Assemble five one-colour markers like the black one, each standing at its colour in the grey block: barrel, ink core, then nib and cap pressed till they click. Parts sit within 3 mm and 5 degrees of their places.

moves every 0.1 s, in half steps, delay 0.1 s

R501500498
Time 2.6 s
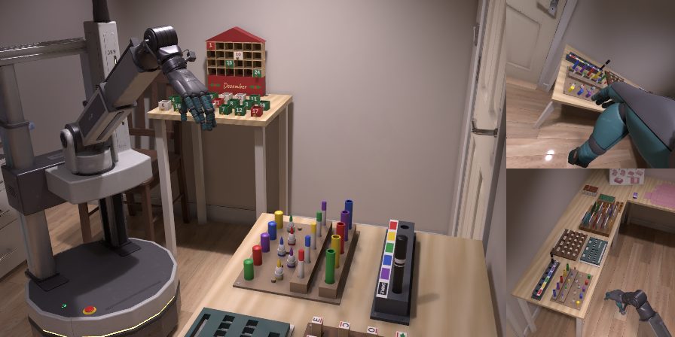C522 R465598575500600501573501431093t515490622i521603619m504605623r487605619l472601598e428562606

Rm500499500
Ri498500500m500485501r500493502l500498501
Ri496500500m500461494r500464501l501481507
Ri495500500m501442477r501442485l504457503
Rm502447465r503438464l509439482
Rm502469470r504459461l509450468
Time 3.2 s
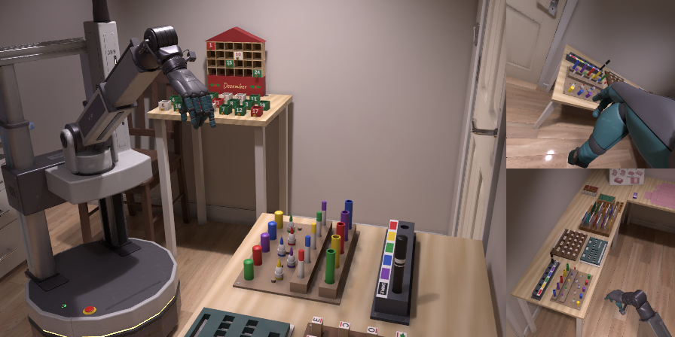C522 R465598575500600501573501431075t515490622i517603619m505557612r487560616l473572605e428562606

Ri499500500m501488483r503482471l507473470
Rm501497493l503492483
hold
R499498497l501499497
R499492497r500500498e500492500
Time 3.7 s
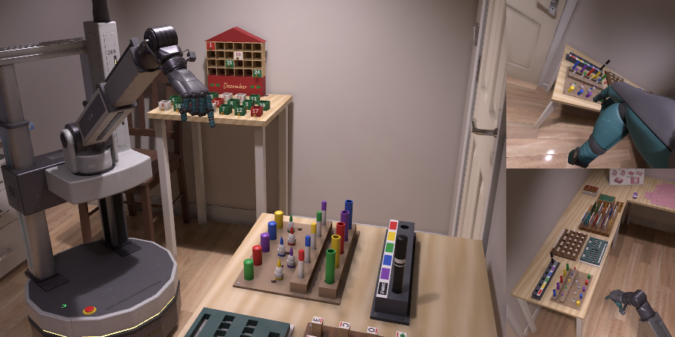C522 R465598575500600501573501431065t515490622i516603619m506537587r491531580l481533572e428562606

R500482500l501500499e500482500
R500474500e501474503
R501468498e502468501
R501460498e501460498
R501450498e501452498
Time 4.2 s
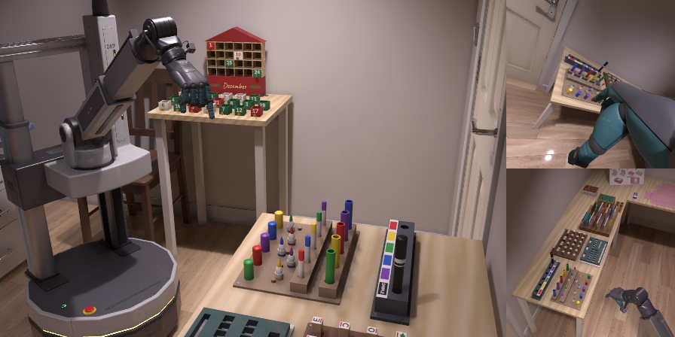C522 R465591575500600501573501431065t515490622i516603619m506537587r491531579l482532571e428556606

R501452498e500452500
R499462497e500462500
R498468499e500466500
R500464500e500464500
R501458498e500456500
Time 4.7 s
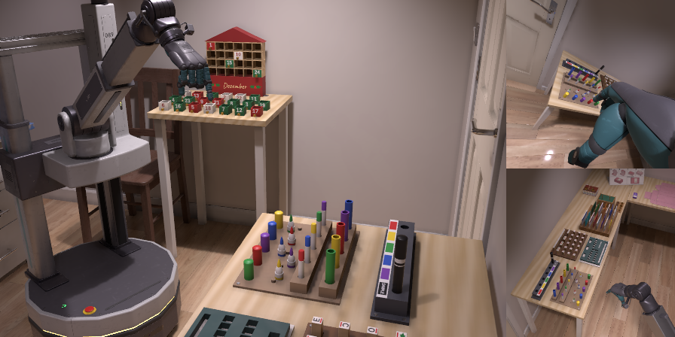C522 R465580575500600501573501431065t515490622i516603619m506537587r491531579l482532571e428544606

R501456498e501456498
R501456498e500456500
R501464498e499464497
R499464497e500464500
R499460497e500460500
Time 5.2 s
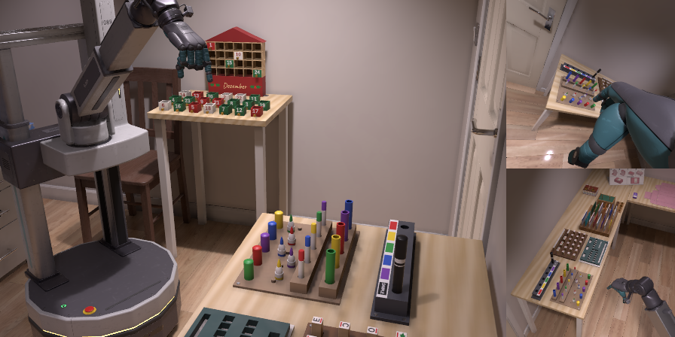C522 R465568575500600501573501431065t515490622i516603619m506537587r491531579l482532571e428533606

R501458498e500458500
R501464498e500462500
R501464498e500462500
R501458498e500458500
R501460498e500460500
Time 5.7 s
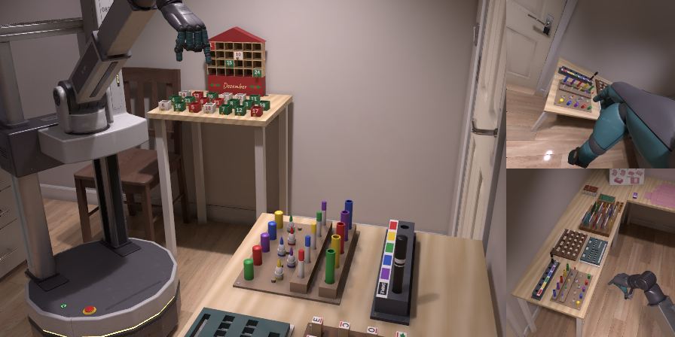C522 R465557575500600501573501431065t515490622i516603619m506537587r491531579l482532571e428522606

R500468500e500468500
R498466499e499464502
R499458497e500458500
R501456498e501456498
R501456498e500456500
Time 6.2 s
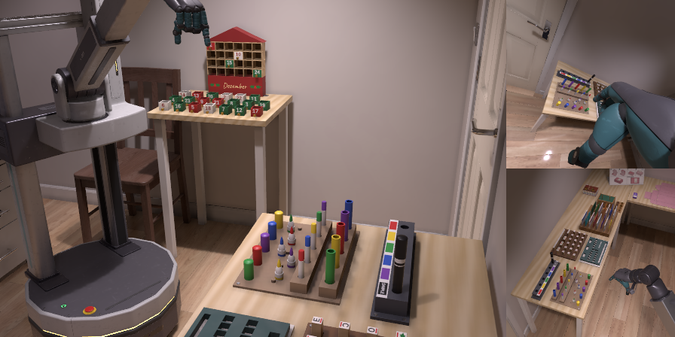C522 R465546575500600501573501431065t515490622i516603619m506537587r491531579l482532571e428511606

R501462498e500460500
R501460498e500460500
R501460498e500460500
R499466497e500466500
R499470497e499468502
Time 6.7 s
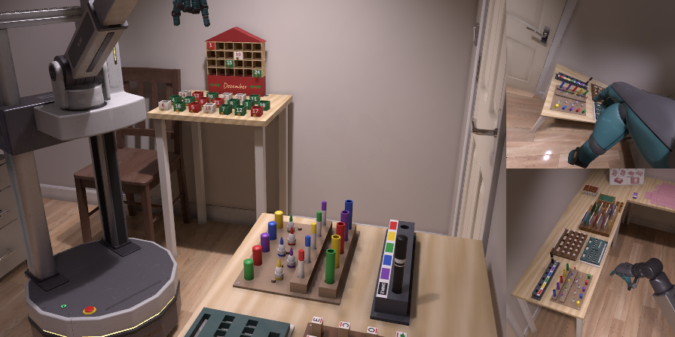C522 R465535575500600501573501431065t515490622i516603619m506537587r491531579l482532571e428499606

R501474498e498472499
R501482498e498480499
hold
hold
hold
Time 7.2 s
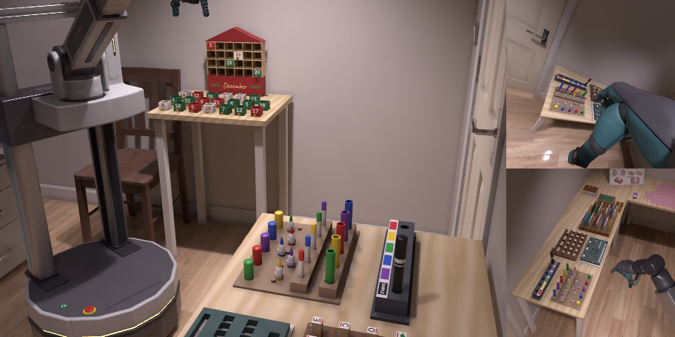C522 R465530575500600501573501431065t515490622i516603619m506537587r491531579l482532571e428493606

hold
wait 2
B503497501
B507492504
B511487507
B516483509
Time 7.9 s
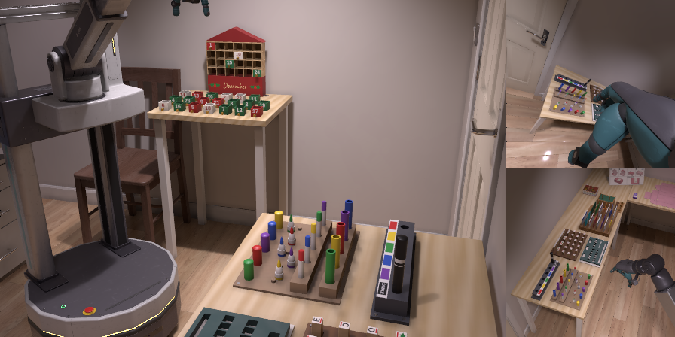C522 R465530574500600500573500432065t515490622i516603619m506537587r491531579l482532571e429493604

B520478511
B524473514
B528469516
B532466518
R501500496 B535462520
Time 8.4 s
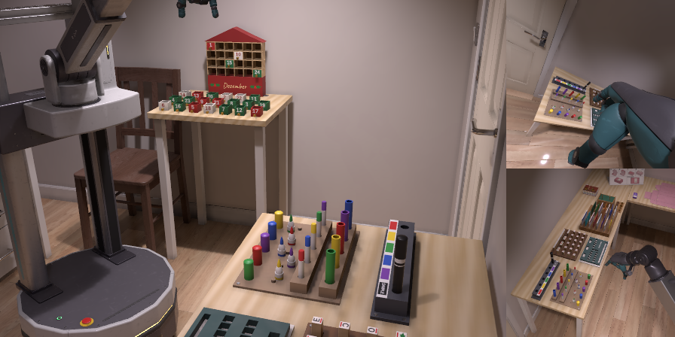C522 R471530562500600501576500435065t515490622i516603619m506537587r491531579l482532571e433493591

B538458522
B541456523
B544453524
B545452525
B547450526
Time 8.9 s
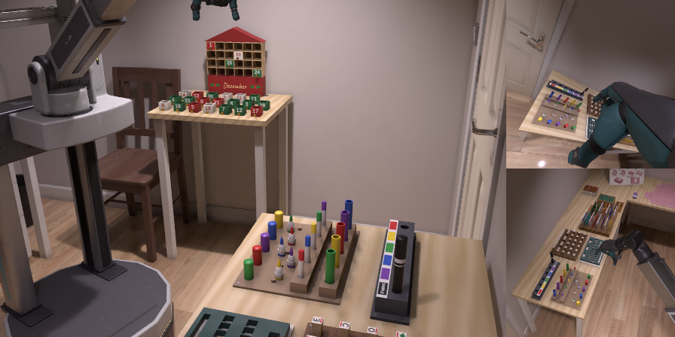C522 R484530542500600500581500442065t515490622i516603619m506537587r491531579l482532571e443493568

B548449527
B549448528
B549448527
B548448527
B547449527
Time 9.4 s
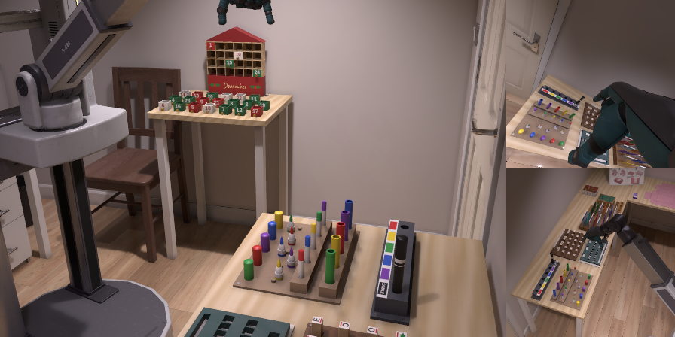C522 R501530519500600500587500451065t515490622i516603619m506537587r491531579l482532571e458493541

B546450526
B545452525
B544453524
B540456523
B537460521
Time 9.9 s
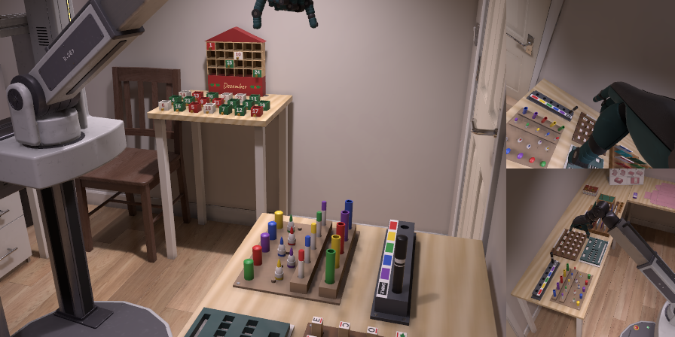C522 R520530499500600501592501460065t515490622i516603619m506537587r491531579l482532571e475493516

B534463519
B531467518
B528470516
B523474513
B519479511
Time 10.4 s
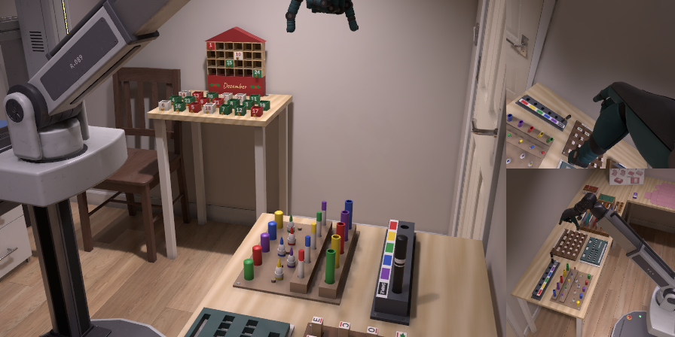C522 R535530486500600501594501466065t515490622i516603619m506537587r491531579l482532571e489493500

B515484509
B510489506
B506493503
hold
hold
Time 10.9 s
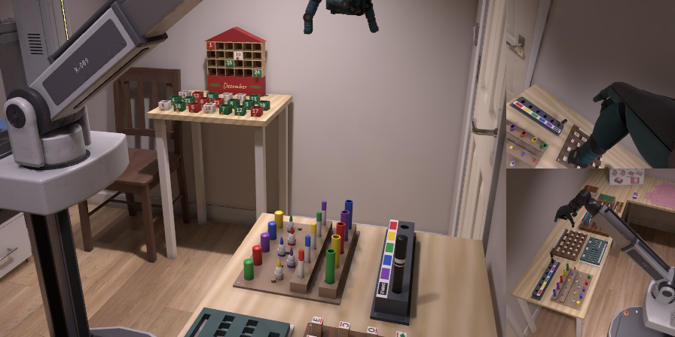C522 R541530481500600501595501469065t515490622i516603619m506537587r491531579l482532571e495493493

hold
R502524505500494500500t500503500i500498501
R505550508500488500500t500506500i500495502
R506564513500484500500t500509500i499492502
R505568515500482500500t500511500i499490503
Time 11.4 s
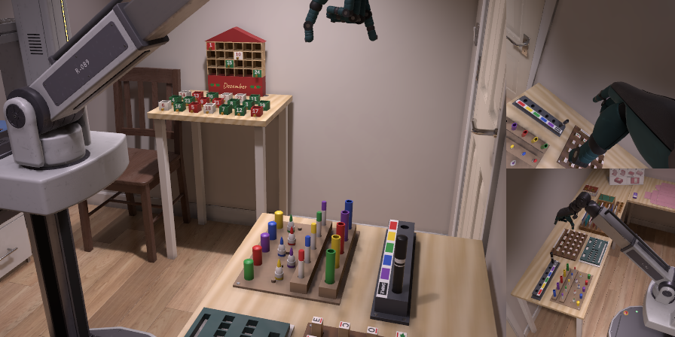C522 R541535482500600500596500474061t515493622i516601619m506537587r491531579l482532571e495498493

R505570515500482500500t500510498i499490499
R505570515500482500500t500512491i500491496
R507568515500482500500t500511487i500491490
R507568515500482500500t500509487i501491486
R506568513500484500500t501508491i501491488
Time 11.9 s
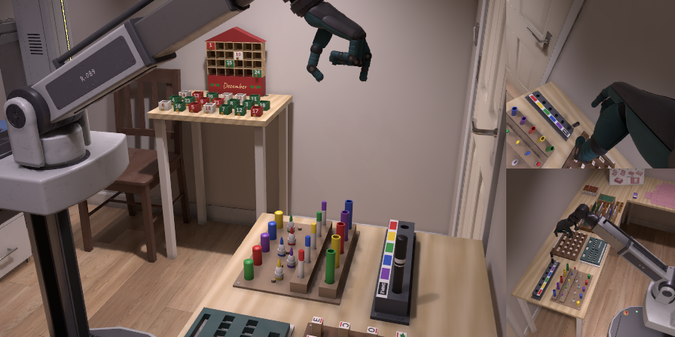C522 R543555487499600500600501491036t515510615i515586617m506537587r491531579l482532571e495515494

R505570515500484500500t502509494i502490493
R505570515501482498500t502508496i502490497
R505568515500482500500t500507499i501494498m500499499r500499498l501500499
R506568513502482501500t500501500i500499500m499500500r500500499l501500500
R505570515502482501500t500502499i500499500
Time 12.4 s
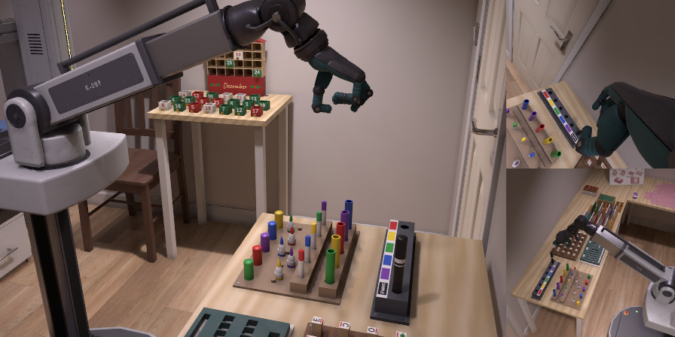C522 R544574491500600500600500507016t517523604i517572605m506536586r491531579l482532571e495532494

R505568515500482500500t500507497i501491497m500500499r500500498l500500499
R507568515500482500500t501517494i503482491m501498496r500499496l501499497
R505570515500484500500t500500501i500500501m500500501r499500500l500500501
R506570513500484500500t500495502i499507503r500500501
R505568515500482500500
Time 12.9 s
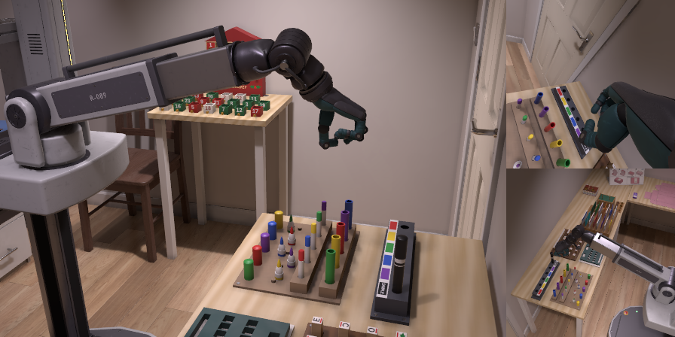C522 R545593496500600500597500524000t517534601i519560600m506535584r491531576l482532568e497548494

R505568515500482500500
R505568515500482500500
R505568515500482500500
R507568515501484498500
R507568515501484498500
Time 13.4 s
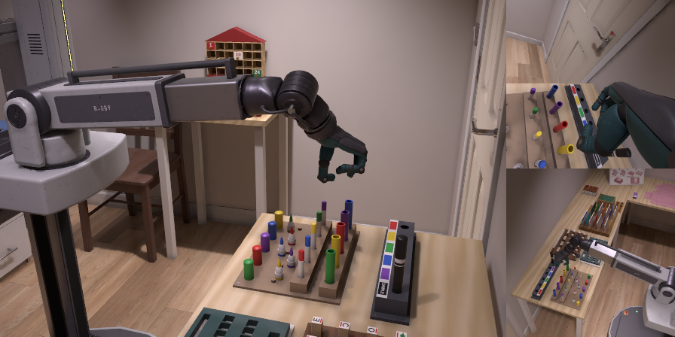C522 R547612500500600500591501541013t517525604i518570605m506536587r491531578l482532571e500564494

R504564512500484500500
R504560512500484500500
R504552508500490500500
R501542503
R500524500
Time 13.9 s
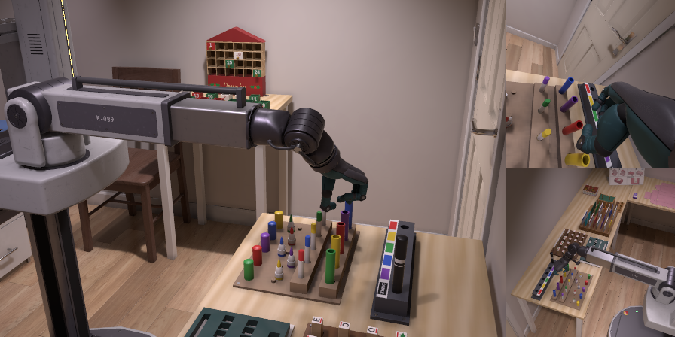C522 R548630504500600500585500553013t517525604i518570605m506536587r491531578l482532571e503579495

R501506498
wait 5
R501500498
hold
hold
R503520493
R504540489t500502500i500498500
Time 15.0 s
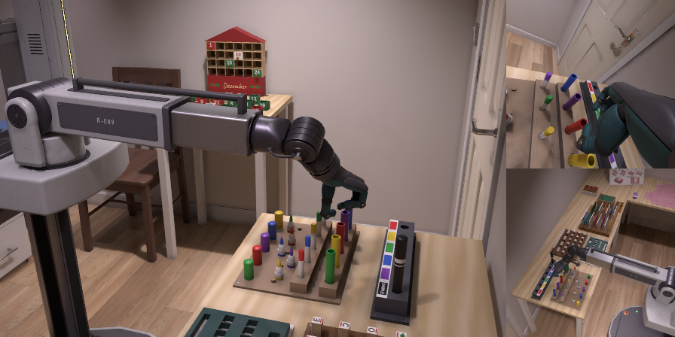C522 R548633504500600500585500553013t517525604i518570605m506536587r491531578l482532571e503582495

R503546493t500505500i500495500
R501542498
R500526500i500495500
Ri501495499
Rt501502500i501495499
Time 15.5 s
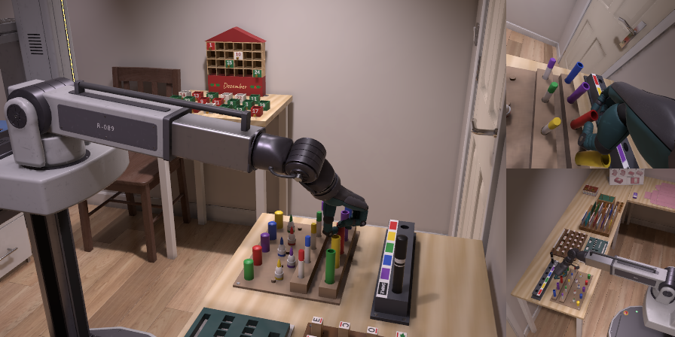C522 R549643503500600500585500553006t517530604i518565605m506536587r491531578l482532571e504590494

Ri501495499
Rt500503500i500495499
Rt500500499i500498499m500500499r500500499l501500500
Rt500502498i500498498m501499496r500499496l501500497
Rm501498496l502499496
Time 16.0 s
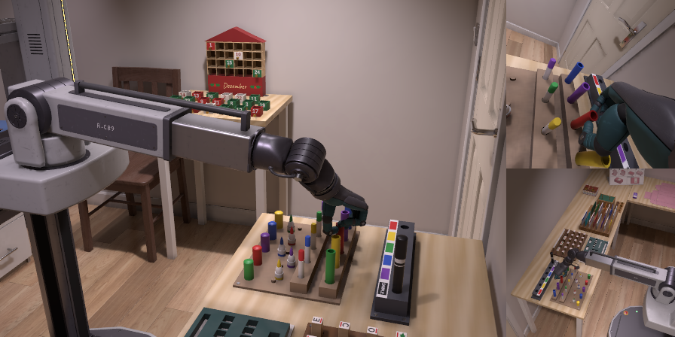C522 R548643503500600500585500553003t517530604i518561605m506536587r491531578l482532570e504590494

Rt500504498i501496498m500498496r500499496
R501496498t500503499m500498496r500499496l501499496
R501476498m500498496r500499496
R501454498m500499496r500499496l501500497
R503432499m500499496r500499496l501500498
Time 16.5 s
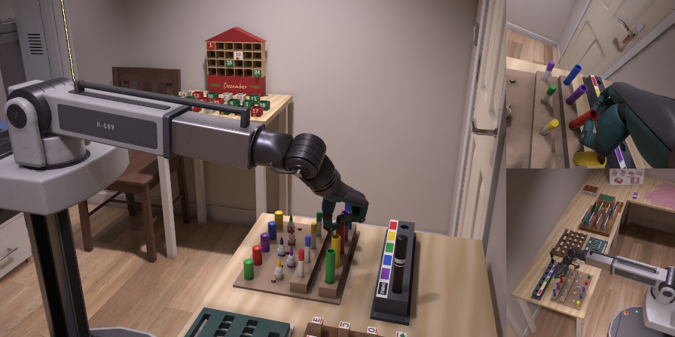C522 R548639503500600500585500553000t518532604i519562604m507533580r492530572l483531564e504588494

R507418503
R527422512
R550438525m500500498r500500497l501500499
R570468535501500503500
R581494539
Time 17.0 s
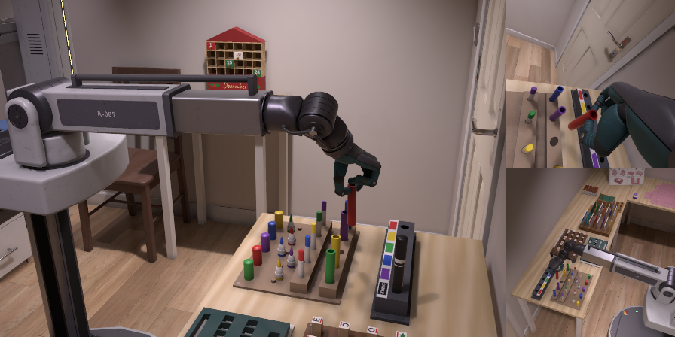C522 R556620507500600500585500553000t518533604i519562604m507533576r492529569l483530562e510572496

R587506541500500500500
R584510542
R582512544500500500500
R583512542
R572512536
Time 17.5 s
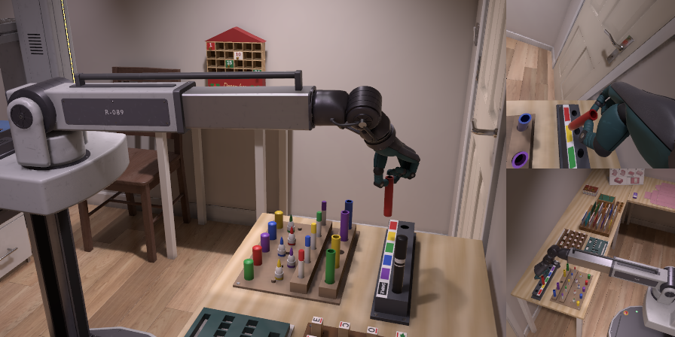C522 R580623519498600499585502553000t518533604i519562604m507533576r492529569l483530561e533572505

R556514527
R534524517
R514528508
R504518501
R501506498500500500500
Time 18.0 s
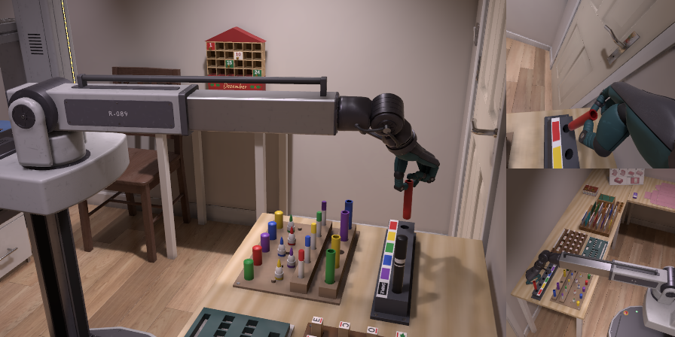C522 R591628525498600500585502553000t518533604i519562604m507533576r492529569l483530561e546577511

R499500497
hold
hold
R499512497502500501500
R497522497
R497520497502500501500
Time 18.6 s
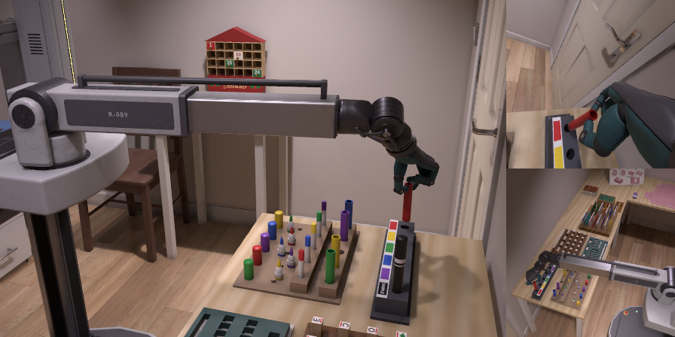C522 R590630525498600500585502553000t518533604i519562604m507533576r492529569l483530561e546579511

R498512499
R501510498
R501512498
R499514497
R498512499
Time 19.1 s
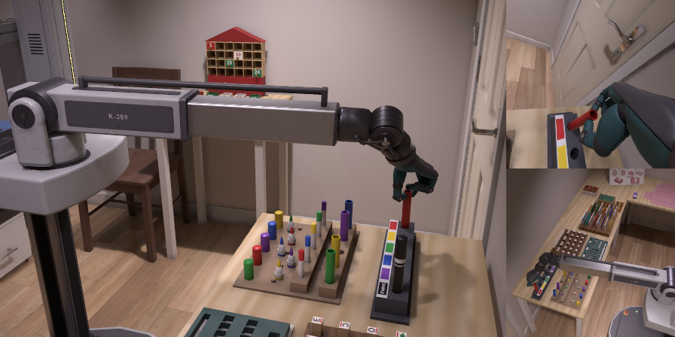C522 R590634525497600501585502553000t518533604i519562604m507533576r492529569l483530561e546582510

R501508498
R501502498
hold
hold
hold
R501512498
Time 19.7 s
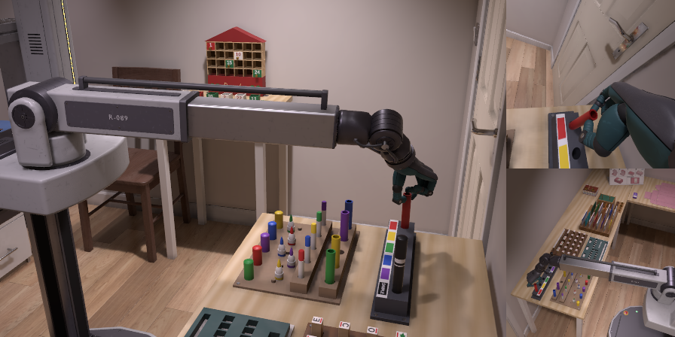C522 R590636525497600501585502553000t518533604i519562604m507533576r492529569l483530561e546584510

R501524498
R499528497
R498524499t499501499i500497499
R500516500i500499500r500500499
R501506498t500499500i500501500r500500501l500500501
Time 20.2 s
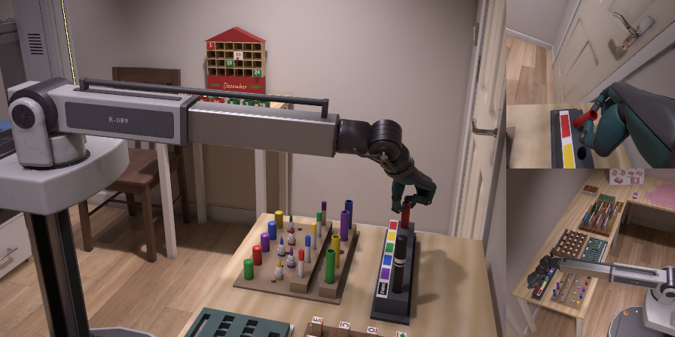C522 R590642525497600501585502553000t518533604i518562605m507533576r492529569l483530561e545589510

Rr499500500l499500500
R499500497t500498500i500501500r500500499l500500499
Rr500500499l501500500
Rt501496501i500503500l501500500
Rt500494500i499507500m500501504r500501503l500500502
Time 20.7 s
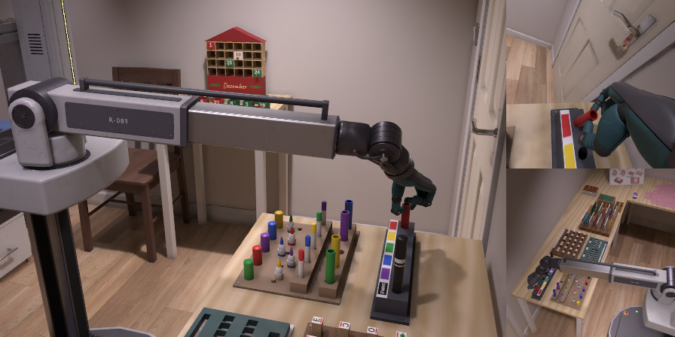C522 R590642525497600501585502553003t518531604i518564605m507533576r492529569l483530561e546590510

R501494498m500502507r499502505l500500504
R501474498m500503508r499502505l500501508
R495458496m500502507r499502504
R480462484m500501503r500501503
R462474471m500501503r500500502l500502504
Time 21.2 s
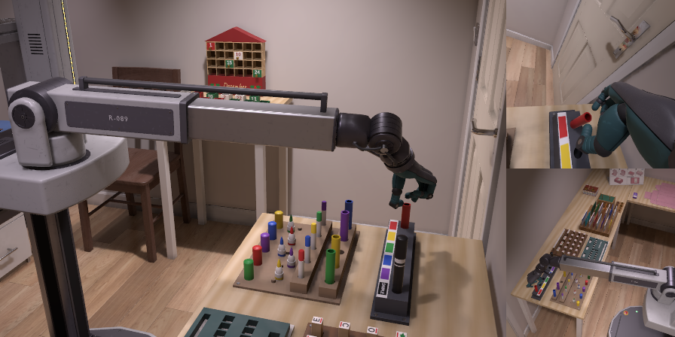C522 R589636524498600501585502553013t518525604i517571605m507535584r491531575l482531567e545585510

R442486455l500501502
R429492443r500500501l500501502
R423494439500500500500
R421494436
R420496436498500499500
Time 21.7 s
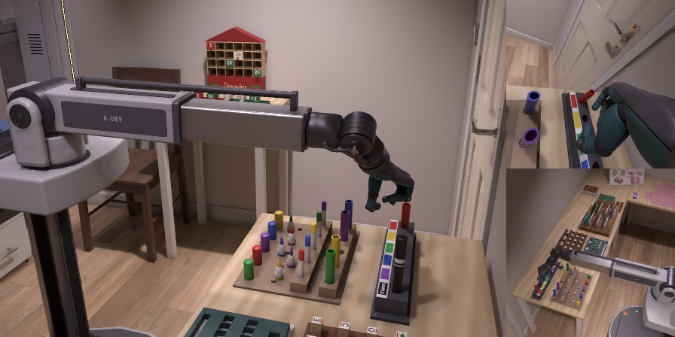C522 R572633511498600501585501553014t518525604i517571605m507536586r491532578l482532570e529582500

R420496436
R421494438500500500500
R424494440500500500500
R432498447
R448504457500500500500
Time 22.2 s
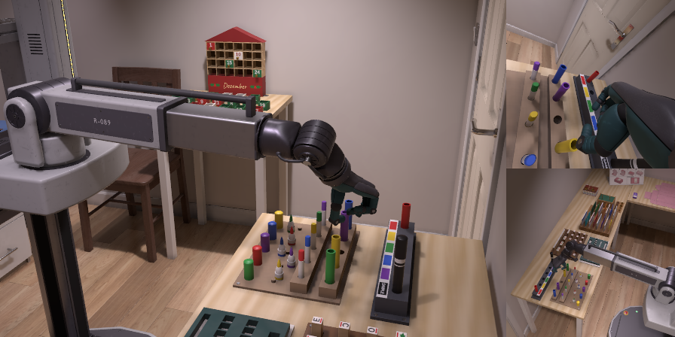C522 R550632494500600500585500553014t518525604i517571605m507536586r491532578l482532570e508581487

R469518474
R486526486
R496518494
hold
hold
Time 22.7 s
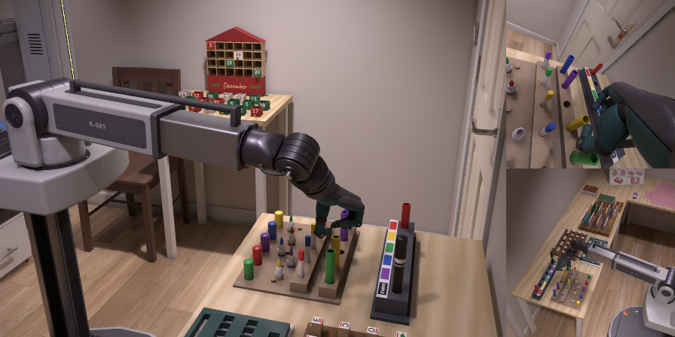C522 R544636489500600500585500553014t518525604i517571605m507536586r491532578l482532570e500584481

R500500500
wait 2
R503502499
R503516499
R504528501t500502500i500498500
R502532501t500505500i500495500
R501528498
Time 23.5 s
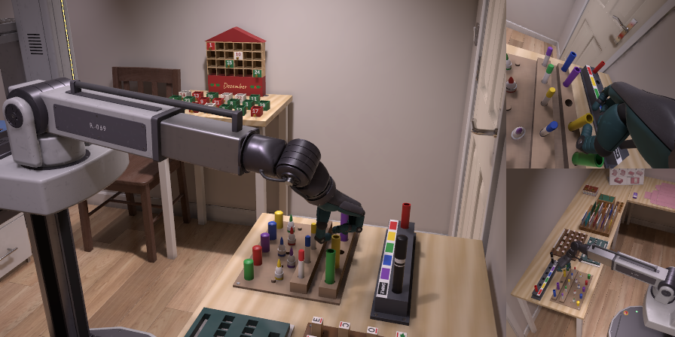C522 R544640489500600500585500553012t518526604i517570605m507536586r491532578l482532570e500587482

R501516498t500504500i501495500
Ri501495499
Ri501495499
Rt500502500i501495499
Rt500501500i500499500
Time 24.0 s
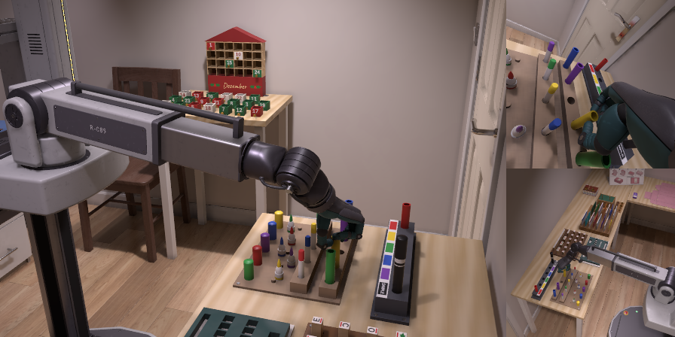C522 R544643489500600500585500553004t518530604i519562605m507536586r491532578l482532570e500590482

Rt500501499i500498499m500500499r500499498
Rt500502498m500498496r500499496l501500497
Rt500504498i500496498l501499496
Rm500498496r500499496
R501496498i501496498m500498496r500499496l501499496
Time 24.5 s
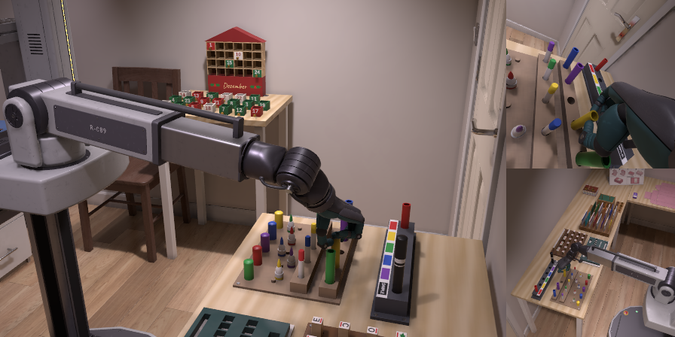C522 R544643489500600500585500553001t517532604i518562604m507535583r492531575l482531567e500590482

R501478498m500498496r500499496
R500454500m500499496r500499496l501500497
R502430501m500500497r500499496l501500498
R507416503
R529422515t500501499m500500498r500500497
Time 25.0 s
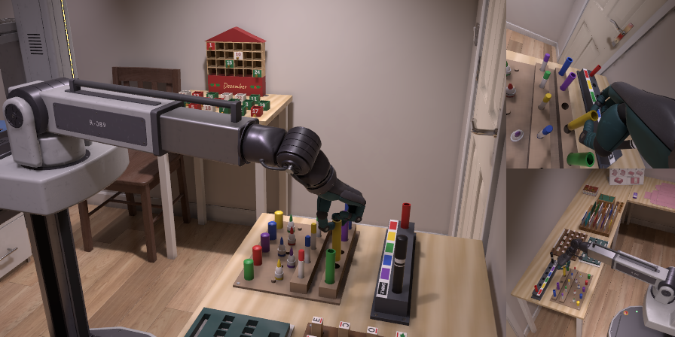C522 R544631489500600500585500553000t518533604i519562605m507533578r492529570l483531562e500582482

R551440528
R571468538
R580496543500500500500
R586508545
R585510547498500499500
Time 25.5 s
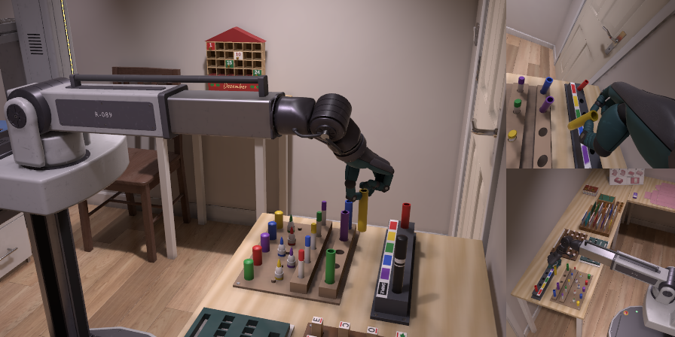C522 R561621499499600500585501553000t518532604i519562604m507533576r492529569l483530561e515571488

R583510546
R581512546500500500500
R571512539
R557514530
R534524517
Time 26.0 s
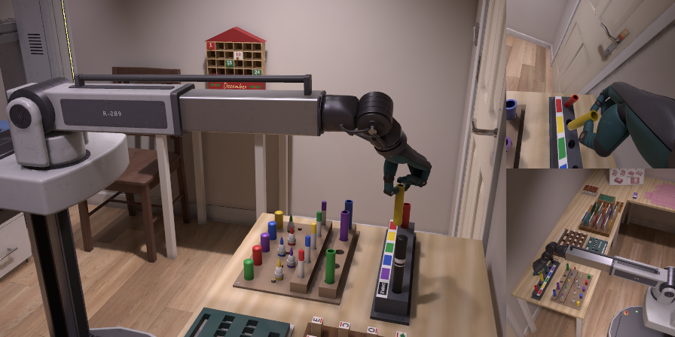C522 R583624511498600499585502553000t518532604i519562604m507533576r492529569l483530561e537573499

R515530506
R504518501
hold
hold
hold
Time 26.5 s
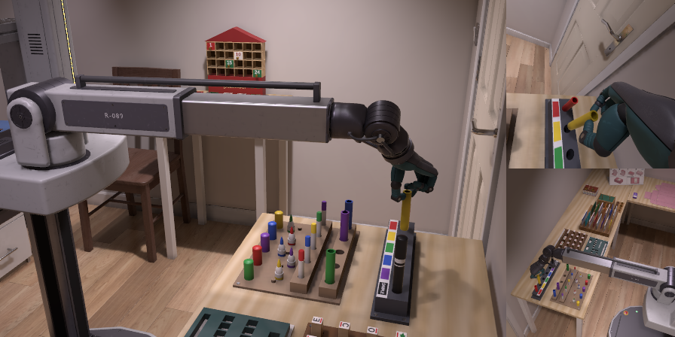C522 R586628513499600499585502553000t518532604i519562604m507533576r492529569l483530561e541577501

hold
R501512498497500501500
R501524498
R501520498
R499512497
R499510497
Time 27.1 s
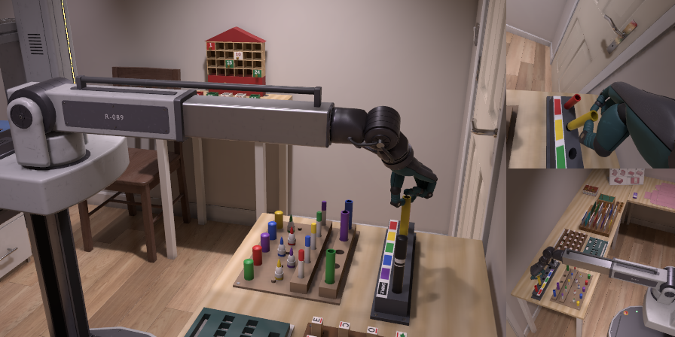C522 R586632513498600498585503553000t518532604i519562604m507533576r492529569l483530561e541580501

R501512498
R500514500
R500512500
R499508497
hold
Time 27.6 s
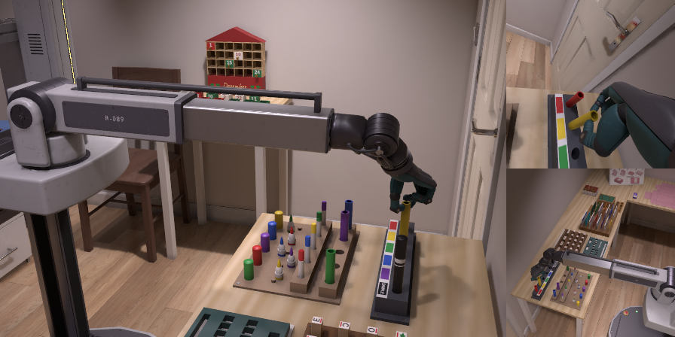C522 R586635513498600498585503553000t518532604i519562604m507533576r492529569l483530561e541583501

hold
hold
R500512500
R500524500
R501526498
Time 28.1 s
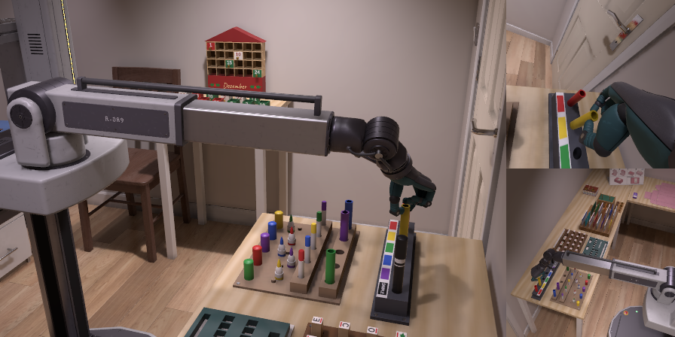C522 R586638513498600498585503553000t518532604i519562604m507533576r492529569l483530561e541585501

R501524498i500497499
R501516498i500499500r500500499
Rt500499500i500501500r500500501
R498502499r499500500
Rt500498500i500501500r500500499
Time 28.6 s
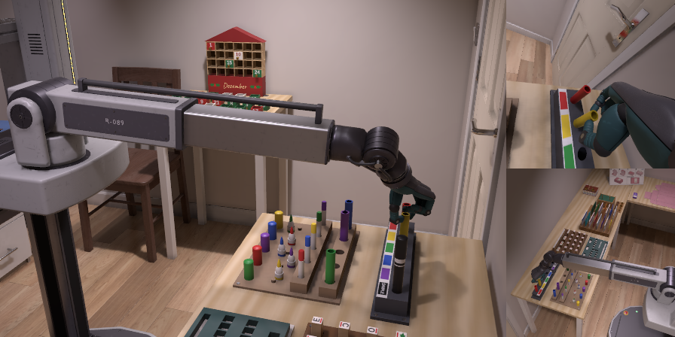C522 R586642513498600498585503553001t518532604i518563605m507533576r492529570l483530561e541589501

Ri500501500r500500499
Rt500496501i499503500
Rt500494500i499507500m500501503r500500502l500500502
R501492498m500502507r500501503l499501506
R501472498m500501503
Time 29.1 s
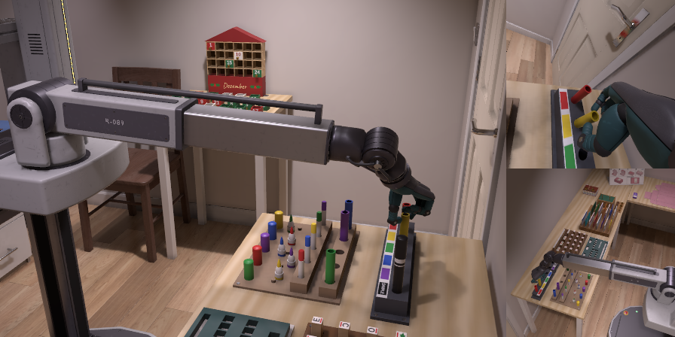C522 R586642513498600498585503553009t518527605i518568605m507533577r492529571l483530562e541589501

R494460493m499502507r499501503l500501505
R477464481r499501503l500501504
R460476466m500501503r499501503
R440488450m500501503r500501503
R427492438r500500502l501501502
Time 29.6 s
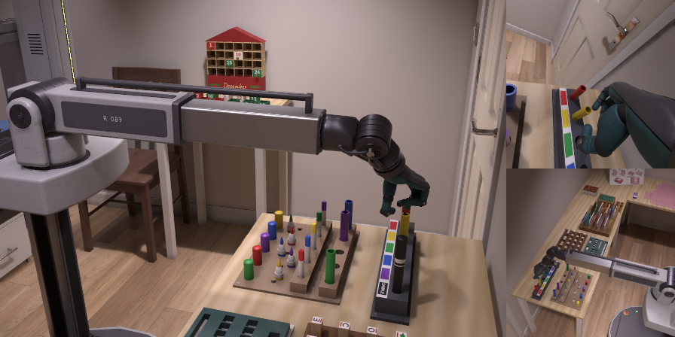C522 R579634507499600498585502553013t518525604i517571605m506535585r491531576l481532569e536583498

R422494434
R420494434503500499500
R422494434
R422496434
R422496434
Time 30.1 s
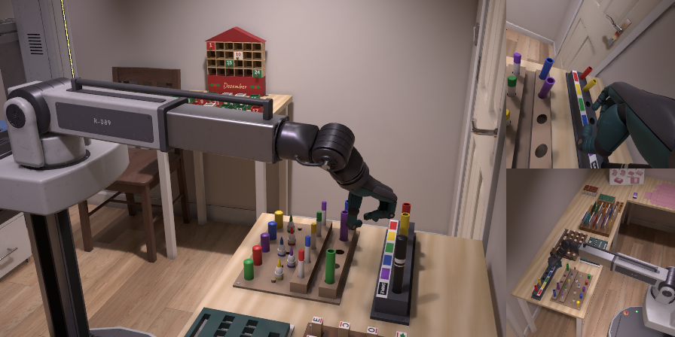C522 R558633490500600499585501553014t518525604i517571605m506536587r491531578l482532570e516581483

R425494438
R433496445502500501500
R449504455
R470520472
R488528487
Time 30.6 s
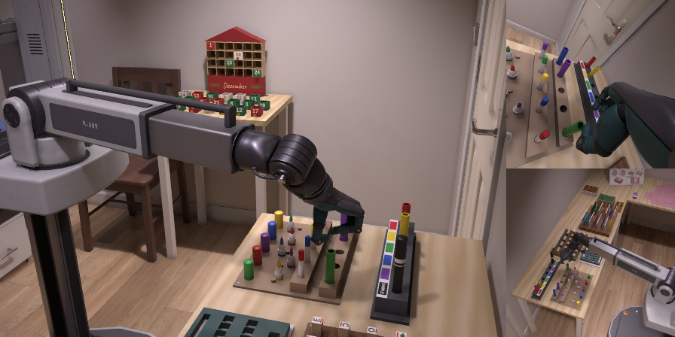C522 R540633475500600500585500553014t518525604i517571605m506536587r491531578l482532570e498581471

R497518497
hold
hold
hold
hold
R503514499
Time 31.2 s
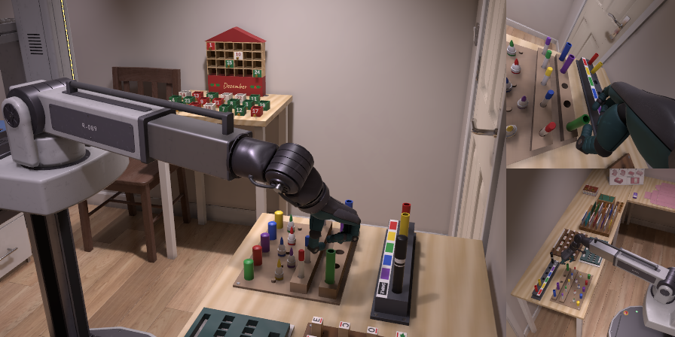C522 R539636475500600500585500553014t518525604i517571605m506536587r491531578l482532570e497584469

R504528500t500502500i500499500
R504532500t500505500i500495500
R502528501
R500516500t500504500i501495500
Ri501495500
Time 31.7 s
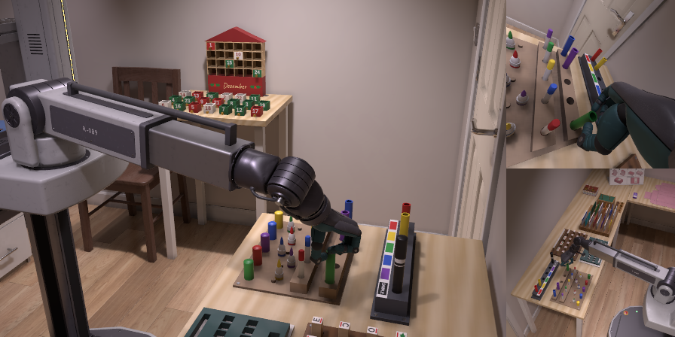C522 R540642475500600500585500553007t518529604i518567605m506536587r491531578l482532570e497590469

Ri501495499
Rt500502500i500495499
Rt500503500i501495499
Rt500500499i500499499
Rt500502498i500497498m500499497r500499496l501500498
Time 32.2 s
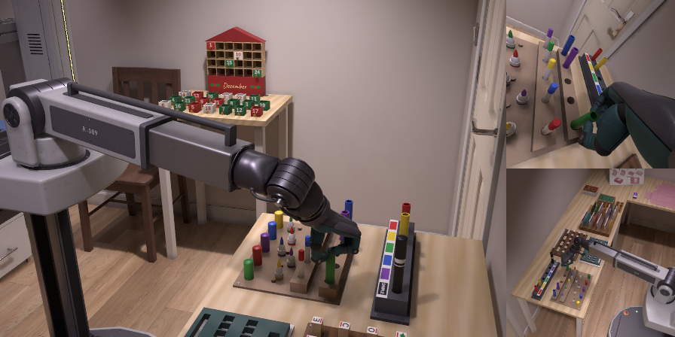C522 R540643475500600500585500553003t517531605i519561605m506536587r491531578l482532570e497590469

Rm500498496l501499496
Rt501504499i501496499m500498496r500499496
R501496498m500498496r500499496l501499496
R500476500t500502499m500498496r500499496l501500496
R500452500m500499496r500499496
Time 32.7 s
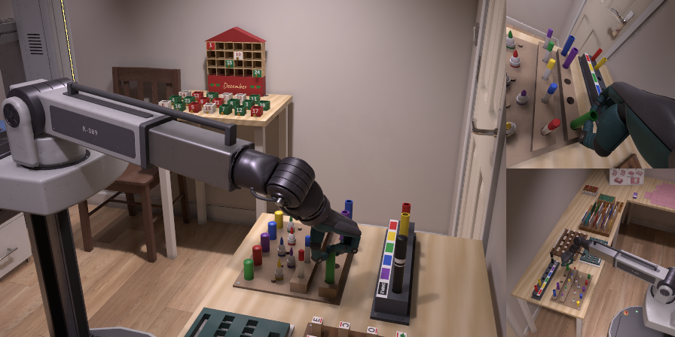C522 R540642475500600500585500553001t518532604i519561605m506534582r492530573l482531565e497590469

R502430501m500499496r500499496l501500497
R509416504
R530422516
R553440531i500496498m500501498r500500497
R570470541
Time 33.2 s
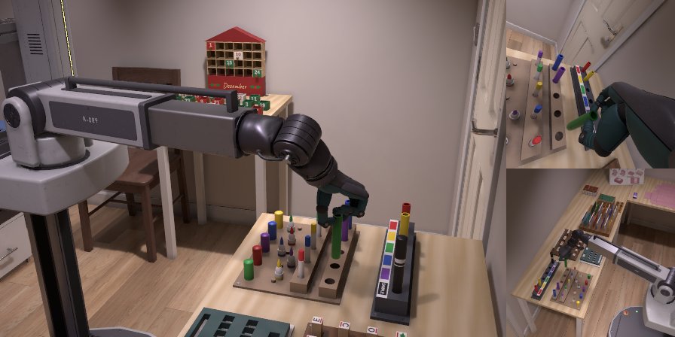C522 R544622477500600500585500553000t518532604i519561605m506532577r492529569l483531561e500574471

R580496547
R584508549500498500500
R584512549
R582512548500500500500
R580512547
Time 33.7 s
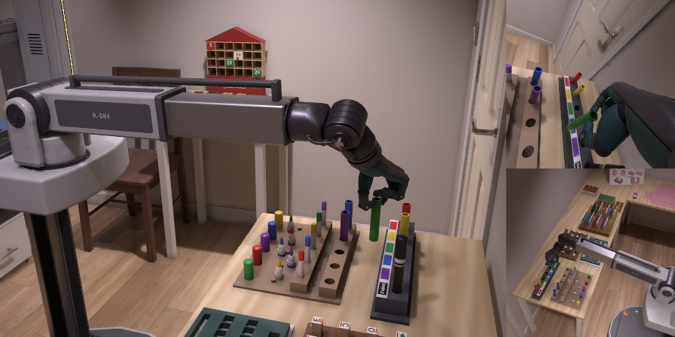C522 R566622491499600499584502554000t518532604i518561605m506533576r492529568l483531561e520572481

R572512542
R558514534500500500500
R535522520
R514528508
R504520501
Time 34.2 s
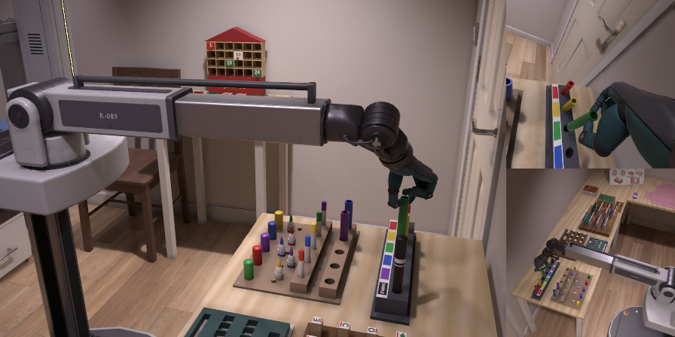C522 R581627500498600499584502554000t518532604i518561605m506533576r492529568l483531561e537575489

R501506498
hold
hold
hold
R501512498499500497500
R503522497500500496500
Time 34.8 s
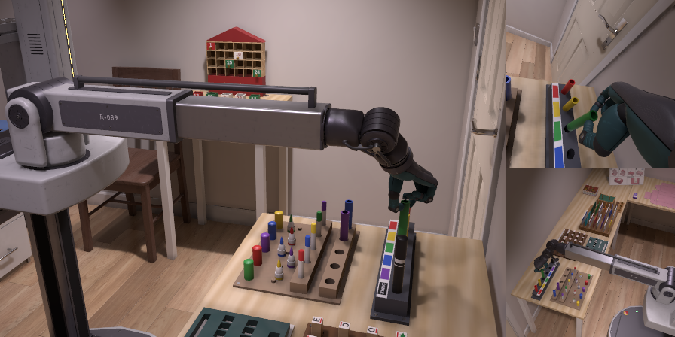C522 R582629500499600499584502553000t518532604i518561605m506533576r492529568l483531561e538577489

R501520496
R501514496
R501512498
R500512500
R498512499
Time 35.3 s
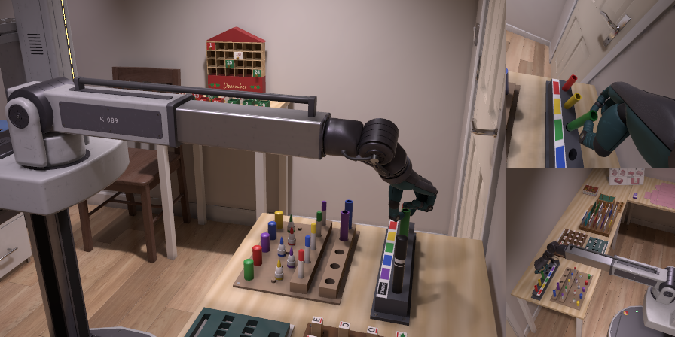C522 R582634499500600499585500553000t518532604i518561605m506533576r492529568l483531561e537582489

R498512499
R501508498
hold
hold
hold
R498512499
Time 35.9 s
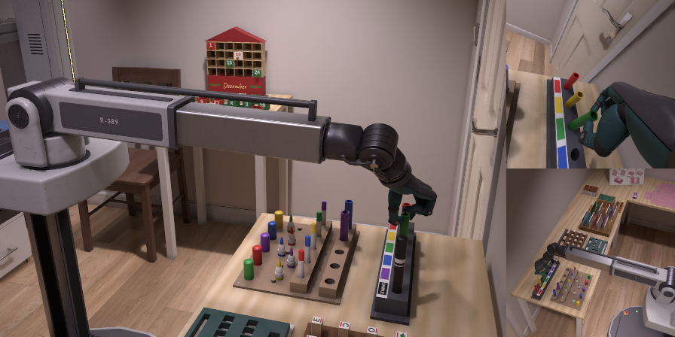C522 R582636499500600499584500553000t518532604i518561605m506533576r492529568l483531561e537584489

R499524497
R501528498
R501524498t499501499
R500516500t500501500i500499500r500500499
Rt500499500i500501500r500500501
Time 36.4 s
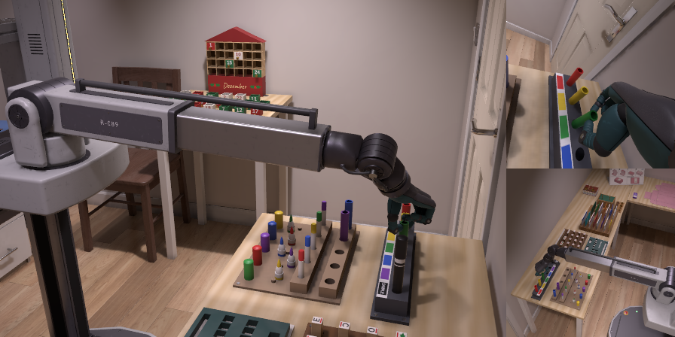C522 R582641499500600499584500554000t518532604i518561605m506533576r492529568l483531561e537589489

Rr499500500
R501500498t500498500i500501500r500500499
Ri500501500r500500499
Rt500496501i499503500
Rt500494500i499507500m500501503r500500502l500500502
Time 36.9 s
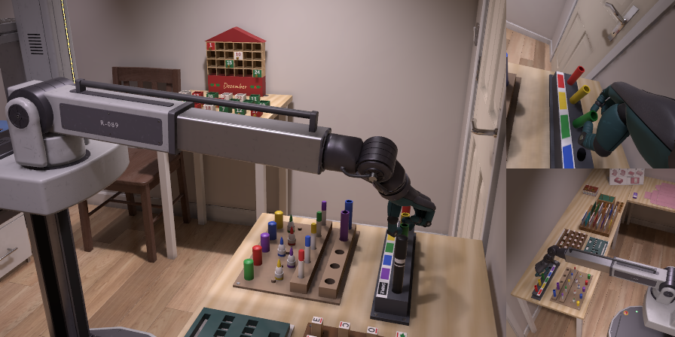C522 R582642499500600499584500553003t518530604i518563606m506533576r492529569l483531561e537590489

R498492499m500500506r500501503l500500504
R498472499t499498499m500502507r500500505l500500505
R493458506m500502507r499500504l500500505
R480464525m500501503r499501503l500500504
R466476545m500501503r499501502
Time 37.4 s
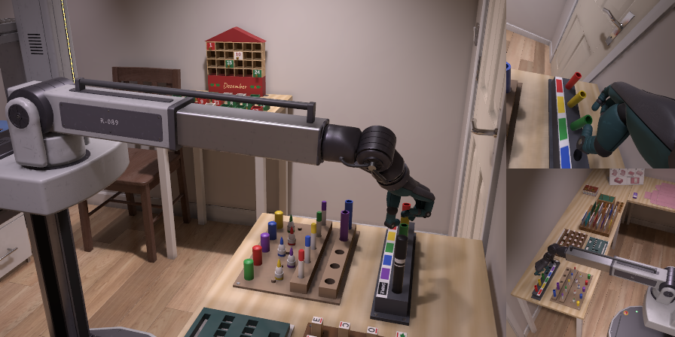C522 R581636501500600499585500553013t517525604i517570606m507535584r492529575l482531566e536585490

R452486565m500501502r500501502l500501502
R441490578r500501502l500501502
R437492583502500501500
R437492581l500501502
R445494571l500501502
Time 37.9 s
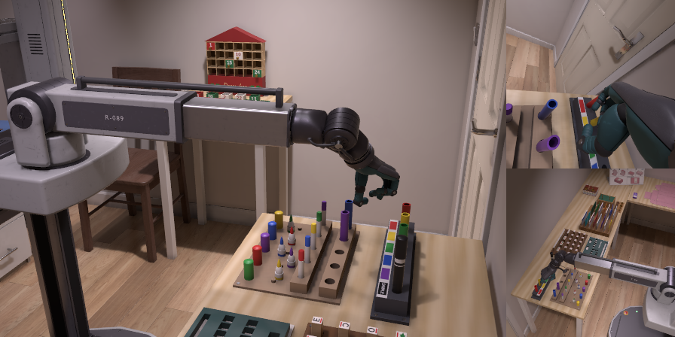C522 R566632521500600499585500553013t517525604i517570606m507536586r491531578l482531569e522581506

R457502557502500501500m500500501
R474518535
R488526515
R497518503
hold
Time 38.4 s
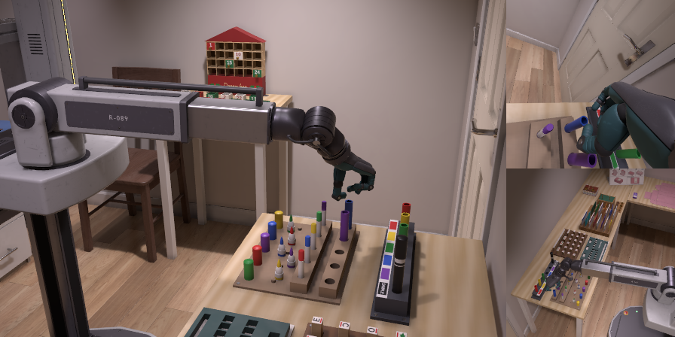C522 R558636532500600500585500553013t517525604i517570606m507536587r491531578l482532570e512584518

hold
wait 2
R501514498
R499528497t500502500i500498500
R499530497t501505500i501495499
R499528497i501495499
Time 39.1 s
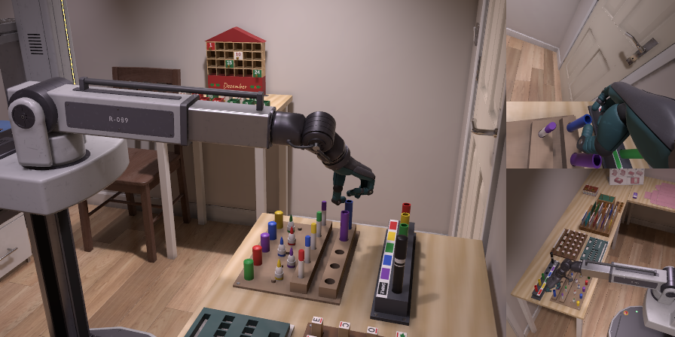C522 R558639532500600500585500553013t517525604i517570606m507536587r491531578l482532570e512587518

R501516498i501495499
Rt500502500i500495500
Ri500496500
Rt500502500i501495499
Rt500499499i500499499
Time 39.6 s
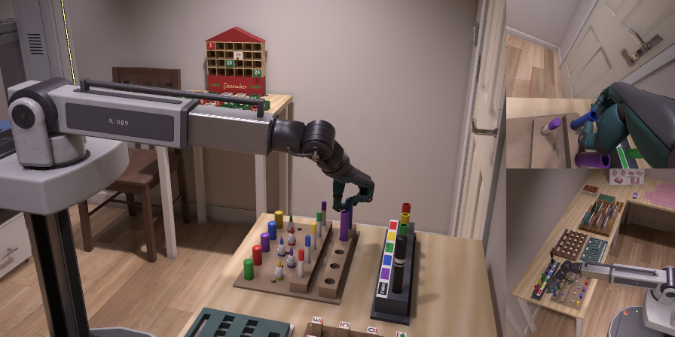C522 R558643532500600500585500553004t518531604i518563605m507536587r491531578l482532570e512590518

Rt500501498i500497498m500499498r500499497l501500499
Rt500502498m500498496r500499496l501499496
Rt500503499m500498496l502499496
Ri500497499m500498496r500499496l501499496
R501496498t500502500m500498496r500499496l501500497
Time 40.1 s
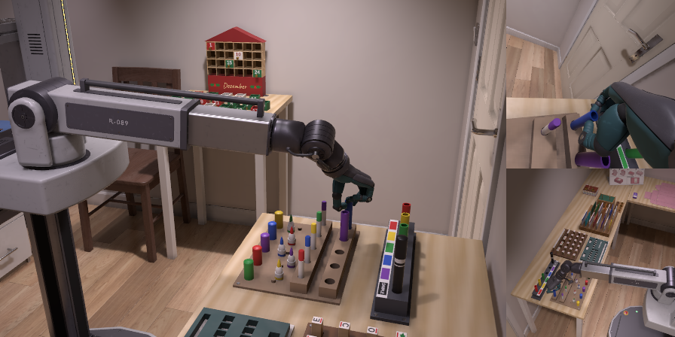C522 R557643532500600500585500553002t518531603i518561604m507535584r491530575l482531567e512590518

R501476498m500499496r500499496l501500497
R501452498m500499496r500499496l501500497
R501428496
R502416488i501496498m500500497r500500496
R513422466
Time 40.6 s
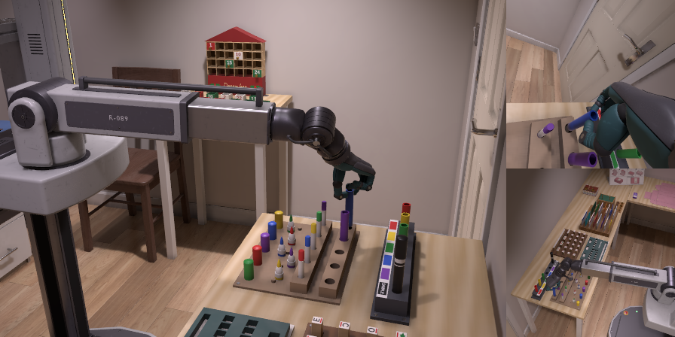C522 R558633532500600500585500553000t518532604i518562605m507533578r492529571l483531562e512582518

R526440443
R535470424
R539496412499502502500
R539510408
R541512409
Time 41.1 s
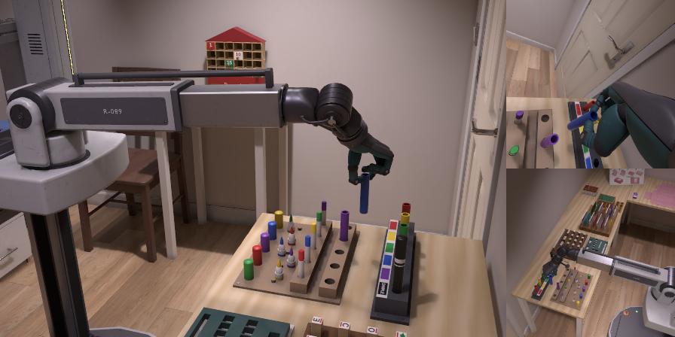C522 R565620516500600500585501553000t518532604i519562604m507533576r492529569l483531561e520571504

R540510410500500500500
R538510412499500502500
R533512423
R528516438
R517524461
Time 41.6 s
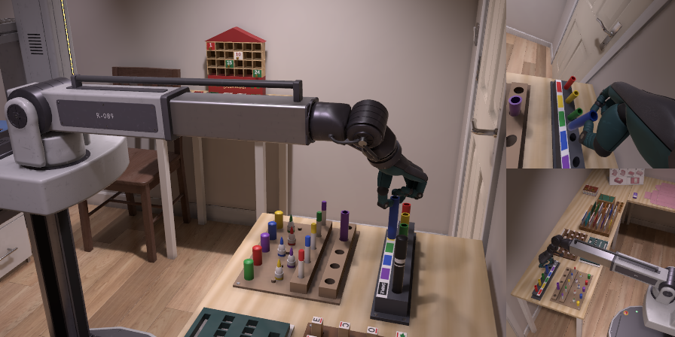C522 R575623492498600500585502553000t518532604i519562604m507533576r492529569l483531561e531573483

R507528481
R502518494
hold
hold
hold
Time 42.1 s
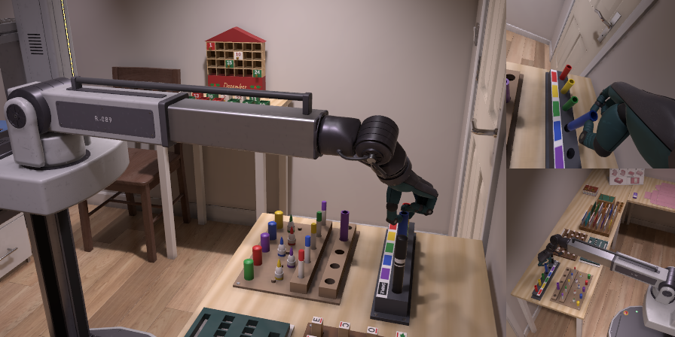C522 R578628487498600499585502553000t518532604i519562604m507533576r492529569l483531561e534577478

hold
R501512498498500499500
R503522499
R502520501
R500512500
R501510498t501502498i500497499m500500499r500500498
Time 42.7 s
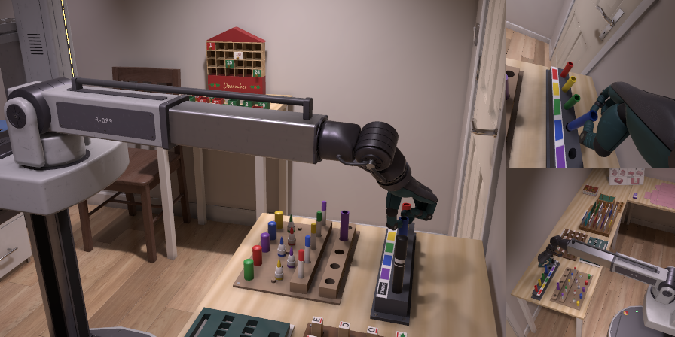C522 R578632487499600499585502553000t518532604i519562604m507533576r492529569l483531561e534580478

R501512498
R501514498
R500514500
hold
hold
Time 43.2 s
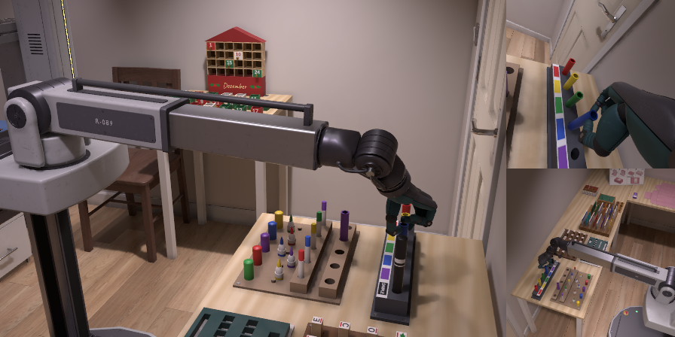C522 R578635487499600498585502553000t519532604i518562605m507533576r492529569l483531561e534583478

hold
R499512497
R499524497
R501528498
R501524498t499501499
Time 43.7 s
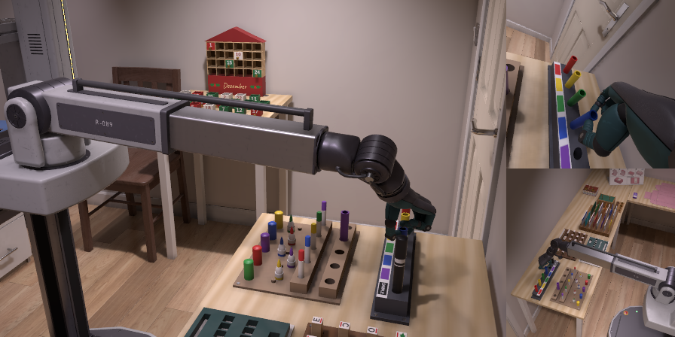C522 R578638487499600499585502553000t519532604i518562605m507533576r492529569l483531561e534586478

R500516500t500500499i500499500r500500499
R500508500t500499500i500501500r500500501l500500501
Rr499500500l500500499
Rt500499500i500501500r500500499l500500499
Rt500499500i500501500r500500499l501500500
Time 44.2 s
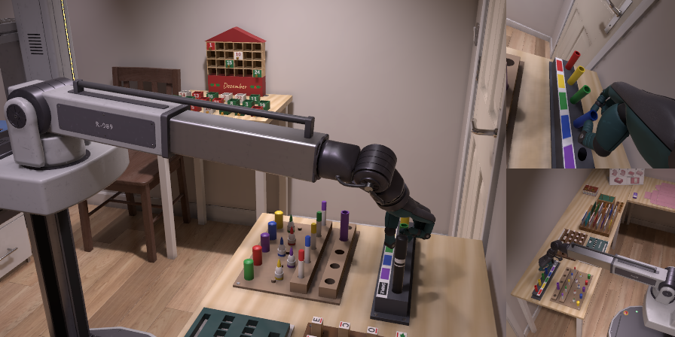C522 R578642487499600499585502553002t519531604i518563605m507533576r492529569l483531561e534589479

Rt500496501i499503500l500500501
Rt500493500i499507500m500501503r500500503l500500502
R499494497t499494500m500500505r500500504l499501504
R498474499t499497500m500501506r499502507l500501505
R496458505t499500500m500501506l500502507
R483464522m499503506r499502504l500501506
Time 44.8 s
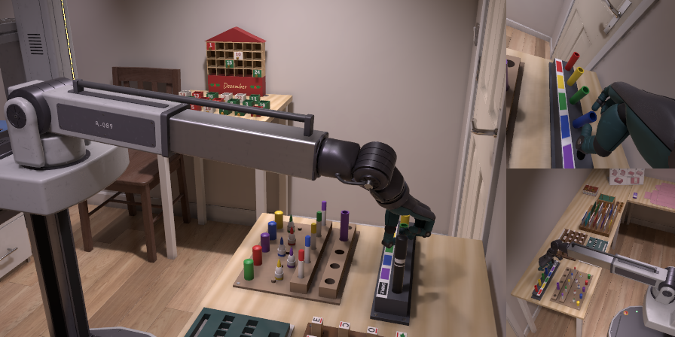C522 R578640487499600498585502553012t518524604i517570605m507533580r492530573l482531564e534587478

R466476540m499502505r500501502l500501502
R450486560r500500501l500500502
R440490576503500499500m500501502l500500502
R436492579
R435492576
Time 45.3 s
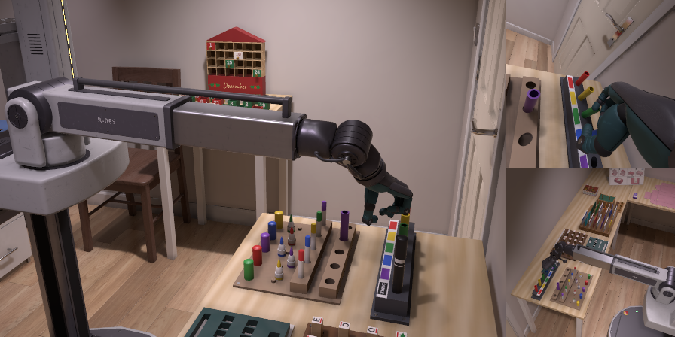C522 R567633500499600499585501553013t518525604i517571605m506536586r491531578l482532569e523582490

R442494568502498501500
R454500555
R472516534
R487526517
R496518505
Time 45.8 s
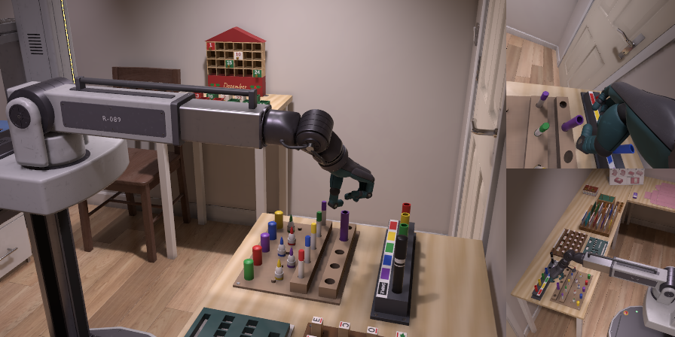C522 R553633517500600499585500553014t518525604i517571605m506536587r491531578l482532570e508582505

R500506500
R501500498501500498500
R501500498
hold
hold
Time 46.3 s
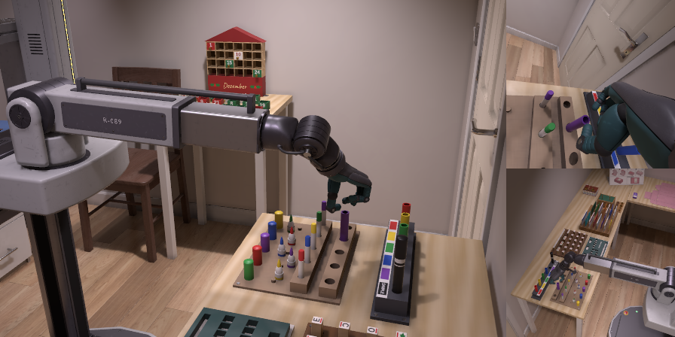C522 R553636518500600500585500553014t518525604i517571605m506536587r491531578l482532570e507584506

R501514498
R501528498t500502500i500498500
R501530498t500505500i501495500
R501526498
R501516498i501495500
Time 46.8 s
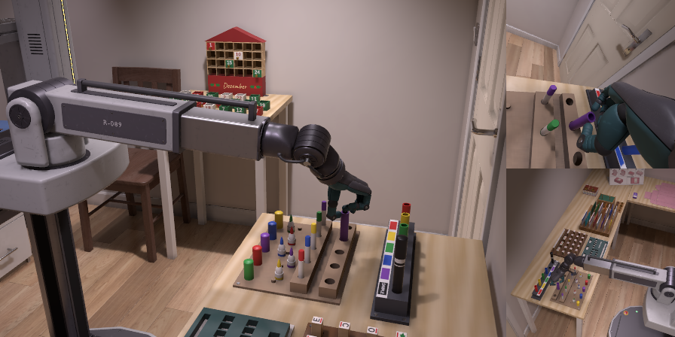C522 R553641517500600500585500553009t518528604i518568605m506536587r491531578l482532570e508588506

Rt500502500i500495499
Ri500495499
Rt500502500i500495499
Rt500503500i501495499
Rt500500499i500499499m500500499r500500499
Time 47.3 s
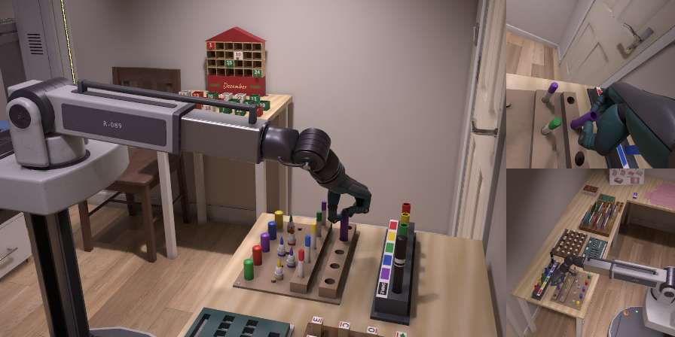C522 R553643517500600500585500553003t517531604i518562605m506536587r491531578l482532570e508590506

Rt500502498i500498498m500498496r500499496l501500497
Rl501499496
Rt501504499i501496499m500498496r500499496
R501496498m500498496r500499496l501499496
R501476498m500498496r500499496
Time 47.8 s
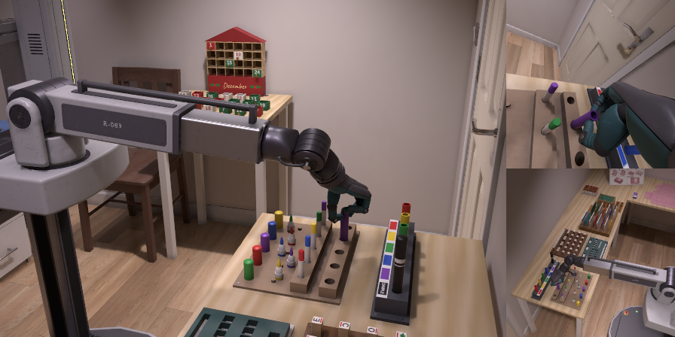C522 R553643517500600500585500553001t518532604i519561604m506534583r491530575l483531566e508590506

R501454498t500502499m500499496r500499496l501500497
R501430496i500496498m500499497r500499496l501500498
R504416491
R514422469m500500497r500500496
R525440445499500502500
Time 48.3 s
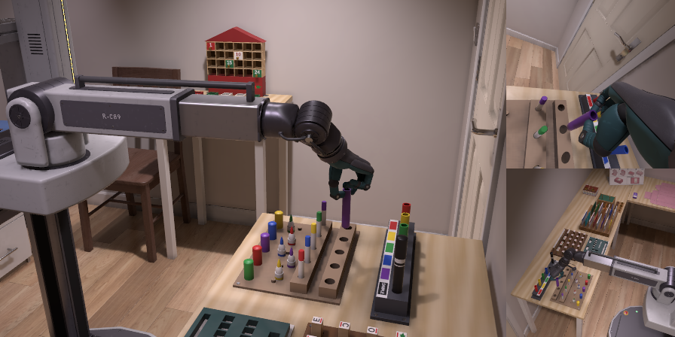C522 R554626516501600500585500553000t518532604i518562605m506532578r492529570l483531562e508578505

R536470426
R541494415
R542508411499500502500
R542512411
R541512413
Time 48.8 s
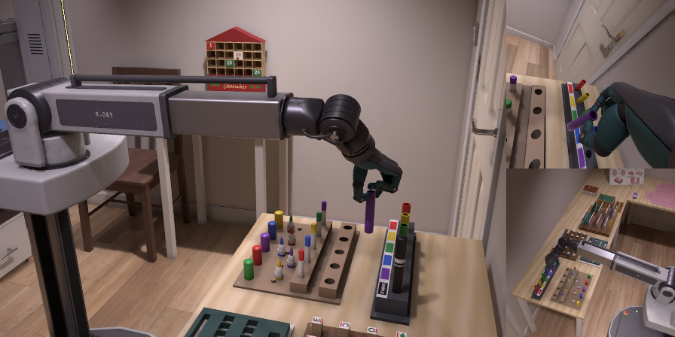C522 R564621495499600499585501553000t518532604i518562605m507533576r492529569l483531561e519571488

R541510415
R535512425499500502500
R527516440
R518524464
R506528483
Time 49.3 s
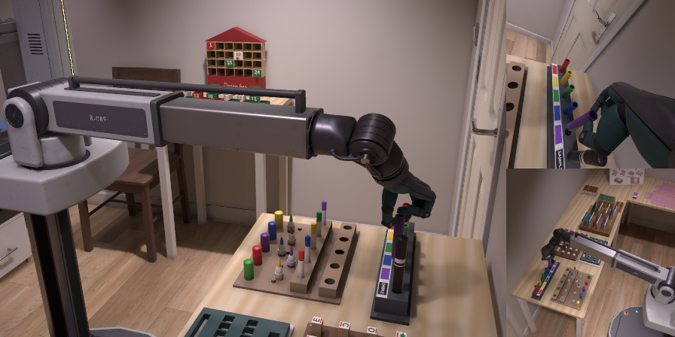C522 R573625475498600500584502553000t518532604i518562605m507533576r492529569l483531561e530574469

R502518494
hold
hold
hold
hold
R500510500501500498500
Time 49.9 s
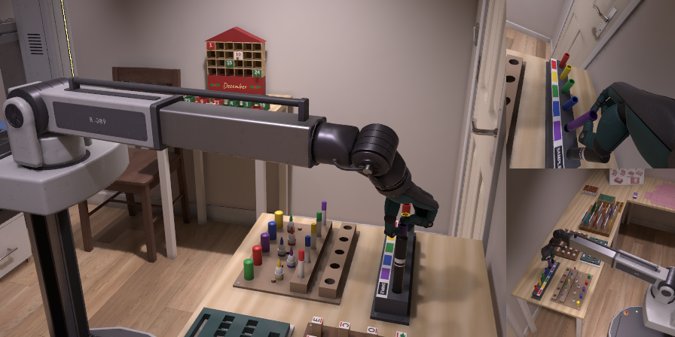C522 R574628474498600499585502553000t518532604i518562605m507533576r492529569l483531561e531577467

R501520498500500496500
R501520498
R500514500501500498500
R502512501
R501512498
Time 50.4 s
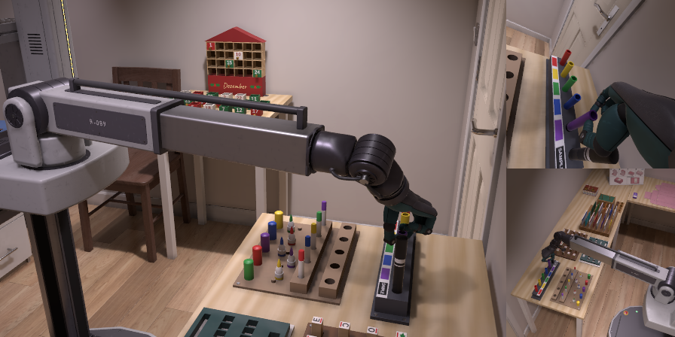C522 R574633474500600499585500553000t518532604i518562605m507533576r492529569l483531561e530581467

R501514498
R500512500
R500508500
hold
hold
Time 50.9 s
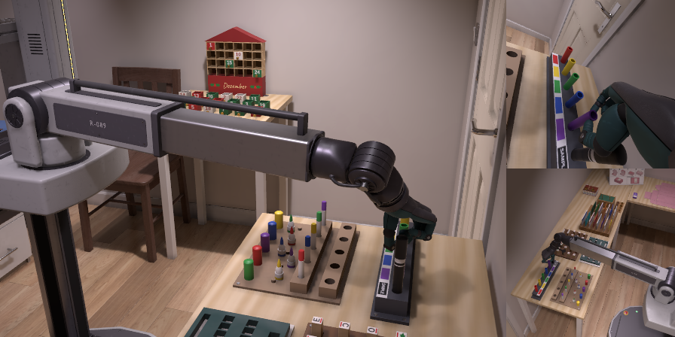C522 R574636474500600499585500553000t518532604i518562605m507533576r492529569l483531561e530584467

hold
R500512500
R500524500
R501528498
R501524498t499501499
R498516499i500499499r500500499l500501500
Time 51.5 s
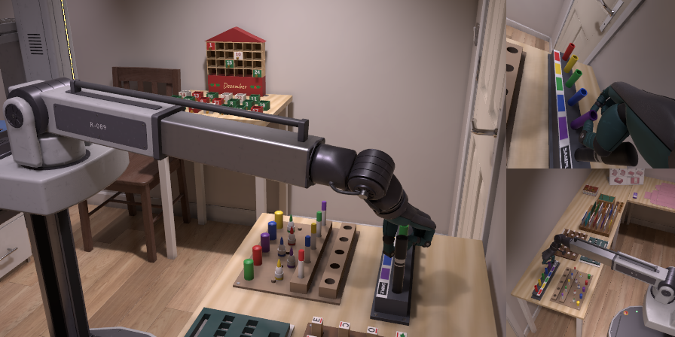C522 R574640474500600499585500553000t518532604i518562605m507533576r492529569l483531561e530588467

R500506500t500499500i500501500r500500501l501500500
R501502498r499500500l500500501
Rt501498500i500501500r499500500l500499500
Rr500500499
Rt500496501i499503501
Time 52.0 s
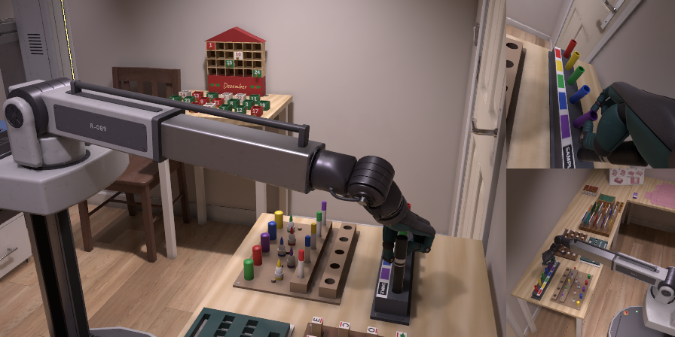C522 R574642474500600499585500553002t518531604i518563605m507533576r491529570l483530561e530590467

Rt499494500i499507500m500501503r500500502l500501502
R500494500t500498500i500502500m500500505r500501503l500501505
R500474500t500499499i500502499m500500506r500502505
R498450499t500501500m500501506r500502504l500500502
R494428500m500501503r500501503l500501502
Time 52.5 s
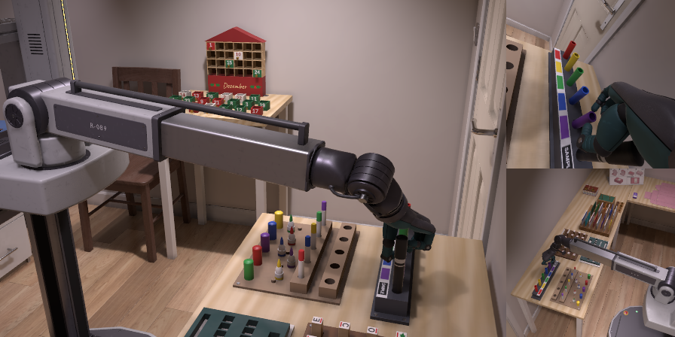C522 R574640474500600499585500553008t518527604i518567605m507533580r492530573l482531564e530588467

R483420500m500501503r500500503l500501506
R456440505m500501503
R426468509l500501504
R411496509m500501502
R407518508m500502501
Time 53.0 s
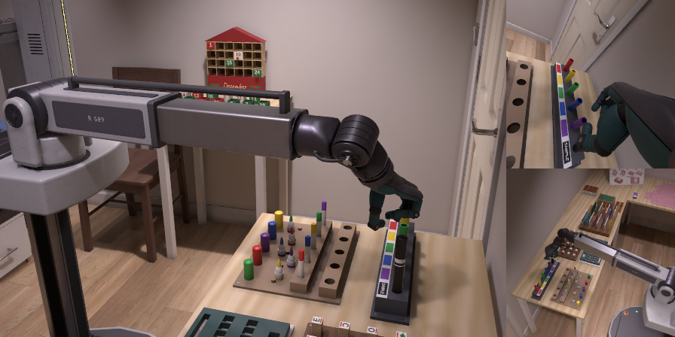C522 R565623475501600499585500553009t518527605i518568605m507534585r492531578l482532570e521574468

R409526509
R409526509m500501501
R409526509
R411528509501500503500
R423526507
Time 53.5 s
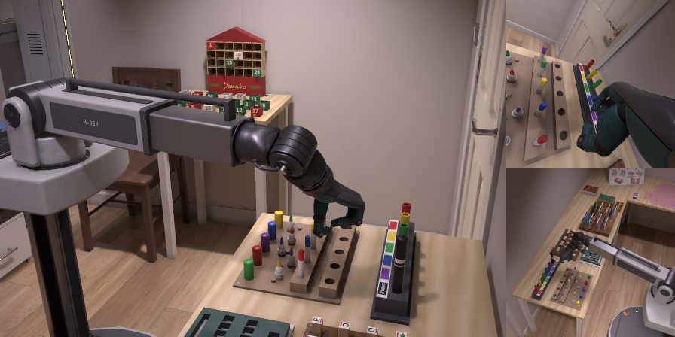C522 R539630478501600499585500553010t518527605i518568605m507536587r492531578l482532570e496579472

R438526505
R465530502
R485530499
R498518499
hold
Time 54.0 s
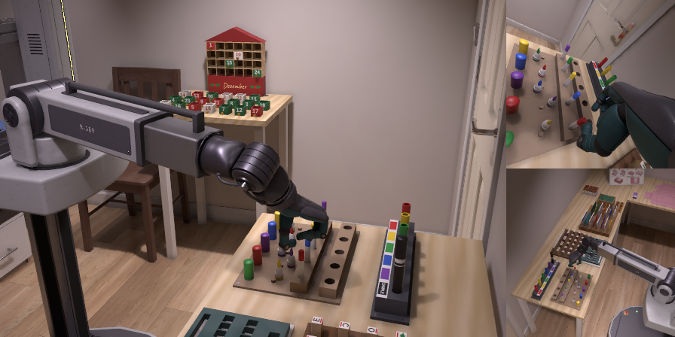C522 R525637479500600500585500553010t518527605i518568605m507536587r492531578l482532570e482585474

hold
hold
hold
R503514499
R505528498t500502499i500499500
R503530497t500505500i501495500
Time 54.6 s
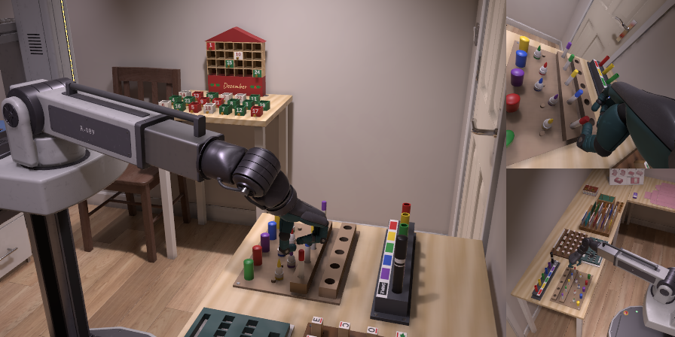C522 R525640479500600500585500553010t518527604i518568605m507536587r492531578l482532570e483587475

R501526498
R500516500t500504500i501495500
Ri500495499
Ri500495499
Rt500502500i501495499
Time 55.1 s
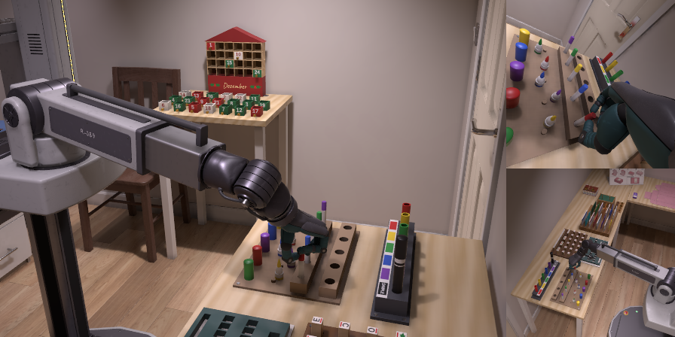C522 R525645479500600500585500553001t518533604i519561605m507536587r492531578l482532570e483592474

Rt500503500i501495499
Rt500504500i501495499
Rt500501499i500498499m500500499
Rt500503497i500497497m500499497r500499497l501500498
Rt500504497i500496497m500498496r500499496l502499496
R501496498t500505497i501494496m500498496r500499496
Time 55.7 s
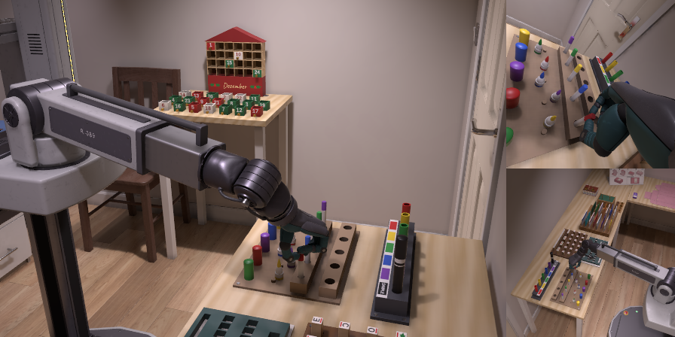C522 R525644479500600500585500553000t518534604i519557604m507536586r492531578l482532570e483591474

R501474498t500504498i501494497m500498496r500499496l502499496
R502446501m500498496r500499496l501499496
R506422502m500499496r500499496l501499496
R512408507m500499496r500499496l501499496
R534416523m500499496r500499496l501500497
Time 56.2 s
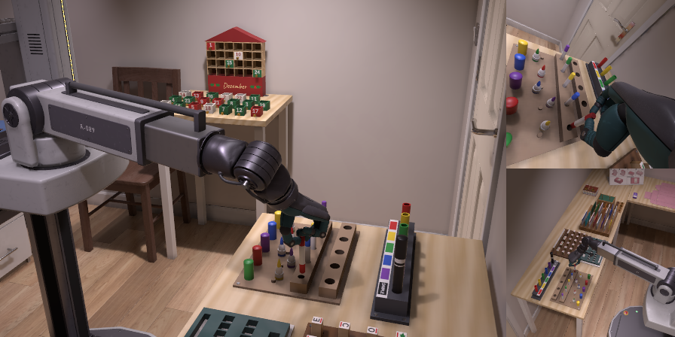C522 R526633479500600499585500553000t518536604i519558604m507533580r492529572l484530563e483582475

R557434541m500499496r500499496
R576460552m500499496r500499496l500500498
R587480558m500499496r500499496l500501498
R589488559
R588488561500500500500m500500497r500500497l500501499
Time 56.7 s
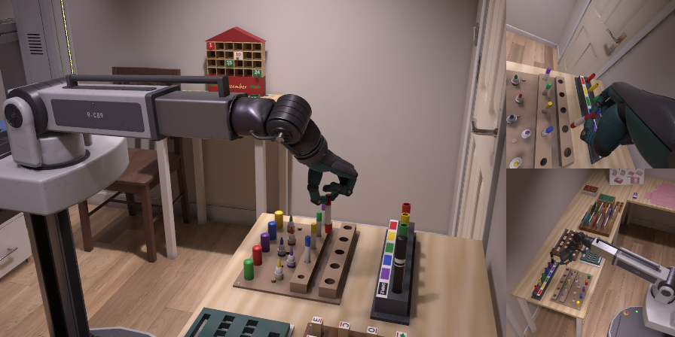C522 R542618491499600499585501553000t518536604i519558604m507532574r492528567l484530558e498569483

R588488561
R588490561
R588490561m500501498r500501498
R586488560500502500500
R586488560
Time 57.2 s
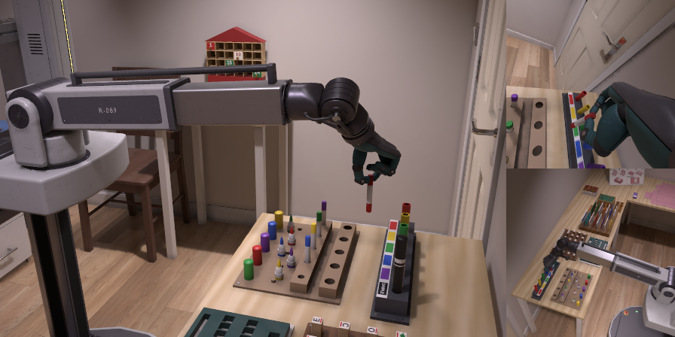C522 R566615508499600499585502553000t518536604i519558604m507532571r492528565l483531557e522566497

R585488558
R577490550
R563496543
R541512528
R521526512
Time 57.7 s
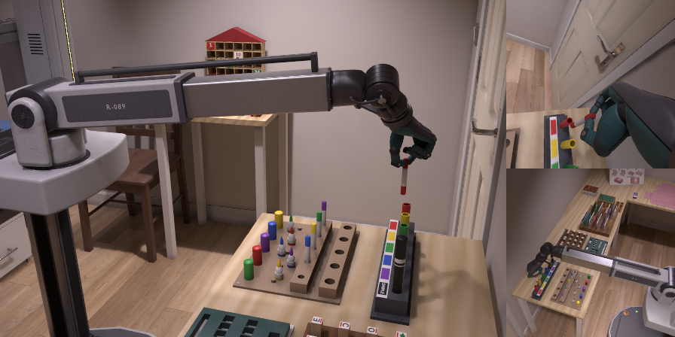C522 R588612523498600499585503552000t518536604i519558604m507532570r493529564l483531557e543563510

R507520503
R500506500
hold
hold
hold
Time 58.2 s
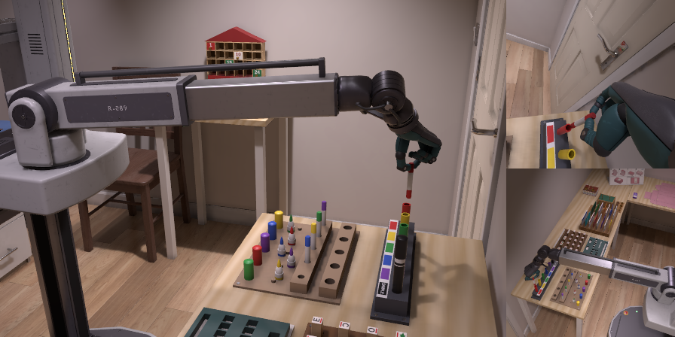C522 R591616525498600499585502552000t518536604i519558604m507532570r493529564l483531557e545567512

R496506499
R494514500
R496514499
R498512499
R499512497
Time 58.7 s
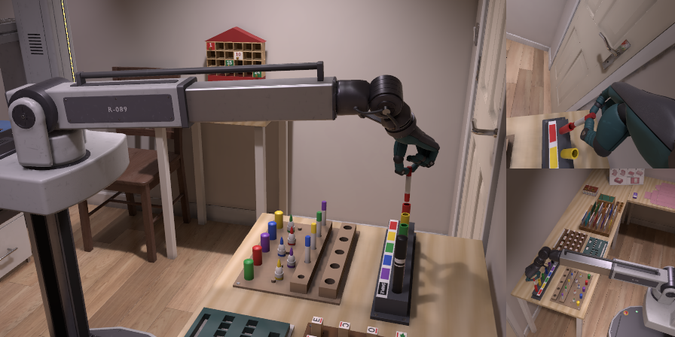C522 R590619525498600499585502552000t518536604i519558604m507532570r493529564l483531557e545569512

R501512498
R501510498
R500508500
R499504497
hold
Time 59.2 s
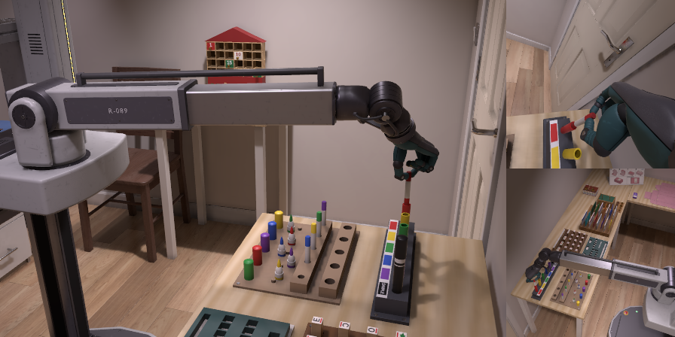C522 R590622525498600499585502552000t518536604i519558604m507532570r493529564l483531557e544572512

hold
hold
R500516500
R500530500
R501536498
R499538497
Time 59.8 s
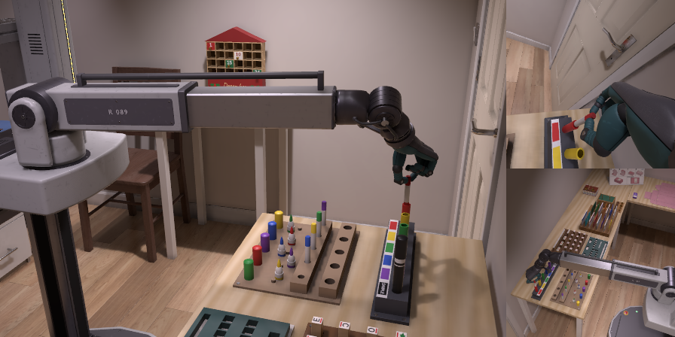C522 R590625525498600499585502552000t518536604i519558604m507532570r493529564l483531557e544575512

R499538497
R499538497
R501536498
R501532498t500502498i501495497
R501520498t500501499i500498499
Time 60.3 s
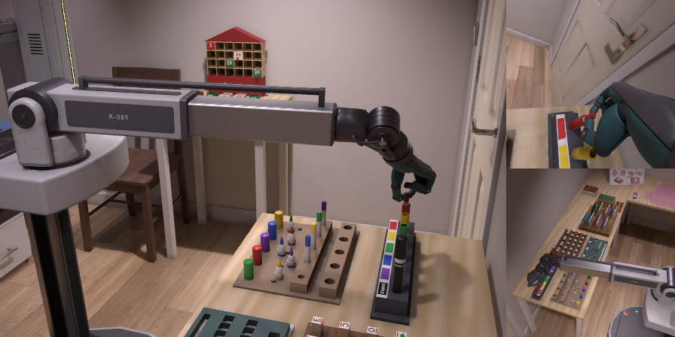C522 R590636525498600499585502552000t518536604i519558604m507532570r493529564l483531557e544584512

R499506497t500499500i500501500r500500501
R498502499r500500501
Rt500499500i500501500r500500499
R501502498t500499500r500500499
Rt500496500i499503501
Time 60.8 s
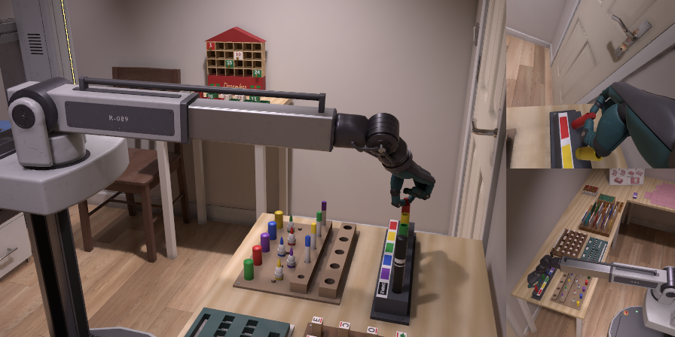C522 R590638525498600499585502552000t518535604i519559604m507533570r493529565l483531557e544586512

Rt499492501i498508502m500500504r500500503l500500503
R501496498t499490501i498511502m500501507r499501506l499500505
R499476497t500495500i499508501m499502512l499501510
R493460495t500500499i500502500l499501506
R476466491m500501505r500501503
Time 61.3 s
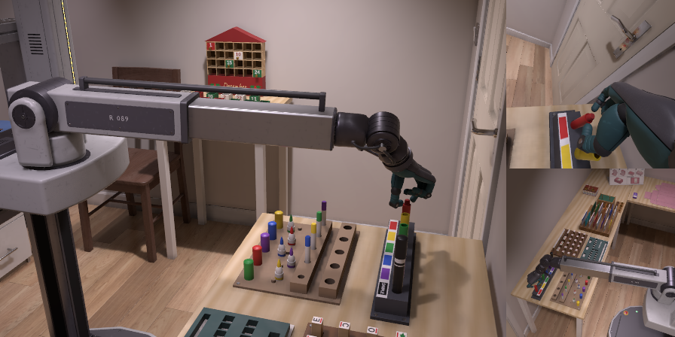C522 R590636525498600499585502552011t517525605i517569606m507533576r492529570l482531562e544584512

R454482485m500501503r500501503l500501502
R432492477502498501500m500501503l500501503
R415500470r499501503
R408502467m500501503r499501503l500501502
R405502469500500500500m500501503
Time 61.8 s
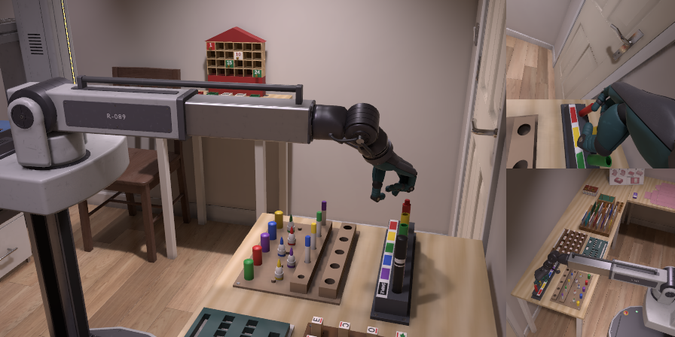C522 R575632520499600499585501553009t517528604i518568605m506535584r492531575l481532567e530581508

R406504467r500500502l501500501
R408504467m500501502
R408504467502498501500
R409504468l500500501
R421506472
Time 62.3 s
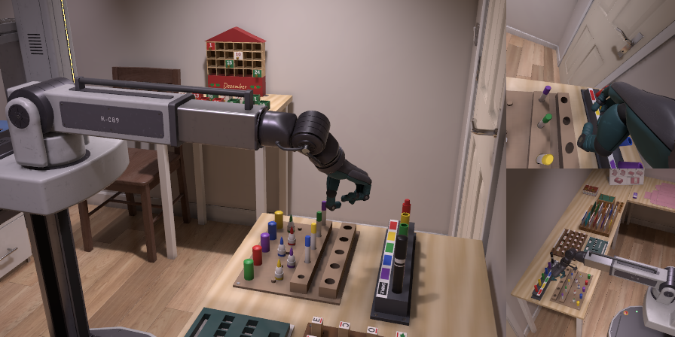C522 R549633512500600500585500553009t517528604i518568605m506536587r491531578l482532568e504581501

R438510479500500500500l500500501
R463522486l500500501
R483528494
R497518497l500500501
R501506498
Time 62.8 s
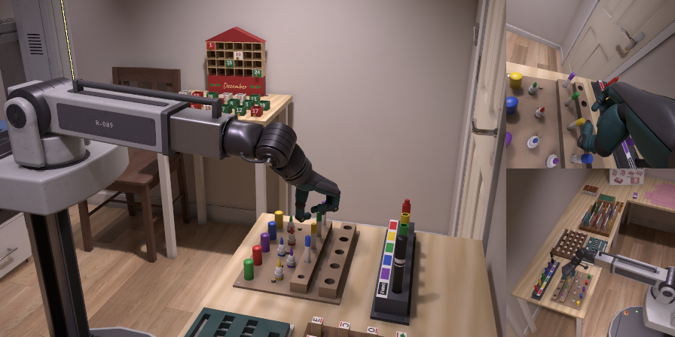C522 R534637507500600500585500553010t517528604i518568605m506536587r491531578l482532569e490585498

hold
hold
hold
R500514500
R500530500t500502500i500498500
R500532500t500505500i500495499
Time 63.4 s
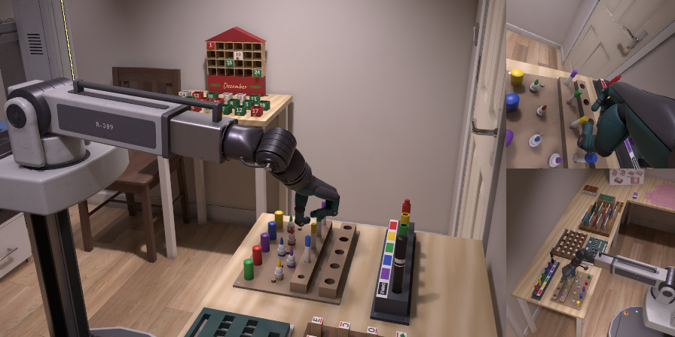C522 R534640507500600500584500554010t517528604i518568605m506536587r491531578l482532570e490587498

R501526498
R501516498i501495499
Ri501495499
Rt500501500i501495499
Rt500502500i500496499
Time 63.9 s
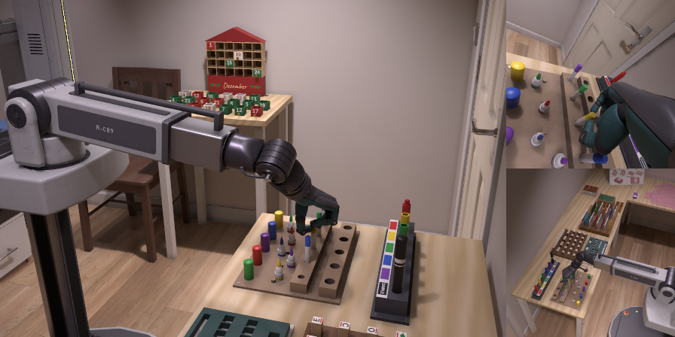C522 R534644508500600500585500553001t517533604i519561604m506536587r491531578l482532570e490591498

Rt500503500i500496499
Rt500504500i500496499
Rt500500499i500499499m500500499
Rt501502498i501497498m500499497r500499497l501500498
Rt501503497i501496497m500498496r500499496l502499496
R501498498t501505498i501495498m500498496r500499496
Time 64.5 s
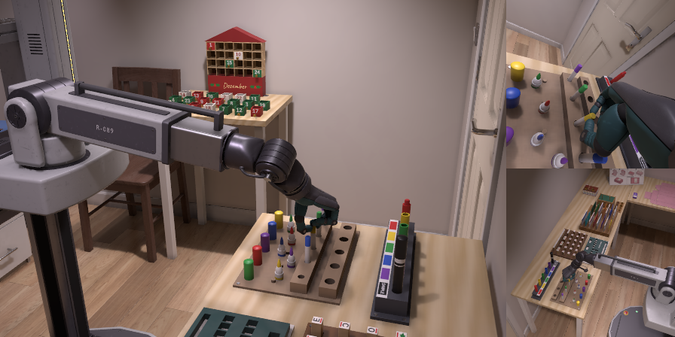C522 R534644507500600500585500553000t518535604i519558603m507536585r491531577l482532569e490591498

R501478498m500498496r500499496l502499496
R503452499m500498496r500499496l501499496
R511430500m500499496r500499496
R525418503m500499496r500499496l501499496
R550426504m500499496r500499496l501500496
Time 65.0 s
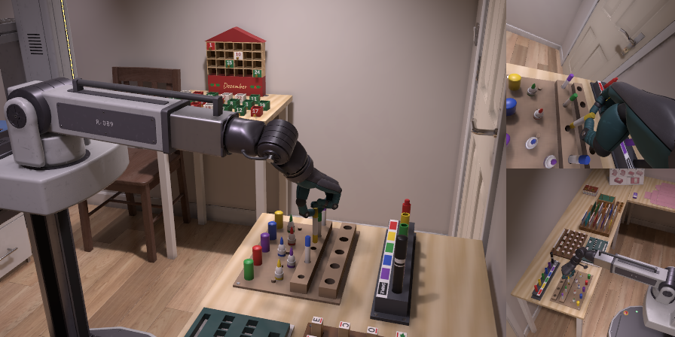C522 R536632508500600500585500553000t518536604i519558604m507533579r492529572l483530562e491583498

R573442506499500502500m500499496r500499496
R587460507m500499496r500499496
R595470508m500499496r500500496l500500498
R598474507500500500500
R598476507m500500497r500500497l500501499
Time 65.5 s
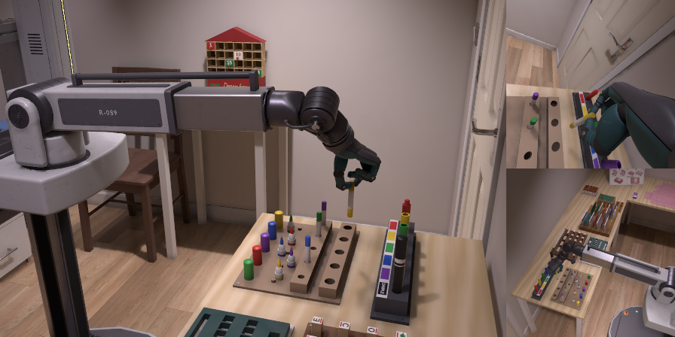C522 R557619510498600500584502554000t518536604i519558604m507532573r492528567l484530558e510570499

R595478508500500500500
R592478507m500501498r500500497
R581480507498502499500
R566488506
R542506503500500500500
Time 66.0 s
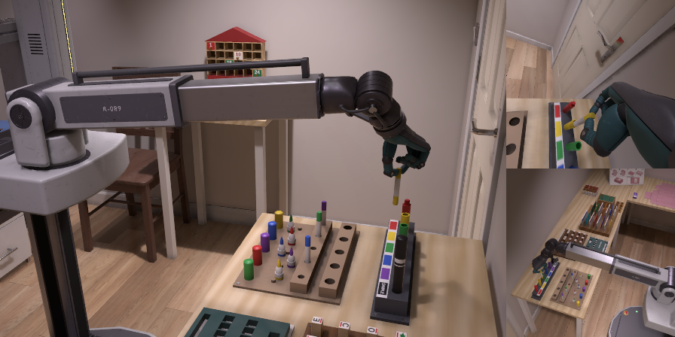C522 R582613512497600499585503553000t518536604i519558604m507532570r492528565l483531556e536565500

R519522501
R506518500
hold
R499500497
hold
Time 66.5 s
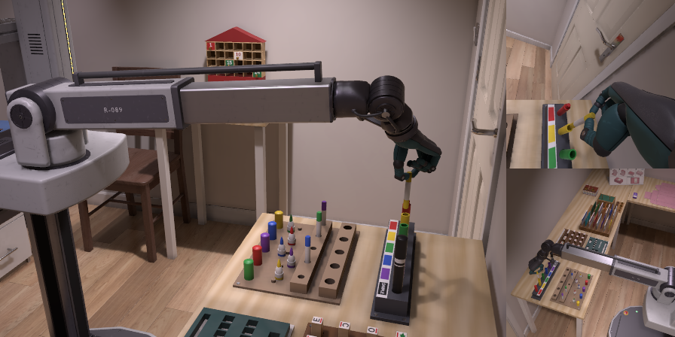C522 R586617513497600499585503553000t518536604i519558604m507532570r492528565l483531556e542567501

hold
hold
R499506497501500496500
R498512495500500494500
R497512497
R499510497
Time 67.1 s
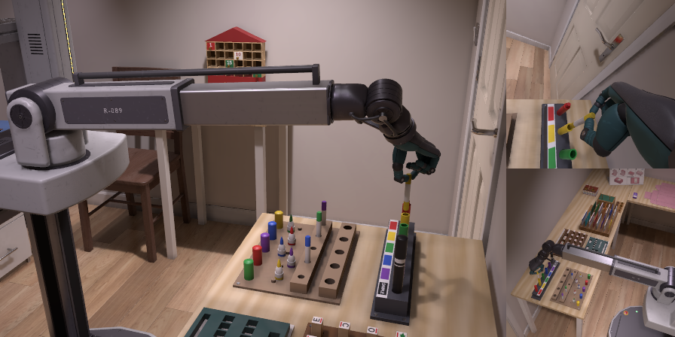C522 R586618512500600499585501553000t518536604i519558604m507532570r492528565l483531556e541568500

R501512498
R501512498
R501510498
R499508497
R499506497
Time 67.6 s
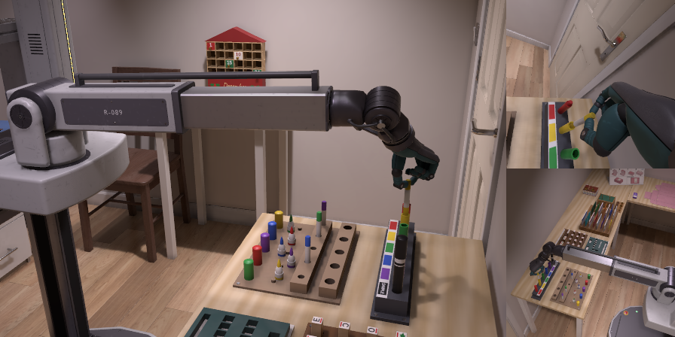C522 R586621512500600499585501553000t518536604i519558604m507532570r492528565l483531556e541571500

hold
hold
hold
R500514500
R500530500
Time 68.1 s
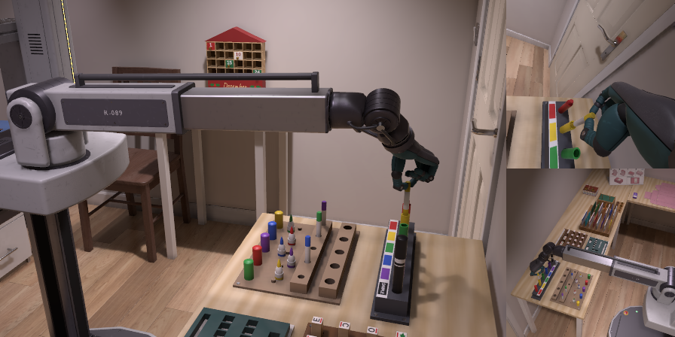C522 R586622512500600499585501553000t518536604i519558604m507532570r492528565l483531556e540572500

R501538498t499503498i501494496r500501498
R501538498
R499538497
R499538497
R501536498
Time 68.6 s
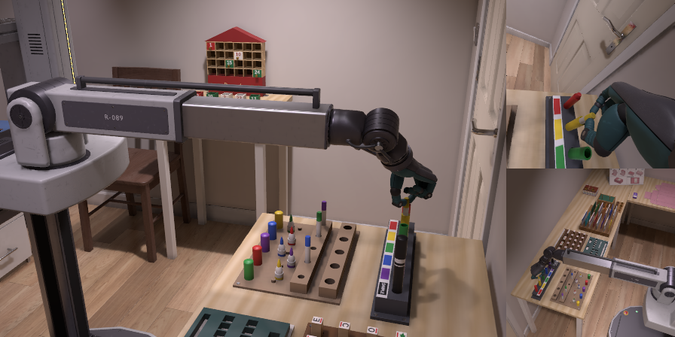C522 R586633512500600499585501553000t517536604i519558604m507532570r492529564l483531556e540581500

R500530500t500502499i501496498
R500520500t500501499i500499499r500500499
Rt500499500i500501500r500500501l500500499
R501502498r499500500l500500499
Rt500498500r500500499l500500501
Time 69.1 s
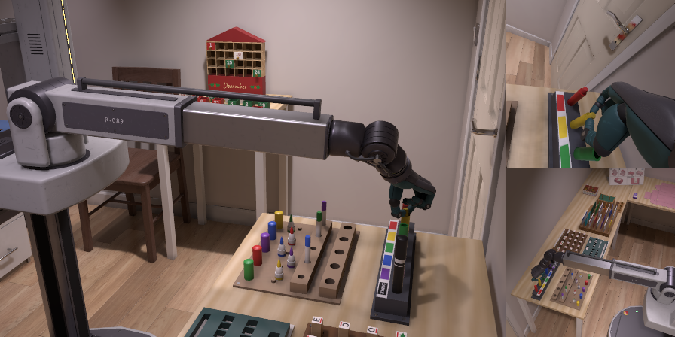C522 R586638512500600499585501553000t517536604i519559604m507532570r492529564l483531556e541586500

Ri500501501r500500499l500500501
Rt500496500i499503501
Rt499493501i498508502m500500504r500500503l500500502
R499494497t499490500i498509501m500500507l500500508
R498474499t499491501i499506501m500502511r499501509l500500510
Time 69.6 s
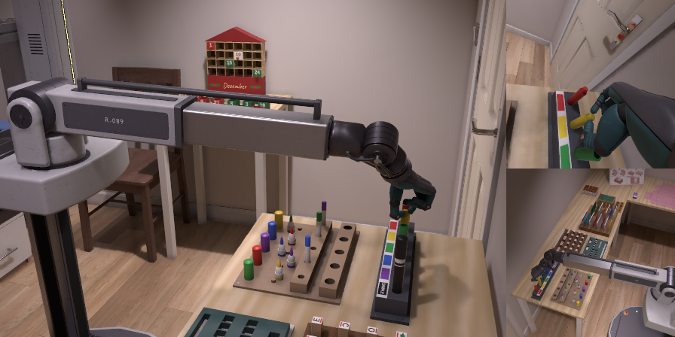C522 R586639512500600499585501553003t517530604i518564605m507532572r492529566l483531557e541587500

R491460501t501497500m500502506l500501510
R473468505t501502500m500501504
R450484509m500501503r500501503l500501504
R426494515502500501500r500501503
R410502517m500501503l500501502
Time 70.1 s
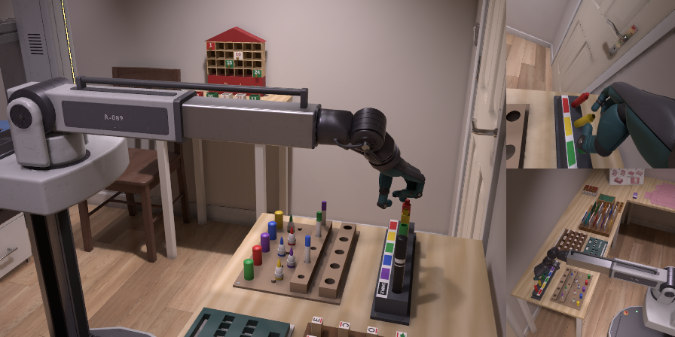C522 R578632514500600499585500553010t517526604i517568606m507534581r492530576l482532567e534581502

R401504518t500501500m499501503r500501502l500501502
R401504518m499501503
R403506519502500501500m500501503
R408506519m500501503l500500501
R417508516m500501502
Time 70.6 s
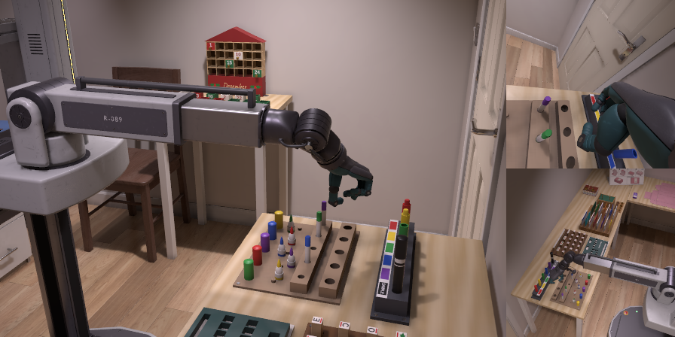C522 R551633520501600500585499553009t517528604i517568606m506535585r492531578l482533569e508582507

R436512512
R464524506l500500501
R485528501
R496516499
hold
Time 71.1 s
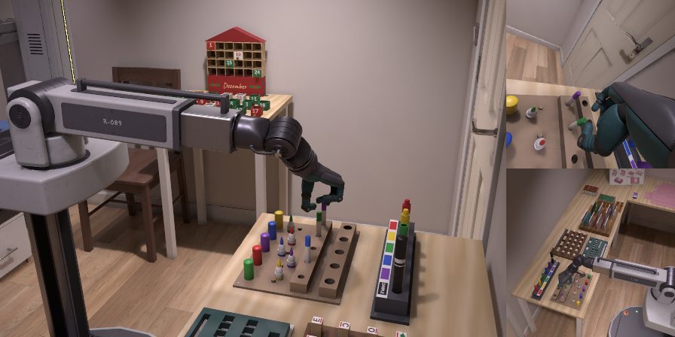C522 R539638522500600500585500553009t517528604i517568606m506536587r492531578l482532570e493586510

hold
hold
hold
R501514498
R501528498t500501500i500498500
R501530498t500505500i501495499
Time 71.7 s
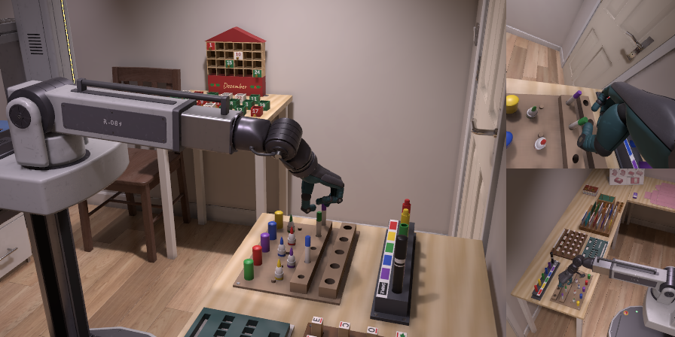C522 R539639522500600500585500553009t517528604i517568606m506536587r492531578l482532570e493587510

R501526498i501495499
R501516498i501495499
Ri500495499
Ri500495499
Rt500502499i501495499
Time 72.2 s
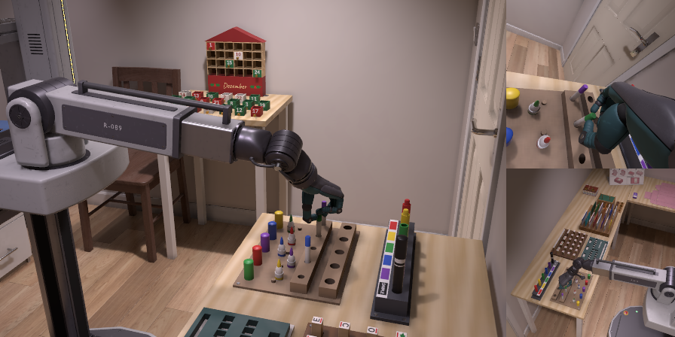C522 R539645522500600500585500553001t517533604i518562605m506536587r492531578l482532570e494591510

Rt500503500i501495499
Rt500504500i501496499
Rt500500499i500499499r500500499
Rt500503498i500497498m500499497r500499496l501499498
Rt501504497i501496497m500498496l502499496
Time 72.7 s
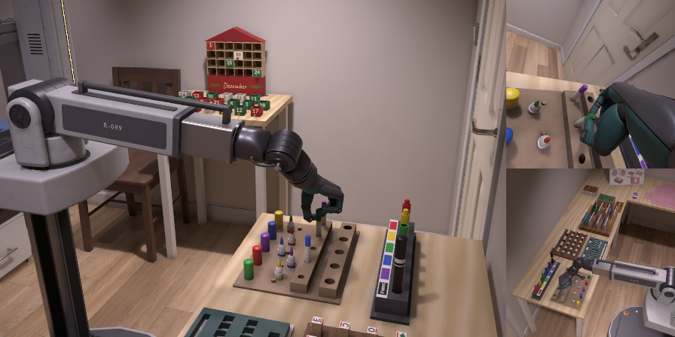C522 R539644522500600500585500553000t517534605i519558604m506536587r492531578l482532570e493591510

R501496498t501505498i501495498m500498496r500499496
R501478498i501494497m500498496r500499496l502500496
R501454498t500504498m500498496r500499496l501499496
R507432494m500498496r500499496l501499496
R518420487i501495497m500499496r500499496l501499496
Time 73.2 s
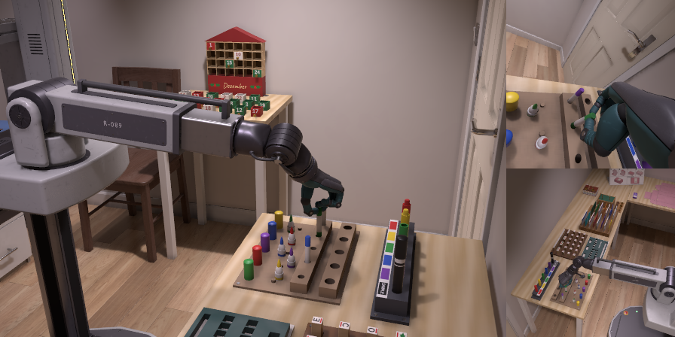C522 R539639522500600500585500553000t518536604i519558604m506533581r492530573l483531565e493587510

R538426478m500499496r500499496l501500496
R559440469m501499496r500499496
R574458462499500502500m501499496r500499496l500500498
R580470458m500499496r500499496l500500498
R583474454
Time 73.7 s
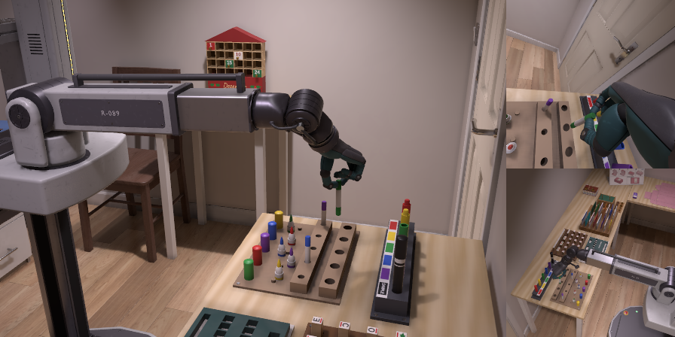C522 R551622516499600500585501553000t518536604i519558604m507532575r492528568l484530559e506572504

R581474456m500500497r500500497l500501499
R581474456500502500500
R578476459499502502500
R569482464m500501498r500501498
R554490469
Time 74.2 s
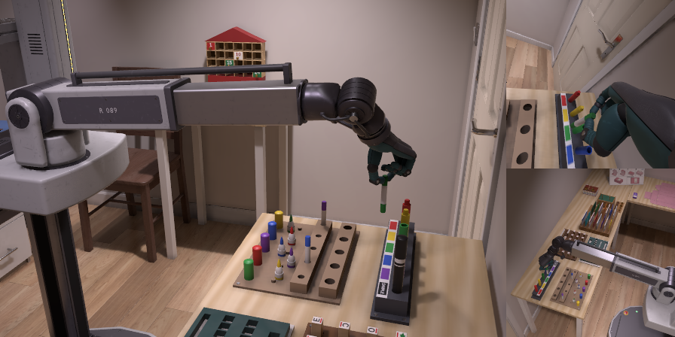C522 R573614504498600500585502553000t518536604i519558604m507531572r492528565l483531557e529565493

R533506480
R514522490
R506518496
hold
hold
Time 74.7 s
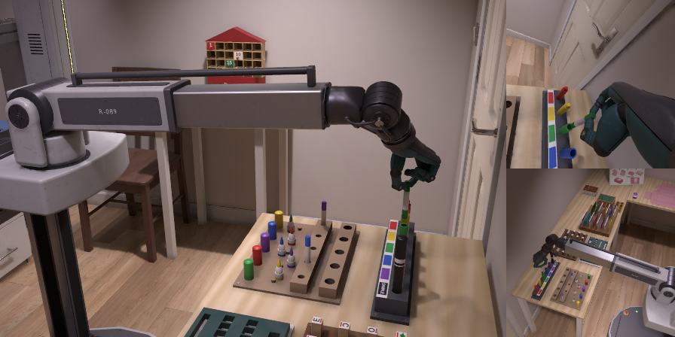C522 R582616499498600499585502553000t518536604i519558604m507532570r492529564l483531557e538567489

hold
hold
R500506500498500499500
R500514500
R500514500
R500512500
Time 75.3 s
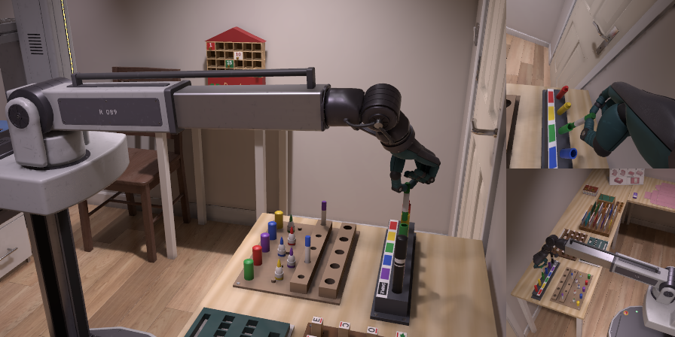C522 R582618500498600498585502553000t518536604i519558604m507532570r492529564l483531557e537568490

R498512499
R499512497
R501510498
R501508498
hold
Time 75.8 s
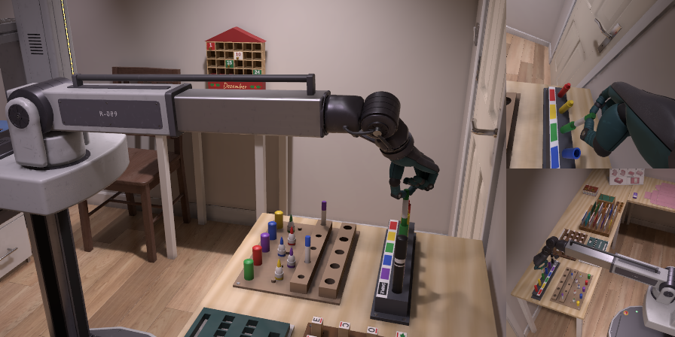C522 R582621500498600498585502553000t518536604i519558604m507532570r492529564l483531557e537571490

hold
hold
R500516500
R500532500
R501538498
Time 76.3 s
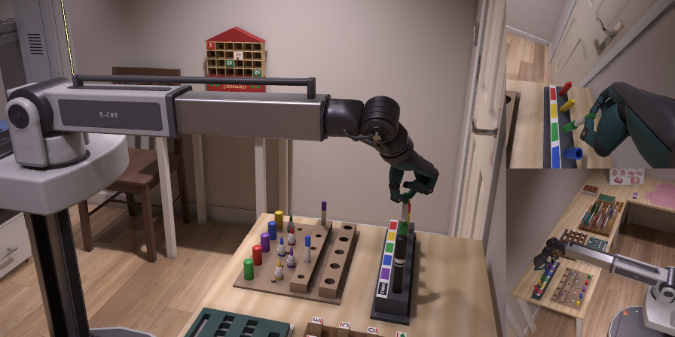C522 R582624500498600498585502553000t518536604i519558604m507532570r492529564l483531557e537573490

R501538498
R499538497
R499538497
R501536498
R500532500t500503498i501496498
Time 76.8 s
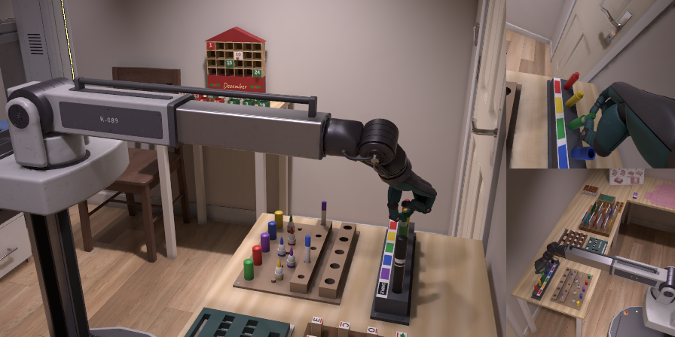C522 R582635499498600498585502553000t518536604i519558604m507532570r492529564l483531557e537582490

R500520500t500501499i500499499
R501506498t500499500i500501500r500499500
Rr500500499
Rt500498500r500500499
Ri500501501r500501500
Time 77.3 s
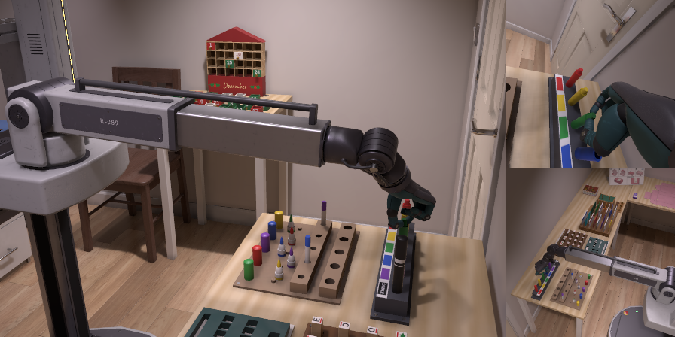C522 R582638500498600498585502553000t518535604i519559604m507532570r492529564l483531557e538586490

Rt500496500i499503501
Rt499493501i498509502m500501505r500500503l500499504
R499496497t500491501i498512502m500502509r499500503l500500504
R498476499t499492501i499507501m499502512r499501510l500500509
R492460499t500498499i500502500m499503509l500500505
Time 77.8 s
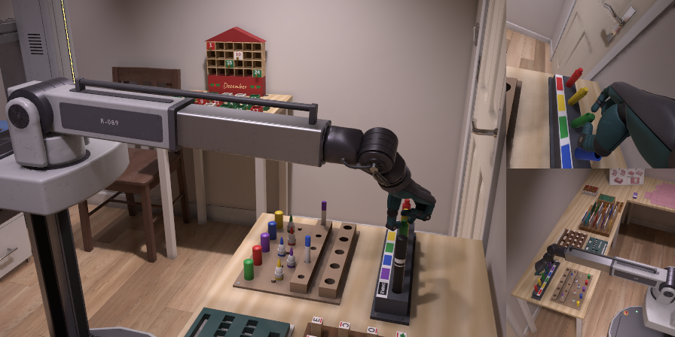C522 R582638499498600498585502553009t517527605i517568605m507533576r492529568l483531560e537586490

R470466495t500502499m499501503l500500506
R443482491m500501503r500501503l500500504
R419494489i500499500m500501503r500501503l500502506
R402502487502498501500l500501503
R396504487502498501500m500501503l500501502
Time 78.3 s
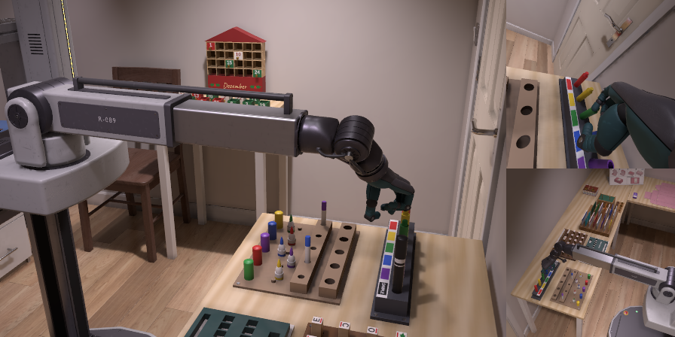C522 R567632498499600498585502553010t517527604i518569605m506535584r492531577l482531569e526580489

R393504483l500501502
R394504486500500500500
R397504485
R407506486502500501500
R425510489502498501500
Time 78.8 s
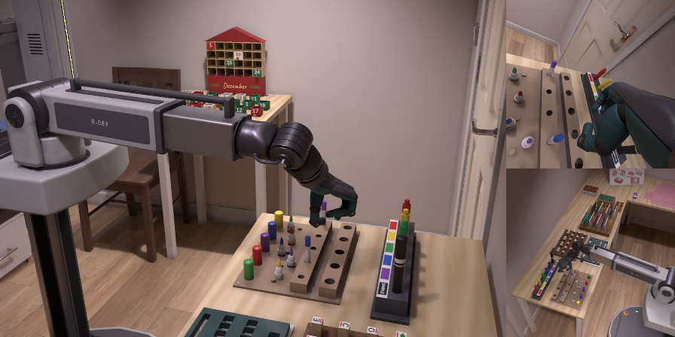C522 R538633494500600499585501553010t517528604i518568606m506536586r492531578l482532570e497581487

R453522493
R478530496
R493520495
hold
R503502499
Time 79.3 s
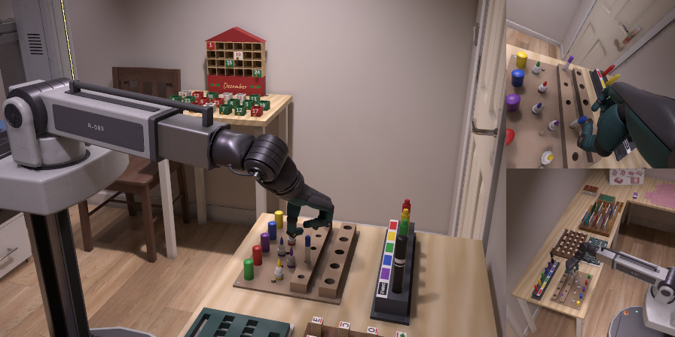C522 R529638493500600500584500554010t517528604i518568606m506536586r492531579l482532570e486586486

hold
R500500500
hold
hold
R501504498
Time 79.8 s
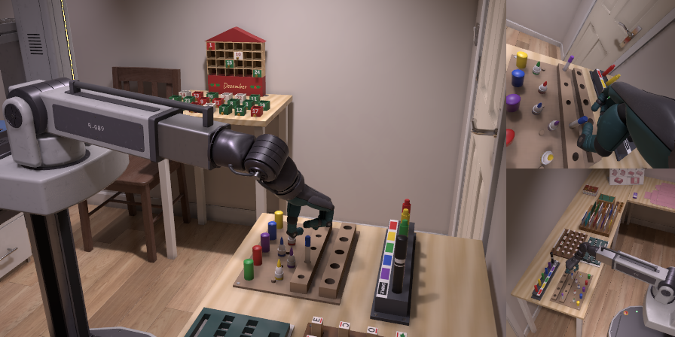C522 R529638493500600500584500554010t517528604i518568606m506536586r492531579l482532570e486586486

R502516501
R504526501t500501500i500498500
R502528501t500505500i501495499
R501526498
R501516498i501495499
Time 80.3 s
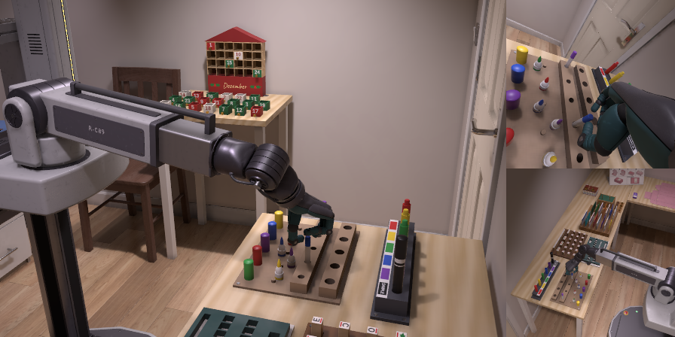C522 R529643493500600500584501554006t517530604i518565605m506536586r492531579l482532570e486589486

Ri500495499
Rt500501500i500495499
R500500500t500502500i500495499m500500501
Rt500503500i501496499
Rt500504500i501496499
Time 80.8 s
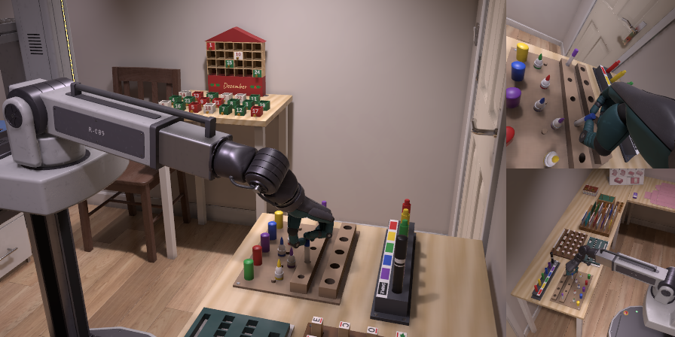C522 R529644493500600500584500554000t517533604i519559604m506536586r492531579l482532570e486591486

Rt500501499i500499499l500500499
Rt501503498i501497498m500499497r500499496l501499497
Rt501503497i501496497m500498496l501499496
R503498499t501505497i501495497m500498496r500499496l502499496
R503478499t500504498i501494497m500498496r500499496l502499496
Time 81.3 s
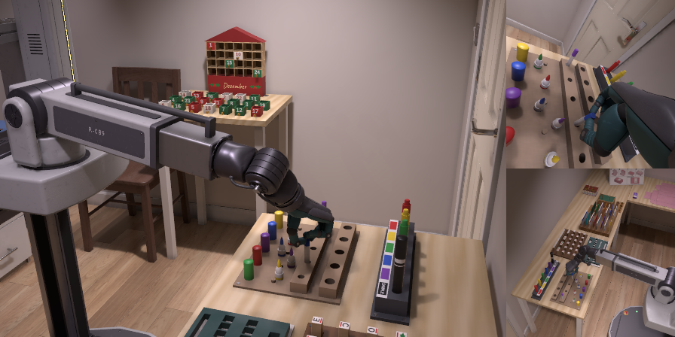C522 R529644493500600500584500554000t518536604i520558603m506535584r492530576l483531567e486591487

R503454499m500498496r500499496l501500496
R507434498m500498496r500499496l501499496
R518420496m500499496r500499496l501499496
R541426492m500499496r500499496l501500496
R566438489m500499496r500499496l500500497
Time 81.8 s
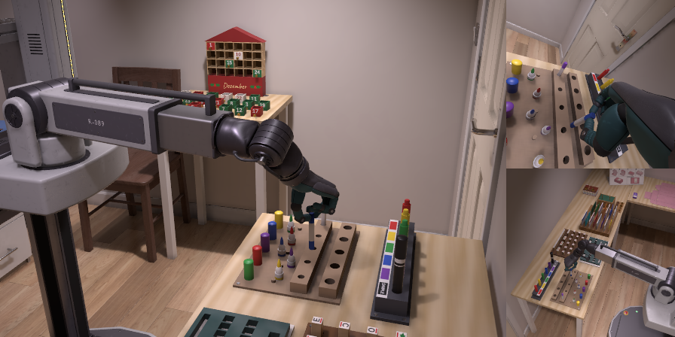C522 R532628493500600499584501554000t518536604i520558604m507532578r492529571l484530561e488580486

R584456487m500499496r500499496
R589470486500502500500m500500496r500500496l500500498
R591474485
R590474487500500500500
R590476487m500501498r500500497l500501500
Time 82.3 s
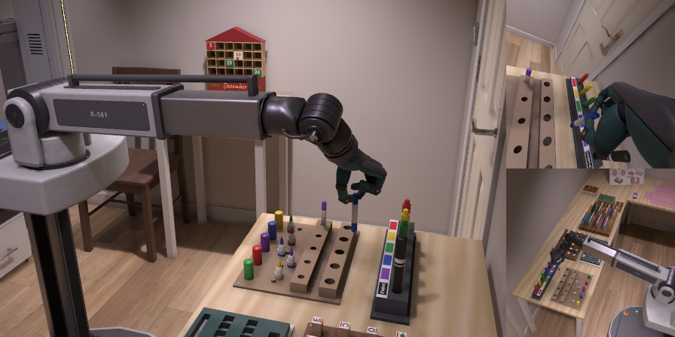C522 R556618490499600499585501553000t518536604i520558604m507532573r492528566l484530557e510569482

R589476486498502499500
R577480488498502499500
R559488490m500500498r500501498
R537508493500500500500
R518522496
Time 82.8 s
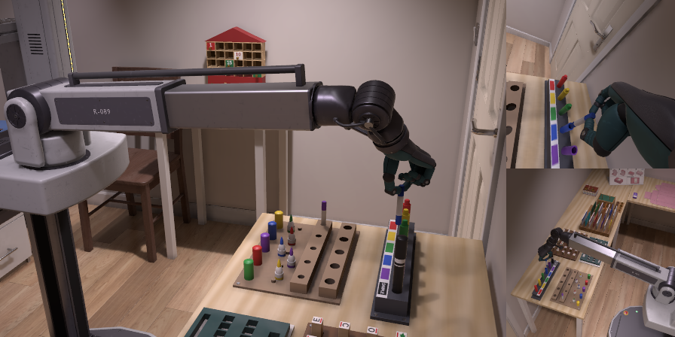C522 R576613487498600499585502553000t518536604i520558604m507532570r492529564l483531556e532564479

R505518498
hold
hold
hold
hold
R500506500
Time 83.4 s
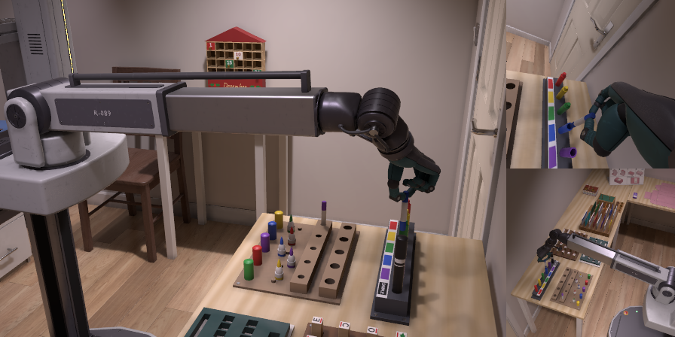C522 R578616486498600499585502553000t518536604i520558604m507532570r492529564l483531556e534567478

R502514501499500497500
R502514501
R501512498
R501512498
R501512498
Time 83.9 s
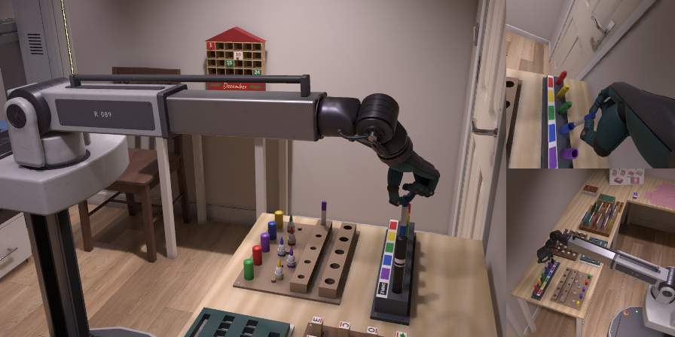C522 R578619487499600498585502553000t518536604i520558604m507532570r492529564l483531556e534569479

R500512500
R498510499
hold
hold
R501500498
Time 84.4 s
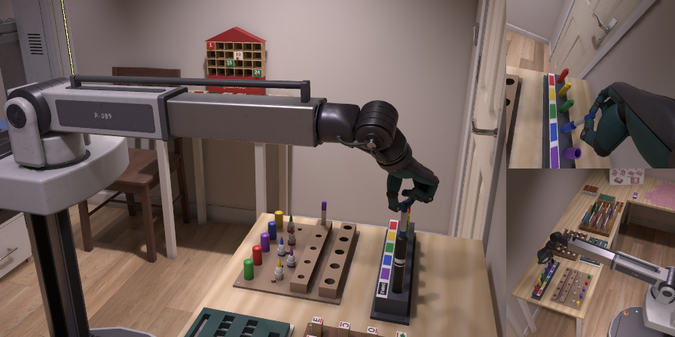C522 R578622487499600498585502553000t518536604i520558604m507532570r492529564l483531556e534572479

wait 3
R500514500
R500530500
R501538498
R501538498
R501538498
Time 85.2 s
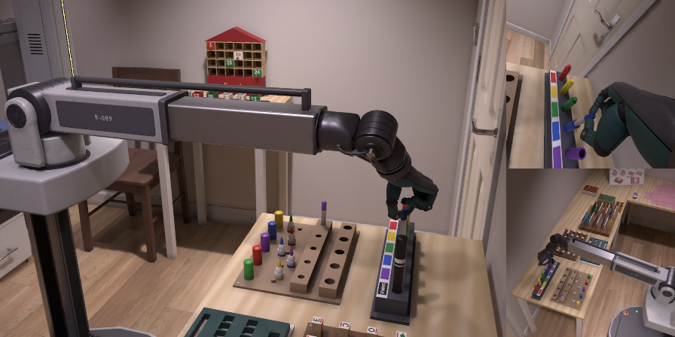C522 R578627487499600498585502553000t518536604i520558604m507532570r492529564l483531556e534577479

R500538500
R500536500
R498532499t500502498i500496498
R499520497t500501499i500499499r500500499
R501508498t500499500i500501500r500499500
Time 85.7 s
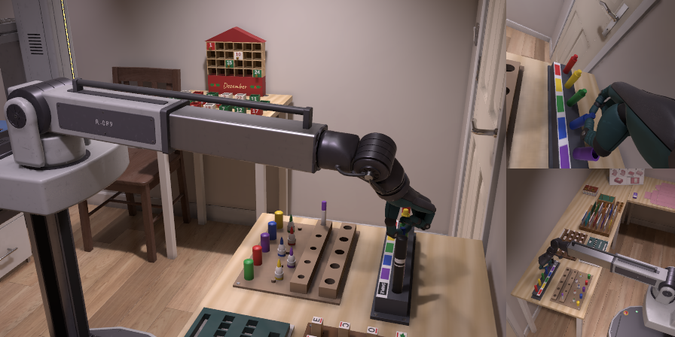C522 R578638487499600498585502553000t518536604i520558604m507532570r492529564l483531556e534586479

Rr499500500
Rt500498500r500501500
Ri500501501r500501500
Rt500496500i500503501
Rt499493501i499508502m500501505r500500503l500499504
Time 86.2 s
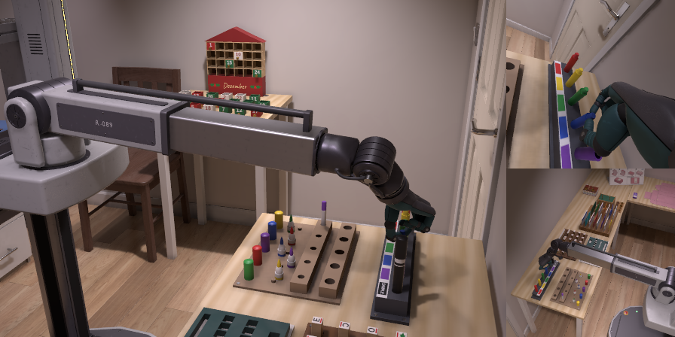C522 R578638487499600498585502553000t518534604i520559603m507532570r493529565l483531557e534586479

R501494498t500492500i498511502m500502509r499501507l500500504
R500476500t500496500i498511502m500502509l499500509
R495460507i499503500m500503509l500500505
R483468523t500501500m500502508r500501503l500500506
R469484544i500497500m500502507r500501503l500500505
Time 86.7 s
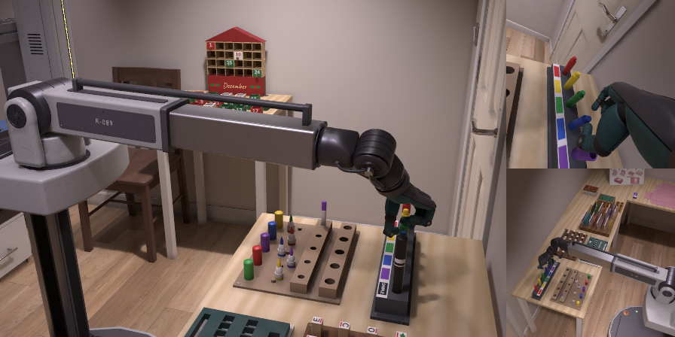C522 R577634487499600498585502553011t518527604i518571606m507534579r492530572l482531564e533582479

R455494562r500501503
R446500576502500501500r499501503
R442504581l500501502
R443504583r500500502
R443504583503498499500l500501502
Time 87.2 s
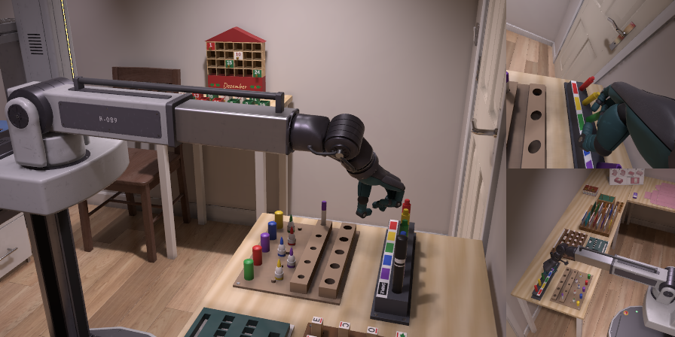C522 R565632505499600498585501553009t518528604i518568605m507536586r491532577l482531569e520581495

R443502583m500500501
R442502581l500501501
R445504578502500501500
R452506570
R462512554
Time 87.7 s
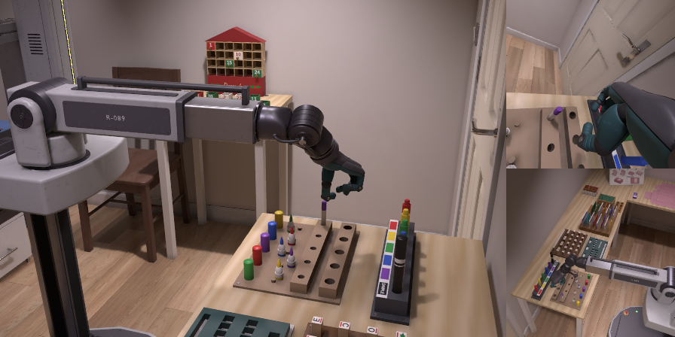C522 R549633528500600499585500553009t518528604i518568605m507536587r492532578l481532570e503582515

R478522530
R491528512
R497518501
hold
hold
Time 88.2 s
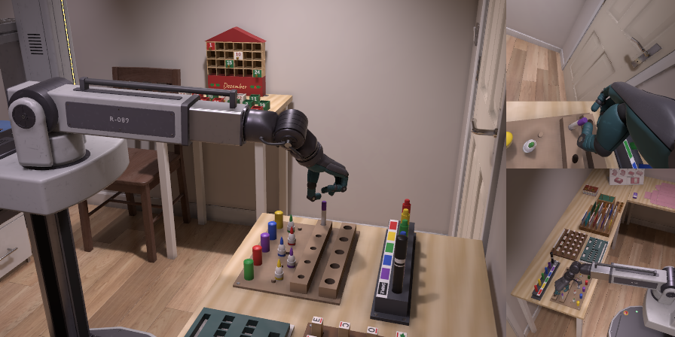C522 R543638536500600499585500553009t518528604i518568606m507536587r492532578l481532570e497586522

hold
hold
R501512498
R501526496t500502500i500498500
R501530496t500505500i501495499
R499526497
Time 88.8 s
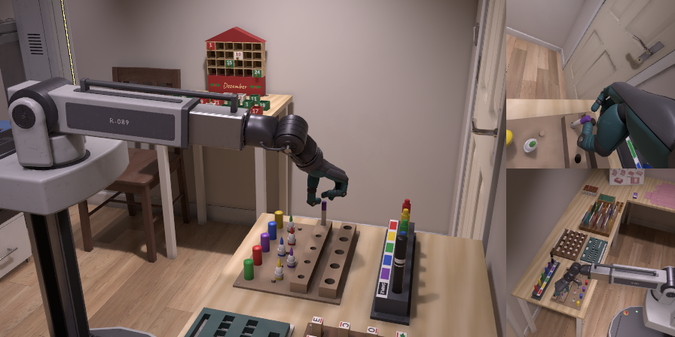C522 R543642536500600500585500553008t518528604i518567605m507536587r492532578l481532570e498588522

R499516497i501495499
R501504498t500502500i500495499
Ri500495499
Rt500502500i500495499
Rt500503500i501496499
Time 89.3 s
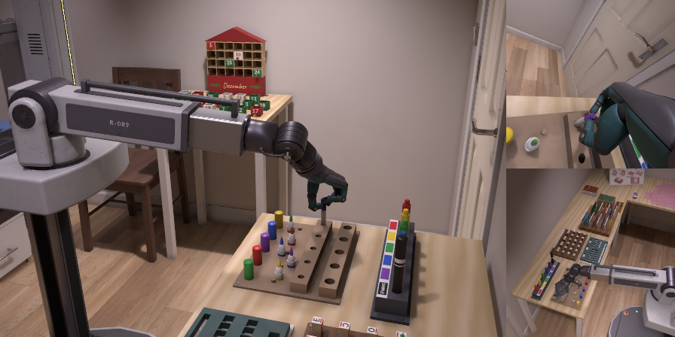C522 R543644536500600500585500553000t518533604i519559604m507536587r492532578l481532570e497591522

Rt500500499i500500499
Rt500502498i500498499m500499498r500499498l501500499
Rt500504497i500496497m500498496r500499496l502499496
Ri501496498m500498496
R501496498t500504498i501495497m500498496r500499496l502499496
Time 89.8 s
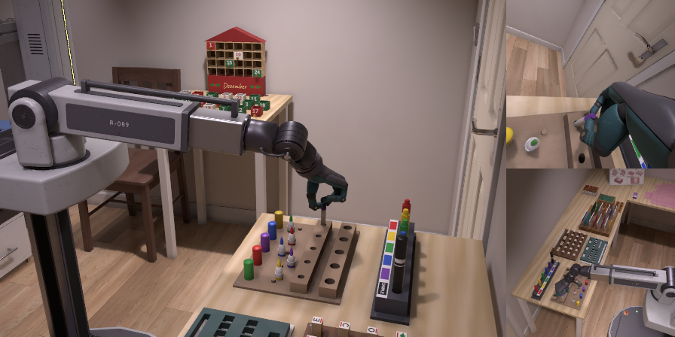C522 R543644536500600500585500553000t518535603i519558603m507535584r492531576l482532568e497591522

R501476498m500498496r500499496l502499496
R501452498m500498496r500499496
R500430496m500499496r500499496l501499496
R504414491m500499496r500499496l501499496
R513416471m500499496r500499496
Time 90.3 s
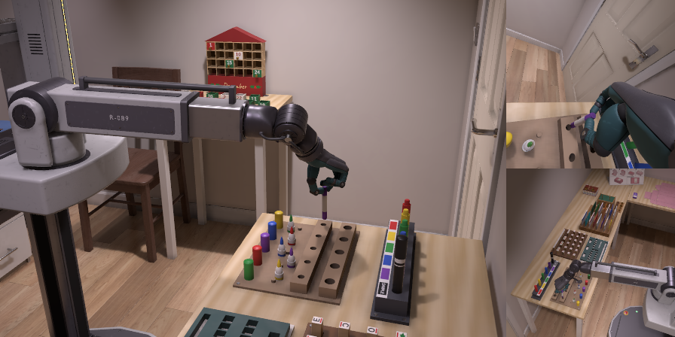C522 R543632536500600499585500553000t518536604i519558603m507533579r492529571l484530562e497583522

R523428449m500499496r500499496l500500498
R534452432m500499496r500499496
R542474417
R544486412m500500497r500500496l500501499
R542490411
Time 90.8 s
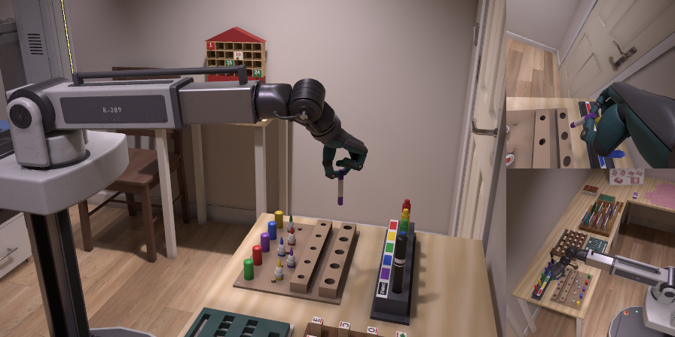C522 R551618519500600500585500553000t518536604i519558603m507531573r492528567l483530558e505569509

R542490411499500502500
R542488411m500501498r499501498l500501500
R543488409
R544488412
R544488412
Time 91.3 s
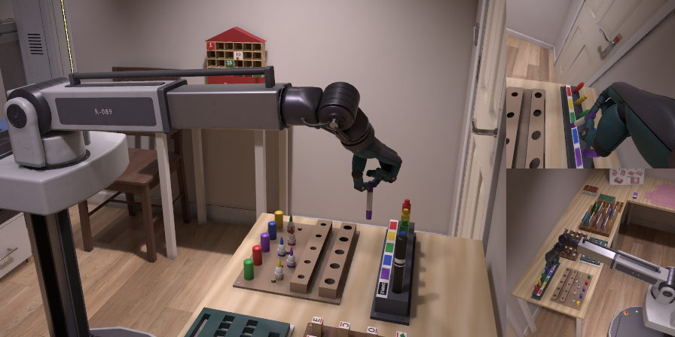C522 R563615495499600500585501553000t518536604i519558603m507532570r492529565l483531557e518566488

R541490415
R535494425499500502500
R529498440
R519512462
R509526482
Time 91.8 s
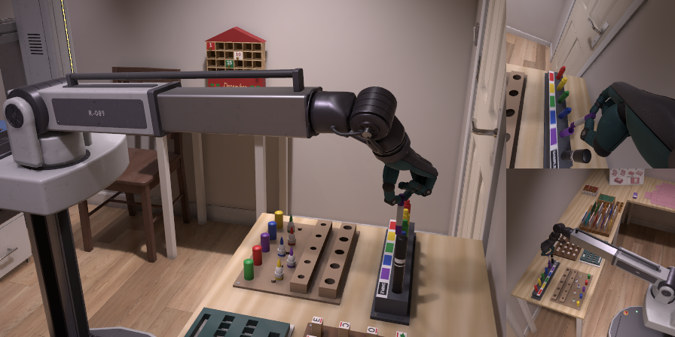C522 R573613475498600500584502553000t518536604i519558603m507533570r492529565l483531557e530564468

R502518494
R501506498
hold
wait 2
R502506501498500499500
R501512503496500499500
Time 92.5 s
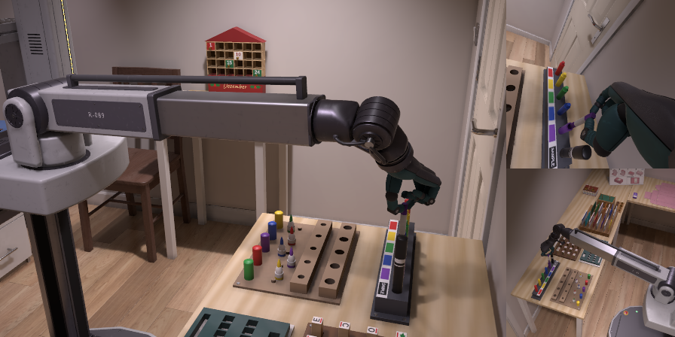C522 R574616473498600500585502553000t518536604i519558603m507533570r492529565l483531557e531567466

R502514501
R500512500
R501512498
R501512498
R501510498
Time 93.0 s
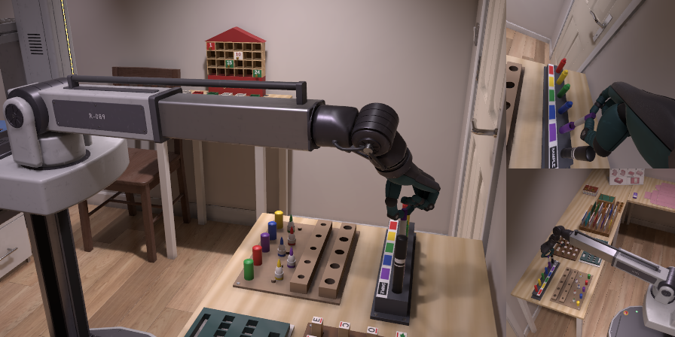C522 R574620474499600498585502553000t518536604i519558603m507533570r492529565l483531557e531570467

R500508500
hold
hold
hold
R501516498
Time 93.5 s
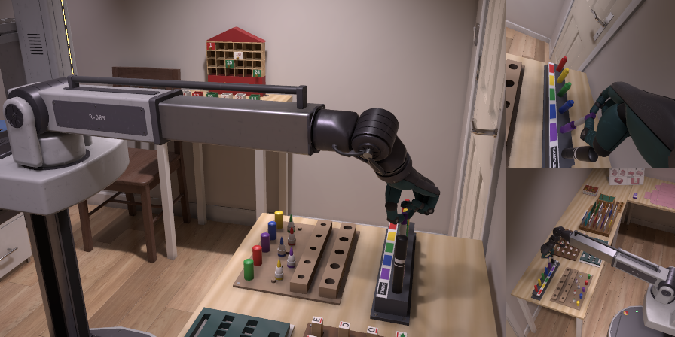C522 R574622474499600498585502553000t518536604i519558603m507533570r492529565l483531557e531572467

R501532498
R500538500
R498538499
R501538498
R501538498
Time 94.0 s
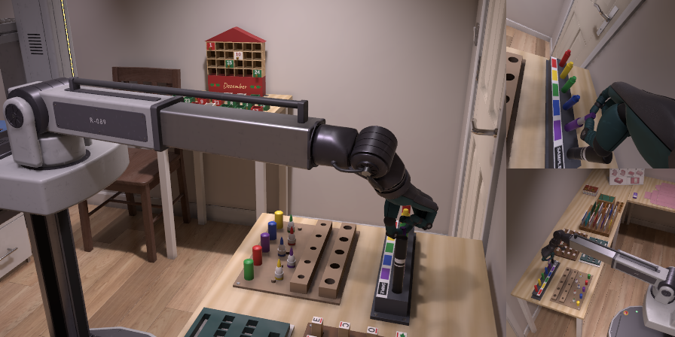C522 R574631474499600498585502553000t518536604i519558603m507533570r492529565l483531557e531578467

R501536498
R500532500t500502499i501496498l501500500
R498520499t500501499i500499499
R500508500t500499500i500501500r500500501l500500501
R501502498r500500501l500500501
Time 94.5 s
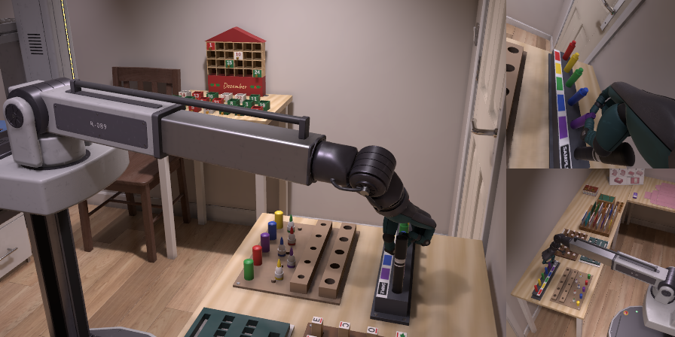C522 R574638474499600498585502553000t518536604i519559603m507533570r492529564l483531556e531586467

Rt500498500r500500499
Ri500501501r500500499
Rt500496500i499503501
Rt499492501i498508501m500500504r500500503l500500503
R500496500t500496501i499503501m500501508r500500504l500500506
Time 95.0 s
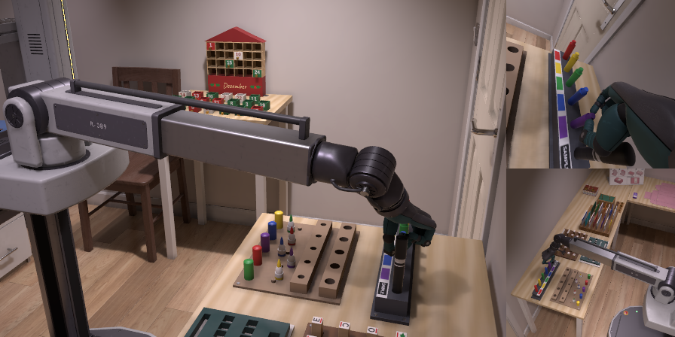C522 R574639474499600498585502553000t518533604i518561604m507533570r492529565l482531557e531586467

R498476499t500495500i500504500m500499507r500501507l500500505
R494462504i500503500m500500507r500501506l500501507
R480472518m500500506r499502506
R463490535m499503508r499501505l500501506
R447502550m499504506l500500504
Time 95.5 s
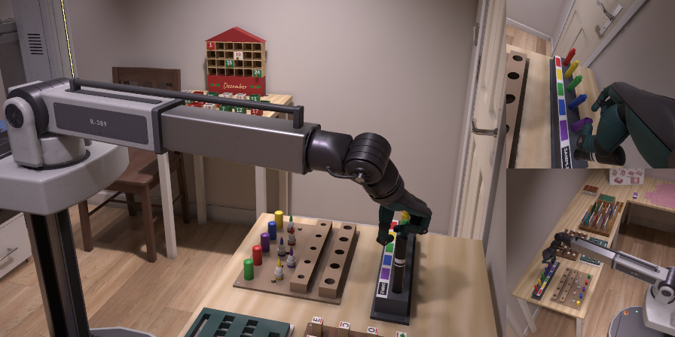C522 R571633477499600498585502553009t518527604i518568605m507533581r491530574l482532566e529581469

R434512563m499503504r500501502l500501504
R430516568503500499500r500501501
R429516569m500501501
R427518569
R428518567
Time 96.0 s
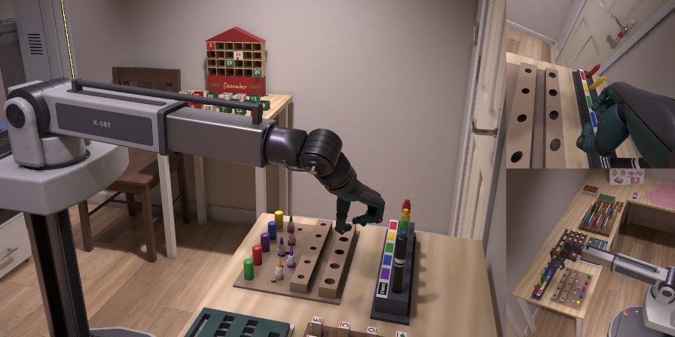C522 R552636495500600498585501553011t518527604i518569605m506536586r491532578l482532570e510584485

R430516568502500501500
R430516568
R430516568
R432516566502500501500
R440516558
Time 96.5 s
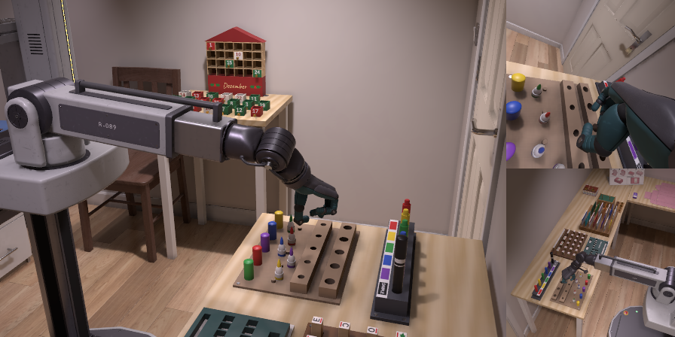C522 R532641514500600499585501553011t518527604i518569605m506536586r491532578l482532570e490588503

R450520547
R470528527
R487530512
R497518503
R501504498
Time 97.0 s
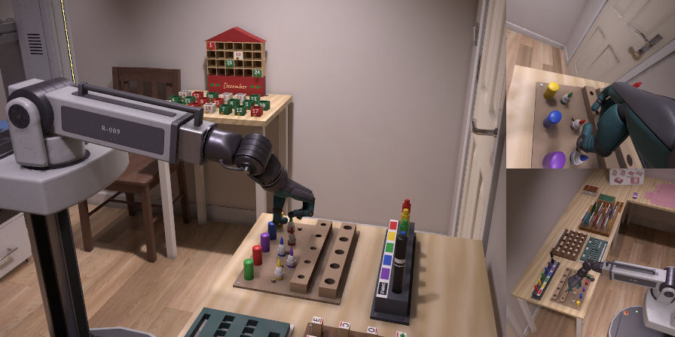C522 R523647523500600500585500553011t518527604i518569605m506536586r491532578l482532570e478593512

hold
hold
hold
R501524496
R500546496t500502500i500499500
R500550496t500505500i500496500
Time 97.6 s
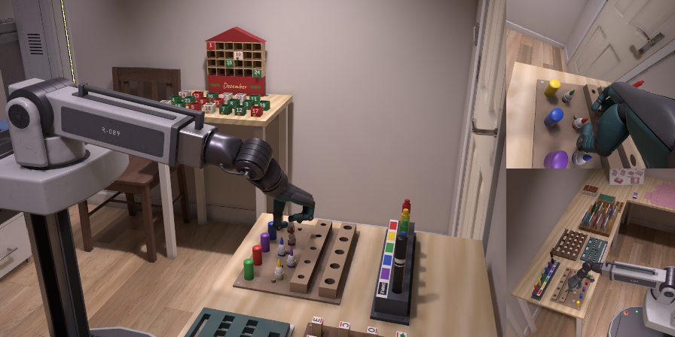C522 R523651523500600500585501553011t518527604i518568605m506536586r491532578l482532570e478595512

R501544498
R501526498i500495499
R501508498t500502500i501495499
Ri501495499
Rt500502500i501496499
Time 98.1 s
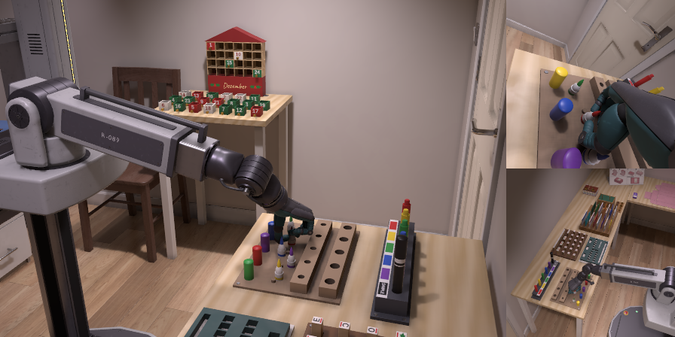C522 R523659523500600500585500553003t518532604i518562604m506536586r491532578l482532570e478602512

Rt500503500i501496499
Rt500500499i500499500
Rt500502498i500497498m500499497r500499497l501499499
Rt500503498i500496498m500498496r500499496l502499496
Rm500498496
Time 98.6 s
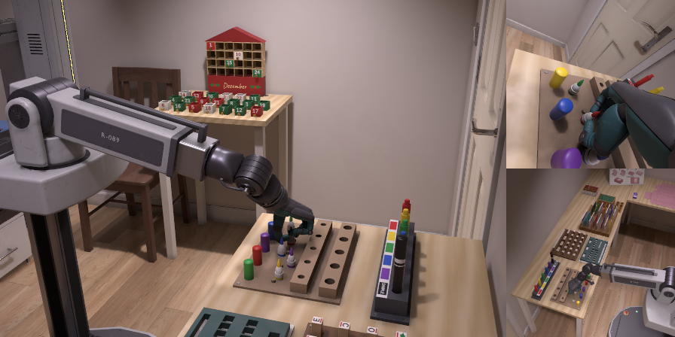C522 R523658523500600500585500553000t518533603i519560604m506536585r491531577l482532569e478602512

R503498499t500504499i501495498m500498496r500499496l502500496
R507480498m500498496r500499496l501499496
R515462499m500499496r500499496l501499496
R536458501m500499496r500499496l501499496
R561462502501500498500i501494497m500499496r500499496l501500496
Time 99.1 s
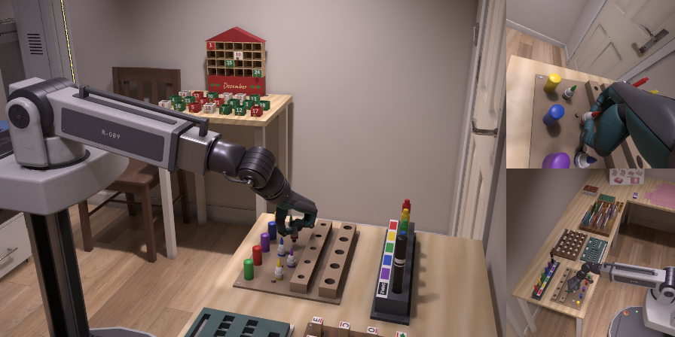C522 R525653523500600499585501553000t518534604i519560604m506533579r491530572l483531562e480599512

R581464501m500499496r500499496
R589462502m501499496r500499496l500500498
R591460502m501499496r500500496l500500498
R592460500m500500496r500500496
R592458500
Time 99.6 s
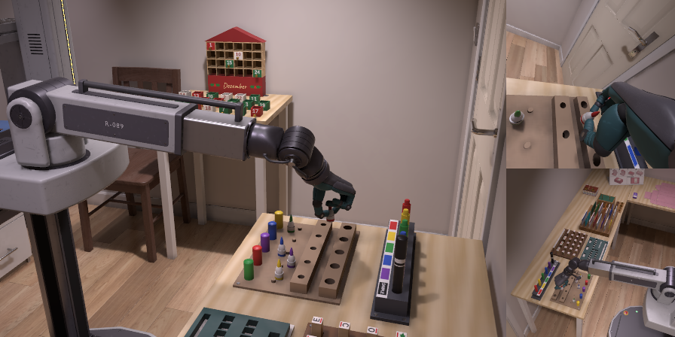C522 R548642523500600500585500553000t518534604i519560604m507532573r492529567l483530557e500590511

R589458502m500500497r500500496
R589458502
R589460502
R589460502
R587460503501500498500
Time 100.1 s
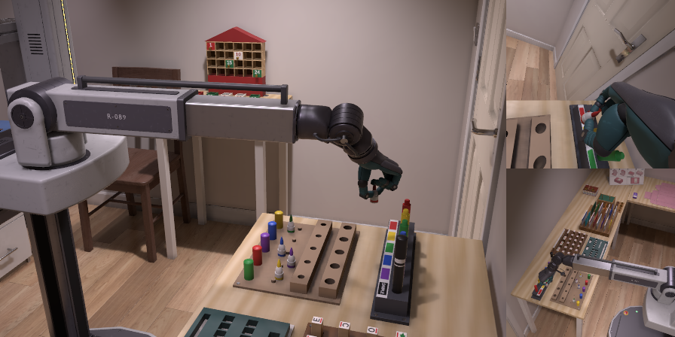C522 R573631524500600500585500553000t518534604i519560604m507532570r492529565l483531556e525581511

R577466501
R564478501
R540500500
R520518499
R507516498
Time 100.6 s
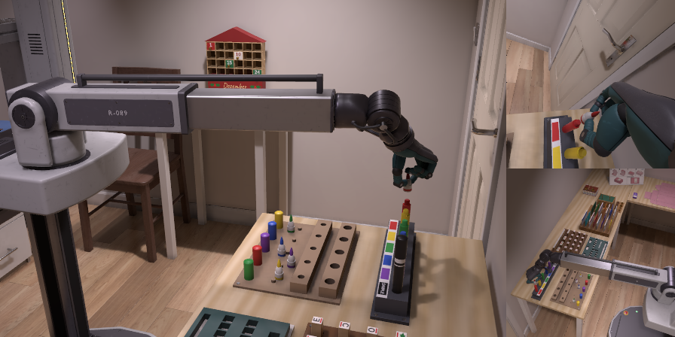C522 R590626525500600500585500553000t518534604i519560604m507532570r492529565l483531556e544575511

hold
hold
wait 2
R498506499500500504500
R496512499498500510500
R496514499
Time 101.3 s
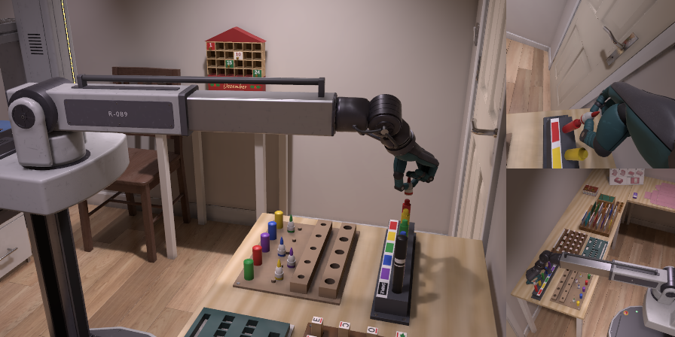C522 R590628525499600500585501553000t518534604i519560604m507532570r492529565l483531556e545577511

R499512497
R501512498
R501512498
R501510498
R501508498
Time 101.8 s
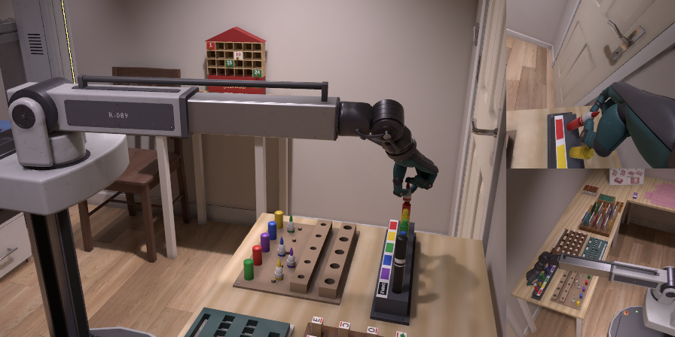C522 R590632525496600499585504553000t518534604i519560604m507532570r492529565l483531556e546580511

hold
R498500499
hold
hold
hold
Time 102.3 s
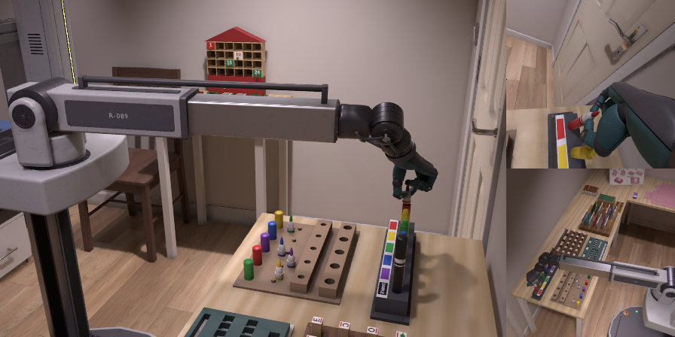C522 R590633525496600499585504553000t518534604i519560604m507532570r492529565l483531556e546581511

R501504498t500505496i501493496
R501510498t500506496i501492496
R499512497
R499514497
R499522497
R497528497
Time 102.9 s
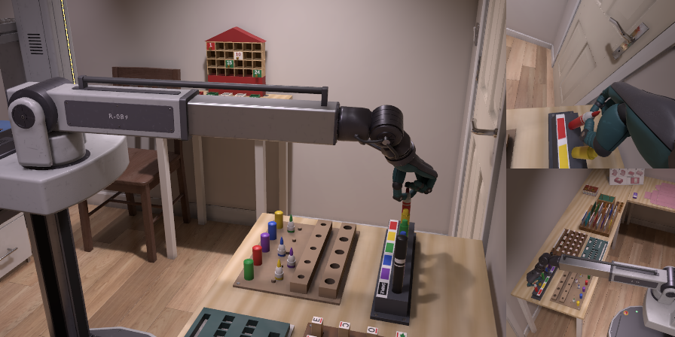C522 R590635525496600499585503553000t518535603i519560604m507532570r492529565l483531556e546583511

R497532497
R499534497
R499534497
R499534497
hold
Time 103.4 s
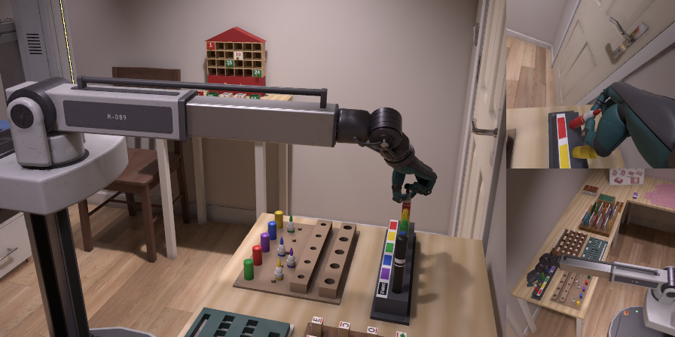C522 R590635525497600500585503553000t518536601i519561602m507532570r492529565l483531556e546584511

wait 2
R498520499t500502500i500496500r500500499
R498508499t500500501i500500501r500500501l499500500
R499506497t500499500i500501500r499500500l500500499
Rr500500499l501500500
Rt500498500i500501500r500500499l501500500
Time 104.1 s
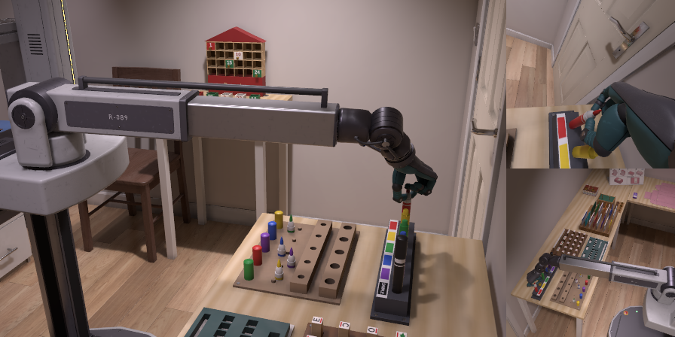C522 R590635525496600499585504553000t518535601i519563602m507532570r492529565l483531556e546583511

Rt500498501i500501500
Rt500494501i499504500
R498500499t500494502i499505501
R498478499t500494501i499503500
R499450497t500496501i500500501m500500502r500500501l500500502
R490426492t500498501i500500502m500502508r500501507l500500505
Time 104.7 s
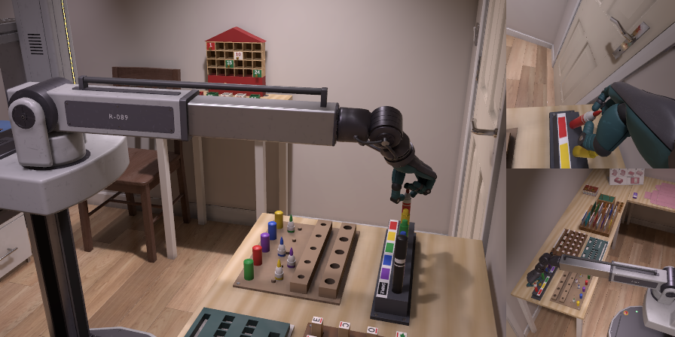C522 R589634525496600499585504553006t518529602i518567603m507532570r492529565l483531556e545582511

R477418487502498501500m499501511r500501506l499501511
R457444477502488501500t500500501m499502511l499501507
R440482467500478500500t500500501i500501501m499503509r500501503l500501506
R424510458500474500500m500503506r499501503
R414528457502474501500m500501503l500501502
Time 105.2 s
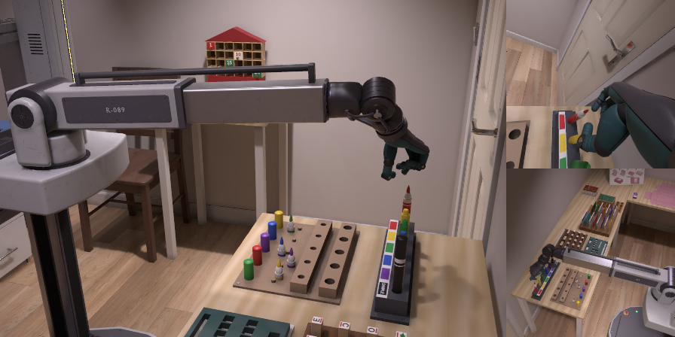C522 R581619520497600499580503560009t518527603i518568605m506534582r492530572l482531564e538569506

R413534454503474499500m500501502r499501503l500501502
R411534454501472498500r500501503l500501502
R411536454500472500500l500501502
R411536454501474503500r500500502l500501502
R413534454502474501500m500500501l500500503
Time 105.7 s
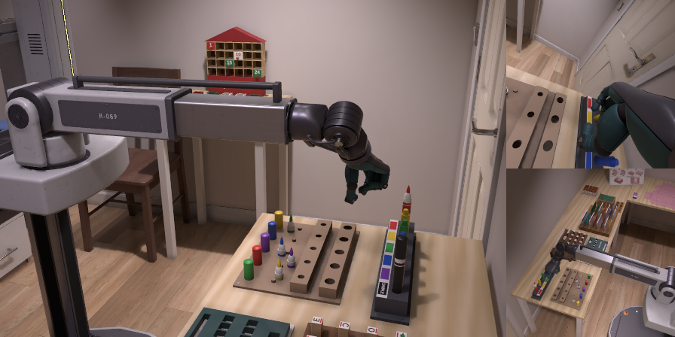C522 R556627508499600499562501578010t518527604i518568605m506536586r491531577l482532568e519576492

R413534454500472500500
R413534454500474500500l500500501
R413534454501474503500l500500501
R411536454501472503500
R414536455500474500500
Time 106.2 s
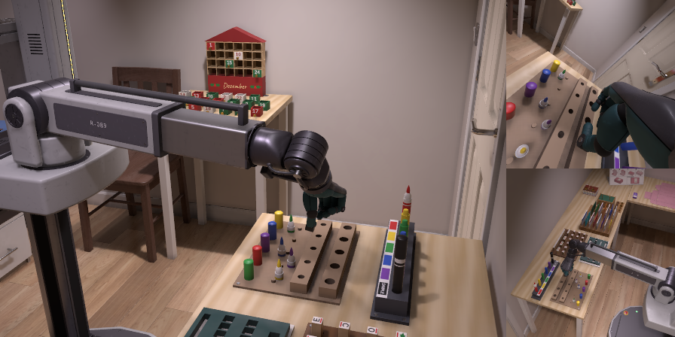C522 R532636496500600500541500591010t518527604i518568605m506536587r491531578l482532570e502584480

R429532462500478500500
R443530470499480502500
R465532480499488502500
R485534490
R495524496
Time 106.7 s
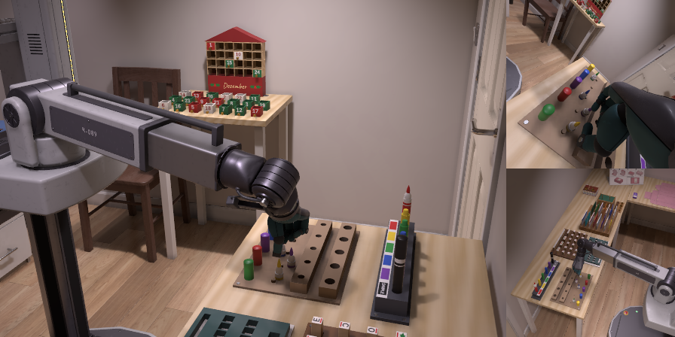C522 R514644488501600500523499597010t518527604i518568605m506536587r491531578l482532570e490592472

hold
hold
hold
hold
R504522500
R507546498t500502500i500498500
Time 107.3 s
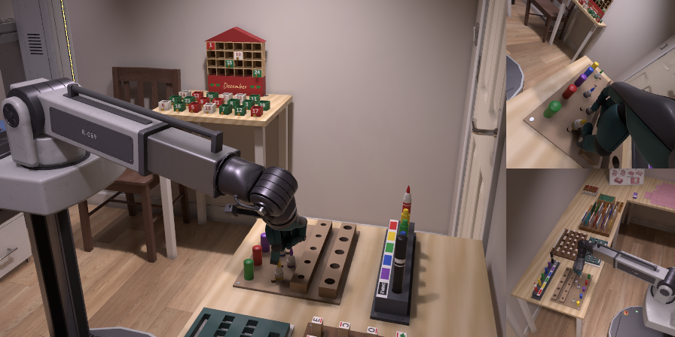C522 R514648487500600500523500597010t518527604i518568605m506536587r491531578l482532570e490594472

R505552498t500505500i500495500
R503546499
R500528500i501495499
Rt500502500i501495499
Ri501495499
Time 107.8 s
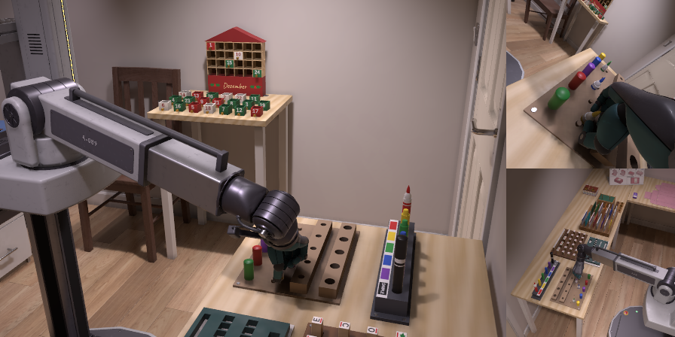C522 R514659487500600500523500597002t518532604i518563605m506536587r491531578l482532570e491604472

Ri500495499
Rt500500499i500499499m500500499r500500499l501500500
Rt500503498i500497498m500499496r500499496l501499497
Rt500504497m500498496l502499496
Rt500505498i501495498m500498496r500499496
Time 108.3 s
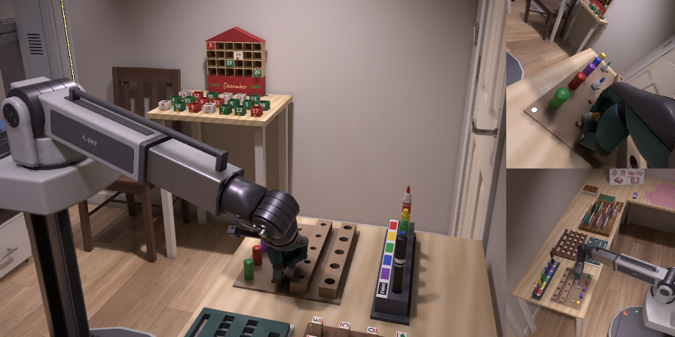C522 R514659487500600500523500597001t518532604i519560604m506536585r491531577l482532569e491604472

Rm500498496r500499496l502500496
R503496499m500498496r500499496l501500496
R504476500t500504497m500499496r500499496
R507454503m500499496r500499496l501499496
R522444508500506500500t500504497m500499496r500499496l501500496
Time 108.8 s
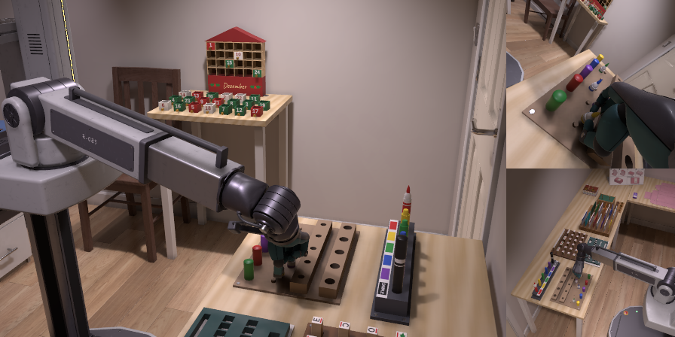C522 R515655487500600500523500597000t518533605i519560604m507533579r492529572l483531563e491602472

R544446514500512500500m500499496r500499496
R565456520500520500500m500499496r500499496l500500497
R580466526500526500500m500499496r500500496l500500498
R589468529500530500500
R593470531501530498500m500500497r500500497
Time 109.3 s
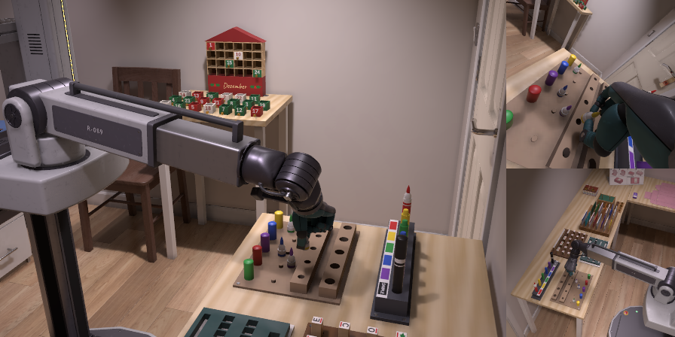C522 R531642493499600500539501592000t518534605i519560604m507531573r492528567l483531557e500590476

R593470531501530498500
R592470533501530498500
R591470532501528498500
R591468530501528498500
R591470530501530498500
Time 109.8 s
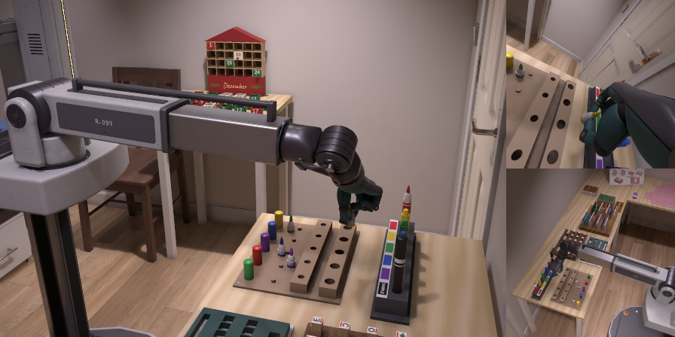C522 R556634502499600500563501578000t518534604i519560605m507532571r492528565l483531557e517583485

R591470532501530498500
R591470530501528498500
R586472528499528497500
R568480523499524497500
R547488516501518498500
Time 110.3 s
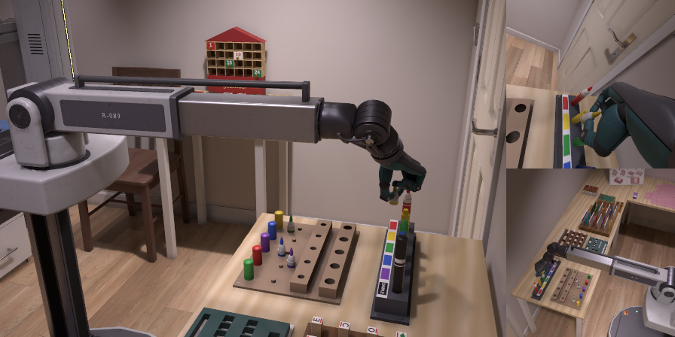C522 R580626510499600500581501559000t518534604i519560605m507532571r492528565l483531557e535576496

R531506509501510498500
R518522504
R508518501
R501506498
R499502497
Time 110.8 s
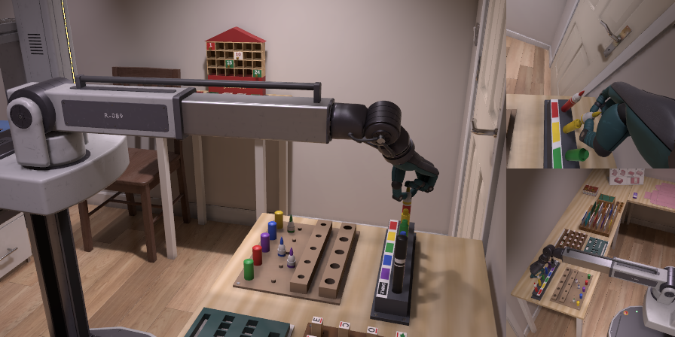C522 R586628512500600500585500553000t518534604i519560605m507532571r492528565l483531557e541577500

hold
hold
hold
R498504499496500500500
R498508499491500501500
R498510499491500501500
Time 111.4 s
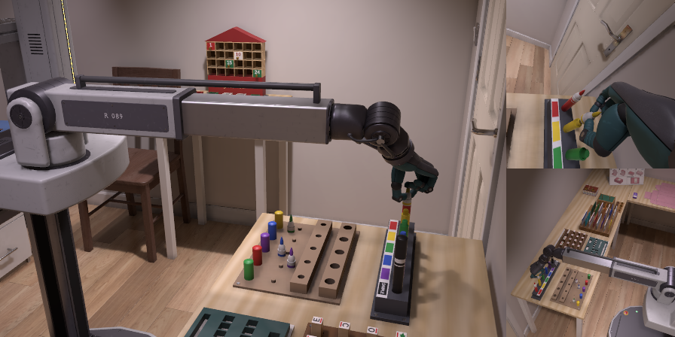C522 R586629512500600499585501553000t518534604i519560605m507532571r492528565l483531557e541578500

R500510500
R501512498
R501514498
R499512497
R499508497
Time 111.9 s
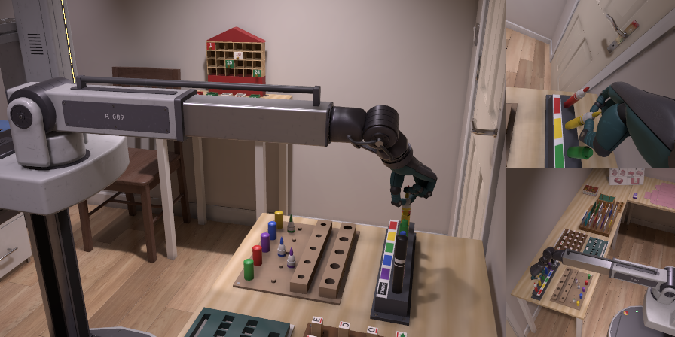C522 R586632512499600495585503553000t518534604i519560605m507532571r492528565l483531557e541580502

hold
hold
hold
R500504500t499505497i501492496m500501499r500501498
R500508500i502492495
R499512497
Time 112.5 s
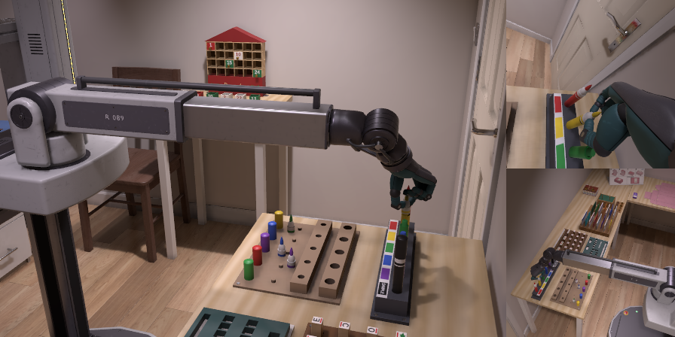C522 R586634512499600495585503553000t518534604i519560605m507532570r492528565l483531557e541582502

R499514497t500505497r500500498
R499520497
R499526497
R499530497
R499532497
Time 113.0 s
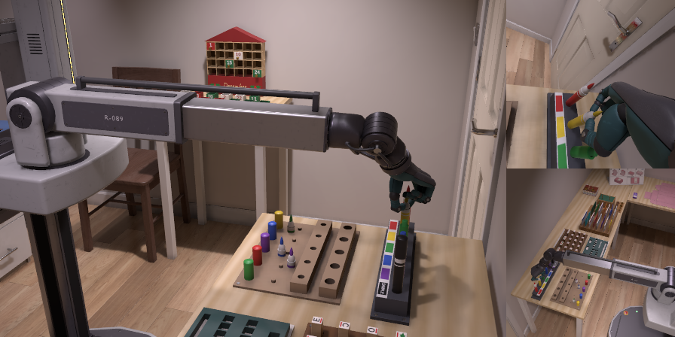C522 R586635512500600495585503553000t517535602i520561603m507533570r492528564l483531556e541583502

R499532497
hold
hold
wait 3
R499518497t501502500i500495500r500500499
R499508497t500500501i500499500r500500501l501500500
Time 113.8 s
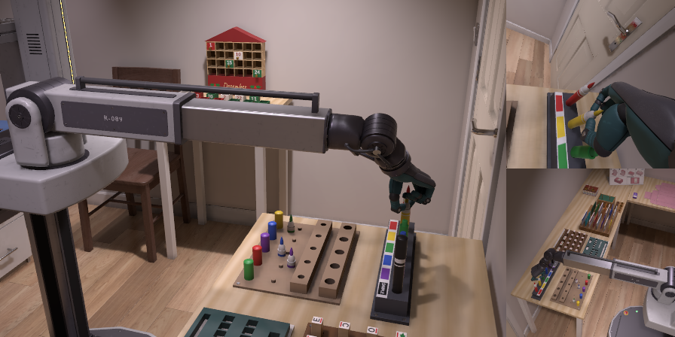C522 R586635512500600495585502553000t517536601i520562602m507533570r492528564l483531556e541584502

R498506499t500499500i500501500r500500499l500500499
Rr500500499l499500500
Rt500498501i500501500r500500499l500500501
Rt500498501i500501500l500500501
Rt500494501i500504500
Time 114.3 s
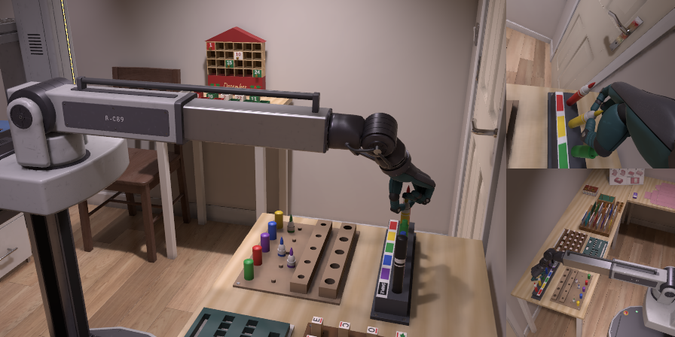C522 R585635512499600495585503553000t517535601i520563602m507533570r492528564l483531556e540583502

R501500498t500494501i500504500
R501480498t501494501
R498456499i500500501m500500501r500500501
R493432502t500498501i499500502m500501508r500500503l500499505
R483422506i498500502m500502509r499502507l500501510
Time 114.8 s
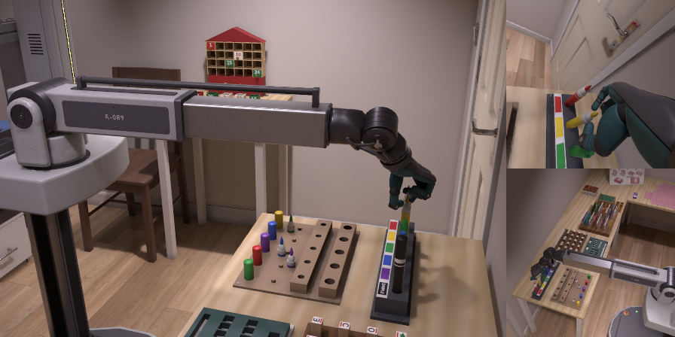C522 R585631512499600495585503553006t517528602i520567602m507533570r492528565l483531556e540579502

R459446517502492501500t500499502i498501502m500502509r499501507l500500507
R437480525502482501500m500503508
R424510531502480501500m500502507r500501503l500501506
R419530534504480501500r500501503
R418538535504480501500m499501504r500501503
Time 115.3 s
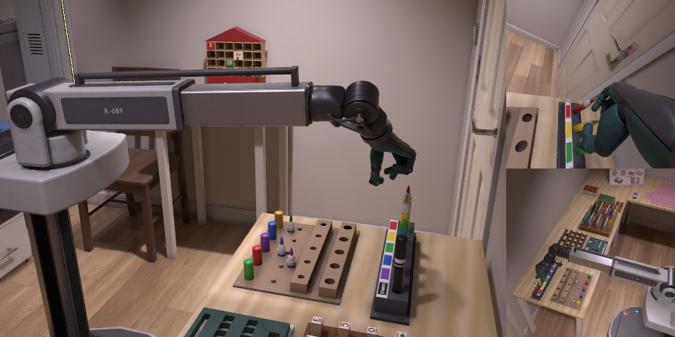C522 R573621518500600495579503562009t517527604i518568605m507536583r492530573l482531565e529570505

R419538534502480501500r500501503
R419538534502480501500l500501502
R418538535504480501500m500500501l500501502
R419538534503480503500
R419538534501480503500
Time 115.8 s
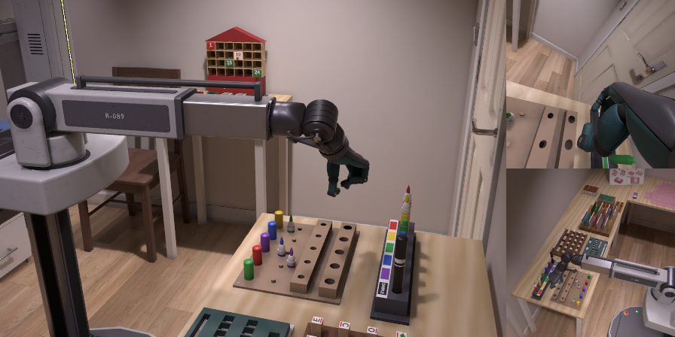C522 R550631528501600498566501576010t517527604i518568605m506536587r492531578l482532570e510580511

R419538534502480501500
R422536532504480501500
R432534528503482503500
R447532521501486503500
R470532512502492501500
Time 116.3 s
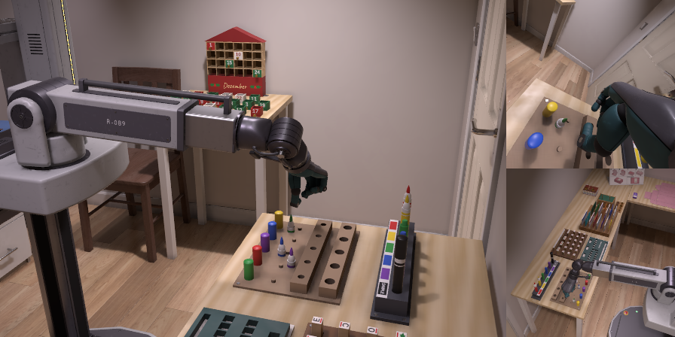C522 R528641537500600499550500586010t517527604i518568605m506536587r492531578l482532570e493588517

R487532506
R497520501
R501508498
hold
hold
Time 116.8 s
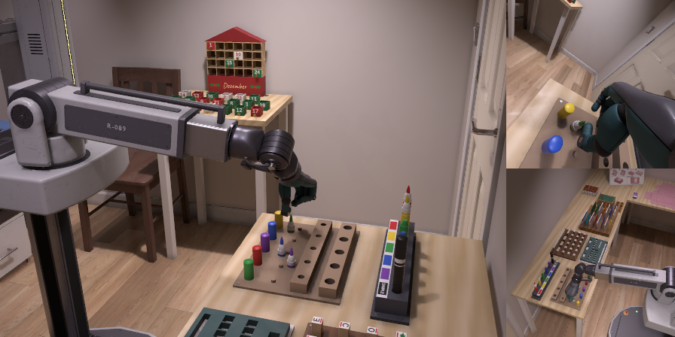C522 R523647540500600500547500588010t517527604i518568605m506536587r492531578l482532570e490594518

hold
R500522496
R498546493t500502500i500499500
R500552494t500505500i500496500
R501544496
R501526498i500495500
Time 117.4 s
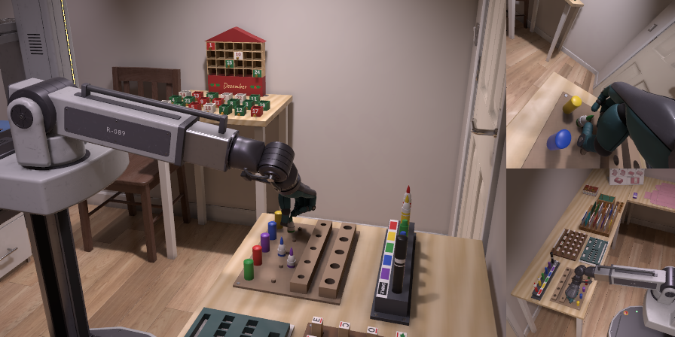C522 R523655539500600500547500588008t517529604i518567605m506536587r492531578l482532570e490600517

R499508497t500502500i501495499
Ri501495499
R501500498t500502500i501495499
Rt500499499i500499499
Rt500501498i500498498m500500498r500499498l501500499
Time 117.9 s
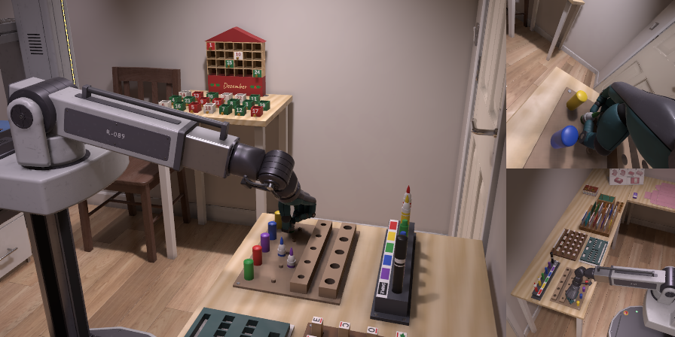C522 R523658539500600500547500588001t517532604i519560605m506536587r492531578l482532570e490603517

Rt501503498i501496498m500498496r500499496l501499496
Rm500498496l502499496
Rt501504499i501495498m500498496r500499496l502499496
R501496498t500504499m500498496r500499496l502499496
R506478496m501498496r500499496l501499496
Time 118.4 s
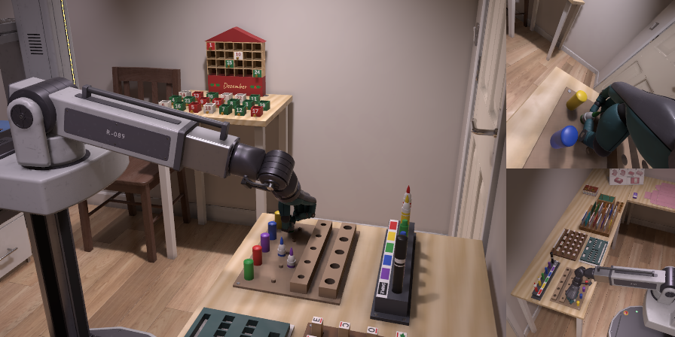C522 R523658539500600500547500588000t518534604i519560604m506534583r492530575l483531566e490603517

R514460490m501499496r500499496l501499496
R533458476500508500500t500504498i501494497m500499496r500499496l500500497
R553464462500516500500m500499496r500499496l500500497
R569464453500518500500m500499496r500499496
R577462450500520500500m500499496r500499496l500500498
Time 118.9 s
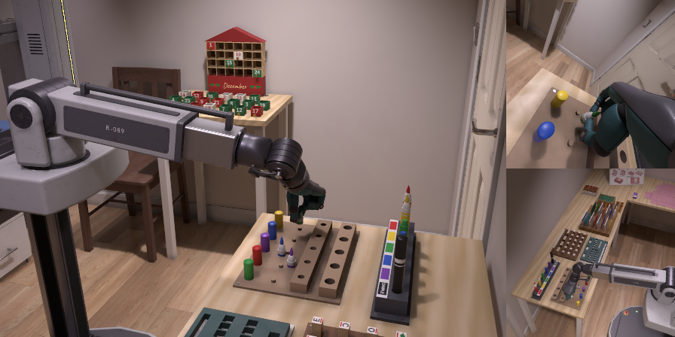C522 R530650534500600500553500585000t518534604i519560604m507532577r492529569l484530560e495596514

R580460447500520500500
R581460445500520500500m500500497r500500497l500501499
R581460445498520499500
R580458447498520499500
R578458446501520498500m500501498r500501497l501500500
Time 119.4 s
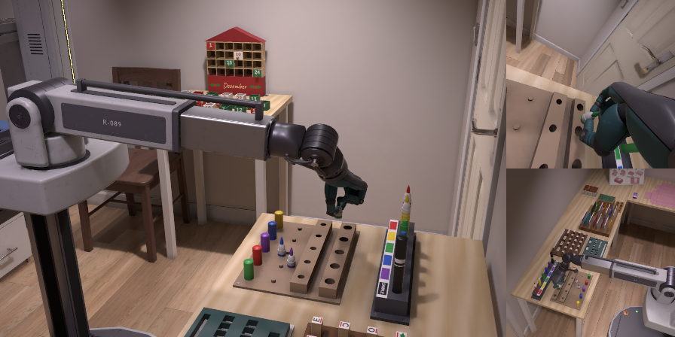C522 R552639520499600500568501574000t518534604i519560604m507532572r492528566l483531557e513587503

R579458444501520498500
R578460446498520499500
R577462450498520499500
R566468456499518497500
R549478465499516497500
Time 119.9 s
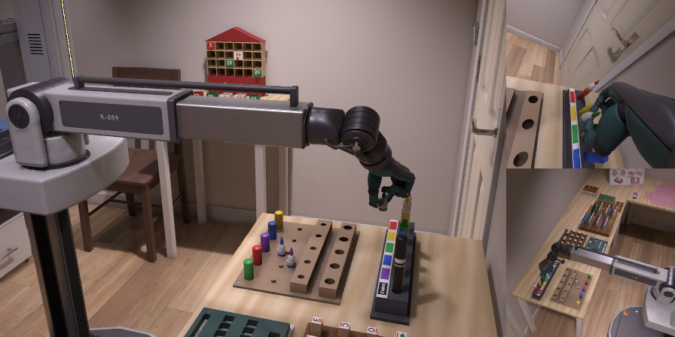C522 R574627505499600500580501560000t518534604i519560604m507533570r493529564l483531557e531577493

R532500478
R518520487
R507518494
hold
R498500499500502500500
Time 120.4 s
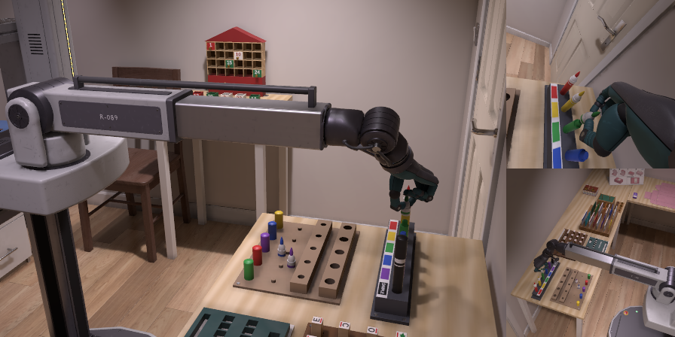C522 R582628500500600499584501554000t518534604i519560604m507533570r493529564l483531557e537577489

hold
hold
R501500498
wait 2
R499506497496500500500
R499510497492500504500
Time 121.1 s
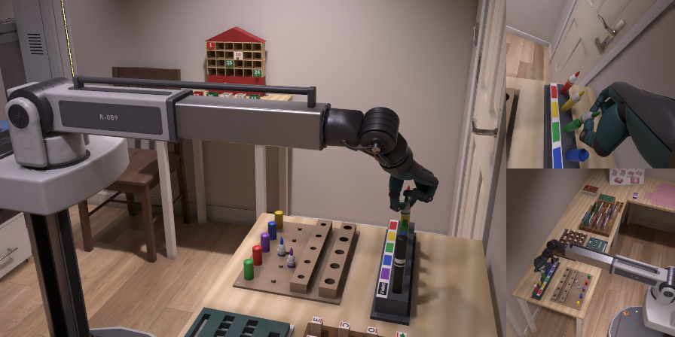C522 R582628500500600499585501553000t518534604i519560604m507533570r493529564l483531557e537577489

R501510498495500502500
R501510498
R500512500
R500514500
R501512498
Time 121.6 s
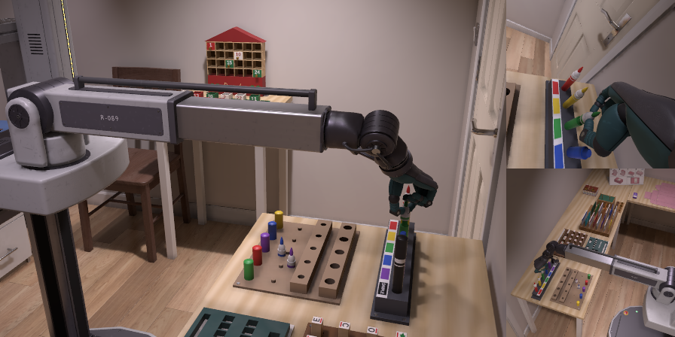C522 R582631499498600496585504553000t518534604i519560604m507533570r493529564l483531557e538579491

R501508498
hold
hold
hold
hold
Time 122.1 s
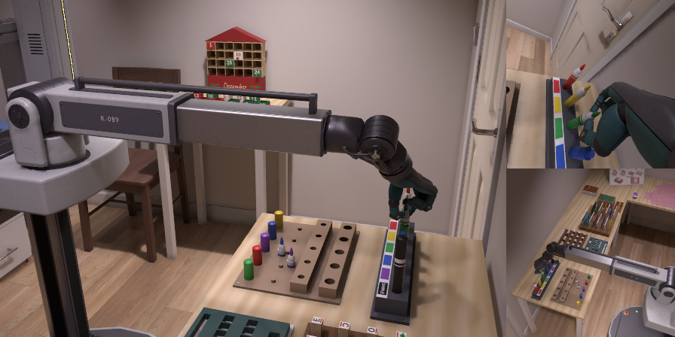C522 R582633499499600496585504553000t518534604i519560604m507533570r493529564l483531557e538581491

R501502498
R501506498t500505496i501492496
R498508499t499506496
R498512499
R499514497
R499520497
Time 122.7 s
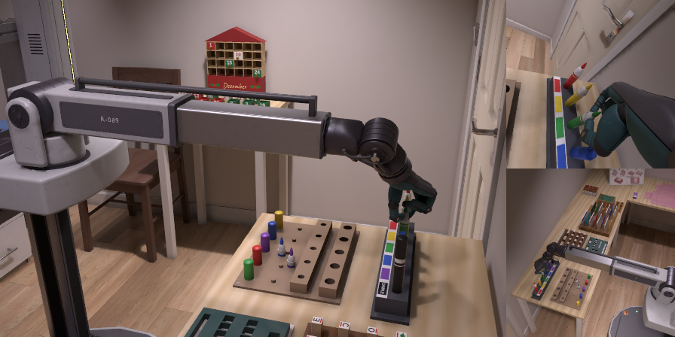C522 R582634499499600496585503553000t518535604i519560604m507533570r493529564l483531557e538582491

R499526497
R499530497
R499532497
R499532497
R499532497t501505499
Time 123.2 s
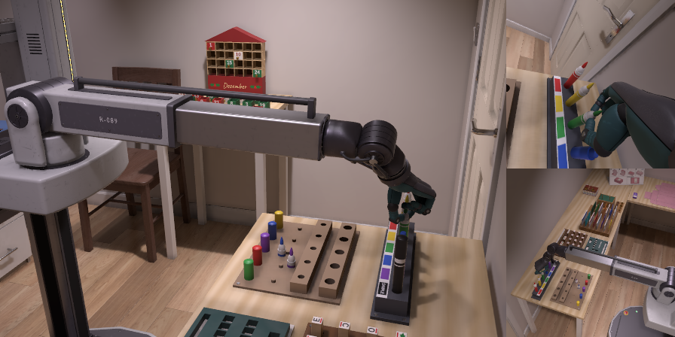C522 R582635499500600496585502553000t517536602i519561602m507533570r493529564l483531557e538584490

hold
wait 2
R499518497t501502500i501495499r500500499
R499508497t500501500i500501500r500500499l499500500
R499506497t500499500r499500500l499500500
Rr499500500l501500500
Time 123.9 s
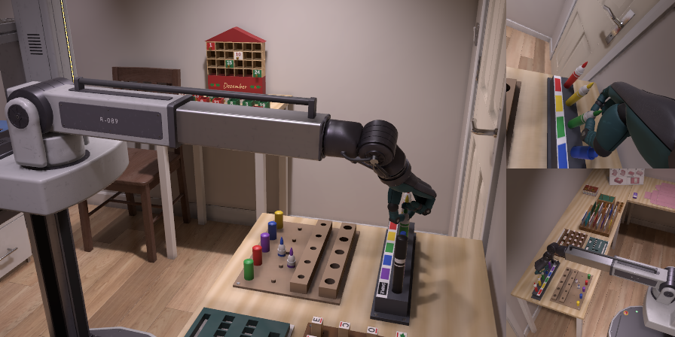C522 R582635499499600496585503553000t517536602i519562602m507533570r493529564l483531556e538583490

Rt500498501i500501500r500500501l501500500
Rt500497501r501500500
Rt500494502i499504501
R501500498t500493502i499504501
R501476498t500494502i499503500
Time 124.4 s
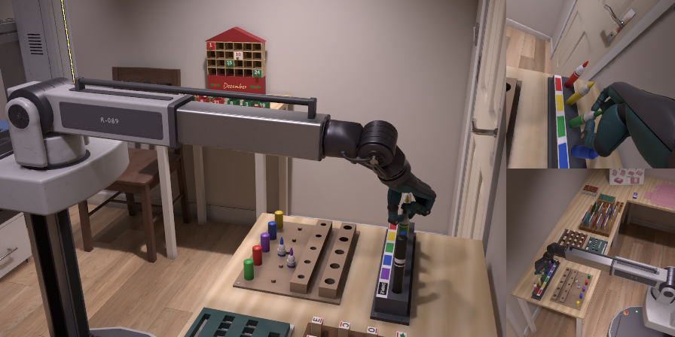C522 R582635499499600496585503553002t517532602i518565603m507533570r493529565l483531556e537583490

R498450499t500496500i499500500
R485426501t500499500i500500501m500501508r499500504l500499505
R469418503500498500500m500502509r499501509l499500508
R443452509500488500500t500500501i499501502m500501507l500500508
R420498513502478501500m500500507l500502508
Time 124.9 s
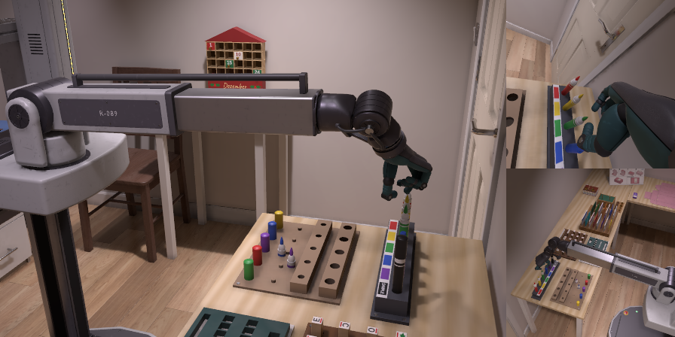C522 R577619500499600495584504554008t517527603i518567604m507534577r492529570l483530562e534570491

R408528512504474501500i500501501m499501506r499502505l500502507
R405540513504476501500m499501506r499501503l500501503
R402544516504476501500r499501503l500501502
R400546516504476501500m500501503l500501502
R403544515502476501500m500501502
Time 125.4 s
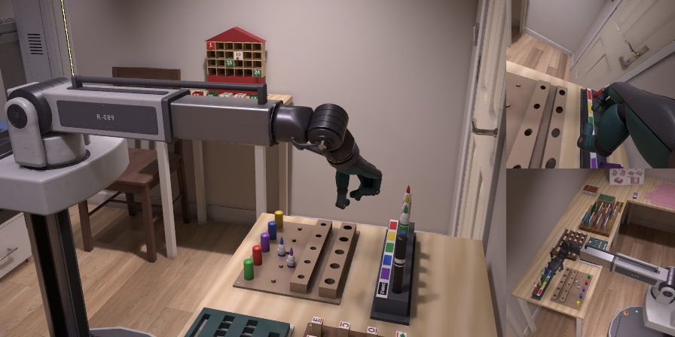C522 R551628504500600498569502572009t517527603i518568605m506534584r491531577l482532568e514576491

R402544516502476501500m500502502
R403544515504478501500l500500502
R403544513503478503500
R414540513501478503500l500500501
R432538511501482503500
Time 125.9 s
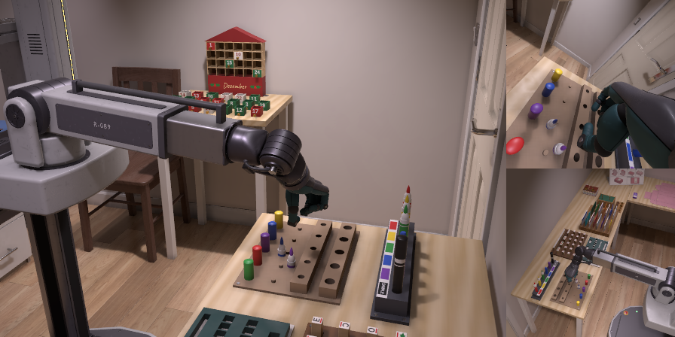C522 R525639509501600499552500585010t517527603i518568605m506536587r491531578l482532570e492586493

R457540507501490503500
R480540503502496501500
R494524500
hold
hold
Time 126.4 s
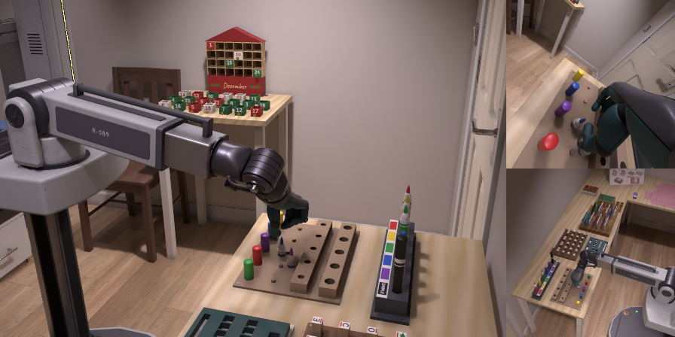C522 R516647510500600500547499588010t517527603i518568605m506536587r491531578l482532570e484594494

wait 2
R502524501
R502548501t501501501i500498500
R502552501t500504501i500495500
R502546501
R501528498t500504500i501495499
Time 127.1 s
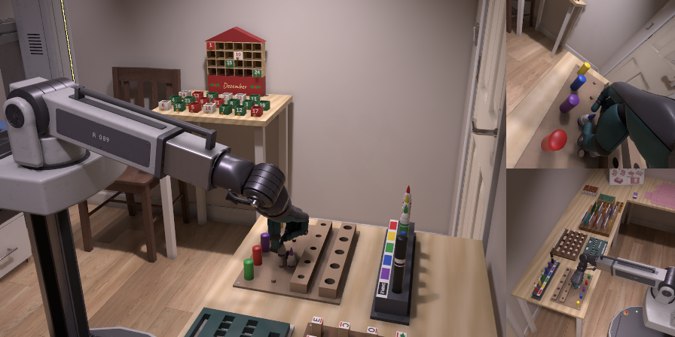C522 R516656511500600501547499588007t517529604i518566605m506536587r491531578l482532570e485600494

Ri501495499
Ri501495499
Rt500502500i500495499
Rt500499499i500499499
Rt500502498i500498498m500499497r500499497l501500498
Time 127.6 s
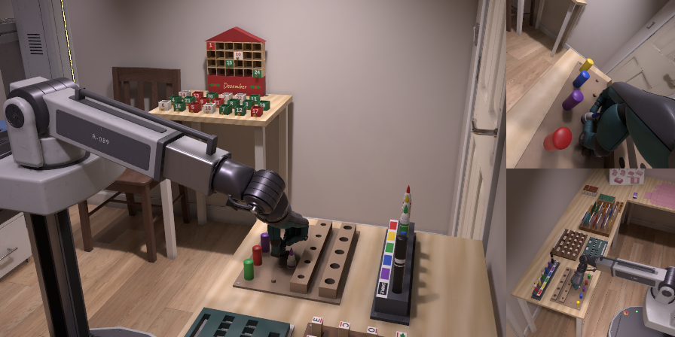C522 R516658511500600500547499588001t517532605i519560605m506536587r491531578l482532570e485603494

Rt501504497i501497498m500498496r500499496l502499496
Rm500498496
Rt500505498i501495498m500498496r500499496l502499496
R503496499m500498496r500499496l501499496
R503476499m500499496r500499496
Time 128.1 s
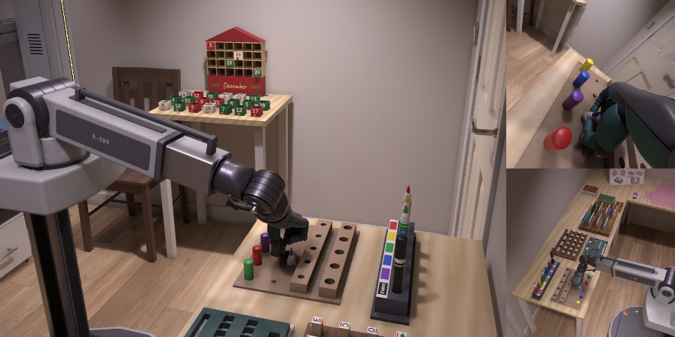C522 R516658511500600500547499588000t518533604i519560604m506534582r491530575l483531565e485603494

R508454496m501499496r500499496l501499496
R526442488500506500500t500504497m501499496r500499496l501500496
R548442482500512500500m500499496r500499496
R567452474500516500500m500499496r500499496
R583460467500520500500m500499496r500499496l500501498
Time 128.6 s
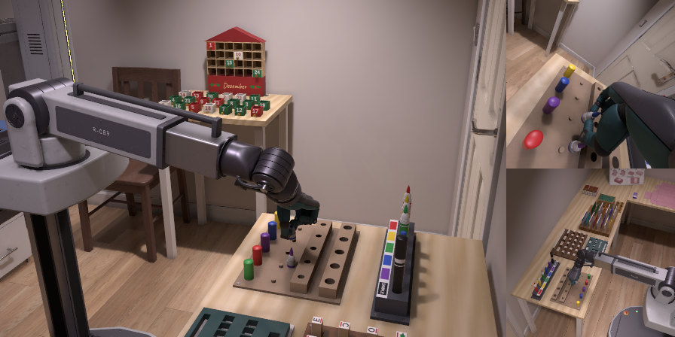C522 R524645508500600500552500586000t518534605i519560604m507532576r492529569l484530559e489593492

R589464463500522500500
R589468463500522500500m500500497r500500496
R588466465500522500500
R586466464500522500500
R586466464499522497500
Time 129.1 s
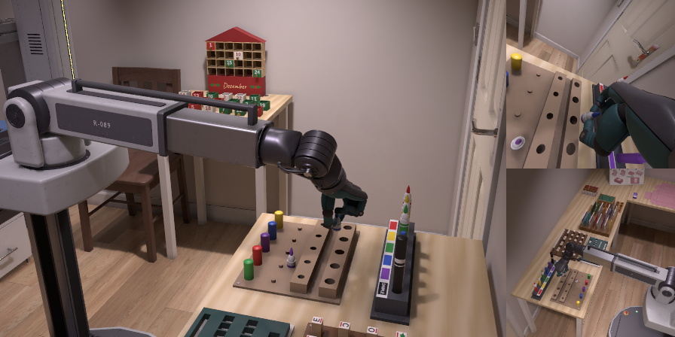C522 R548635499499600500568501573000t518534605i519560604m507532571r492528566l483531557e508585486

R588468465499522497500
R588468465501522498500
R584468465501522498500
R568474472498520499500
R551484479498514499500
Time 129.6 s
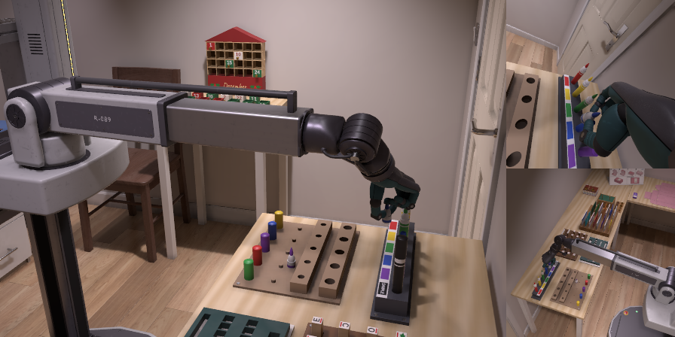C522 R572626489499600501582501558000t518534605i519560604m507532571r492528566l483531557e527577479

R533506487499508497500
R516522491
R506518496
hold
hold
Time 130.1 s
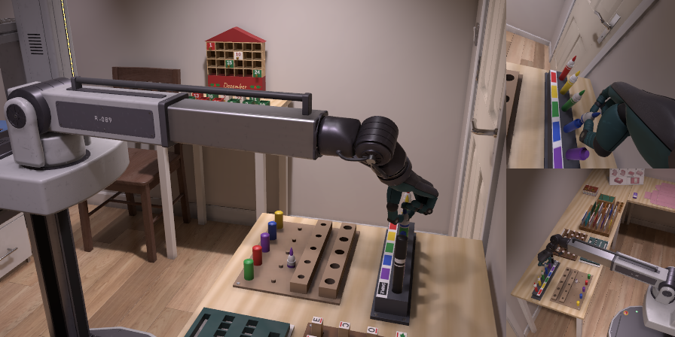C522 R578628487500600500585500553000t518534605i519560604m507532571r492528566l483531557e534578478

hold
hold
R501502498497500503500
R501504498493500508500
R500504500493500508500
R500506500493500508500
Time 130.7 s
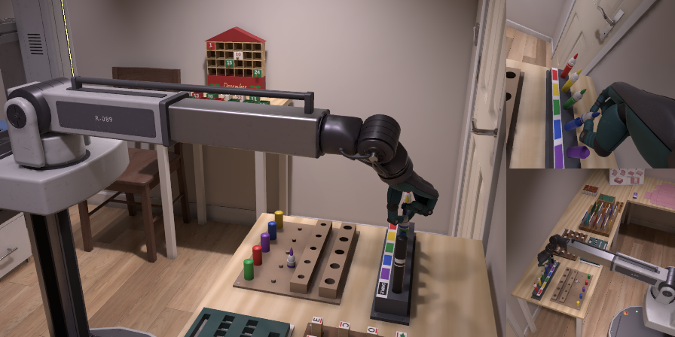C522 R578629487496600496584505553000t518534605i519560604m507532571r492528566l483531557e535577479

R500508500
R500508500499500502500
R498512499
R501514498
R501512498
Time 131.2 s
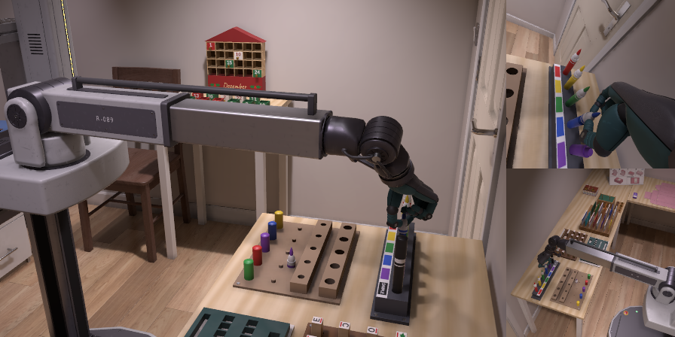C522 R578632487493600494584509553000t518534605i519560604m507532571r492528566l483531557e536578480

R500508500
R500504500
hold
hold
R501504498t500505496m500501499r500501497
R499508497t500507495i501493497
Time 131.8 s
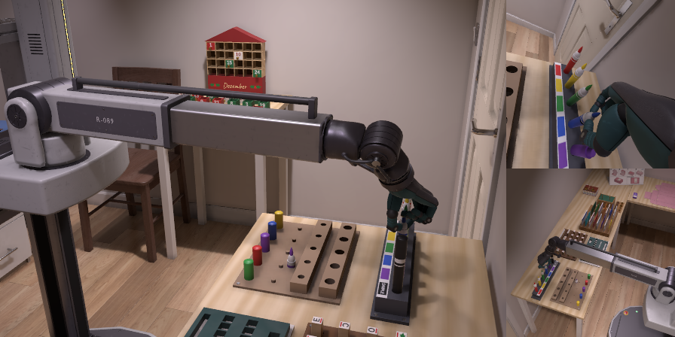C522 R578633487493600494584509553000t518534605i519560604m507532571r492528566l483531557e537580480

R499512497
R498514499
R498522499
R499528497
R499530497t500506497i501492497
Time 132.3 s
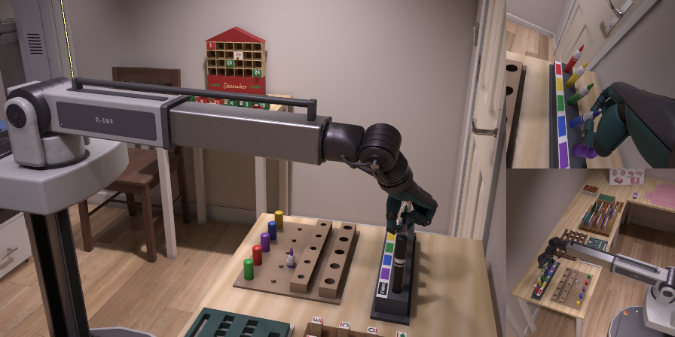C522 R577635487494600494584508553000t518534604i519560603m507533570r492529564l483531556e536582480

R499530497
R500530496
R500530496
hold
hold
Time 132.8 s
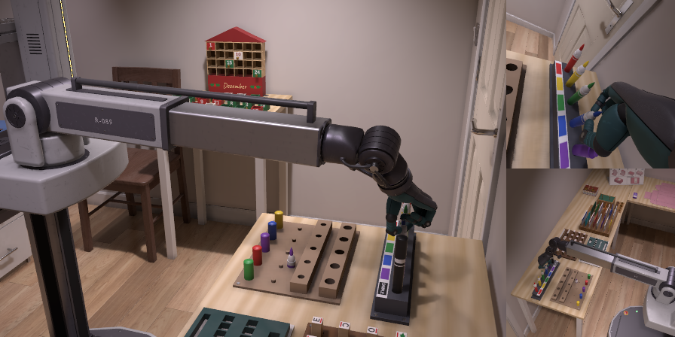C522 R577635486494600494584508553000t518534604i519561601m507533570r492529564l483531556e537583480

hold
R499518497t500503499i500496500r500500499l500500501
R499510497t500500501i500500501r500500501l501500500
R498508499t500499500i500501500r499500500l501500500
Rr500500499l501500500
Rt500498500i500502500r500500499l499500500
Rt500498500l499500500
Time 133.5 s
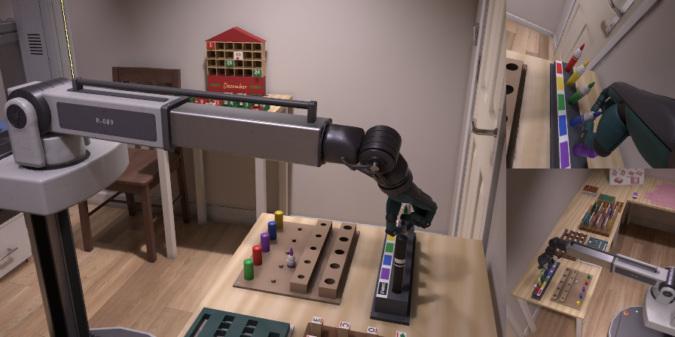C522 R577636486494600494584509553000t518533603i519561601m507533570r492529565l483531556e536582480

Rt500494501i499505502
R499500497t500494501i499506502l501500500
R499476497t500496500
R498448499i500502501m500501507r500501504l500500502
R489426502i500500502m500502509r500501506l500499507
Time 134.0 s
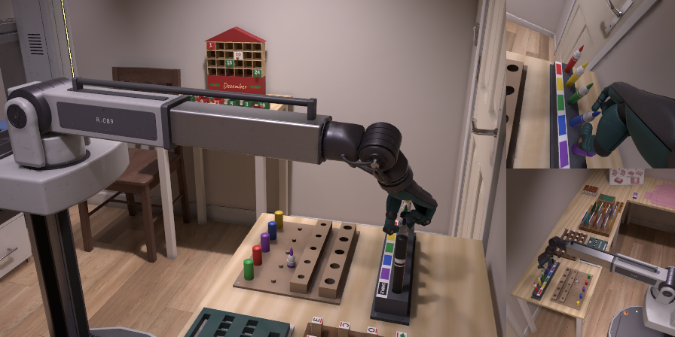C522 R577632486493600494584509553009t518527604i518567603m507533570r492529565l483531556e536581480

R477422504500498500500i499500502m500502509l500500507
R461450507503488499500m499502508r499502508l500500510
R445488511504476500500m499502507r499501503l500501505
R429520514504470500500i500501500m499501506r499501503
R415538517504468500500m500501504r500501503l500501502
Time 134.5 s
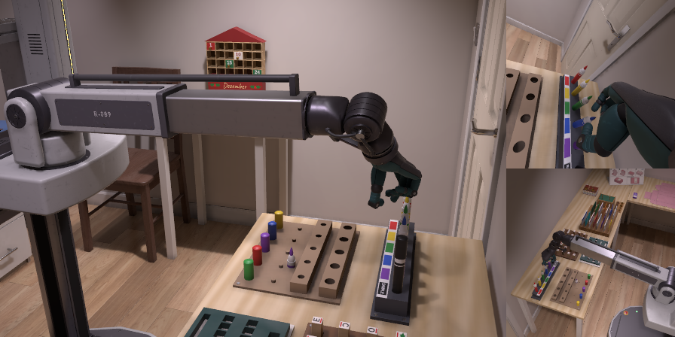C522 R567620489495600495577507563010t518527604i517568605m506535583r491531574l482531566e529569480

R409544519504466500500
R409546519504466500500l500501502
R408548517504468500500r500500501l500501504
R408548517504468500500
R409548519504466500500l500500502
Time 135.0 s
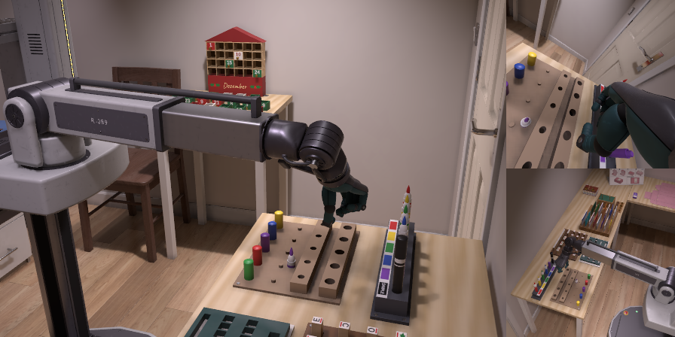C522 R542632494498600497554503584011t518527604i518569605m506536586r491532578l482532569e510579480

R412546518504468500500l500500501
R428540516504472500500
R447534510502478501500
R468536505501488503500
R484536503
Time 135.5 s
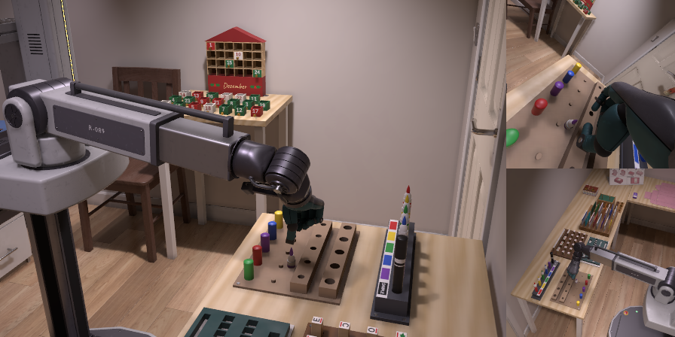C522 R522643499501600500532500595011t518527604i518569605m506536586r491532578l482532570e496590482

R496522500
R501508498500500500500
R501502498
hold
hold
R503522499
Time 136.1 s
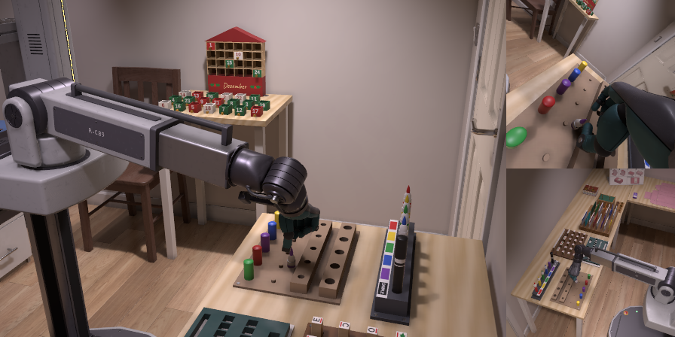C522 R521647499500600500531500595011t518527604i518569605m506536586r491532578l482532570e494594482

R504546500t500502500i500499500
R502552501t499505500i500496500
R500546500t500505500
R501528498i501495499
Rt500502500i501495499
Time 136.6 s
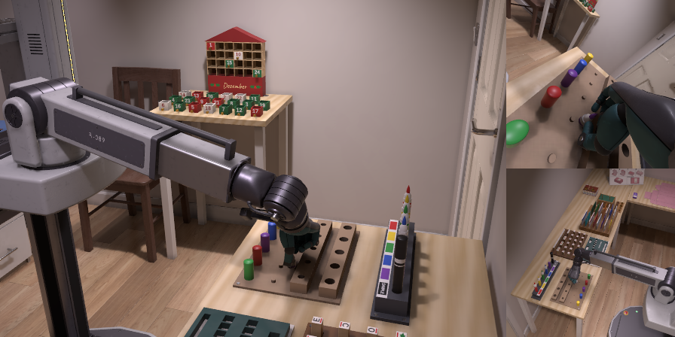C522 R521657499500600500531500595006t517530604i518566605m506536586r491532578l482532570e495603482

Ri501495499
Rt500501500i501496499
Rt500502500i500496499
Rt500500499i500499500
Rt500502499i500497499m500499498r500499497l501500498
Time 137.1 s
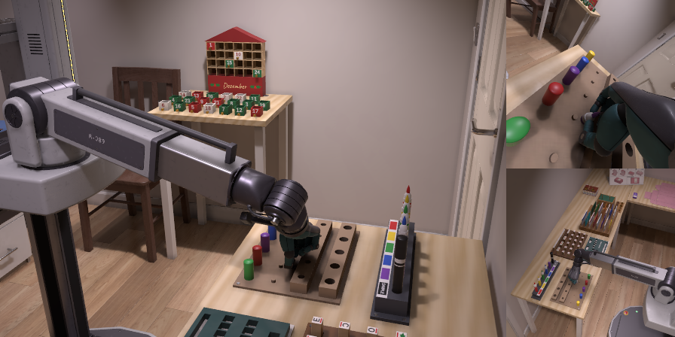C522 R521658499500600500531500595001t518532604i519561604m506536586r491532578l482532570e495603482

Rt501503498i501496498m500498496r500499496l501499496
Rm500498496l502499496
R500496500t500505498i501495497m500498496r500499496l502499496
R503478499i501494497m500498496r500499496l502500496
R506456496m500499496r500499496l501499496
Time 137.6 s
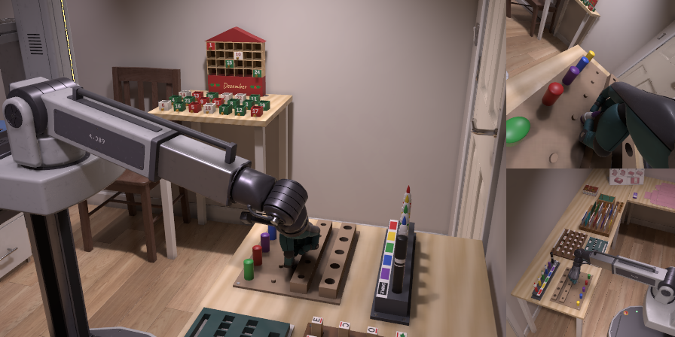C522 R521658499500600500531500595000t518534604i519560604m506534582r492531575l483531566e495603482

R519444490500504500500m500499496r500499496l501499496
R536442484500510500500m500499496r500499496l500499497
R555450474500520500500m500499496r500499496
R566462467500528500500m500499496r500499496l500500498
R574464464500532500500m500499496r500499496
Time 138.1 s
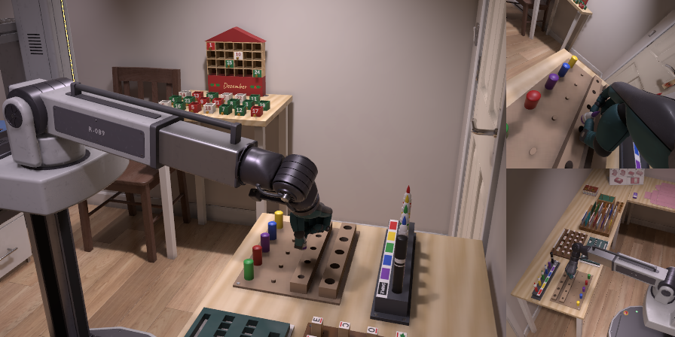C522 R529644495500600500539500592000t518535604i519560604m507532576r492529570l484530560e500592479

R579464461501532498500
R581462460501530498500m500500497r500500496l500501499
R581464460500530500500
R581462460498532499500
R581464460499532497500m500501498r500500497
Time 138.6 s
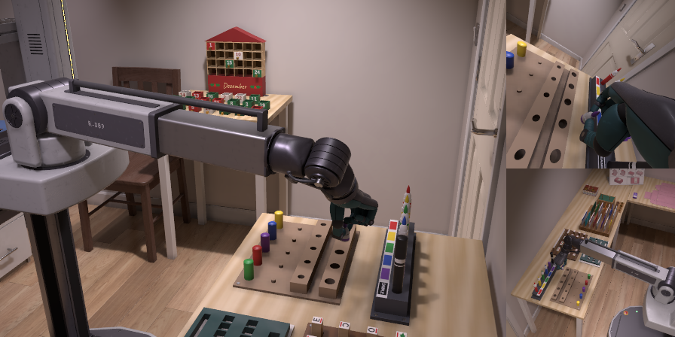C522 R550634485499600501564500577000t518535604i519560604m507532571r492528566l483530557e514583472

R578464463499530497500
R573466465499528497500
R557476472501524498500
R539488481501518498500
R523508489498510499500
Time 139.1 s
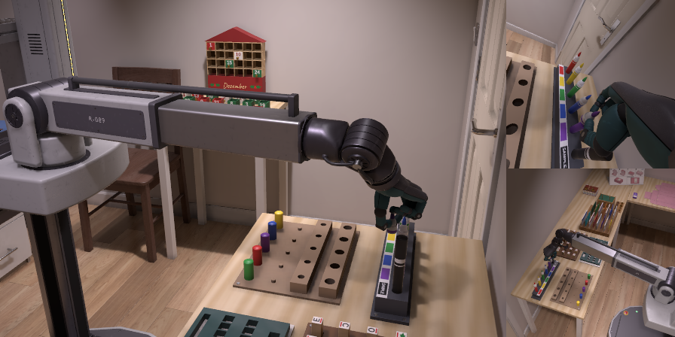C522 R570625476500600501582500557000t518535604i519560604m507532569r492528564l483531557e528575467

R513522494
R505518498
hold
hold
R501500498
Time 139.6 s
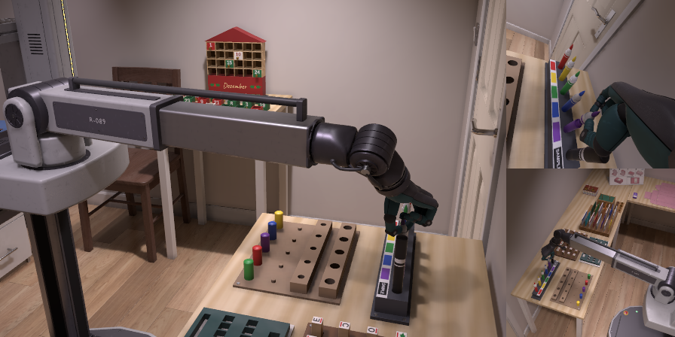C522 R574628474500600500585500553000t518535604i519560604m507532569r492528564l483531557e530577467

hold
hold
hold
R501506498500500504500
R501512498499500508500
R503512499
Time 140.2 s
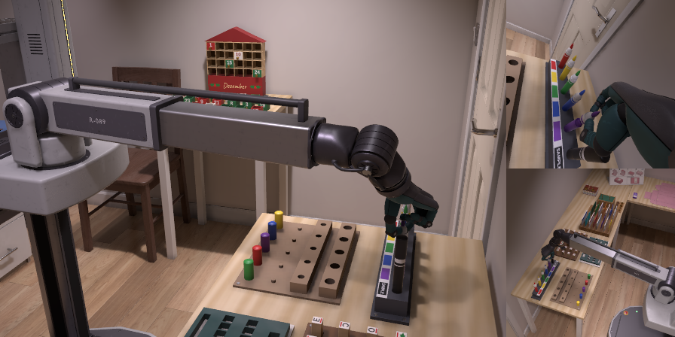C522 R574629474498600500585502553000t518535604i519560604m507532569r492528564l483531557e531578466

R501510498
R500512500
R500514500
R501512498
R501508498
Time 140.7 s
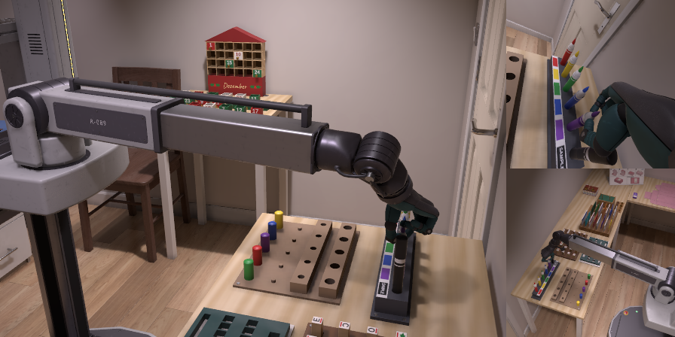C522 R574632474496600499585504553000t518535604i519560604m507532569r492528564l483531557e532580467

hold
hold
hold
R499504497t500505497i501492496m500500501r500501499
R499510497t500506497
R500512500
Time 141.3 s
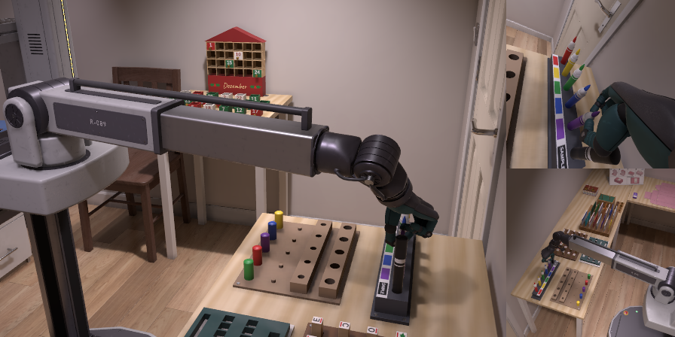C522 R574634474496600499585504553000t518535604i519560604m507532570r492529564l483531557e532582466

R500514500
R498522499
R499528497
R499532497
R499534497
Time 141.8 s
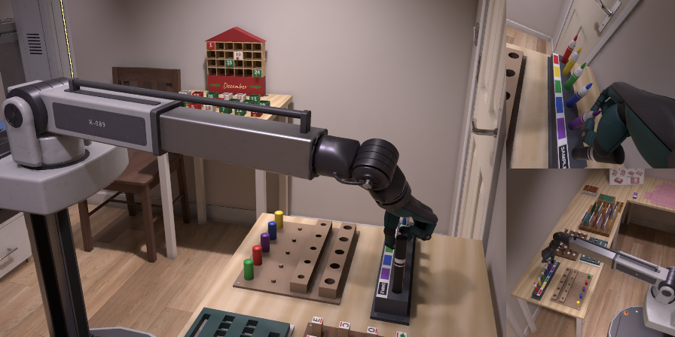C522 R574635474497600500585503553000t517535602i519561603m507532570r492529564l483531557e532583466

R499534497
hold
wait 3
R500520500t500502500i500496499
R500508500t500500501i500500501r500500501
R498506499t500499500i500501500r500499500
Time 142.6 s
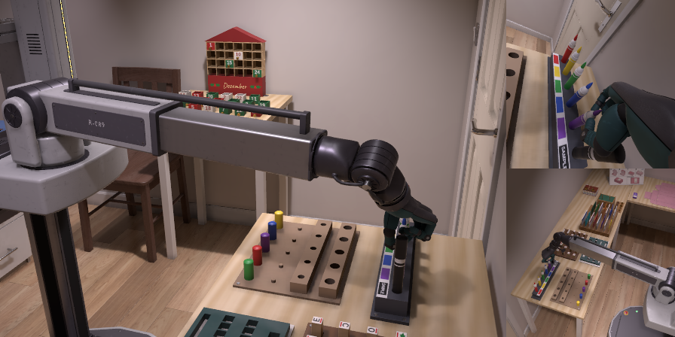C522 R574635474497600500585503553000t518536602i519561602m507532570r492529564l483531557e532584466

Rr500500499
Rt500498500i500501500r500500499
Rt500498501i500501500
R501504498t500494502i499505501m500500501r500500501
R501500498t499489503i499509502m500502505r499501506l500499505
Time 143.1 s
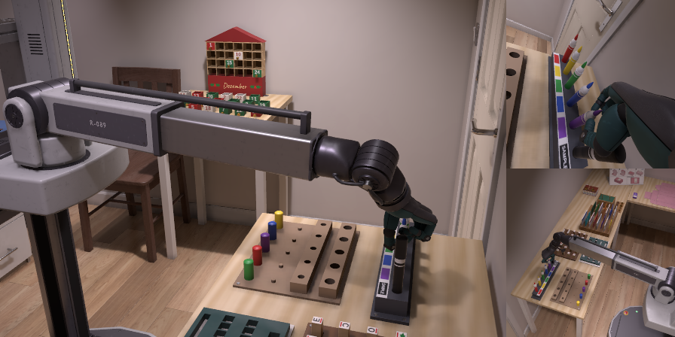C522 R574635473496600499585503553000t517534601i519563602m507532570r493529565l483531557e532583466

R500478500t500489503m500502507l499500508
R497450501t500495501i499503502m500502512l500500506
R490426505m500502511r500501503l500502508
R476420508t500502500m500502509r500501503l500502506
R445452520500496500500t500501500m500501503r500501503
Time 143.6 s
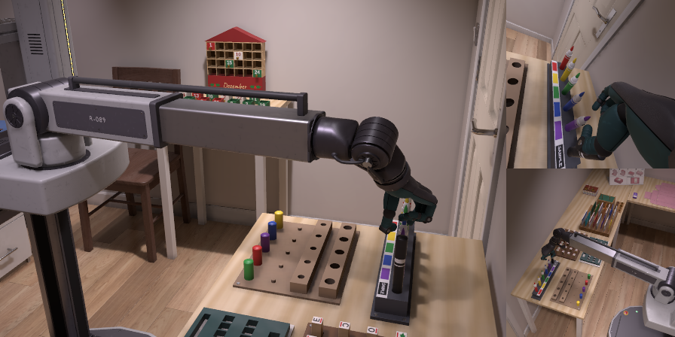C522 R572623474496600499585504553014t517524604i517571605m507535583r492530572l482531565e531575467

R420494532501492498500m499501502r499501503
R409520536501492498500r499501503l500501502
R410534535502494501500l500501502
R412538535502494501500r500500502
R412538535500494500500
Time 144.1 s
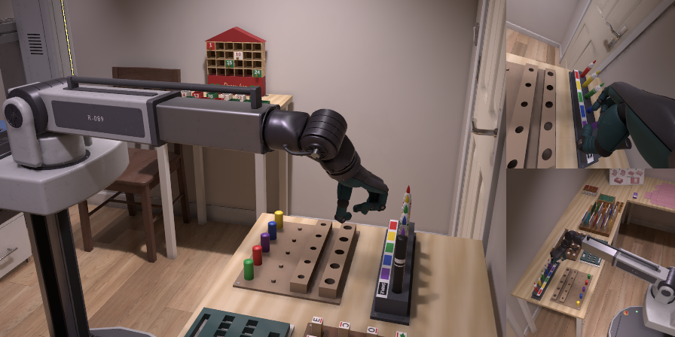C522 R550625483498600499581502558013t517525604i517570605m506536586r491532577l481532570e511573474

R411538533500494500500l501500501
R411538533502494501500
R410538535502492501500
R412538535500492500500
R412538535500494500500
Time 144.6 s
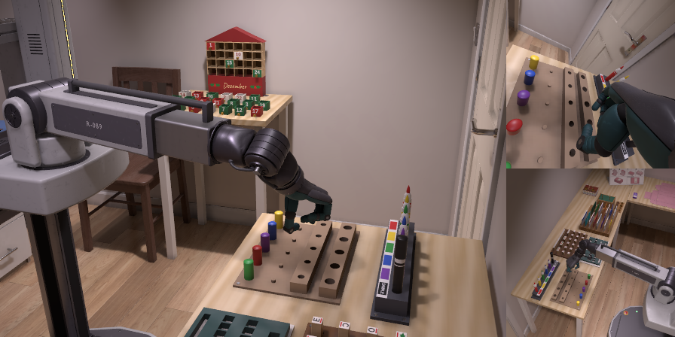C522 R525635493499600499578501563013t517525604i517570605m506536586r491531579l482532570e487582483

R415536534502494501500
R420536530502494501500
R433534526500494500500
R459536517
R483536506
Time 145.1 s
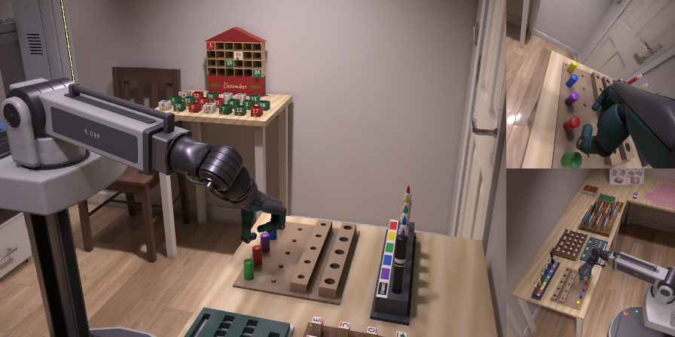C522 R503645502501600499574500567013t517525604i517570605m506536586r491531579l482532570e465591492

R496524500
hold
hold
hold
hold
R503514499
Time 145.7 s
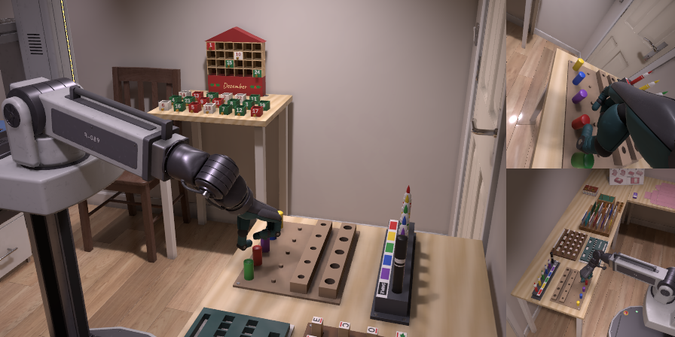C522 R502649502500600500574500567013t517525604i517570605m506536586r491531579l482532570e463594493

R504528500t500502500i500498500
R504530500t500505500i500495500
R503526499
R501516498i500495499
Rt500502500i501495499
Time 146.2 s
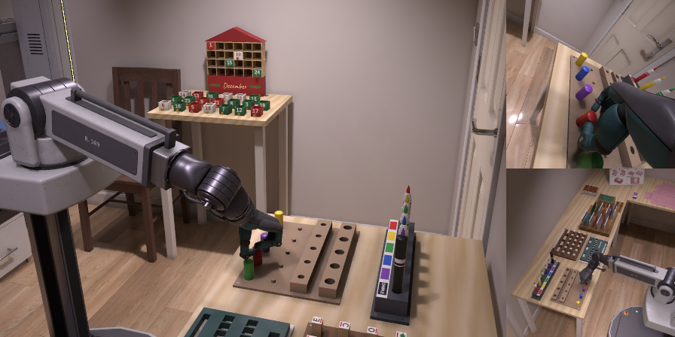C522 R503655502500600500574500567007t517529604i518566605m506536586r491531579l482532570e464599493

Ri501495499
Ri500498500
Rt500500499i500499499r500500498l500500499
Rt500502498i500497498m501498496r500499496l501499496
Rt501502498
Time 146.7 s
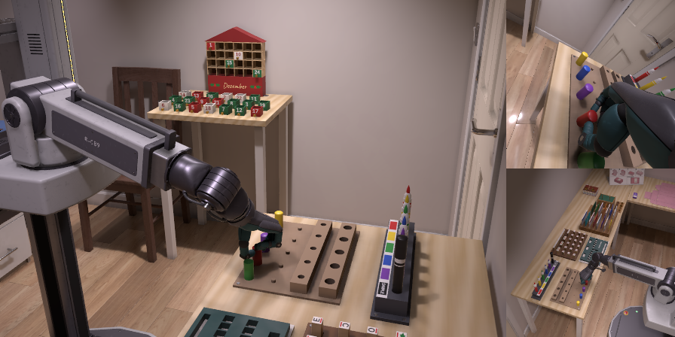C522 R502655502500600500574500567005t517530604i518564605m506536586r491531578l482532570e464600493

Rt501504499i501495498m500498496r500499496l502499496
Rm500498496r500499496l502500496
R503496499m500498496r500499496l501500496
R504478500m500499496r500499496l501499496
R510460502m500499496r500499496l501499496
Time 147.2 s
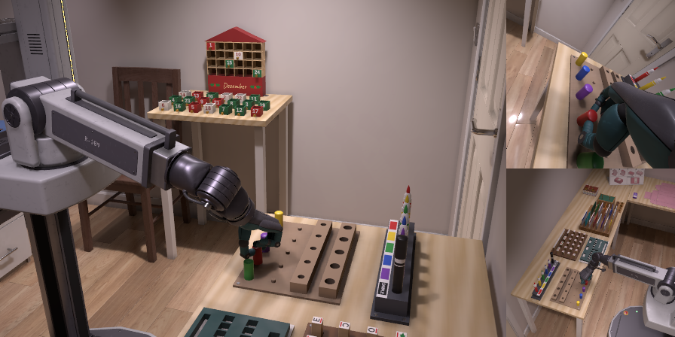C522 R503654502500600500574500567002t518531604i518563604m507533580r492530572l483531563e464599493

R533456508502502501500t499503498m500499496r500499496
R559464514502504501500r500499496
R579466517500504500500m500500497r500500496l500501499
R588462520501504498500
R591462524501506498500
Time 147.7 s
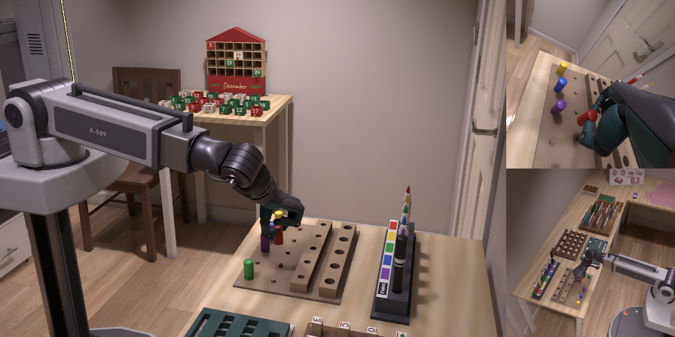C522 R517643506499600500576501565001t518531604i518563605m507532575r492529568l484531559e474591495

R593462524501506498500
R592462522501506498500m500501499r500500497
R592462522501506498500
R592462522501506498500
R592462522501506498500
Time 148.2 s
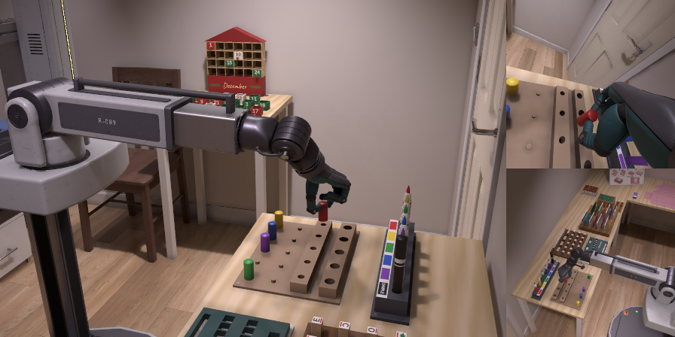C522 R542633513500600500579500561002t518531604i518563605m507533573r492529566l483531558e497582500

R592460522
R592462522501504498500
R592462522501506498500
R590460523501506498500
R590462521500506500500
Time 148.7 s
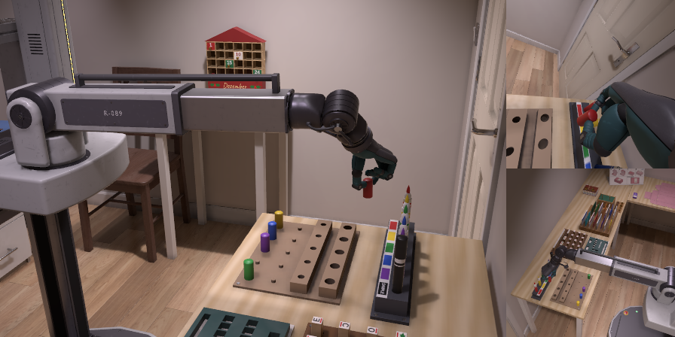C522 R568622519500600500582500557002t518531604i518563605m507533573r492529566l483531558e521573505

R590462521501506498500
R578468519501506498500
R565478516
R541500509501502498500
R520518503
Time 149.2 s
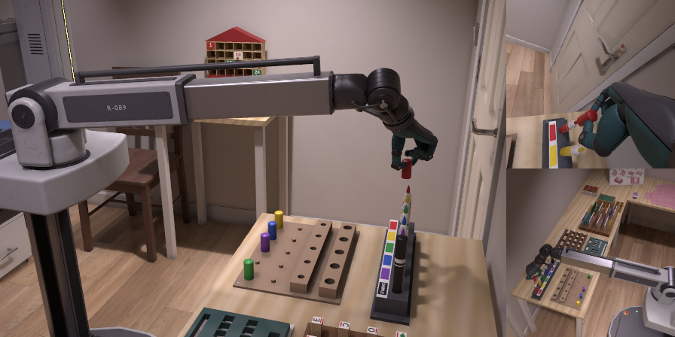C522 R589614525499600500584500554002t518531604i518563605m507533573r492529566l483531558e543565510

R506516500
hold
hold
hold
hold
R498512499500500504500
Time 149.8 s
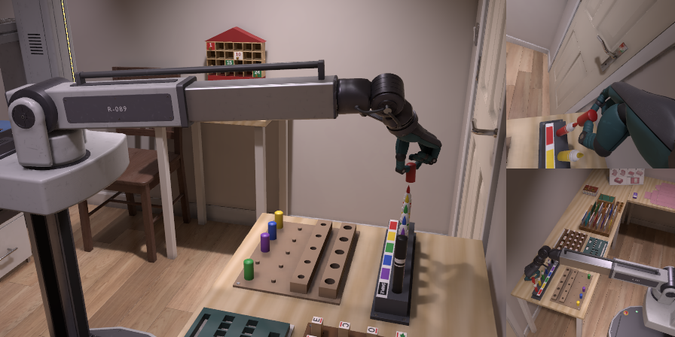C522 R591617525500600500585500553002t518531604i518563605m507533573r492529566l483531558e545568511

R496522499502500507500
R497522497
R499518497
R500518500
R500520500
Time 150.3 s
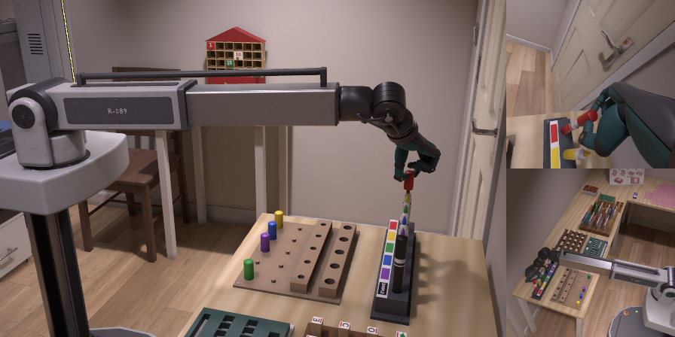C522 R590622525497600501585502553002t518531604i518563605m507533573r492529566l483531558e546572511

R499522497
R499520497
R501514498
R501510498
hold
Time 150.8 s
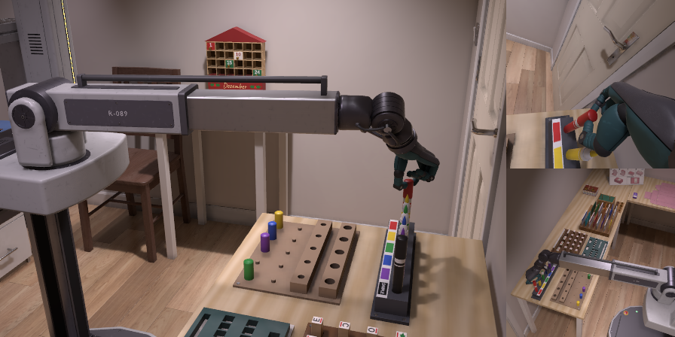C522 R590627525497600501585502553002t518531604i518563605m507533573r492529566l483531558e546576511

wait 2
Rt500501499i501498499r500500499
Rt500499500i500501500r500500499l500500499
Rr499500500l500500499
R501498498r499500500l500500501
Rt500499500i500501500r500500501l500500501
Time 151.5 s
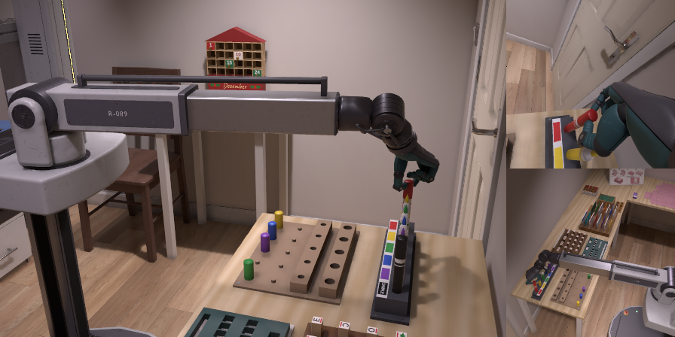C522 R590628525497600501585502553003t518531604i518565605m507533573r492529566l483531557e546577511

Rt500498500r501500500
R498500499t499494501i499505500m500500501
R498496499t499494500i499505500m500501507r500500503l500500505
R499478497t499497500m500502510r499501507l500499507
R496462499m500502510r499501506l500501506
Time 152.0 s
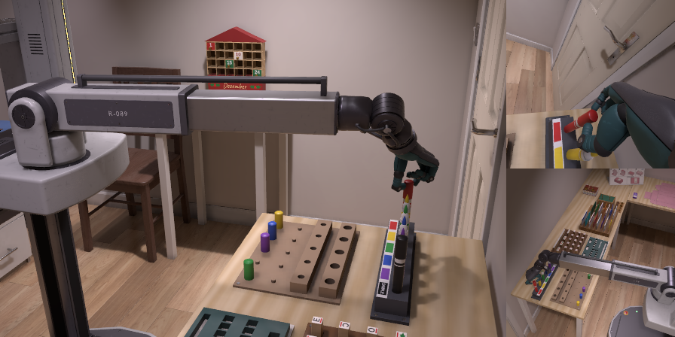C522 R590627525497600501585502553010t517526604i518569605m507533574r492529567l483531559e546576511

R482470504500498500500m500502507l500500503
R460490509500496500500m500501503r500501503l500501502
R437508515500494500500m499501503r500501503l500501503
R420522519500492500500r500501503
R412528523500490500500r500501503l500501505
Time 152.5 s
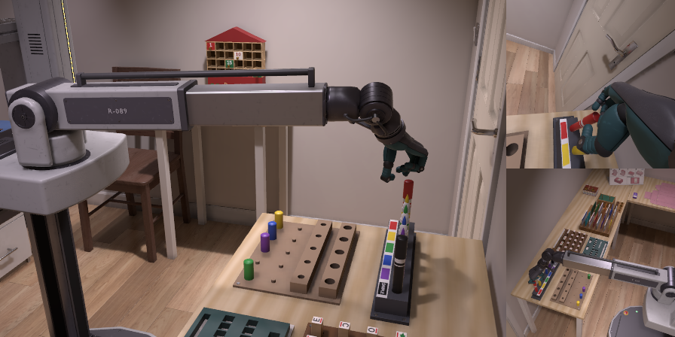C522 R582623527497600501583502556013t517525604i517570605m507535585r492530575l482531566e538572512

R410530524500490500500
R410530524500492500500l500500502
R410530524500492500500l500500502
R408530523500490500500l500500501
R408530523500490500500
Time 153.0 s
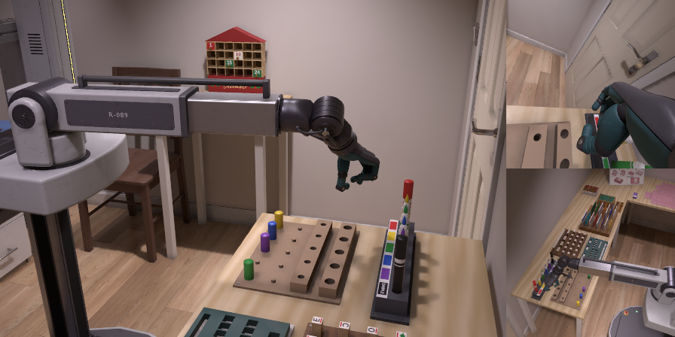C522 R557631534499600500578501562013t517525604i517571605m506536586r492531578l482532570e514580518

R408530523502490501500
R410530524502490501500
R411530522500490500500
R411532522500490500500
R420530519500492500500
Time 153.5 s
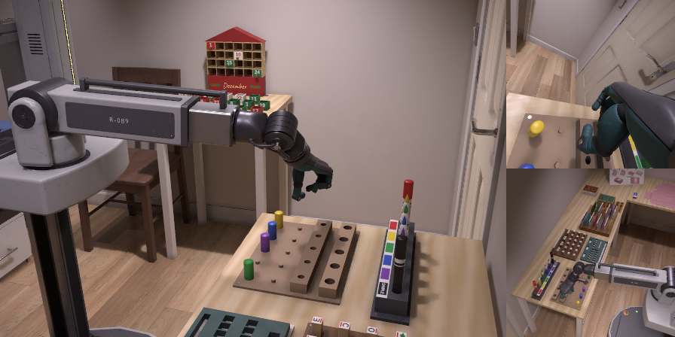C522 R531639541500600500572500569013t517525604i517571605m506536586r492531578l482532570e490587523

R434528516499492502500
R460530509
R484534503
R496522499
hold
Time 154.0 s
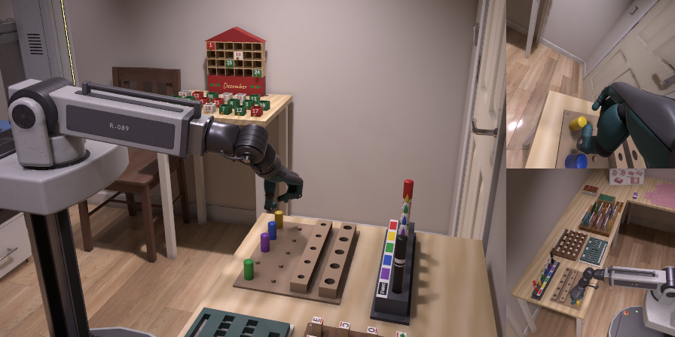C522 R516648545500600500568500573013t517525604i517571605m506536586r492531578l482532570e476594526

hold
hold
hold
R501514498
R499528497t501502500i500499500
R499530497t501505500i501495500
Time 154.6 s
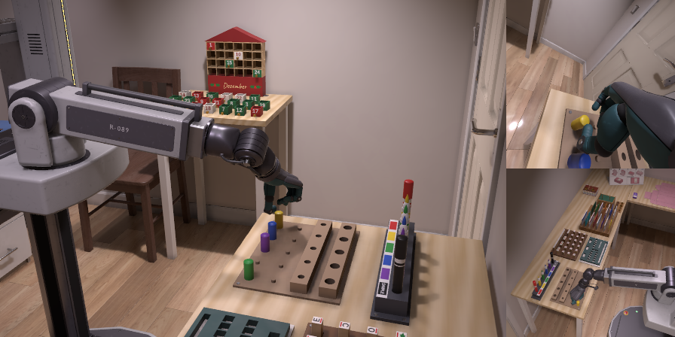C522 R516650545500600500568500573013t517525604i517571605m506536586r492531578l482532570e476595526

R501526498i500495500
R501516498i500495500
R501506498t500502500i500495500
Ri501495499
Rt500502500i501495499
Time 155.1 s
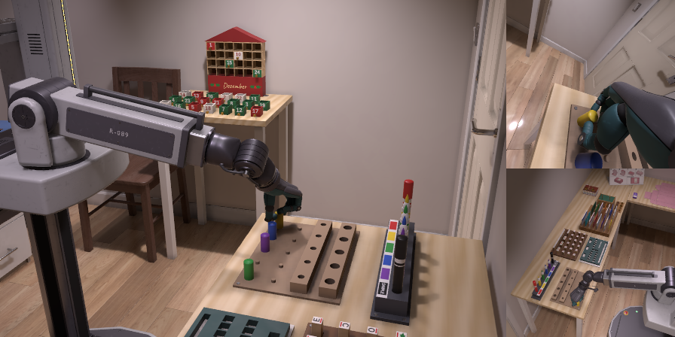C522 R516655545500600500568500573005t518530604i518565605m506536586r492531578l482532570e476600526

Rt500500499i500498499r500500499
Rt500502498i500497498m501499496r500499496l501500497
Rm501498496l502499496
Rt500505499i501495498m501498496r500499496
Rt500504499m500498496r500499496l501499496
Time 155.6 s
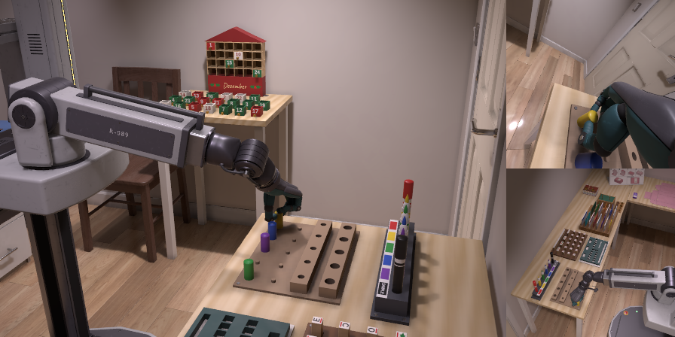C522 R516655545500600500568500573003t518530603i518563605m507535584r492531576l483532568e476600526

R501496498m500498496r500499496l501499496
R503478497m500499496r500499496
R511458493m500499496r500499496l501500497
R532454484500504500500t500503498m500499496r500499496
R553460473502506501500
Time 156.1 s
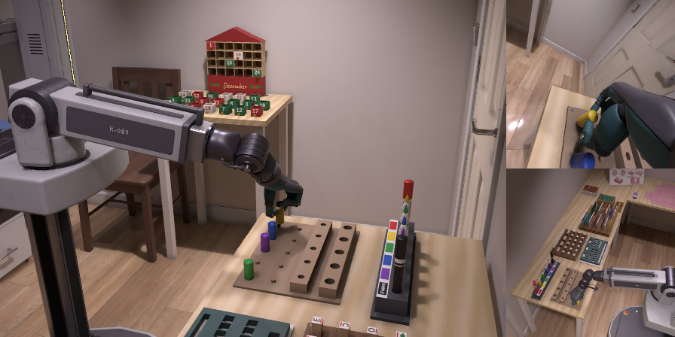C522 R517651545500600500568500573001t518531604i518563605m507533578r492529571l483530562e477596526

R571460465503508499500m500500497r500499496l500501498
R581458462501508498500
R583458461500508500500
R584458459500510500500m500501498r500501498
R583456461500510500500
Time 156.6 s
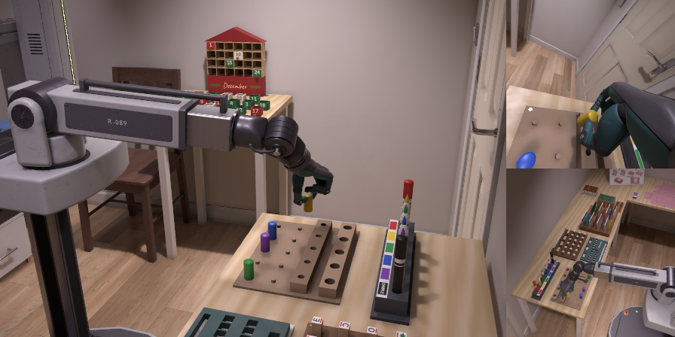C522 R536639536499600501573500568001t518531604i518563605m507532574r492528567l483531559e494587518

R583456461501508498500
R583458461499508497500r499500498
R581458460498510499500
R582456458500510500500
R584456459501510498500
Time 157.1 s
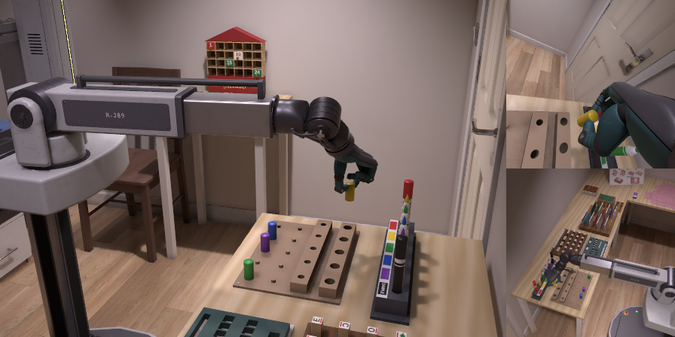C522 R559627525499600500579501562001t518532604i518563605m507533572r492529566l483531559e516577510

R584456459501508498500
R579460461501508498500
R570464467499508497500
R557474472499508497500
R537498482
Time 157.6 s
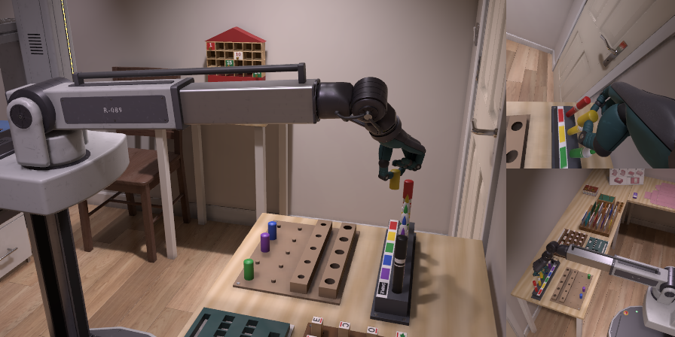C522 R581616515500600500584500555001t518532604i518563605m507533572r492529566l483531559e536567502

R519518490500502500500
R508516495
hold
hold
R498500499
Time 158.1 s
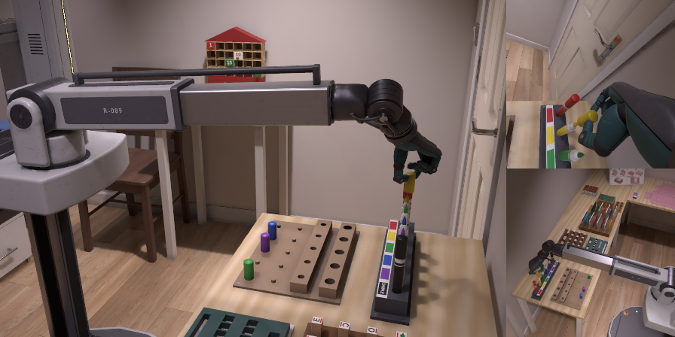C522 R587617512500600500585500553001t518532604i518563605m507533572r492529566l483531559e541568500

hold
hold
hold
R498510499498500499500
R496518500496500499500
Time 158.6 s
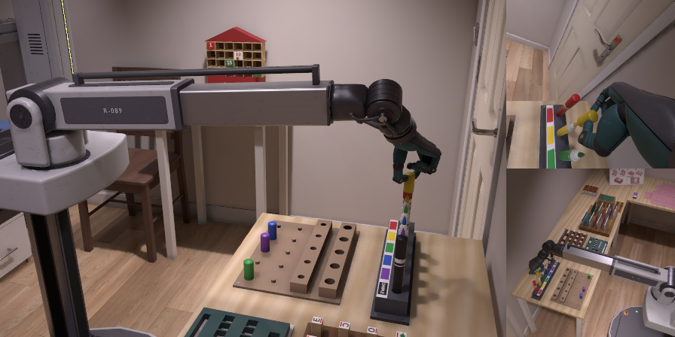C522 R586617512500600500585500553001t518532604i518563605m507533572r492529566l483531559e541568500

R496520500
R498518499
R501518498
R501520498
R501522498
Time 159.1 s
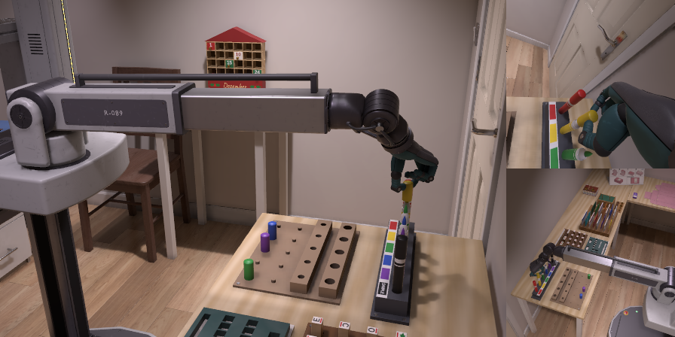C522 R586623513501600499585500553001t518532604i518563605m507533572r492529566l483531559e540573501

R499520497
R498516499
R500510500
R501504498
hold
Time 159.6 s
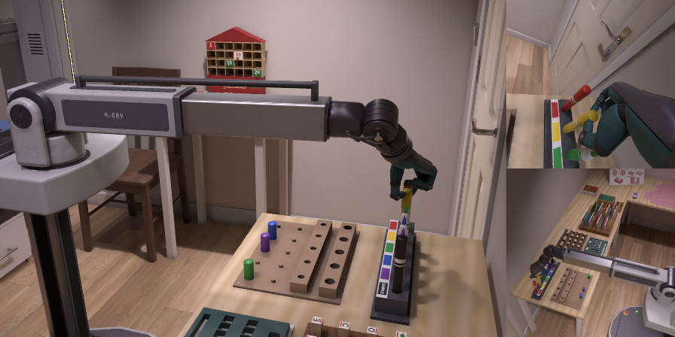C522 R586627513501600499585500553001t518532604i518563605m507533572r492529566l483531559e540577501

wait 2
Rt500501499i500497499r500500499
Rt500499500i500499500r500499500l500500499
R500500500i500501500r499500500l499500500
Rt500499500r500501500l500500501
R501500498t500499500i500501500r500501500l500500501
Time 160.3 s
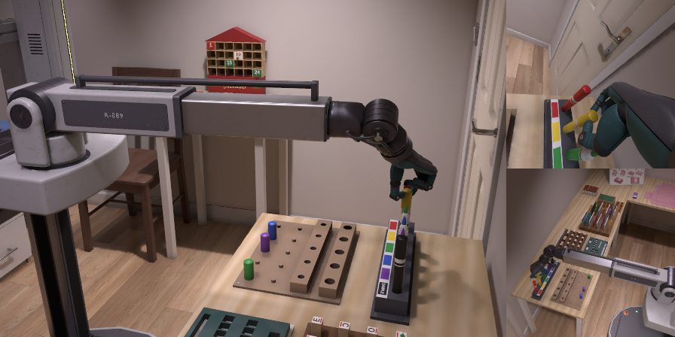C522 R586627513501600499585500553003t518530604i518564605m507533572r491529566l482531558e540577501

Rt500498500i500501500l501500500
Rt499494500i499506500m500500501l501500501
R499496497t499494501i499507500m500501507r500500505l500500502
R499476497t499496500i499505500m500502509r500501507l500499506
R496460499t500499500m499503509r500501507l500500505
R479468494m499502508r499502506l500501509
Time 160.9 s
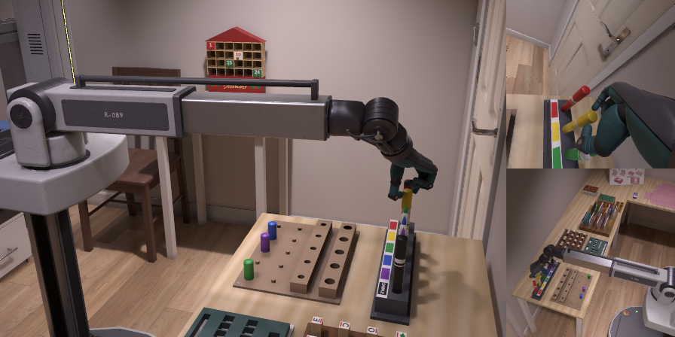C522 R586625512501600499585500553013t517524605i517571605m507534578r492529571l482531561e540575501

R456488486t500501500m500501503r499501505l500502507
R433504479i500499500m500501503
R414516472m500501502
R406524471
R404524472m500500502l500500501
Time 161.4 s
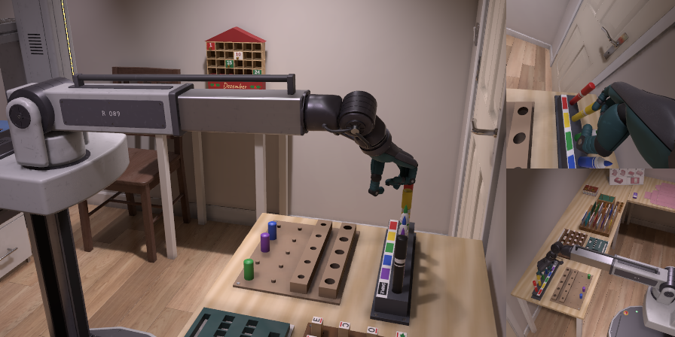C522 R572623508501600499585500553013t517525604i517571606m506536585r491531578l482532569e526573498

R404524472m500500501
R404524470
R404524470501498503500
R404524470
R404526470
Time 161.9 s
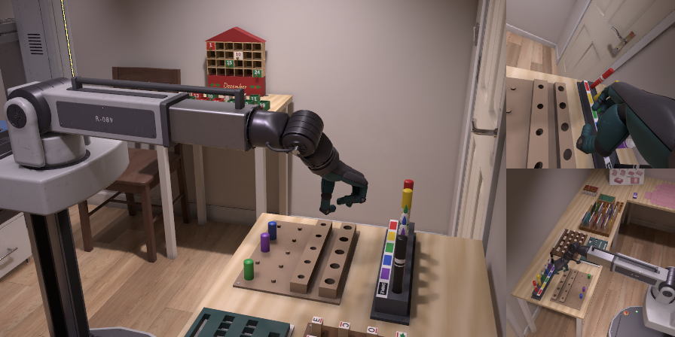C522 R545629501501600499585499553013t517525604i517570606m506536587r491531578l482532570e500579492

R404524470
R406524471
R406526471
R404524470501500503500
R406526471
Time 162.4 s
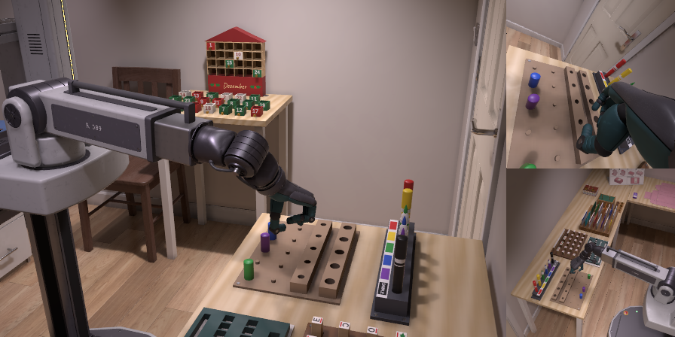C522 R518636493501600499585499553013t517525604i517570606m506536587r491531578l482532570e475585488

R418534473
R433540479
R460544487
R486540492
R500524496
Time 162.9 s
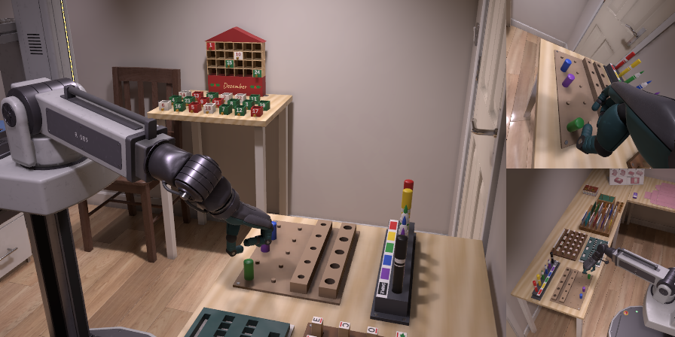C522 R498646488501600500585499553013t517525604i517570606m506536587r491531578l482532570e457592484

hold
hold
hold
hold
R503514503
R505528504t500502500i500498500
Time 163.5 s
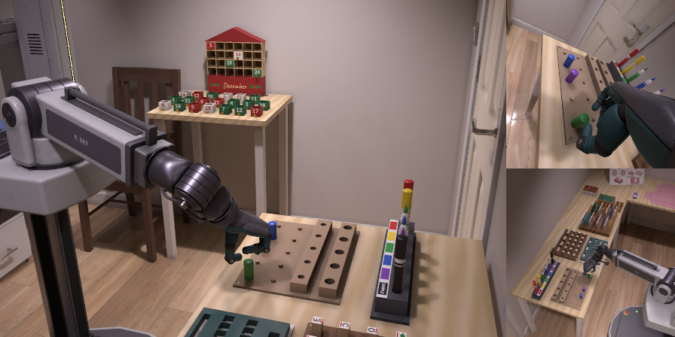C522 R497649487500600500585500553013t517525604i517570606m506536587r491531578l482532570e457594484

R504532501t500505500i501495500
R500528500
R500514500i501495499
R501504498t500502500i500495499
Ri500495499
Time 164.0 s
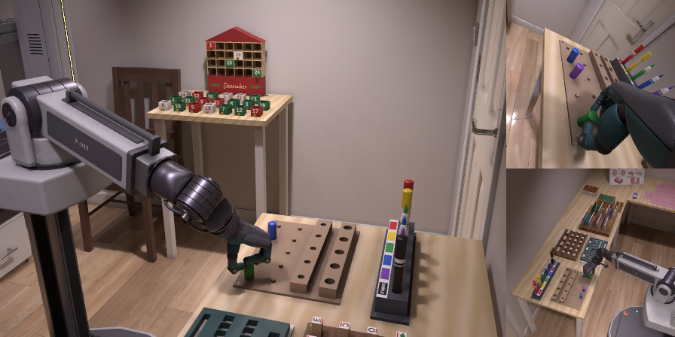C522 R498655488500600500585500553006t517530604i518566605m506536587r491531578l482532570e457600484

Rt500498499i500499499
Rt500501498i500497498m500499498r501499497l501500499
Rt501503498i501497498m500498496r501499496l502499496
Rt501505499i501496499m500498496
Ri501496499m500498496r500499496l501499496
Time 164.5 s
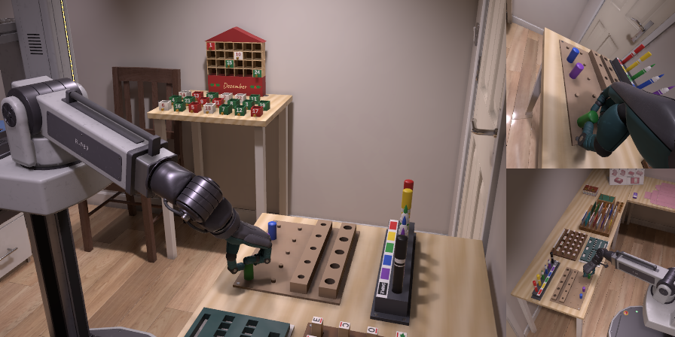C522 R498655488500600500585500553004t517530603i518563604m506535585r492531577l482532568e457600484

Rm500498496r500499496l501499496
R502496501m500499496r500499496
R504474500t500503498m500499496r500499496l501500497
R513452500m500499496r500499496l501500498
R539446504
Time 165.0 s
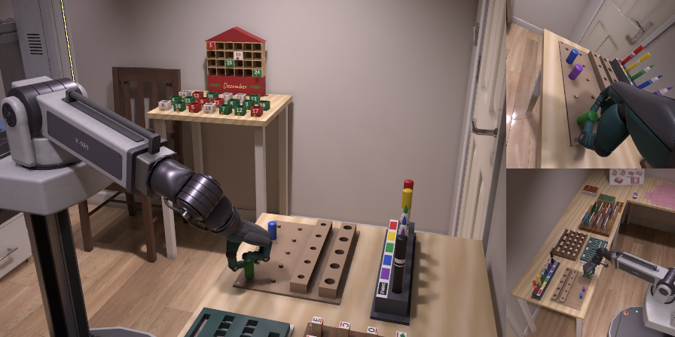C522 R498653488500600500585500553002t518531604i519563605m507533579r492529572l484530562e457598484

R566450508m500500497r500500496l500500498
R586456511
R596458513m500500497l500501499
R600460512r500500497
R600460512
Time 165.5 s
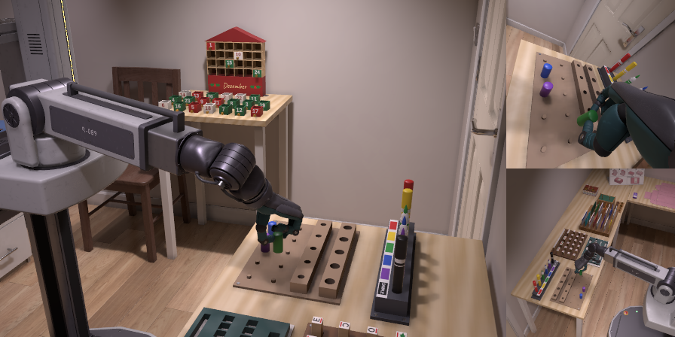C522 R516639491499600500585501553002t518531604i519563605m507532575r492529568l483530559e474587485

R599462514
R599460514
R598460511
R598460511
R598462513
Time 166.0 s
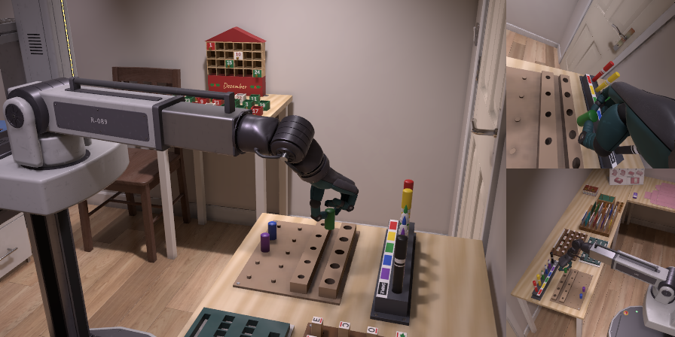C522 R544628494499600500585501553001t518531604i519563605m507532573r492529567l483531559e500578486

R598460513
R598460513
R596462511
R586466511
R571476510
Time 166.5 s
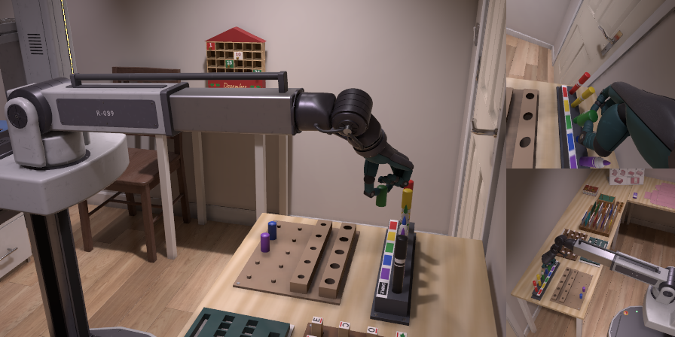C522 R571617498499600500584501554001t518531604i519563605m507532573r492529567l483531559e527568488

R547498507
R523518500
R509516499
R503506499
hold
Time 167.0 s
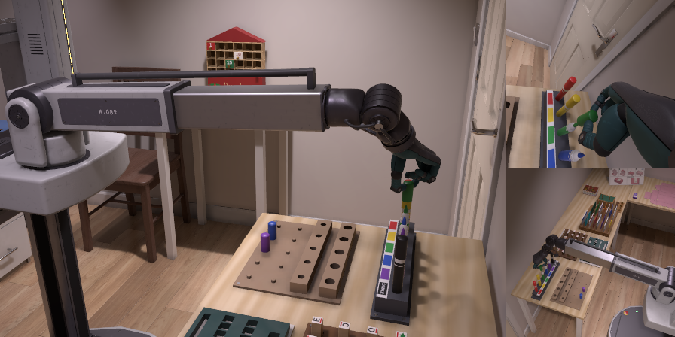C522 R582617500500600500585500553001t518531604i519563605m507532573r492529567l483531559e538568489

hold
hold
R497510497498500499500
R497520497494500498500
R499520497
R498518499
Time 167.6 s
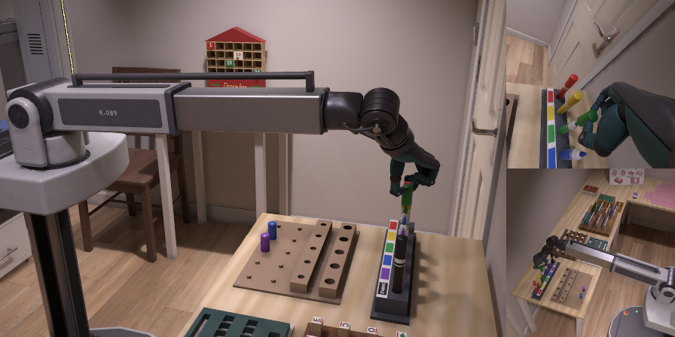C522 R582619500501600498585501553001t518531604i519563605m507532573r492529567l483531559e537570490

R498520499
R501520498
R501520498
R500520500
R500516500
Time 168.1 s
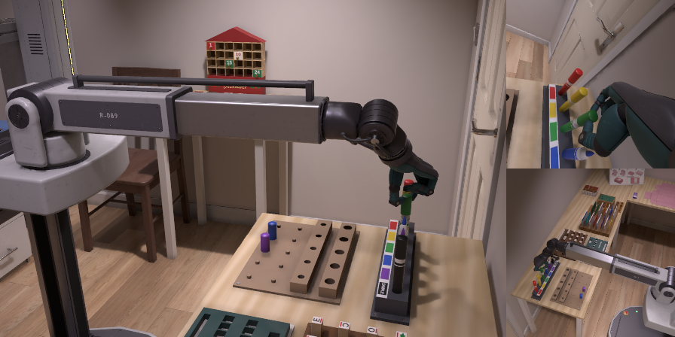C522 R582625499501600497585501553001t518531604i519563605m507532573r492529567l483531559e537575490

R501510498
hold
Rt499502499i500494497r499501498
hold
hold
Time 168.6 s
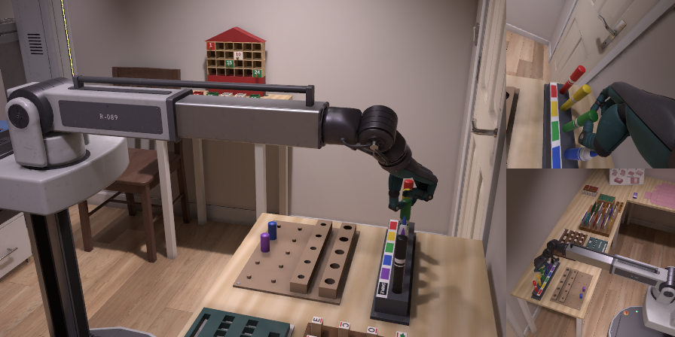C522 R582627500501600497585501553001t518531604i518563605m507532573r492529567l483531559e537577490

hold
hold
hold
Rt500501499i501497499
Rt500501500i500499500r500500499l501500500
Rt500499500i500501500r501500500l501500500
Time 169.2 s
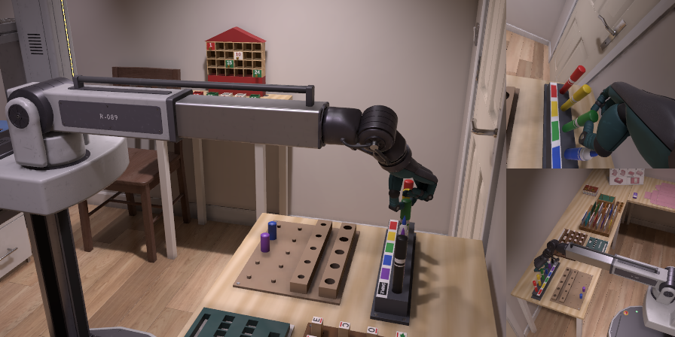C522 R582627500501600497585501553001t517531604i518563605m507532573r492529566l483531559e537577490

Rr499500500l500500501
Rt500498500i500501500r499500500l500500501
Rt500498500i500501500r499500500
Rt499495500i499504500
R500496500t500494500i499506500m500501506r500500503l500500504
R500476500t500497500m500502509r500501507l500501505
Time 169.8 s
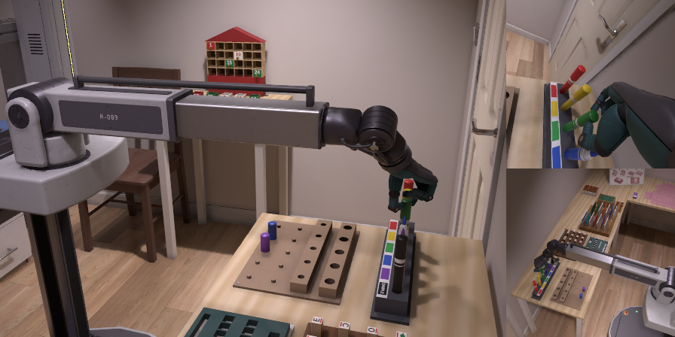C522 R582628500501600497585501553006t517528604i518566605m507532573r491529567l483531559e537577490

R496460500i500502500m500503509r500501507l500501508
R481468506m500501504r500502507l500501505
R463488514499496502500m500501503r500501503
R441510525502494501500m500501503r500501503l500501502
R425524534502492501500l500500504
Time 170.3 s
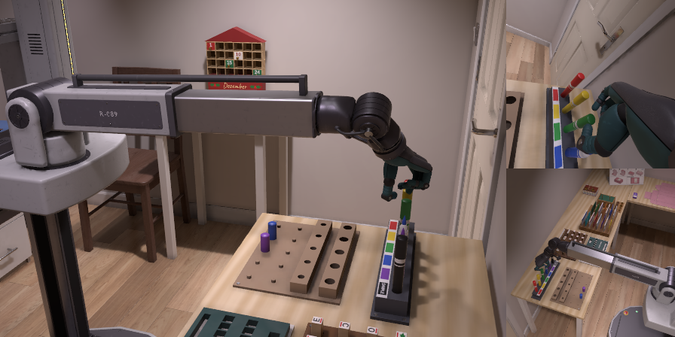C522 R578621501500600497584501554012t517525604i517570605m507534582r492531576l482532566e533571492

R416530537502490501500m500501503l500500504
R416530537502490501500m500501502l500500503
R413530538502492501500
R413530538501492503500
R413532538501490503500
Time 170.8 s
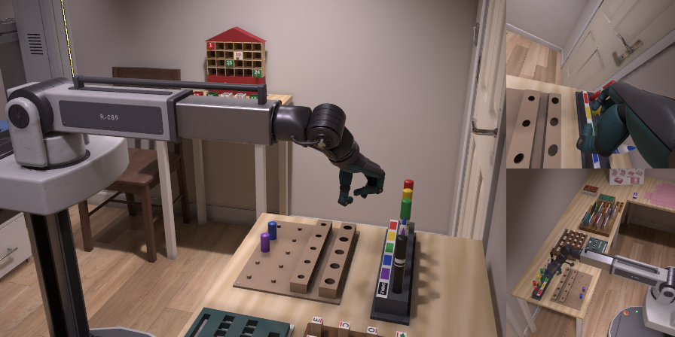C522 R555629512501600498579500561013t517525604i517570605m507536586r492531578l482532570e511578500

R413532538502490501500
R416530537502490501500
R413532538501490503500
R413532538501490503500
R416530537502490501500
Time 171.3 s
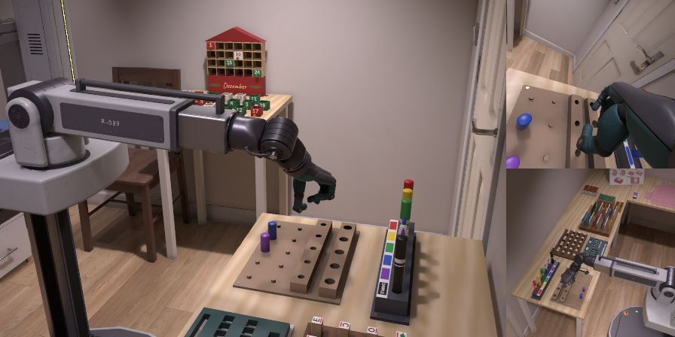C522 R531638523501600499573500568013t517525604i517570605m507536586r492531578l482532570e489586508

R426528532502492501500
R439530526501494503500
R462532516501496503500
R483534506
R498522499
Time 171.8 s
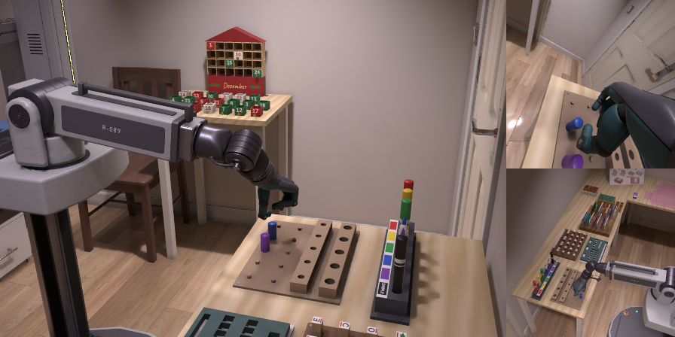C522 R512646531501600500569500573013t517525604i517570605m507536586r492531578l482532570e472592515

R501506498
hold
hold
hold
R501514496
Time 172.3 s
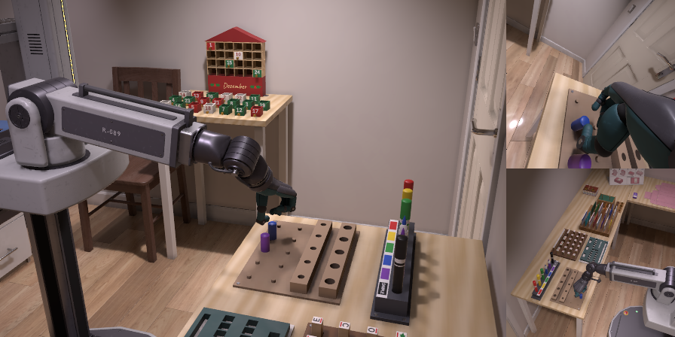C522 R511649531500600500569500573013t517525604i517570605m507536586r492531578l482532570e472594515

R500528496t500502500i500498500
R500532496t500505500i500495500
R501528498
R501514498i500495500
Ri501495499
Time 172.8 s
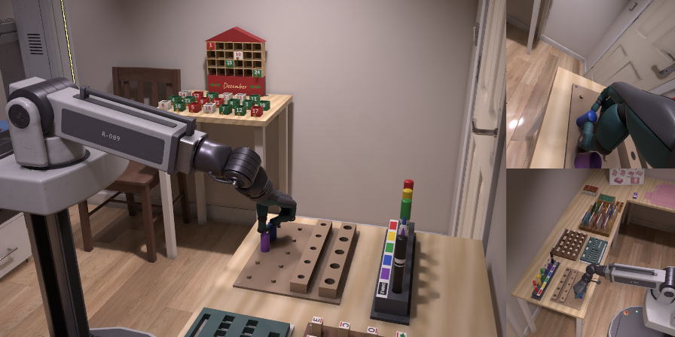C522 R511655531500600500569500573006t517529604i518566605m507536586r492531578l482532570e472599515

Rt501502500i501495499
Rt500498499i500499499
Rt500501498i500498498m500500498r500499497l501500499
Rt500502498i500497498m500498496r500499496l501499496
Rt501504499i501496499m500498496
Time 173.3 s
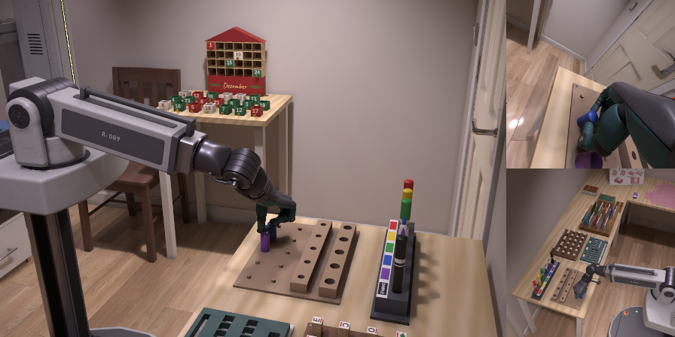C522 R511655531500600500569500573005t517529603i518563604m507536585r492531578l482532569e472600515

Rm500498496r500499496l501499496
Rt500503499m500498496r500499496l501499496
R501498498i501495498m500499496r500499496
R503478497m500499496r500499496l501500496
R511458493m500499496r500499496
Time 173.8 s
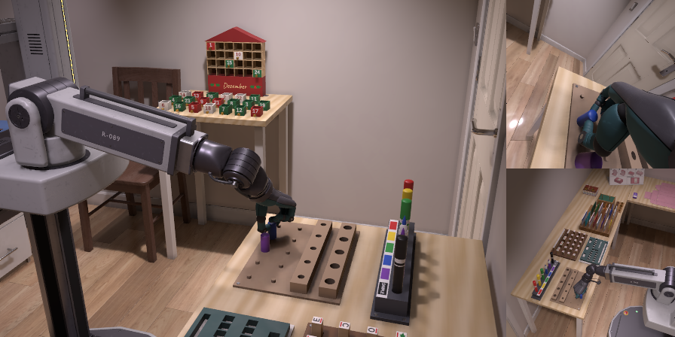C522 R511655531500600500569500573002t518531604i519563605m507533579r492530572l483530563e472600515

R531454480500502500500
R551460466500506500500m500500497r500499496l500500498
R566460454500508500500
R575458449500508500500
R580458447500508500500m500500498r500500498
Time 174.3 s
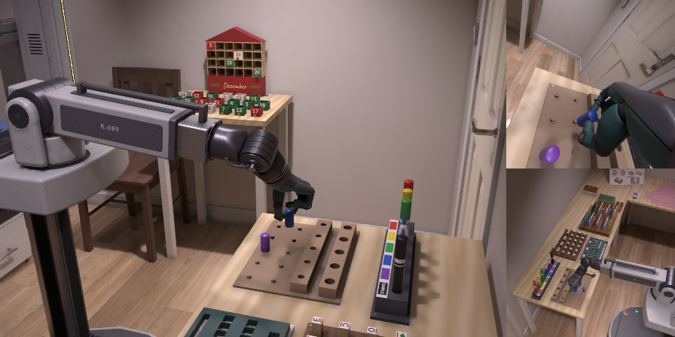C522 R523642523500600500572500570001t518531604i519563605m507533575r492528567l483530559e481590509

R580458447500508500500
R580458447501510498500
R579458449501510498500
R577456448498508499500
R578456446498508499500
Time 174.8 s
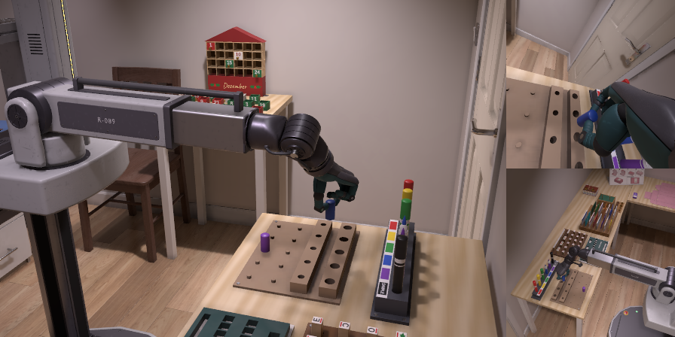C522 R545631509500600501577500564001t518531604i519563605m507532573r492528567l483530559e501581497

R580456447501510498500
R579458449501510498500
R577458448500508500500
R575458449498508499500
R568462455498508499500
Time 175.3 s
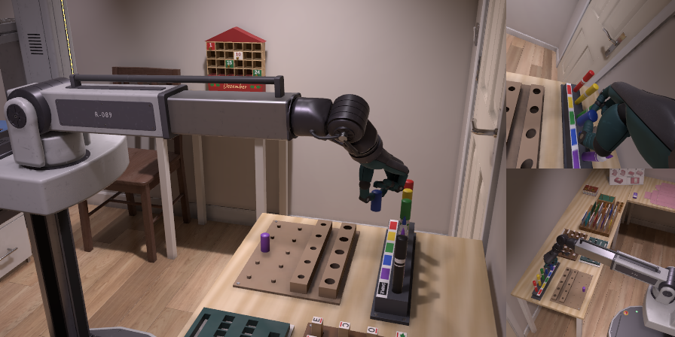C522 R567619494499600500582500557001t518531604i519563605m507532573r492528567l483530559e522571485

R555474463501508498500
R535498475
R518518486
R507518494498500499500
hold
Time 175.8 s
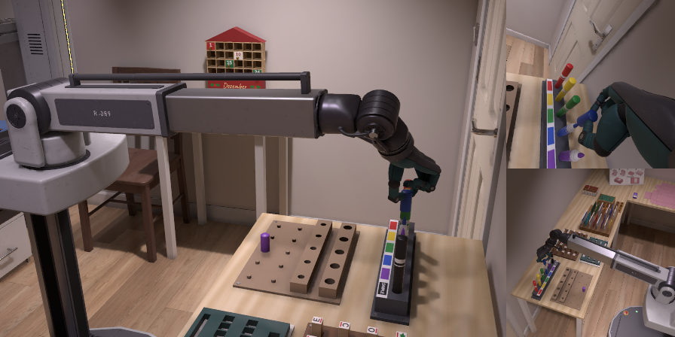C522 R578617487500600500585500553001t518531604i519563605m507532573r492528567l483530559e534567478

R500500500
hold
hold
R499510497
R499518497
R499520497
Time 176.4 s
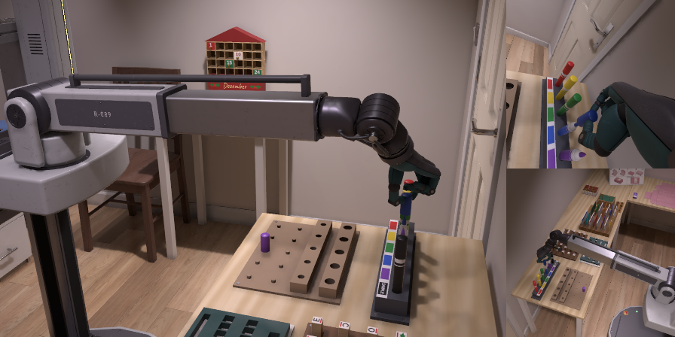C522 R578619487500600500584500553001t518531604i519563605m507532573r492528567l483530559e534569478

R499518497
R501520498
R500522500
R500522500
R500520500
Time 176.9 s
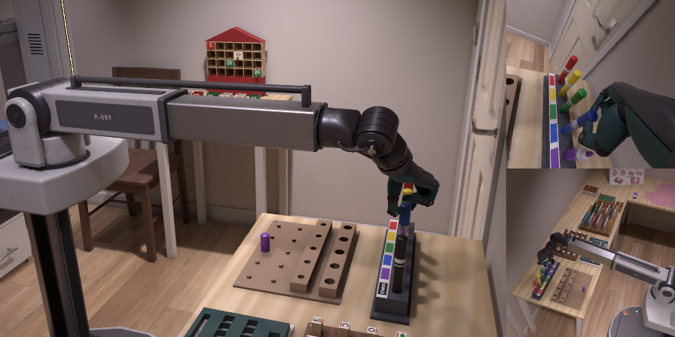C522 R578624487500600500585500553001t518531604i519563605m507532573r492528567l483530559e534574478

R501514498
R501510498
hold
hold
hold
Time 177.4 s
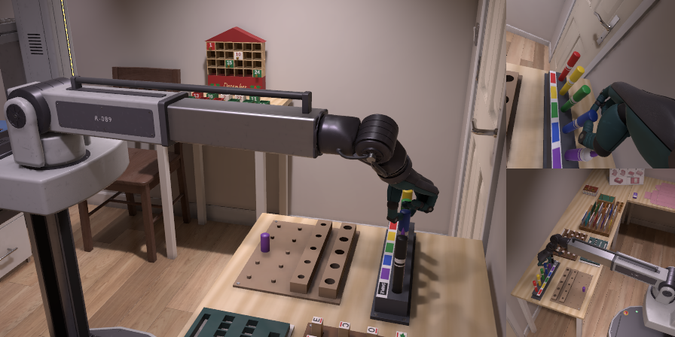C522 R578627487500600500585500553001t518532604i519563605m507532573r492528567l483530559e534577478

Rt499501500i500497499
Rt499500500i500501500r500500499
Rt500499500r500500499
Rr499500500
Rt501498500i500501500r499500500
Rt500498500r500500499
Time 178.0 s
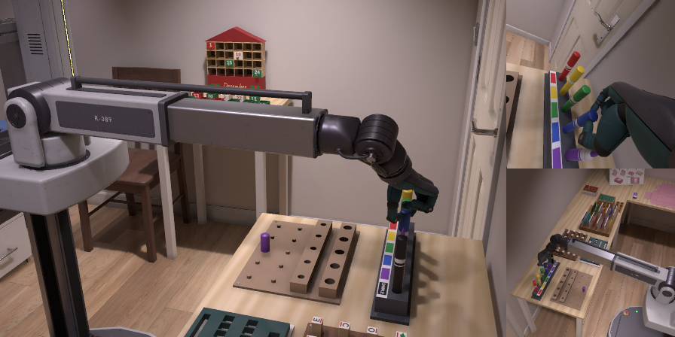C522 R578627487500600500585500553003t518531604i519564605m507532573r492528567l483530559e534577478

R498498499t499494500i499505500m500500501r501500500
R498494499i499506500m500501507r500500503l500501504
R501478498t499497500m500502509l500500505
R498462499m500503509r499503506
R483468506501498498500i499500500m499503507r499502506l500500506
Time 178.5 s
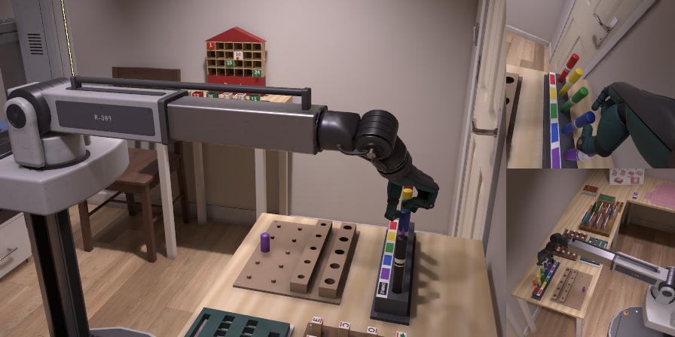C522 R578624487500600500585500553012t517525604i518571605m507534580r492529570l482531562e534575478

R462488516502496501500i500499500m499502505
R440508524502494501500r500501503l500500504
R425522529500492500500r500501503l500501502
R416530535500492500500m500500501l500501502
R414532536500490500500l500501502
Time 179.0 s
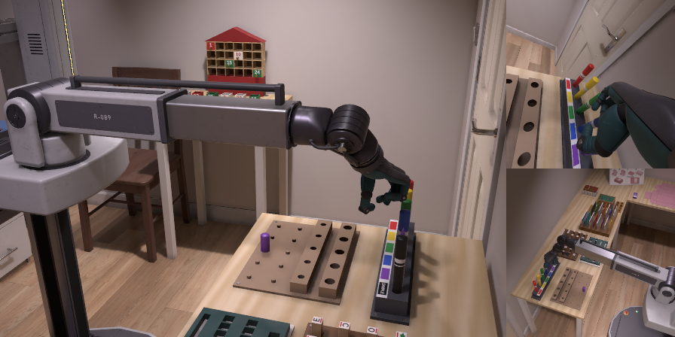C522 R563624493501600500582499558013t517525604i518570605m506536586r491531577l482531568e522574482

R412530535499490502500l500501503
R412530535501492503500
R411532537501490503500
R414532536499490502500
R414530536500490500500
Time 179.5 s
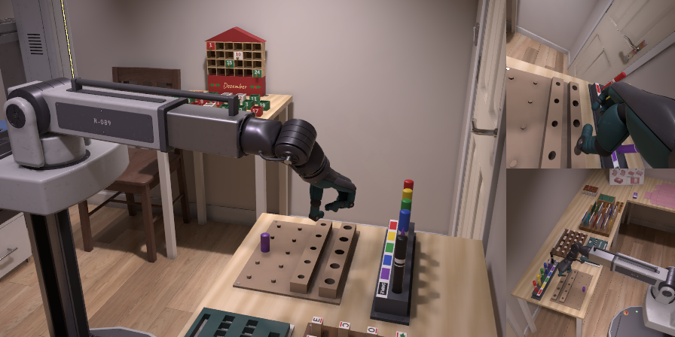C522 R538633503501600500576500565013t517525604i518570605m506536586r491532579l482532570e499581491

R414530536502490501500
R412530535501492503500
R415532534501492503500
R424530531499490502500
R437530525499492502500
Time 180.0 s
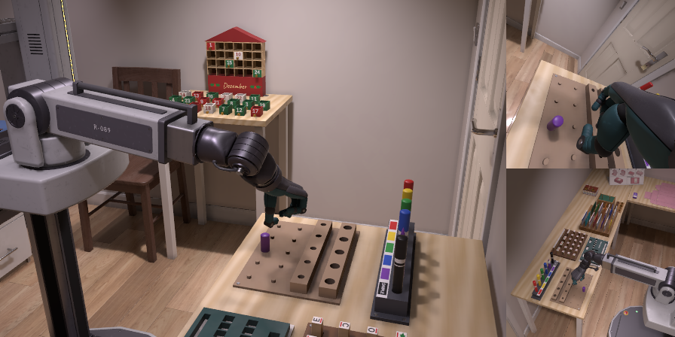C522 R514642514501600500570499571013t517525604i518570605m506536586r491532579l482532570e477588500

R460532515
R483534506502498501500
R497520501
R501506498
hold
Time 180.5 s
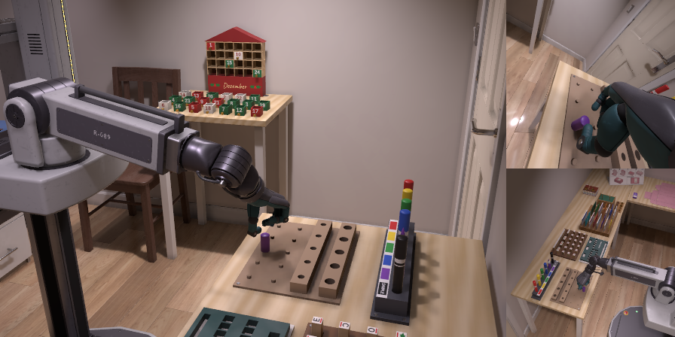C522 R507648517500600500568499573013t517525604i518570605m506536586r491532579l482532570e468594503

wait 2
R501516496
R501530496t500502500i500498500
R503532497t500505500i500495499
R501528498
R501516498i500495499
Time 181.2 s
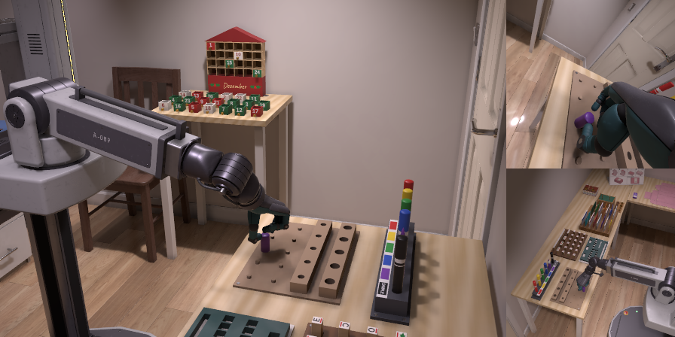C522 R507654516500600500568500573010t517527604i518569605m506536586r491532579l482532570e469598503

Ri501495500
Rt501502500
Rt500499500i500499500
Rt500500499i500498499m500500499r500499498l500500499
Rt500502498i500497497m500498496r500499496l501499497
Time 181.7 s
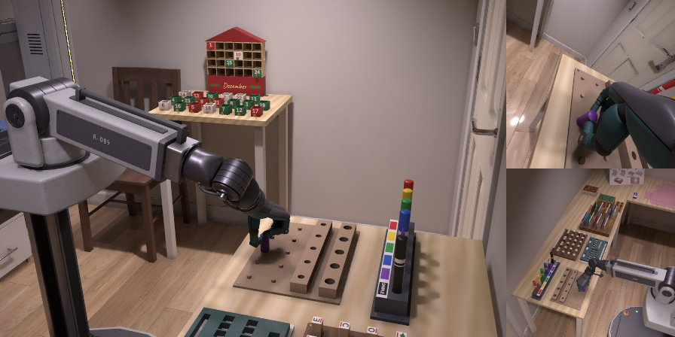C522 R507655516500600500568500573005t517530604i518563605m506536586r491532579l482532570e469600503

Ri501497498l502499496
Rt501504499i501496498m500498496r500499496l502499496
Rm501498496r500499496l502500496
R501496498t500503499m501499496r500499496l501499496
R503478497m500499496r500499496
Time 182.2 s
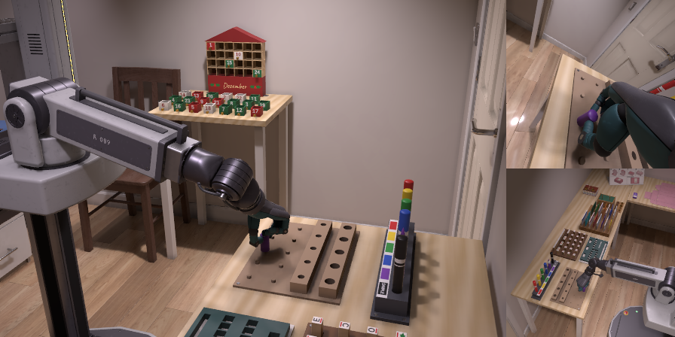C522 R507655516500600500568500573002t518531604i519563604m506533581r491530574l483531565e469600503

R511460493m500499496r500499496l500500497
R530456482500504500500
R551460468499506502500m500500497r500499496
R568460455499508502500m500500497r500499496l500501498
R577458450500508500500
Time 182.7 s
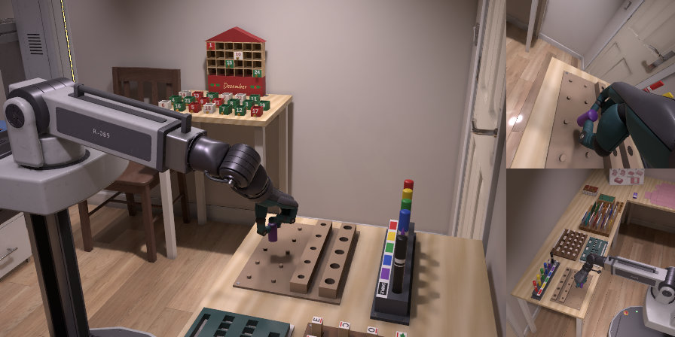C522 R513646513500600500570500572001t518532604i519563605m507532576r492529570l483530560e474592500

R579458449501508498500
R579458449501510498500m500500498r500501498
R579458449500510500500
R579458449500508500500
R578456450498508499500r500500497
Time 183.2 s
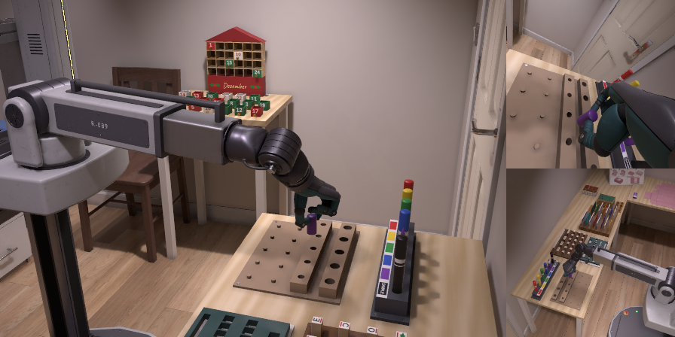C522 R535634499499600500576500565001t518532604i519563605m507532573r492529567l483531558e494583488

R578458450498510499500
R579458449501510498500
R579458449501510498500
R578456450498510499500
R576458452498508499500
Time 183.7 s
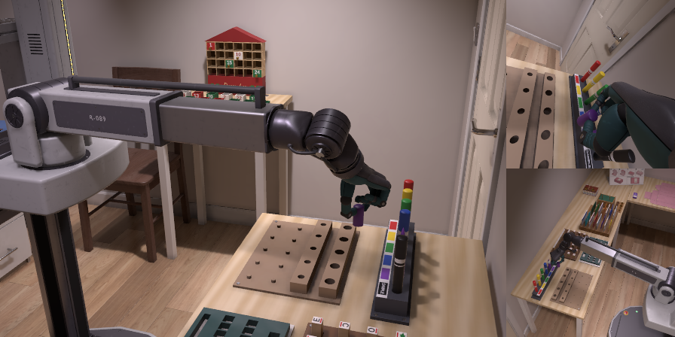C522 R557622485499600500581500559001t518532604i519563605m507532572r492529566l483531558e515573476

R567464457501508498500
R555476463501508498500
R534498477
R519518488
R508518495
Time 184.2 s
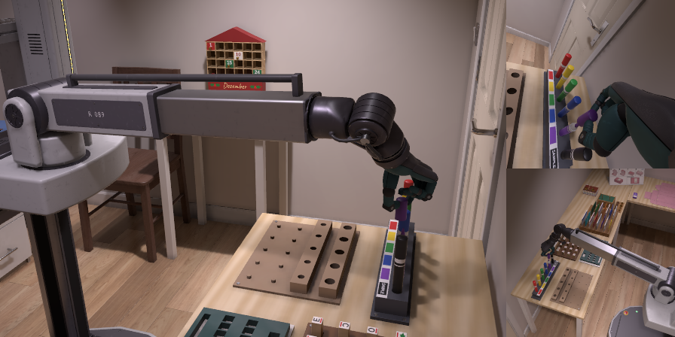C522 R573615474499600500585501553001t518532604i519563605m507532572r492529566l483531558e530566467

hold
hold
hold
hold
R498508499
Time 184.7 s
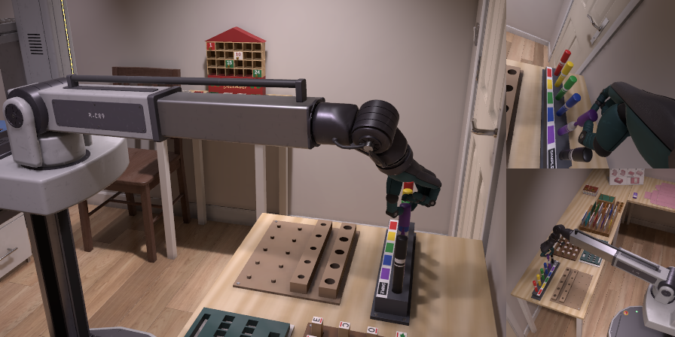C522 R574618474500600500585500553001t518532604i519563605m507532572r492529566l483531558e531568466

R498516499
R498518499
R500518500
R500518500
R500520500
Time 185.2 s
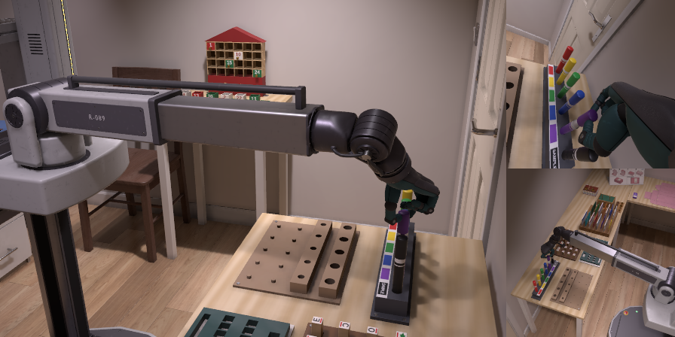C522 R574622474500600500585500553001t518532604i519563605m507532572r492529566l483531558e530572466

R501522498
R501520498
R500516500
R500510500
hold
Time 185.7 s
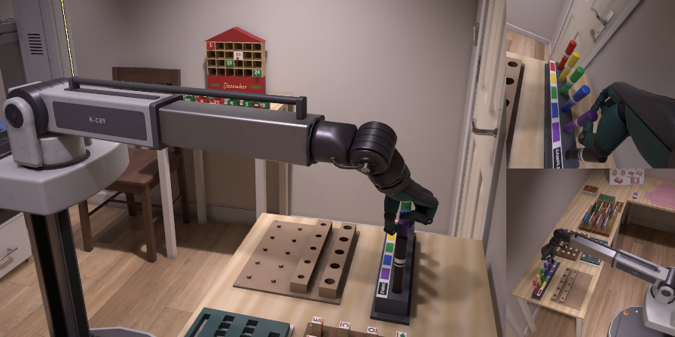C522 R574627474500600500585500553001t518532604i519563605m507532572r492529566l483531558e530576466

R501502498
hold
hold
hold
R500498500t499501499i500497499r500500499
Rt500501500i500499500r500500499
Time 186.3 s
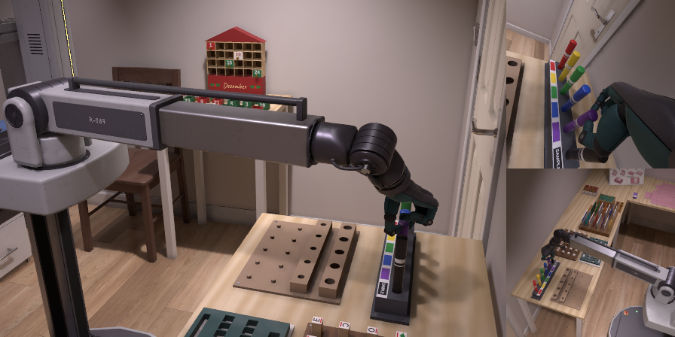C522 R574627474500600500585500553001t518532604i518563605m507532572r492529566l483531558e530577466

Rt500499500i500501500r499500500l500500499
Rr499500500l500500499
Rt500498500i500501500r500500499l500500501
Ri500501500r501500500l500500501
Rt500496500i500504500
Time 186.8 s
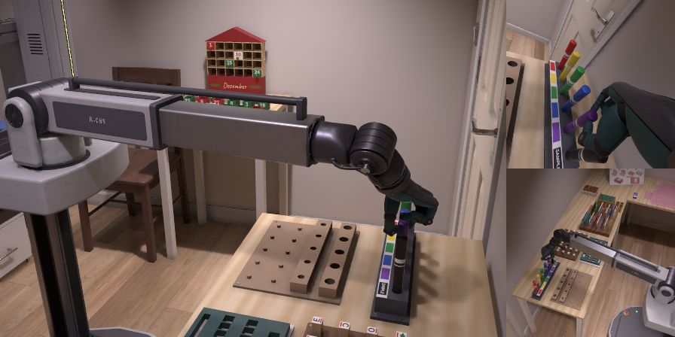C522 R574627474500600500585500553003t518530604i518565605m507532572r492529566l482531558e530577466

R501496498t499495500i499505500m500501506r500500503l500500502
R501480498m500502509r499499505l500500507
R498460499m500502509r499502509l500500505
R498444499m499503508l500501509
R500442500503500499500m499502506r500502505
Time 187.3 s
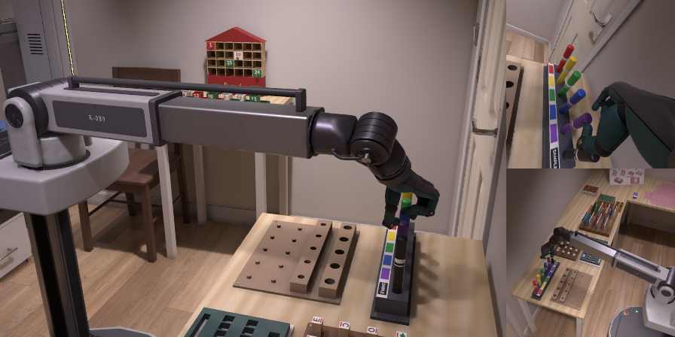C522 R574621474500600500585500553012t517525604i517570605m507534581r492529573l482531563e530573466

R499458497507500494500m500501503r500501504l500501506
R497480497511500489500m500501503l500501502
R496492494513500488500l500501502
R496494494513500488500
R498496495512500490500
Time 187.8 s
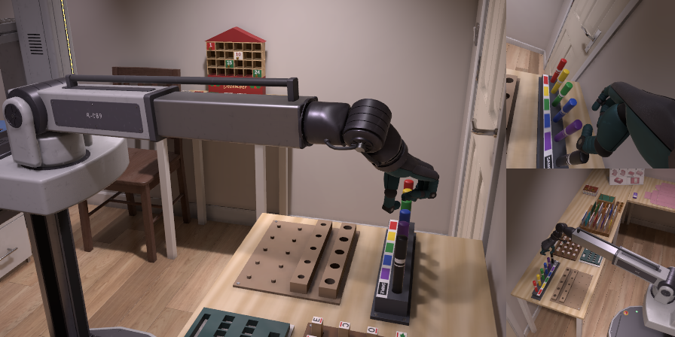C522 R573613474508599508584489553013t517525604i517570605m506536586r492531578l482532570e527567463

R499498497510500491500
hold
R498500499503500499500
hold
hold
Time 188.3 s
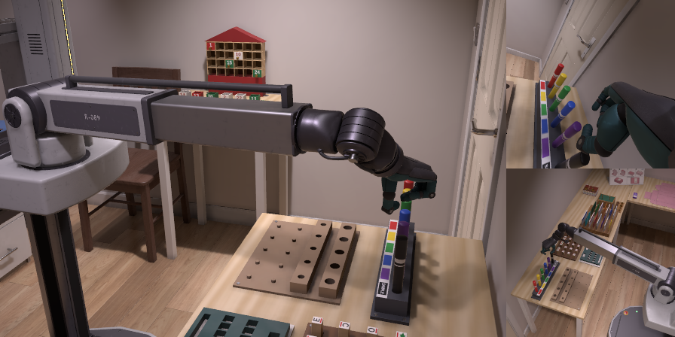C522 R573613474513598514584482552013t517525604i517570605m506536587r492531578l482533570e524569461

hold
Rt513507503i500506504m499503506r500501501
Rt536523501i498532507m498525528r499506514l499502507
Rt547542491i503555498m497573534r493546539l491520527
Rt538556477i508558486m499598512r492585531l482556530
Rt510557469i510540481m500588485r492596504l478576510
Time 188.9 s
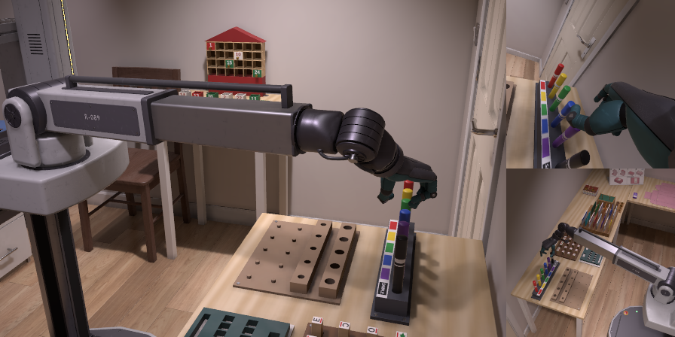C522 R573613474513598514584482552027t559552604i517611611m504578622r488551607l479542587e524570460

Rt490543475i507516488r497567483l484567487
Rt494520484i503505495m501512491l494533485
Rt494504499i498492508m500494505r500509492l499513490
Rt496485510i492463524m499460521r501486510l501498502
Rt486472515i491434527m500419510r503439517l505469515
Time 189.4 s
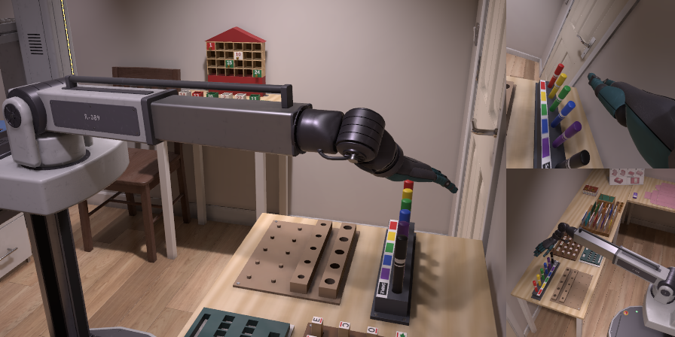C522 R573613474513598514584482552021t561600576i525633599m504640607r482636599l459616586e524570461

Rt475460508i495426516m502407484r507409498l515432507
Rt468459496i499445502m502431467r508416472l518425485
Rt476470493i501474497m502469473l512448474
Rt485482496i500493498l507479478
Rt494494497i500498499m501496494r500495492l506496492
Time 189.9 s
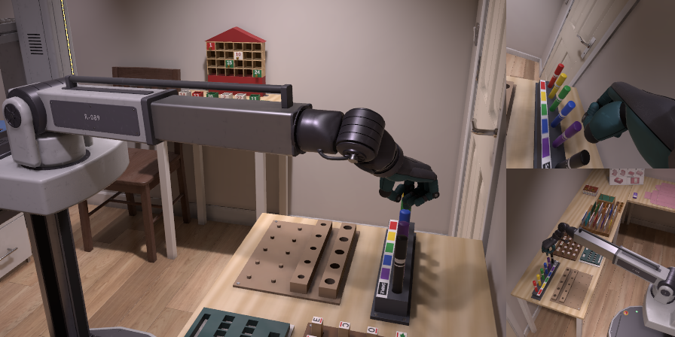C522 R573613474513598514584482552000t527549584i517554620m506539592r491535587l477535580e524570460

R501502498t498498499r500497493l503497494
R503514499t498498497i501496499m500498496r500498494l502498495
R503528499l501499496
R503534499
R503534499
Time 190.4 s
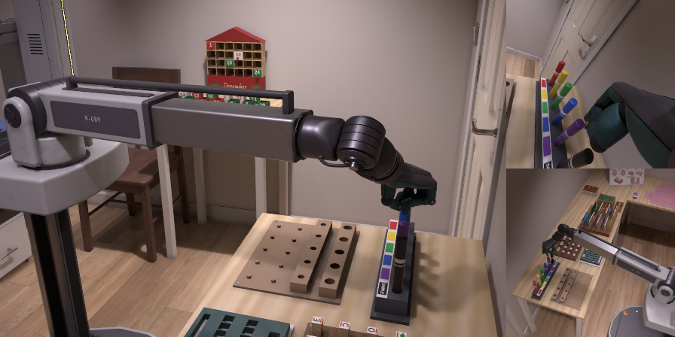C522 R574617473513598514584482552000t522545580i518550619m506536587r491531578l481532571e524572460

R503530499
R501524498
R501532498
R501538498
R501540498i499500500
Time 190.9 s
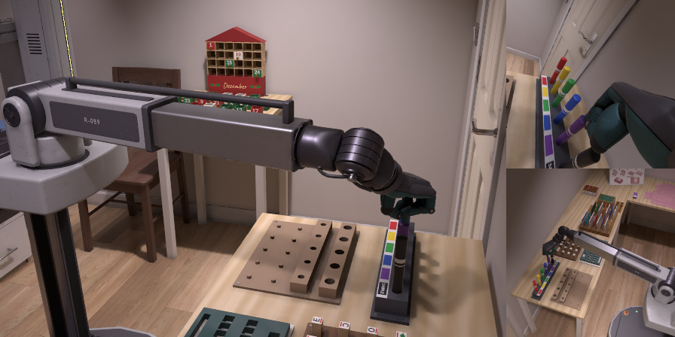C522 R574620474514598515583480551000t521545580i518549619m506536587r491531578l480532571e525577460

Ri499501500
hold
R501540496
hold
hold
R501516498
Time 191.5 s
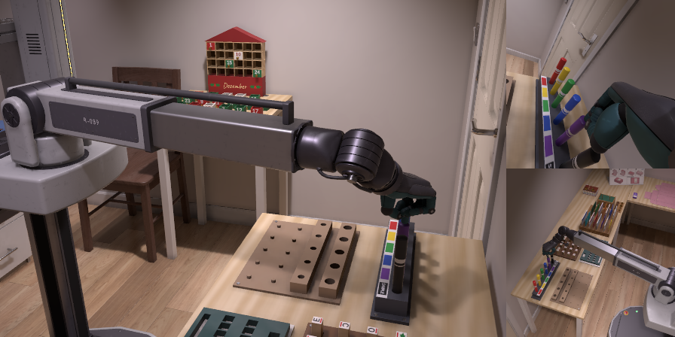C522 R574620474514598516583480551000t521545580i518549619m506536587r491531578l480532571e525578460

R502492501i499502501
R505480510
R507470526i500501500
R513478545i500499500
R517496556
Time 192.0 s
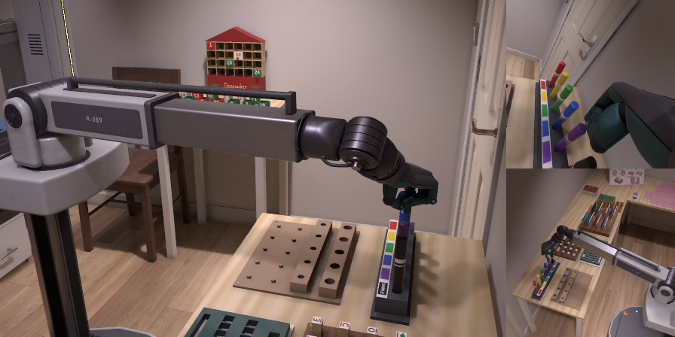C522 R575616477513598514584482552000t521545580i518551619m506536587r491531578l480532571e525573463

R515514544
R509524527
R505528510
R501528503
R499528497
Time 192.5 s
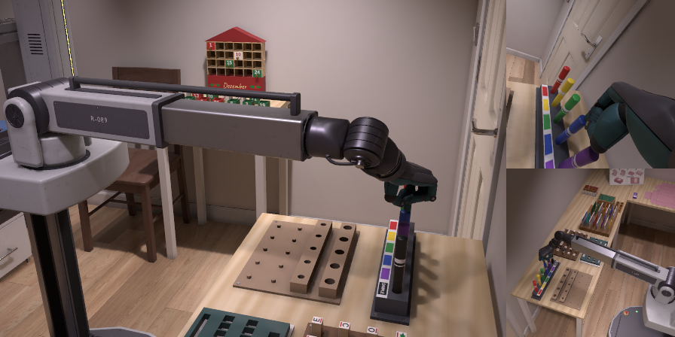C522 R578620486513598514584481552000t521545580i518550619m506536587r491531578l480532571e528576471

R500536496
R501538496
hold
hold
hold
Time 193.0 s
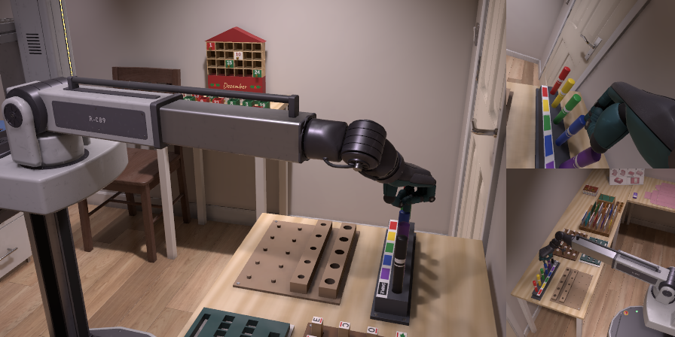C522 R578620486514598515583480551000t521545580i518550619m506536587r491531578l480532571e528578471

hold
hold
hold
R501512496
R501490498
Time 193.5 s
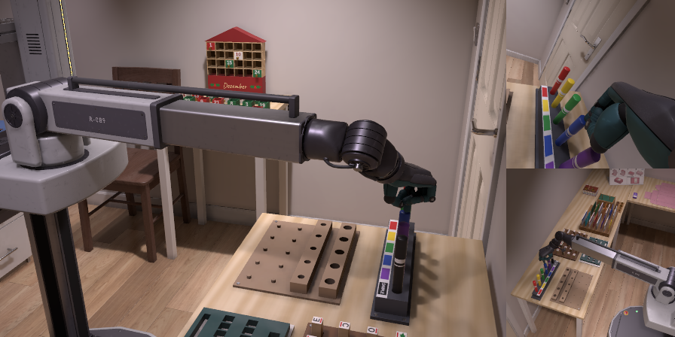C522 R578620486514598515583480551000t521545580i518550619m506536587r491531578l480532571e528578471

R504478512
R507470528
R512482547
R517498558
R515512544
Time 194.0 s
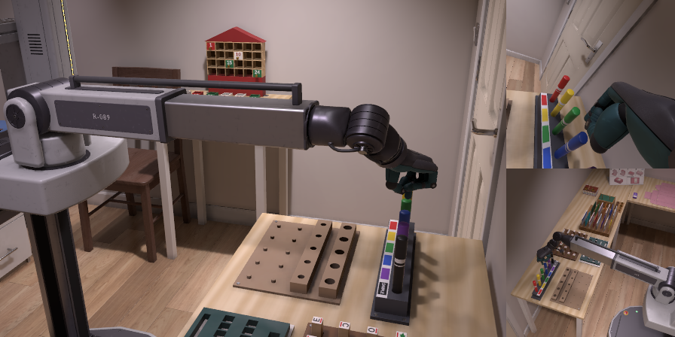C522 R580616494513598514584482552000t521545580i518550619m506536587r491531578l480532571e530573477

R510524525
R503528510
R499528502
R499530497
R501538496
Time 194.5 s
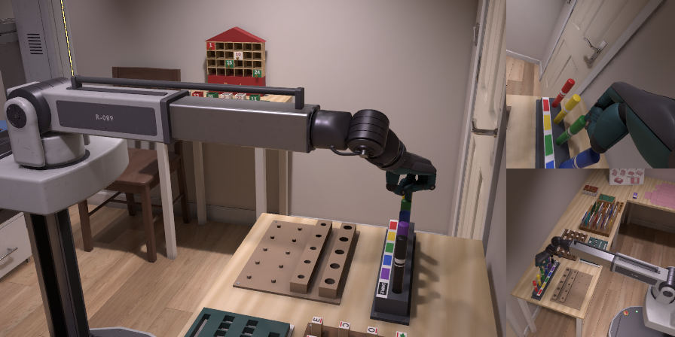C522 R582620499513598515584481551000t521545580i518550619m506536587r491531578l480532571e531576483

R501538496
R501538496
Ri500497499
hold
hold
R500514496i501497499
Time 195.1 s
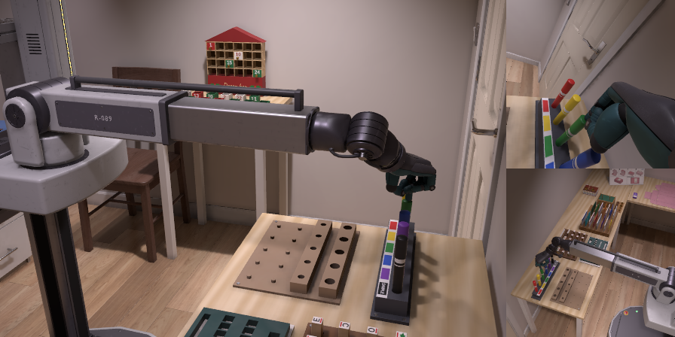C522 R582620499514598516583480551000t521545580i517551620m506536587r491531578l480532571e531578482

R501492498
R504478512i501497499
R507470528i500499500
R513480545i499501500
R518498554
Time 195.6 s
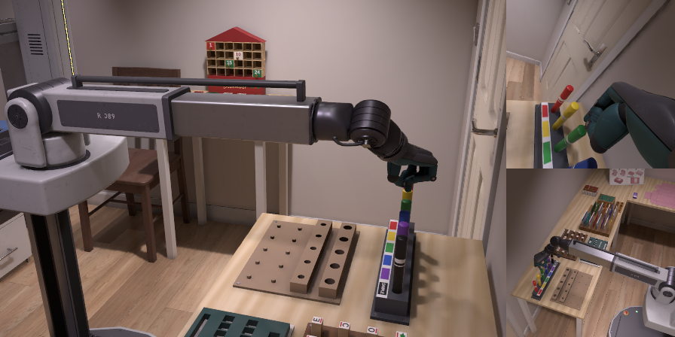C522 R583616503513598514584482552000t521545580i518548619m506536587r491531578l480532571e532573486

R515514544
R510524525i500501500
R505528510
R500528500
R499528497
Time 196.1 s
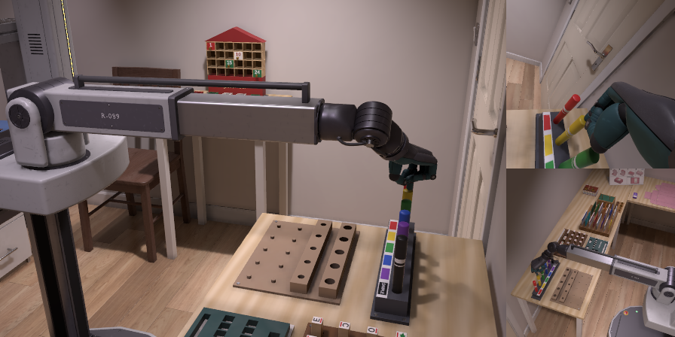C522 R586620512513598514584482552000t521545580i518550619m506536587r491531578l480532571e535576494

R500536496
R501538496
Ri500498499
hold
hold
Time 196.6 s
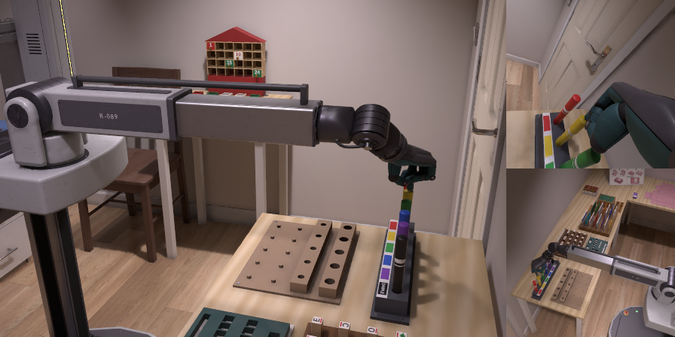C522 R586620512514598515584480551000t521545580i517552620m506536587r491531578l480532571e535578494

Ri500499500
Ri500501501
Ri500501500
Ri500497499
Ri501496499
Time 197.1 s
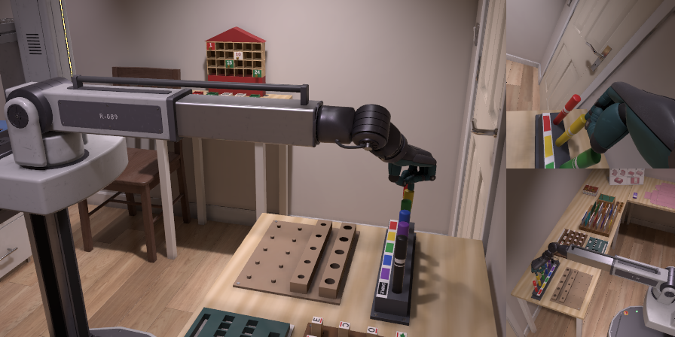C522 R586620512514598516583480551000t521545580i517554620m506536587r491531578l480532571e535578494

hold
Ri501495498
hold
hold
R500520496
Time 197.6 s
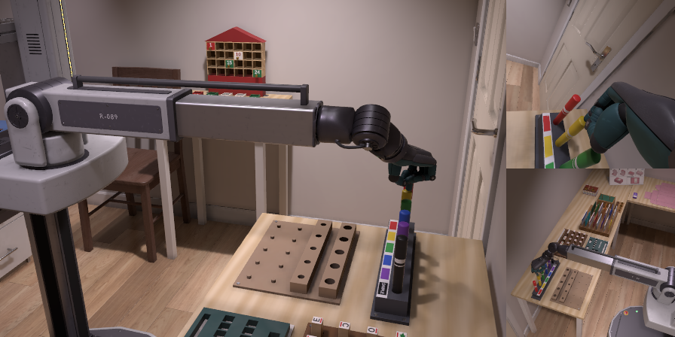C522 R586620512514598516584480551000t521545580i518547618m506536587r491531578l480532571e535578494

R499496497
R502482507
R505472521i499501501
R511476538i499503501
R517492556
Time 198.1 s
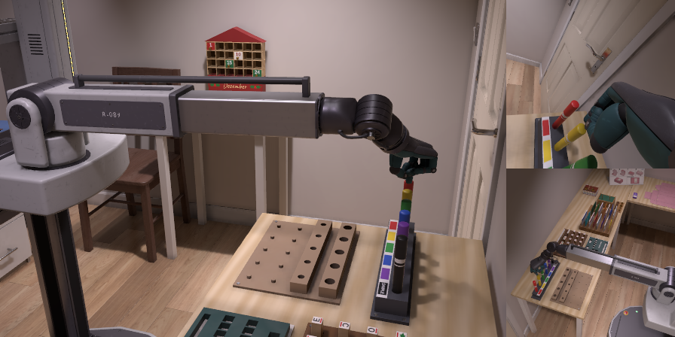C522 R587616515513598514584482552000t521545580i518547618m506536587r491531578l480532571e535573496

R515508551i500502501
R510522530
R506528513
R501528503
R499526497
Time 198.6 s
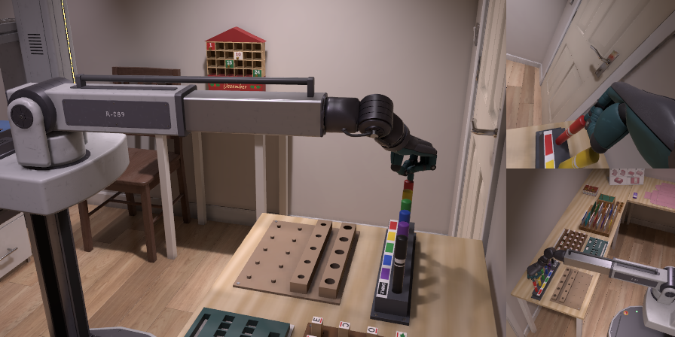C522 R590620525513598514584482552000t521545580i518550619m506536587r491531578l480532571e538576505

R500536496
R501538496
Ri499500500
hold
R501538498
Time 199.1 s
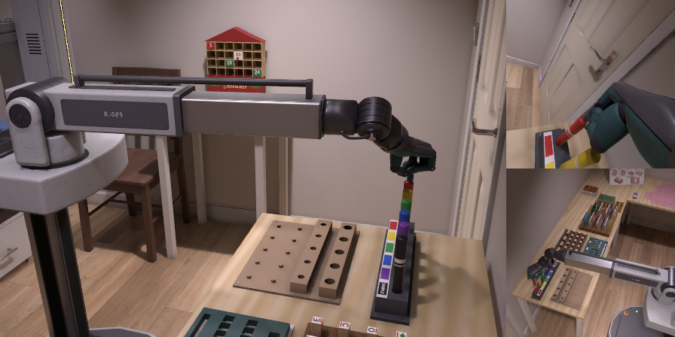C522 R590620525514598515584480551000t521545580i518550619m506536587r491531578l480532571e539577505

hold
hold
hold
hold
R499512497
R498484495
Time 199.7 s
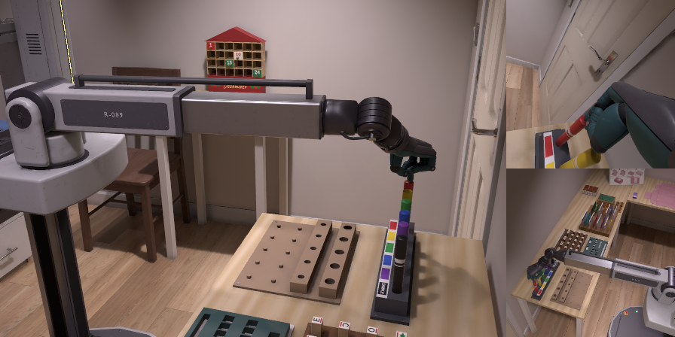C522 R590620525514598516584480551000t521545580i518549619m506536587r491531578l480532571e539578505

R493454485
R480434467500500500500
R467454440
R458478420
R451490409
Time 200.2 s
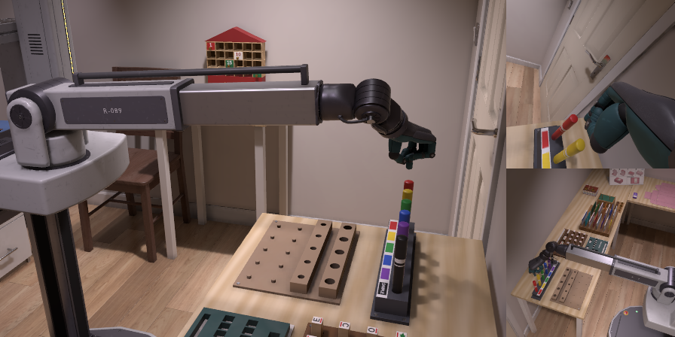C522 R586610518513598514584481552000t521545580i518550619m506536587r491531578l480532571e535568499

R450490406
R449490404
R451492404
R452492407
R455492415
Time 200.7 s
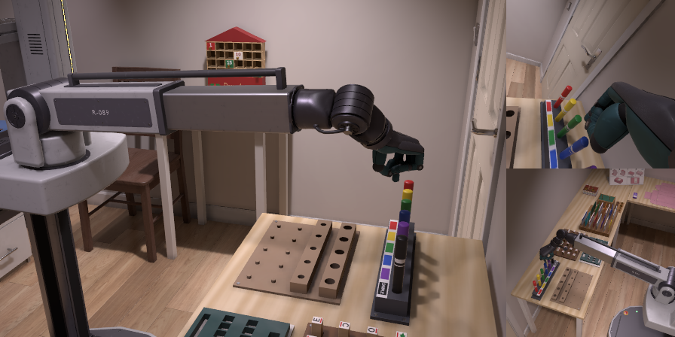C522 R572607492513598515584481552000t521545580i518550619m506536587r491531578l480532571e522565477

R463494433
R476496455
R489500477
hold
hold
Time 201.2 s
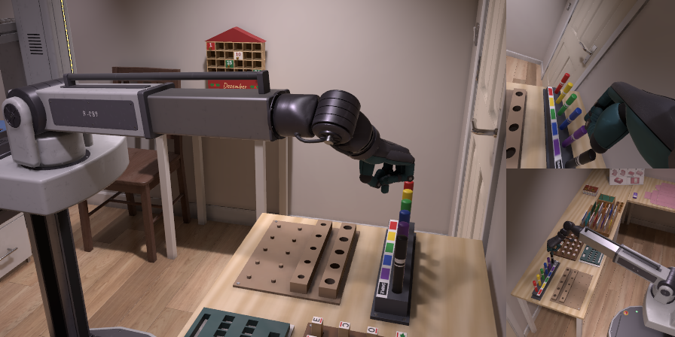C522 R564606477513598515583481552000t521545580i518550619m506536587r491531578l480532571e515564464

R500500500
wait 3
Rt499500502i500503501m500500501
Rt499498514i499516504m500506511r500501505l500500501
Rt496479535i500530504m499523527r498512526l498505514
Rt495458539i503546500m498552535r496538542l494524531
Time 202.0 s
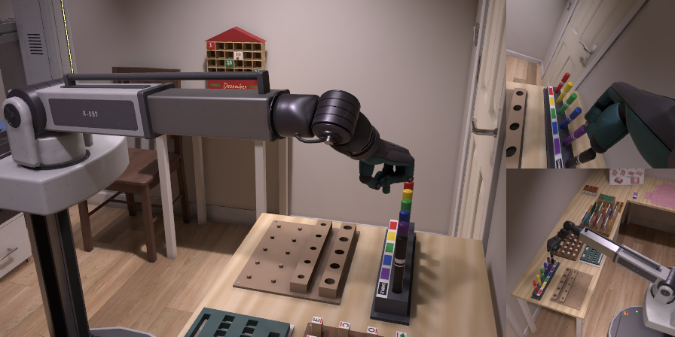C522 R564606477513598515584481552000t521544587i517558622m506539593r491532581l480532572e515564464

Rt495448527i504535498m498559525r496563536l490552531
Rt497464510i504525495m500546510r498557518l492558516
Rt499480501m500525500r500534503l497547499
Rr501516498l501521495
Rr500510498l502508496
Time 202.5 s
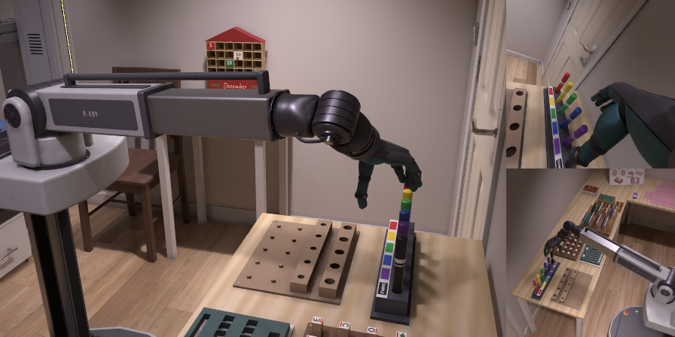C522 R564606477513598515584481552093t515492622i521603619m504603623r487597622l471595602e515564464

Rl500505497
Rl500504498
hold
hold
hold
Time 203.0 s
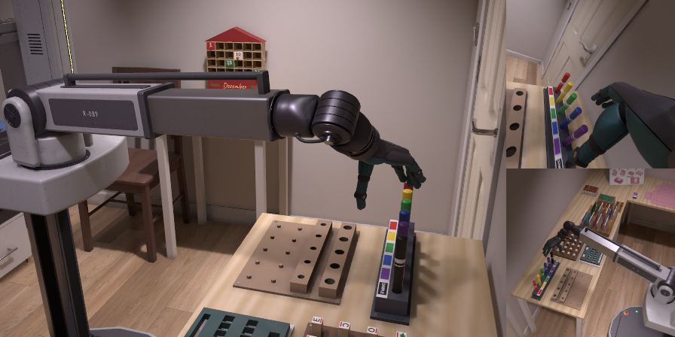C522 R564606477513598515584481552093t515490622i521603619m504605623r487606620l472602598e515564464

hold
hold
hold
hold
hold
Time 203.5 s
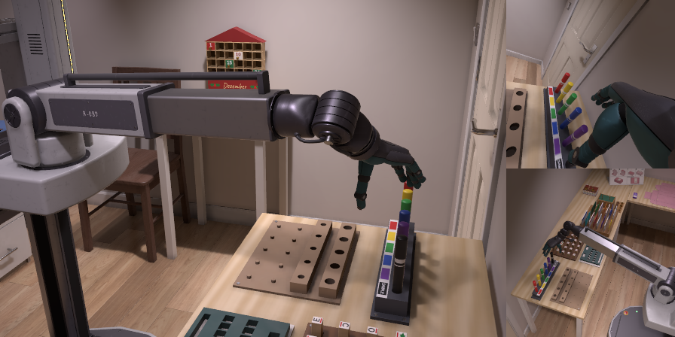C522 R564606477513598515584481552093t515490622i521603619m504605623r487606620l472602598e515564464

done
